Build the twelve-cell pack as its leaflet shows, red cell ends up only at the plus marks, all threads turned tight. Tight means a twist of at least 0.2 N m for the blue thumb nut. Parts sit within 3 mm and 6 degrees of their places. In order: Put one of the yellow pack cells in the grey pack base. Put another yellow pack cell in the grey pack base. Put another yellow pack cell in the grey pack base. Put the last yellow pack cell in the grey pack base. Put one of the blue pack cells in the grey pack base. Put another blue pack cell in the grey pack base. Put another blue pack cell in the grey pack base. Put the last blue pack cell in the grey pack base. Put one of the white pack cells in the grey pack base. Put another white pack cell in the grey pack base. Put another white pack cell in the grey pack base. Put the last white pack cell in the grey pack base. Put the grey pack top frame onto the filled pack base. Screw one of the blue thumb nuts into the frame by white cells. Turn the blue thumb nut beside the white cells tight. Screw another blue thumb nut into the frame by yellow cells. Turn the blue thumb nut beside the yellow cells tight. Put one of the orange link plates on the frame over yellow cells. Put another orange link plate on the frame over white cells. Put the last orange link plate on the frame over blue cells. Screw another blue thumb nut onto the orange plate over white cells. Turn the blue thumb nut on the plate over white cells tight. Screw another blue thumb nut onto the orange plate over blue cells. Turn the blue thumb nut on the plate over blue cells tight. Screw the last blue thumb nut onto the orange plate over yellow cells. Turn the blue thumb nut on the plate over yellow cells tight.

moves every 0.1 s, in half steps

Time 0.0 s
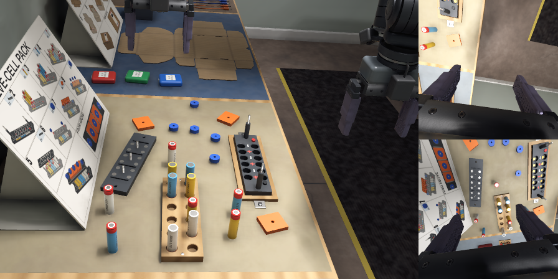C535 R482592450500600500600500507094e448470491 L580606411500600500600500507094e619568490

hold
R500494500 L500494500
R500480500e500482500 L500480500e500482500
R500468500e501466498 L500468500e500464500
R501464498e501462496 L500464500e499460502
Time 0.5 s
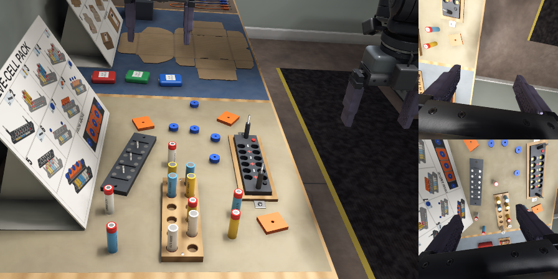C535 R482587450500600500600500507094e448466491 L580600411500600500600500507094e619564489

R500474500e500472497 L500474500e499470502
R499488502e500486500 L500488500
hold
hold
hold
hold
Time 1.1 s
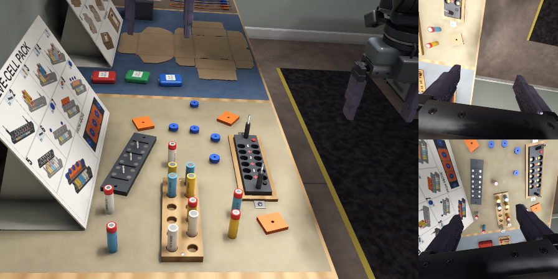C535 R482584450500600500600500507094e448462491 L580598411500600500600500507094e619561490

B500499501
B504491508
L500500500 B510478519
B516466528
B518462532
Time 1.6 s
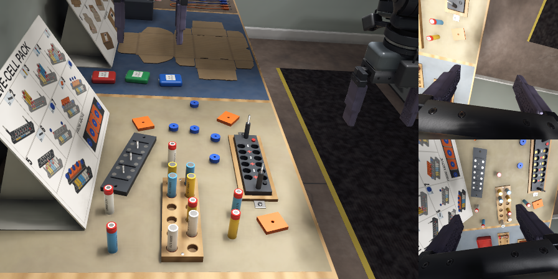C535 R478584438500600500599500513094e443462479 L578598405500600500599500513094e614561487

B516467528
B509479517
hold
hold
hold
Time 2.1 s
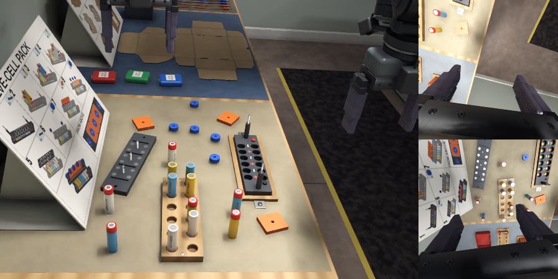C535 R476584430500600500598500518094e437462467 L577598402500600500598500518094e607561484

hold
hold
hold
R498524506491498496460 L512504497
R498552513480498490460 L525508493497500500500
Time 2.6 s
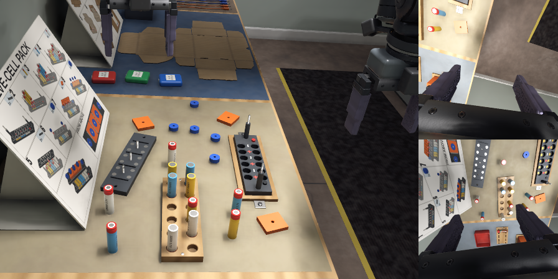C535 R475588431502600495598499518094e436464468 L579598401500600500598500518094e608561484

R501570523472498487460 L536512494494500501500
R505576523467498488500 L543514491493500500500
R515578528464498492460e451590556 L544514490
R524574529466498496460 L543512489496500499500
R525556523473502500471e463612577 L533510492494500501500
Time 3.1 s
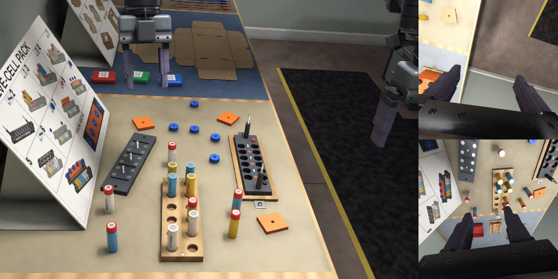C535 R479608438509594466598498521054e422487483 L590602398500600494598501518094e612563487

R513534516482504504500e468624607 L522508496
R513524512487504505500 L518506496498500499500
R522522511487504505500 L516504494496500499500
R529524511487502505500 L518504496
R526524511490504507500 L518506496
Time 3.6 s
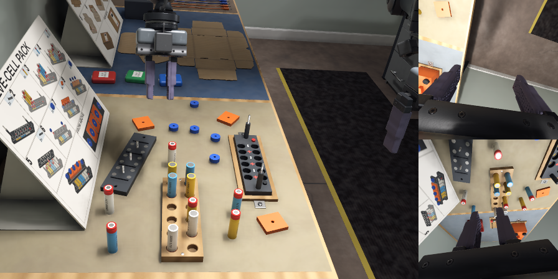C535 R485616442503589454598506517029e419517508 L595604397499600492598502518094e614565488

R533522506493508513500 L519506494497500500500
R543522501494508515500 L523506495
R549522500495508514500 L527508497497500500500
R549528486504512515500 L532510493496500499500
R558534463514514518500 L540512489494500498500
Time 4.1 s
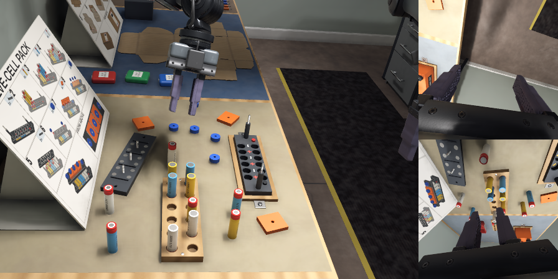C535 R497623440486588455598520508029e432544515 L603606395499599489598503518094e616565489

R557532447519512511500 L537510490496500499500
R534528448519508504500 L525506493497500500500
R514530456520506500500 L512506497497500500500
R509532445523504495500 L510504497
R509538433527504490500
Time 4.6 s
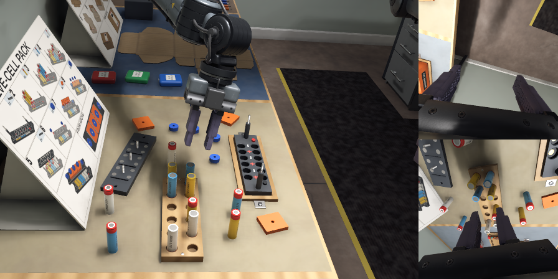C535 R505632424483596476598519506029e468573518 L609608394499599486598503518094e618566490

R505544427528504485500
R496548423527502483500
R494546429526502481500
R497534446520500485500 L500500500
R496522465513500489500
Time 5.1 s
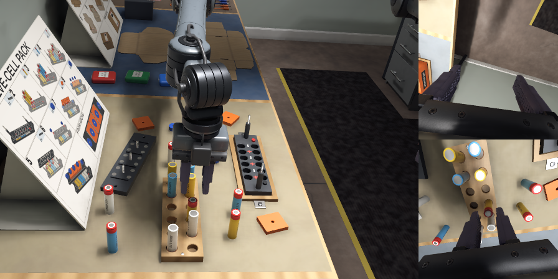C535 R504643407499600499600501507029e498578497 L609608393499599486598503518094e618566490

R496510485
hold
hold
hold
R499526502
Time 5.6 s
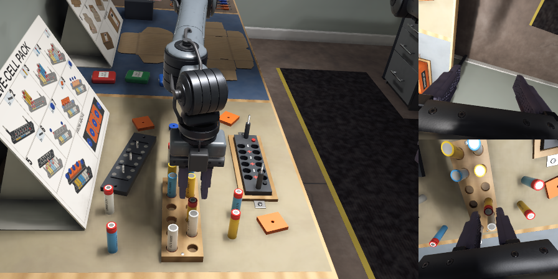C535 R504645406500600499600500507029e499577494 L609608394499599486598503518094e618566490

R500550503502500501500
R499544504
R500526500500500500471
R500514500
R501506498
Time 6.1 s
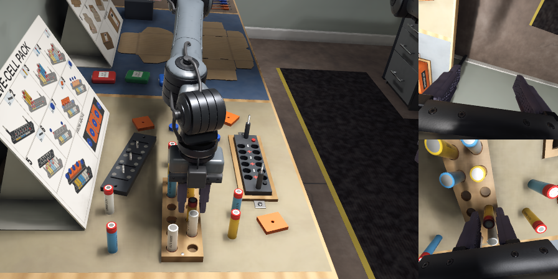C535 R504654406500600501600500507026e496576492 L609608394499599486598503518094e618566490

hold
hold
hold
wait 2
R500470500
R504440505
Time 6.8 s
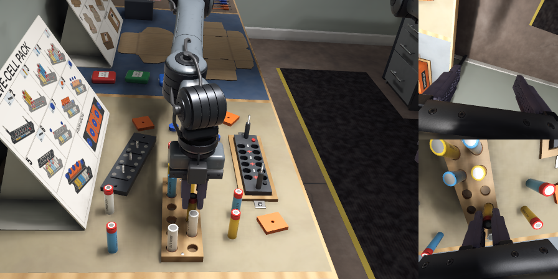C535 R504649406500600500600500507016e497577493 L609608394499599486598503518094e618566490

R525434523
R546440545500500500500
R563450560
R570462564
R573468567
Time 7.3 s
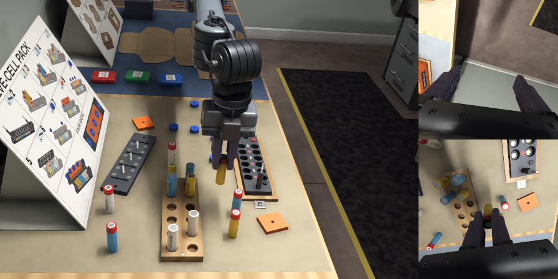C535 R519635420500600500600500507016e504579506 L609608394499599486598503518094e618566490

R572470568
R572470568
R570474567
R571492566
R565516561
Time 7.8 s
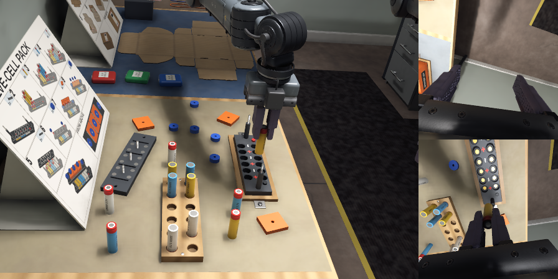C535 R540630438500600500600501507016e503579519 L609608394499599486598503518094e618566490

R543552540
R517582517
R505582503
R502564501
R500534500
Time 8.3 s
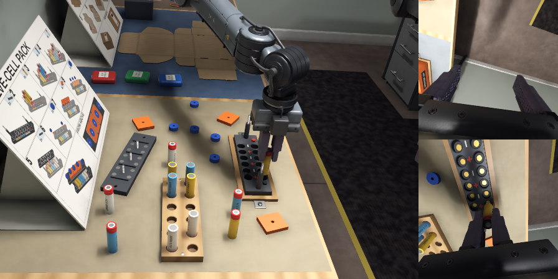C535 R544648442500600500600500507016e497579518 L609608394499599486598503518094e618566490

R498510499
hold
hold
R498514499
R498528499
R500526500
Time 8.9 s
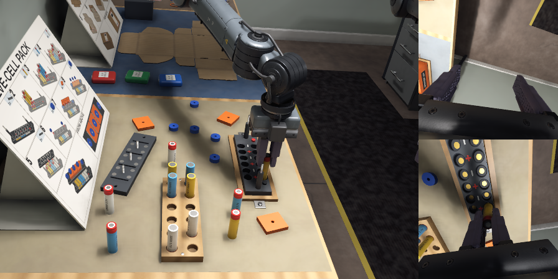C535 R544651442500600500600500507016e496579516 L609608394499599486598503518094e618566490

R500518500
hold
R500502500
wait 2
R500502500500500500510
R500502500500500500508
hold
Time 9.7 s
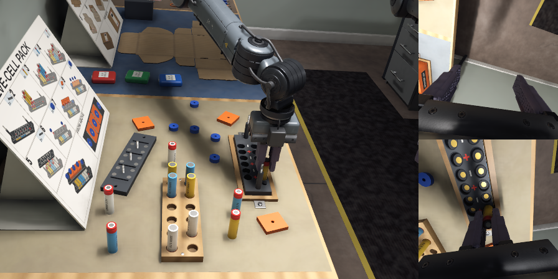C535 R544654442500600500600500507016e496579515 L609608394499599486598503518094e618566490

hold
hold
hold
R500484500
R500456500
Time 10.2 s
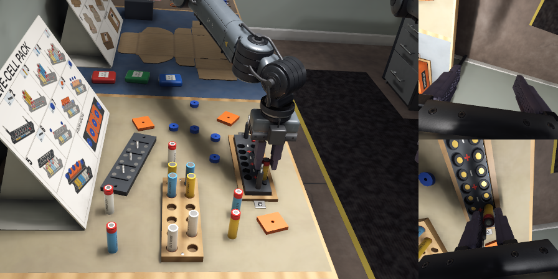C535 R543651442500600500600500507024e496579516 L609608394499599486598503518094e618566490

R496434492
R490426473
R478444448500500500504
R469480424
R461508411
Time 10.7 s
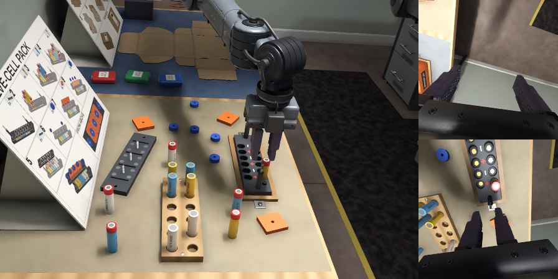C535 R539638431500600500600500507024e502579513 L609608394499599486598503518094e618566490

R459518407
R460520408
R460520408
R464518416
R470514432
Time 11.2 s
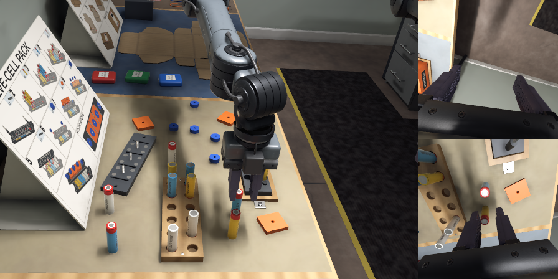C535 R527644404500600501600500507028e504576492 L609608394499599486598503518094e618566490

R480510456
hold
hold
hold
R500500500
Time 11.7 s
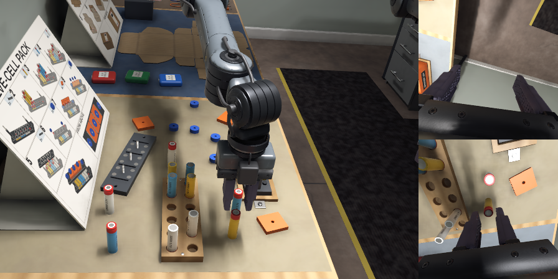C535 R525645401500600500600500507028e503575486 L609608394499599486598503518094e618566490

R500514500
R502538501
R502546501
R500536500
R497520500500500500471
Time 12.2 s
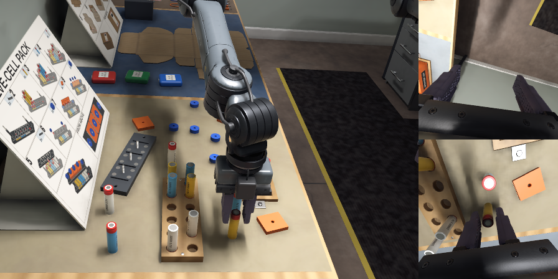C535 R525654401500600500600500507028e502574484 L609608394499599486598503518094e618566490

R500508500
R500504500
hold
R500500500
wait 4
R500474503
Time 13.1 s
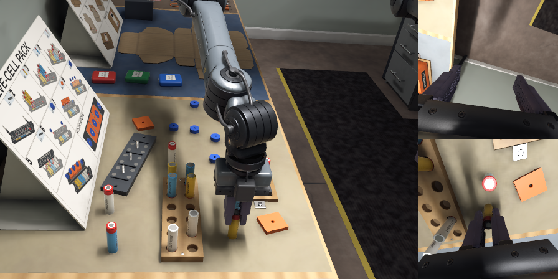C535 R525655401500600500600500507016e502574484 L609608394499599486598503518094e618566490

R503446507
R504428518
R508420533
R514432556
R517452576
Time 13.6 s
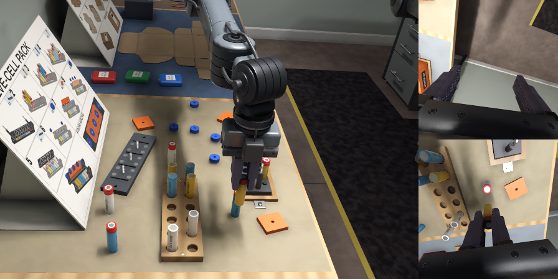C535 R526638406500600500600500507016e505577495 L609608394499599486598503518094e618566490

R521476588
R521496591
R523508592
R521518591
R519538577
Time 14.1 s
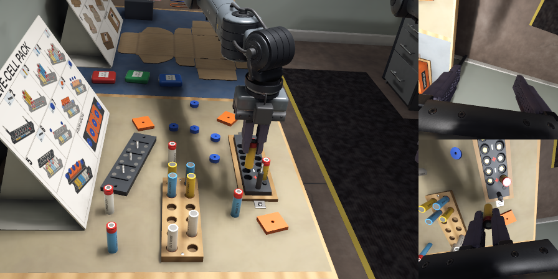C535 R533635433500600500600500507016e502579517 L609608394499599486598503518094e618566490

R513556558
R507558532
R503552510
R501530498
hold
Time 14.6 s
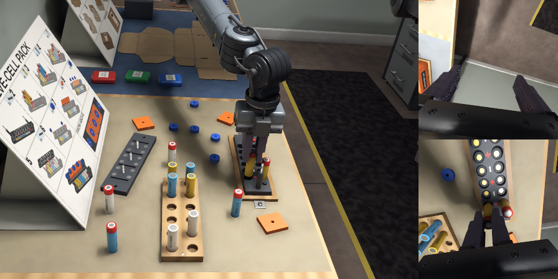C535 R535648441500600500600500507016e496579521 L609608394499599486598503518094e618566490

R499500502
hold
hold
R500504500
R499510502
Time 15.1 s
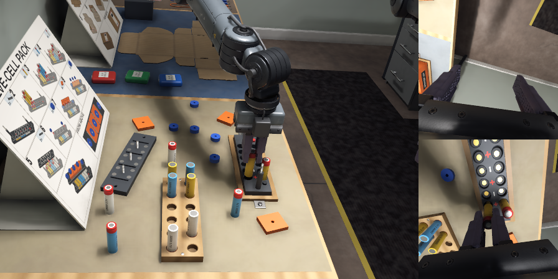C535 R535649442500600500600500507016e496579521 L609608394499599486598503518094e618566490

R499518502
R499522502
R500520500
R500514500
R500506500
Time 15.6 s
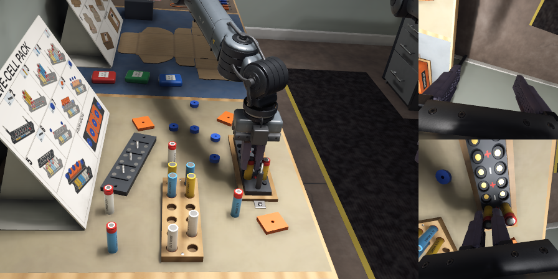C535 R535654442500600500600500507016e494579520 L609608394499599486598503518094e618566490

R500502500
hold
hold
R500502500500500500510
R500502500500500500508
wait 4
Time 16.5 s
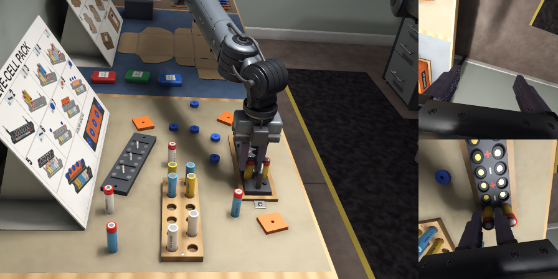C535 R535654442500600500600500507024e495579519 L609608394499599486598503518094e618566490

R500482500
R500452500
R490438493500500500504
R470442484
R446462469
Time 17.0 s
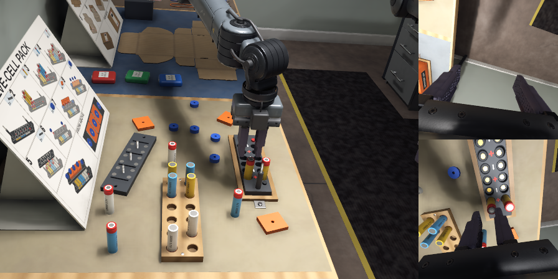C535 R532642440500600500600500507024e498579523 L609608394499599486598503518094e618566490

R424492455
R412510447
R408514447
R417514451
R432510461
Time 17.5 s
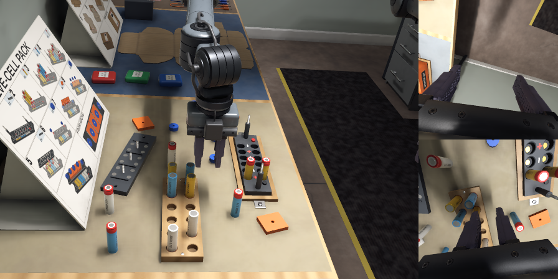C535 R509643427500600501600500507028e501579515 L608608394499599486598503518094e618566490

R456506476499500502500
R481502489
hold
hold
hold
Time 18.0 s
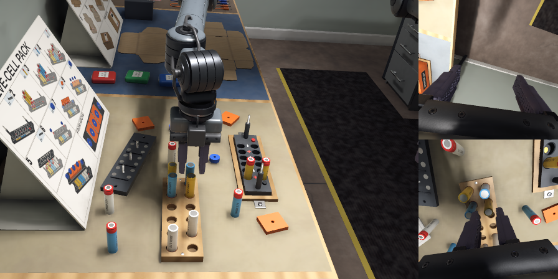C535 R503644424500600500600500507028e500579512 L609608394499599486598503518094e618566490

hold
R500526500
R500550500
R500544500e477498488
R500528500500500500471
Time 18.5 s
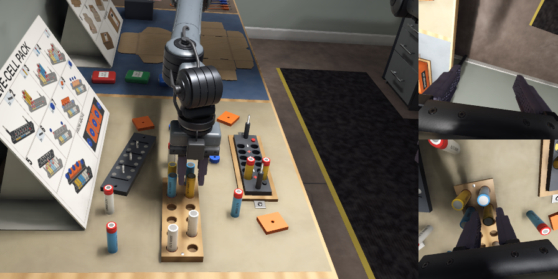C535 R503652424500600500600500507028e496579511 L609608394499599486598503518094e618566490

R500514500
R502506501
hold
hold
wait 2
R502472501
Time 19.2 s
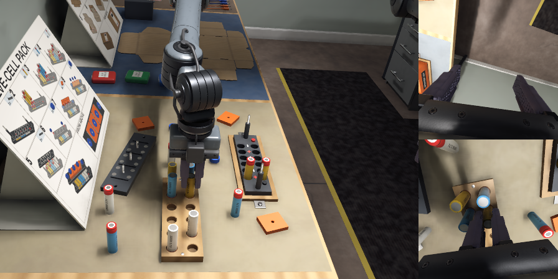C535 R503654424500600500600500507016e495579510 L609608394499599486598503518094e618566490

R508444506
R537442521
R567454540500500500500
R582462554
R584466555
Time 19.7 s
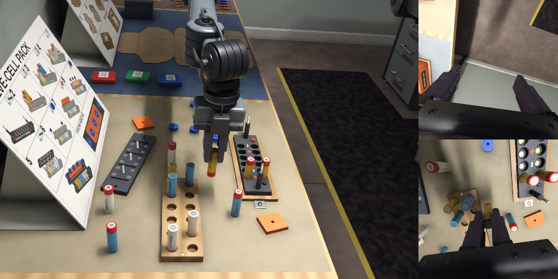C535 R516640432500600500600500507016e501579519 L609608394499599486598503518094e618566490

R583466552
R583466552
R583470552
R580482550
R557526533
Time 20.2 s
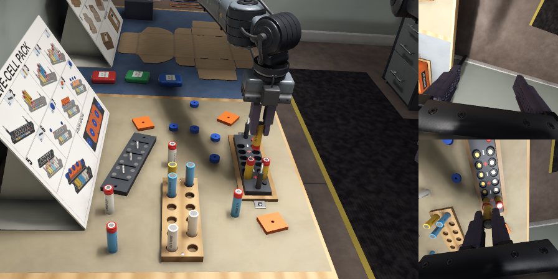C535 R539632446499600500600501507016e499578526 L609608394499599486598503518094e618566490

R529570518
R508578506
R502564501
R500536500
hold
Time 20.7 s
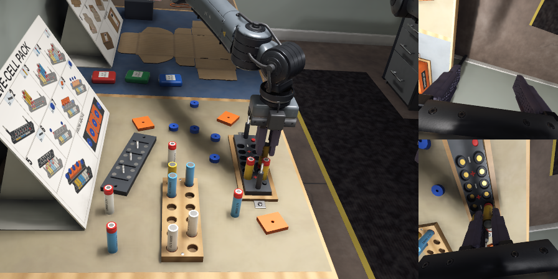C535 R543648448500600500600500507016e493579521 L609608394499599486598503518094e618566490

R498500499
hold
hold
R500504500
R500510497
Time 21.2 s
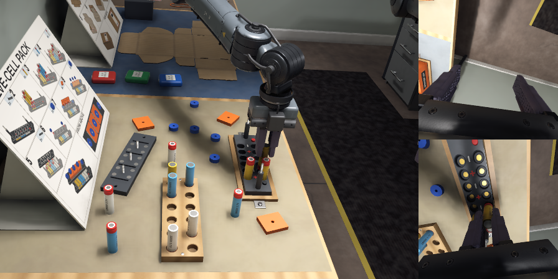C535 R543649448500600500600500507016e493579521 L609608394499599486598503518094e618566490

R500516497
R498520499
R499520502
R500516500
R500508500
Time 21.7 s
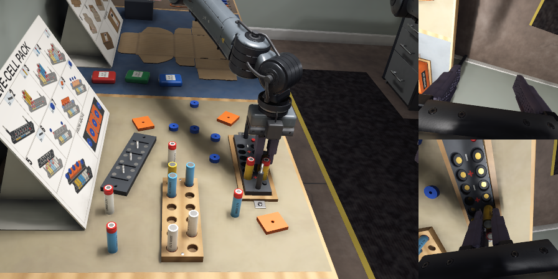C535 R543654448500600500600500507016e493579520 L609608394499599486598503518094e618566490

hold
hold
R500502500500500500510
R500502500500500500508
hold
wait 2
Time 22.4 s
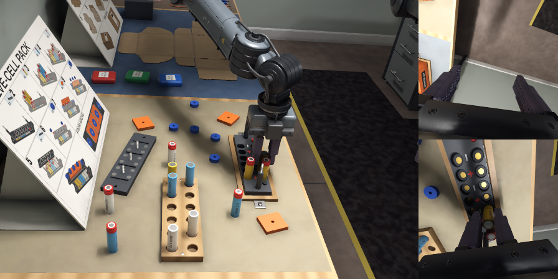C535 R543654448500600500600500507024e493579520 L609608394499599486598503518094e618566490

hold
R500482500
R500452500
R482446494500500500504
R447462482
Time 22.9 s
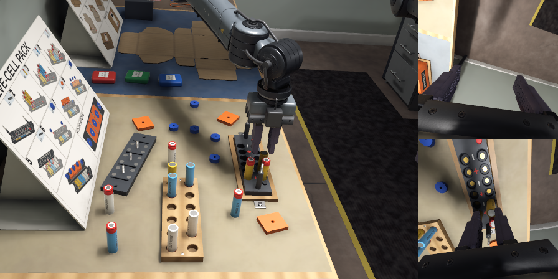C535 R540645447500600500600500507024e494578523 L609608394499599486598503518094e618566490

R418480474
R403494470
R401500466
R400502465
R400502465
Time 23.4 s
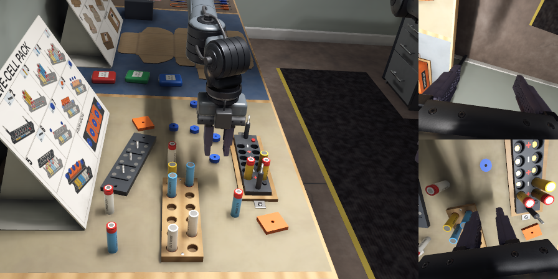C535 R513644439500600500600500507028e499578526 L609608394499599486598503518094e618566490

R398502467
R409502469
R427502475
R451502482
R479500492
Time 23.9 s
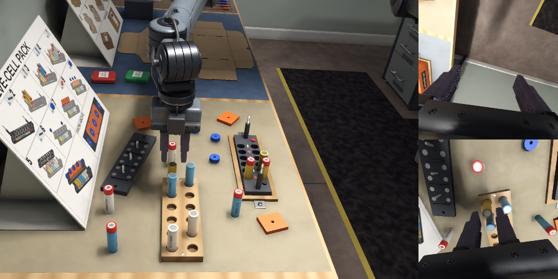C535 R493644432500600500600500507028e501579520 L608608394499599486598503518094e618566490

hold
hold
hold
R500526500
R500550500e464500489
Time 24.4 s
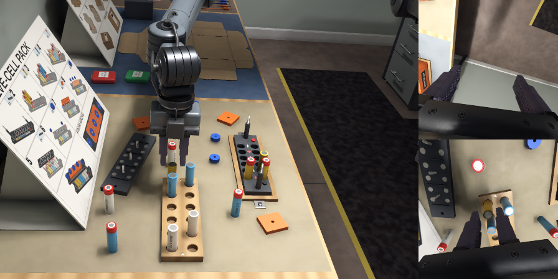C535 R493648432500600500600500507028e499579520 L609608394499599486598503518094e618566490

R499544502
R498526499500500500471
R503514500
R503506500
hold
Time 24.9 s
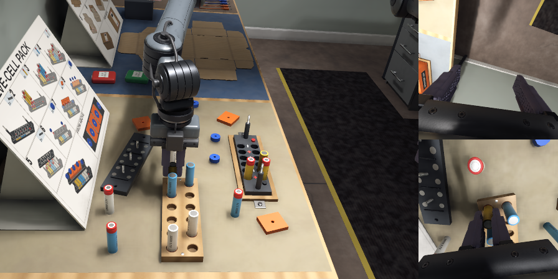C535 R493654432500600500600500507017e494579518 L609608394499599486598503518094e618566490

hold
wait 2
R500472500
R500442500
R503420502
R511412505
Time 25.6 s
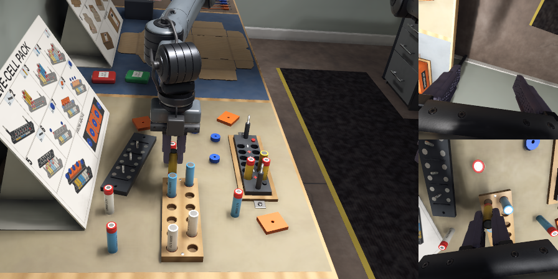C535 R493642432500600500600500507016e502579519 L609608394499599486598503518094e618566490

R537432514
R564460524
R581494531
R586522532
R586534532
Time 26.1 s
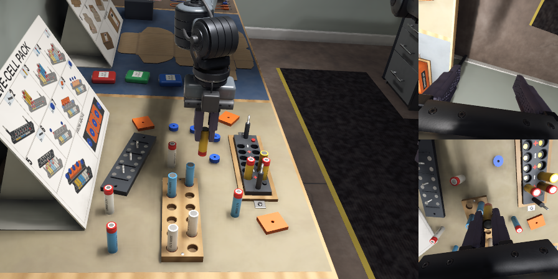C535 R511635439499600500600501507016e505578526 L609608394499599486598503518094e618566490

R587538533
R587538533
R583538532
R561540524
R535538513
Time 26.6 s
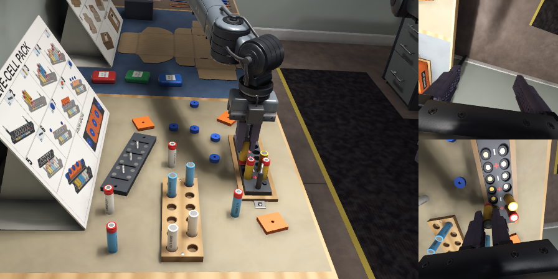C535 R533645447499600500600501507016e494578525 L609608394499599486598503518094e618566490

R515522506
hold
R500500500
hold
hold
R500506500
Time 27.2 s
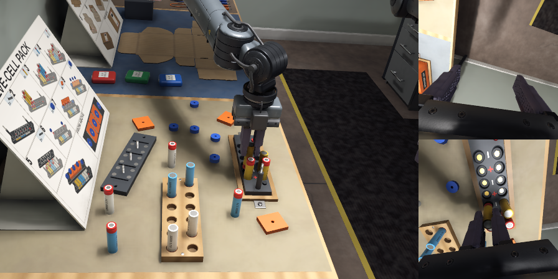C535 R534648448500600500600500507016e493578524 L609608394499599486598503518094e618566490

R501512498
R501516498
R500520500
R499520502
R500516500
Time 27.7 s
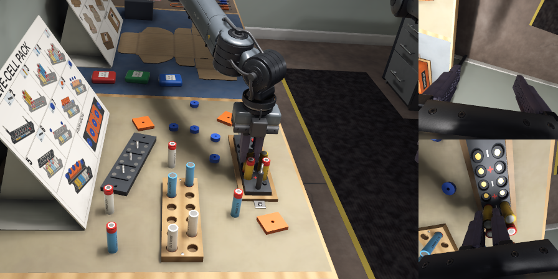C535 R535653447500600500600500507016e491578522 L609608394499599486598503518094e618566490

R500508500
hold
hold
R500502500500498500510
R500502500500498500508
R500502500500500500500
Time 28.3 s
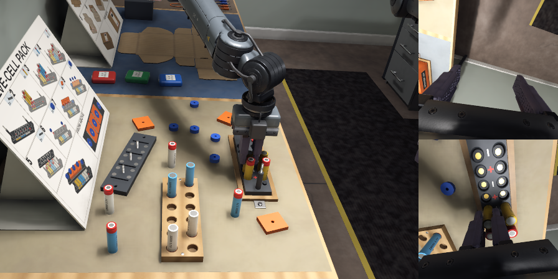C535 R535654447500600500600500507022e491578522 L609608394499599486598503518094e618566490

hold
R500484500
R500456500
R498440489500500500504
R494440471
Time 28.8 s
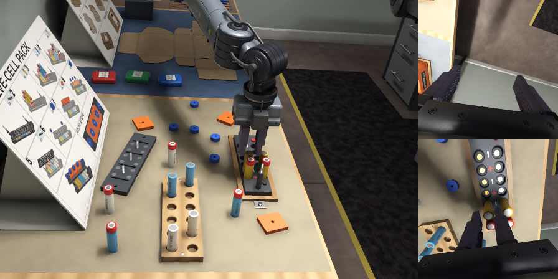C535 R534646447500600500600500507024e494578525 L609608394499599486598503518094e618566490

R489458443
R482488418
R478506403
R478510401
R480514414
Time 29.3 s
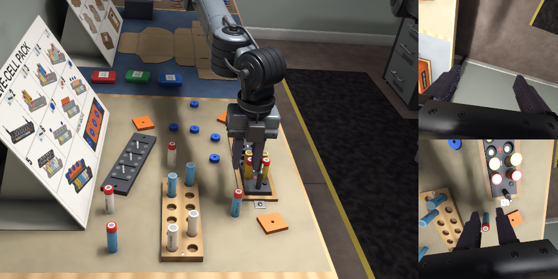C535 R529642424500600500600500507028e502579508 L609608394499599486598503518094e618566490

R485518438
R490516466
R497508488
hold
R500500500
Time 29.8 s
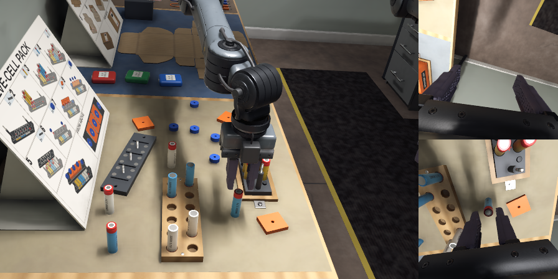C535 R527645416500600500600500507028e501578500 L609608394499599486598503518094e618566490

hold
R500514500
R502540501
R500546500
R500534500
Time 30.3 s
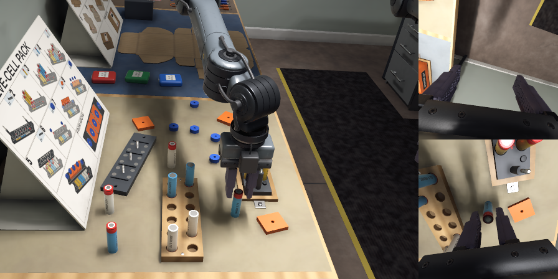C535 R527652416500600500600500507028e499578498 L609608394499599486598503518094e618566490

R500520500500500500471e490496490
R502510501
hold
hold
hold
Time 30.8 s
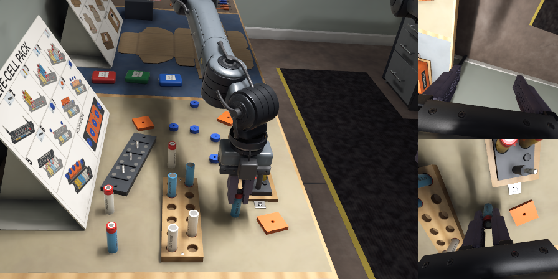C535 R527655416500600500600500507016e498577496 L609608394499599486598503518094e618566490

hold
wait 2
R500472503
R503444512
R515436538
R526438563500500500500
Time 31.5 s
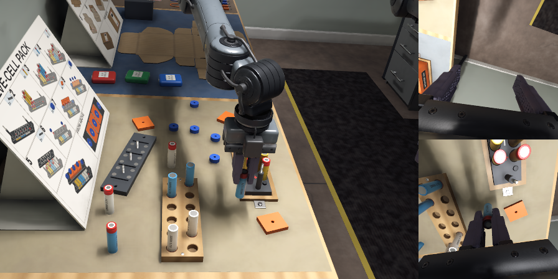C535 R529643421500600500600500507016e501578503 L609608394499599486598503518094e618566490

R532444579
R531452584
R533454585
R534458586
R534476586
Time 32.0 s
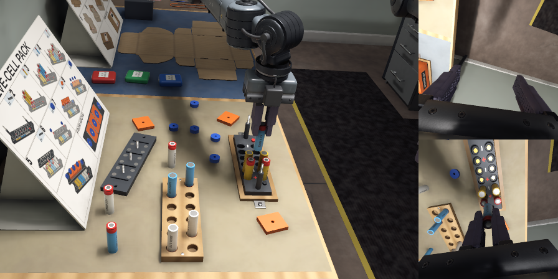C535 R539630444500600499600500507016e503579524 L609608394499599486598503518094e618566490

R531502581
R520546551
R510582520
R502582504
R500564500
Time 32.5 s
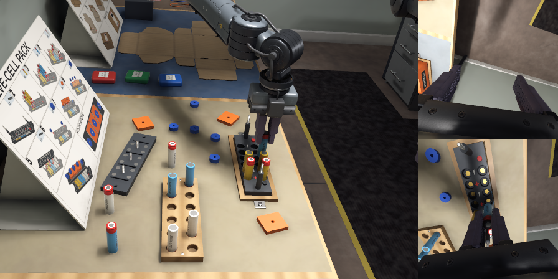C535 R543645454500600500600500507016e492578526 L609608394499599486598503518094e618566490

R498534499
R498510499
hold
hold
R500514500
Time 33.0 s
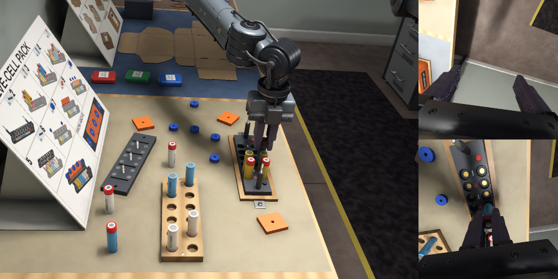C535 R543649454500600500600500507016e490578524 L609608394499599486598503518094e618566490

R500526500
R500524500
R500518500
R500510500
hold
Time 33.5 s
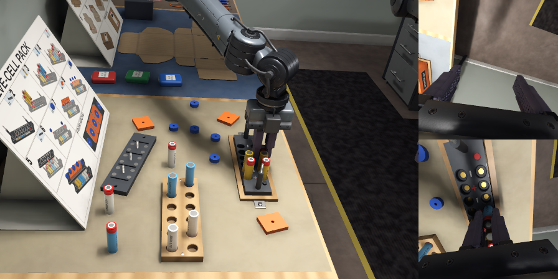C535 R543654454500600500600500507016e489578522 L609608394499599486598503518094e618566490

hold
R500502500500500500510
R500502500500500500508
hold
hold
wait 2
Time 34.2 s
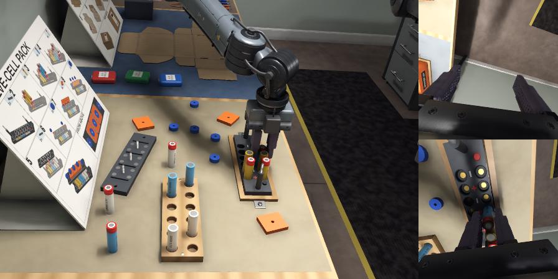C535 R543654454500600500600500507024e488578522 L609608394499599486598503518094e618566490

R500482500
R500452500
R489440487
R462446463
R439464444500500500504
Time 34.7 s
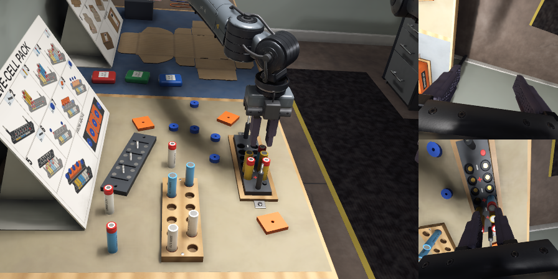C535 R539643450500600500600500507024e494578526 L609608394499599486598503518094e618566490

R426484435
R422496430
R425502427
R425504427
R422506427
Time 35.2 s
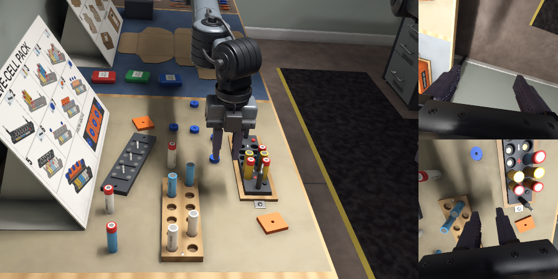C535 R520641433501600500600499507028e502579517 L609608394499599486598503518094e618566490

R422506427
R422506427
R422506427e474492423
R422504427
R422504427
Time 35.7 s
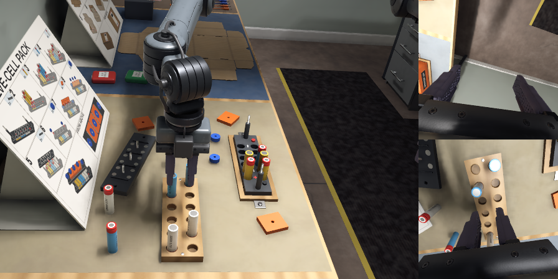C535 R495643411501600500600499507028e496577497 L609608394499599486598503518094e618566490

R422506430
R421506429
R422504427
R430504436
R444504448
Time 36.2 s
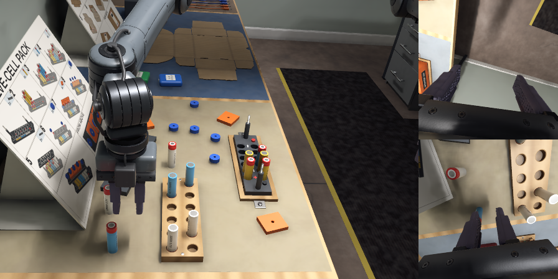C535 R476645394500600500600500507028e484568476 L609608394499599486598503518094e618566490

R463502466
R483500486
hold
hold
hold
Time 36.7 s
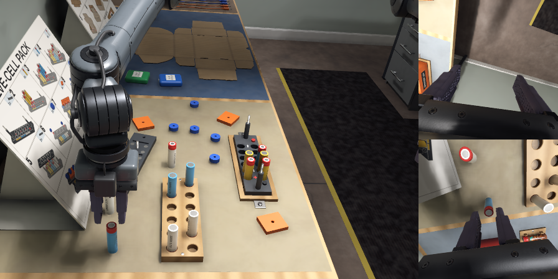C535 R469645388500600500600500507028e481565471 L609608394499599486598503518094e618566490

hold
R503526500
R503550500
R501544498
R500526497500502500471
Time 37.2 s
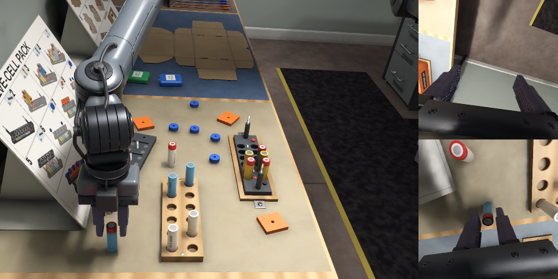C535 R469653387500600500600500507028e480563468 L609608394499599486598503518094e618566490

R498514499
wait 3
R500500500
hold
hold
R508476506
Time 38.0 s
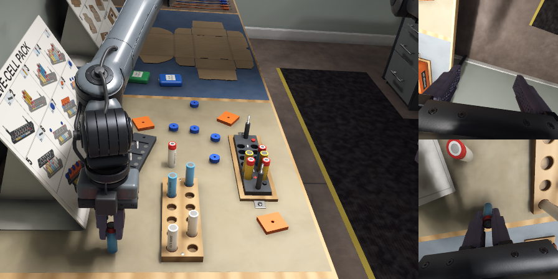C535 R469655388500600500600500506016e480562467 L609608394499599486598503518094e618566490

R517454517
R539460542
R561474563
R570480574
R570480574
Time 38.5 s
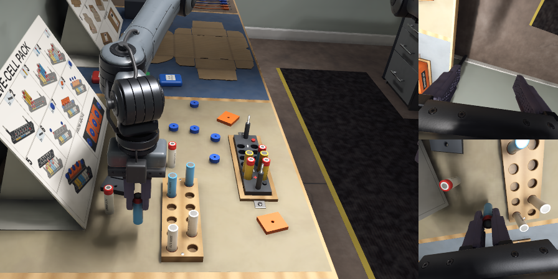C535 R481645400500600500600500507016e488573485 L609608394499599486598503518094e618566490

R570480574
R571482576
R571480573
R569480572
R569480572
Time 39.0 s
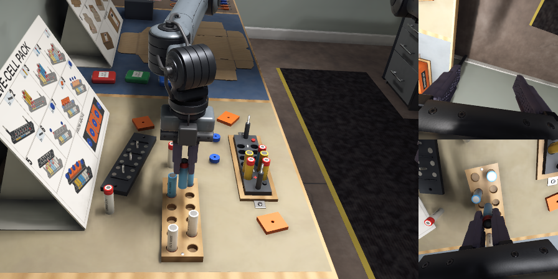C535 R501639420500600500600500506016e502579506 L609608394499599486598503518094e618566490

R570480574
R569480572
R569480572
R569480572500498500500
R569482572
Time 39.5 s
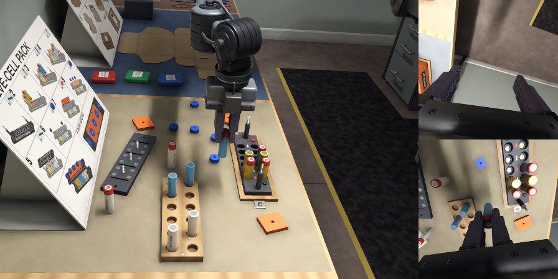C535 R521633440500600500600500507016e506578526 L609608394499599486598503518094e618566490

R569484572e495492548
R563494567
R541536542
R516578516
R502582501
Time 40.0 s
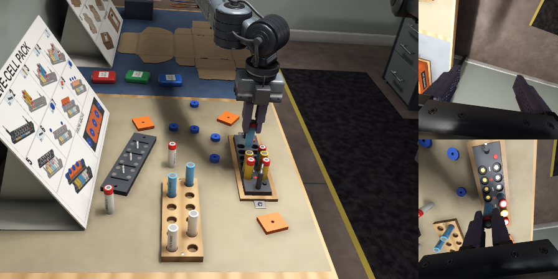C535 R534639453499600500600501507016e495577531 L609608394499599486598503518094e618566490

R498564499
R498536499
hold
hold
R498500499
hold
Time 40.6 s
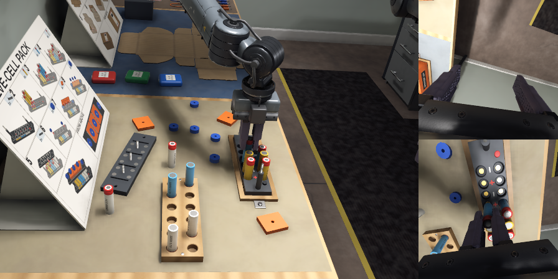C535 R534648454500600500600500507016e489577526 L609608394499599486598503518094e618566490

R498504499
R500510497
R501516496
R500520497
R500520500
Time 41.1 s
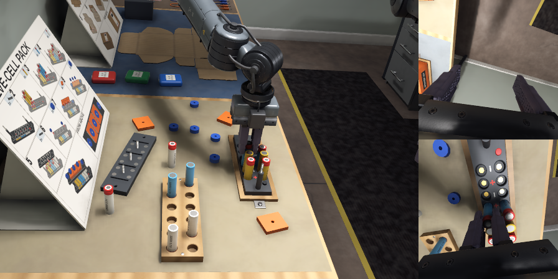C535 R534651453500600500600500507016e487577524 L609608394499599486598503518094e618566490

R500516500
R498508499
R500502500
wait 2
R500502500500500500510
R500502500500500500508
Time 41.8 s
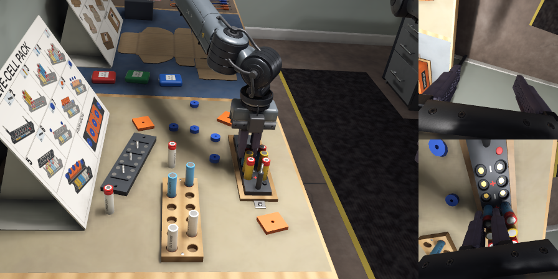C535 R534654453500600500600500507016e486577523 L609608394499599486598503518094e618566490

hold
hold
hold
hold
R500494500
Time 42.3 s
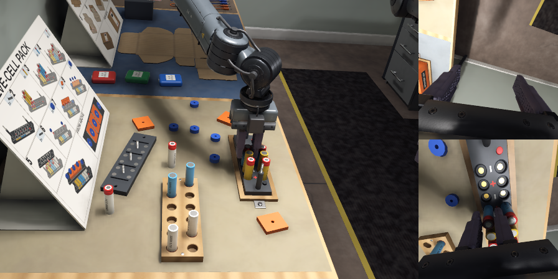C535 R534654453500600500600500507024e486577523 L609608394499599486598503518094e618566490

R503468500
R500442497500500500504
R479440485
R454452472
R430478457
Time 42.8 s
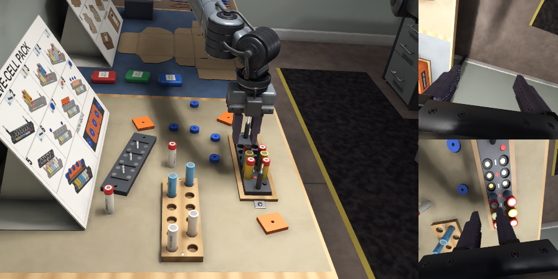C535 R531643451500600500600500507028e496578530 L609608394499599486598503518094e618566490

R418502446
R411512442
R413514443
R426512452
R445508463
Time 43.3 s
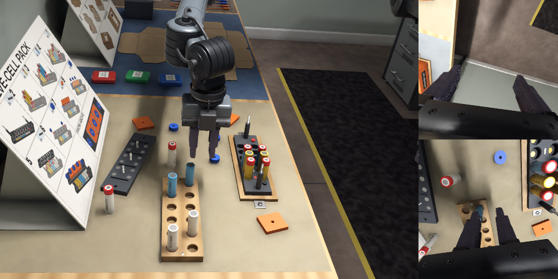C535 R506644436500600500600500507028e500579521 L608608394499599486598503518094e618566490

R471504479
hold
hold
hold
R500524500
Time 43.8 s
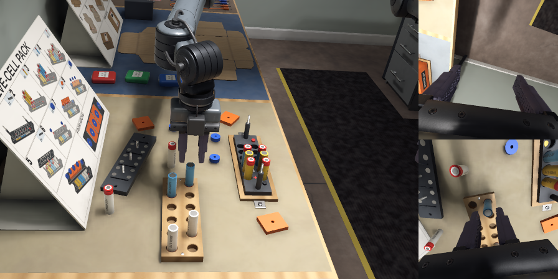C535 R502644433500600500600500507028e499579518 L609608394499599486598503518094e618566490

R500548500
R499544502
R500528500500500500471e474498489
R503514500e484498491
R498504499
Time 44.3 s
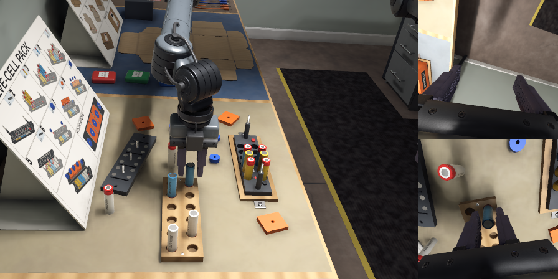C535 R502654433500600500600500507028e490579516 L609608394499599486598503518094e618566490

R500502500
hold
hold
hold
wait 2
R502468501
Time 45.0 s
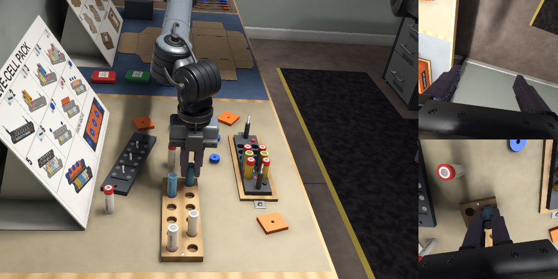C535 R502654433500600500600500507016e490578516 L609608394499599486598503518094e618566490

R508438506
R537442527
R568458549
R583464559
R583466559
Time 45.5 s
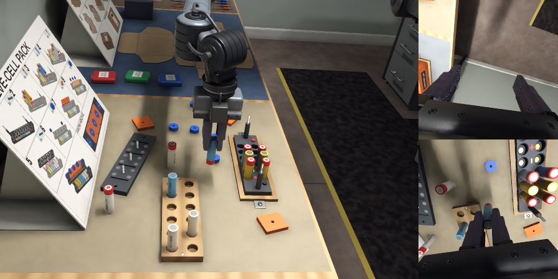C535 R515640442500600500600500507016e501578526 L609608394499599486598503518094e618566490

R584466558
R586468559
R583468559
R578478556e498496516
R555524537
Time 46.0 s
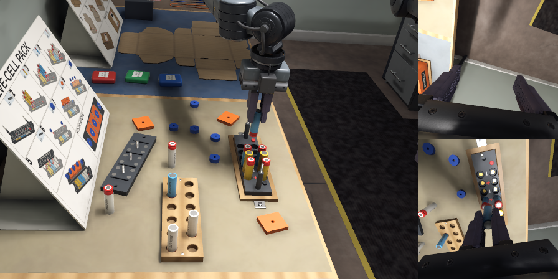C535 R539631458499600500600501507016e501577535 L609608394499599486598503518094e618566490

R527572517
R505582503
R498568499
R498540499
hold
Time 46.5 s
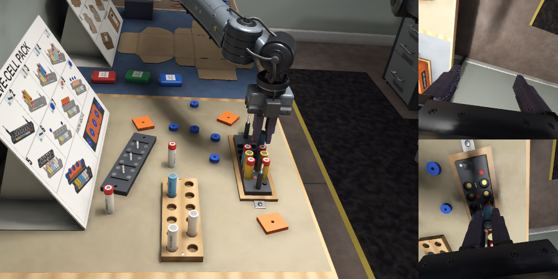C535 R542648460500600500600500507016e486577524 L609608394499599486598503518094e618566490

hold
hold
R500514500
R500528500
R498526499
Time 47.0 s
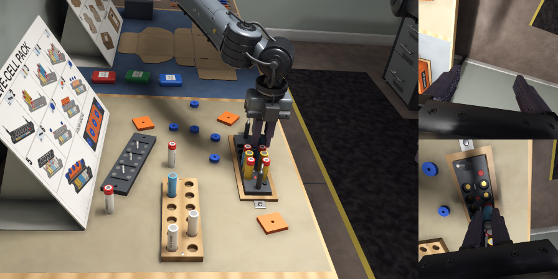C535 R542651460500600500600500507016e484577522 L609608394499599486598503518094e618566490

R498520499
R500510500
hold
hold
R500502500500500500510
R500502500500502500508
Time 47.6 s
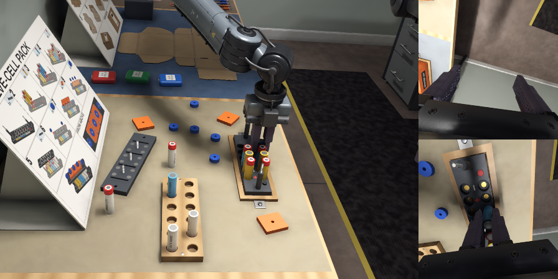C535 R542654460500600500600500507016e483577521 L609608394499599486598503518094e618566490

hold
R500502500500500500500
hold
hold
R500482500
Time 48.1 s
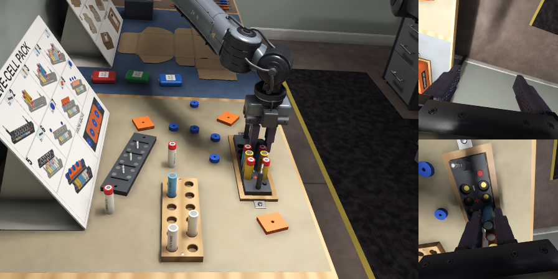C535 R542654460500600500600500507024e483577520 L609608394499599486598503518094e618566490

R500452500
R493438493500500500504
R473440479
R449458461
R428488446
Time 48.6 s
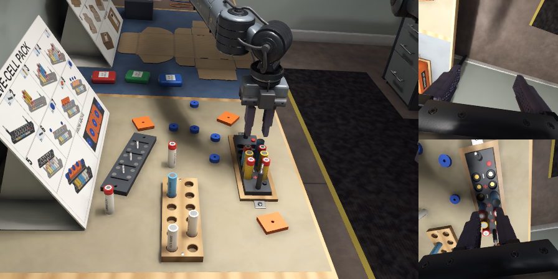C535 R536640455500600500600500507028e495577530 L609608394499599486598503518094e618566490

R418504436
R416508432
R416508435
R416508435
R417508434
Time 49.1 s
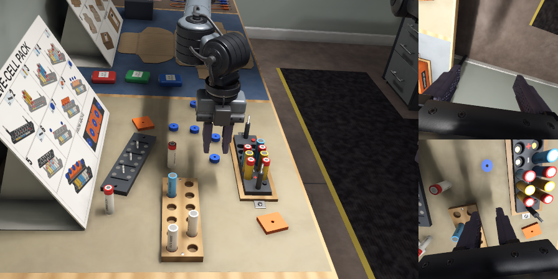C535 R515642440500600500600500507028e501579521 L609608394499599486598503518094e618566490

R416508432
R423506440
R436504452
R460504469
R485502487
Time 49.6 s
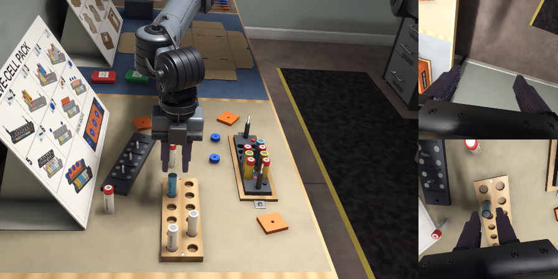C535 R495644424500600500600500507028e497579507 L608608394499599486598503518094e618566490

hold
hold
hold
R500526500e469498492
R500550500
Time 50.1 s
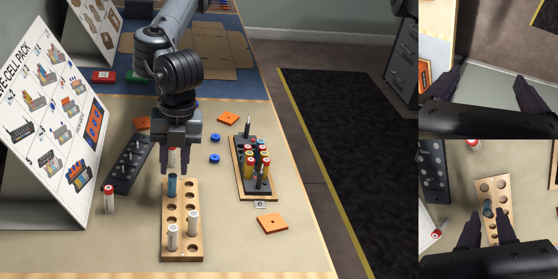C535 R494647423500600500600500507028e494579507 L609608394499599486598503518094e618566490

R497542500
R500528500500500500471 L500500500
R503516500
hold
R500500500
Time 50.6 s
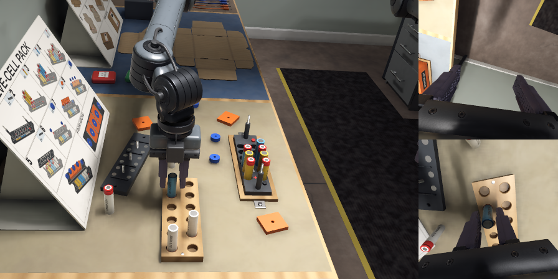C535 R494654423500600500600500507028e487578505 L608608394499599486598503518094e618566490

hold
hold
hold
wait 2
R500472500
R504446505
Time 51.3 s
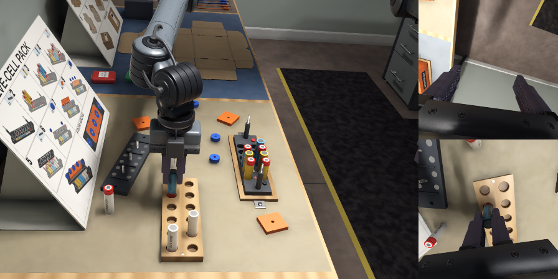C535 R494651423500600500600500507016e489578506 L608608394499599486598503518094e618566490

R527448527
R554460551
R568466563
R570470564
R568472563
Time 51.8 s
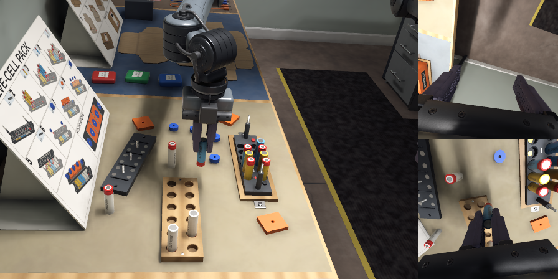C535 R508639436499600500600501507016e504579520 L609608394499599486598503518094e618566490

R570474564
R570474564
R570474564
R570480564
R566492559e484492533
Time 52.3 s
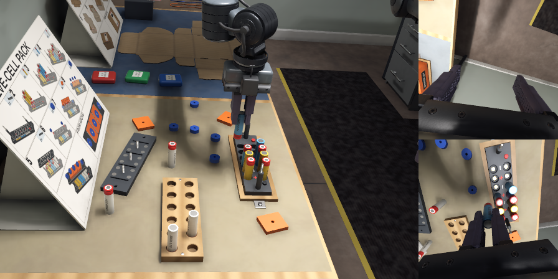C535 R530632455499600500600501507016e506576535 L609608394499599486598503518094e618566490

R544534539
R520574517
R500578503
R498560499
R498534499
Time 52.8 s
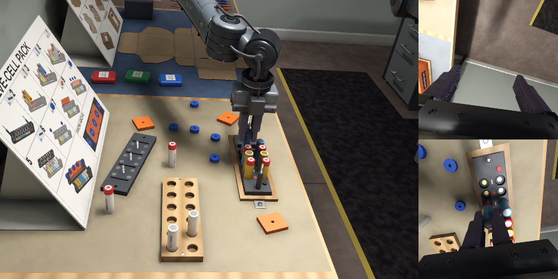C535 R534648459499600500600501507016e486577528 L608608394499599486598503518094e618566490

hold
R498502499
hold
hold
R500504500
R500510500
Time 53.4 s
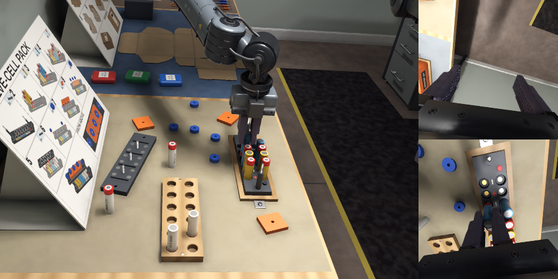C535 R534648459500600500600500507016e484577526 L609608394499599486598503518094e618566490

R501516498
R501520498
R500520500
R499516502
R499508502
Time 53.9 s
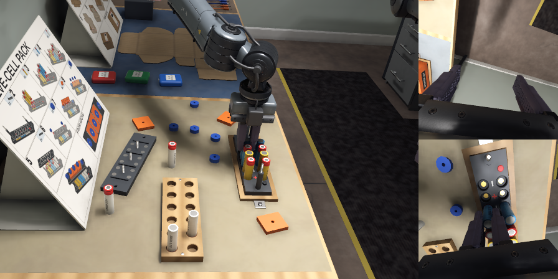C535 R534654459500600500600500507016e480576523 L608608394499599486598503518094e618566490

hold
R500502500
hold
R500502500500500500510
R500502500500500500508
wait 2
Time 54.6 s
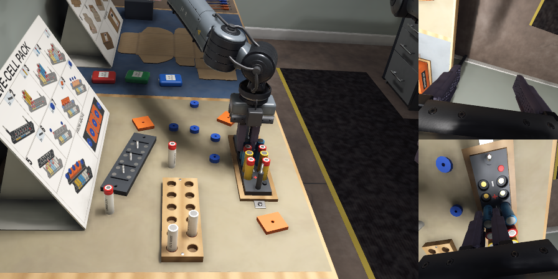C535 R534654459500600500600500507016e480576523 L608608394499599486598503518094e618566490

hold
hold
R500494500
R503468500
R496444499500500500504
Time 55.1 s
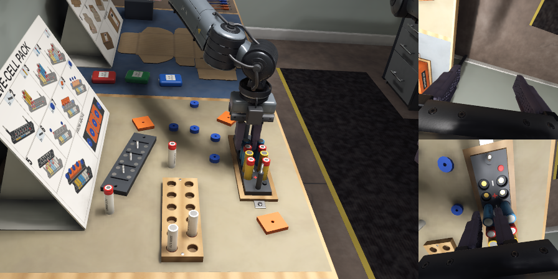C535 R534652459500600500600500507024e483577525 L608608394499599486598503518094e618566490

R457452491
R414474486
R394492483
R392502482e519500508
R394506481e515502493
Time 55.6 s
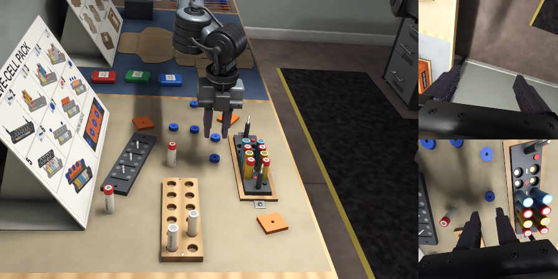C535 R512644456500600500600500507028e493576535 L609608394499599486598503518094e618566490

R397504478e513504485
R413504484e512504484
R435504488e513504489
R463502493e508502496
hold
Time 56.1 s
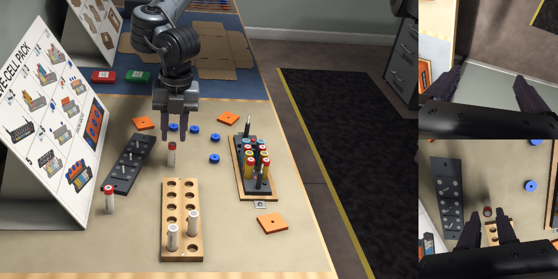C535 R492645453500600500600500507028e497577531 L608608394499599486598503518094e618566490

hold
hold
R500524497
R502548497
R497544500
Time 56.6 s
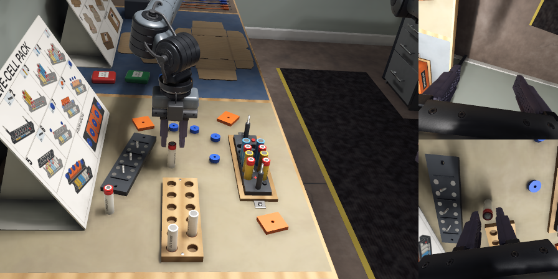C535 R492651452500600500600500507028e487576532 L609608394499599486598503518094e618566490

R500528500500500500471
R503516500
hold
hold
hold
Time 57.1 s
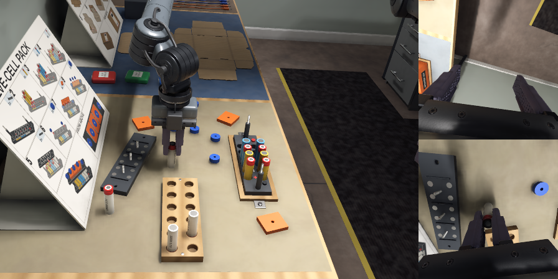C535 R492655452500600500600500507016e482575531 L608608394499599486598503518094e618566490

R500500500
hold
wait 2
R514476505
R530452509
R559450517
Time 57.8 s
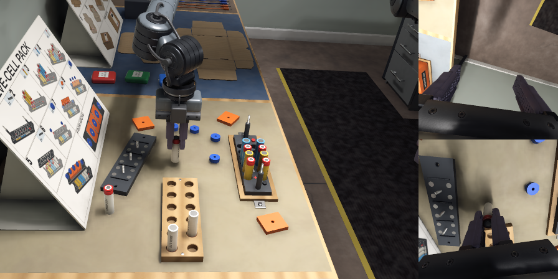C535 R495649453500600500600500507016e489576533 L608608394499599486598503518094e618566490

R580456522500500500500
R589460527
R593462527
R593464527
R593466527
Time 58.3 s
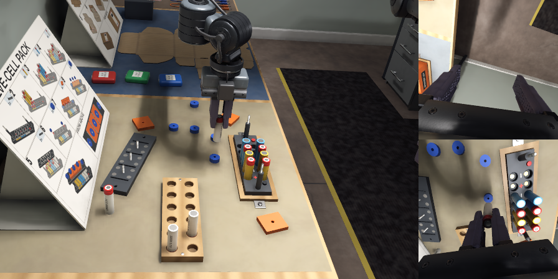C535 R517639459499600500600501507016e499575540 L608608394499599486598503518094e618566490

R595470529
R592482526e503502490
R575520519
R552558513
R521570508
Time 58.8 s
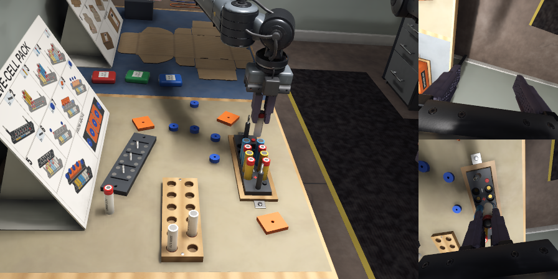C535 R542640465499600500600501507016e491577532 L609608394499599486598503518094e618566490

R503562502
R498536499
R498512499
hold
hold
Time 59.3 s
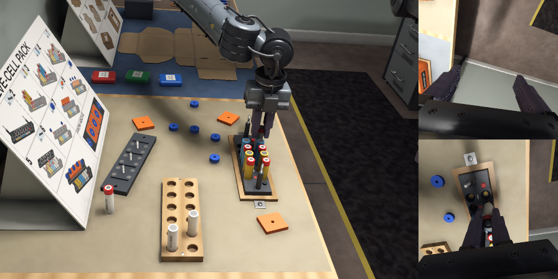C535 R542648466500600500600500507016e482577524 L609608394499599486598503518094e618566490

R498514499
R498528499
R500526497
R499526502
R498526506
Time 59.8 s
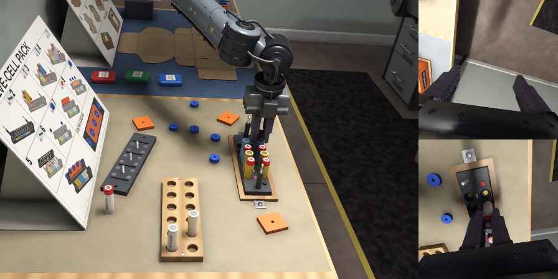C535 R542652465500600500600500506016e480576520 L608608393499599486598503518094e618566490

hold
hold
hold
hold
R501502506503500500510
R501502506503500500508
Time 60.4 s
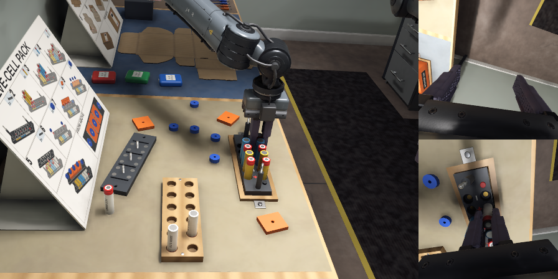C535 R542654465500600499600500507016e477576518 L608608393499599486598503518094e618566490

hold
hold
R500498503
R501474498
R501446498500500500504
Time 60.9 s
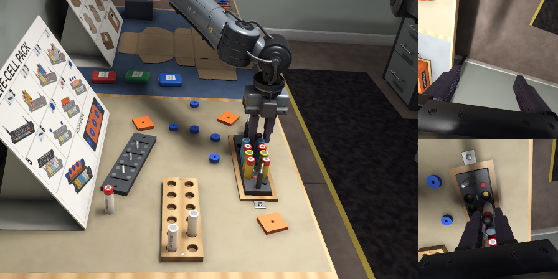C535 R542650466500600500600500507024e480576521 L608608394499599486598503518094e618566490

R487438491
R466442476
R439466459
R422492447
R413504440
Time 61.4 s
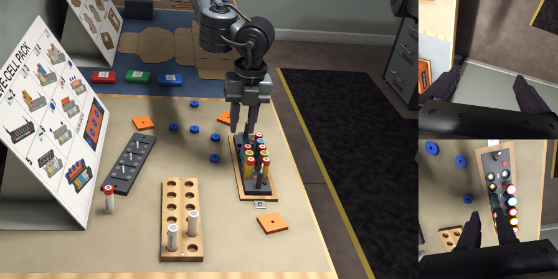C535 R527640456501600500600499507028e497577533 L608608394499599486598503518094e618566490

R414506438
R415506437
R415506437e513508443
R414506438
R414504438
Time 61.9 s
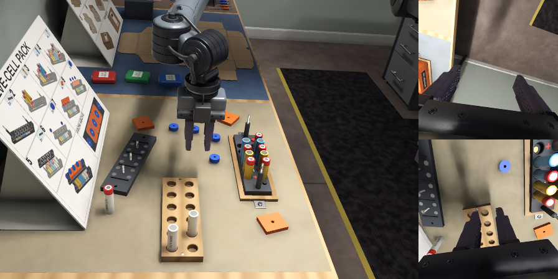C535 R503642439501600500600499507028e502579521 L609608394499599486598503518094e618566490

R414506438
R414506438
R414504438
R415504440
R414504441
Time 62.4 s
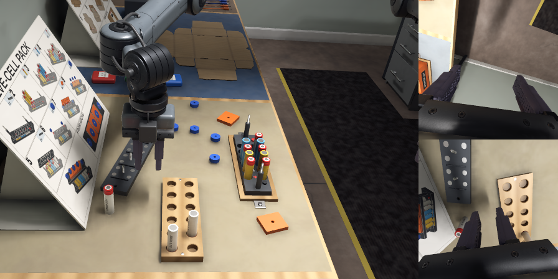C535 R479644423501600500600499507028e492578503 L609608394499599486598503518094e618566490

R414506441
R427504448
R441502458
R467502477
hold
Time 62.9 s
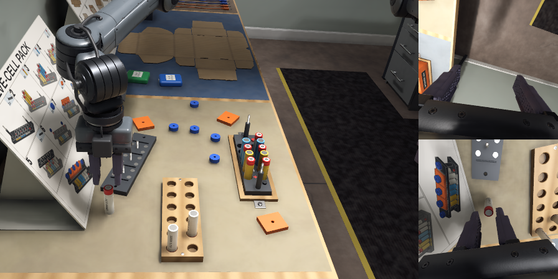C535 R463645412500600500600500507028e478573491 L608608394499599486598503518094e618566490

R500502500
hold
hold
R503520500
R504544501
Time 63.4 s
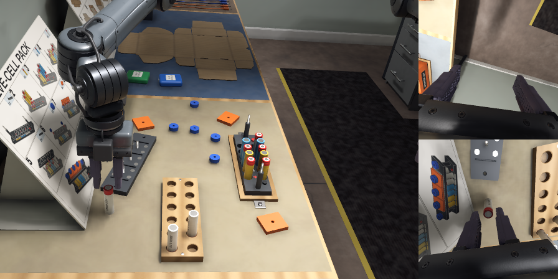C535 R463649412500600500600500507028e477572491 L609608394499599486598503518094e618566490

R502546501
R500530500499500502471
R500516500
R499508502500500500500
hold
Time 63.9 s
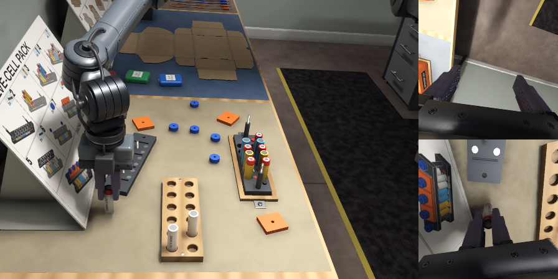C535 R463655412500600500600500507016e474571491 L609608394499599486598503518094e618566490

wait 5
R502502501
hold
hold
R511478508
R526456519
R549458538
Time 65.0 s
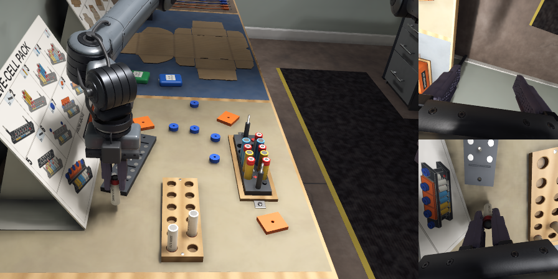C535 R467648415500600499600500507016e477573494 L608608394499599486598503518094e618566490

R571468556e563526550
R581476565
R581476565
R583476566e592512568
R584478568e584504572
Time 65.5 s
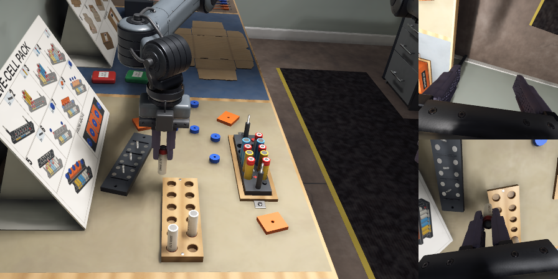C535 R490641433500600500600500507016e499579510 L609608394499599486598503518094e618566490

R584478568
R582476564
R582476564e534490573
R583478566
R583478566
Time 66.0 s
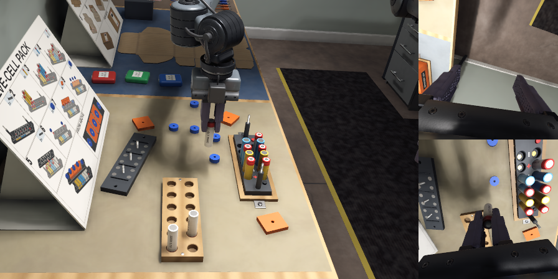C535 R514635451499600500600501507016e511577530 L609608394499599486598503518094e618566490

R582478564
R582478564
R579488561
R557532541
R529574518
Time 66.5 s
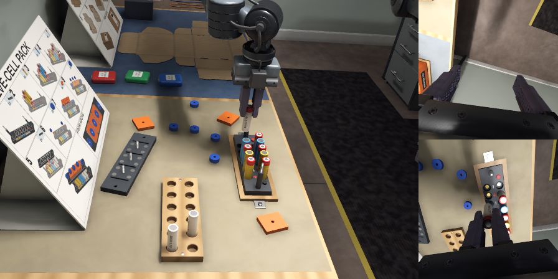C535 R534636465499600500600501507016e501575540 L609608394499599486598503518094e618566490

R504582505
R497570500
R497542500
hold
hold
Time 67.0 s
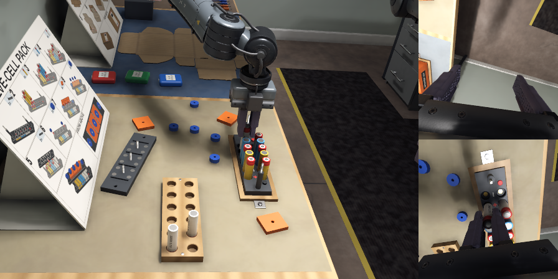C535 R534648466500600500600500507016e479575527 L609608394499599486598503518094e618566490

hold
R498500496
hold
R498502499
R497508500
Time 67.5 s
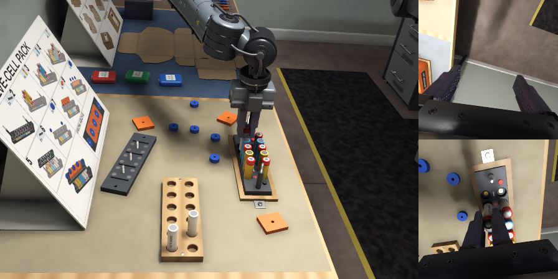C535 R534649466500600500600500507016e479575527 L609608394499599486598503518094e618566490

R498514499e483498478
R501518498
R500520500
R500520500
R498512499
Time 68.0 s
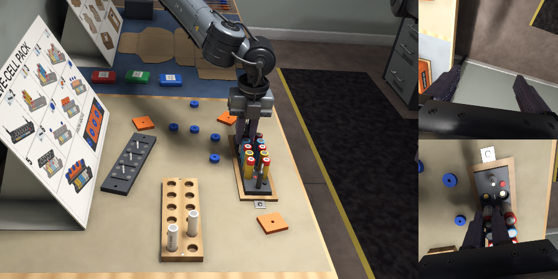C535 R533653466500600500600500507016e474575521 L608608394499599486598503518094e618566490

R500504500
hold
hold
R500504500500500500510
R500504500500500500508
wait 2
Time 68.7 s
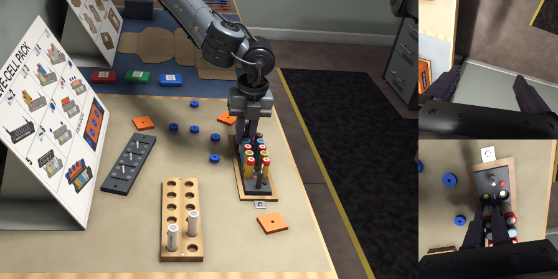C535 R533654466500600500600500507016e474574521 L608608394499599486598503518094e618566490

hold
hold
R500482500
R503452500
R496444482500500500504
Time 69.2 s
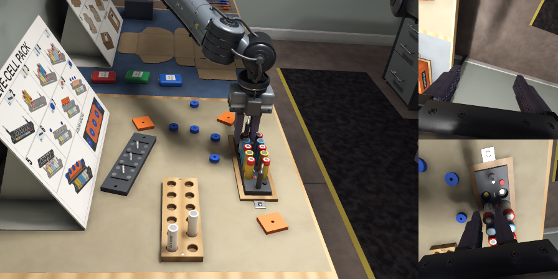C535 R534649465500600500600500507024e478575525 L608608394499599486598503518094e618566490

R480458449
R465476421
R462490409
R461496403
R460498401
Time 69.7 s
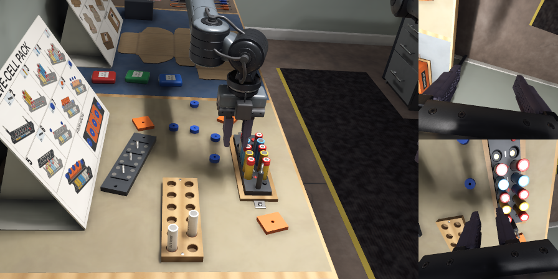C535 R525643445500600500600500507028e498579520 L609608394499599486598503518094e618566490

R462498399
R460498401
R459498402
R459498402
R462498402
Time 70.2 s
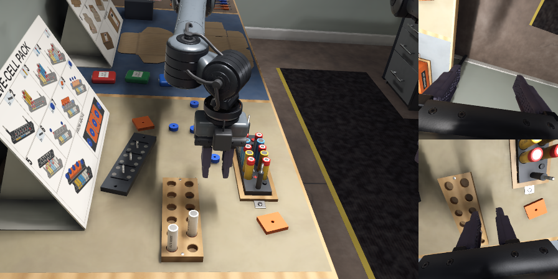C535 R513643417500600500600500507028e497577496 L609608394499599486598503518094e618566490

R462498402
R466502414
R474508437
R486512465
R495506487
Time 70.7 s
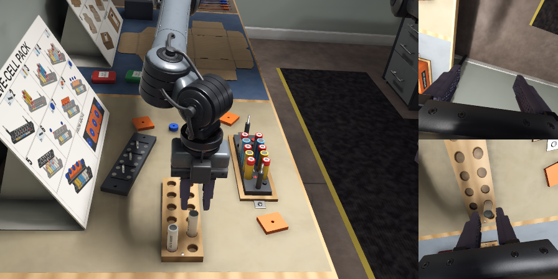C535 R505644397500600500600500507028e489570477 L608608394499599486598503518094e618566490

hold
hold
hold
R501526498
R501550498
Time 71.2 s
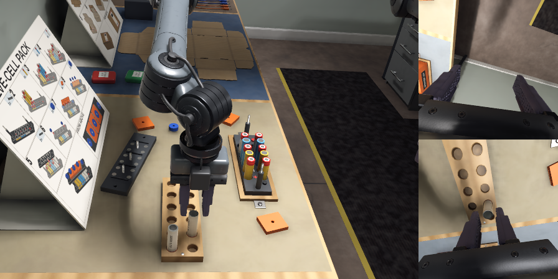C535 R505648397500600500600500507028e488569476 L609608394499599486598503518094e618566490

R500544500
R500526500500500500471
R500514500
R500506500
hold
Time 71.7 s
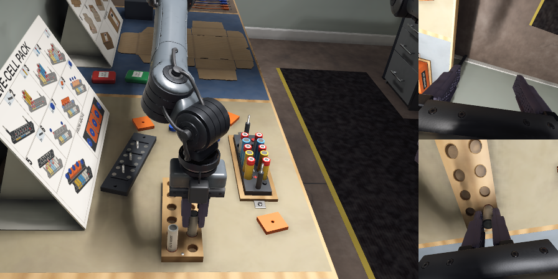C535 R505654397500600500600500507017e487568474 L608608394499599486598503518094e618566490

hold
hold
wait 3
R500472500
R504444505
R518448537
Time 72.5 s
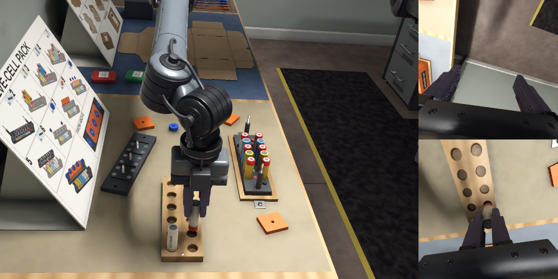C535 R506646398500600500600500507016e488570476 L608608394499599486598503518094e618566490

R533462570
R541474591
R541476591
R539476589
R541478591
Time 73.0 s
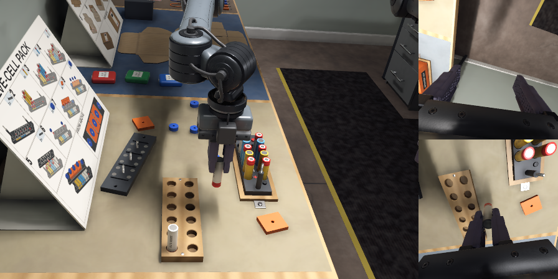C535 R517638422500600499600500507016e503578499 L609608394499599486598503518094e618566490

R543478592
R543476592e545500596
R541476591e524494598
R541478591e514490591
R542476589e503488586
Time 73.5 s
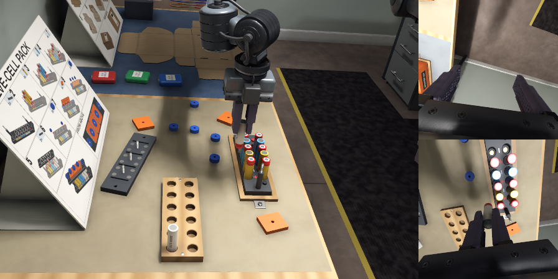C535 R528632445500600500600500507016e513577525 L608608394499599486598503518094e618566490

R542476586e491486582
R541478588e485484576
R539482587e479484564
R535504574e455490539
R530532558e428502505
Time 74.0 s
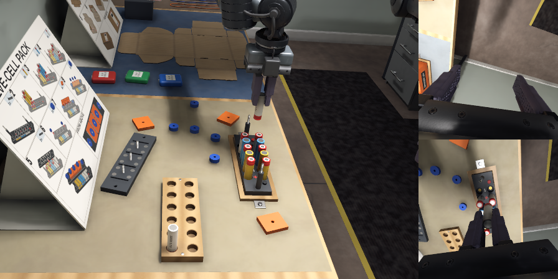C535 R540629469499600500600501507016e506574543 L609608394499599486598503518094e618566490

R517564532e398512457
R506588509e381514412
R497584498e392506401
R495566497e422498420
R497538498e461496455
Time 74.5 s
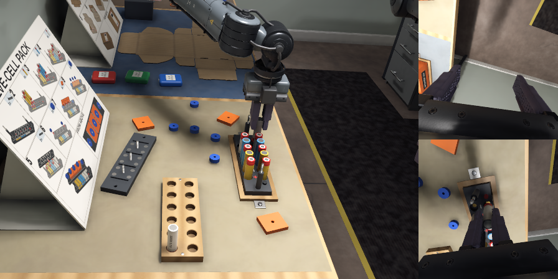C535 R542648473499600500600501507016e479575524 L608608394499599486598503518094e618566490

hold
hold
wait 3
R498500499
R498500496
hold
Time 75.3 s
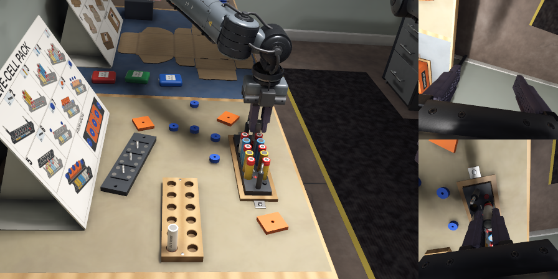C535 R541648472500600500600500507016e477575523 L609608394499599486598503518094e618566490

hold
hold
R500504500
R500510500
R502516501
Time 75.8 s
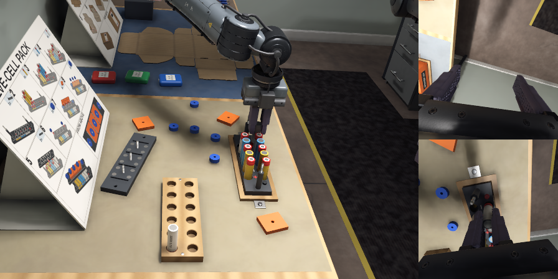C535 R541650472500600500600500507016e476575521 L608608394499599486598503518094e618566490

R503520500
R500520500
R500516500
hold
R500502500
hold
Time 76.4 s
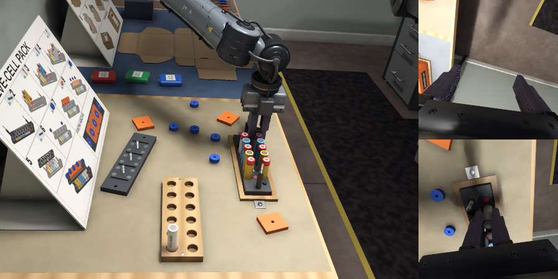C535 R541654472500600500600500507016e473574517 L609608394499599486598503518094e618566490

hold
R500502500500500500510
R500502500500500500508
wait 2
R500482500
R503454500
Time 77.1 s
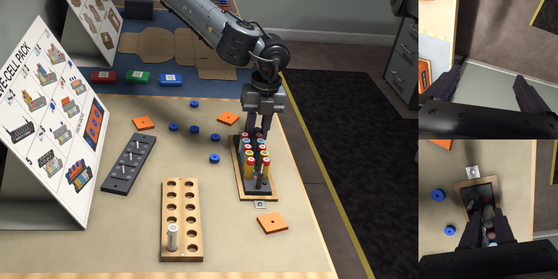C535 R541652472500600500600500507024e474575518 L608608394499599486598503518094e618566490

R494446484500500500504
R475458453
R461474428
R454488416
R452498409
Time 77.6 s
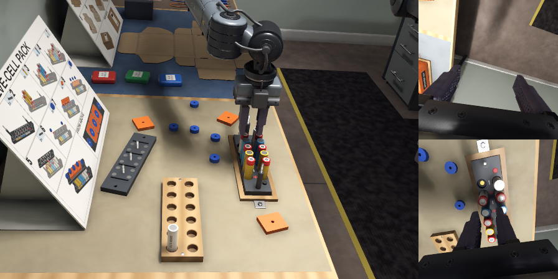C535 R534643458500600500600500507028e493578527 L609608394499599486598503518094e618566490

R451500406
R453498405
R454496406
R451498406
R451498406
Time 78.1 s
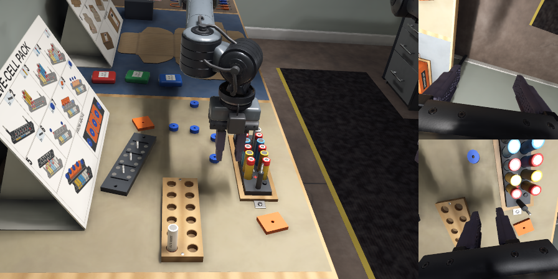C535 R520643432500600500600500507028e500579508 L609608394499599486598503518094e618566490

R451498406
R453498408
R452498409
R452498409
R451498406
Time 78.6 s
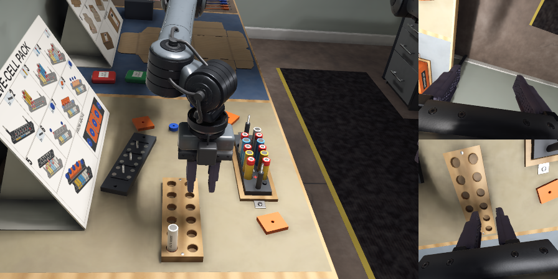C535 R506643406500600501600500507028e492574485 L609608394499599486598503518094e618566490

R453498408
R459502419
R470510442
R482512467
R494506488
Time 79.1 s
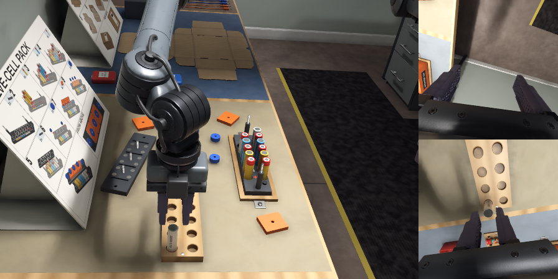C535 R496644388500600501600500507028e485563467 L608608394499599486598503518094e618566490

hold
R502500501
hold
hold
hold
R500500503
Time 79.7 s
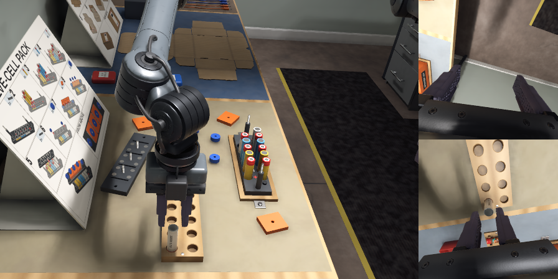C535 R496644387500600500600500507028e485563467 L609608394499599486598503518094e618566490

hold
hold
hold
R503526500
R503550500
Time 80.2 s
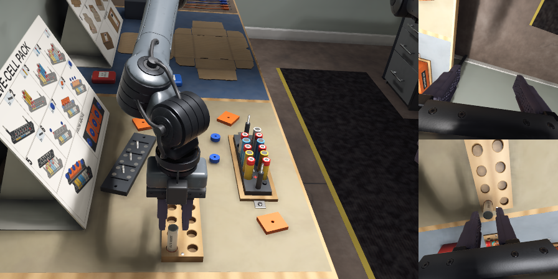C535 R496648388500600500600500507028e485563466 L608608394499599486598503518094e618566490

R500544500
R498526499500500500471
R498512499
R498506499
hold
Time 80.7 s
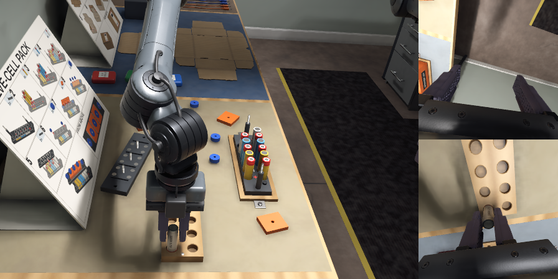C535 R496654387500600500600500507017e485561464 L609608394499599486598503518094e618566490

hold
hold
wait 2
R502470501
R504444508
R517450539
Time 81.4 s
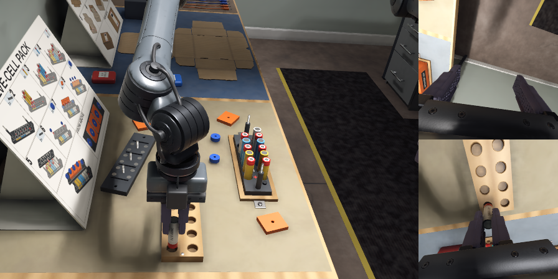C535 R496647388500600500600500507016e485563467 L608608394499599486598503518094e618566490

R533468575
R540480595
R539484597
R540484595500500500500
R540484595e571532600
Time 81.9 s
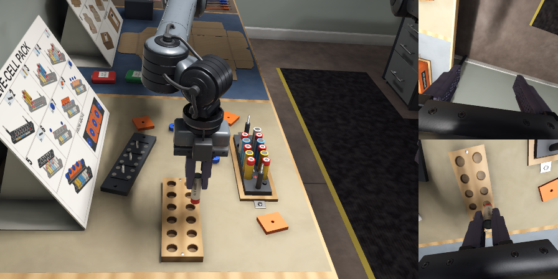C535 R507640411500600499600500507016e495576490 L608608394499599486598503518094e618566490

R539484597e575524605
R541484598e563512601
R540484595e544502600
R539484594e532496596
R540484595
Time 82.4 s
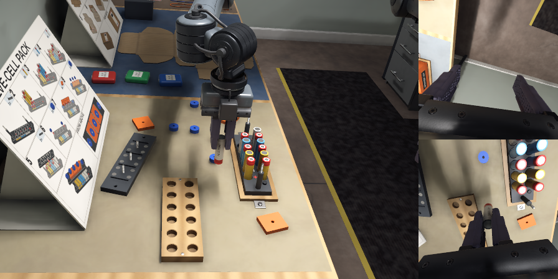C535 R518636438500600499600500507016e510579518 L608608394499599486598503518094e618566490

R540484595
R540484592e493484589
R540484592e477482584
R539486594
R536498587
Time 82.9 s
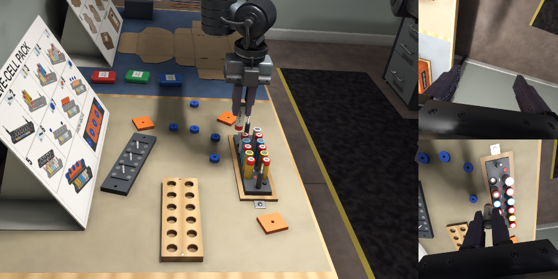C535 R530631464500600499600500507016e506574542 L609608394499599486598503518094e618566490

R525536555
R512574521
R500582503
R496568499
R497540498
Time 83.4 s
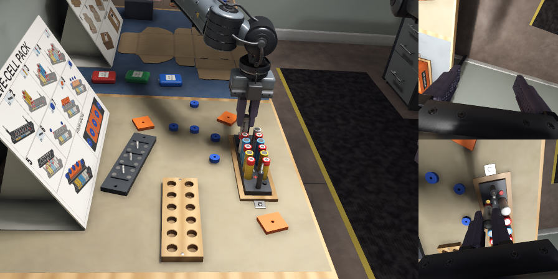C535 R533646472499600500600501507016e475574530 L608608394499599486598503518094e618566490

R498514496
R500502497
hold
hold
hold
R500500497
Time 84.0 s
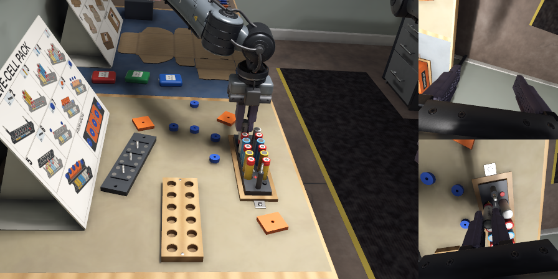C535 R533648472500600500600500507016e473573528 L609608394499599486598503518094e618566490

hold
R500500497
R498500499
hold
hold
R500504500
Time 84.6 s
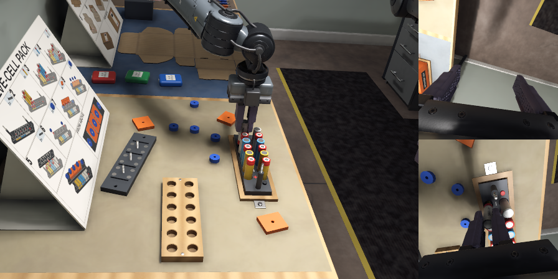C535 R533648471500600500600500507016e474573528 L608608394499599486598503518094e618566490

R500510500
R500518500
R500522500
R498520499
R498514499
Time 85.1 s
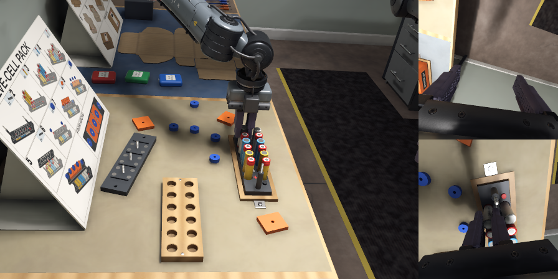C535 R533653471500600500600500507016e470573523 L609608394499599486598503518094e618566490

R498508499
hold
hold
R500502500500500500510
R500502500500500500508
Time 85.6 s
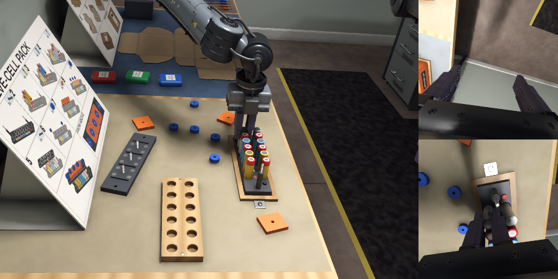C535 R533654471500600500600500507016e470573523 L608608394499599486598503518094e618566490

hold
hold
hold
hold
R501482498
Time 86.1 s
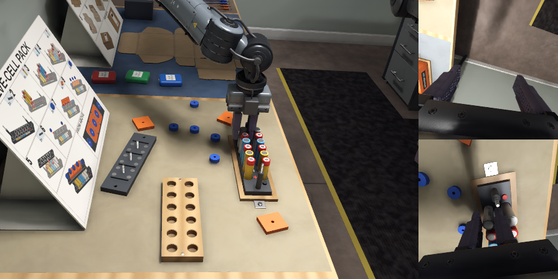C535 R533653471500600500600500507024e469573522 L608608394499599486598503518094e618566490

R503450500
R479446495500504500540
R437472482500508500540e531500549
R405496471500510503540e504496525
R396510467500512503540
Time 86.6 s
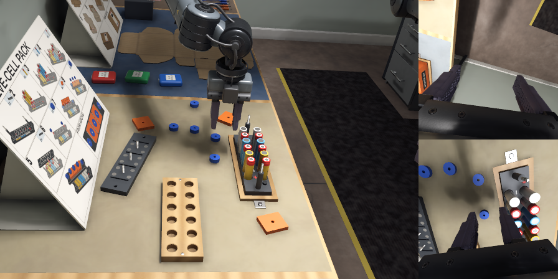C535 R518646467500600500600500501046e477573534 L608608394499599486598503518094e618566490

R398520467500514500533
R397522468500512500500
R394518466500512500500
R397518466500512500500e458488480
R397520466500512500500
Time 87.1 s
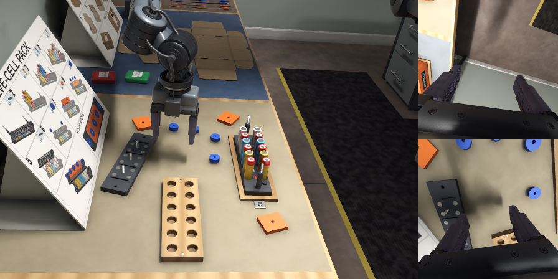C535 R489651458500600500599500489072e468570532 L609608394499599486598503518094e618566490

R396520467499514502500
R406516470499512502500
R423514474500510500500
R448510483500506500500
R477504494
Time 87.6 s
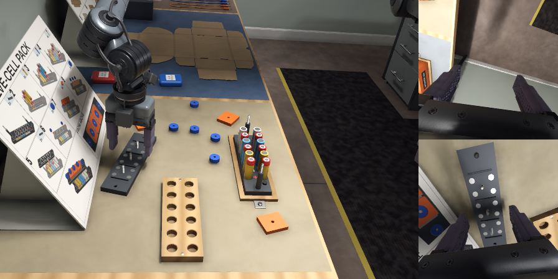C535 R468655452500600500598500480072e460568526 L608608394499599486598503518094e618566490

hold
hold
hold
hold
R502500501
R503500502
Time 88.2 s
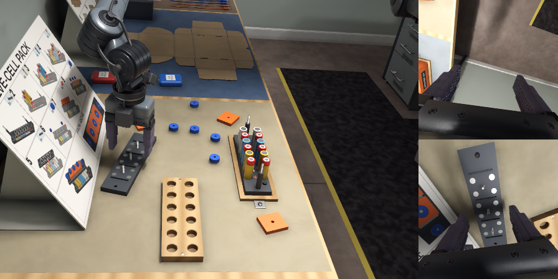C535 R468655452500600500598500480072e460567526 L609608394499599486598503518094e618566490

hold
hold
hold
R500526500
R500550500
R500544500
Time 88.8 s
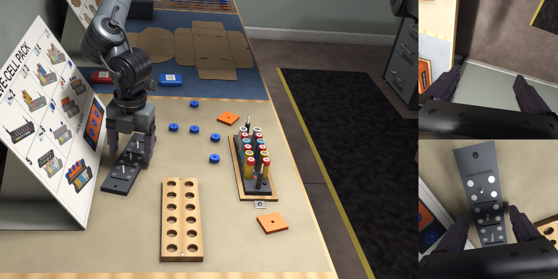C535 R468661453500600500598500480072e460568525 L609608394499599486598503518094e618566490

R498526499500500500473
R498514499
hold
hold
hold
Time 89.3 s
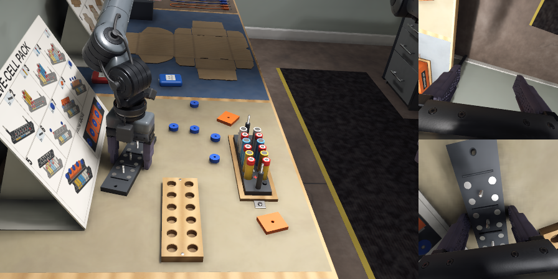C535 R468665452500600500598500480062e460568524 L609608394499599486598503518094e618566490

hold
hold
R500500500
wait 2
R516474502
R537450504500498500500
R564446506500496500500
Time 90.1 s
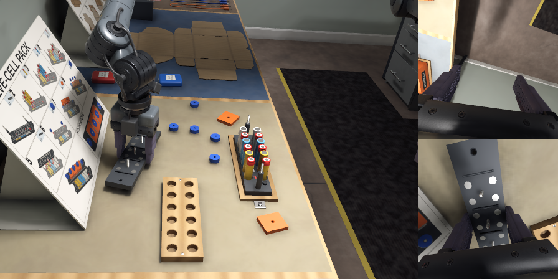C535 R472659453500600500598500481057e461568526 L608608394499599486598503518094e618566490

R589452507500494500500
R603460507500488500500
R605468508500484500500
R605474508500484500500
R606476509500484500500e571524497
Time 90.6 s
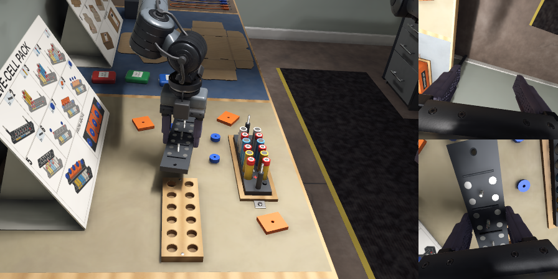C535 R499649454500600500600500492057e474574527 L608608394499599486598503518094e618566490

R607476508500482500500e590522508
R606478509501482498500e589514517
R608480511501486498500e563508511
R602482509500492500500
R586488507500496500500
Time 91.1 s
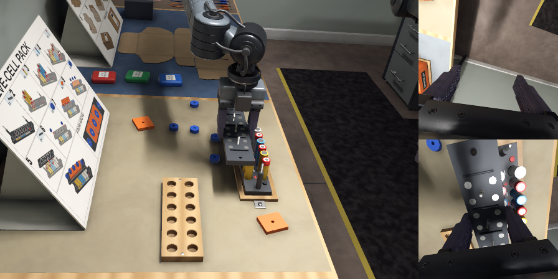C535 R529643456500600500600500506057e494578528 L609608394499599486598503518094e618566490

R567496506
R537500504
hold
R500500500
R500500500500498500500
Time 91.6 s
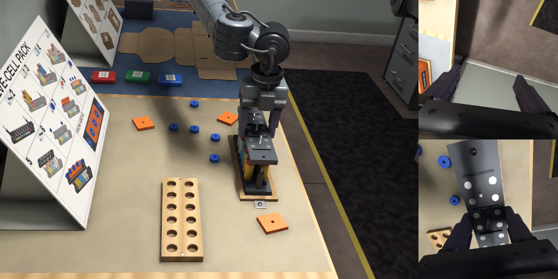C535 R538642457500600500600500506057e495578526 L608608394499599486598503518094e618566490

hold
R500502500
R500506500
R500510500
R500512500
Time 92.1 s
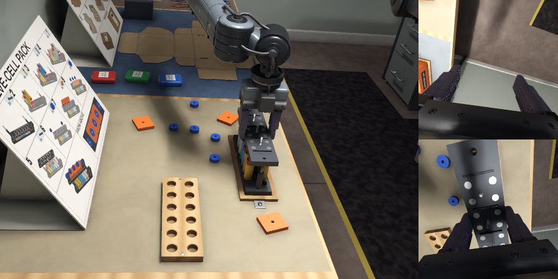C535 R538643457500600500600500507057e493578524 L609608394499599486598503518094e618566490

R501516498
R501522498
R499522502
R499516502
R500510500
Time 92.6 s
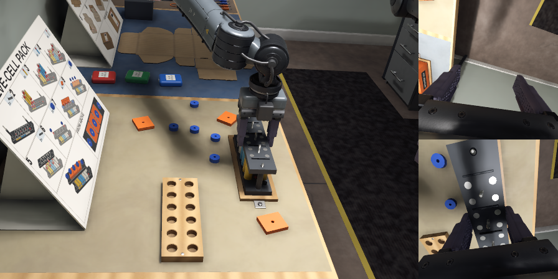C535 R538649457500600500600500507057e486578519 L608608394499599486598503518094e618566490

R500508500
hold
hold
R500502500500500500510
R500502500500500500508
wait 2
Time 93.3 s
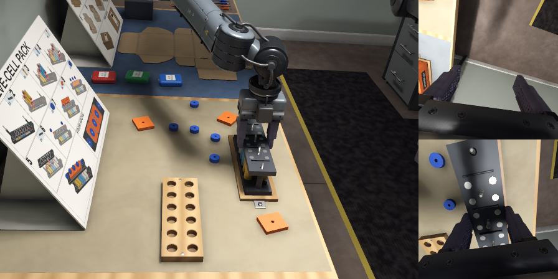C535 R538649457500600500600500507057e485577519 L608608394499599486598503518094e618566490

hold
hold
R500496500
R500474500500504500500
R500450500500510500472
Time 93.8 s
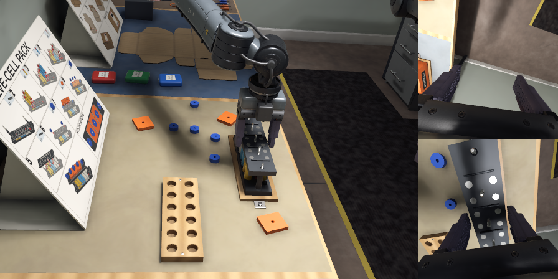C535 R538649457500600500600500507065e487578521 L608608394499599486598503518094e618566490

R489438502500520500500
R469442505500528500500
R444474507500532500500e540492548
R428506508500532503500
R427522507500532503500
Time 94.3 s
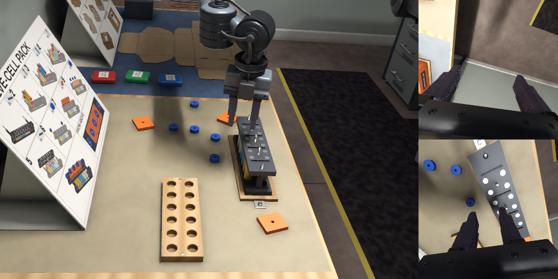C535 R527638458500600500598500481037e501576535 L609608394499599486598503518094e618566490

R437536506500532500500
R459560503500530500500
R477576501500528500500
R487572501500524500500
R496556502498518499500
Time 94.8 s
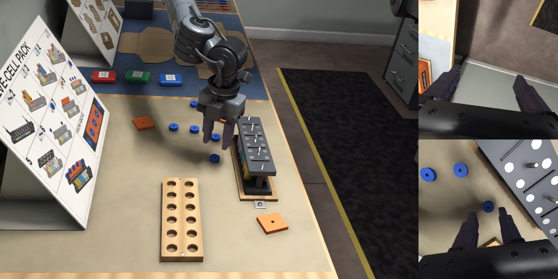C535 R517654460500600501589501454037e478574531 L608608394499599486598503518094e618566490

R502530501
hold
R500500500500500500500
R500500500
R501504498
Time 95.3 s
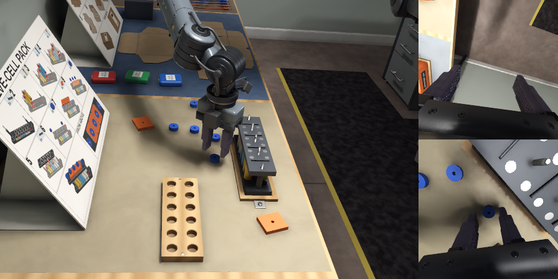C535 R517658460500600500587500451037e475574530 L609608394499599486598503518094e618566490

R501518498500492500500
R500530497500486500500
R498528499500490500500
R500518500500496500462
R500510503
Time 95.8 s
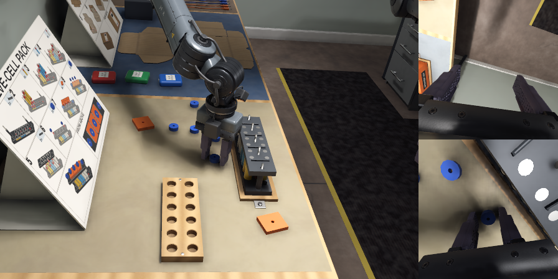C535 R517664460500600500590500457037e472573525 L609608394499599486598503518094e618566490

R500504500
hold
hold
hold
hold
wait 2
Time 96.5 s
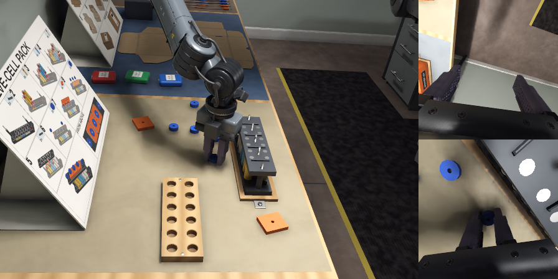C535 R517664459500600500590500457023e472573525 L609608394499599486598503518094e618566490

R503472502500498500500
R507440505500494500500
R516420519500492500500
R527414531500490500500
R541426546502486501500
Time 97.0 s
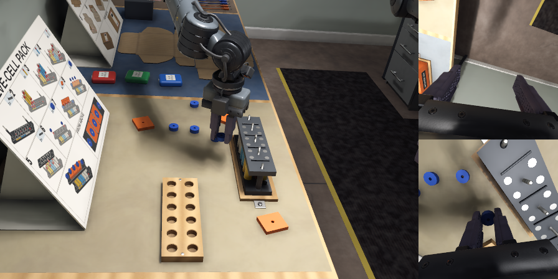C535 R520648463500600499593499462023e481574536 L608608394499599486598503518094e618566490

R550442558502482501500
R553456560500468500500
R548470554500450500500e502496511
R530486534500428500500e516504499
R515494513500410500500e524506497
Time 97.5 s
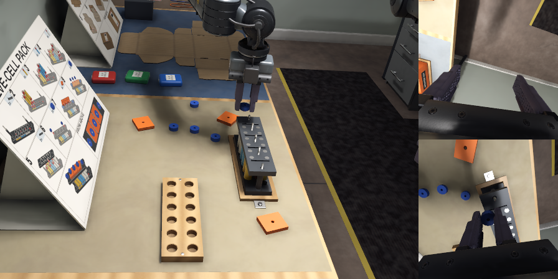C535 R533637477500600499600500503023e485573542 L608608394499599486598503518094e618566490

R509498509502400501500e518502503
R507498507502398501500e503498502
R505498506500400500500e497498500
R504498505500400500500e497500500
R507500505500400500500e500500500
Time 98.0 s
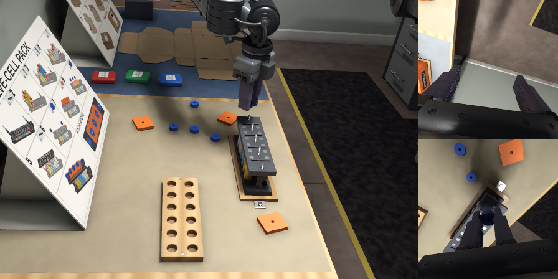C535 R534636478500600500554500584023e487573543 L608608394499599486598503518094e618566490

R508500506500400500500e498500499
R504498505500398500500e498500499
R502498504500398500500e498498499
R502500504500400500500e497500498
R503500502500400500500e493502500
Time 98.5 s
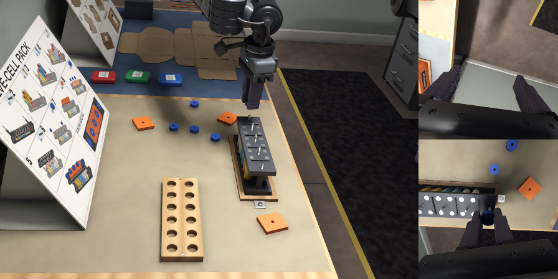C535 R536636480500600500461500592023e486573542 L609608394499599486598503518094e618566490

R503500502500398500500e493500500
R502500504500398500500e494502498
R502500501500400500500e495502497
R502502501500402500500
R502502501500410500500e496502495
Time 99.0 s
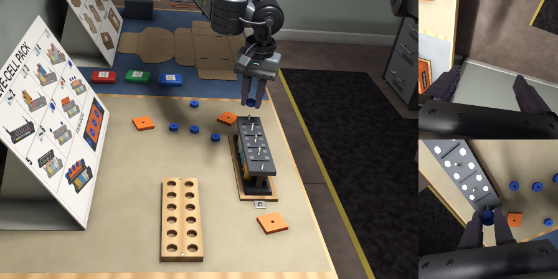C535 R537636481500600500402500520023e486573542 L608608394499599486598503518094e618566490

R500500500500422500500e490500500
R499500502500432500500
R500500500500442500500e495502497
R501502498500466500500
hold
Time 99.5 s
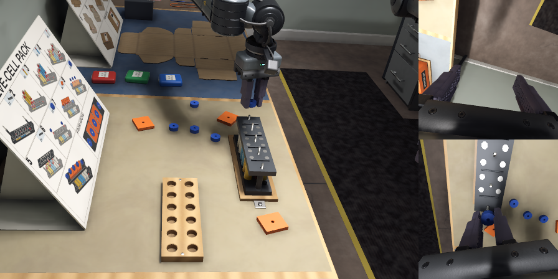C535 R537637481500600500407500463023e485573541 L609608394499599486598503518094e618566490

R500500500500498500500
hold
hold
R503518500
R503534500
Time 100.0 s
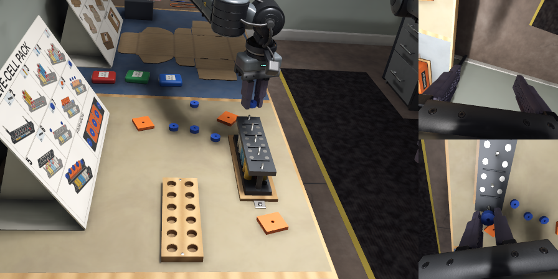C535 R537638481500600500407500462023e482573538 L609608394499599486598503518094e618566490

R497528498
R497518500
R500512503
R500508500
R500510500
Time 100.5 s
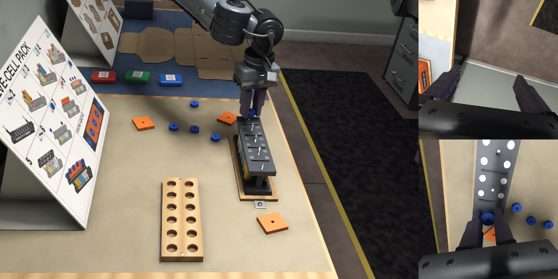C535 R537643480500600500407500462023e473573529 L608608394499599486598503518094e618566490

R500514500
hold
R500502500
hold
hold
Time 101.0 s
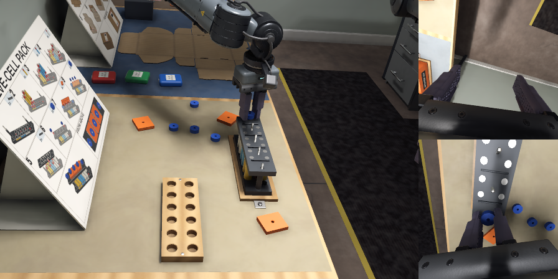C535 R537645481500600500407500462023e471572526 L608608394499599486598503518094e618566490

R500502500500544500500
R500502500498588499500
R500502500498604499500
R500502500500606500500
R500502500501606498500
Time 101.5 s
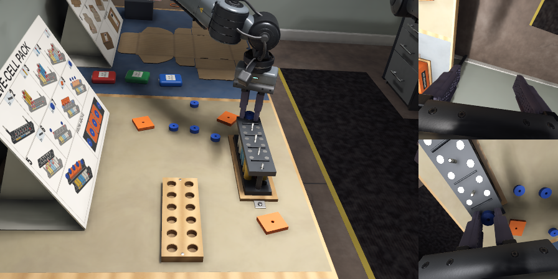C535 R537645480500600500403500524023e470571533 L608608394499599486598503518094e618566490

R500502500501604498500
R500502500500604500500
R500502500500606500500
R500502500501606498500
R499502502500606500500
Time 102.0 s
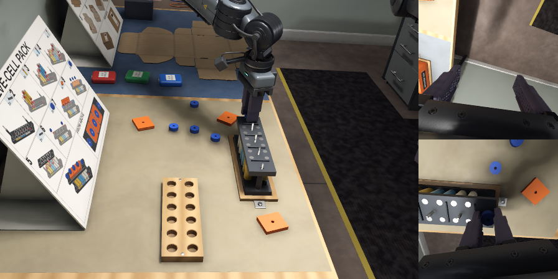C535 R537645480500600500477500597023e471570539 L608608394499599486598503518094e618566490

R499502502500606500500
R499502502501606498500
R499502502500604500500
R499502502500604500500
R499502502500604500500
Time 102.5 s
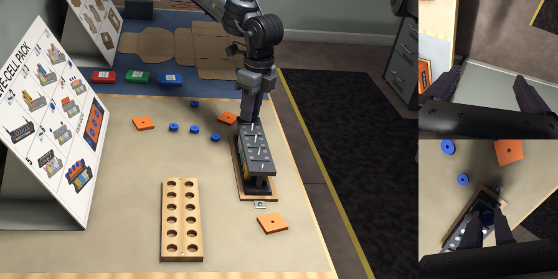C535 R537645480500600500570500571023e474569541 L609608394499599486598503518094e618566490

R499502502500604500500
R499502502500604500500
R499502502500604500500
R499502502498604499500
R499502502500604500500e538510505
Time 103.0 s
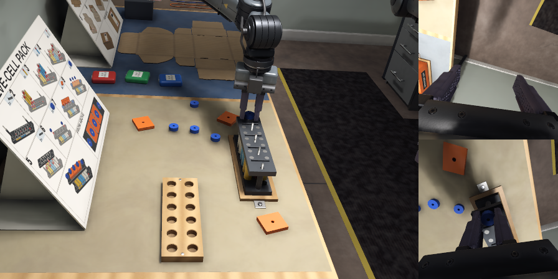C535 R537645480500600500598500479023e479571542 L609608394499599486598503518094e618566490

R499502502500604500500
R499502502500604500500
R499502502500604500500
R500502500500602500500
R500502500500602500500
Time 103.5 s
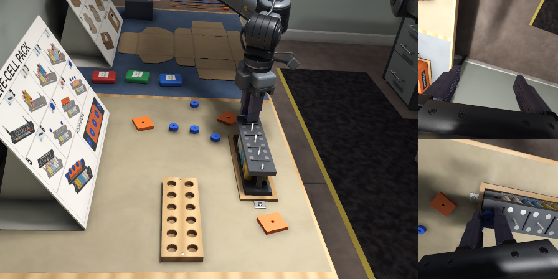C535 R537645481500600500535500406023e494573546 L609608394499599486598503518094e618566490

R500502500500604500500
R499502502500602500500e580482535
R500502503500602500500e542488520
R499502502500604500500e514494508
R500502500500598500510e499500502
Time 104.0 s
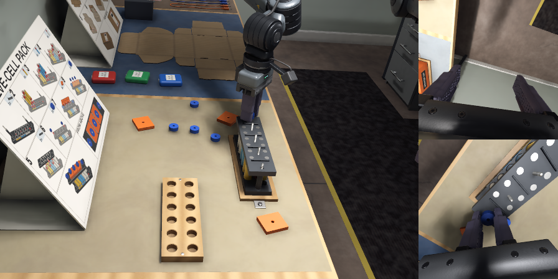C535 R537645481500600500439500420023e510570551 L609608394499599486598503518094e618566490

R500502500500574500509e494502501
R500502500500546500500e494502501
R500502500500522500500
hold
hold
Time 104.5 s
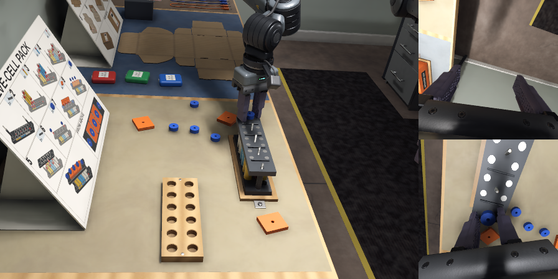C535 R537646481500600500413500451032e509570551 L608608394499599486598503518094e618566490

hold
hold
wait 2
R501500498500454500500e456510486
R501500498500408500500
R496500499500392500500e408514467
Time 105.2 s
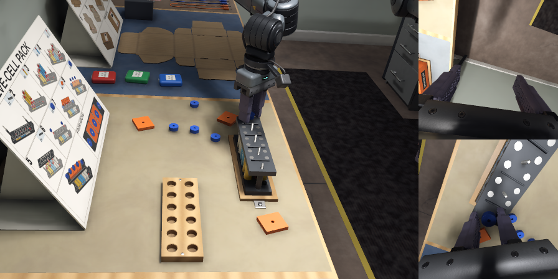C535 R537646480500600500435500424032e500572548 L609608394499599486598503518094e618566490

R500498500500392500500
R502498501500392500500
R500498500501392498500
R502500501501394498500
R502500501500394500500
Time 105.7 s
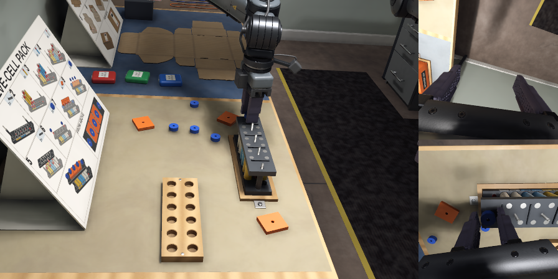C535 R537646481500600500534500406032e482572542 L608608394499599486598503518094e618566490

R500498500500394500500
R501498498501394498500
R502500501501394498500
R502500501500394500500
R498500499500394500500
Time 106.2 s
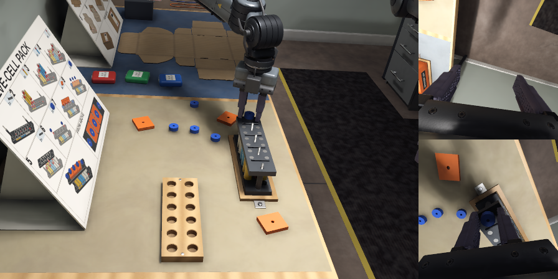C535 R537645481499600500598501482032e474570541 L609608394499599486598503518094e618566490

R500500497501394498500
R502500501501392498500
R502500501500392500500
R500500500500394500500
R500500500500394500500
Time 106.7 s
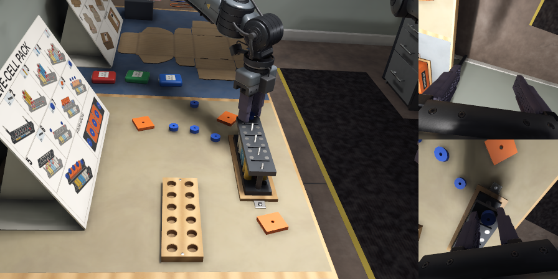C535 R537645480500600500566500575032e471570539 L608608394499599486598503518094e618566490

R502500501500392500500
R500500500500392500500
R500500500500394500500
R500500500502394501500
R500500500502394501500
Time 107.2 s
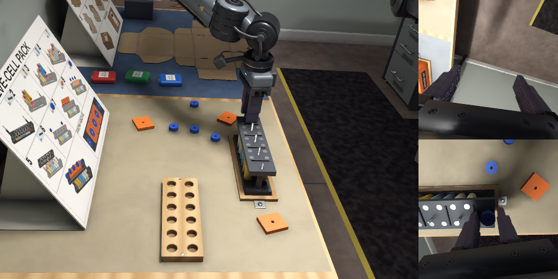C535 R536645481500600500468500595032e470571535 L608608394499599486598503518094e618566490

R502500501500394500500
R499502502500392500500e497508456
R498500499502392501500
R501500498502394501500
R502500501501394498500
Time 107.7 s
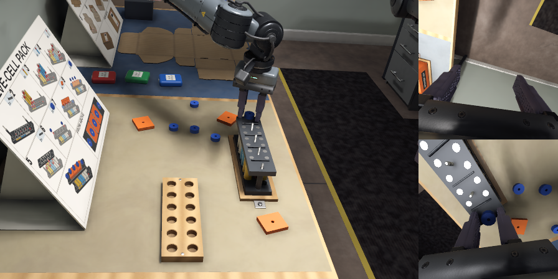C535 R537645480500600500402500520032e470573523 L609608394499599486598503518094e618566490

R499502502500394500500
R500502500502394501500
R500500500502394501500
R500500500500400500468
R497500500500424500500e488484455
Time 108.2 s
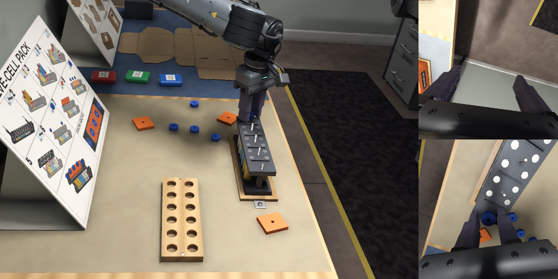C535 R537645480500600499432499427032e463570501 L609608394499599486598503518094e618566490

R499500502503454500500
R502502504503478500500
hold
hold
hold
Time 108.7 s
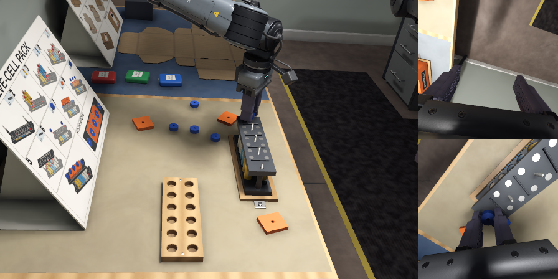C535 R537645481500600500450500413023e463569498 L609608394499599486598503518094e618566490

hold
hold
R501500498500546500500
R501500498500592500500e510514559
R501500498498608499500
R500500500500608500500
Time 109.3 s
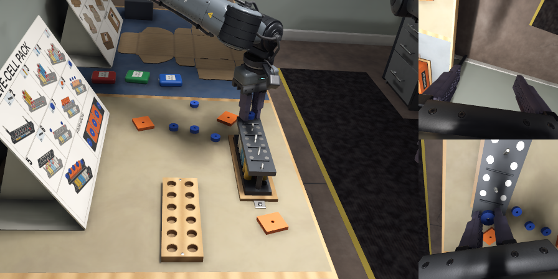C535 R537645481500600500407500463023e465571508 L608608394499599486598503518094e618566490

R500500500500608500500e522514579
R500500500500608500500
R500500500500606500500
R500500500500606500500
R500500500500608500500
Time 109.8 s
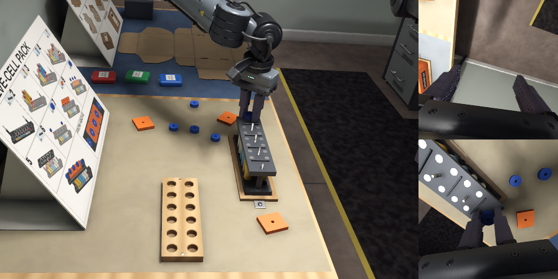C535 R537645481500600500421500562023e470572527 L609608394499599486598503518094e618566490

R500500500500608500500
R500500500500606500500
R500500500500606500500
R500500500500606500500
R499500502500606500500
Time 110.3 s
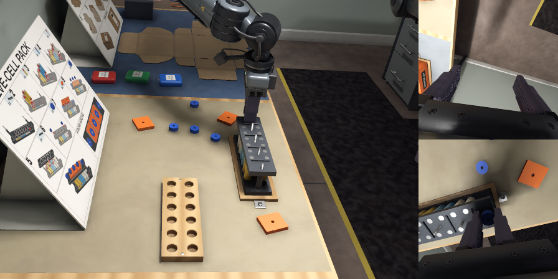C535 R537645480500600500513500599023e471570536 L609608394499599486598503518094e618566490

R499500502500608500500
R499500502500608500500
R499500502500606500500
R499500502500606500500
R499500502500606500500
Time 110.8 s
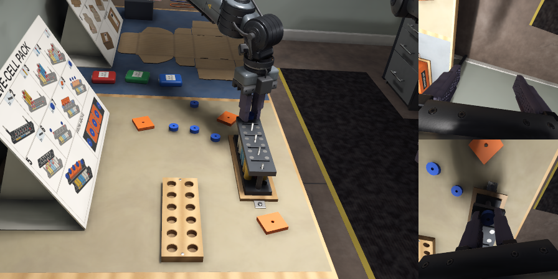C535 R537646480500600500592500538023e472570540 L609608394499599486598503518094e618566490

R499500502500608500500
R500500503500608500500
R500500503500606500500
R500500503500606500500
R502500501500606500500
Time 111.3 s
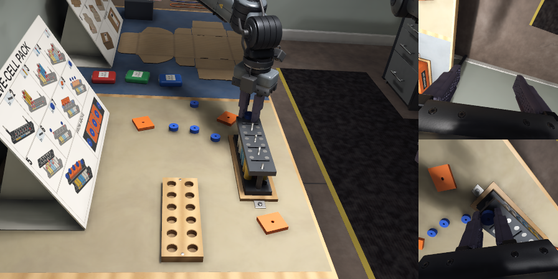C535 R536646480500600500585500448023e476570542 L609608394499599486598503518094e618566490

R502500501500606500500
R502500501500606500500
R502500501500608500500
R503500500500606500500
R501500498500606500500
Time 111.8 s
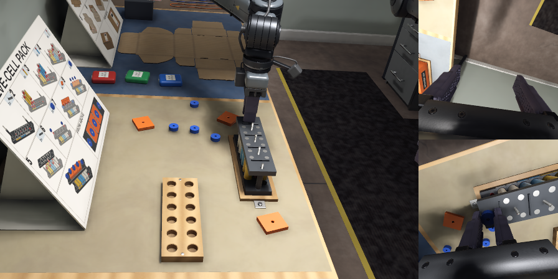C535 R536646481500600501488501401023e486572544 L608608394499599486598503518094e618566490

R501498498498608499500
R501498498500608500500
R501500498500600500510e579492524
R501500498499574502509
R500500500499546502500
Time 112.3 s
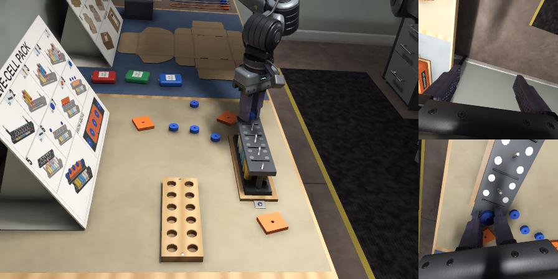C535 R537646481500600500416500445023e506571550 L609608394499599486598503518094e618566490

R500500500500522500500
hold
hold
hold
hold
hold
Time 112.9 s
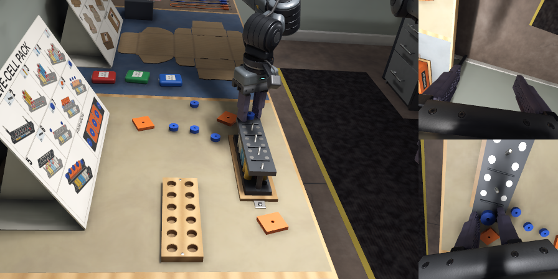C535 R537646481500600500413500450032e508570551 L609608394499599486598503518094e618566490

R501498498500454500500e456508483
R501498498500408500500
R495500497500392500500e410512468
R500500500500392500500
R500500500500392500500
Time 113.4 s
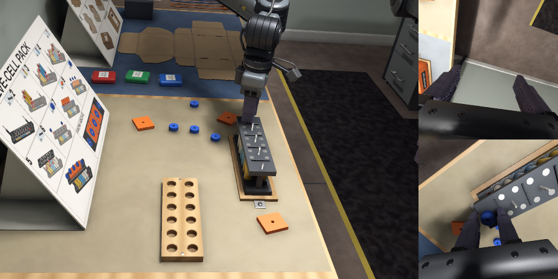C535 R537646481499600500482500402032e490573544 L608608394499599486598503518094e618566490

R500500500501392498500
R502498501501394498500
R502498501500394500500
R500500500500394500500
R500500500501394498500
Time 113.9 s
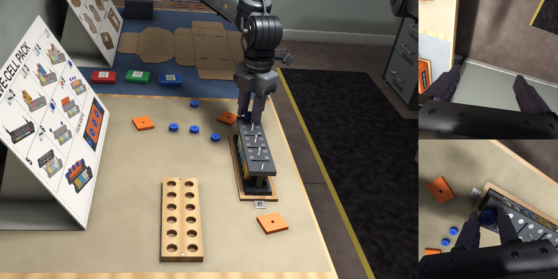C535 R536646481499600500576500435032e477571541 L608608394499599486598503518094e618566490

R502500501501394498500
R502500501500394500500
R501498498500394500500
R501498498500392500500
R500500500500392500500
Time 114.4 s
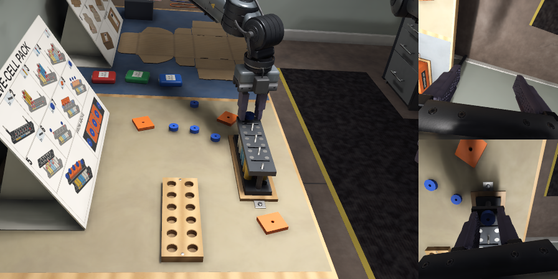C535 R537645481499600500594501533032e472570540 L609608394499599486598503518094e618566490

R500502500501394498500
R502500501501394498500
R502500501500394500500
R498500499500392500500
R500500500500392500500
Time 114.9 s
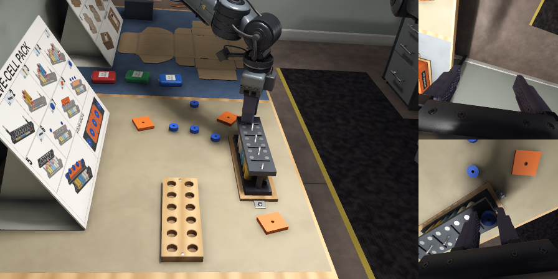C535 R536645481500600500529500596032e471570538 L608608394499599486598503518094e618566490

R502500501500394500500
R500500500500394500500
R500500500502394501500
R500500500502394501500
R500500500500392500500
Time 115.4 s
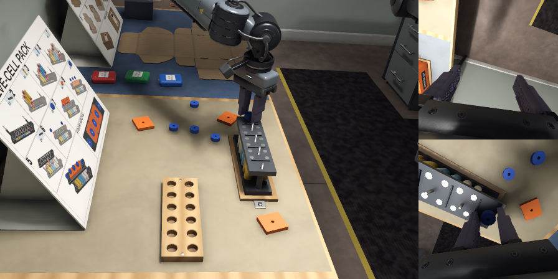C535 R537645481500600500425500566032e470572531 L609608394499599486598503518094e618566490

R500500500500392500500
R500500500500394500500
R502502501500394500500
R500502500502394501500
R500500500502394501500
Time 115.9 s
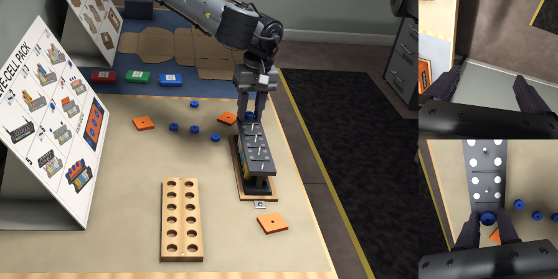C535 R537645480500600500405500468032e466572513 L608608394499599486598503518094e618566490

R502500501500394500500
R497502500500400500468e484484432
R497500500502424501500
R502500501503454500500
R502500501501478498500
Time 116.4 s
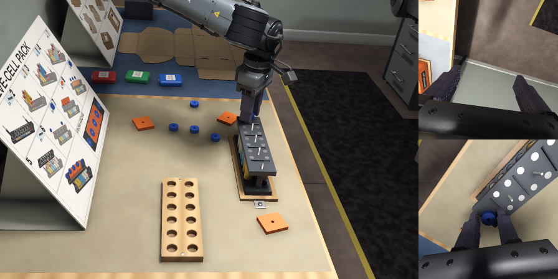C535 R537645480500600500449500414032e463569497 L609608394499599486598503518094e618566490

hold
hold
hold
hold
hold
R501500498500546500500
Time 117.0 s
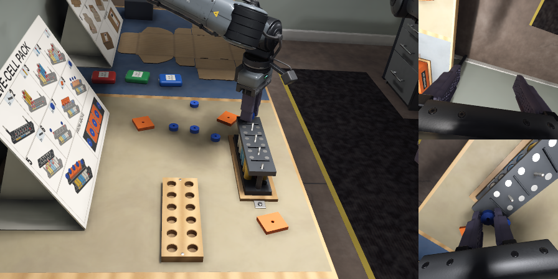C535 R537645481500600500450500413023e462568497 L608608394499599486598503518094e618566490

R501500498500594500500e513516558
R501500498500608500500
R500500500500608500500e520514576
R500500500500608500500
R500500500500606500500
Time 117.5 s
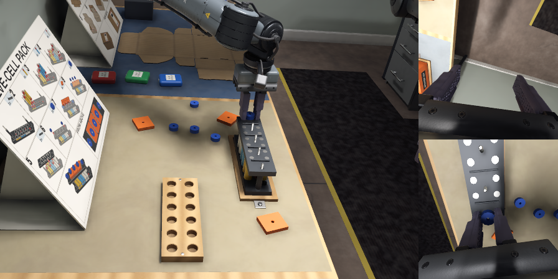C535 R537645481500600500400500494023e467572515 L609608394499599486598503518094e618566490

R500500500500606500500
R500500500500608500500
R500500500500608500500
R500500500500606500500
R500500500500606500500
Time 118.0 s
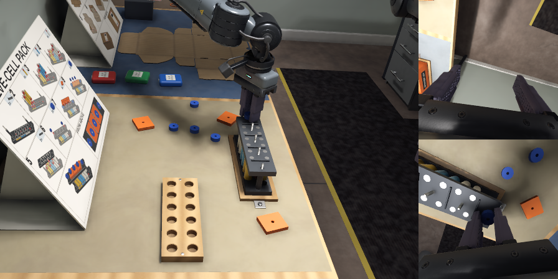C535 R537645481500600500444500583023e470572531 L609608394499599486598503518094e618566490

R500500500500606500500
R499500502500608500500
R499500502500608500500
R499500502500606500500
R499500502500606500500
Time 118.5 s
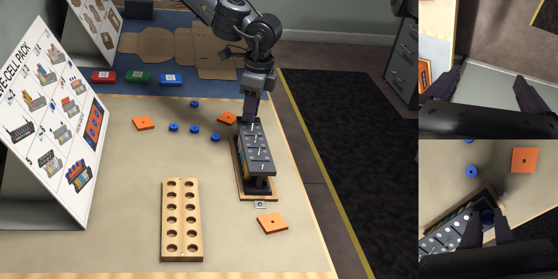C535 R537646480500600500543500590023e471570538 L609608394499599486598503518094e618566490

R499500502500606500500
R499500502500608500500
R499500502500608500500
R499500502500606500500
R500500503500606500500
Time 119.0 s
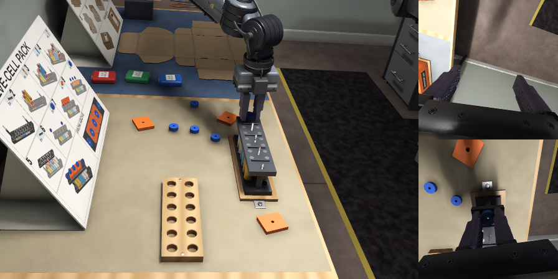C535 R537646480500600500600500508023e474570542 L609608394499599486598503518094e618566490

R500500503500606500500
R500500503500606500500
R502500501500606500500
R502500501500606500500
R502500501500608500500
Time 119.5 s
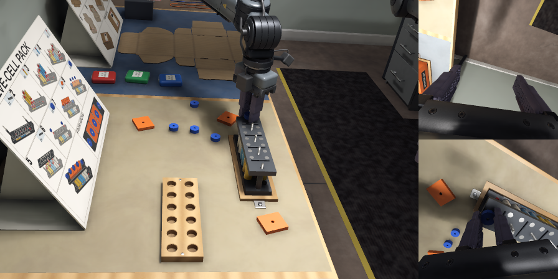C535 R536646481500600500557500418023e479571543 L609608394499599486598503518094e618566490

R502500501500608500500
R503500500500606500500
R503500500500606500500
R501500498499606502500
R501500498500606500500
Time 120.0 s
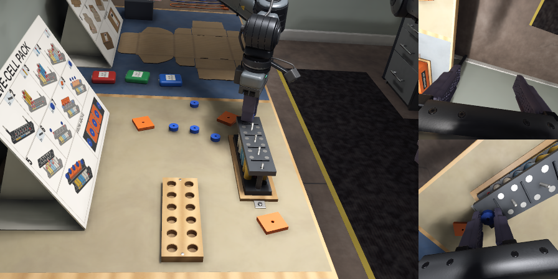C535 R536646481500600500458500409023e492572546 L609608394499599486598503518094e618566490

R501500498500602500510
R501500498499576502509
R501500498500546500500
R501500498500520500500
hold
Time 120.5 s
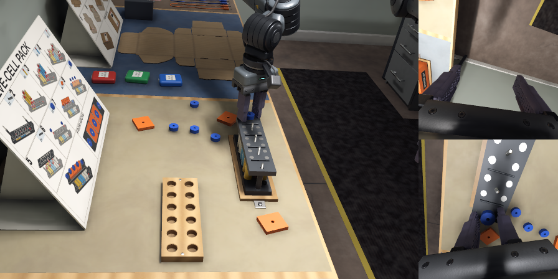C535 R537646481500600500413500450032e509570551 L609608394499599486598503518094e618566490

R500500500500500500500
hold
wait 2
R501500498500454500500e454510485
R501500498500408500500
R497500498500392500500e408512467
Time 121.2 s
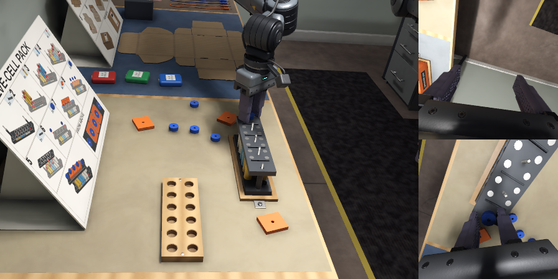C535 R537646481500600500435500424032e500572548 L609608394499599486598503518094e618566490

R500500500500392500500
R500500500500392500500
R502500501501392498500
R502500501501394498500
R502500501500394500500
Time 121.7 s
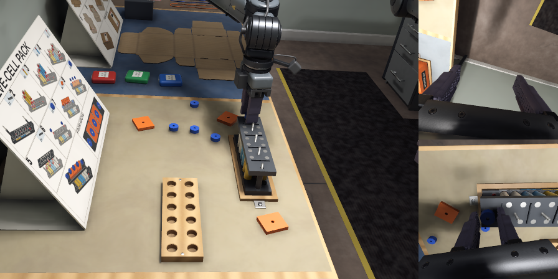C535 R536646481500600500534500406032e482572543 L608608394499599486598503518094e618566490

R502500501500392500500
R501500498501392498500
R500500500501394498500
R502500501500394500500
R502500501500394500500
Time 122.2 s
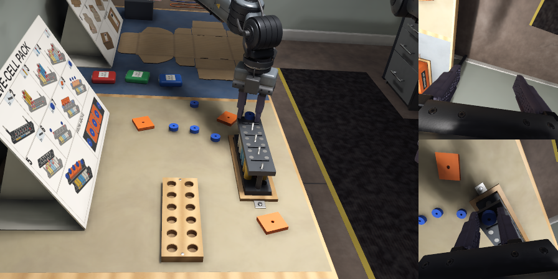C535 R536646481500600500598500482032e474570541 L609608394499599486598503518094e618566490

R501500498501394498500
R500500500501394498500
R502500501500394500500
R500500500500392500500
R502500497500392500500
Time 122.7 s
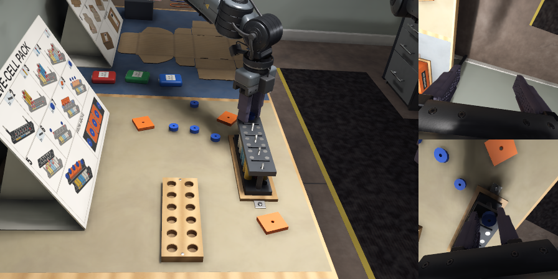C535 R536646481500600500565500576032e471569539 L608608394499599486598503518094e618566490

R503500500500394500500
R500500500500394500500
R500500500500394500500
R500500500500392500500
R500500500502392501500
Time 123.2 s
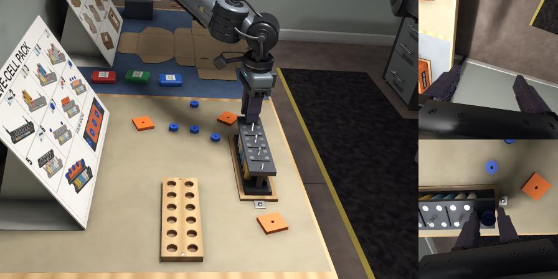C535 R537646480500600499468501595032e469571533 L609608394499599486598503518094e618566490

R499500502502394501500
R502500501500394500500
R500500500500394500500
R500500500502394501500
R502502501502394501500
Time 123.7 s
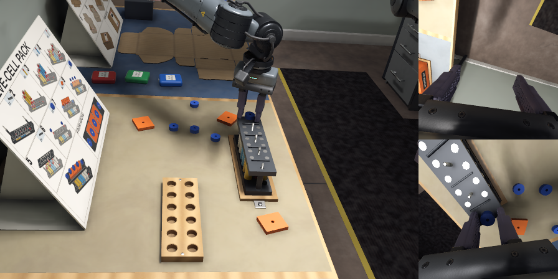C535 R537645480500600499405500530032e468572521 L608608394499599486598503518094e618566490

R502502501500394500500
R498500499500394500500
R497500500502394501500e487488429
R499502502503398500468
R502502501503424500500
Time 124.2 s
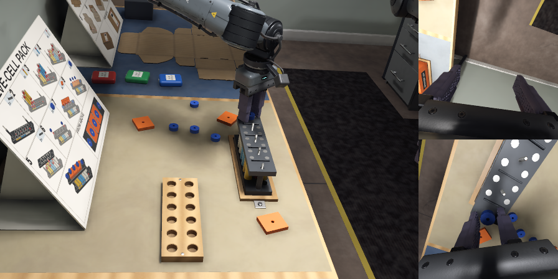C535 R537646481500600500432500426032e463569499 L609608394499599486598503518094e618566490

R498500499500454500500
R502500501500478500500
hold
hold
hold
hold
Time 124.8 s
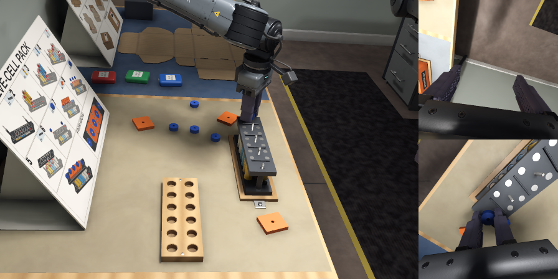C535 R537646481500600500450500413023e462568495 L608608394499599486598503518094e618566490

R500500500500544500500e505510531
R500500500500590500500
R502500501500604500500
R500500500500602500500e517516573
R500500500500602500500
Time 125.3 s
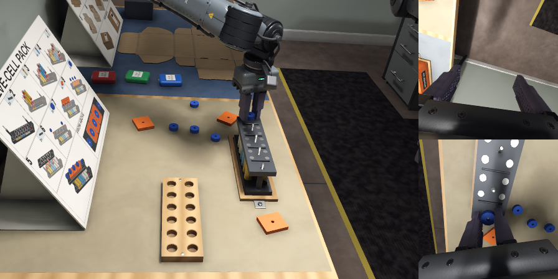C535 R537646481500600500405500469023e465571509 L608608394499599486598503518094e618566490

R500500500500604500500
R500500500500604500500
R500500500500602500500
R500500500500602500500
R500500500500602500500
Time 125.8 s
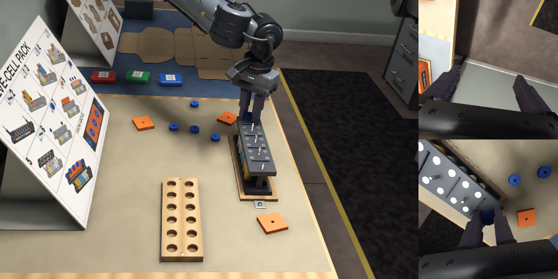C535 R537646481500600500423500564023e470572527 L609608394499599486598503518094e618566490

R498500499500602500500
R498500499500604500500
R500500500500604500500
R499500502500604500500
R499500502500604500500
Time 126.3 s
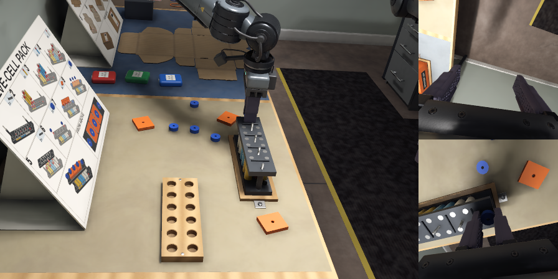C535 R537646480500600500512500599023e470570536 L609608394499599486598503518094e618566490

R499500502500602500500
R499500502500602500500
R499500502501602498500
R499500502501604498500
R499500502502604501500
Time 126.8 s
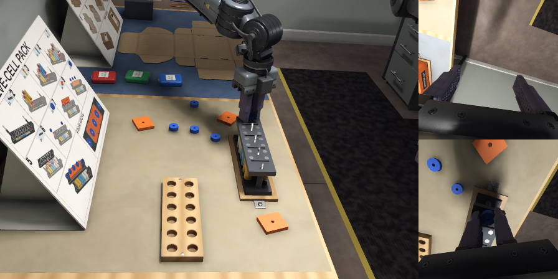C535 R537646480500600500590500544023e472569540 L609608394499599486598503518094e618566490

R500500503500602500500
R500500503500602500500
R500500503501602498500
R500500503500602500500
R502500501500602500500
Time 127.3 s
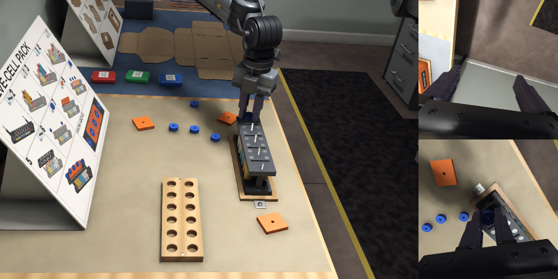C535 R536646480500600500586500449023e475570541 L609608394499599486598503518094e618566490

R502500501498604499500
R502500501500604500500
R500500500501602498500
R500500500501602498500
R500500500500604500500
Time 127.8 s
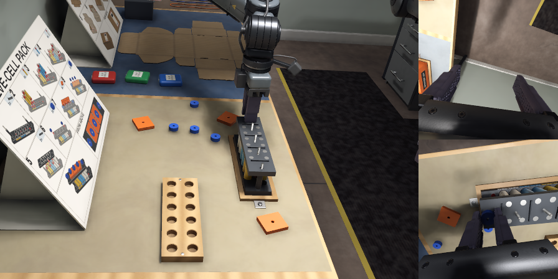C535 R537646481500600500504500400023e485572545 L609608394499599486598503518094e618566490

R501500498500604500500
R501500498500602500500
R498500499502590501500
R498502499500574500500
R498502499500558500500e552490520
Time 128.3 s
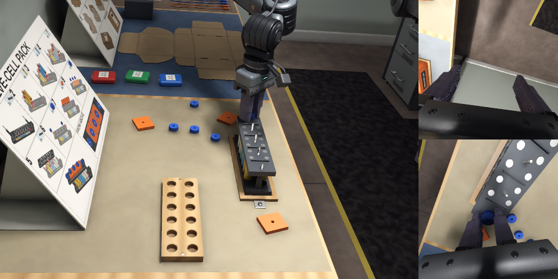C535 R537646481500600500425500434023e504571550 L609608394499599486598503518094e618566490

R498502499500542500500
R498500499500522500500
R500500497499508502500
hold
hold
R500500497500502500510
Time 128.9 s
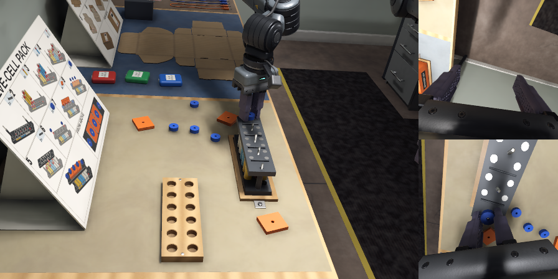C535 R537646481500600500414500449023e508570552 L609608394499599486598503518094e618566490

R500500497500502500508
hold
hold
R500498500500500500500
R500492500500494500500
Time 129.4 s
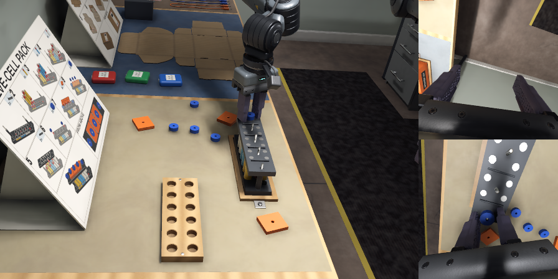C535 R537646481500600500413500450031e508570551 L608608394499599486598503518094e618566490

R503482495498490499500e464514474
R510476490497490498500e403526436
R501478498500490500500e362526404
R491482506502490501500e379512404
R485484507502476501506e416496445
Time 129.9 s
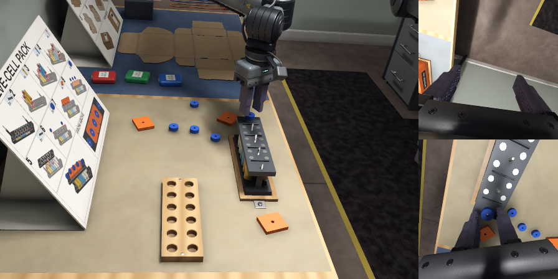C535 R537640480500600499419499442031e483575534 L608608394499599486598503518094e618566490

R472490505503446500500e446478518
R456502500503424500500e486470586
R443524504500422500500
R439544503498428499500
R442556505500428500500
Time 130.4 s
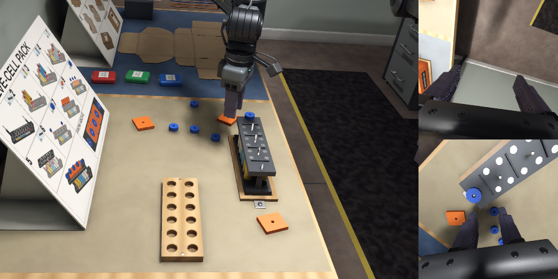C535 R525644481500600500469500405037e486567554 L609608394499599486598503518094e618566490

R449560506499426502500
R469558502499440502500
R490550503500458500500
R500530500498478499500
hold
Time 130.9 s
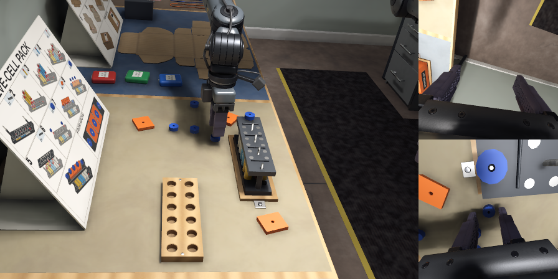C535 R518658482500600500517500402037e495565560 L609608394499599486598503518094e618566490

R499500502500500500500
hold
R500502500500498500500
R498518499500492500500
R498532499500488500500
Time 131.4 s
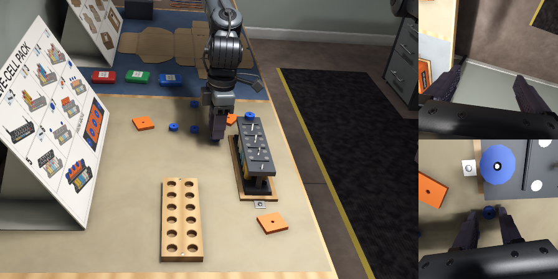C535 R517661482500600500522500402037e496565560 L608608394499599486598503518094e618566490

R501528498500492500500e500506490
R500518500500498500463
R498510499
hold
hold
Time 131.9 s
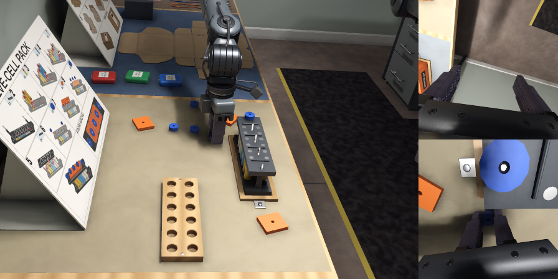C535 R518664482500600500524500403023e496567558 L609608394499599486598503518094e618566490

hold
hold
hold
R501470498500480500500
R503438492500456500500
R509420477500436500500
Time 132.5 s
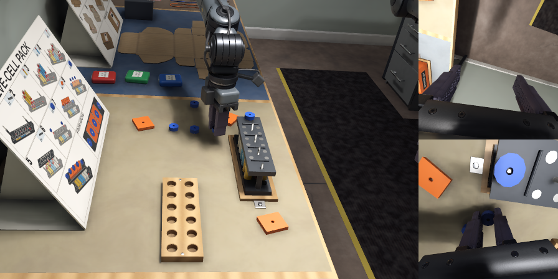C535 R518655480500600500545500411023e490566558 L608608394499599486598503518094e618566490

R520416462500420500500
R526430450502410501500
R529450442502406501500
R529470442501402498500
R527482445501400498500
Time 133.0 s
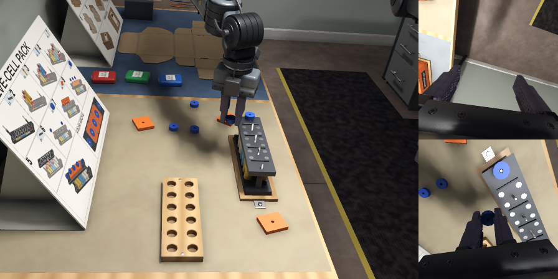C535 R525640466500600500598500480023e485571547 L609608394499599486598503518094e618566490

R530488440500400500500
R533490430500398500500
R538490419500398500500
R544492414500400500500
R540492416499400502500
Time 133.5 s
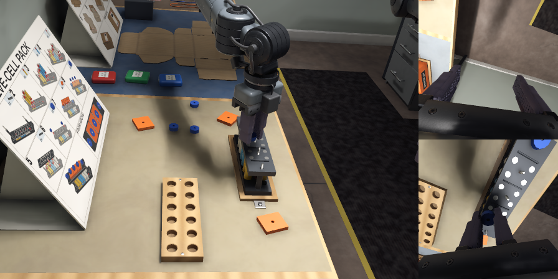C535 R535638444500600500571500570023e498578527 L609608394499599486598503518094e618566490

R535492427500398500500
R521496456500398500500
R510498483500398500500
R501500496500398500500
R502500494500398500500
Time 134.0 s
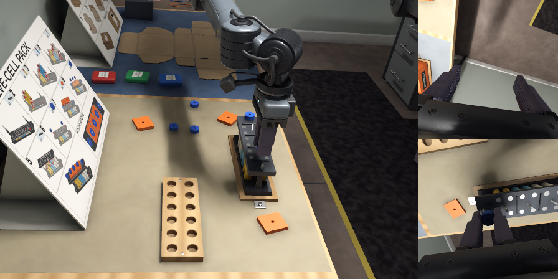C535 R539637435500600500480500598023e506579513 L608608394499599486598503518094e618566490

R505498493500398500500
R503500495500398500500
R502500494500398500500e510498485
R502500494500400500500e505500493
R503500495500406500500e502500494
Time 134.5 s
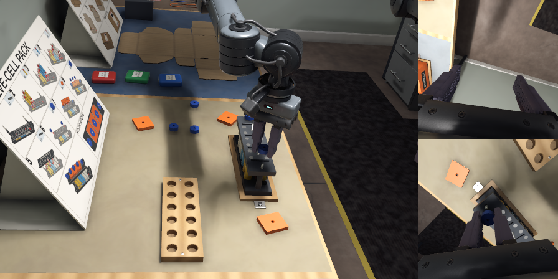C535 R540637434500600500408500538023e510579508 L608608394499599486598503518094e618566490

R503498495500414500500e502500494
R503498495500426500500
R502500497500440500500e499500494
R500500497500466500500
R500500500500490500500
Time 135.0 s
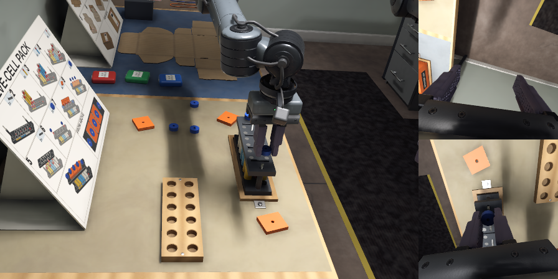C535 R540637433500600500401500486023e510578507 L609608394499599486598503518094e618566490

hold
hold
R500520500
R500536500
R497530500
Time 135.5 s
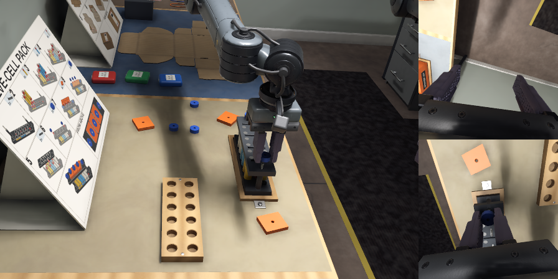C535 R540641433500600500401500486023e504579504 L609608394499599486598503518094e618566490

R500518500
R502510501
R500508500
R500512500
R500518500
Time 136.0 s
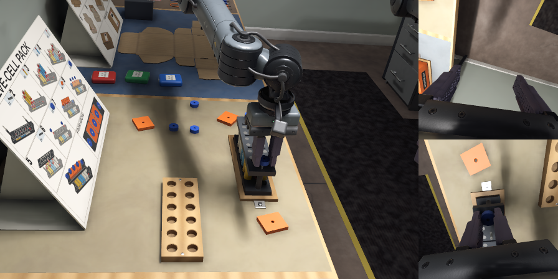C535 R540643433500600500401500486023e501578503 L608608394499599486598503518094e618566490

R502518501
R500516503
hold
hold
R500502500500544500500
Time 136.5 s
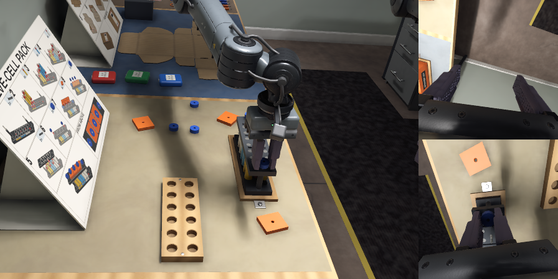C535 R540645433500600500400500491023e498578502 L608608394499599486598503518094e618566490

R500502500500588500500
R500502500500604500500
R500502500500606500500
R500504500500606500500
R500504500500604500500
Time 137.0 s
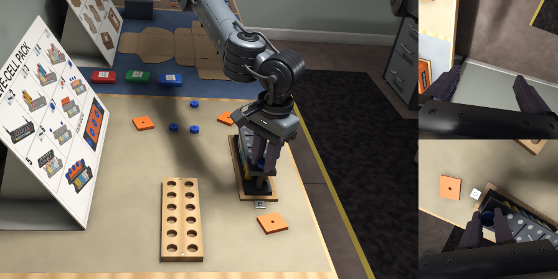C535 R540645433500600500437500578023e500579509 L608608394499599486598503518094e618566490

R500504500500604500500
R500504500500606500500
R500502500500606497500
R501502498500606497500
R501504498500606500500
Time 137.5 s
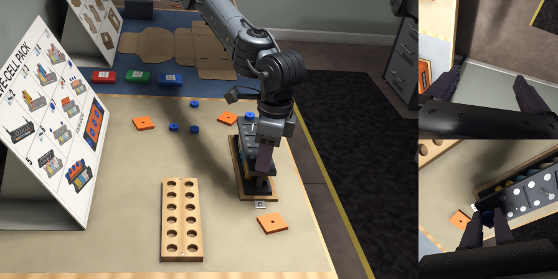C535 R540645433500600500531500595023e501579513 L608608394499599486598503518094e618566490

R501504498500606500500
R501504498498606499500
R500502497498606499500
R500504497498606499500
R500504497498606499500
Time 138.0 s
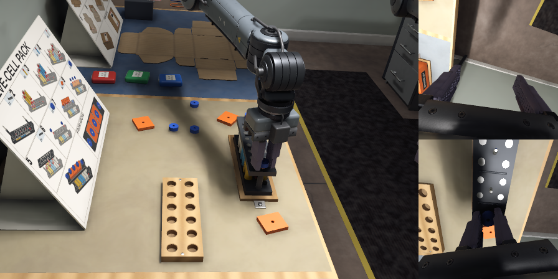C535 R540645433500600501597500524023e502579513 L609608394499599486598503518094e618566490

R500504497498606499500
R500504497498606499500
R500504497500606500500
R498504499500606500500
R498504499499606502500e529498486
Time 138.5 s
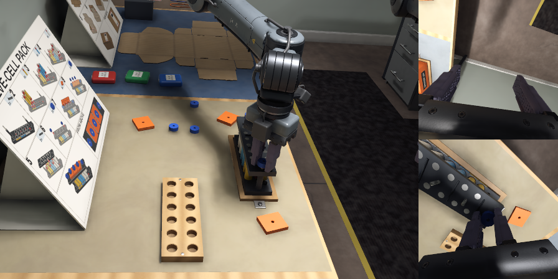C535 R540645433501600501579500439023e506579511 L609608394499599486598503518094e618566490

R498504499499606502500
R498504499500606500500
R498504499500604500500
R499504502500606500500e522496493
R500502500500606500500e511500495
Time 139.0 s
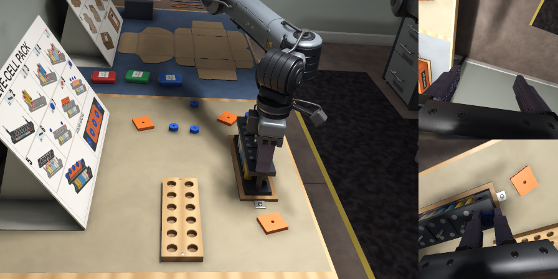C535 R540645433500600500480500402023e514578508 L609608394499599486598503518094e618566490

R500502500500604500500e510498497
R502502501500604500500e504498501
R502502501500606500500e502498501
R502502501500600500510e500500500
R502502501500576500509e502500501
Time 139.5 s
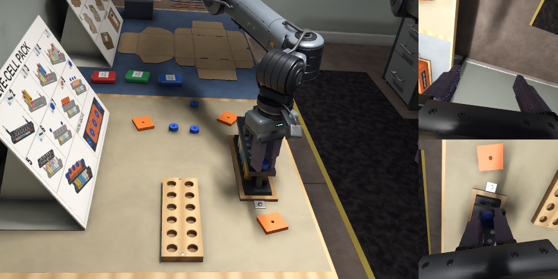C535 R540645433500600500408500460023e515578508 L608608394499599486598503518094e618566490

R502502501500548500500
R502502501500522500500e502500501
hold
hold
hold
hold
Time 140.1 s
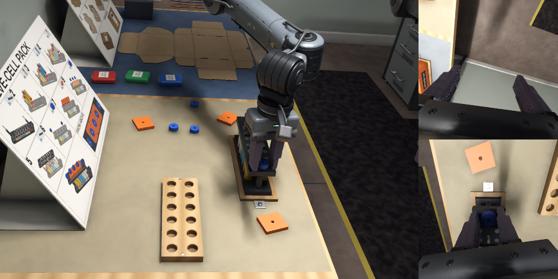C535 R540646433500600500403500474032e515578508 L609608394499599486598503518094e618566490

hold
R500500500500454500500
R500500500500408500500
R497500500500394500500
R499500502500392500500
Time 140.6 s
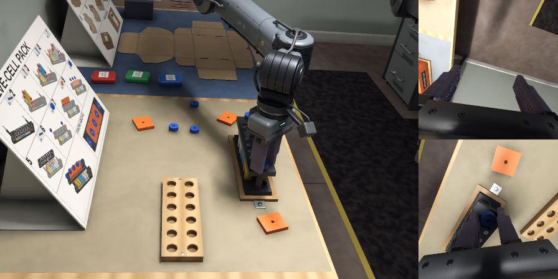C535 R540646433500600500440500420032e509579509 L608608394499599486598503518094e618566490

R502500501500392500500
R500500500500394500500
R498500499500394500500
R500500500500394500500
R502500501501394498500
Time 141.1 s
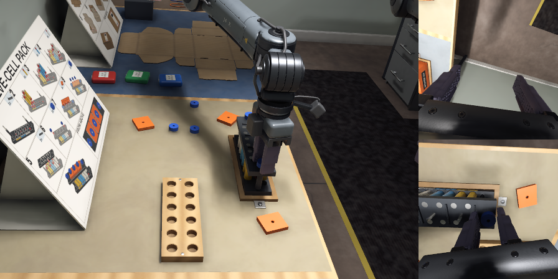C535 R540646433500600500539500408032e503579513 L608608394499599486598503518094e618566490

R500500500501394498500
R500498500500394500500
R500500500500392500500
R500500500500392500500
R500500500500394500500
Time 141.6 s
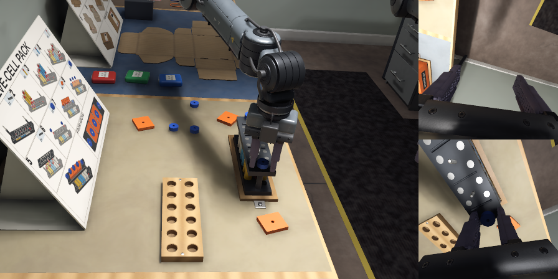C535 R540645433500600500599500487032e501579514 L609608394499599486598503518094e618566490

R500500500500394500500
R501500498500392500500
R501500498500392500500
R500500500500394500500
R500500500500394500500
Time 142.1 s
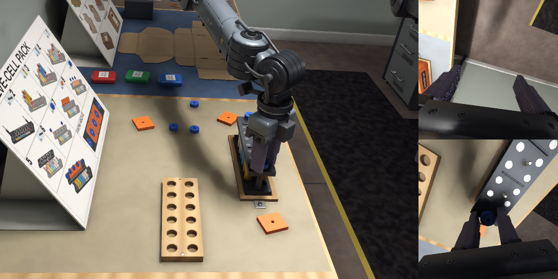C535 R540646433500600500561500579032e500579511 L609608394499599486598503518094e618566490

R500500500502394501500
R500500500502394501500e499498467
R500500500500392500500
R500500500500392500500
R502500501500394500500
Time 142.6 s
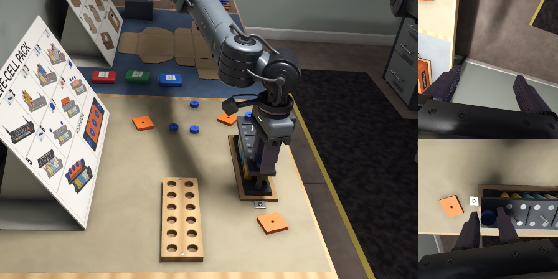C535 R540646433500600499463500593032e498579503 L608608394499599486598503518094e618566490

R500500500502394501500e494494467
R498500499502394501500e500496483
R502500501501394498500e502500497
R502500501501392498500e503500500
R500500500500392500500e501500498
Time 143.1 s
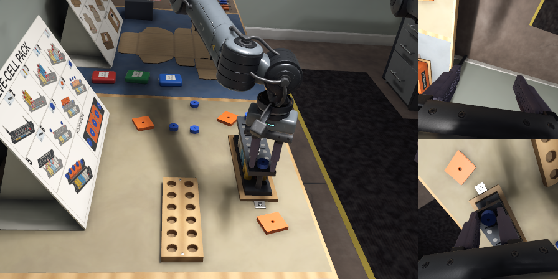C535 R540645433500600500401500515032e497578499 L608608394499599486598503518094e618566490

R500498500500394500500e500500500
R500500500500392500500e500500500
R500500500500398500468e499500502
R500500500500424500500e499500502
R500500500500452500500e500500500
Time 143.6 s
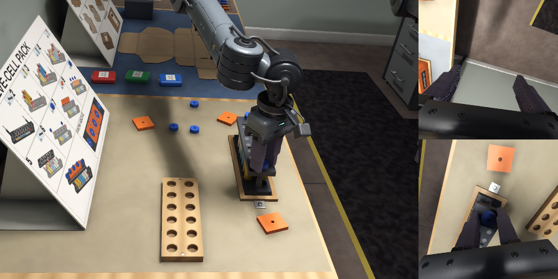C535 R540645433500600500425500434025e497578499 L609608394499599486598503518094e618566490

R500500500500476500500
hold
hold
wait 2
R500500500500546500500
R501500498500592500500
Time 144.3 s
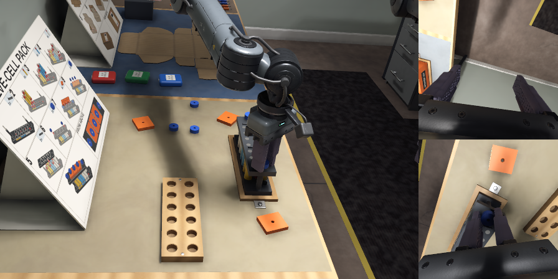C535 R540645433500600500420500440023e498578500 L608608394499599486598503518094e618566490

R500500500500608500500
R500500500500610500500
R500500500500610500500
R500500500500608500500
R500500500500608500500
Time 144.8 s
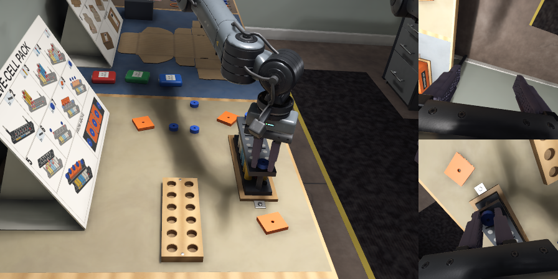C535 R540645433500600500408500538023e500579508 L609608394499599486598503518094e618566490

R500500500500608500500
R500500500500608500500
R500500500500608500500
R500500500500608500500
R500500500500606500500
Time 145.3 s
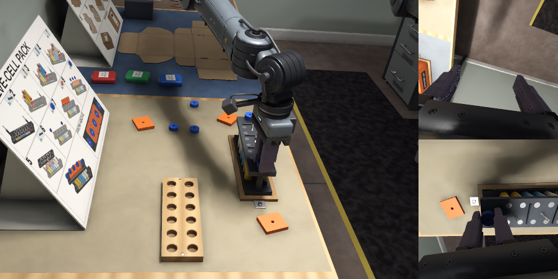C535 R540645433500600500487500599023e500579513 L609608394499599486598503518094e618566490

R500500500500606500500
R500500500500608500500
R500500500500608500500
R500500500500606500500
R500500500500606500500
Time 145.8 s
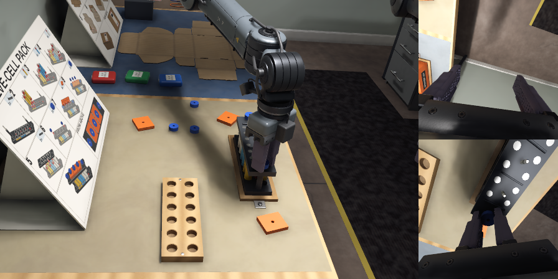C535 R540645433500600500579500561023e502579513 L609608394499599486598503518094e618566490

R500500500500608500500
R500500500500608500500e520500490
R500500500500606500500
R502500501500606500500
R500500500500608500500
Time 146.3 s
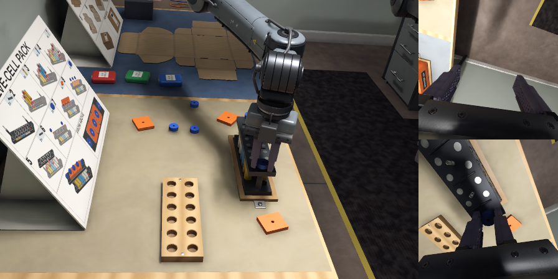C535 R540645433500600500593500463023e507579511 L608608394499599486598503518094e618566490

R500500500500608500500
R500500500500606500500
R502500501500606500500
R502500501500606500500e523496495
R502500501500608500500e506500499
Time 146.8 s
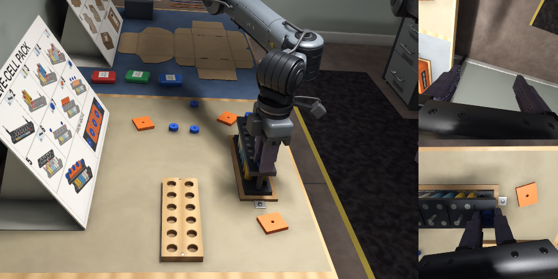C535 R540646433500600500515500401023e515578507 L609608394499599486598503518094e618566490

R498500499500608500500e499500502
R498500499500606500500e497500500
R498500499499606502500e500500500
R500500500499608502500e500502500
R498500499500604500510e500502500
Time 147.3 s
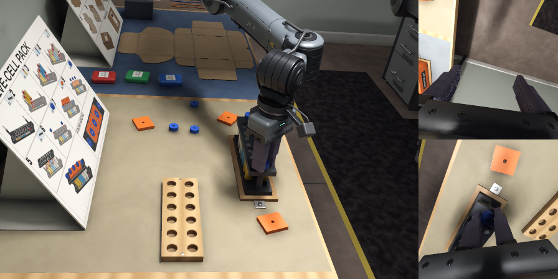C535 R540646433500600500422500437023e515578507 L609608394499599486598503518094e618566490

R498500499500578500508e497502500
R500500500499548502500
R500500500499522502500
R500498500500506500500
hold
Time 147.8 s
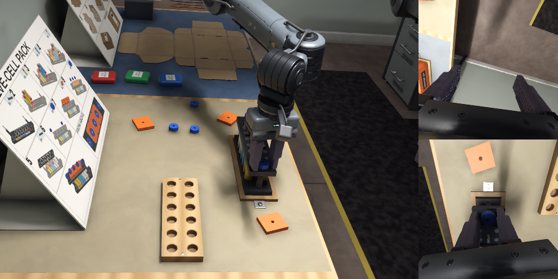C535 R540645433500600500403500474031e515578507 L609608394499599486598503518094e618566490

R500500500
hold
hold
hold
R500500500500454500500
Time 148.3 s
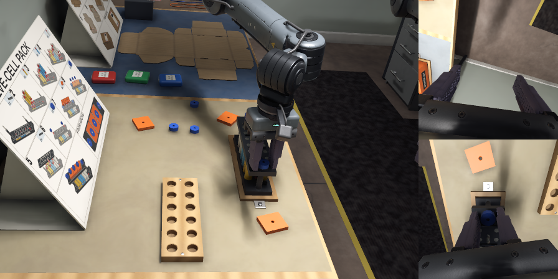C535 R540645433500600500405500469031e515578507 L609608394499599486598503518094e618566490

R500500500500408500500
R497500500500394500500
R500500500500392500500
R503500500500392500500
R500500500500394500500
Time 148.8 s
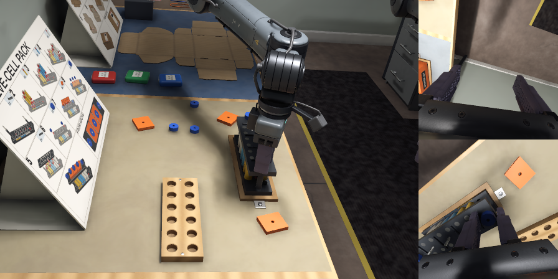C535 R540645433499600500478500403031e506579510 L609608394499599486598503518094e618566490

R499500502501394498500
R500500500501394498500
R501500498500394500500
R500500500500392500500
R500500500500392500500
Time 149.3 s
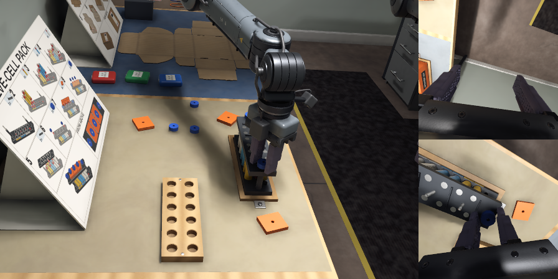C535 R540645433500600500573500432031e502579513 L608608394499599486598503518094e618566490

R500500500500394500500
R500500500501394498500
R500500500501394498500
R502500501500394500500
R500500500500392500500
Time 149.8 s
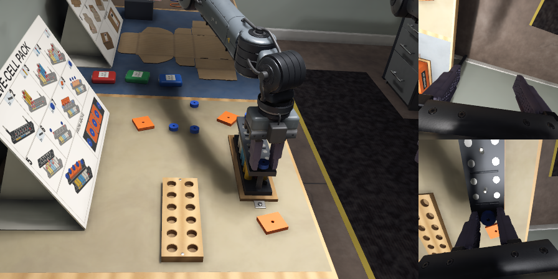C535 R540645433500600500596500528031e500579513 L609608394499599486598503518094e618566490

R500500500500392500500
R500500500500394500500
R500500500500394500500e499498474
R501500498500392500500
R498500499502392501500
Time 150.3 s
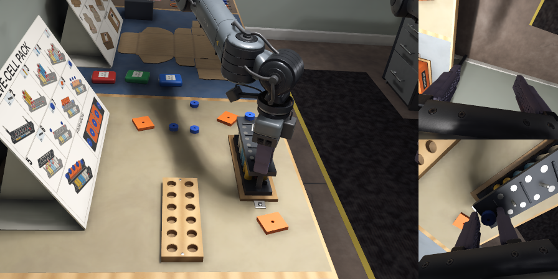C535 R540645433500600500524500597031e499579508 L608608394499599486598503518094e618566490

R500500500502394501500
R502500501500394500500
R500500500500394500500
R500500500500394500500e493496468
R500500500502392501500e499498484
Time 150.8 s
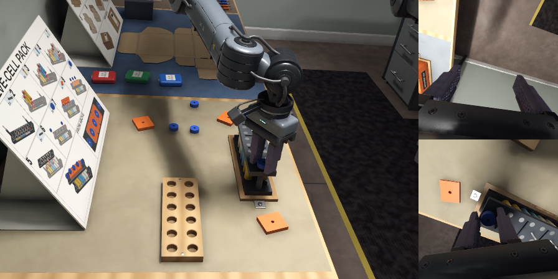C535 R540645432500600499428500570031e497578499 L608608394499599486598503518094e618566490

R502500501502392501500e503498495
R502500501501394498500e501498498
R498500499500394500500e500500500
R500500500500392500500e500500500
R502500501500392500500e500500500
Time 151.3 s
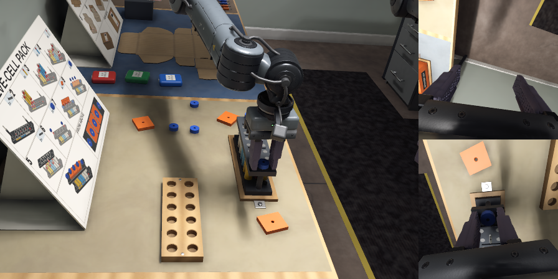C535 R540645433500600500401500484031e497578498 L608608394499599486598503518094e618566490

R500500500500398500468e500500500
R498500499500424500500e500500500
R500500500500452500500e500500500
R500500500500478500500
R500500500500494500500
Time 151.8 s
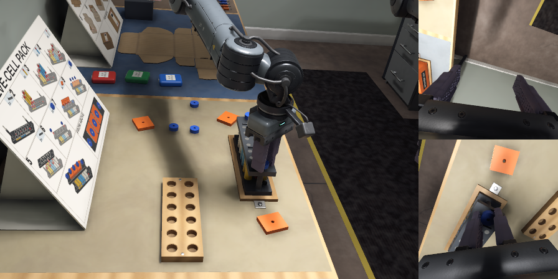C535 R540645433500600500429500429023e497578498 L608608394499599486598503518094e618566490

hold
hold
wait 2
R502500501500546500500
R502500501500592500500
R502500501500606500500
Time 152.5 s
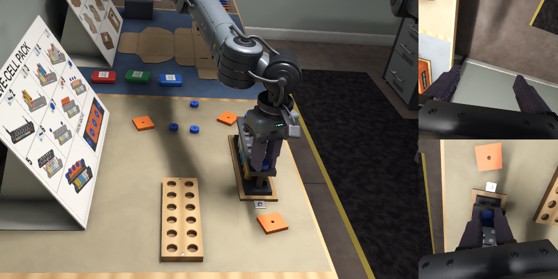C535 R540645433500600500406500467023e498578502 L608608394499599486598503518094e618566490

R500500500500608500500
R500500500500610500500
R500500500500610500500
R500500500500610500500
R500500500500610500500
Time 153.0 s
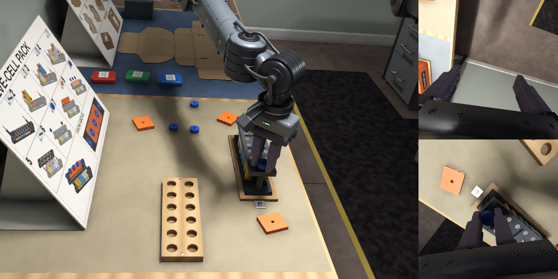C535 R540645433500600500424500565023e500579509 L609608394499599486598503518094e618566490

R500500500500608500500
R500500500500606500500
R500500500500608500500
R500500500500608500500
R500500500500606500500
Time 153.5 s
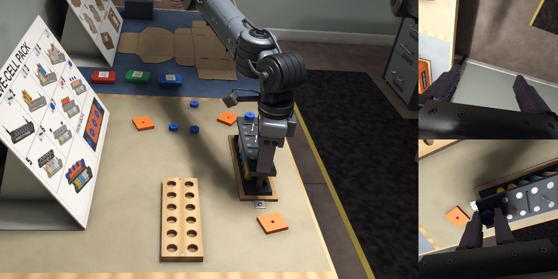C535 R540646433500600500518500598023e501579513 L609608394499599486598503518094e618566490

R500500500500606500500
R499500502500608500500
R499500502500608500500
R500500500500606500500
R500500500500606500500
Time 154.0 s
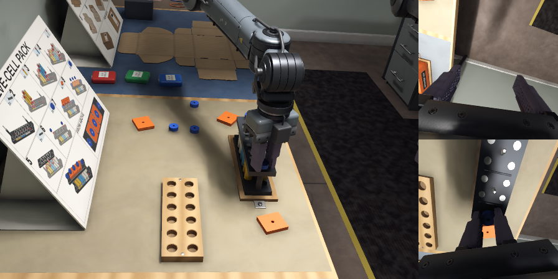C535 R540646433500600500594500534023e502579513 L608608394499599486598503518094e618566490

R500500500500606500500e520498490
R500500500500608500500
R502500501500608500500
R500500500500606500500
R500500500500606500500
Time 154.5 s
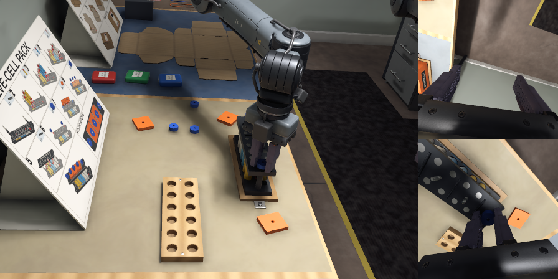C535 R540646433500600500583500444023e508579510 L608608394499599486598503518094e618566490

R500500500500606500500
R502500501500608500500
R502500501500608500500e523498492
R502500501500608500500e504500498
R498500499500606500500e500500500
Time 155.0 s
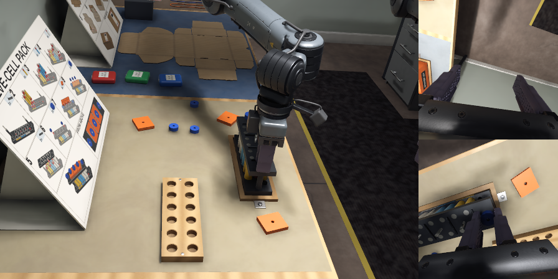C535 R540646433500600500483500401023e515578508 L608608394499599486598503518094e618566490

R498500499500606500500e500500500
R500500500500608500500e498500499
R498500499500608500500e500500500
R498500499500602500510e500500500
R498500499500578500508e498500499
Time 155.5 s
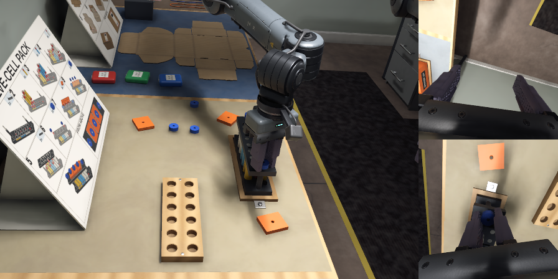C535 R540646433500600500409500460023e515578508 L609608394499599486598503518094e618566490

R501500498500548500500
R501500498500522500500e500500500
R500500500500506500500
hold
R500500500
hold
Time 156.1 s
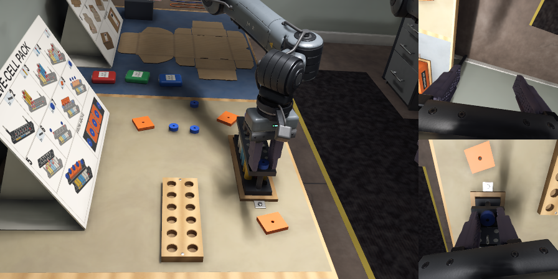C535 R540646433500600500403500474031e515578508 L609608394499599486598503518094e618566490

hold
hold
R500500500500454500500
R500500500500408500500
R499500502500394500500
R500500500500392500500
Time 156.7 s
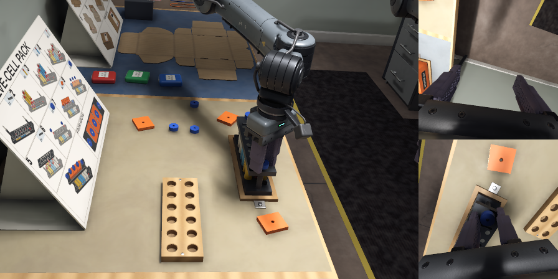C535 R540646433500600500432500427031e509579509 L608608394499599486598503518094e618566490

R500500500500392500500
R500500500500394500500
R500500500500394500500
R500500500501394498500
R500500500501394498500
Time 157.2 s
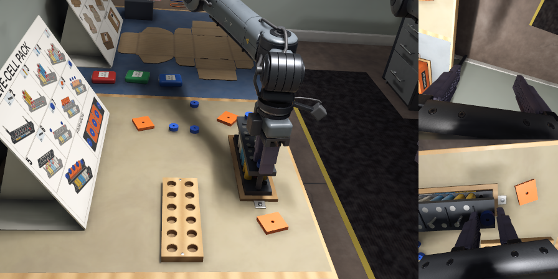C535 R540646433500600500529500404031e503579512 L608608394499599486598503518094e618566490

R500500500500394500500
R500500500500392500500
R500500500500392500500
R502500501500394500500
R500500500501394498500
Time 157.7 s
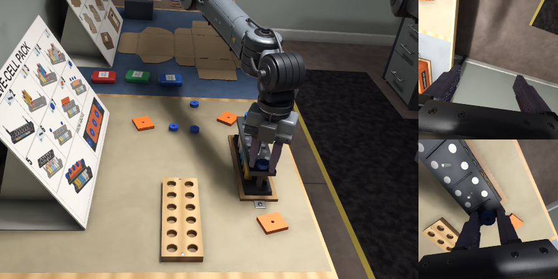C535 R540646433499600500597501477031e500579513 L609608394499599486598503518094e618566490

R500500500501392498500
R500500500500394500500
R500500500500394500500
R501500498500392500500
R501500498500394500500
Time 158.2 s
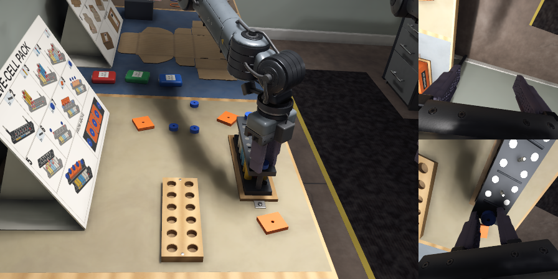C535 R540646433500600500569500572031e500579511 L609608394499599486598503518094e618566490

R500500500500394500500
R500500500500392500500e498498469
R500500500500394500500
R498500499502394501500
R502500501502394501500
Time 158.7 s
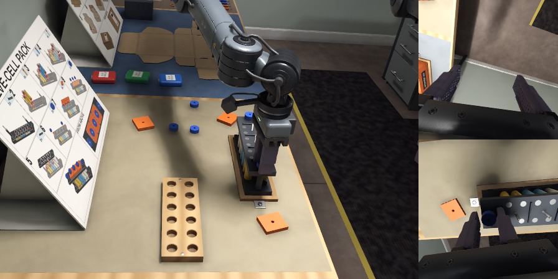C535 R540646433500600500473500596031e498579503 L608608394499599486598503518094e618566490

R502500501500394500500
R497500500500392500500e491496479
R498500499502392501500e501500498
R503502502502394501500e503500502
R502500501500394500500e500500500
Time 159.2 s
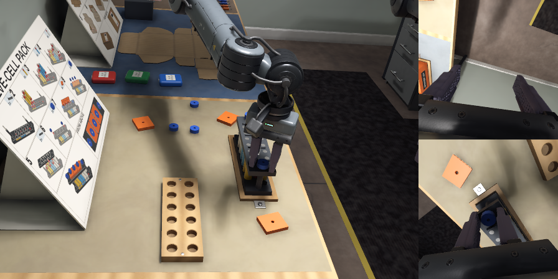C535 R540646433499600500403499525031e496578498 L609608394499599486598503518094e618566490

R498500499500392500500e500500500
R498500499500392500500e500500500
R502500501501398498468e500500500
R500500500500422500500e500500500
R500500500500452500500
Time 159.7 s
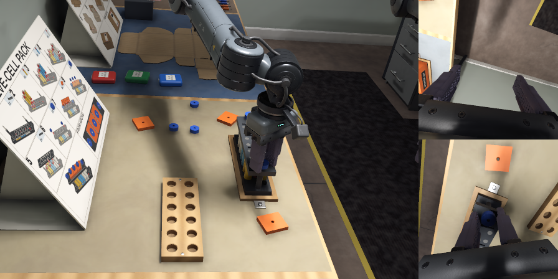C535 R540646433500600500423500437031e496578498 L609608394499599486598503518094e618566490

R500500500500478500500e500500500
hold
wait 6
R498500499
hold
hold
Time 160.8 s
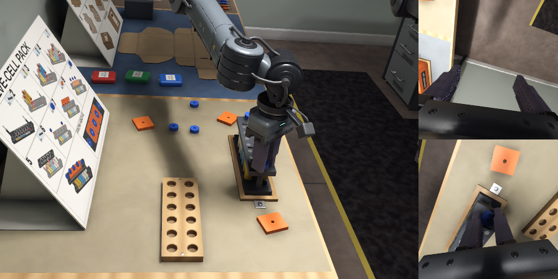C535 R540646433500600500429500430023e496578498 L609608394499599486598503518094e618566490

R498500499500544500500
R498500499500588500500
R500500500500602500500
R500500500500604500500
R500500500500604500500
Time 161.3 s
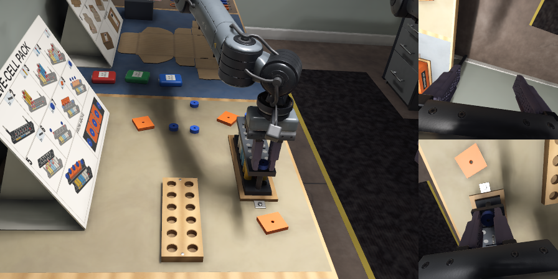C535 R540646432500600500400500495023e499579505 L609608394499599486598503518094e618566490

R500500500500604500500
R500500500500604500500
R500500500500602500500
R502500501500602500500
R502500501498604499500
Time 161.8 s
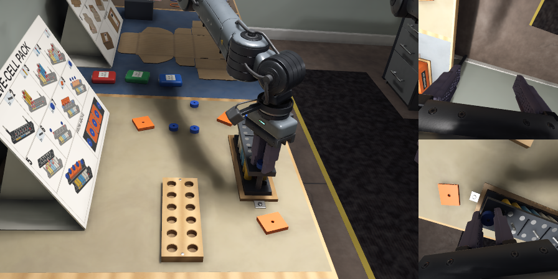C535 R540646433500600500442500581023e500579511 L608608394499599486598503518094e618566490

R503500500498602499500
R503500500500602500500
R501500498498602499500
R501500498498602499500
R501500498498604499500
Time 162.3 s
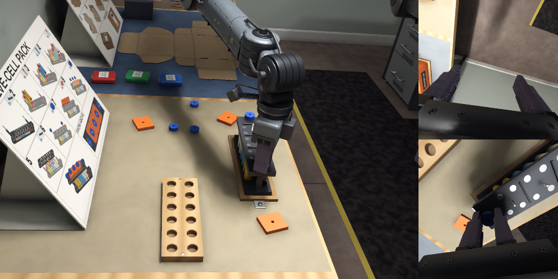C535 R540646433499600500536500593023e501579513 L609608394499599486598503518094e618566490

R501500498498602499500
R501500498498602499500
R501500498498604499500
R501500498498604499500
R501500498498602499500e521498491
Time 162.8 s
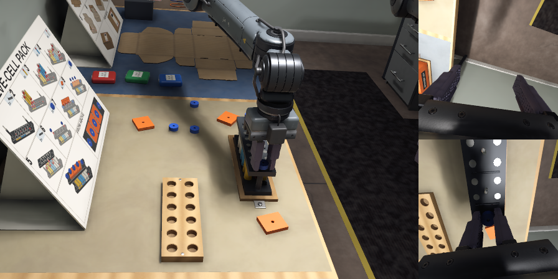C535 R540646433500600500600500510023e503579513 L609608394499599486598503518094e618566490

R500500497498602499500
R500500497500602500500
R500500497500602500500
R500500497498602499500
R500500497498602499500
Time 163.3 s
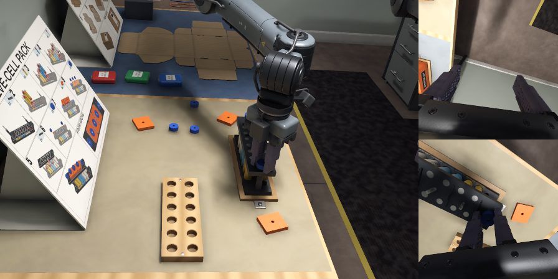C535 R540646433500600501563500422023e510579509 L609608394499599486598503518094e618566490

R500500497497604500500
R498500499497604500500e528496495
R498500499498602499500e510498503
R498500499498604499500e501500506
R498500499499604502500e499500504
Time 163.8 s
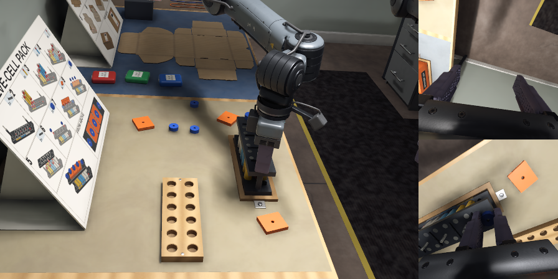C535 R540646433500600501478501402023e515578507 L609608394499599486598503518094e618566490

R498500499499602502500e499500504
R498500499498600499500e499500504
R500500500497590500500e499502504
R500500500499578502500e500500503
R500500500500558500500e502498504
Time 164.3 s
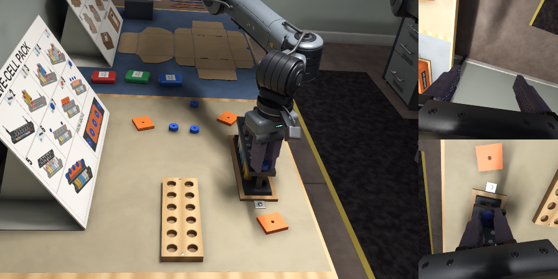C535 R540646432500600500410500455023e515578507 L608608394499599486598503518094e618566490

R500500500500540500500
R500500500500522500500e500502500
hold
hold
hold
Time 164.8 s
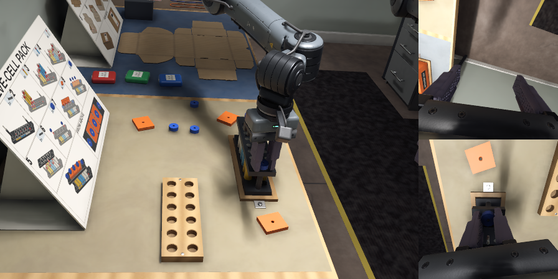C535 R540646432500600500404500473023e515578507 L608608394499599486598503518094e618566490

R500500500499528502500e502500501
R500500500499552502500e504500501
R500500500500538500500
hold
hold
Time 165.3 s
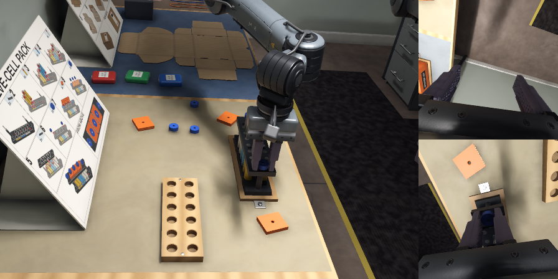C535 R540646432500600500400500499023e516578507 L608608394499599486598503518094e618566490

R500500500500500500510
R500500500500500500509
hold
hold
R500500500499492502500
R500500500500454500500
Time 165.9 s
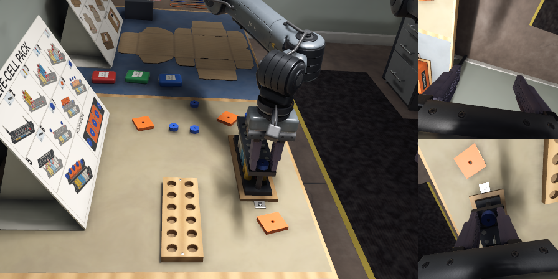C535 R540646432500600500400500491032e516578507 L609608394499599486598503518094e618566490

R500500500500414500500
R497500500500396500500
R499500502500394500500
R499500502500394500500
R499500502500394500500
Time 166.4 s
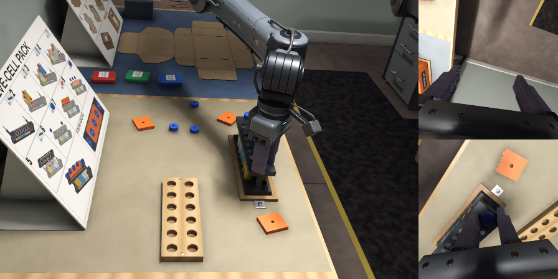C535 R540646433499600500453500412032e507579510 L609608394499599486598503518094e618566490

R500500500501394498500
R500500500501394498500
R500500500500394500500
R500500500500394500500
R500500500500394500500
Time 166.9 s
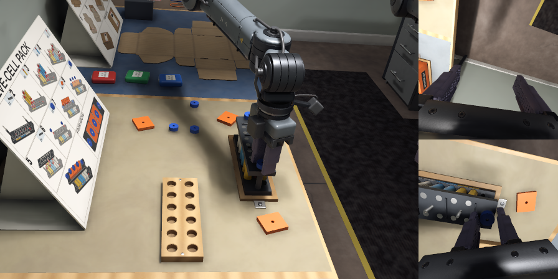C535 R540646433500600500543500410032e502579513 L608608394499599486598503518094e618566490

R500500500500400500468
R500500500500426500500
R500500500501454498500
R500500500501478498500
hold
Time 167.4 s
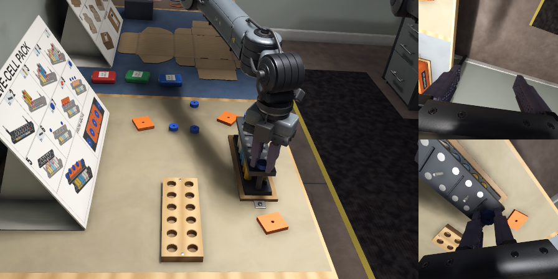C535 R540646433500600500587500451023e501579513 L608608394499599486598503518094e618566490

hold
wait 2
R500500500500540500500
R500500500500580500500
R501500498498584499500
R501500498498574499500
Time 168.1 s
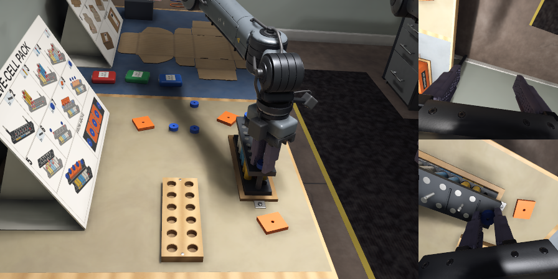C535 R540646433500600500556500417023e502579513 L608608394499599486598503518094e618566490

R501500498500558500500
R501500498500540500500
R501500498498520499500
R501500498498506499500
hold
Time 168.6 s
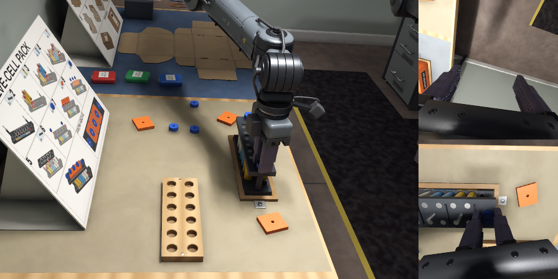C535 R540646433500600500526500404023e503579513 L608608394499599486598503518094e618566490

hold
R501500498500532500500
R501500498500566500500e504500498
R501500498498576499500
R501500498498576499500
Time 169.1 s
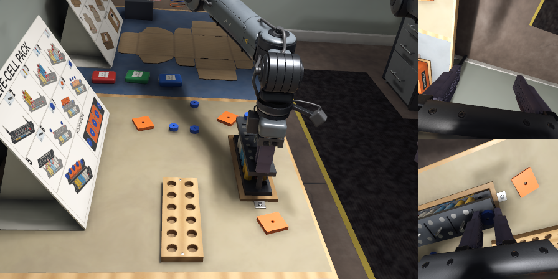C535 R540646433500600500487500401023e504579512 L608608394499599486598503518094e618566490

R501500498500576500500
R501500498498576499500
R501500498497574500500
R501500498499572502500
R501500498498558499500
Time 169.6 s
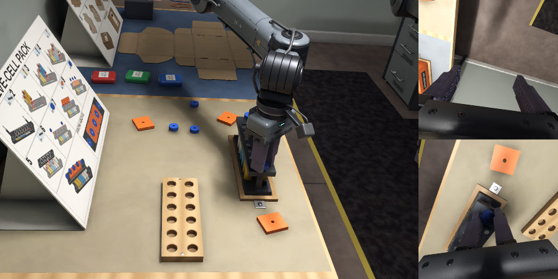C535 R540646433500600501425500434023e508579510 L608608394499599486598503518094e618566490

R501500498498540499500
R501500498499520502500
R501500498497506500500
hold
hold
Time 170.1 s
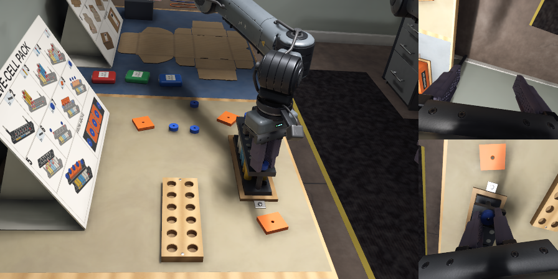C535 R540646433500600500414500450023e510579509 L608608394499599486598503518094e618566490

R501500498500500500510
R501500498500500500509
hold
hold
hold
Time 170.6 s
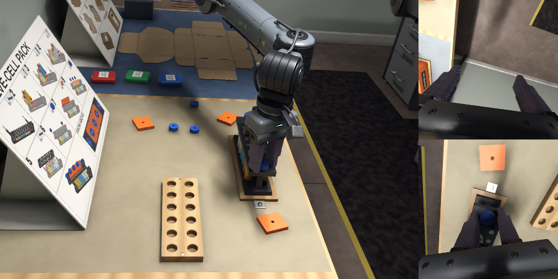C535 R540646432500600500414500450033e510579509 L609608394499599486598503518094e618566490

hold
R500500500500492500500
R500500500500454500500
R500500500500412500500
R499502502500396500500
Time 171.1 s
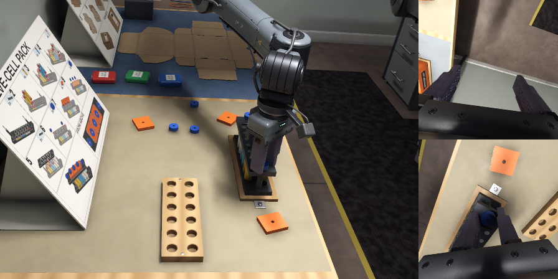C535 R540646432500600500437500423032e508579510 L609608394499599486598503518094e618566490

R499500502500394500500
R498500499500394500500
R498500499500394500500
R500500500500394500500
R502500501500394500500
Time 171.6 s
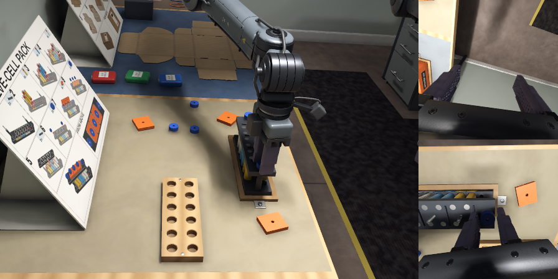C535 R540646432500600500534500406032e502579513 L609608394499599486598503518094e618566490

R500500500500394500500
R498500499500394500500
R500500500501394498500
R500500500501400498468
R502502501500426500500
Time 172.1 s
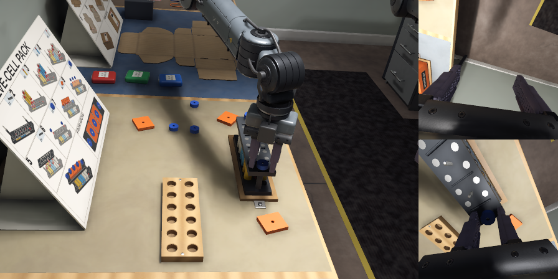C535 R540646432500600500598500479032e501579513 L609608394499599486598503518094e618566490

R500502500500454500500
R500500500500478500500
R500498500500494500500
hold
R500500500
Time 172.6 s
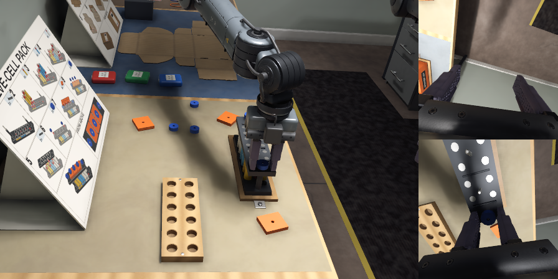C535 R540646433500600500600500501032e500579513 L609608394499599486598503518094e618566490

hold
hold
hold
R500500500500540500500
R500500500500578500500
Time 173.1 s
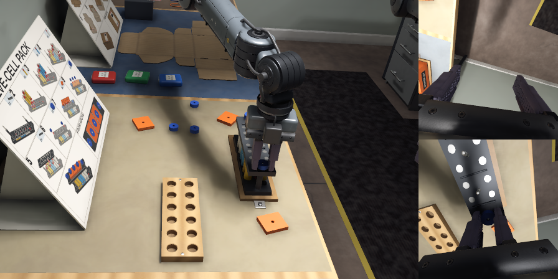C535 R540646433500600500599500488023e501579513 L609608394499599486598503518094e618566490

R500500500500590500500
R500500500500592500500
R500500500500592500500
R500500500498590499500
R501500498498590499500
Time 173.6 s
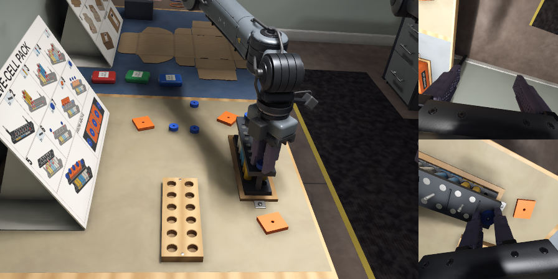C535 R540646433500600500554500416023e502579513 L609608394499599486598503518094e618566490

R501500498498590499500
R501500498498584499500e506500499
R501500498498574499500
R501500498498558499500
R501500498500540500500
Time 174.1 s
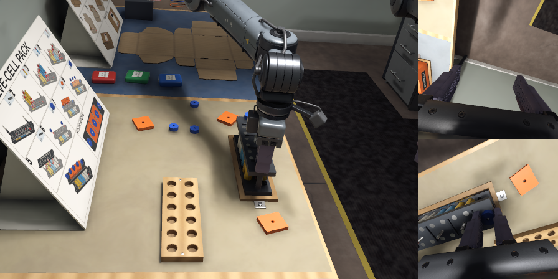C535 R540646433500600500484500401023e504579512 L608608394499599486598503518094e618566490

R501500498500522500500
hold
hold
R501500498498500499510
R501500498498500499509
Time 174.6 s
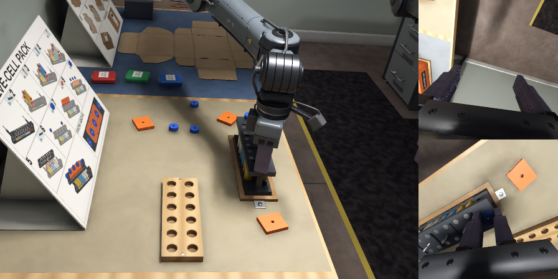C535 R540646433500600500475500403023e505579512 L608608394499599486598503518094e618566490

hold
hold
R499502502500492500500
R499500502500454500500
R499500502500414500500
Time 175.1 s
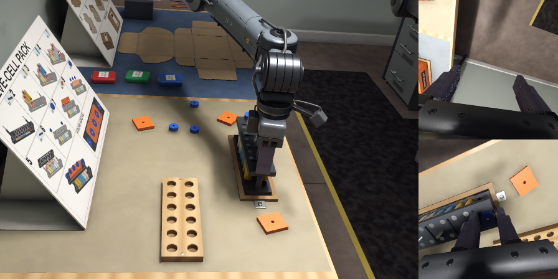C535 R540646433500600500499500400032e504579512 L609608394499599486598503518094e618566490

R500500500500396500500
R500500500500392500500
R498500499500394500500
R500500500500394500500
R500500500500394500500
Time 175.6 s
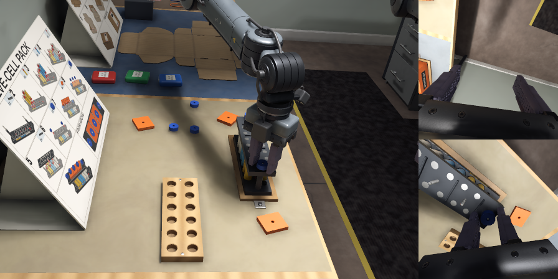C535 R540646433500600500586500448032e501579513 L609608394499599486598503518094e618566490

R500500500500394500500
R500500500500394500500
R500500500500394500500
R500500500500394500500
R501500498500400500468
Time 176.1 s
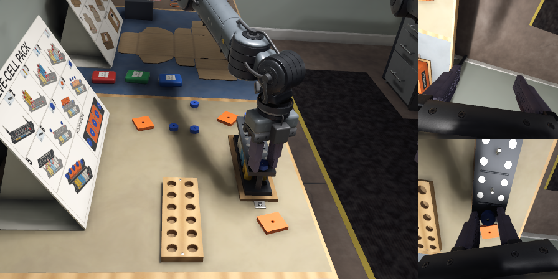C535 R540646433500600500589500547032e500579512 L608608394499599486598503518094e618566490

R501500498500426500500
R499502502502454501500
R499500502502478501500
R499500502500494500500
hold
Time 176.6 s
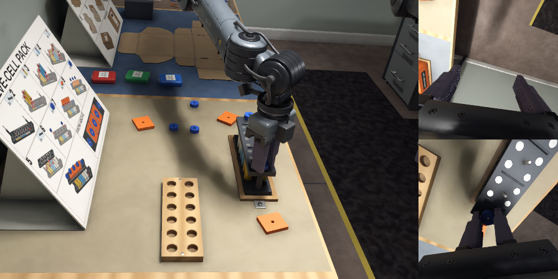C535 R540646433500600500570500571023e500579510 L609608394499599486598503518094e618566490

R500500500500500500500
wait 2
R500500500500540500500
R500500500500578500500
R500500500500592500500
R500500500500594500500
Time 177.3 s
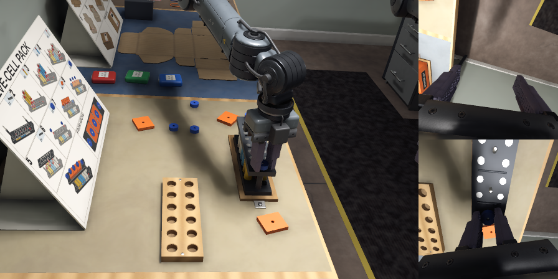C535 R540646432500600500597500525024e500579512 L609608394499599486598503518094e618566490

R500500500498596499500
R500500500498594499500
R500500500501592498500
R500500500501592498500
R502500501500586500500
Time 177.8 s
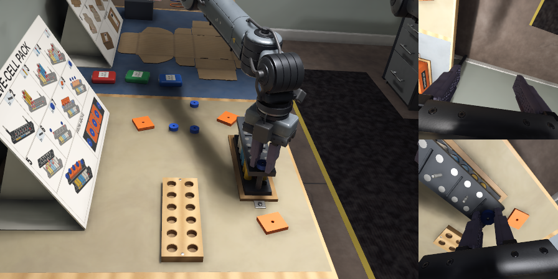C535 R540646432500600500585500447024e502579513 L608608394499599486598503518094e618566490

R502500501500574500500
R501500498500560500500
R501500498500544500500
R500500500498522499500
hold
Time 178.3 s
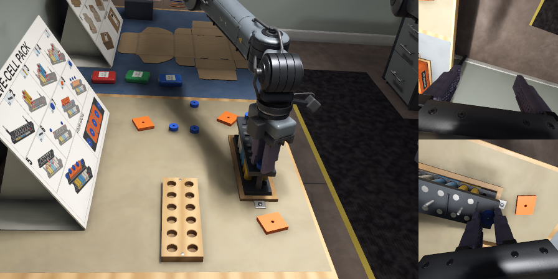C535 R540646433500600500551500414023e503579513 L608608394499599486598503518094e618566490

R500500500500502500500
hold
hold
R500500500500500500510
R500500500500500500509
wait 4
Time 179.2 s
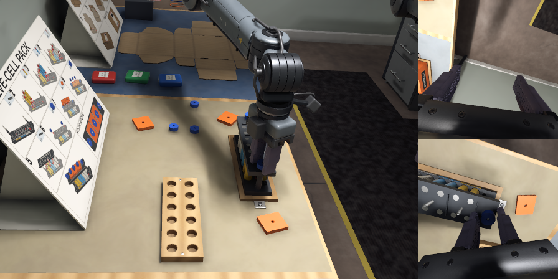C535 R540646433500600500551500414032e503579513 L609608394499599486598503518094e618566490

R500496500500496500500
R501472498500482500500
R501450496500464500532
R505468479499436502500
R512504459500412500500
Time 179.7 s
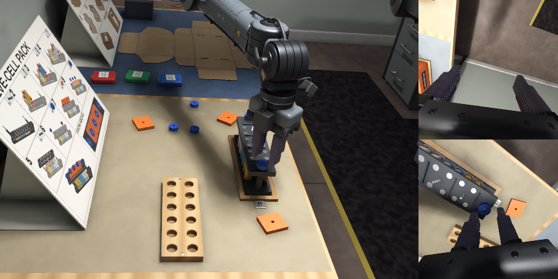C535 R541639429500600500580500439032e501579512 L608608394499599486598503518094e618566490

R517538441500402500500
R519558432500402500500
R516560436500402500500e512486415
R515554444500408500500
R509548457500434500500
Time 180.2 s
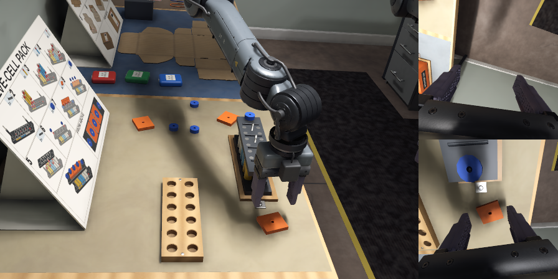C535 R545654413499600500597501525064e506576491 L608608394499599486598503518094e618566490

R506540470501462498500
R504524488501484498500
R501508496498496499500
R500500500
hold
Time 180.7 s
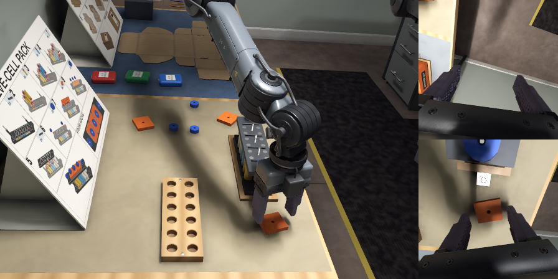C535 R546659410500600500593500537064e506574484 L608608394499599486598503518094e618566490

R500502500
R500518500
R500532500
R498528499
R500518500500500500472
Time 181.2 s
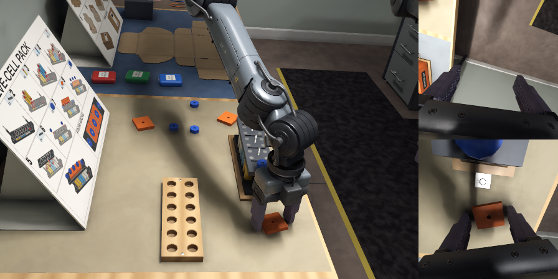C535 R545664410500600500593500536064e506573482 L609608394499599486598503518094e618566490

R500510500
hold
R500500500
hold
hold
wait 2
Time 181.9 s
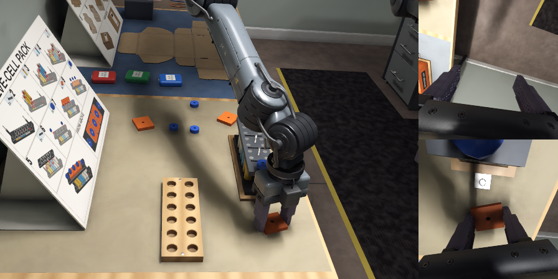C535 R546665410500600500593500536049e507573482 L609608394499599486598503518094e618566490

R499474502500502500500
R499448504500504500500
R498428513500508500500
R497418525500512500500
R493422541502514501500
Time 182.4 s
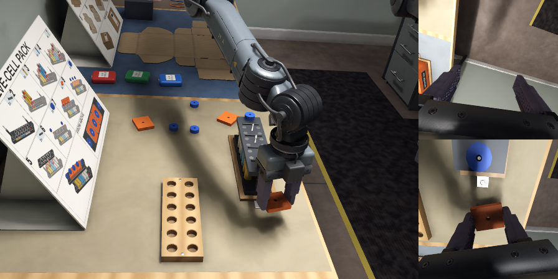C535 R545650413501600500595500531049e506576491 L609608394499599486598503518094e618566490

R488434558502516501500
R485452573500520500500
R483468586500522500500
R482482590502520501500
R482494588502518501500
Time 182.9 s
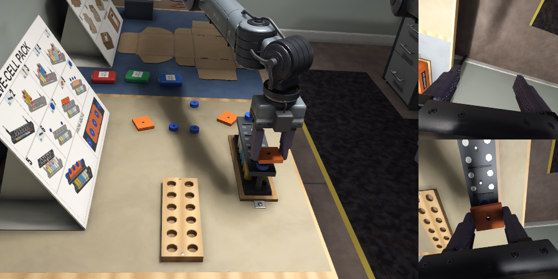C535 R541637433500600500599500513049e502579514 L608608394499599486598503518094e618566490

R486508568500512500500
R490520545500506500500
R498514520
hold
hold
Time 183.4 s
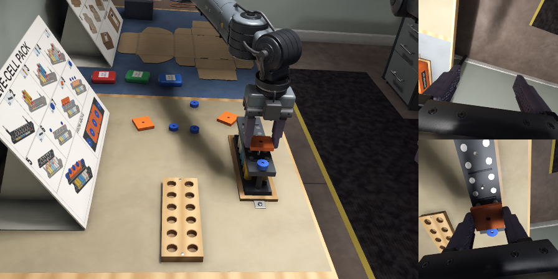C535 R539640444500600500600500507049e497578523 L609608394499599486598503518094e618566490

hold
R500504500500502500500
R498508499
R498512499
R500514500
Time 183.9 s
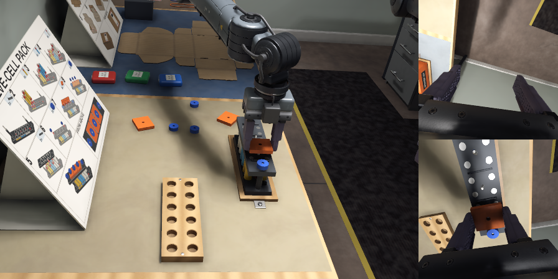C535 R539642444500600500600500506049e496578523 L608608394499599486598503518094e618566490

R500520500
R500522500
R500518500
R500512500
hold
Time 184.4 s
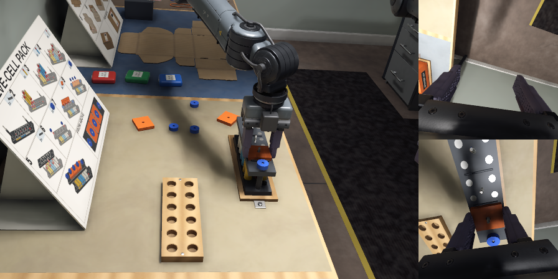C535 R539646444500600500600500506049e495579522 L608608394499599486598503518094e618566490

R500502500
hold
hold
R500502500500500500510
R500502500500500500509
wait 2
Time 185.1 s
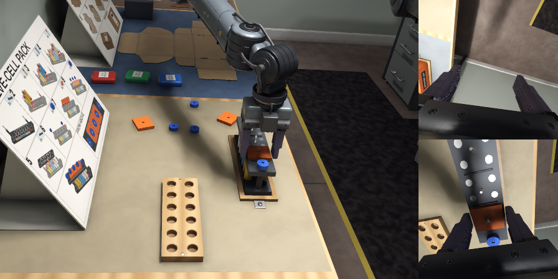C535 R539647444500600500600500506058e495579522 L609608394499599486598503518094e618566490

R500482503500498500500
R499452509500492500500
R494438530500484500500
R486444561502478501500
R482464580502472501506
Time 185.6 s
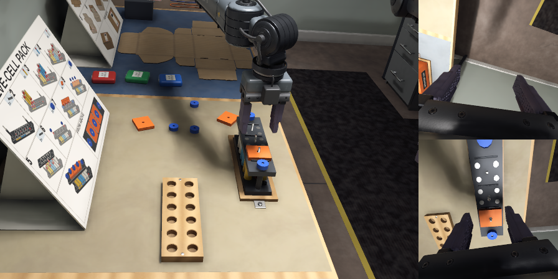C535 R537634454500600500598500520058e496577530 L609608394499599486598503518094e618566490

R483486579500468500500
R485504573500466500500
R484512570500464500500
R485516573500462500500
R484522577502464501500
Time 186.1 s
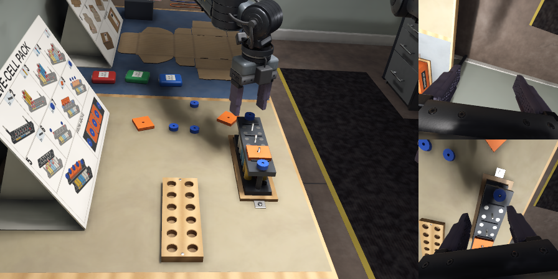C535 R533636474500600500586500552064e482571544 L609608394499599486598503518094e618566490

R483524576500464500500
R485526573500464500500
R486526568500464500500
R488528565501466498500
R487540570501470498500
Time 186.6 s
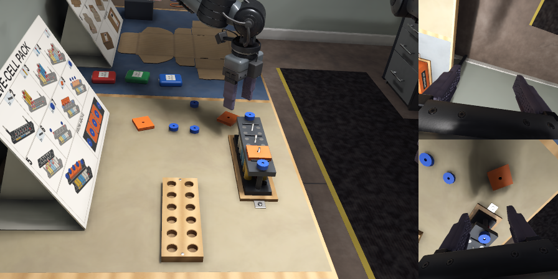C535 R530643492500600500565500576064e457563537 L608608394499599486598503518094e618566490

R486556578501478498500
R481564568502484501500
R487562545502486501500
R498546523501490498500
R500520507
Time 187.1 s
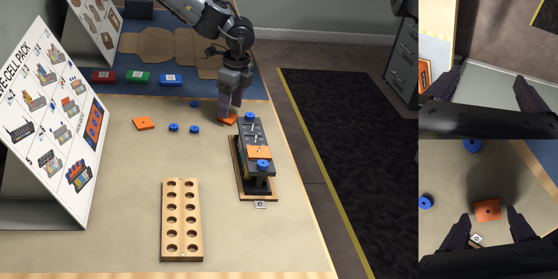C535 R527658507500600500552500585064e448560518 L609608394499599486598503518094e618566490

R500504500500498500500
R500500500
hold
R500510500
R498526499
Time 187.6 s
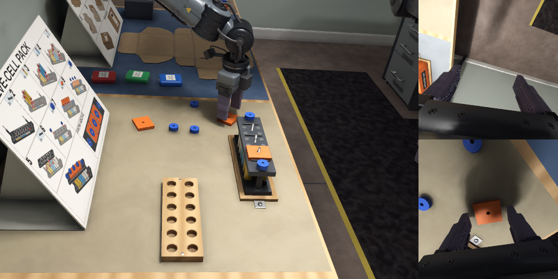C535 R527659507500600500552500586064e448561518 L608608394499599486598503518094e618566490

R501530498
R501522498
R500514500500498500472
R500508500
hold
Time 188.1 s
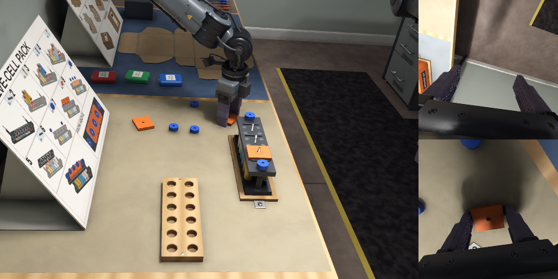C535 R527665507500600500551500586053e450562517 L608608394499599486598503518094e618566490

R500500500
hold
hold
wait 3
R501472498500510500500
R502444494500518500500
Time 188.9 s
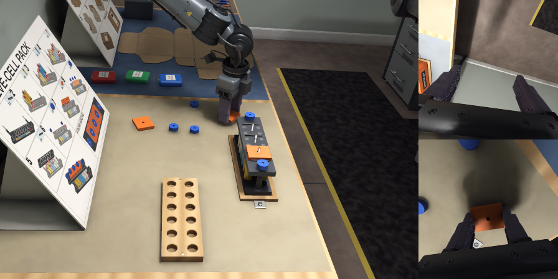C535 R527661507500600500555500583049e450562518 L609608394499599486598503518094e618566490

R503426485500528500500
R511416471500538500500
R519424450500548500500
R523440430500556500500
R525462417499562502500
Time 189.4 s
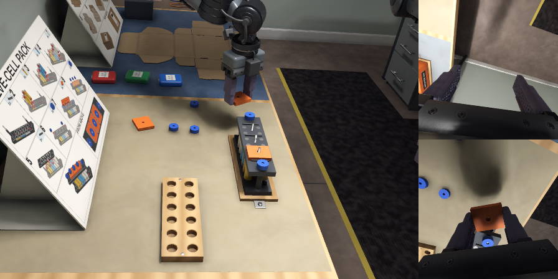C535 R531641494501600501585499552049e455561538 L608608394499599486598503518094e618566490

R525480410499564502500
R527488404499564502500
R528494409500556500500
R525500424498536499500
R517506446498516499500
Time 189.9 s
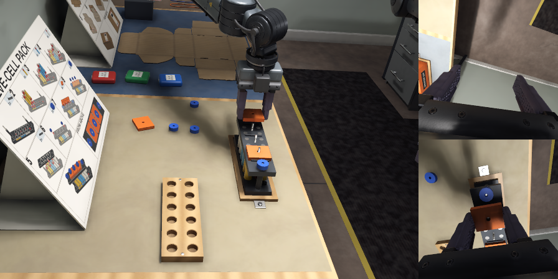C535 R537640472500600500600500508049e480572541 L609608394499599486598503518094e618566490

R508506471
hold
R500500500
hold
hold
R499502502
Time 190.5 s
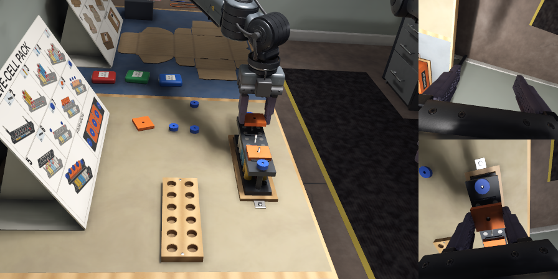C535 R538640468501600500600499506049e482573539 L609608394499599486598503518094e618566490

R498506503
R499512502
R500516500
R500518500
R499522502
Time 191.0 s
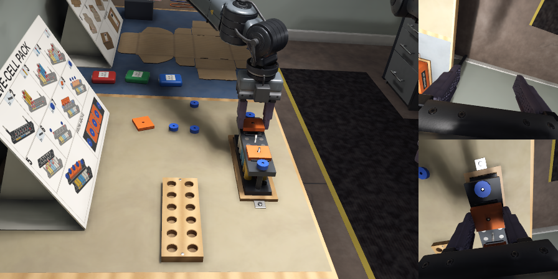C535 R537644469500600500600500506049e481573538 L609608394499599486598503518094e618566490

R500518500
R500512500
hold
hold
R502502501499500502510 L503500500497500500500
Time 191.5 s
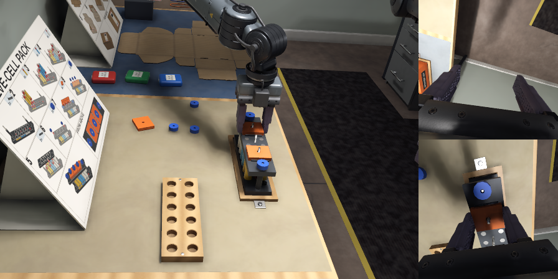C535 R537647468500600500600500506049e481573537 L609608394499599486598503518094e618566490

R502496501499502502509 L507500500496500499500
R499472502500508500500 L509500501496500499500
R494450501501518498509 L510500503496500499500
R463454496500532500500 L512500501494500498500
R434472492500542500500 L513500499491500499500
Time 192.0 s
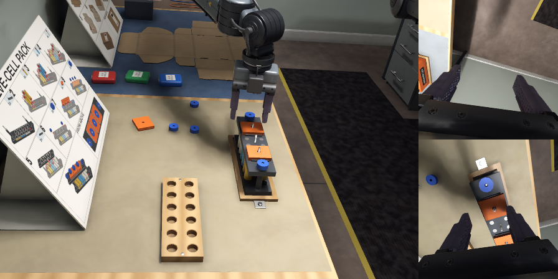C535 R532638468500600500599500487063e482572541 L612607394500598480598503517094e619568493

R417504490500554500500 L510500500493500500500
R412530489500562500500 L510500503494500498500
R409540487500556500500 L512500501493500500500
R408542488499548502500 L512500501493500500500
R408544488500546503500 L510500500494500498500
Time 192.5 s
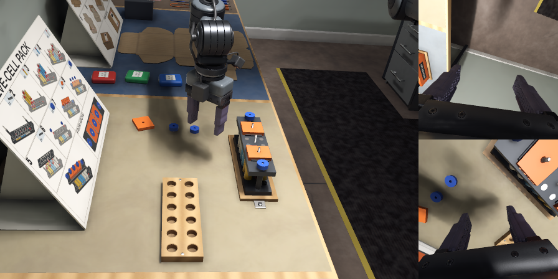C535 R507646466500600500580500440063e494569553 L614608394501597474598504517094e620570497

R407544485499544502500 L506500499
R409544487499544502500 L504498498
R412542489500544500500
R425534491500536500500 L500500500
R446526493499526502500e510512473
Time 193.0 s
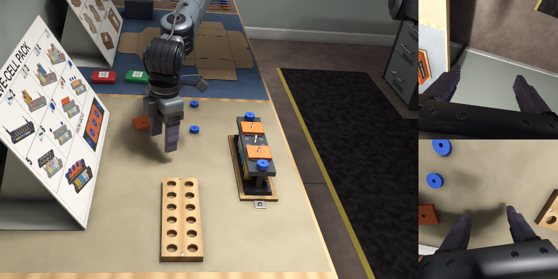C535 R484657464501600500551500414063e510572545 L615607394501596473598504517094e621570497

R469514495499514502500e494506488
Re493502495
hold
hold
hold
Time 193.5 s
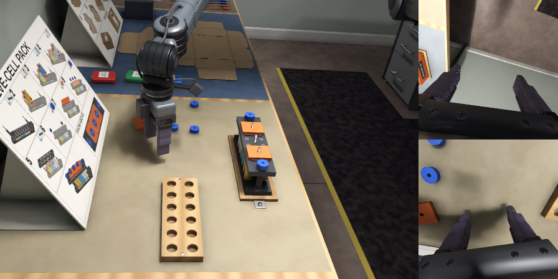C535 R482658463500600500548500412063e510573544 L615608394501596473598504517094e621570497

Re489500502
Re480500503
Re478500504
hold
hold
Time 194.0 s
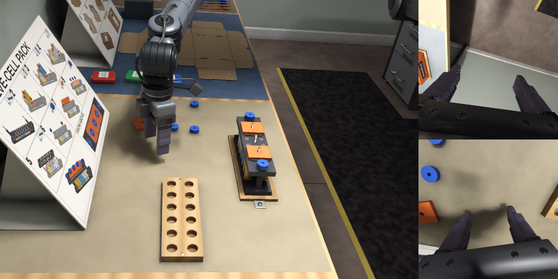C535 R482658463500600500548500412063e506573545 L615608394501596473598504517094e621570497

hold
B496500499
B485498496
B470496492
B457495489
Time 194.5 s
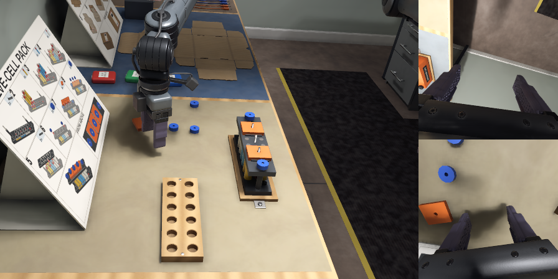C535 R479658470500600500547500412063e504573551 L612607399501596473599504516094e618570503

B451494487
B454495488
B463496490
B478497494
R502500494
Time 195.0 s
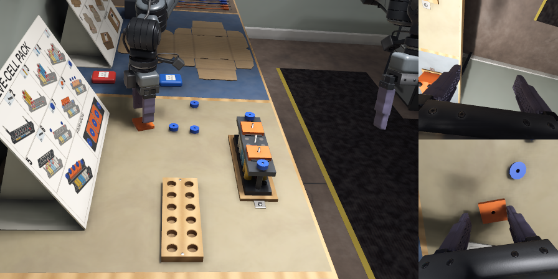C535 R470659496500600500543500410063e499573575 L599608420499596473599504512094e611570522

hold
hold
hold
hold
hold
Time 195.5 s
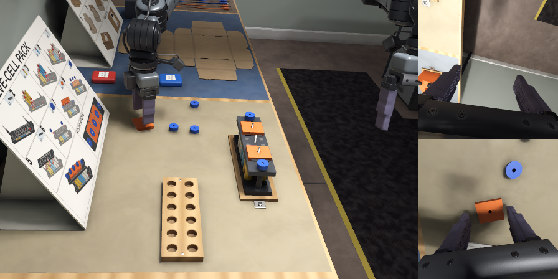C535 R470658494500600500543500410063e499573574 L600608418499596473599504512094e611570521

R500518497
R498534496
R498528496
R501516498500498500473
R501510498
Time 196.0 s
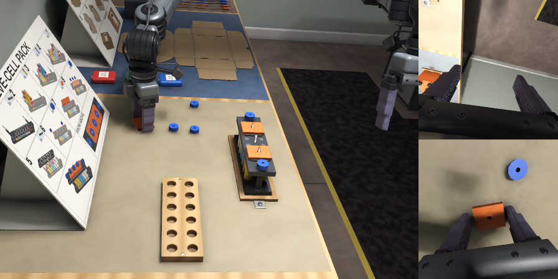C535 R470665494500600500544500410063e496574573 L600608418499596473599504512094e611570521

hold
hold
hold
hold
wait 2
R515476493500494500500
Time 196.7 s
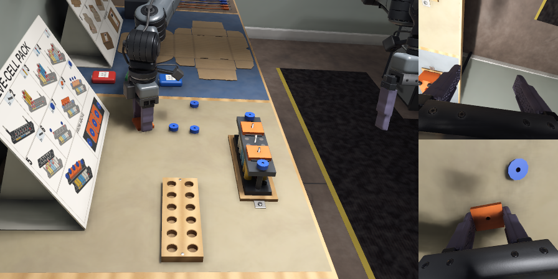C535 R470664494500600500544500410049e496574572 L600608418499596473599504512094e611570521

R532452483500490500500
R554446472500488500500
R574450462500484500500
R583456456500466500500
R585462453500448500500
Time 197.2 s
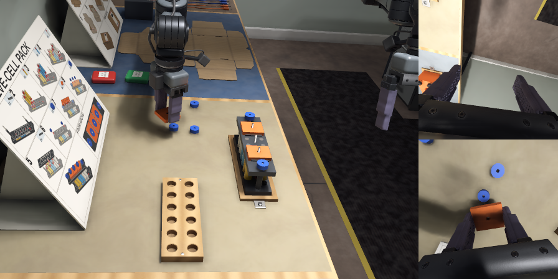C535 R489651484499600500564500423049e492574573 L600608418500596473599504512094e611570521

R588468452500440500500
R591470452501438498500
R591472452501440498500
R591474452500440500500
R590476453500436500500
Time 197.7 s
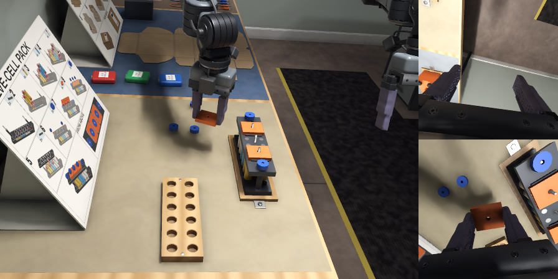C535 R514643470499600500596501473049e488578557 L600608418500596473599504512094e611570521

R590478453501434498500
R592480453500452497500
R591484452500476497500
R572496461500488500500
R554506472500492500500
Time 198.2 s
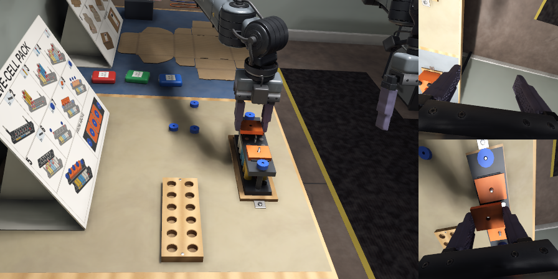C535 R535639458500600500600500504049e495579538 L600607418500596473599504512094e611570521

R528508488
R508502496
R498500499
hold
hold
R499504502
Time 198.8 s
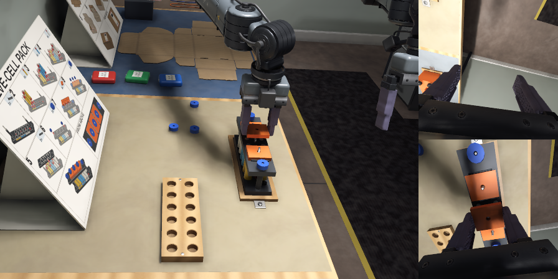C535 R538640457500600500600500506049e496579535 L600608418500596473599504512094e611570521

R499508502
R500512500
R501514498
R500518500
R499522502
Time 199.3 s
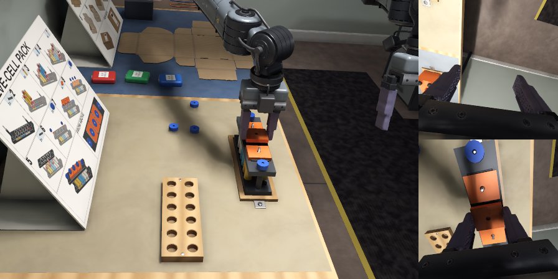C535 R538644456500600500600500506049e495579534 L600607418499596473599504512094e611570521

R499518502
R499512502
R499508502
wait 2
R499502502500500500510
R499502502500500500509
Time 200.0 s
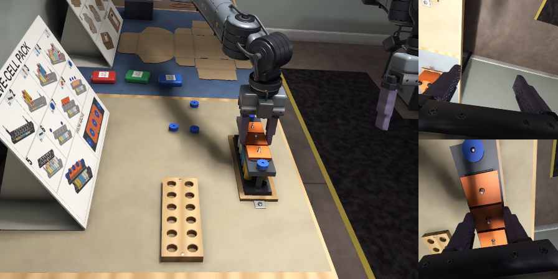C535 R538647456500600500600500506049e495578534 L600608418500596473599504512094e611570521

hold
hold
hold
hold
R499484502500498500500
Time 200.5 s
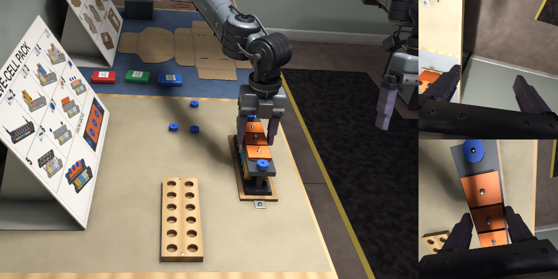C535 R538646457500600500600500506058e495579534 L600608418499596473599504512094e611570521

R497452505500494500500
R482442519500488500480
R455454542500480500500
R435484560502474501500
R430520563502470501500
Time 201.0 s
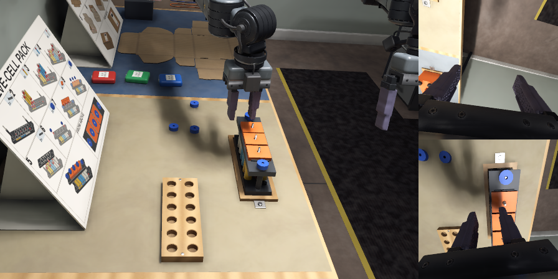C535 R529636465500600500598500521038e494579547 L600608418499596473599504512094e611570521

R431544562500468500500
R430554563500470500500
R430556563500472500500
R434556561500476500500e427484534
R443554553500482500500e424484520
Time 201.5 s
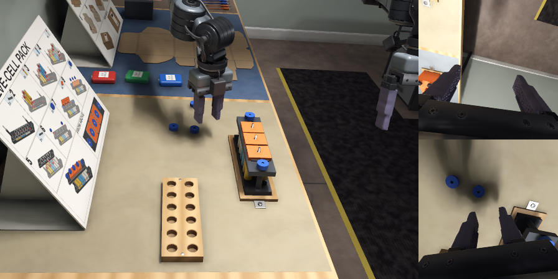C535 R511650483501600500589500547038e479576562 L600608418499596473599504512094e611570521

R451548541500490500500e437484516
R472534529
R489514512
hold
hold
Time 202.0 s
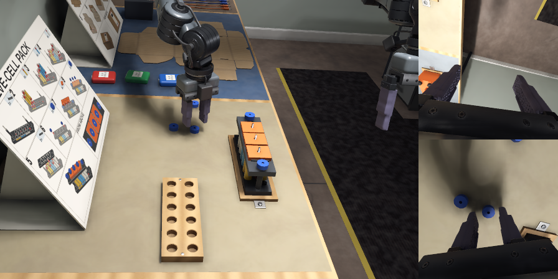C535 R504658489501600500586500550038e470574564 L600607418499596473599504512094e611570521

hold
hold
hold
R501500498
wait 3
R501518498500508500500
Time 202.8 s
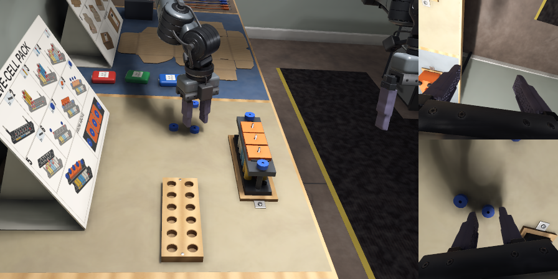C535 R504658489501600500586500550038e470574564 L600608418500596473599504512094e611570521

R501534498500516500500
R501530498
R500518500499504502462
R498508499
R500504500500500500500
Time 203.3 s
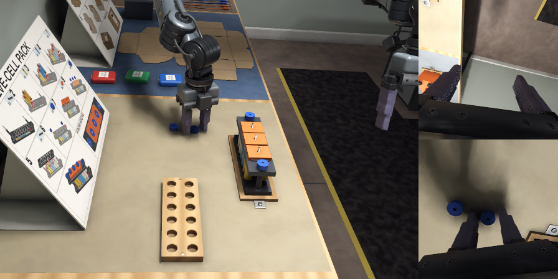C535 R504664489500600500590500543038e468574561 L600608418500596473599504512094e611570521

hold
hold
hold
hold
hold
hold
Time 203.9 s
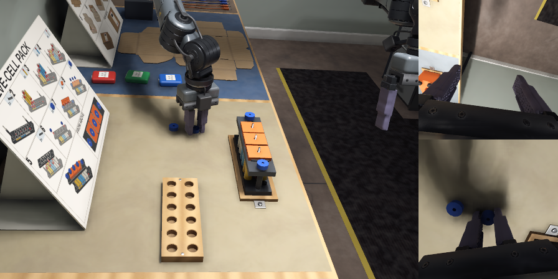C535 R504664489500600500590500543023e468574561 L600608418499596473599504512094e611570521

R509470494500494500500
R521440488500488500500
R542430476500482500500
R563430464502474501500
R576434456502468501500
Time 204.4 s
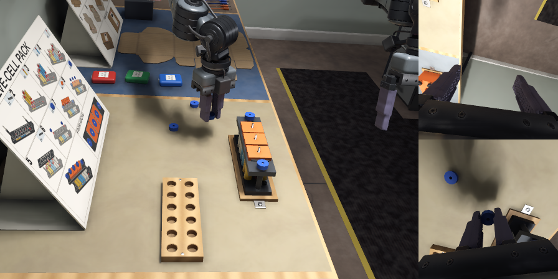C535 R515648482500600500581500558023e478576561 L600608418500596473599504512094e611570521

R580442454500460500500
R576450456500448500500
R568456460500436500500
R550470472500418500500
R529484484502402501500
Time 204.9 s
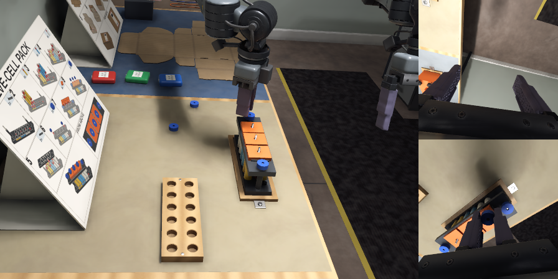C535 R532636472500600500530500595023e497579548 L600607418500596473599504512094e611570521

R517492490502394501500
R516492492500394500500e523498482
R513494492500394500500e510498490
R512496494500394500500e507500493
R509496494500394500500e507500493
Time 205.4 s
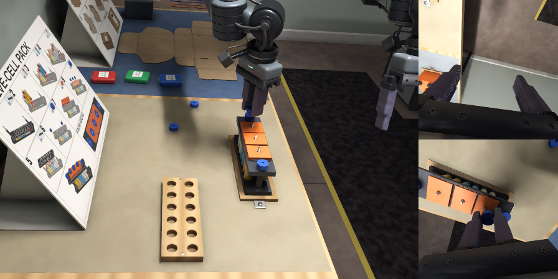C535 R536635470500600500434500575023e503579543 L600608418499596473599504512094e611570521

R508496496500396500500e503498495
R507500497500394500500e499498494
R504502498500396500500e499500494
R501502498500412500500e500500497
R501500498500434500500
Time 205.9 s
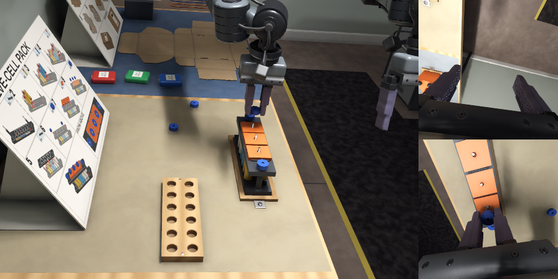C535 R537635469500600500400500492023e504578542 L600608418499596473599504512094e611570521

R501500498500462500500
hold
hold
hold
hold
R500518500
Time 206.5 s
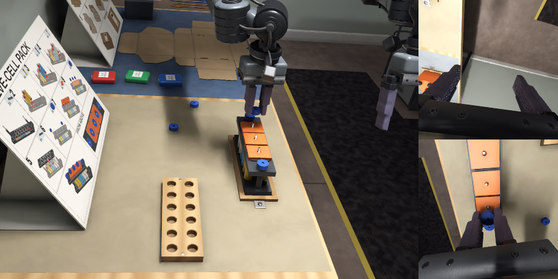C535 R538635469500600500402500482023e505578541 L600608418499596473599504512094e611570521

R500536500
R498530499
R500516500
R502510501
R500508500
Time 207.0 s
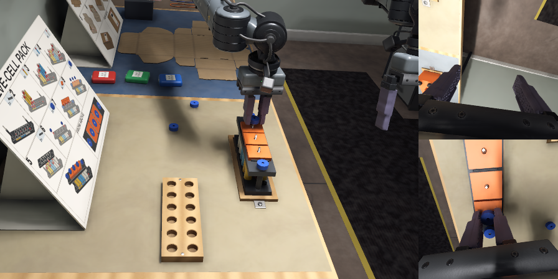C535 R538641469500600500402500482023e495579536 L600608418500596473599504512094e611570521

R500510500
R500512500
hold
R500502500
hold
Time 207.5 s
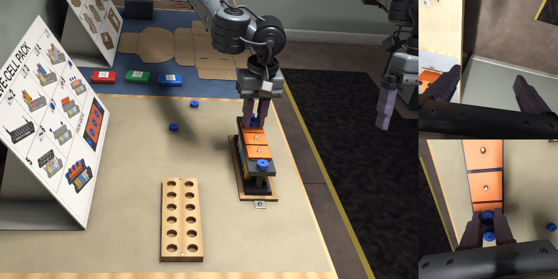C535 R538643469500600500402500482023e493579535 L600607418499596473599504512094e611570521

hold
R502502501500544500500
R503502500500588500500
R502502501500604500500
R502502501500606500500
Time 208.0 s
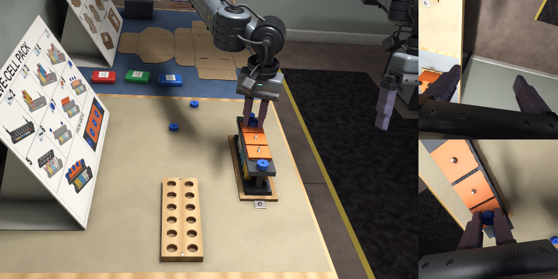C535 R538643469500600500403500525023e493579539 L600608418499596473599504512094e611570521

R500502500500606500500
R500502500500604500500
R500502500500604500500
R500502500500606500500
R500502500500606500500
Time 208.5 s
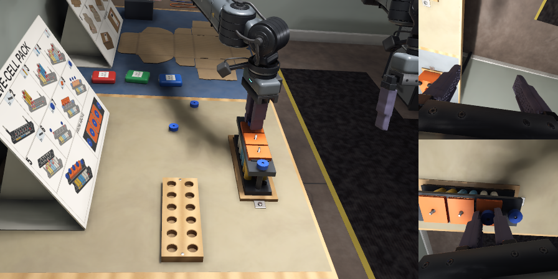C535 R538643468500600500479500598023e492579544 L600608418499596473599504512094e611570521

R500502500500606500500
R500502500498606499500
R500502500498604499500
R500502500500604500500
R500502500500606500500
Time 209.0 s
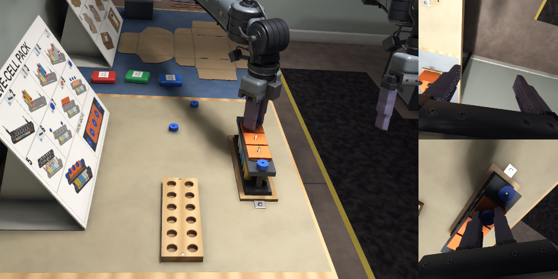C535 R538643468500600500571500571023e491579545 L600608418499596473599504512094e611570521

R500502500500606500500
R500502500500606500500
R499502502500606500500
R499502502500604500500
R499502502500604500500
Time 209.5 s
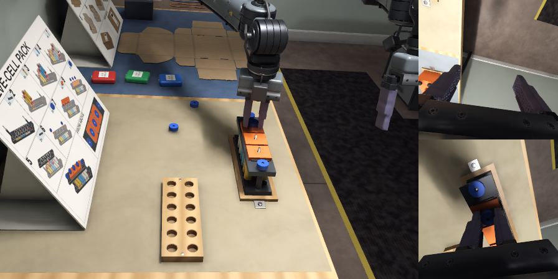C535 R538643468500600500598500478023e492579544 L600607418500596473599504512094e611570521

R499502502500606500500
R499502502500606500500e523500485
R499502502500604500500
R502502501500604500500
R502502501500604500500
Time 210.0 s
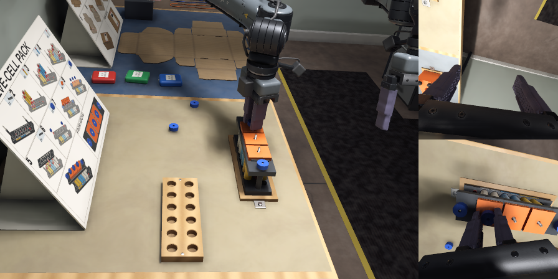C535 R537643468500600500533500406023e498579540 L600607418500596473599504512094e611570521

R502502501500604500500e522498493
R502502501500604500500e513498499
R502502501500604500500e509500501
R502502501500604500500e504500501
R502502501500604500500e500500503
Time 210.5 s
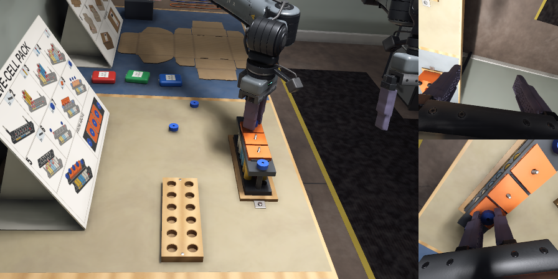C535 R537643469500600500438500421023e500578539 L600608418499596473599504512094e611570521

R502502501500600500510e500500503
R502502501500576500509e500502503
R502502501500546500500
R502502501500522500500
hold
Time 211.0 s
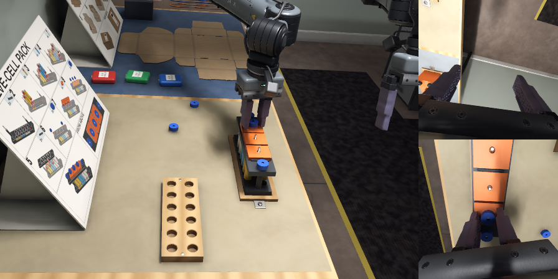C535 R538643469500600500404500471032e501579539 L600608418499596473599504512094e611570521

hold
hold
hold
hold
R501500498500454500500
R501500498500408500500
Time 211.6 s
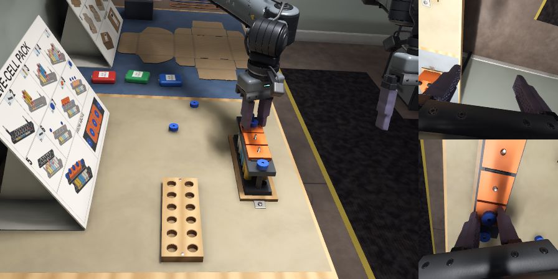C535 R538643469500600500414500448032e500579539 L600607418500596473599504512094e611570521

R497498500500394500500
R500498500500392500500
R500500500500392500500
R500500500500394500500
R500500500501394498500
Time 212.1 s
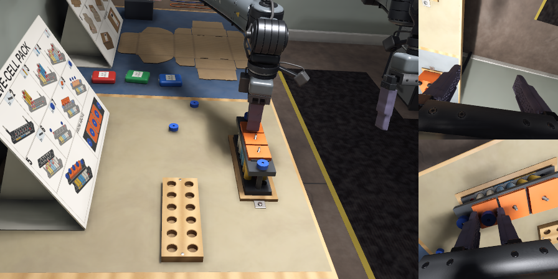C535 R538643469499600500502500400032e493579543 L600608418499596473599504512094e611570521

R500500500501394498500
R500500500498394499500
R500500500500392500500
R500500500500392500500
R501500498500394500500
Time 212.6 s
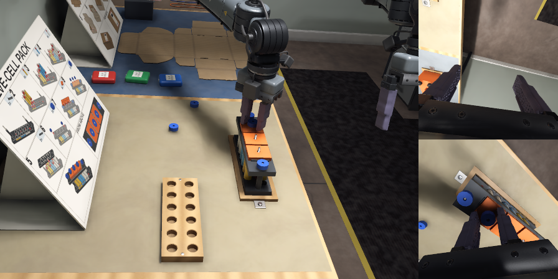C535 R538643468500600500582500442032e491579545 L600607418499596473599504512094e611570521

R502500501500394500500
R500500500500392500500
R500500500500394500500
R500500500502394501500
R501500498502392501500
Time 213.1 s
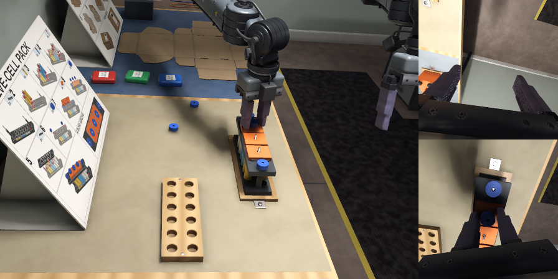C535 R538643469499600500586501551032e491579545 L600608418499596473599504512094e611570521

R501500498500392500500
R500500500500394500500
R499500502502394501500e511500478
R500500500502394501500
R501498498500392500500
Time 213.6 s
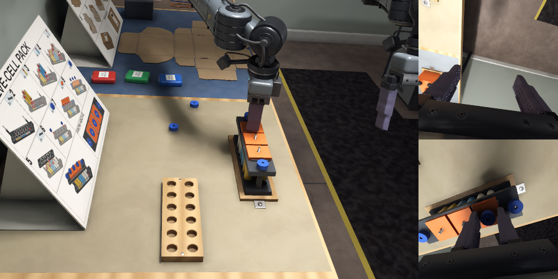C535 R538643468499600500500500600032e492579540 L600607418500596473599504512094e611570521

R502500501501392498500
R500500500503394500500
R500500500502394501500
R500500500500394500500e497498488
R500500500500394500500e498500503
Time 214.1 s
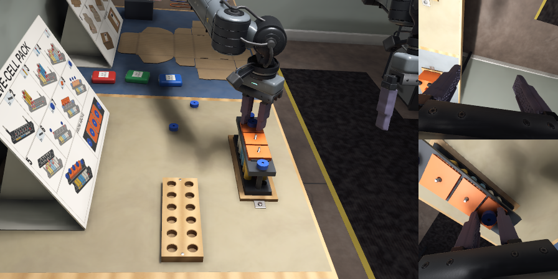C535 R537643468500600500414500551032e492579534 L600607418500596473599504512094e611570521

R500502503500392500500e499500504
R501500498500392500500e500500503
R498498499500392500500e502500501
R500500500500392500500e501500498
R500500500500398500468e500500497
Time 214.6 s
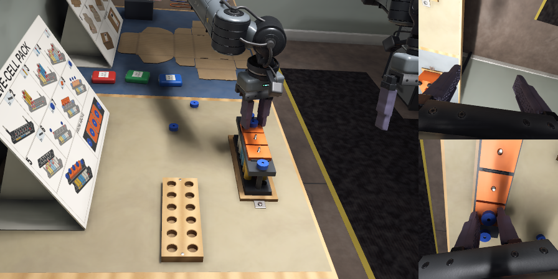C535 R538643468500600500412500452032e493579534 L600608418499596473599504512094e611570521

R500500500500424500500e500500497
R500500500500452500500
R500500500500476500500
hold
hold
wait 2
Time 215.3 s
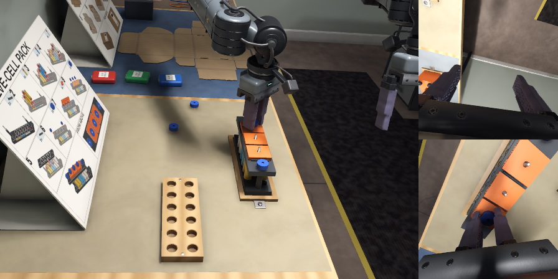C535 R538643468500600500432500427023e493578533 L600607418499596473599504512094e611570521

R500500500500546500500e501502523
R500500500500594500500
R502500501500608500500
R502500501500608500500
R502500501500608500500
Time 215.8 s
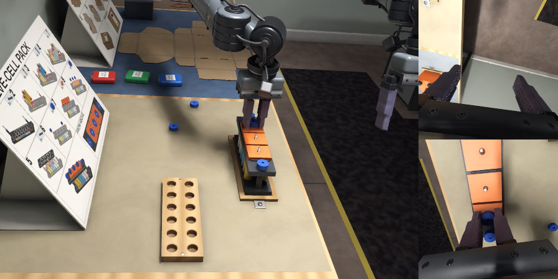C535 R538643468500600500400500494023e492579540 L600608418499596473599504512094e611570521

R500500500500608500500
R500500500500610500500
R500500500500610500500
R502500501500608500500
R502500501500608500500
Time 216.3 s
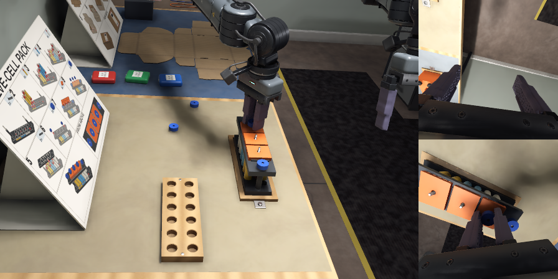C535 R538643468500600500445500583023e491579544 L600608418499596473599504512094e611570521

R500500500500608500500
R500500500500608500500
R500500500500608500500
R500500500500606500500
R500500500500606500500
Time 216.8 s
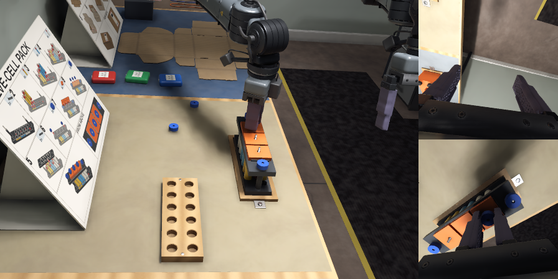C535 R538643468500600500544500590023e491579545 L600608418499596473599504512094e611570521

R500500500500608500500
R500500500500608500500
R500500500500606500500
R500500500500606500500
R500500500500608500500
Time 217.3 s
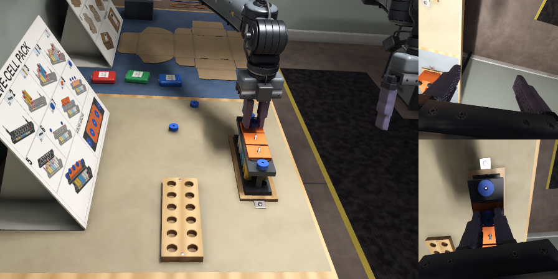C535 R538643468500600500600500507023e493579544 L600607418500596473599504512094e611570521

R500500500500608500500e520500482
R501500498500606500500
R503500500500606500500
R501500498500608500500
R500500500500608500500
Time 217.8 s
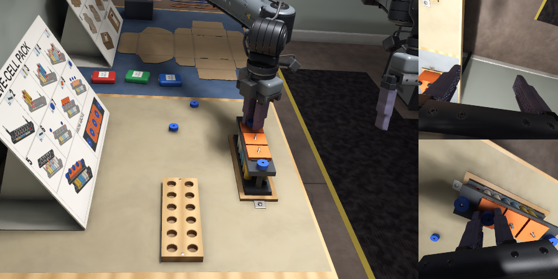C535 R538643469500600501556500417023e499579539 L600607418499596473599504512094e611570521

R500500500499606502500e513498495
R501500498500606500500e502498501
R500500500500606500500e499500502
R500500500500608500500e497502500
R500500500500608500500e497502500
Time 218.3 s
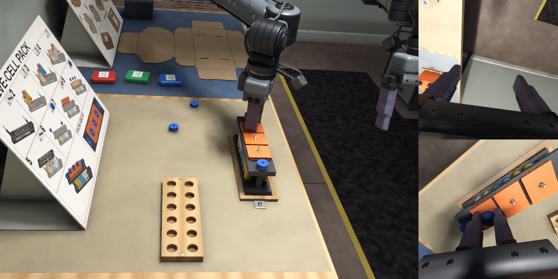C535 R538643469500600500457500410023e501579539 L600608418499596473599504512094e611570521

R500500500500608500500e497500500
R500500500500604500510e499500502
R500500500500578500509
R500500500500546500500e500500500
R500500500500522500500
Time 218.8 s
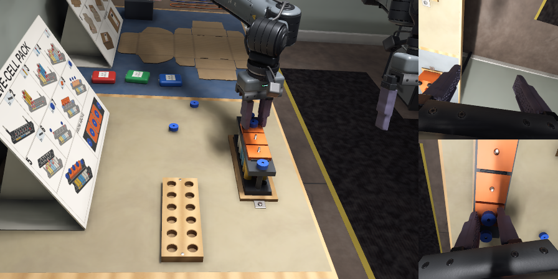C535 R538643468500600500405500468033e501579539 L600607418500596473599504512094e611570521

hold
hold
hold
hold
hold
hold
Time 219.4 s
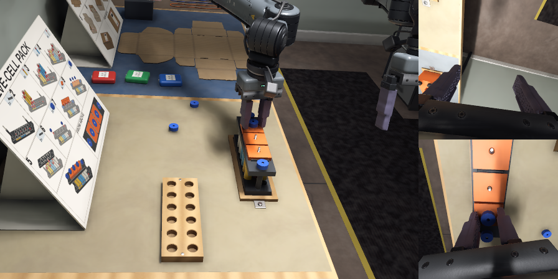C535 R538643469500600500404500471032e501579539 L600608418499596473599504512094e611570521

R500500500500454500500
R500500500500408500500
R500500500500394500500
R500500500500392500500
R500498500500392500500
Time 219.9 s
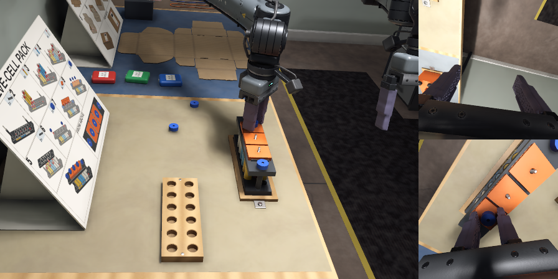C535 R538643468500600500443500418032e495579541 L600608418499596473599504512094e611570521

R500500500498394499500
R500500500498394499500
R502500501500394500500
R500500500500392500500
R498500499500392500500
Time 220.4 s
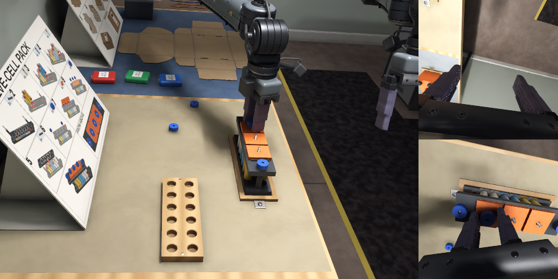C535 R538643468500600500551500414032e492579545 L600607418499596473599504512094e611570521

R500500500502394501500
R500500500502394501500
R500500500501392498500
R500500500501394498500
R500500500500394500500
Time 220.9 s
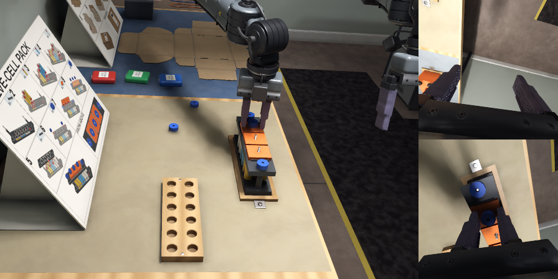C535 R538643469500600500600500501032e491579545 L600608418499596473599504512094e611570521

R501500498500392500500
R500500500500392500500
R500500500500394500500
R500500500500394500500
R502500501500394500500
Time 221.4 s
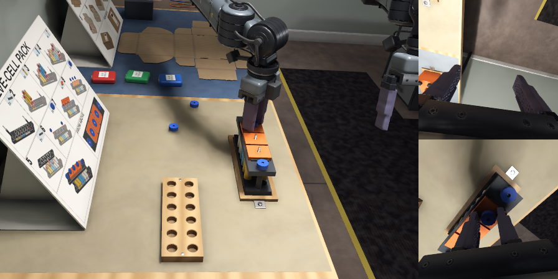C535 R538643468500600500550500587032e491579543 L600608418499596473599504512094e611570521

R500500500500394500500e507500473
R500500500502392501500
R501500498502392501500
R502500501500394500500
R500500500500394500500e501496478
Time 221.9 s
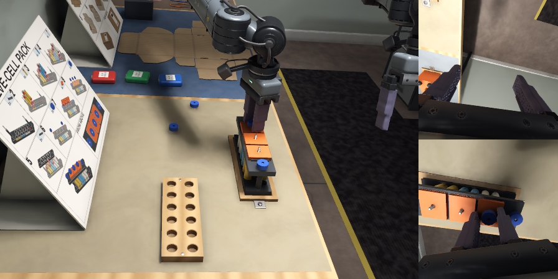C535 R538643468500600499450501587032e492579535 L600607418500596473599504512094e611570521

R500500500502392501500e503498492
R502500501500392500500e503500500
R499500502500394500500e500500503
R497500500500392500500e500500503
R500500500500392500500e502500501
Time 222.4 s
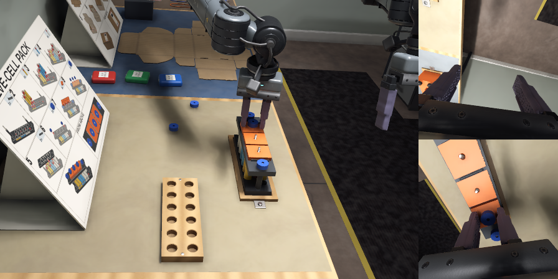C535 R538643469500600500400500501032e492579534 L600607418499596473599504512094e611570521

R501500498500392500500e501500498
R501500498500398500468e500498497
R500500500500424500500
R499500502500452500500e500500500
R500500500500478500500
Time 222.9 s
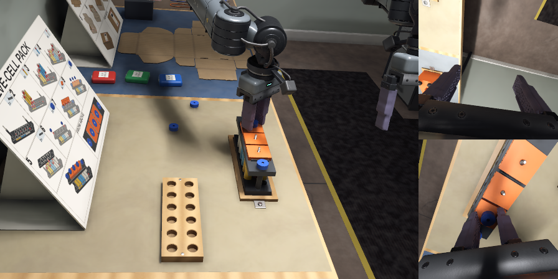C535 R538643468500600500428500431032e492578533 L600608418500596473599504512094e611570521

R502500501500494500500
R500500500
hold
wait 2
R500500500500546500500
R500500500500594500500
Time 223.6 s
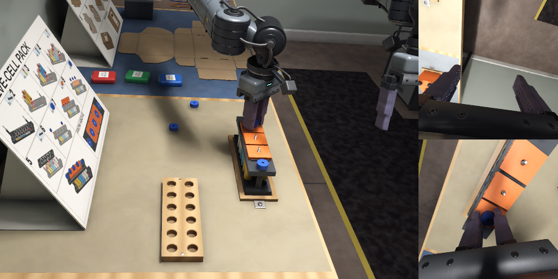C535 R538643468500600500422500437023e493579535 L600607418499596473599504512094e611570521

R500500500500608500500
R500500500500608500500
R502500501500608500500
R502500501500608500500
R502500501500608500500
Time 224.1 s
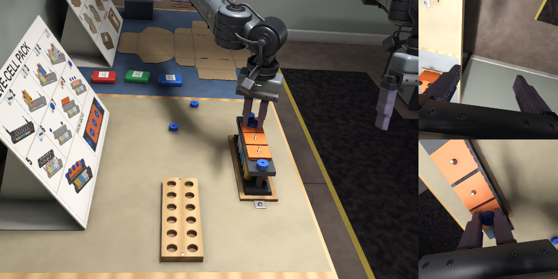C535 R538643468500600500403500525023e492579542 L600608418499596473599504512094e611570521

R502500501500610500500
R502500501500610500500
R502500501500608500500
R502500501500608500500
R501500498500608500500
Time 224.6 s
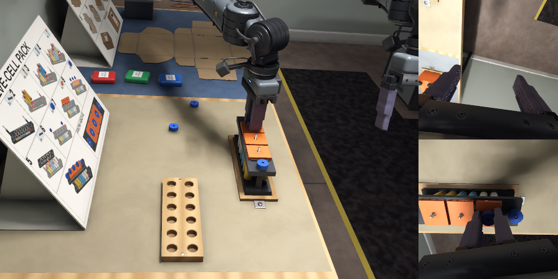C535 R537643468500600500483500599023e491579545 L600608418499596473599504512094e611570521

R501500498500608500500
R501500498498608499500
R501500498498608499500
R501500498500608500500
R501500498500608500500
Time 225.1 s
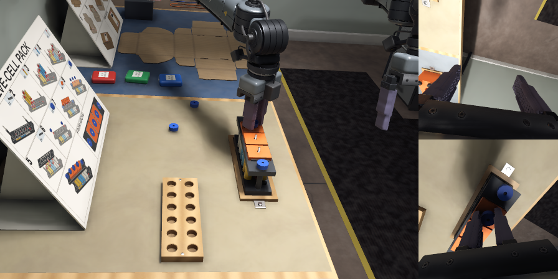C535 R538643469500600500577500564023e491579545 L600608418499596473599504512094e611570521

R501500498498608499500
R501500498498608499500
R501500498500608500500e519500484
R501500498500608500500
R501500498498608499500
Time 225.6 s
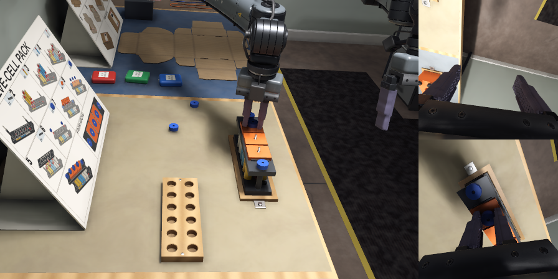C535 R538643469500600501597500476023e495579542 L600608418500596473599504512094e611570521

R501500498498608499500
R501500498500608500500
R501500498500608500500
R501500498500608500500e518498496
R501500498500606500500e503500502
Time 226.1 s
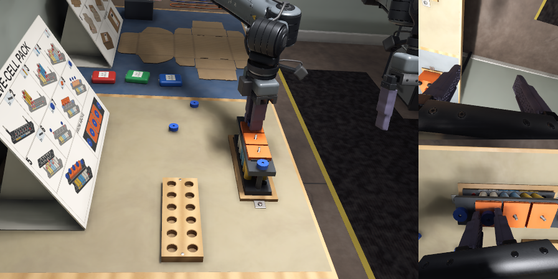C535 R538643469500600501518501402023e501578539 L600607418500596473599504512094e611570521

R498500499500606500500e499500502
R498500499499608502500e498502499
R500500500499608502500e500502500
R500500500500608500500e499500502
R500500500500604500510e497500500
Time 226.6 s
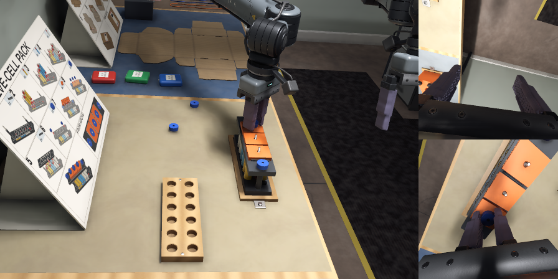C535 R538643468500600500424500435023e501578539 L600607418499596473599504512094e611570521

R500500500500578500508e496502499
R500500500500548500500
R500500500500522500500
hold
hold
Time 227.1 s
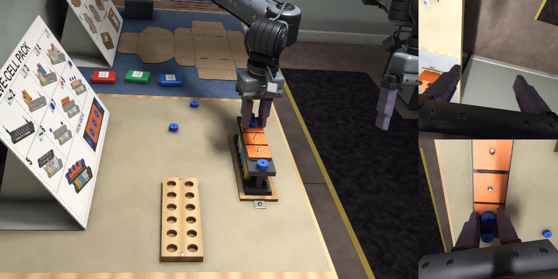C535 R538643468500600500404500471031e502579539 L600607418499596473599504512094e611570521

hold
hold
R500500500499454502500
R500500500499408502500
R497500500500394500500
R500500500501392498500
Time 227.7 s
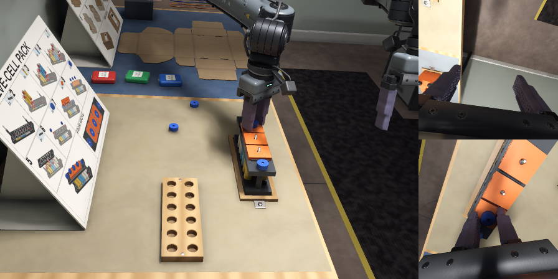C535 R538643468500600500434500424031e497579541 L600608418499596473599504512094e611570521

R502500501500392500500
R500500500500394500500
R498500499500394500500
R500500500500392500500
R502500501501394498500
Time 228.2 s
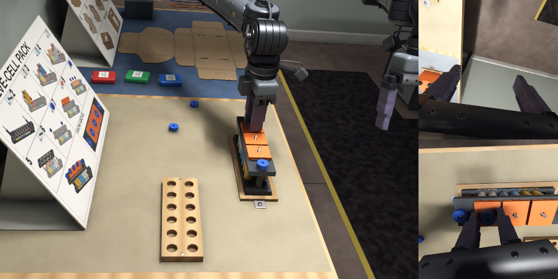C535 R538643468500600500533500405031e492579544 L600608418499596473599504512094e611570521

R500500500501394498500
R500500500500392500500
R500500500500392500500
R500500500500394500500
R502500501500394500500
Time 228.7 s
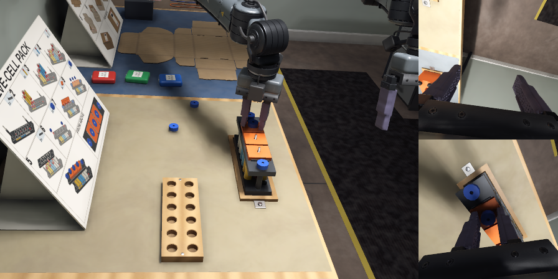C535 R538643468500600500598500480031e491579545 L600608418499596473599504512094e611570521

R500500500500394500500
R500500500500394500500
R500500500500392500500
R500500500500392500500
R501500498502394501500e508498479
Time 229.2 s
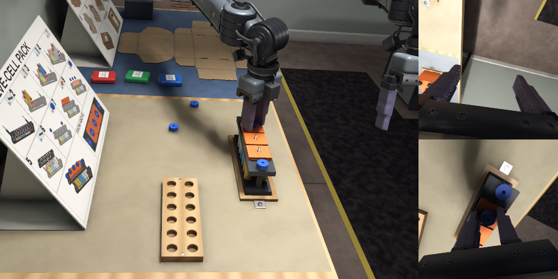C535 R538643469500600499566500575031e491579544 L600608418499596473599504512094e611570521

R500500500502394501500
R501498498500392500500
R499500502500392500500
R500500500500394500500
R500500500502394501500
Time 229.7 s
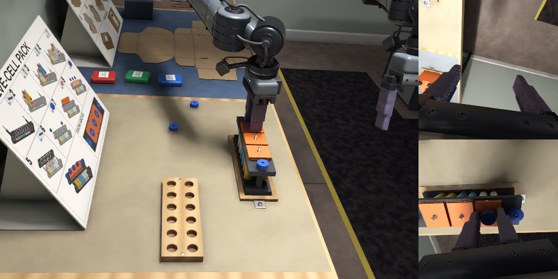C535 R538643468500600499469501595031e491579537 L600608418500596473599504512094e611570521

R500500500502394501500
R500500500500394500500e502498487
R500500500500392500500e503502502
R500502503502392501500e505500503
R500500500500392500500e502498501
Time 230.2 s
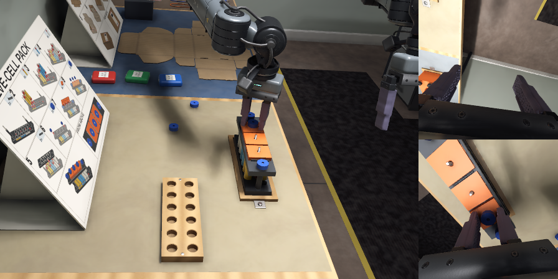C535 R538643469500600500402500521031e492579534 L600608419499596473599504512094e611570521

R500500500500394500500e499500502
R500500500500394500500e500500503
R502500501500396500468e501500498
R500500500500422500500
R498500499500452500500e500500497
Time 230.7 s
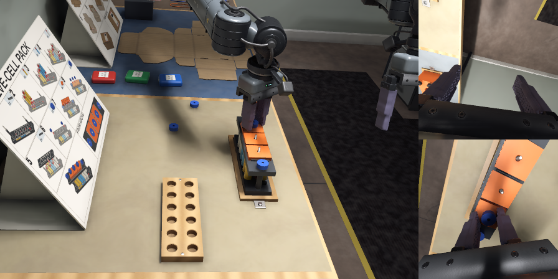C535 R538643469500600500425500434031e492579533 L600608418499596473599504512094e611570521

R500500500500478500500
hold
hold
hold
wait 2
R500500500500544500500
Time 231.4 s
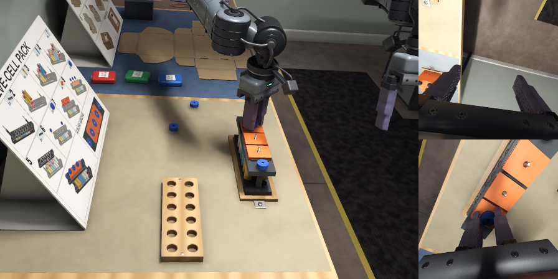C535 R538643468500600500432500427023e492579533 L600607418499596473599504512094e611570521

R500500500500588500500
R500500500500602500500
R502500501500604500500
R502500501500606500500
R502500501500604500500
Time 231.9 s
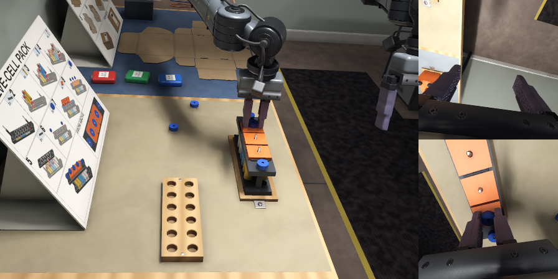C535 R538643468500600500401500511023e492579540 L600608418499596473599504512094e611570521

R502500501500604500500
R502500501500604500500
R502500501500604500500
R502500501500606500500
R500500500500604500500
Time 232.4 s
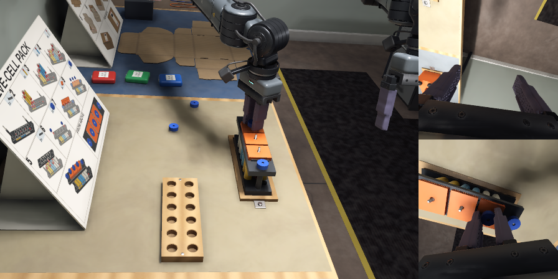C535 R538643468500600500455500589023e491579544 L600608418499596473599504512094e611570521

R500500500500604500500
R501500498500604500500
R501500498498604499500
R501500498498604499500
R501500498500604500500
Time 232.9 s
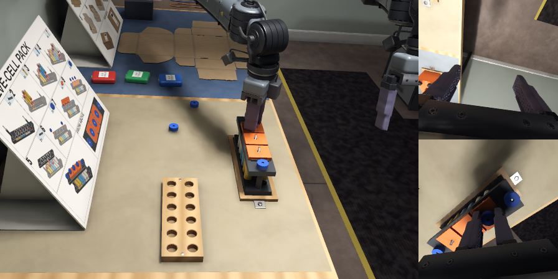C535 R538643469500600500551500586023e491579545 L600608418499596473599504512094e611570521

R501500498500602500500
R501500498498602499500
R501500498498602499500
R501500498500602500500
R501500498500604500500e519498484
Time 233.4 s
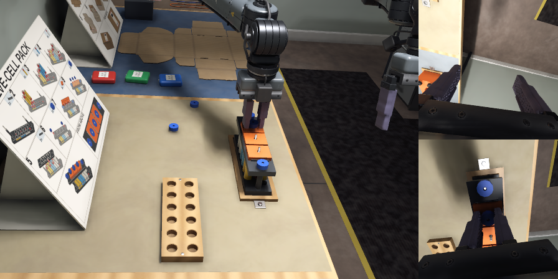C535 R538644469500600501600500504023e493579544 L600608418500596473599504512094e611570521

R501500498498604499500
R501500498500602500500
R501500498500602500500
R501500498500602500500
R501500498500602500500
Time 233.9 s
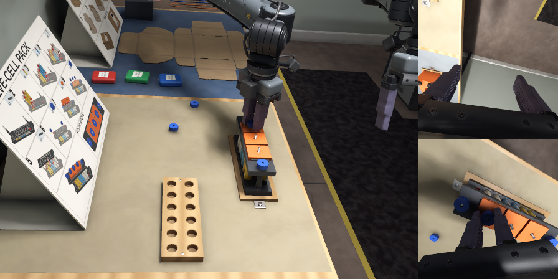C535 R538644469500600501557500418023e499579540 L600608418500596473599504512094e611570521

R501500498500602500500e516498494
R501500498500602500500e503500500
R498500499499602502500e501500498
R498500499500604500500e501500498
R500500500500604500500e500500500
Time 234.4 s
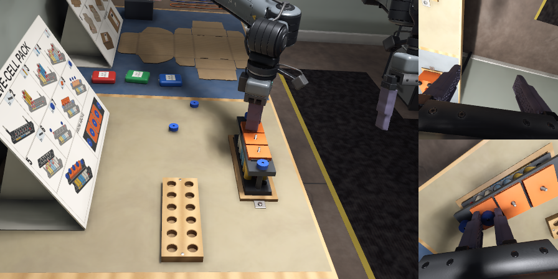C535 R538644468500600500463500407023e502578539 L600608418500596473599504512094e611570521

R500500500500602500500e497500500
R500500500500592500500e499500502
R500500500500578500500e500500500
R500500500500560500500e500500500
R500500500500544500500
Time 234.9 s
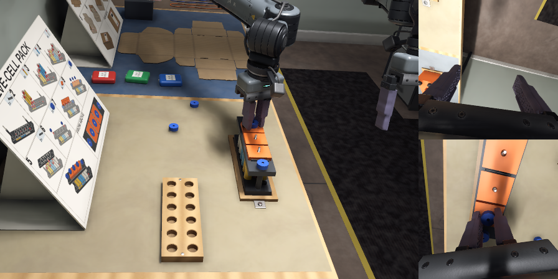C535 R538644468500600500409500459023e501578539 L600608418499596473599504512094e611570521

R500500500500526500500
hold
hold
R500500500500502500510
R500500500500502500509
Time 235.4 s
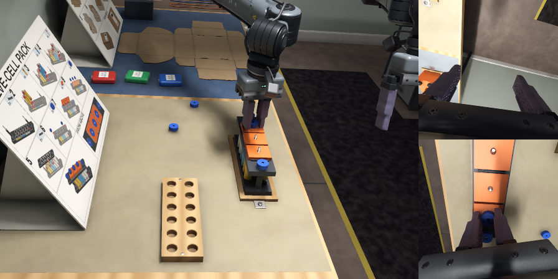C535 R538644468500600500405500469023e502578539 L600608418499596473599504512094e611570521

hold
hold
R500496500500498500500
R498470499500482500500e448504480
R490450503500460500506e414502476
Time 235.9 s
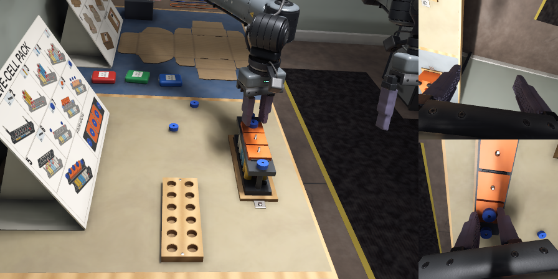C535 R538639468500600500408500460032e497579537 L600608418500596473599504512094e611570521

R462468515500438500500
R444496527500422500500
R442516530500410500500
R443524525500402500500
R436532528500398500500
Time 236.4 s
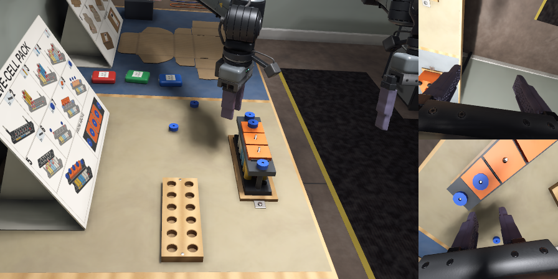C535 R523640475500600500467500406038e485579550 L600607418499596473599504512094e611570521

R424540534500398500500
R416546538500398500500
R414546537500398500500
R417544534499398502500
R420542534499402502500
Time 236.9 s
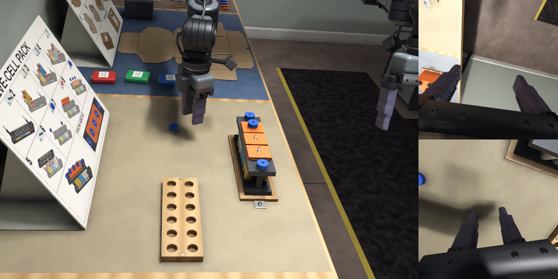C535 R502652485500600500553500415038e491575571 L600608418499596473599504512094e611570521

R432536530500416500500
R449528523500436500500
R472514512500464500500
hold
hold
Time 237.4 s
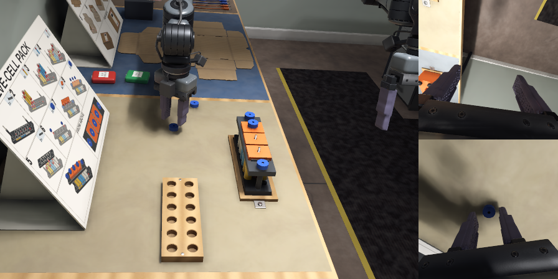C535 R490658490500600500587500450038e492573576 L600608418499596473599504512094e611570521

R503500500
R500504500
R501518498500512500500e492502494
R502530497500522500500e497506488
R500528497500526500500e507504490
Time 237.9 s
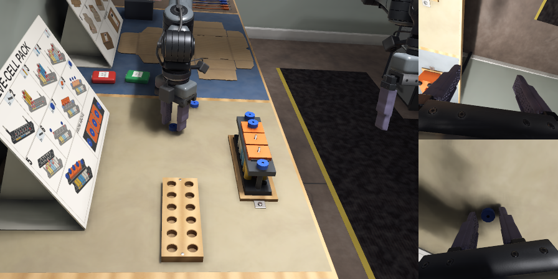C535 R491662490500600500581500441038e491574574 L600608418499596473599504512094e611570521

R501518498500526500462e512502494
R500510500500516500500e507500497
Re503500500
hold
R500500500
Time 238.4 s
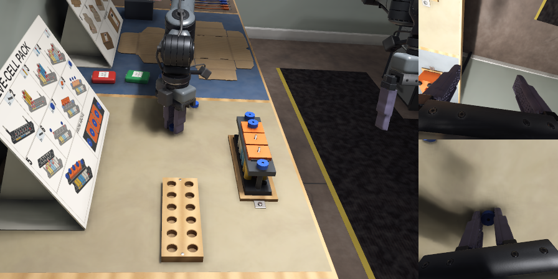C535 R491664490500600500574500433023e493574573 L600608418500596473599504512094e611570521

hold
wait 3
R514478490500490500500
R532454479500478500500
R548448468500468500500
R559454461500458500500
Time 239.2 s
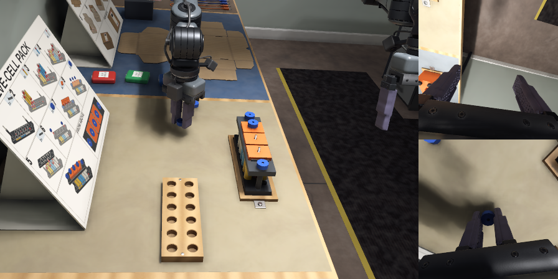C535 R495658487500600500582500442023e489574572 L600608418499596473599504512094e611570521

R557462462500432500500
R548470468500408500500
R544474470500398500500
R546474469500398500500
R554472465501400498500
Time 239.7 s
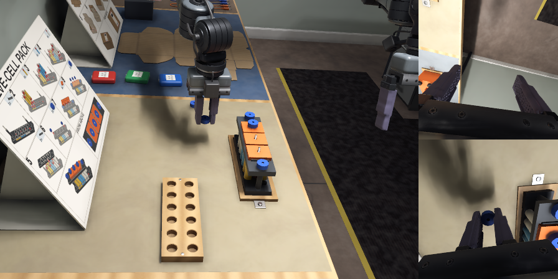C535 R510648477500600500599500517023e485577560 L600608418500596473599504512094e611570521

R558470460502400501500
R556470463500400500500
R548474468500400500500
R541480473500400500500
R540480472500398500500
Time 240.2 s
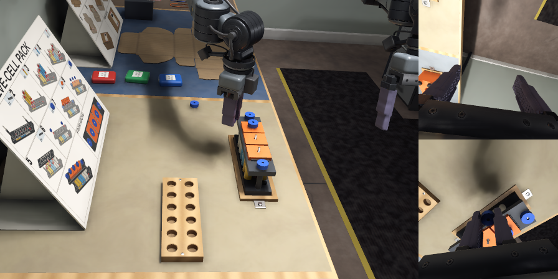C535 R525640466500600499532501595023e492579546 L600608418500596473599504512094e611570521

R537480475502400501500
R536482477502400501500
R532486479501400498500
R528488481501400498500
R526490484500400500500e521494471
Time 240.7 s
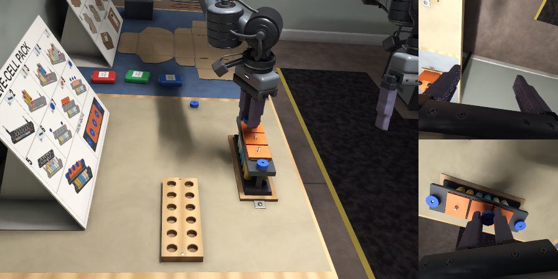C535 R534636460500600500447500585023e503578533 L600608418500596473599504512094e611570521

R522492486499400502500e511496481
R514496490500400500500e505498486
R509498494500402500500e501498491
R505500496500418500500e499500494
R502502497500438500500
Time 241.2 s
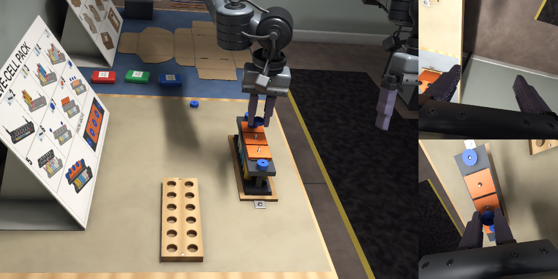C535 R538634457500600500400500506023e504577530 L600607418500596473599504512094e611570521

R501502498500464500500
hold
hold
hold
hold
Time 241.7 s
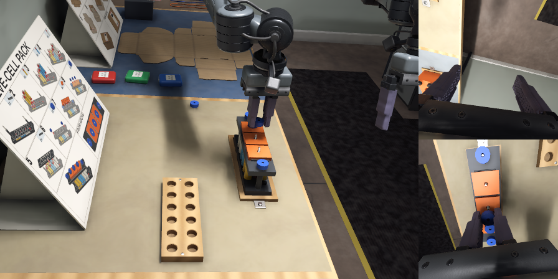C535 R538635457500600500401500484023e504577529 L600608418499596473599504512094e611570521

R502518501
R502534501
R497530500
R498516499
R502510501
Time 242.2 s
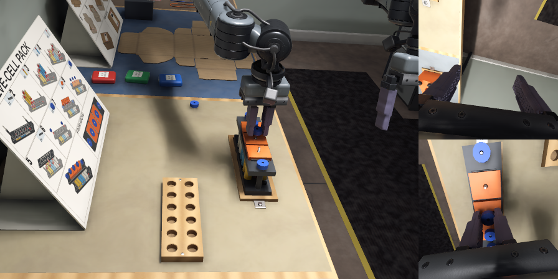C535 R538641457500600500401500484023e497577525 L600608418499596473599504512094e611570521

R500508500
R500510500
R500512500
hold
hold
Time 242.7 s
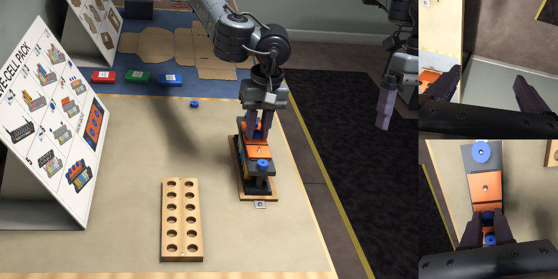C535 R538643457500600500401500484023e494577524 L600608418499596473599504512094e611570521

R500502500500544500500
R500502500500588500500
R500502500500602500500
R500502500500604500500
R500502500498606499500
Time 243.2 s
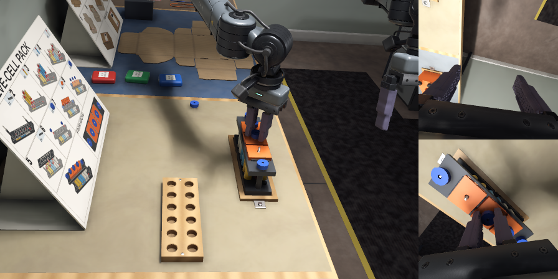C535 R538643456500600500421500562023e495578530 L600608418499596473599504512094e611570521

R500502500498606499500
R500502500500606500500
R500502500501604498500
R500502500498604499500
R500502500500606500500
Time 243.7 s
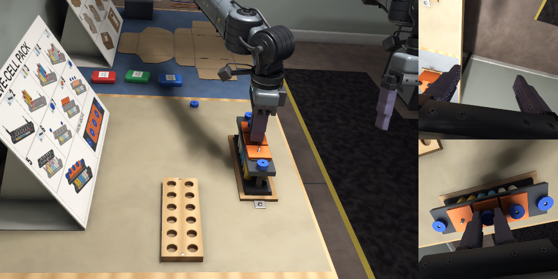C535 R538643457500600500509500600023e495579535 L600608418499596473599504512094e611570521

R500502500501606498500
R500502500498604499500
R500502500500604500500
R500502500500606500500
R500502500498606499500
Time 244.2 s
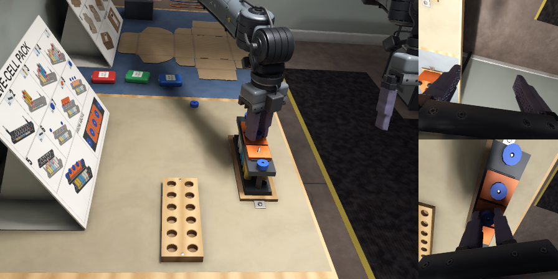C535 R538643457500600500589500546023e496579536 L600608418500596473599504512094e611570521

R500502500498604499500
R499502502500606500500
R499502502500606500500
R499502502500604500500
R499502502500604500500e525496489
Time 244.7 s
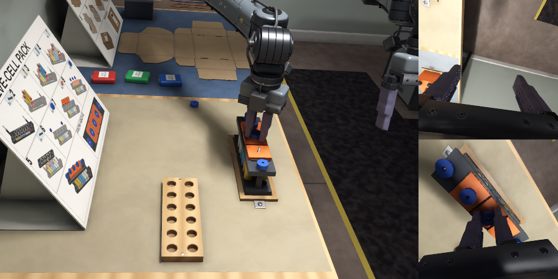C535 R538643457500600500586500449023e499578535 L600607418500596473599504512094e611570521

R499502502500604500500
R500502500500602500500
R500502500498602499500
R500502500500604500500
R499502502500604500500e529494494
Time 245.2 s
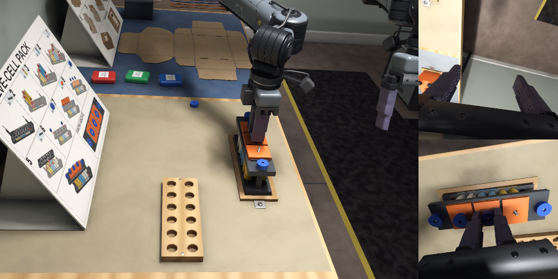C535 R538643457500600500503500400023e508577530 L600607418500596473599504512094e611570521

R502502501498602499500e513498502
R502502501500602500500e503500502
R502502501500602500500e500500503
R502502501500602500500e502500504
R502502501500598500510e504500501
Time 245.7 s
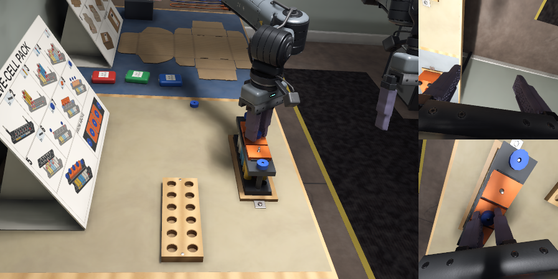C535 R538643457500600500418500443023e509576530 L600607418499596473599504512094e611570521

R502502501500574500509e504500501
R502502501500546500500
R502502501500522500500
Re496502502
hold
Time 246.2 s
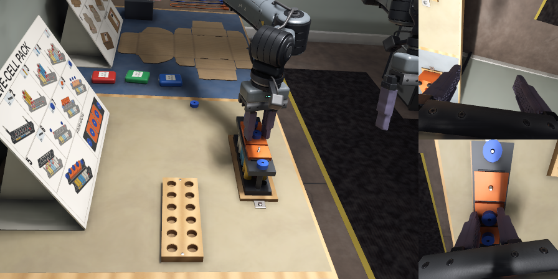C535 R539643457500600500404500471032e510576530 L600607418499596473599504512094e611570521

hold
hold
hold
hold
R500500500500454500500
R500500500500408500500
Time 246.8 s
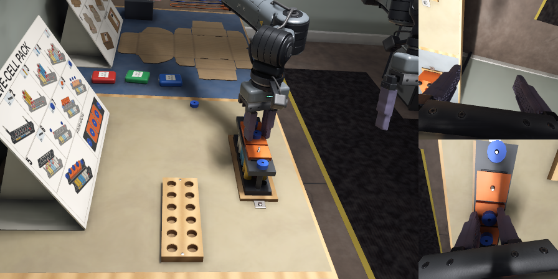C535 R539643457500600500410500456032e508577531 L600607418500596473599504512094e611570521

R497500500500394500500
R500500500500392500500
R500498500500392500500
R500500500500394500500
R500500500501394498500
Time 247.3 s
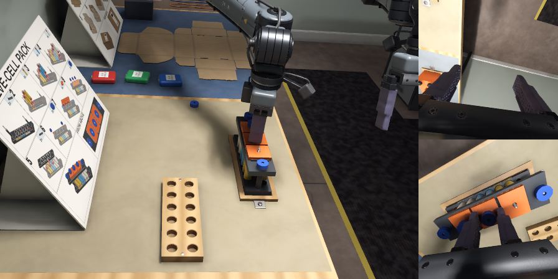C535 R538643457499600500492500400032e500578534 L600608418499596473599504512094e611570521

R501500498500394497500
R500500500498394499500
R499500502500394500500
R498500499500394500500
R501500498500392500500
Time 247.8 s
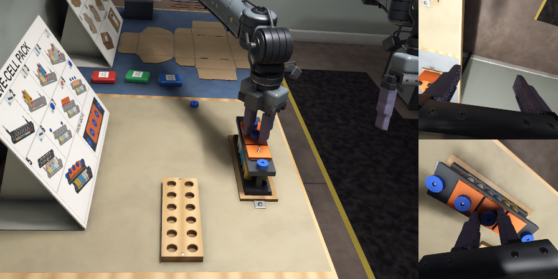C535 R538643457500600500582500442032e497579536 L600607418499596473599504512094e611570521

R502500501500392500500
R500500500500394500500
R500500500502394501500
R500500500502392501500
R501500498500394500500
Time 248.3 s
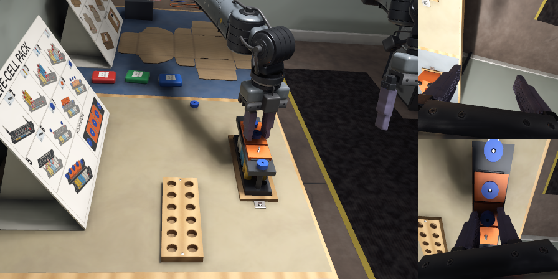C535 R538643457499600500595501532032e495579535 L600608418499596473599504512094e611570521

R500500500500394500500
R500500500500394500500
R500500500501392498500
R500500500502392501500
R500500500502394501500e498494464
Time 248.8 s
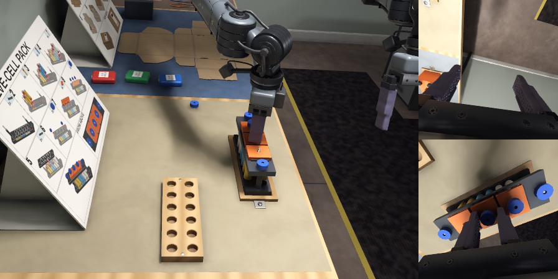C535 R538643457500600500510500600032e495578530 L600608418500596473599504512094e611570521

R500500500500394500500
R498498499500392500500
R500500500502392501500e496492465
R502500501502394501500e500496480
R500500500500394500500e501500496
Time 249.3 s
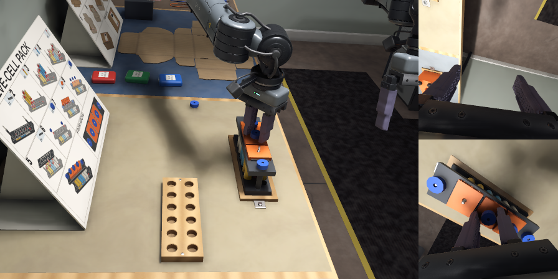C535 R538643457500600500419500559032e493576521 L600607418500596473599504512094e611570521

R500500500501394498500e502500501
R500500500500394500500e502500501
R500500500500392500500e500500500
R500500500500392500500e500500500
R500500500500398500468e500500500
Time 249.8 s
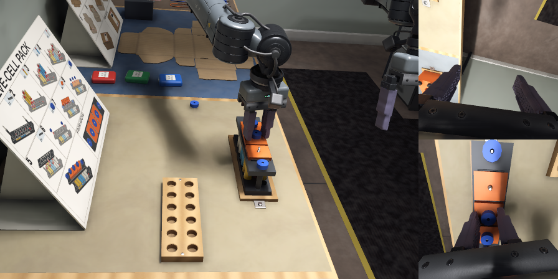C535 R538643457500600500408500460032e493576521 L600607418499596473599504512094e611570521

R500500500500422500500e500500500
R500500500500452500500e502500501
R500500500500478500500
hold
hold
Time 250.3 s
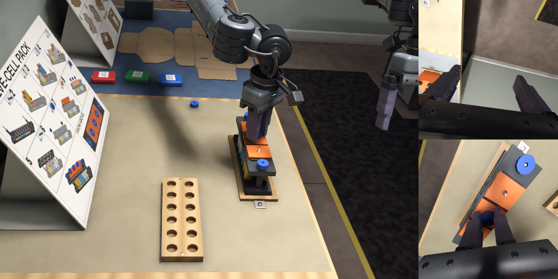C535 R538643457500600500432500427023e493576521 L600607418499596473599504512094e611570521

hold
hold
R500500500500546500500
R500500500500592500500
R500500500500606500500
R500500500500608500500
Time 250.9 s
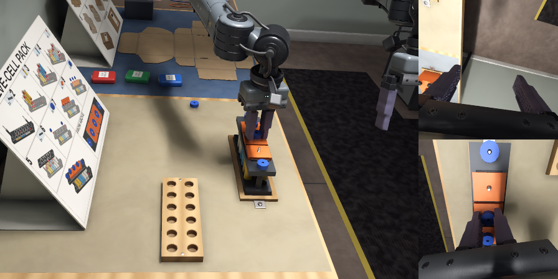C535 R538643456500600500401500483023e495577527 L600608418499596473599504512094e611570521

R502500501500610500500
R502500501500608500500
R502500501500608500500
R502500501500608500500
R502500501500608500500
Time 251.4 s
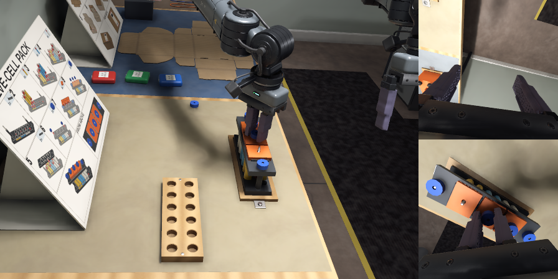C535 R538643456500600500436500577023e495578533 L600608418499596473599504512094e611570521

R502500501500610500500
R502500501500608500500
R502500501500608500500
R502500501498608499500
R502500501498608499500
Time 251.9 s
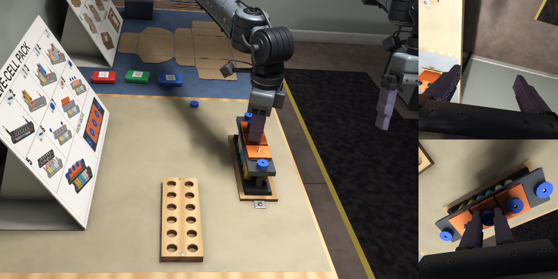C535 R538643457500600500534500594023e496579536 L600607418499596473599504512094e611570521

R502500501500608500500
R502500501500608500500
R500500500498608499500
R500500500498608499500
R500500500500608500500e523496489
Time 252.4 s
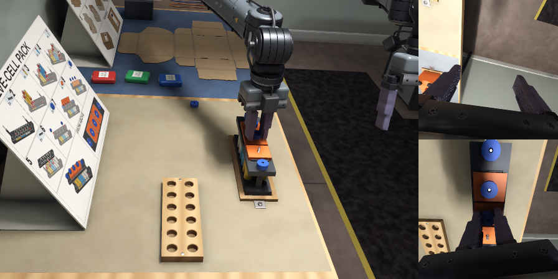C535 R538643457500600500598500518023e498579536 L600607418500596473599504512094e611570521

R500500500500608500500
R500500500500608500500
R500500500500608500500
R500500500500606500500
R500500500498606499500
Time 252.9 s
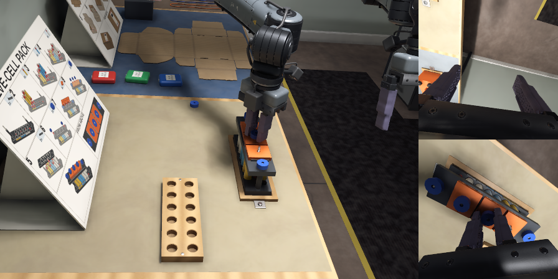C535 R538643457500600500565500424023e505577532 L600607418500596473599504512094e611570521

R500500500498606499500
R500500500500606500500e521496495
R500500500500608500500e502500501
R500500500498608499500e500502503
R500500500500606500500e499502502
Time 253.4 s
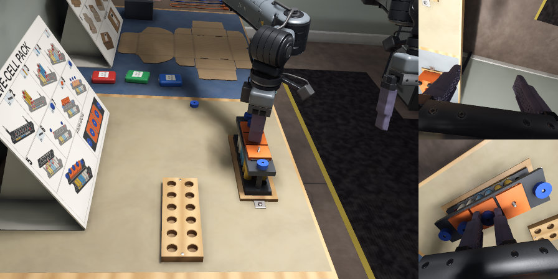C535 R538643457500600501467500406023e510576530 L600608418499596473599504512094e611570521

R500500500500606500500e499500502
R500500500498608499500e500500503
R500500500500604500510e499502502
R500500500500578500509e499500502
R500500500499546502500
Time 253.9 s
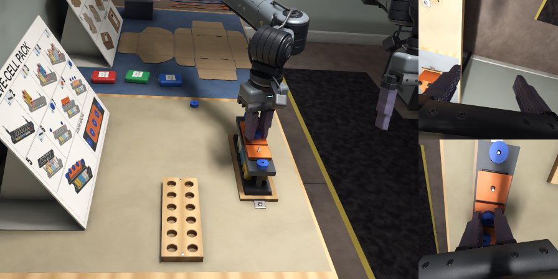C535 R538643457500600500406500465023e510576530 L600607418500596473599504512094e611570521

R502500501499522502500
hold
hold
hold
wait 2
R498500499500454500500e475506507
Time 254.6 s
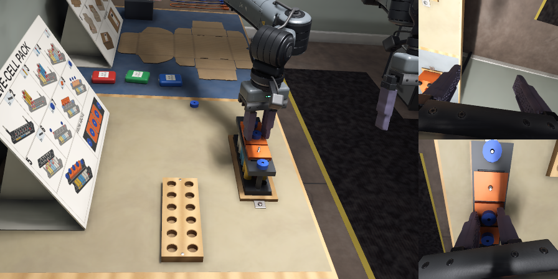C535 R539643457500600500405500470032e511576530 L600608418499596473599504512094e611570521

R498500499500408500500
R496500502500394500500
R502500501501392498500
R501500498501392498500
R500500500500392500500
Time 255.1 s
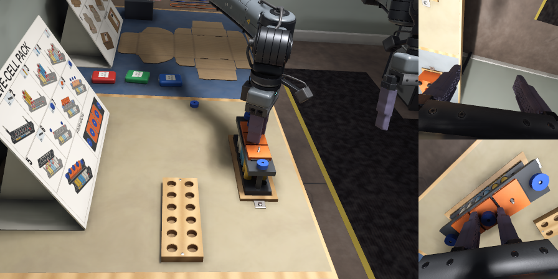C535 R539643457500600500471500404032e502578533 L600608418499596473599504512094e611570521

R499500502500394500500
R500500500500394500500
R500500500500394500500
R500500500501392498500
R500500500501392498500
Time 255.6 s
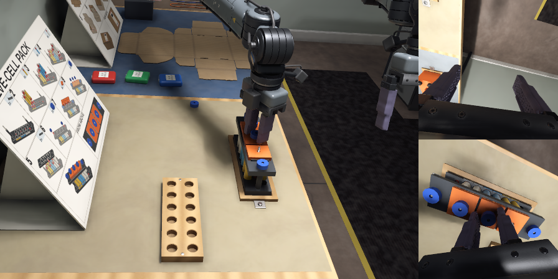C535 R538643457500600500568501427032e497578536 L600608418499596473599504512094e611570521

R501498498500394500500
R500500500500394500500
R500500500500394500500
R500500500500392500500
R501500498500392500500
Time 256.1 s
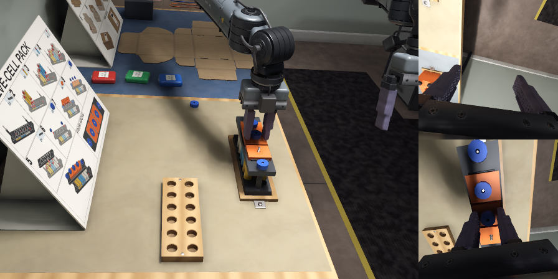C535 R538643457499600500597501522032e495579535 L600608418499596473599504512094e611570521

R500500500501394498500
R500500500501394498500
R500500500500394500500
R500500500500392500500
R500500500502392501500
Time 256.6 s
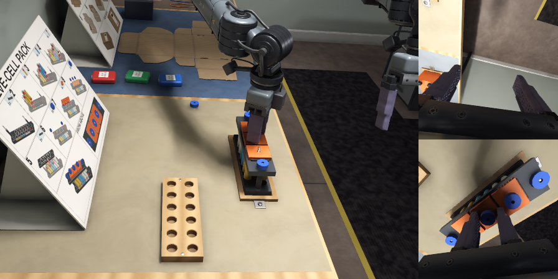C535 R538643457500600500530500595032e495578532 L600608418499596473599504512094e611570521

R500500500500394500500e497494463
R500500500500394500500
R498500499500394500500
R500500500500394500500e494492467
R500500500502392501500e497496483
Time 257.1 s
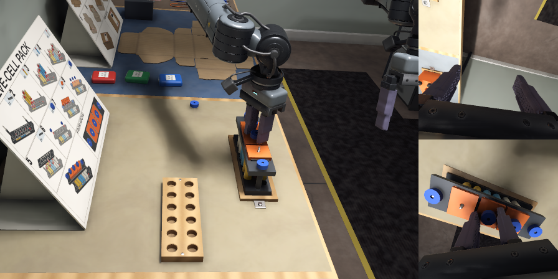C535 R538643457500600500433501574032e493576522 L600608418500596473599504512094e611570521

R500500500502392501500e502498497
R502500501500394500500e501500498
R500500500500394500500e500502500
R500500500500392500500e502500501
R500500500500392500500e499500502
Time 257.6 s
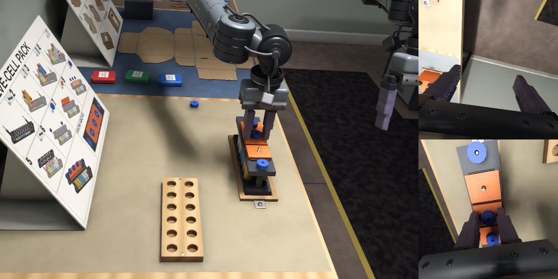C535 R539643457500600500402500480032e493576521 L600607418499596473599504512094e611570521

R499500502500398500468e499500502
R500500500500424500500e500500500
R500500500500452500500e500500500
R500500500500478500500
R500500500500494500500
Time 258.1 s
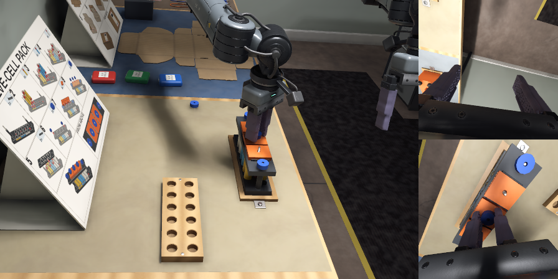C535 R538643457500600500432500427023e493576521 L600607418499596473599504512094e611570521

hold
hold
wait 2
R500500500500546500500
R500500500500592500500
R500500500500608500500
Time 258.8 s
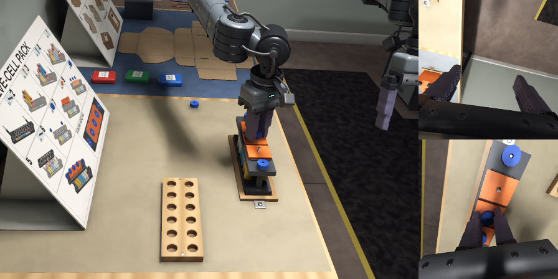C535 R538643457500600500411500454023e494577524 L600608418499596473599504512094e611570521

R502500501500610500500
R502500501500610500500
R502500501500608500500
R500500500500608500500
R500500500500610500500
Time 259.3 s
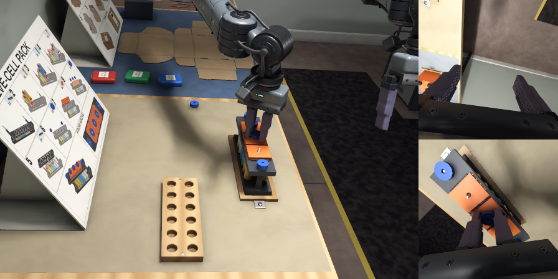C535 R538643457500600500410500544023e495578532 L600608418499596473599504512094e611570521

R502500501500610500500
R502500501500608500500
R502500501500608500500
R502500501498608499500
R500500500498608499500
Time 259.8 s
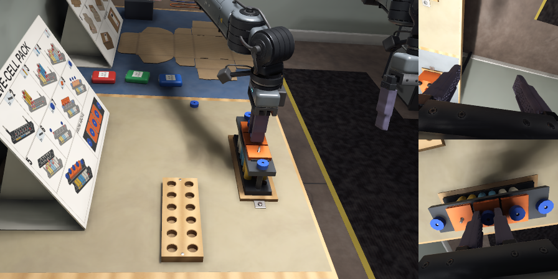C535 R538643457500600500503500600023e496579536 L600607418499596473599504512094e611570521

R500500500500610500500
R502500501500608500500
R502500501498608499500
R502500501500608500500
R500500500500606500500
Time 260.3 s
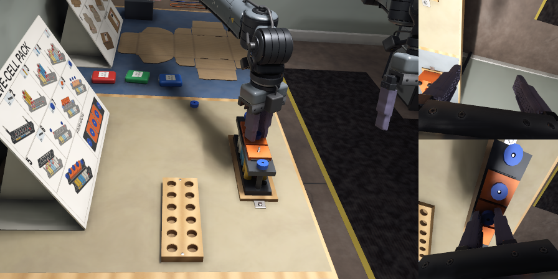C535 R538643457500600500583500556023e498579536 L600607418499596473599504512094e611570521

R500500500500606500500e520498490
R500500500500608500500
R502500501500608500500
R502500501500608500500
R500500500500606500500
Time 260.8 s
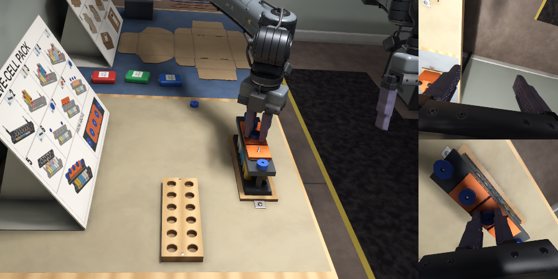C535 R538643457500600500585500447023e503578533 L600607418500596473599504512094e611570521

R500500500500606500500
R500500500500606500500
R500500500500608500500e525494496
R500500500500608500500e507498500
R500500500500606500500e502500501
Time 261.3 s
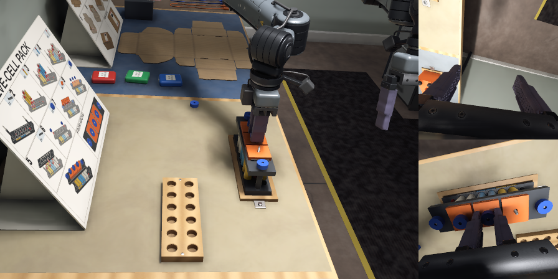C535 R538643457500600500497500400023e510576530 L600607418500596473599504512094e611570521

R500500500500606500500e499502502
R500500500500608500500e499502502
R500500500500608500500e499502502
R500500500500602500510e500500503
R500500500500576500508e500500503
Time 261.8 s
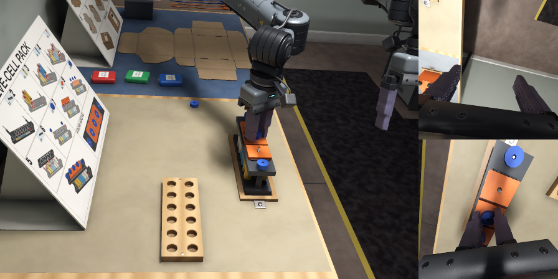C535 R538643457500600500419500442023e510576531 L600608418499596473599504512094e611570521

R500500500500548500500e500502500
R500500500500524500500
hold
hold
hold
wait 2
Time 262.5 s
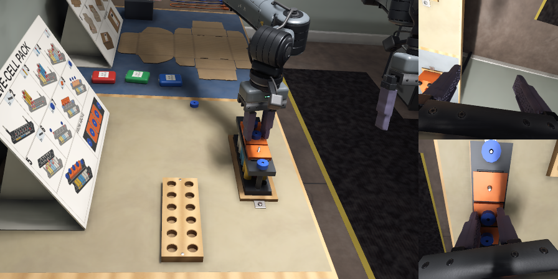C535 R538643457500600500405500470031e510576530 L600607418499596473599504512094e611570521

R500500500500454500500
R500500500500408500500
R497500500500394500500
R500500500500392500500
R503500500498392499500
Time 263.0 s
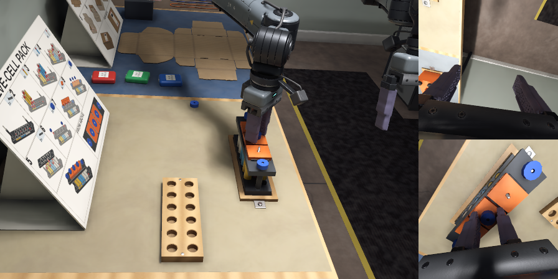C535 R538643457500600500452500412031e503578532 L600608418499596473599504512094e611570521

R500500500498394499500
R499500502500394500500
R500500500500394500500
R500500500500394500500
R500500500500392500500
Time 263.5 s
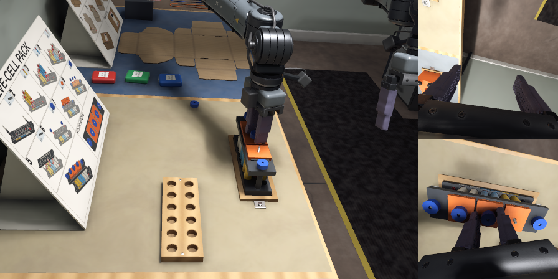C535 R538643457500600500551500414031e498579536 L600608418499596473599504512094e611570521

R501500498500392500500
R501500498501394498500
R500500500501394498500
R500500500500394500500
R500500500500394500500
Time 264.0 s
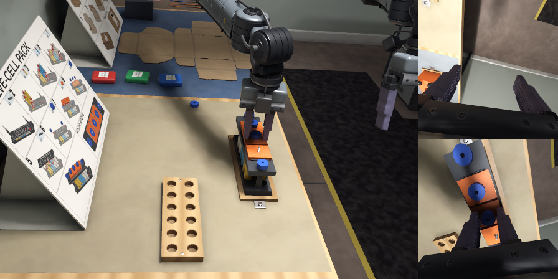C535 R538643457500600500600500501031e496579536 L600608418499596473599504512094e611570521

R500500500500392500500
R500500500500392500500
R500500500500394500500
R501500498500394500500
R500500500500392500500e499496470
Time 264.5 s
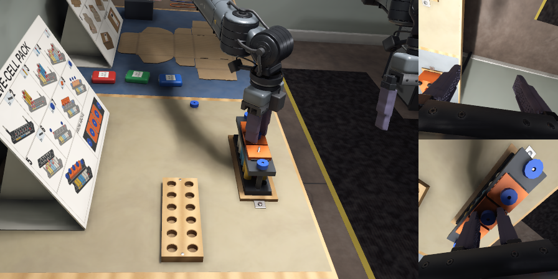C535 R538643457500600500549500587031e495578533 L600608418499596473599504512094e611570521

R500500500500392500500
R500500500502394501500
R500500500502394501500
R500500500500394500500
R500500500500394500500e489492467
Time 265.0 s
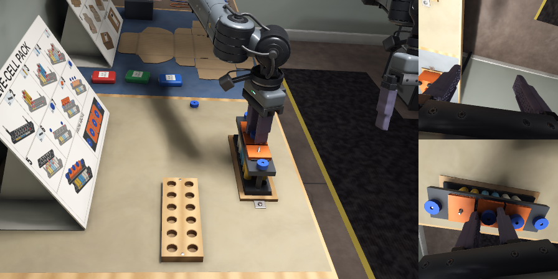C535 R538643457500600500450500586031e493577523 L600607418500596473599504512094e611570521

R500500500500394500500e496494482
R500500500500392500500e501498496
R500500503500392500500e502500501
R502500501500394500500e502500501
R500500500500392500500e502498501
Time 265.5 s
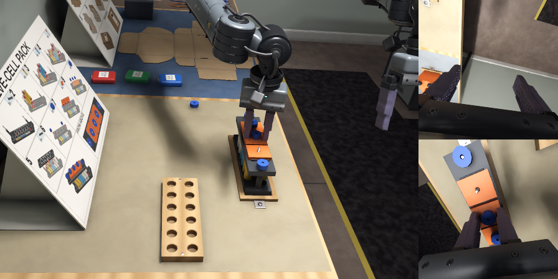C535 R538643457500600500401500511031e492576521 L600608418500596473599504512094e611570521

R500500500500392500500e502500501
R500500500500398500468e500500500
R500500500500424500500e500500500
R500500500500452500500e500500500
R500500500500476500500
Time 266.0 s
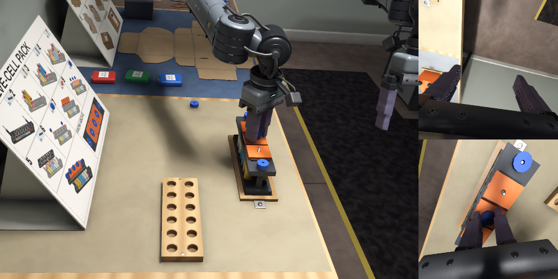C535 R538643457500600500430500428023e493576521 L600607418499596473599504512094e611570521

hold
hold
hold
hold
R500500500500546500500
R500500500500590500500
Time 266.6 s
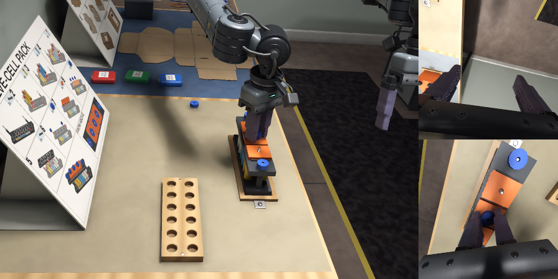C535 R538643456500600500417500444023e493576522 L600607418499596473599504512094e611570521

R502500501500602500500
R502500501500604500500
R502500501500604500500
R502500501500604500500
R502500501500604500500
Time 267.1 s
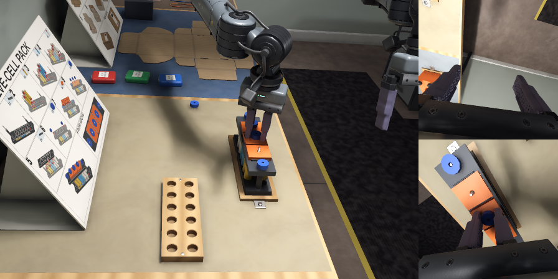C535 R538643457500600500408500539023e495578530 L600608418499596473599504512094e611570521

R502500501500604500500
R502500501500604500500
R502500501500604500500
R502500501500604500500
R502500501500604500500
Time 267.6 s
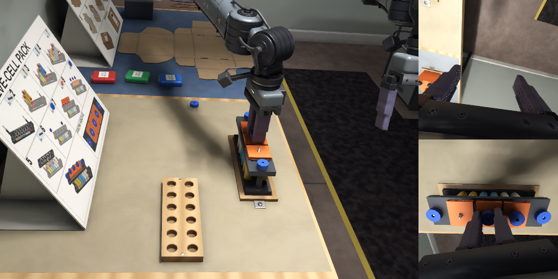C535 R538643457500600500483500598023e495579535 L600608418499596473599504512094e611570521

R502500501500604500500
R502500501500604500500
R502500501498606499500
R500500500498604499500
R501500498500604500500
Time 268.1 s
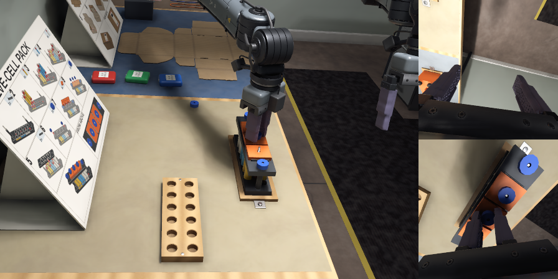C535 R538643457500600500573500568023e496579536 L600608418500596473599504512094e611570521

R501500498500604500500
R501500498498604499500e519498494
R500500500498604499500
R500500500498604499500
R500500500500604500500
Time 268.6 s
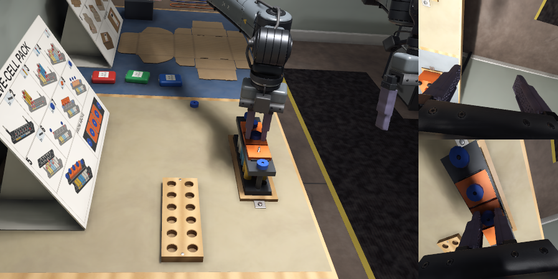C535 R538643457500600500597500475023e501578534 L600607418500596473599504512094e611570521

R500500500500604500500
R500500500498602499500
R501500498500602500500
R500500500500602500500
R500500500498602499500e523496499
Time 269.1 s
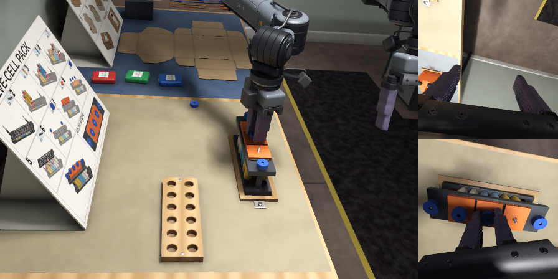C535 R538643457500600500531500405023e509576531 L600607418500596473599504512094e611570521

R500500500500602500500e509498501
R500500500500602500500e506500502
R500500500500604500500e500500503
R500500500500604500500e498502503
R500500500500602500500e499502502
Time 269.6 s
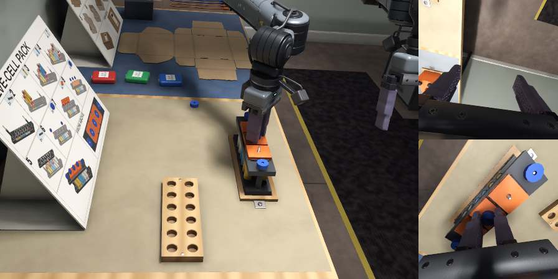C535 R538644457500600500438501422023e510576531 L600608418499596473599504512094e611570521

R500500500500592500500e499502502
R500500500500578500500e500500503
R500500500500560500500e502500501
R500500500500542500500
R499500502500524500500e500500500
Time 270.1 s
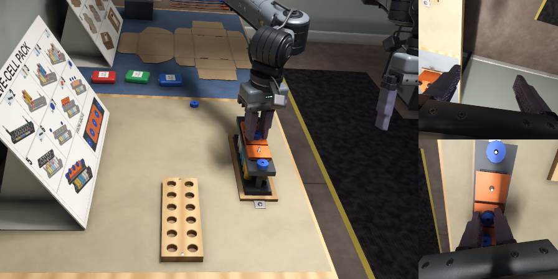C535 R538644457500600500406500467023e510576531 L600608418500596473599504512094e611570521

hold
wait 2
R500500500500504500510
R500500500500504500509
hold
hold
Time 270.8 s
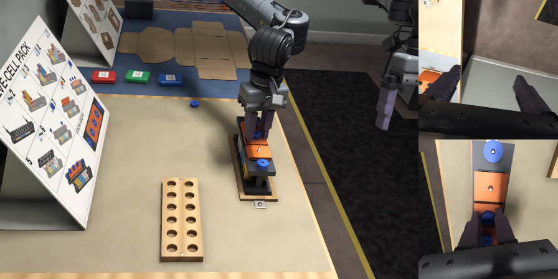C535 R538644457500600500405500469031e510576531 L600608418499596473599504512094e611570521

hold
R500500500
R501484498500490500500
R501454498500472500500e431508476
R487446515499458502500
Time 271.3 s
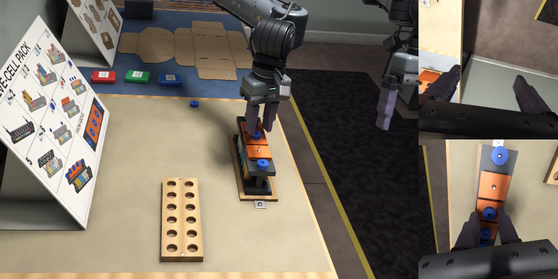C535 R538637457500600499410500456032e503577528 L600607418500596473599504512094e611570521

R468462551502450501500
R466486569503432500506
R469504561501410498500
R471516555500398500500
R467524557500398500500
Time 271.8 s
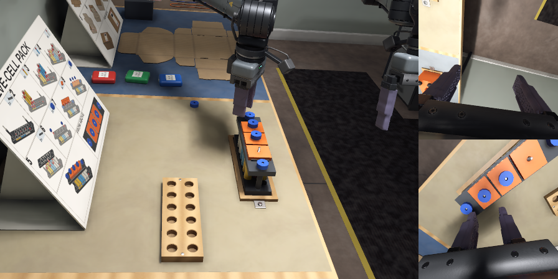C535 R530636473500600500468500405038e484579541 L600607418499596473599504512094e611570521

R461530568500402500500
R456534579500406500500
R452538584500406500500
R452538584500406500500
R452538584500408500500
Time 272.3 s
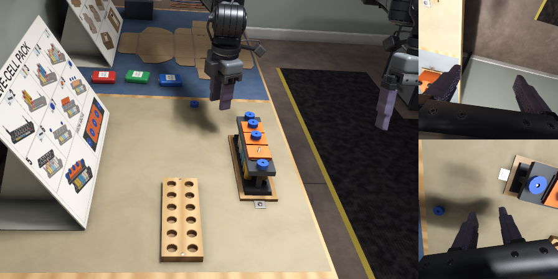C535 R517646496500600500555500417038e481574571 L600608418499596473599504512094e611570521

R452538584500408500500
R454538585499406502500
R452538584499408502500e451456558
R457534575500416500500e445460542
R466528562501432498500e448468522
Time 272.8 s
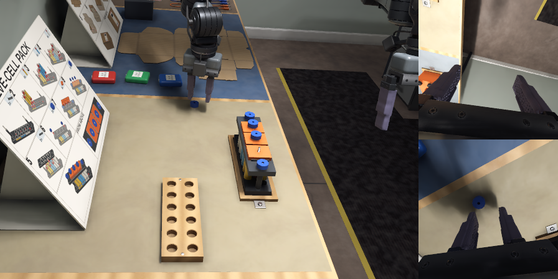C535 R505656518500600500599500487038e471562591 L600608418499596473599504512094e611570521

R478518541500456500500e460478508
R490508517500482500500e483492503
R500502503
hold
hold
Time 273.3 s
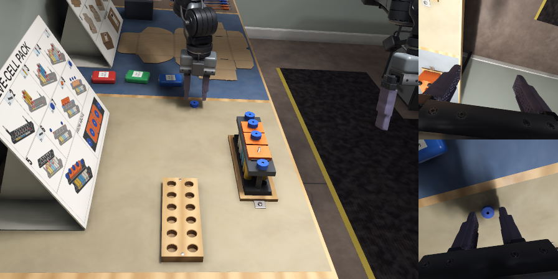C535 R503658522500600500600500501038e466559592 L600607418499596473599504512094e611570521

R500518497500510500500
R500534497500522500500
R501530498500526500500
R500518500500524500462
R498508499500514500500
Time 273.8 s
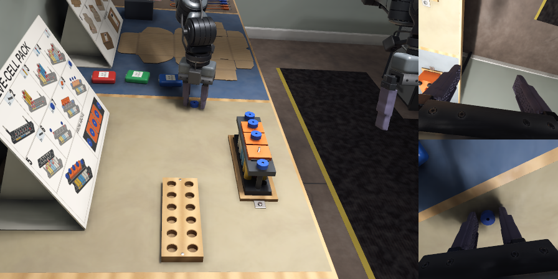C535 R503664522500600500598500482038e472561592 L600607418500596473599504512094e611570521

R501504498
hold
R500500500
hold
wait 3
R508474486500490500500
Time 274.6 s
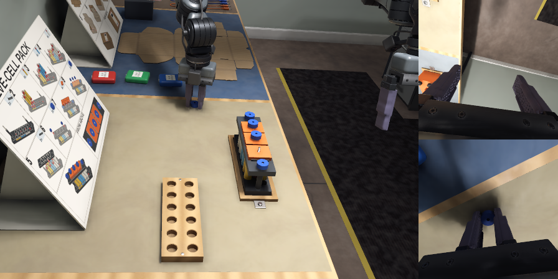C535 R503664521500600500598500481023e472562592 L600608418499596473599504512094e611570521

R516450467500482500500
R526446443502478501500
R536452425502474501500
R541460419500456500500
R540466420500434500500
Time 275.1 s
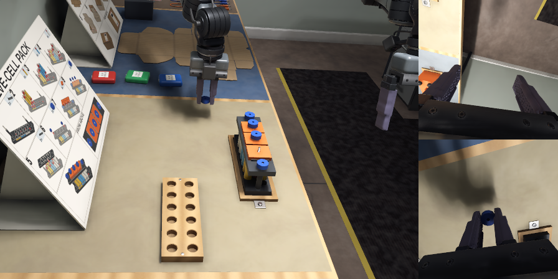C535 R511651505500600500600500509023e472568581 L600607418500596473599504512094e611570521

R539470422500414500500
R540472420500402500500
R542474417501402498500
R543474413500404500500
R543476413500402500500
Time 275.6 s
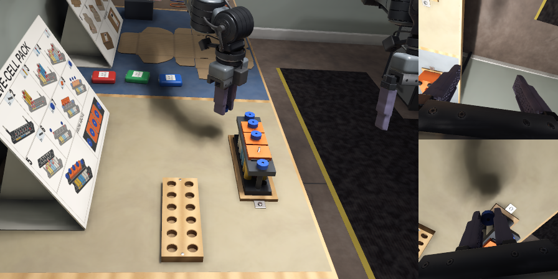C535 R522643482500600500555500584023e484577561 L600608418500596473599504512094e611570521

R540476416500400500500
R539478422500398500500
R536478425500396500500
R535480427500396500500
R536482430500398500500
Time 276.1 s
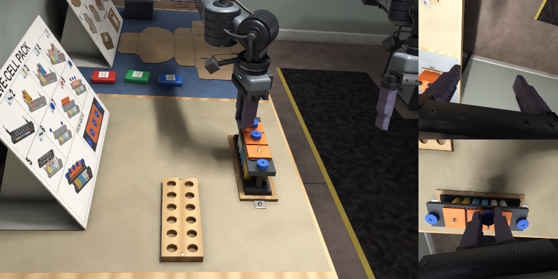C535 R532637459500600500459500591023e499579536 L600608418500596473599504512094e611570521

R531484436500398500500
R526488447500396500500
R519492460500398500500e503484444
R514496470500402500500e500488463
R509500484500414500500e497492476
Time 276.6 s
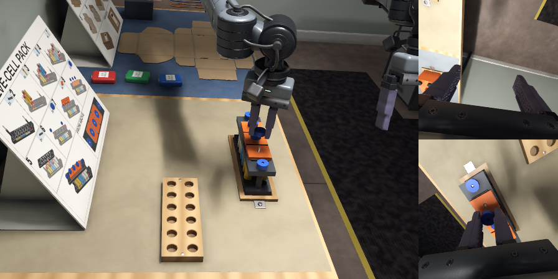C535 R539634446500600500401500517023e503574517 L600607418500596473599504512094e611570521

R503502492498434499500e495498489
R501502498498464499500e496500499
R500500500500490500500
hold
hold
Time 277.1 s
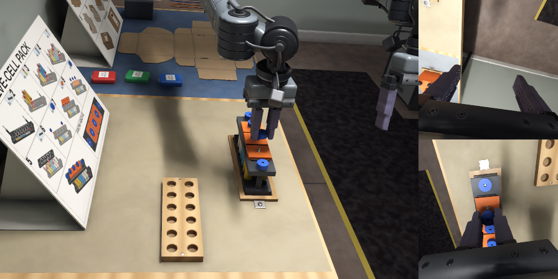C535 R539635445500600500401500485023e502574516 L600607418500596473599504512094e611570521

R502520501
R503538502
R500530500
R498516499
R500510500
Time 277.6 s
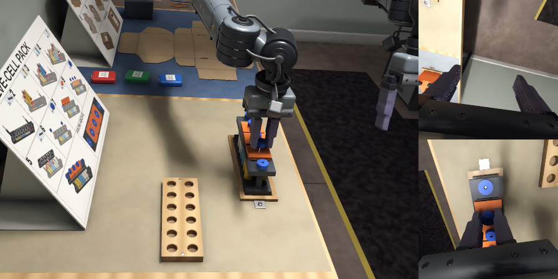C535 R539641445500600500401500486023e496573513 L600607418500596473599504512094e611570521

R500510500
R500510500
R500510500
R500508500
hold
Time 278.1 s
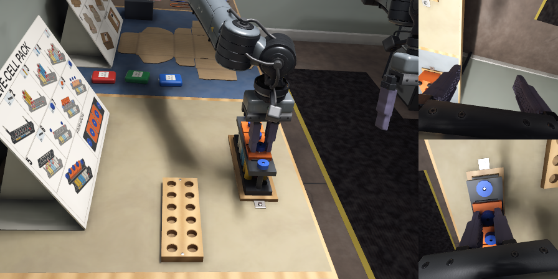C535 R539643445500600500401500486023e495573512 L600608418499596473599504512094e611570521

hold
R500504500500544500500
R500504500500588500500
R502504501500602500500
R500504500500604500500
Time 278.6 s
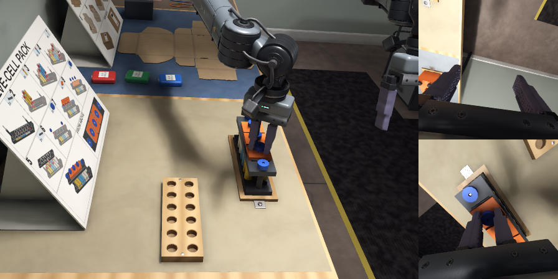C535 R539643445500600500411500546023e497575517 L600608418499596473599504512094e611570521

R500504500498606499500
R500504500498606499500
R500504500501604498500
R500504500501604498500
R500504500498604499500
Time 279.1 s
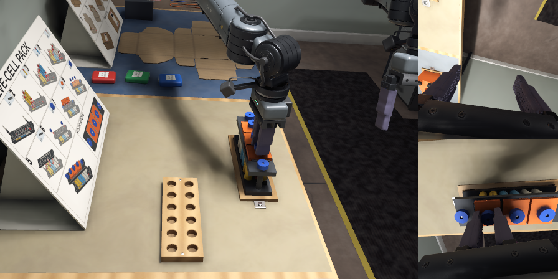C535 R539643444500600500490500600023e499576523 L600608418499596473599504512094e611570521

R500504500498606499500
R500504500500606500500
R500504500500604500500
R500504500498604499500
R500504500498606499500
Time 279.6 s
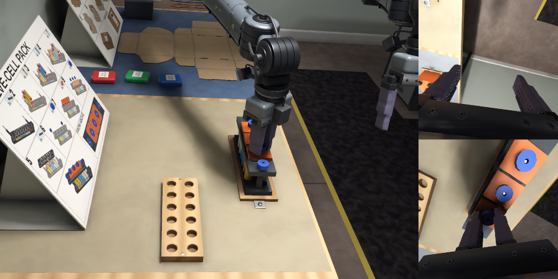C535 R539643444500600500578500562023e501577525 L600608418499596473599504512094e611570521

R500502500498606499500
R500502500498604499500
R499502502500604500500
R499504502500604500500e529492494
R499504502498604499500
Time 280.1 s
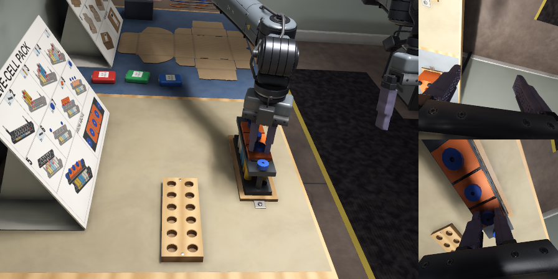C535 R539643444500600500595500468023e506576524 L600607418500596473599504512094e611570521

R499502502498604499500
R499502502501604498500
R499502502501604498500e521494495
R500502503500604500500e509498501
R500502503500604500500e503500502
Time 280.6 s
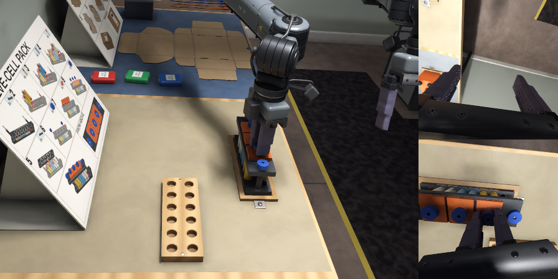C535 R539643444500600500524500403023e512574522 L600607418499596473599504512094e611570521

R500502503498604499500e499502504
R500502503498604499500e499502504
R500502503500602500500e503500502
R500502503500602500500e503500502
R500502503498604499500e501502506
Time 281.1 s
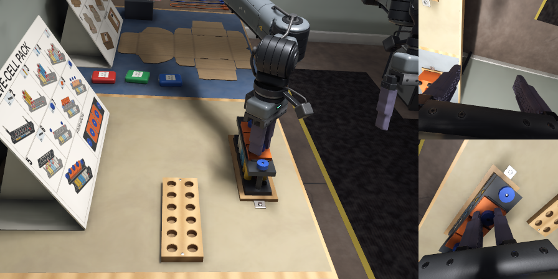C535 R539643444500600500432500427023e512574522 L600607418499596473599504512094e611570521

R500502503500600500510e499502504
R500502503500574500509e498500503
R500502503500546500500
R500502503500522500500e500502503
hold
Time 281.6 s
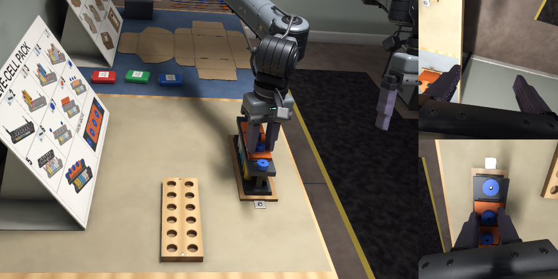C535 R539644445500600500405500469032e512574523 L600608418500596473599504512094e611570521

hold
R501500498500500500500
hold
hold
hold
R500500500500454500500
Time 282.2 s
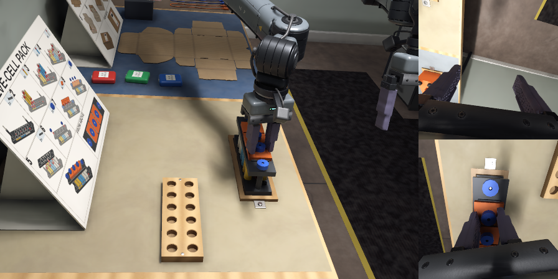C535 R539644445500600500405500469032e512574523 L600607418499596473599504512094e611570521

R500500500500408500500
R497500500500394500500
R500500500500392500500
R502500501500392500500
R500500500500392500500
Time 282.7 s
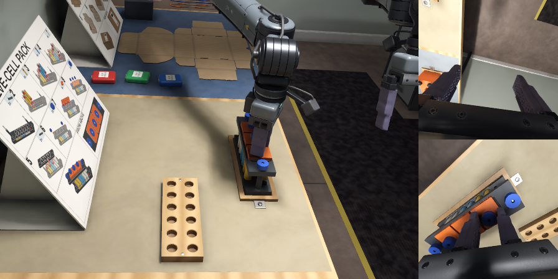C535 R539643445499600500472500404032e505576525 L600607418499596473599504512094e611570521

R500500500501394498500
R501498498501394498500
R500498500500394500500
R500500500500394500500
R498500499500392500500
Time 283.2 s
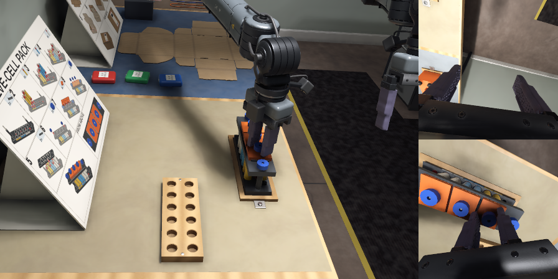C535 R539643445499600500569500428032e501577526 L600608418499596473599504512094e611570521

R500500497501392498500
R500500500501394498500
R502500501500394500500
R500500500500392500500e490494476
R500500500500394500500
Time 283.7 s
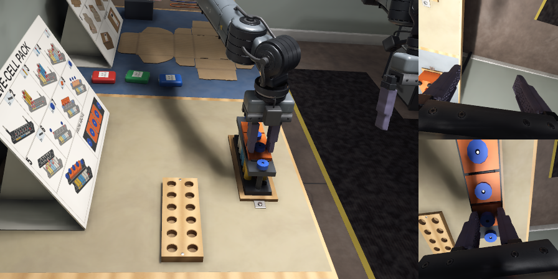C535 R540643445500600500599500513032e498576522 L600608418499596473599504512094e611570521

R498500499500394500500
R502500501502392501500
R501498498502394501500
R501500498500394500500
R500500500501394498500
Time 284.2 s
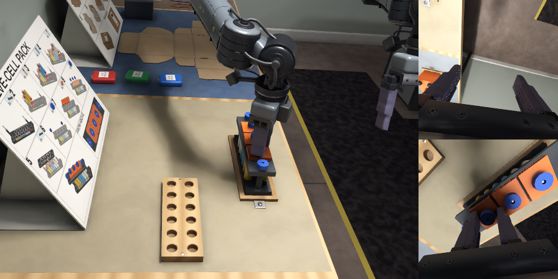C535 R539643444500600499529501596032e495573513 L600607418500596473599504512094e611570521

R500500500503394500500
R500500500500394500500
R500500500500394500500
R499500502502394501500
R501498498500392500500
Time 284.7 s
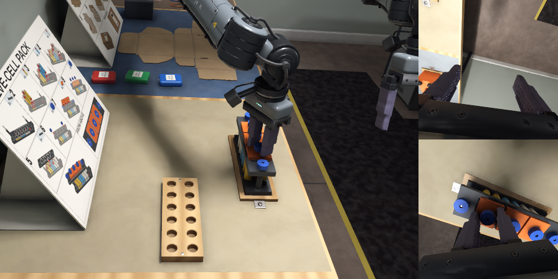C535 R539643445500600500432500573032e488567501 L600608418500596473599504512094e611570521

R500500500500394500500
R499500502500394500500
R500500500501392498500
R501498498500392500500e490478473
R501498498500394500500
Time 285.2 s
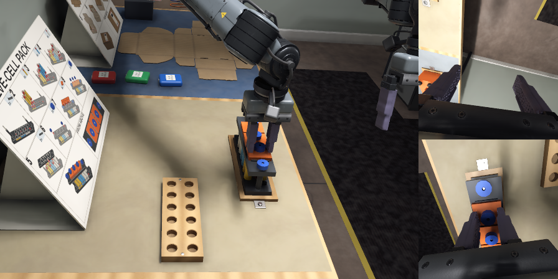C535 R539643445500600500402500478032e483560492 L600607418499596473599504512094e611570521

R502500501500398500468
R498500499500424500500
R500500500500454500500
R500500500500478500500
R500500500
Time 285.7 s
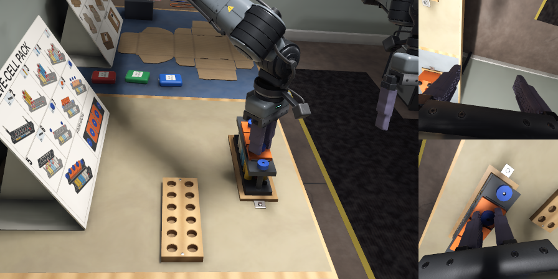C535 R539643444500600500433500426023e481556487 L600607418499596473599504512094e611570521

hold
hold
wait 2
R500500500500546500500
R500500500501592498500e511524523
R500500500501606498500
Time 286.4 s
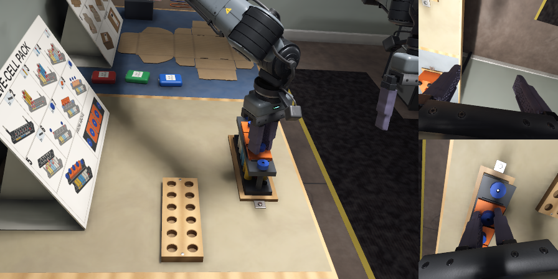C535 R539643444500600500412500453023e482559489 L600608418499596473599504512094e611570521

R502500501500608500500
R502500501500608500500
R502500501501608498500e518524533
R500500500501608498500
R502500501500608500500
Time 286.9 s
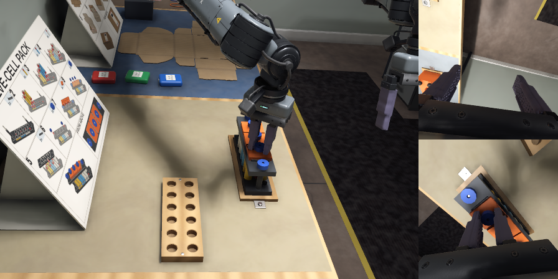C535 R539643444500600500410500544023e486565497 L600607418500596473599504512094e611570521

R502500501500608500500
R502500501498606499500e525526545
R502500501498606499500
R502500501500608500500
R500500500500608500500
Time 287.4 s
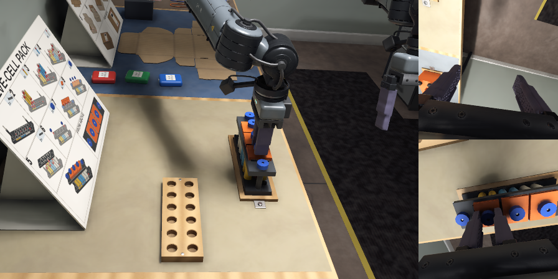C535 R539643445499600500503500600023e493571509 L600608418499596473599504512094e611570521

R500500500498608499500
R502500501498608499500
R502500501500608500500
R502500501500608500500
R502500501498608499500
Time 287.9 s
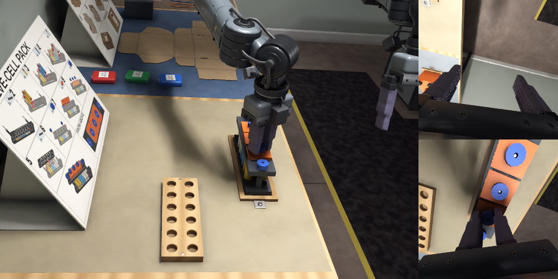C535 R539643445500600500588500548023e498575520 L600607418499596473599504512094e611570521

R502500501500608500500
R502500501500606500500
R500500500500606500500
R500500500500608500500
R502500501500608500500
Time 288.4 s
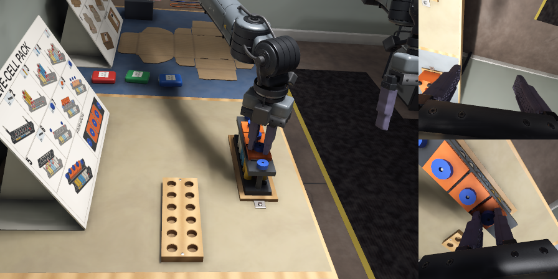C535 R539643445500600500586500449023e500577525 L600607418500596473599504512094e611570521

R502500501500608500500
R502500501500608500500
R501500498500608500500
R501500498500606500500
R501500498500606500500
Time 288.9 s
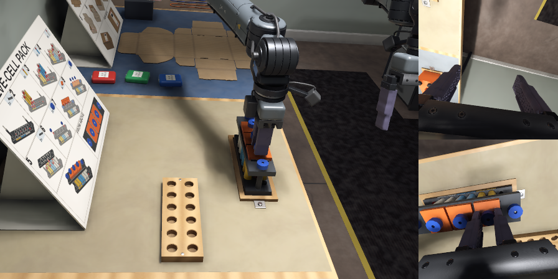C535 R539643445500600500499500400023e503576526 L600608418500596473599504512094e611570521

R501500498500608500500e515498496
R501500498500608500500
R501500498500608500500
R501500498500602500510
R500500500500576500508
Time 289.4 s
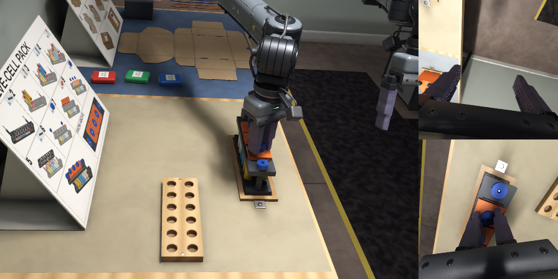C535 R539643445500600500414500449023e509575524 L600607418500596473599504512094e611570521

R500500500500546500500
R500500500500522500500
hold
hold
hold
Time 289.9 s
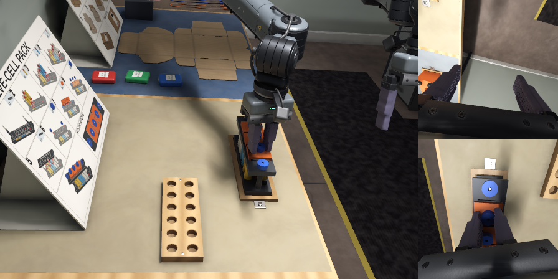C535 R539643445500600500405500470030e511574523 L600607418500596473599504512094e611570521

hold
hold
R501500498500454500500
R501500498500408500500
R499500502500392500500
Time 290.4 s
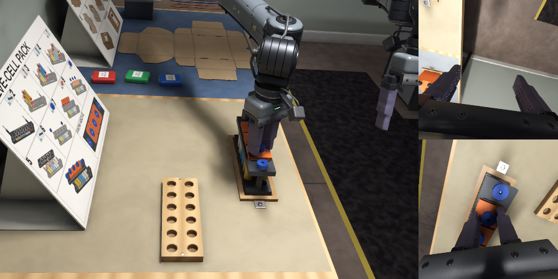C535 R539643444500600500428500431031e509575523 L600608418499596473599504512094e611570521

R499500502500392500500
R500500500498394499500
R501500498498394499500
R500500500500394500500
R500498500500394500500
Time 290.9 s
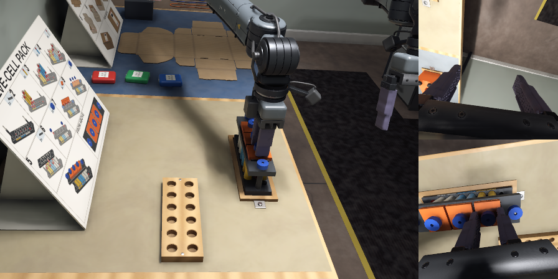C535 R539643445500600500524500403031e503577526 L600608418499596473599504512094e611570521

R500500500501392498500
R500500500502392501500
R500500500500394500500
R500500500500394500500
R500500500500394500500
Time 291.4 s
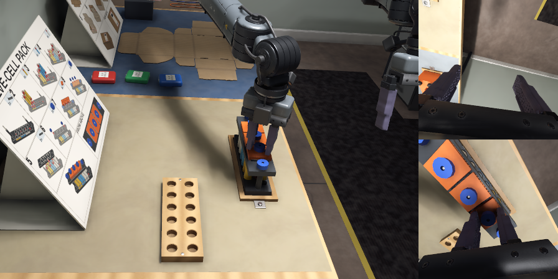C535 R539643445500600500596500472031e499577525 L600608418499596473599504512094e611570521

R501500498500392500500e492494477
R500500500502392501500
R498500499502394501500
R500500500501394498500
R502500501501394498500
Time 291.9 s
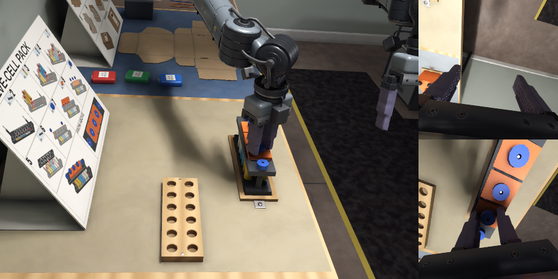C535 R539643445500600500573500568031e497575519 L600608418500596473599504512094e611570521

R500500500500394500500
R500500500502392501500
R500500500502392501500
R501500498500394500500
R500500500500394500500
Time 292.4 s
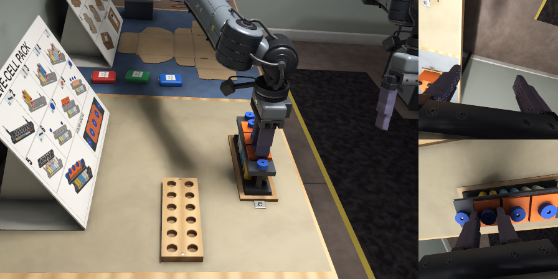C535 R539643444500600499477501597031e492571508 L600608418500596473599504512094e611570521

R500500500500394500500
R500500500502394501500
R500500500502394501500
R500500500501394498500
R500500500501394498500
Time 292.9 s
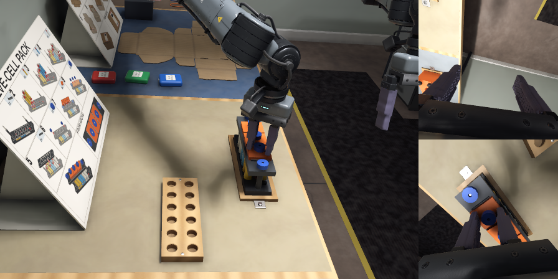C535 R539643445500600500408500540031e485564496 L600607418500596473599504512094e611570521

R500498500500394500500e485478472
R500498500500392500500
R500500500500392500500
R501500498500398500469
R500500500500424500500
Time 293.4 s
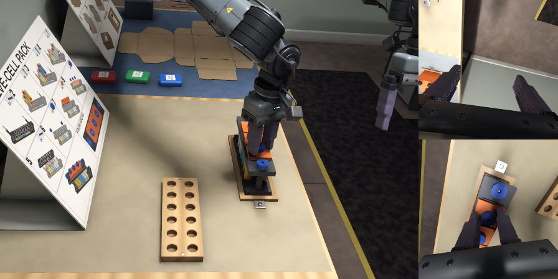C535 R539643444500600500423500437031e481557488 L600607418500596473599504512094e611570521

R500500500500454500500
R500500500500478500500
hold
hold
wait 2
R500500500500546500500e507516515
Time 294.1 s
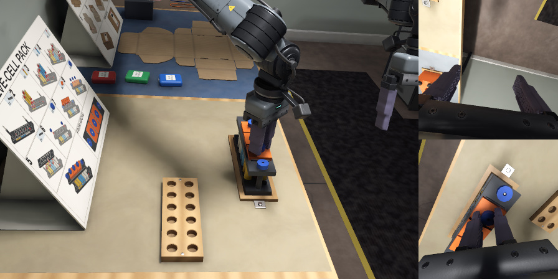C535 R539643445500600500433500426023e481556486 L600608418499596473599504512094e611570521

R500500500501592498500
R502500501501606498500
R503500500500608500500
R503500500500608500500
R503500500501608498500e517526534
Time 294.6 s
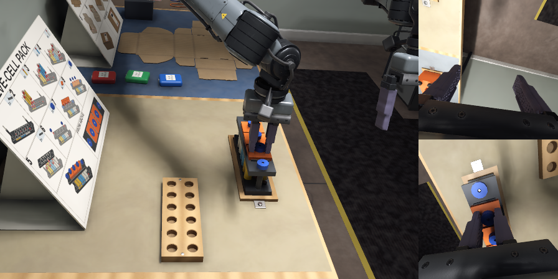C535 R539643445499600500400499503023e484562493 L600607418499596473599504512094e611570521

R502500501500608497500
R502500501498608499500
R500500500500608500500
R501500498500608500500
R501500498498608499500e525526547
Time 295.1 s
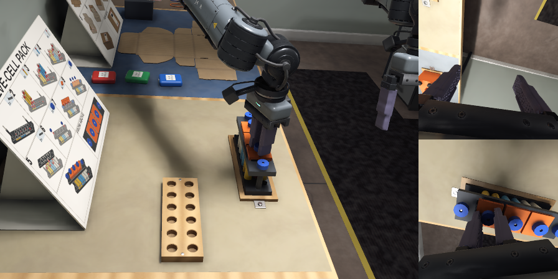C535 R539643445500600500462500592023e490568503 L600608418499596473599504512094e611570521

R500500500498608499500
R502500501498608499500
R502500501500608500500
R502500501500606500500
R502500501498606499500
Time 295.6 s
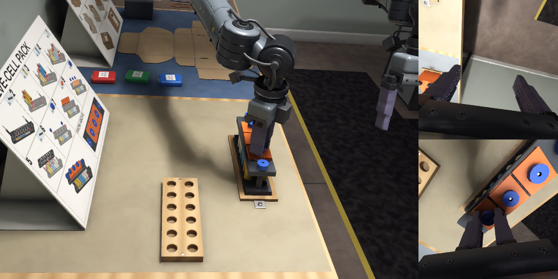C535 R539643444500600500561500580023e496574515 L600607418499596473599504512094e611570521

R502500501498608499500
R500500500500608500500
R500500500500608500500
R502500501500608500500
R502500501500606500500
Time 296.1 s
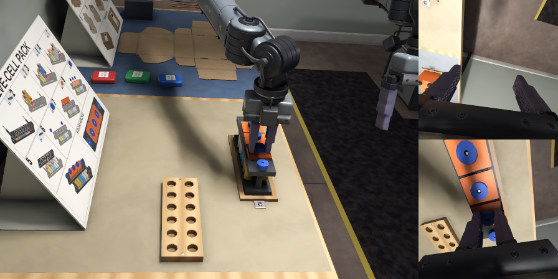C535 R539643444500600500599500487023e499576523 L600607418499596473599504512094e611570521

R502500501500606500500
R502500501500608500500
R502500501500608500500
R502500501500606500500
R502500501500606500500
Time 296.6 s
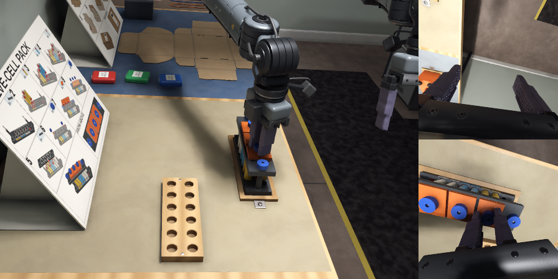C535 R539643445500600500540500408023e502577526 L600607418500596473599504512094e611570521

R502500501500608500500
R500500500500608500500
R500500500500608500500e515498496
R500500500500608500500
R500500500500606500500
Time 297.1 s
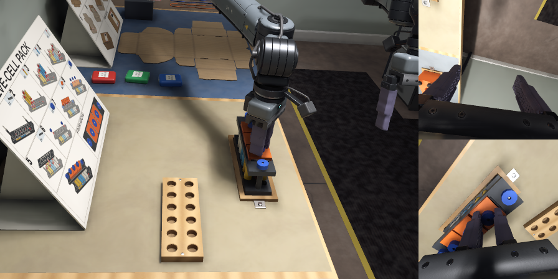C535 R539643445500600500440500420023e506576525 L600608418500596473599504512094e611570521

R500500500500602500510
R500500500500576500508
R500500500500546500500
R500500500500522500500
hold
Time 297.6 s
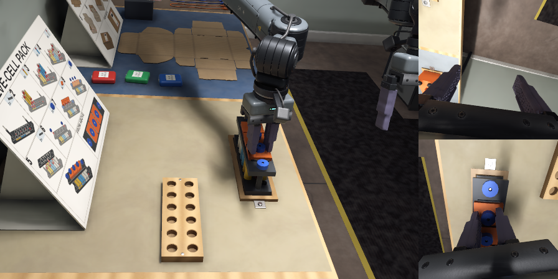C535 R539644445500600500405500469033e511574523 L600607418500596473599504512094e611570521

hold
hold
hold
hold
R500500500500454500500
R500500500500408500500
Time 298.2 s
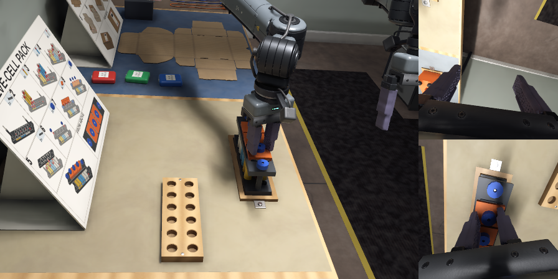C535 R540643444500600500410500456031e510575523 L600607418500596473599504512094e611570521

R499500502500394500500
R500500500500392500500
R501500498500392500500
R500500500500394500500
R499500502501394498500
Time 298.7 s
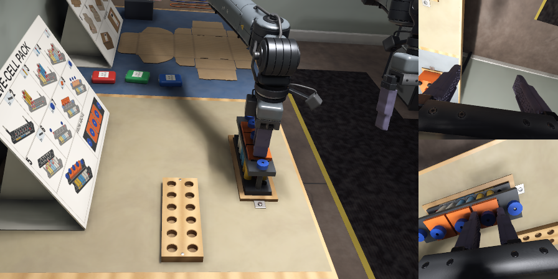C535 R539644445499600500503500400031e503576525 L600607418499596473599504512094e611570521

R500500500501394498500
R501500498500394500500
R500500500500392500500
R500500500501392498500
R500500500501394498500
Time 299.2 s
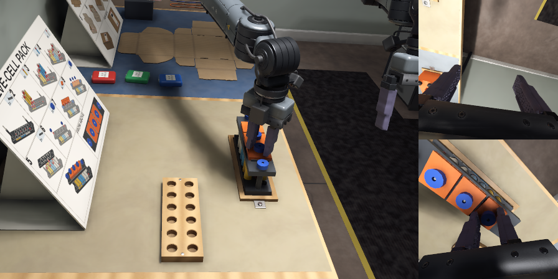C535 R539644445500600500588500453031e500577525 L600608418499596473599504512094e611570521

R501500498500394500500e488496482
R500500500500394500500
R500498500500394500500
R500500500500392500500
R500500500500392500500
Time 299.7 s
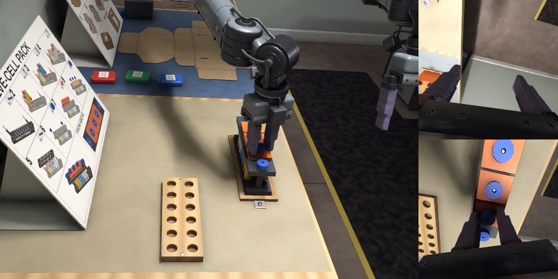C535 R539644445500600499585501552031e497576520 L600608418500596473599504512094e611570521

R500500500502394501500
R502500501502394501500
R500500500501394498500e485484455
R500500500501394498500
R498500499502392501500
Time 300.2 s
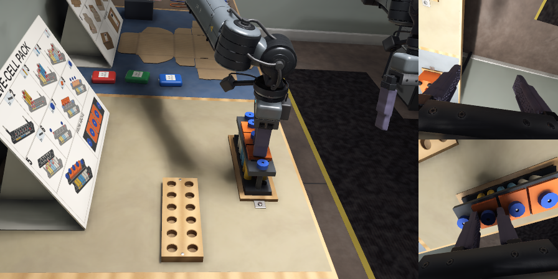C535 R539643444500600499509501600031e493572509 L600608418499596473599504512094e611570521

R502500501502392501500
R500500500500394500500
R498500499500394500500
R500500500500394500500
R500500500500394500500
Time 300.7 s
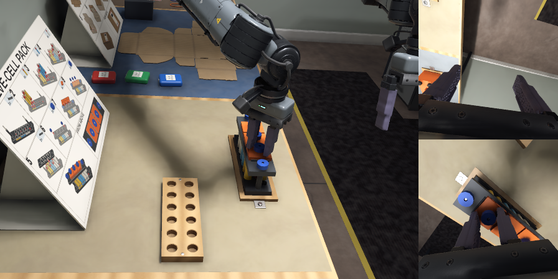C535 R539643445500600499413500549031e486565497 L600607418500596473599504512094e611570521

R500500500500394500500e486478471
R500500500502394501500
R502500501502392501500
R501498498501392498500
R500498500501398498468
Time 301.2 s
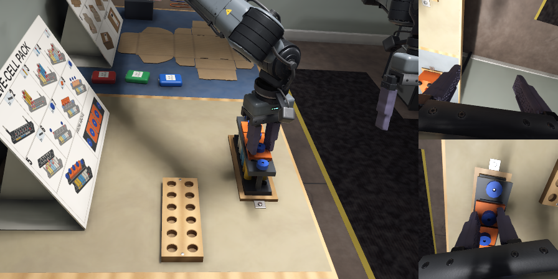C535 R539643444500600500409500459031e482558489 L600608418500596473599504512094e611570521

R500500500500424500500
R502500501500454500500
R500500500500478500500e499500502
hold
hold
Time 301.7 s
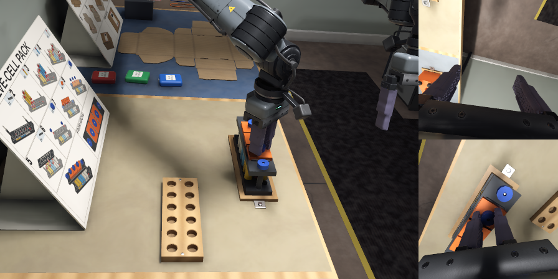C535 R539643445500600500433500426023e481556487 L600607418500596473599504512094e611570521

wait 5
R499500502
hold
hold
R499500502500544500500
R499500502500588500500
R499500502500602500500
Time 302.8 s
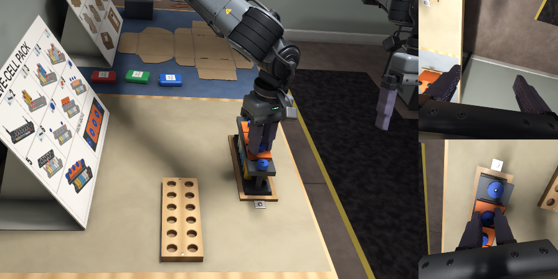C535 R539643445500600500408500461023e482558489 L600607418499596473599504512094e611570521

R500500500500602500500
R500500500500602500500e512526531
R500500500500604500500
R502500501500604500500
R502500501498604499500
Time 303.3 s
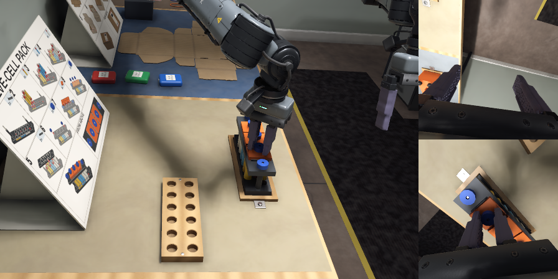C535 R539643445500600500417500556023e486564496 L600607418499596473599504512094e611570521

R502500501498602499500
R500500500500602500500
R500500500500604500500e525526545
R502500501498604499500
R502500501498602499500
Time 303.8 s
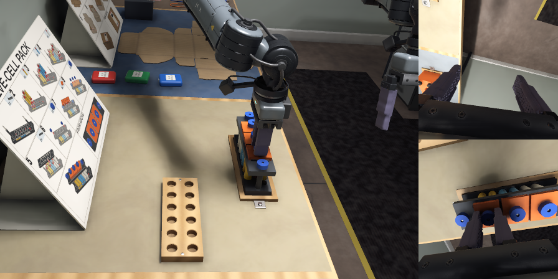C535 R539644445500600500502500600023e492571507 L600607418499596473599504512094e611570521

R500500500500602500500
R500500500500602500500
R500500500498602499500
R500500500498604499500
R500500500500604500500
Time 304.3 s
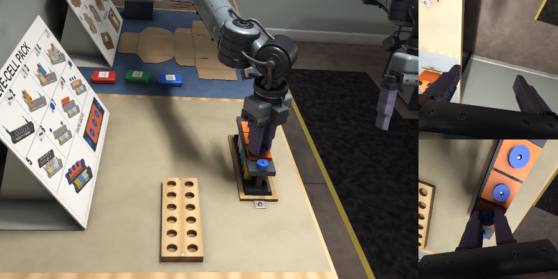C535 R539644445500600500585500552023e497575518 L600608418499596473599504512094e611570521

R500500500500602500500
R500500500500602500500
R500500500500604500500
R500500500500604500500
R500500500500602500500
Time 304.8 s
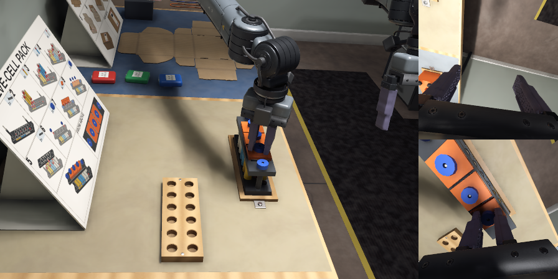C535 R539644445500600500590500457023e499576524 L600608418500596473599504512094e611570521

R500500500500602500500
R500500500500602500500
R500500500500602500500
R500500500500602500500
R500500500500602500500
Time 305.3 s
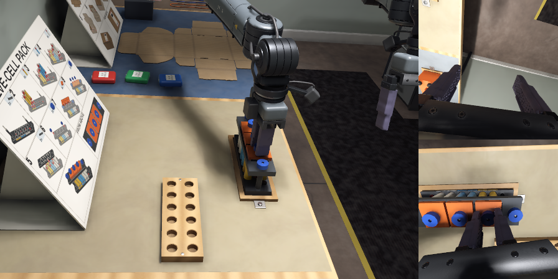C535 R539644445500600500513500401023e502577526 L600607418500596473599504512094e611570521

R500500500500602500500
R500500500500602500500e511498498
R500500500500604500500
R500500500500602500500
R500500500500590500500
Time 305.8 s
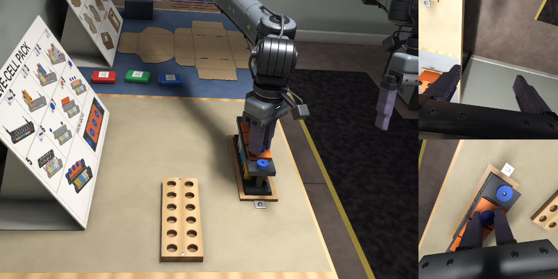C535 R539644445500600500426500433023e507576525 L600608418500596473599504512094e611570521

R500500500500576500500
R500500500500560500500
R500500500500542500500
R500500500500524500500
hold
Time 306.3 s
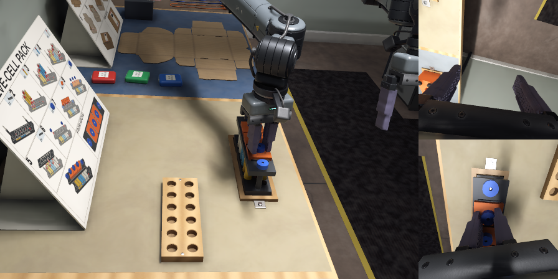C535 R539644445500600500405500467023e511575524 L600608418500596473599504512094e611570521

hold
R500500500500502500510
R500500500500502500509
hold
hold
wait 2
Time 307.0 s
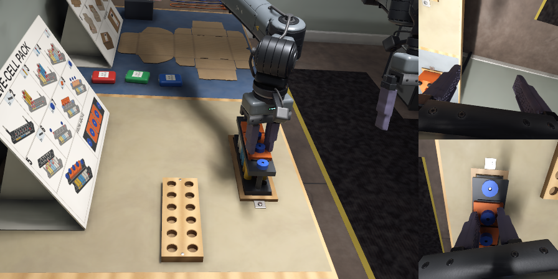C535 R539644445500600500405500468032e511575524 L600608418499596473599504512094e611570521

R500496500500500500540
R501478498500500500540
R500454497500500500540
R499432502500500500540
R500422510500500500540
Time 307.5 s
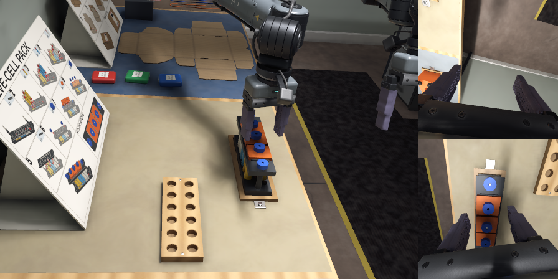C535 R539632445500600499405500468073e504575521 L600607418499596473599504512094e611570521

R502430531502500501527
R504444552502500501500
R505462555e440502504
R503478544e461502509
R503490527
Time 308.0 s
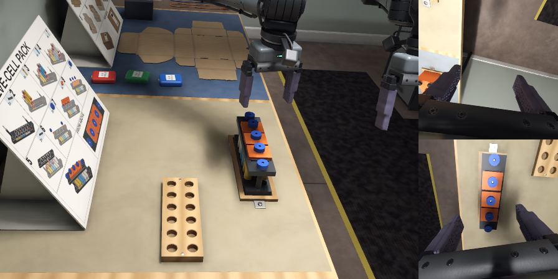C535 R540620457500600500405500468093e487575519 L600608418499596473599504512094e611570521

R501496508
hold
hold
hold
hold
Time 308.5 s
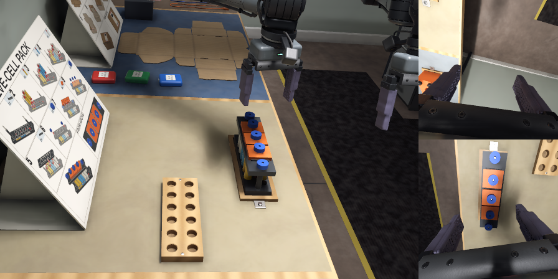C535 R541620457500600500405500468093e486575519 L600607418499596473599504512094e611570521

hold
hold
hold
hold
hold
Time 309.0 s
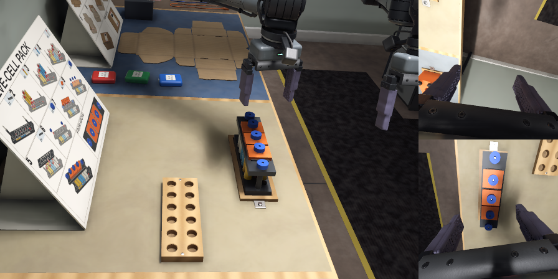C535 R541620457500600500405500468093e486575519 L600608418499596473599504512094e611570521

done
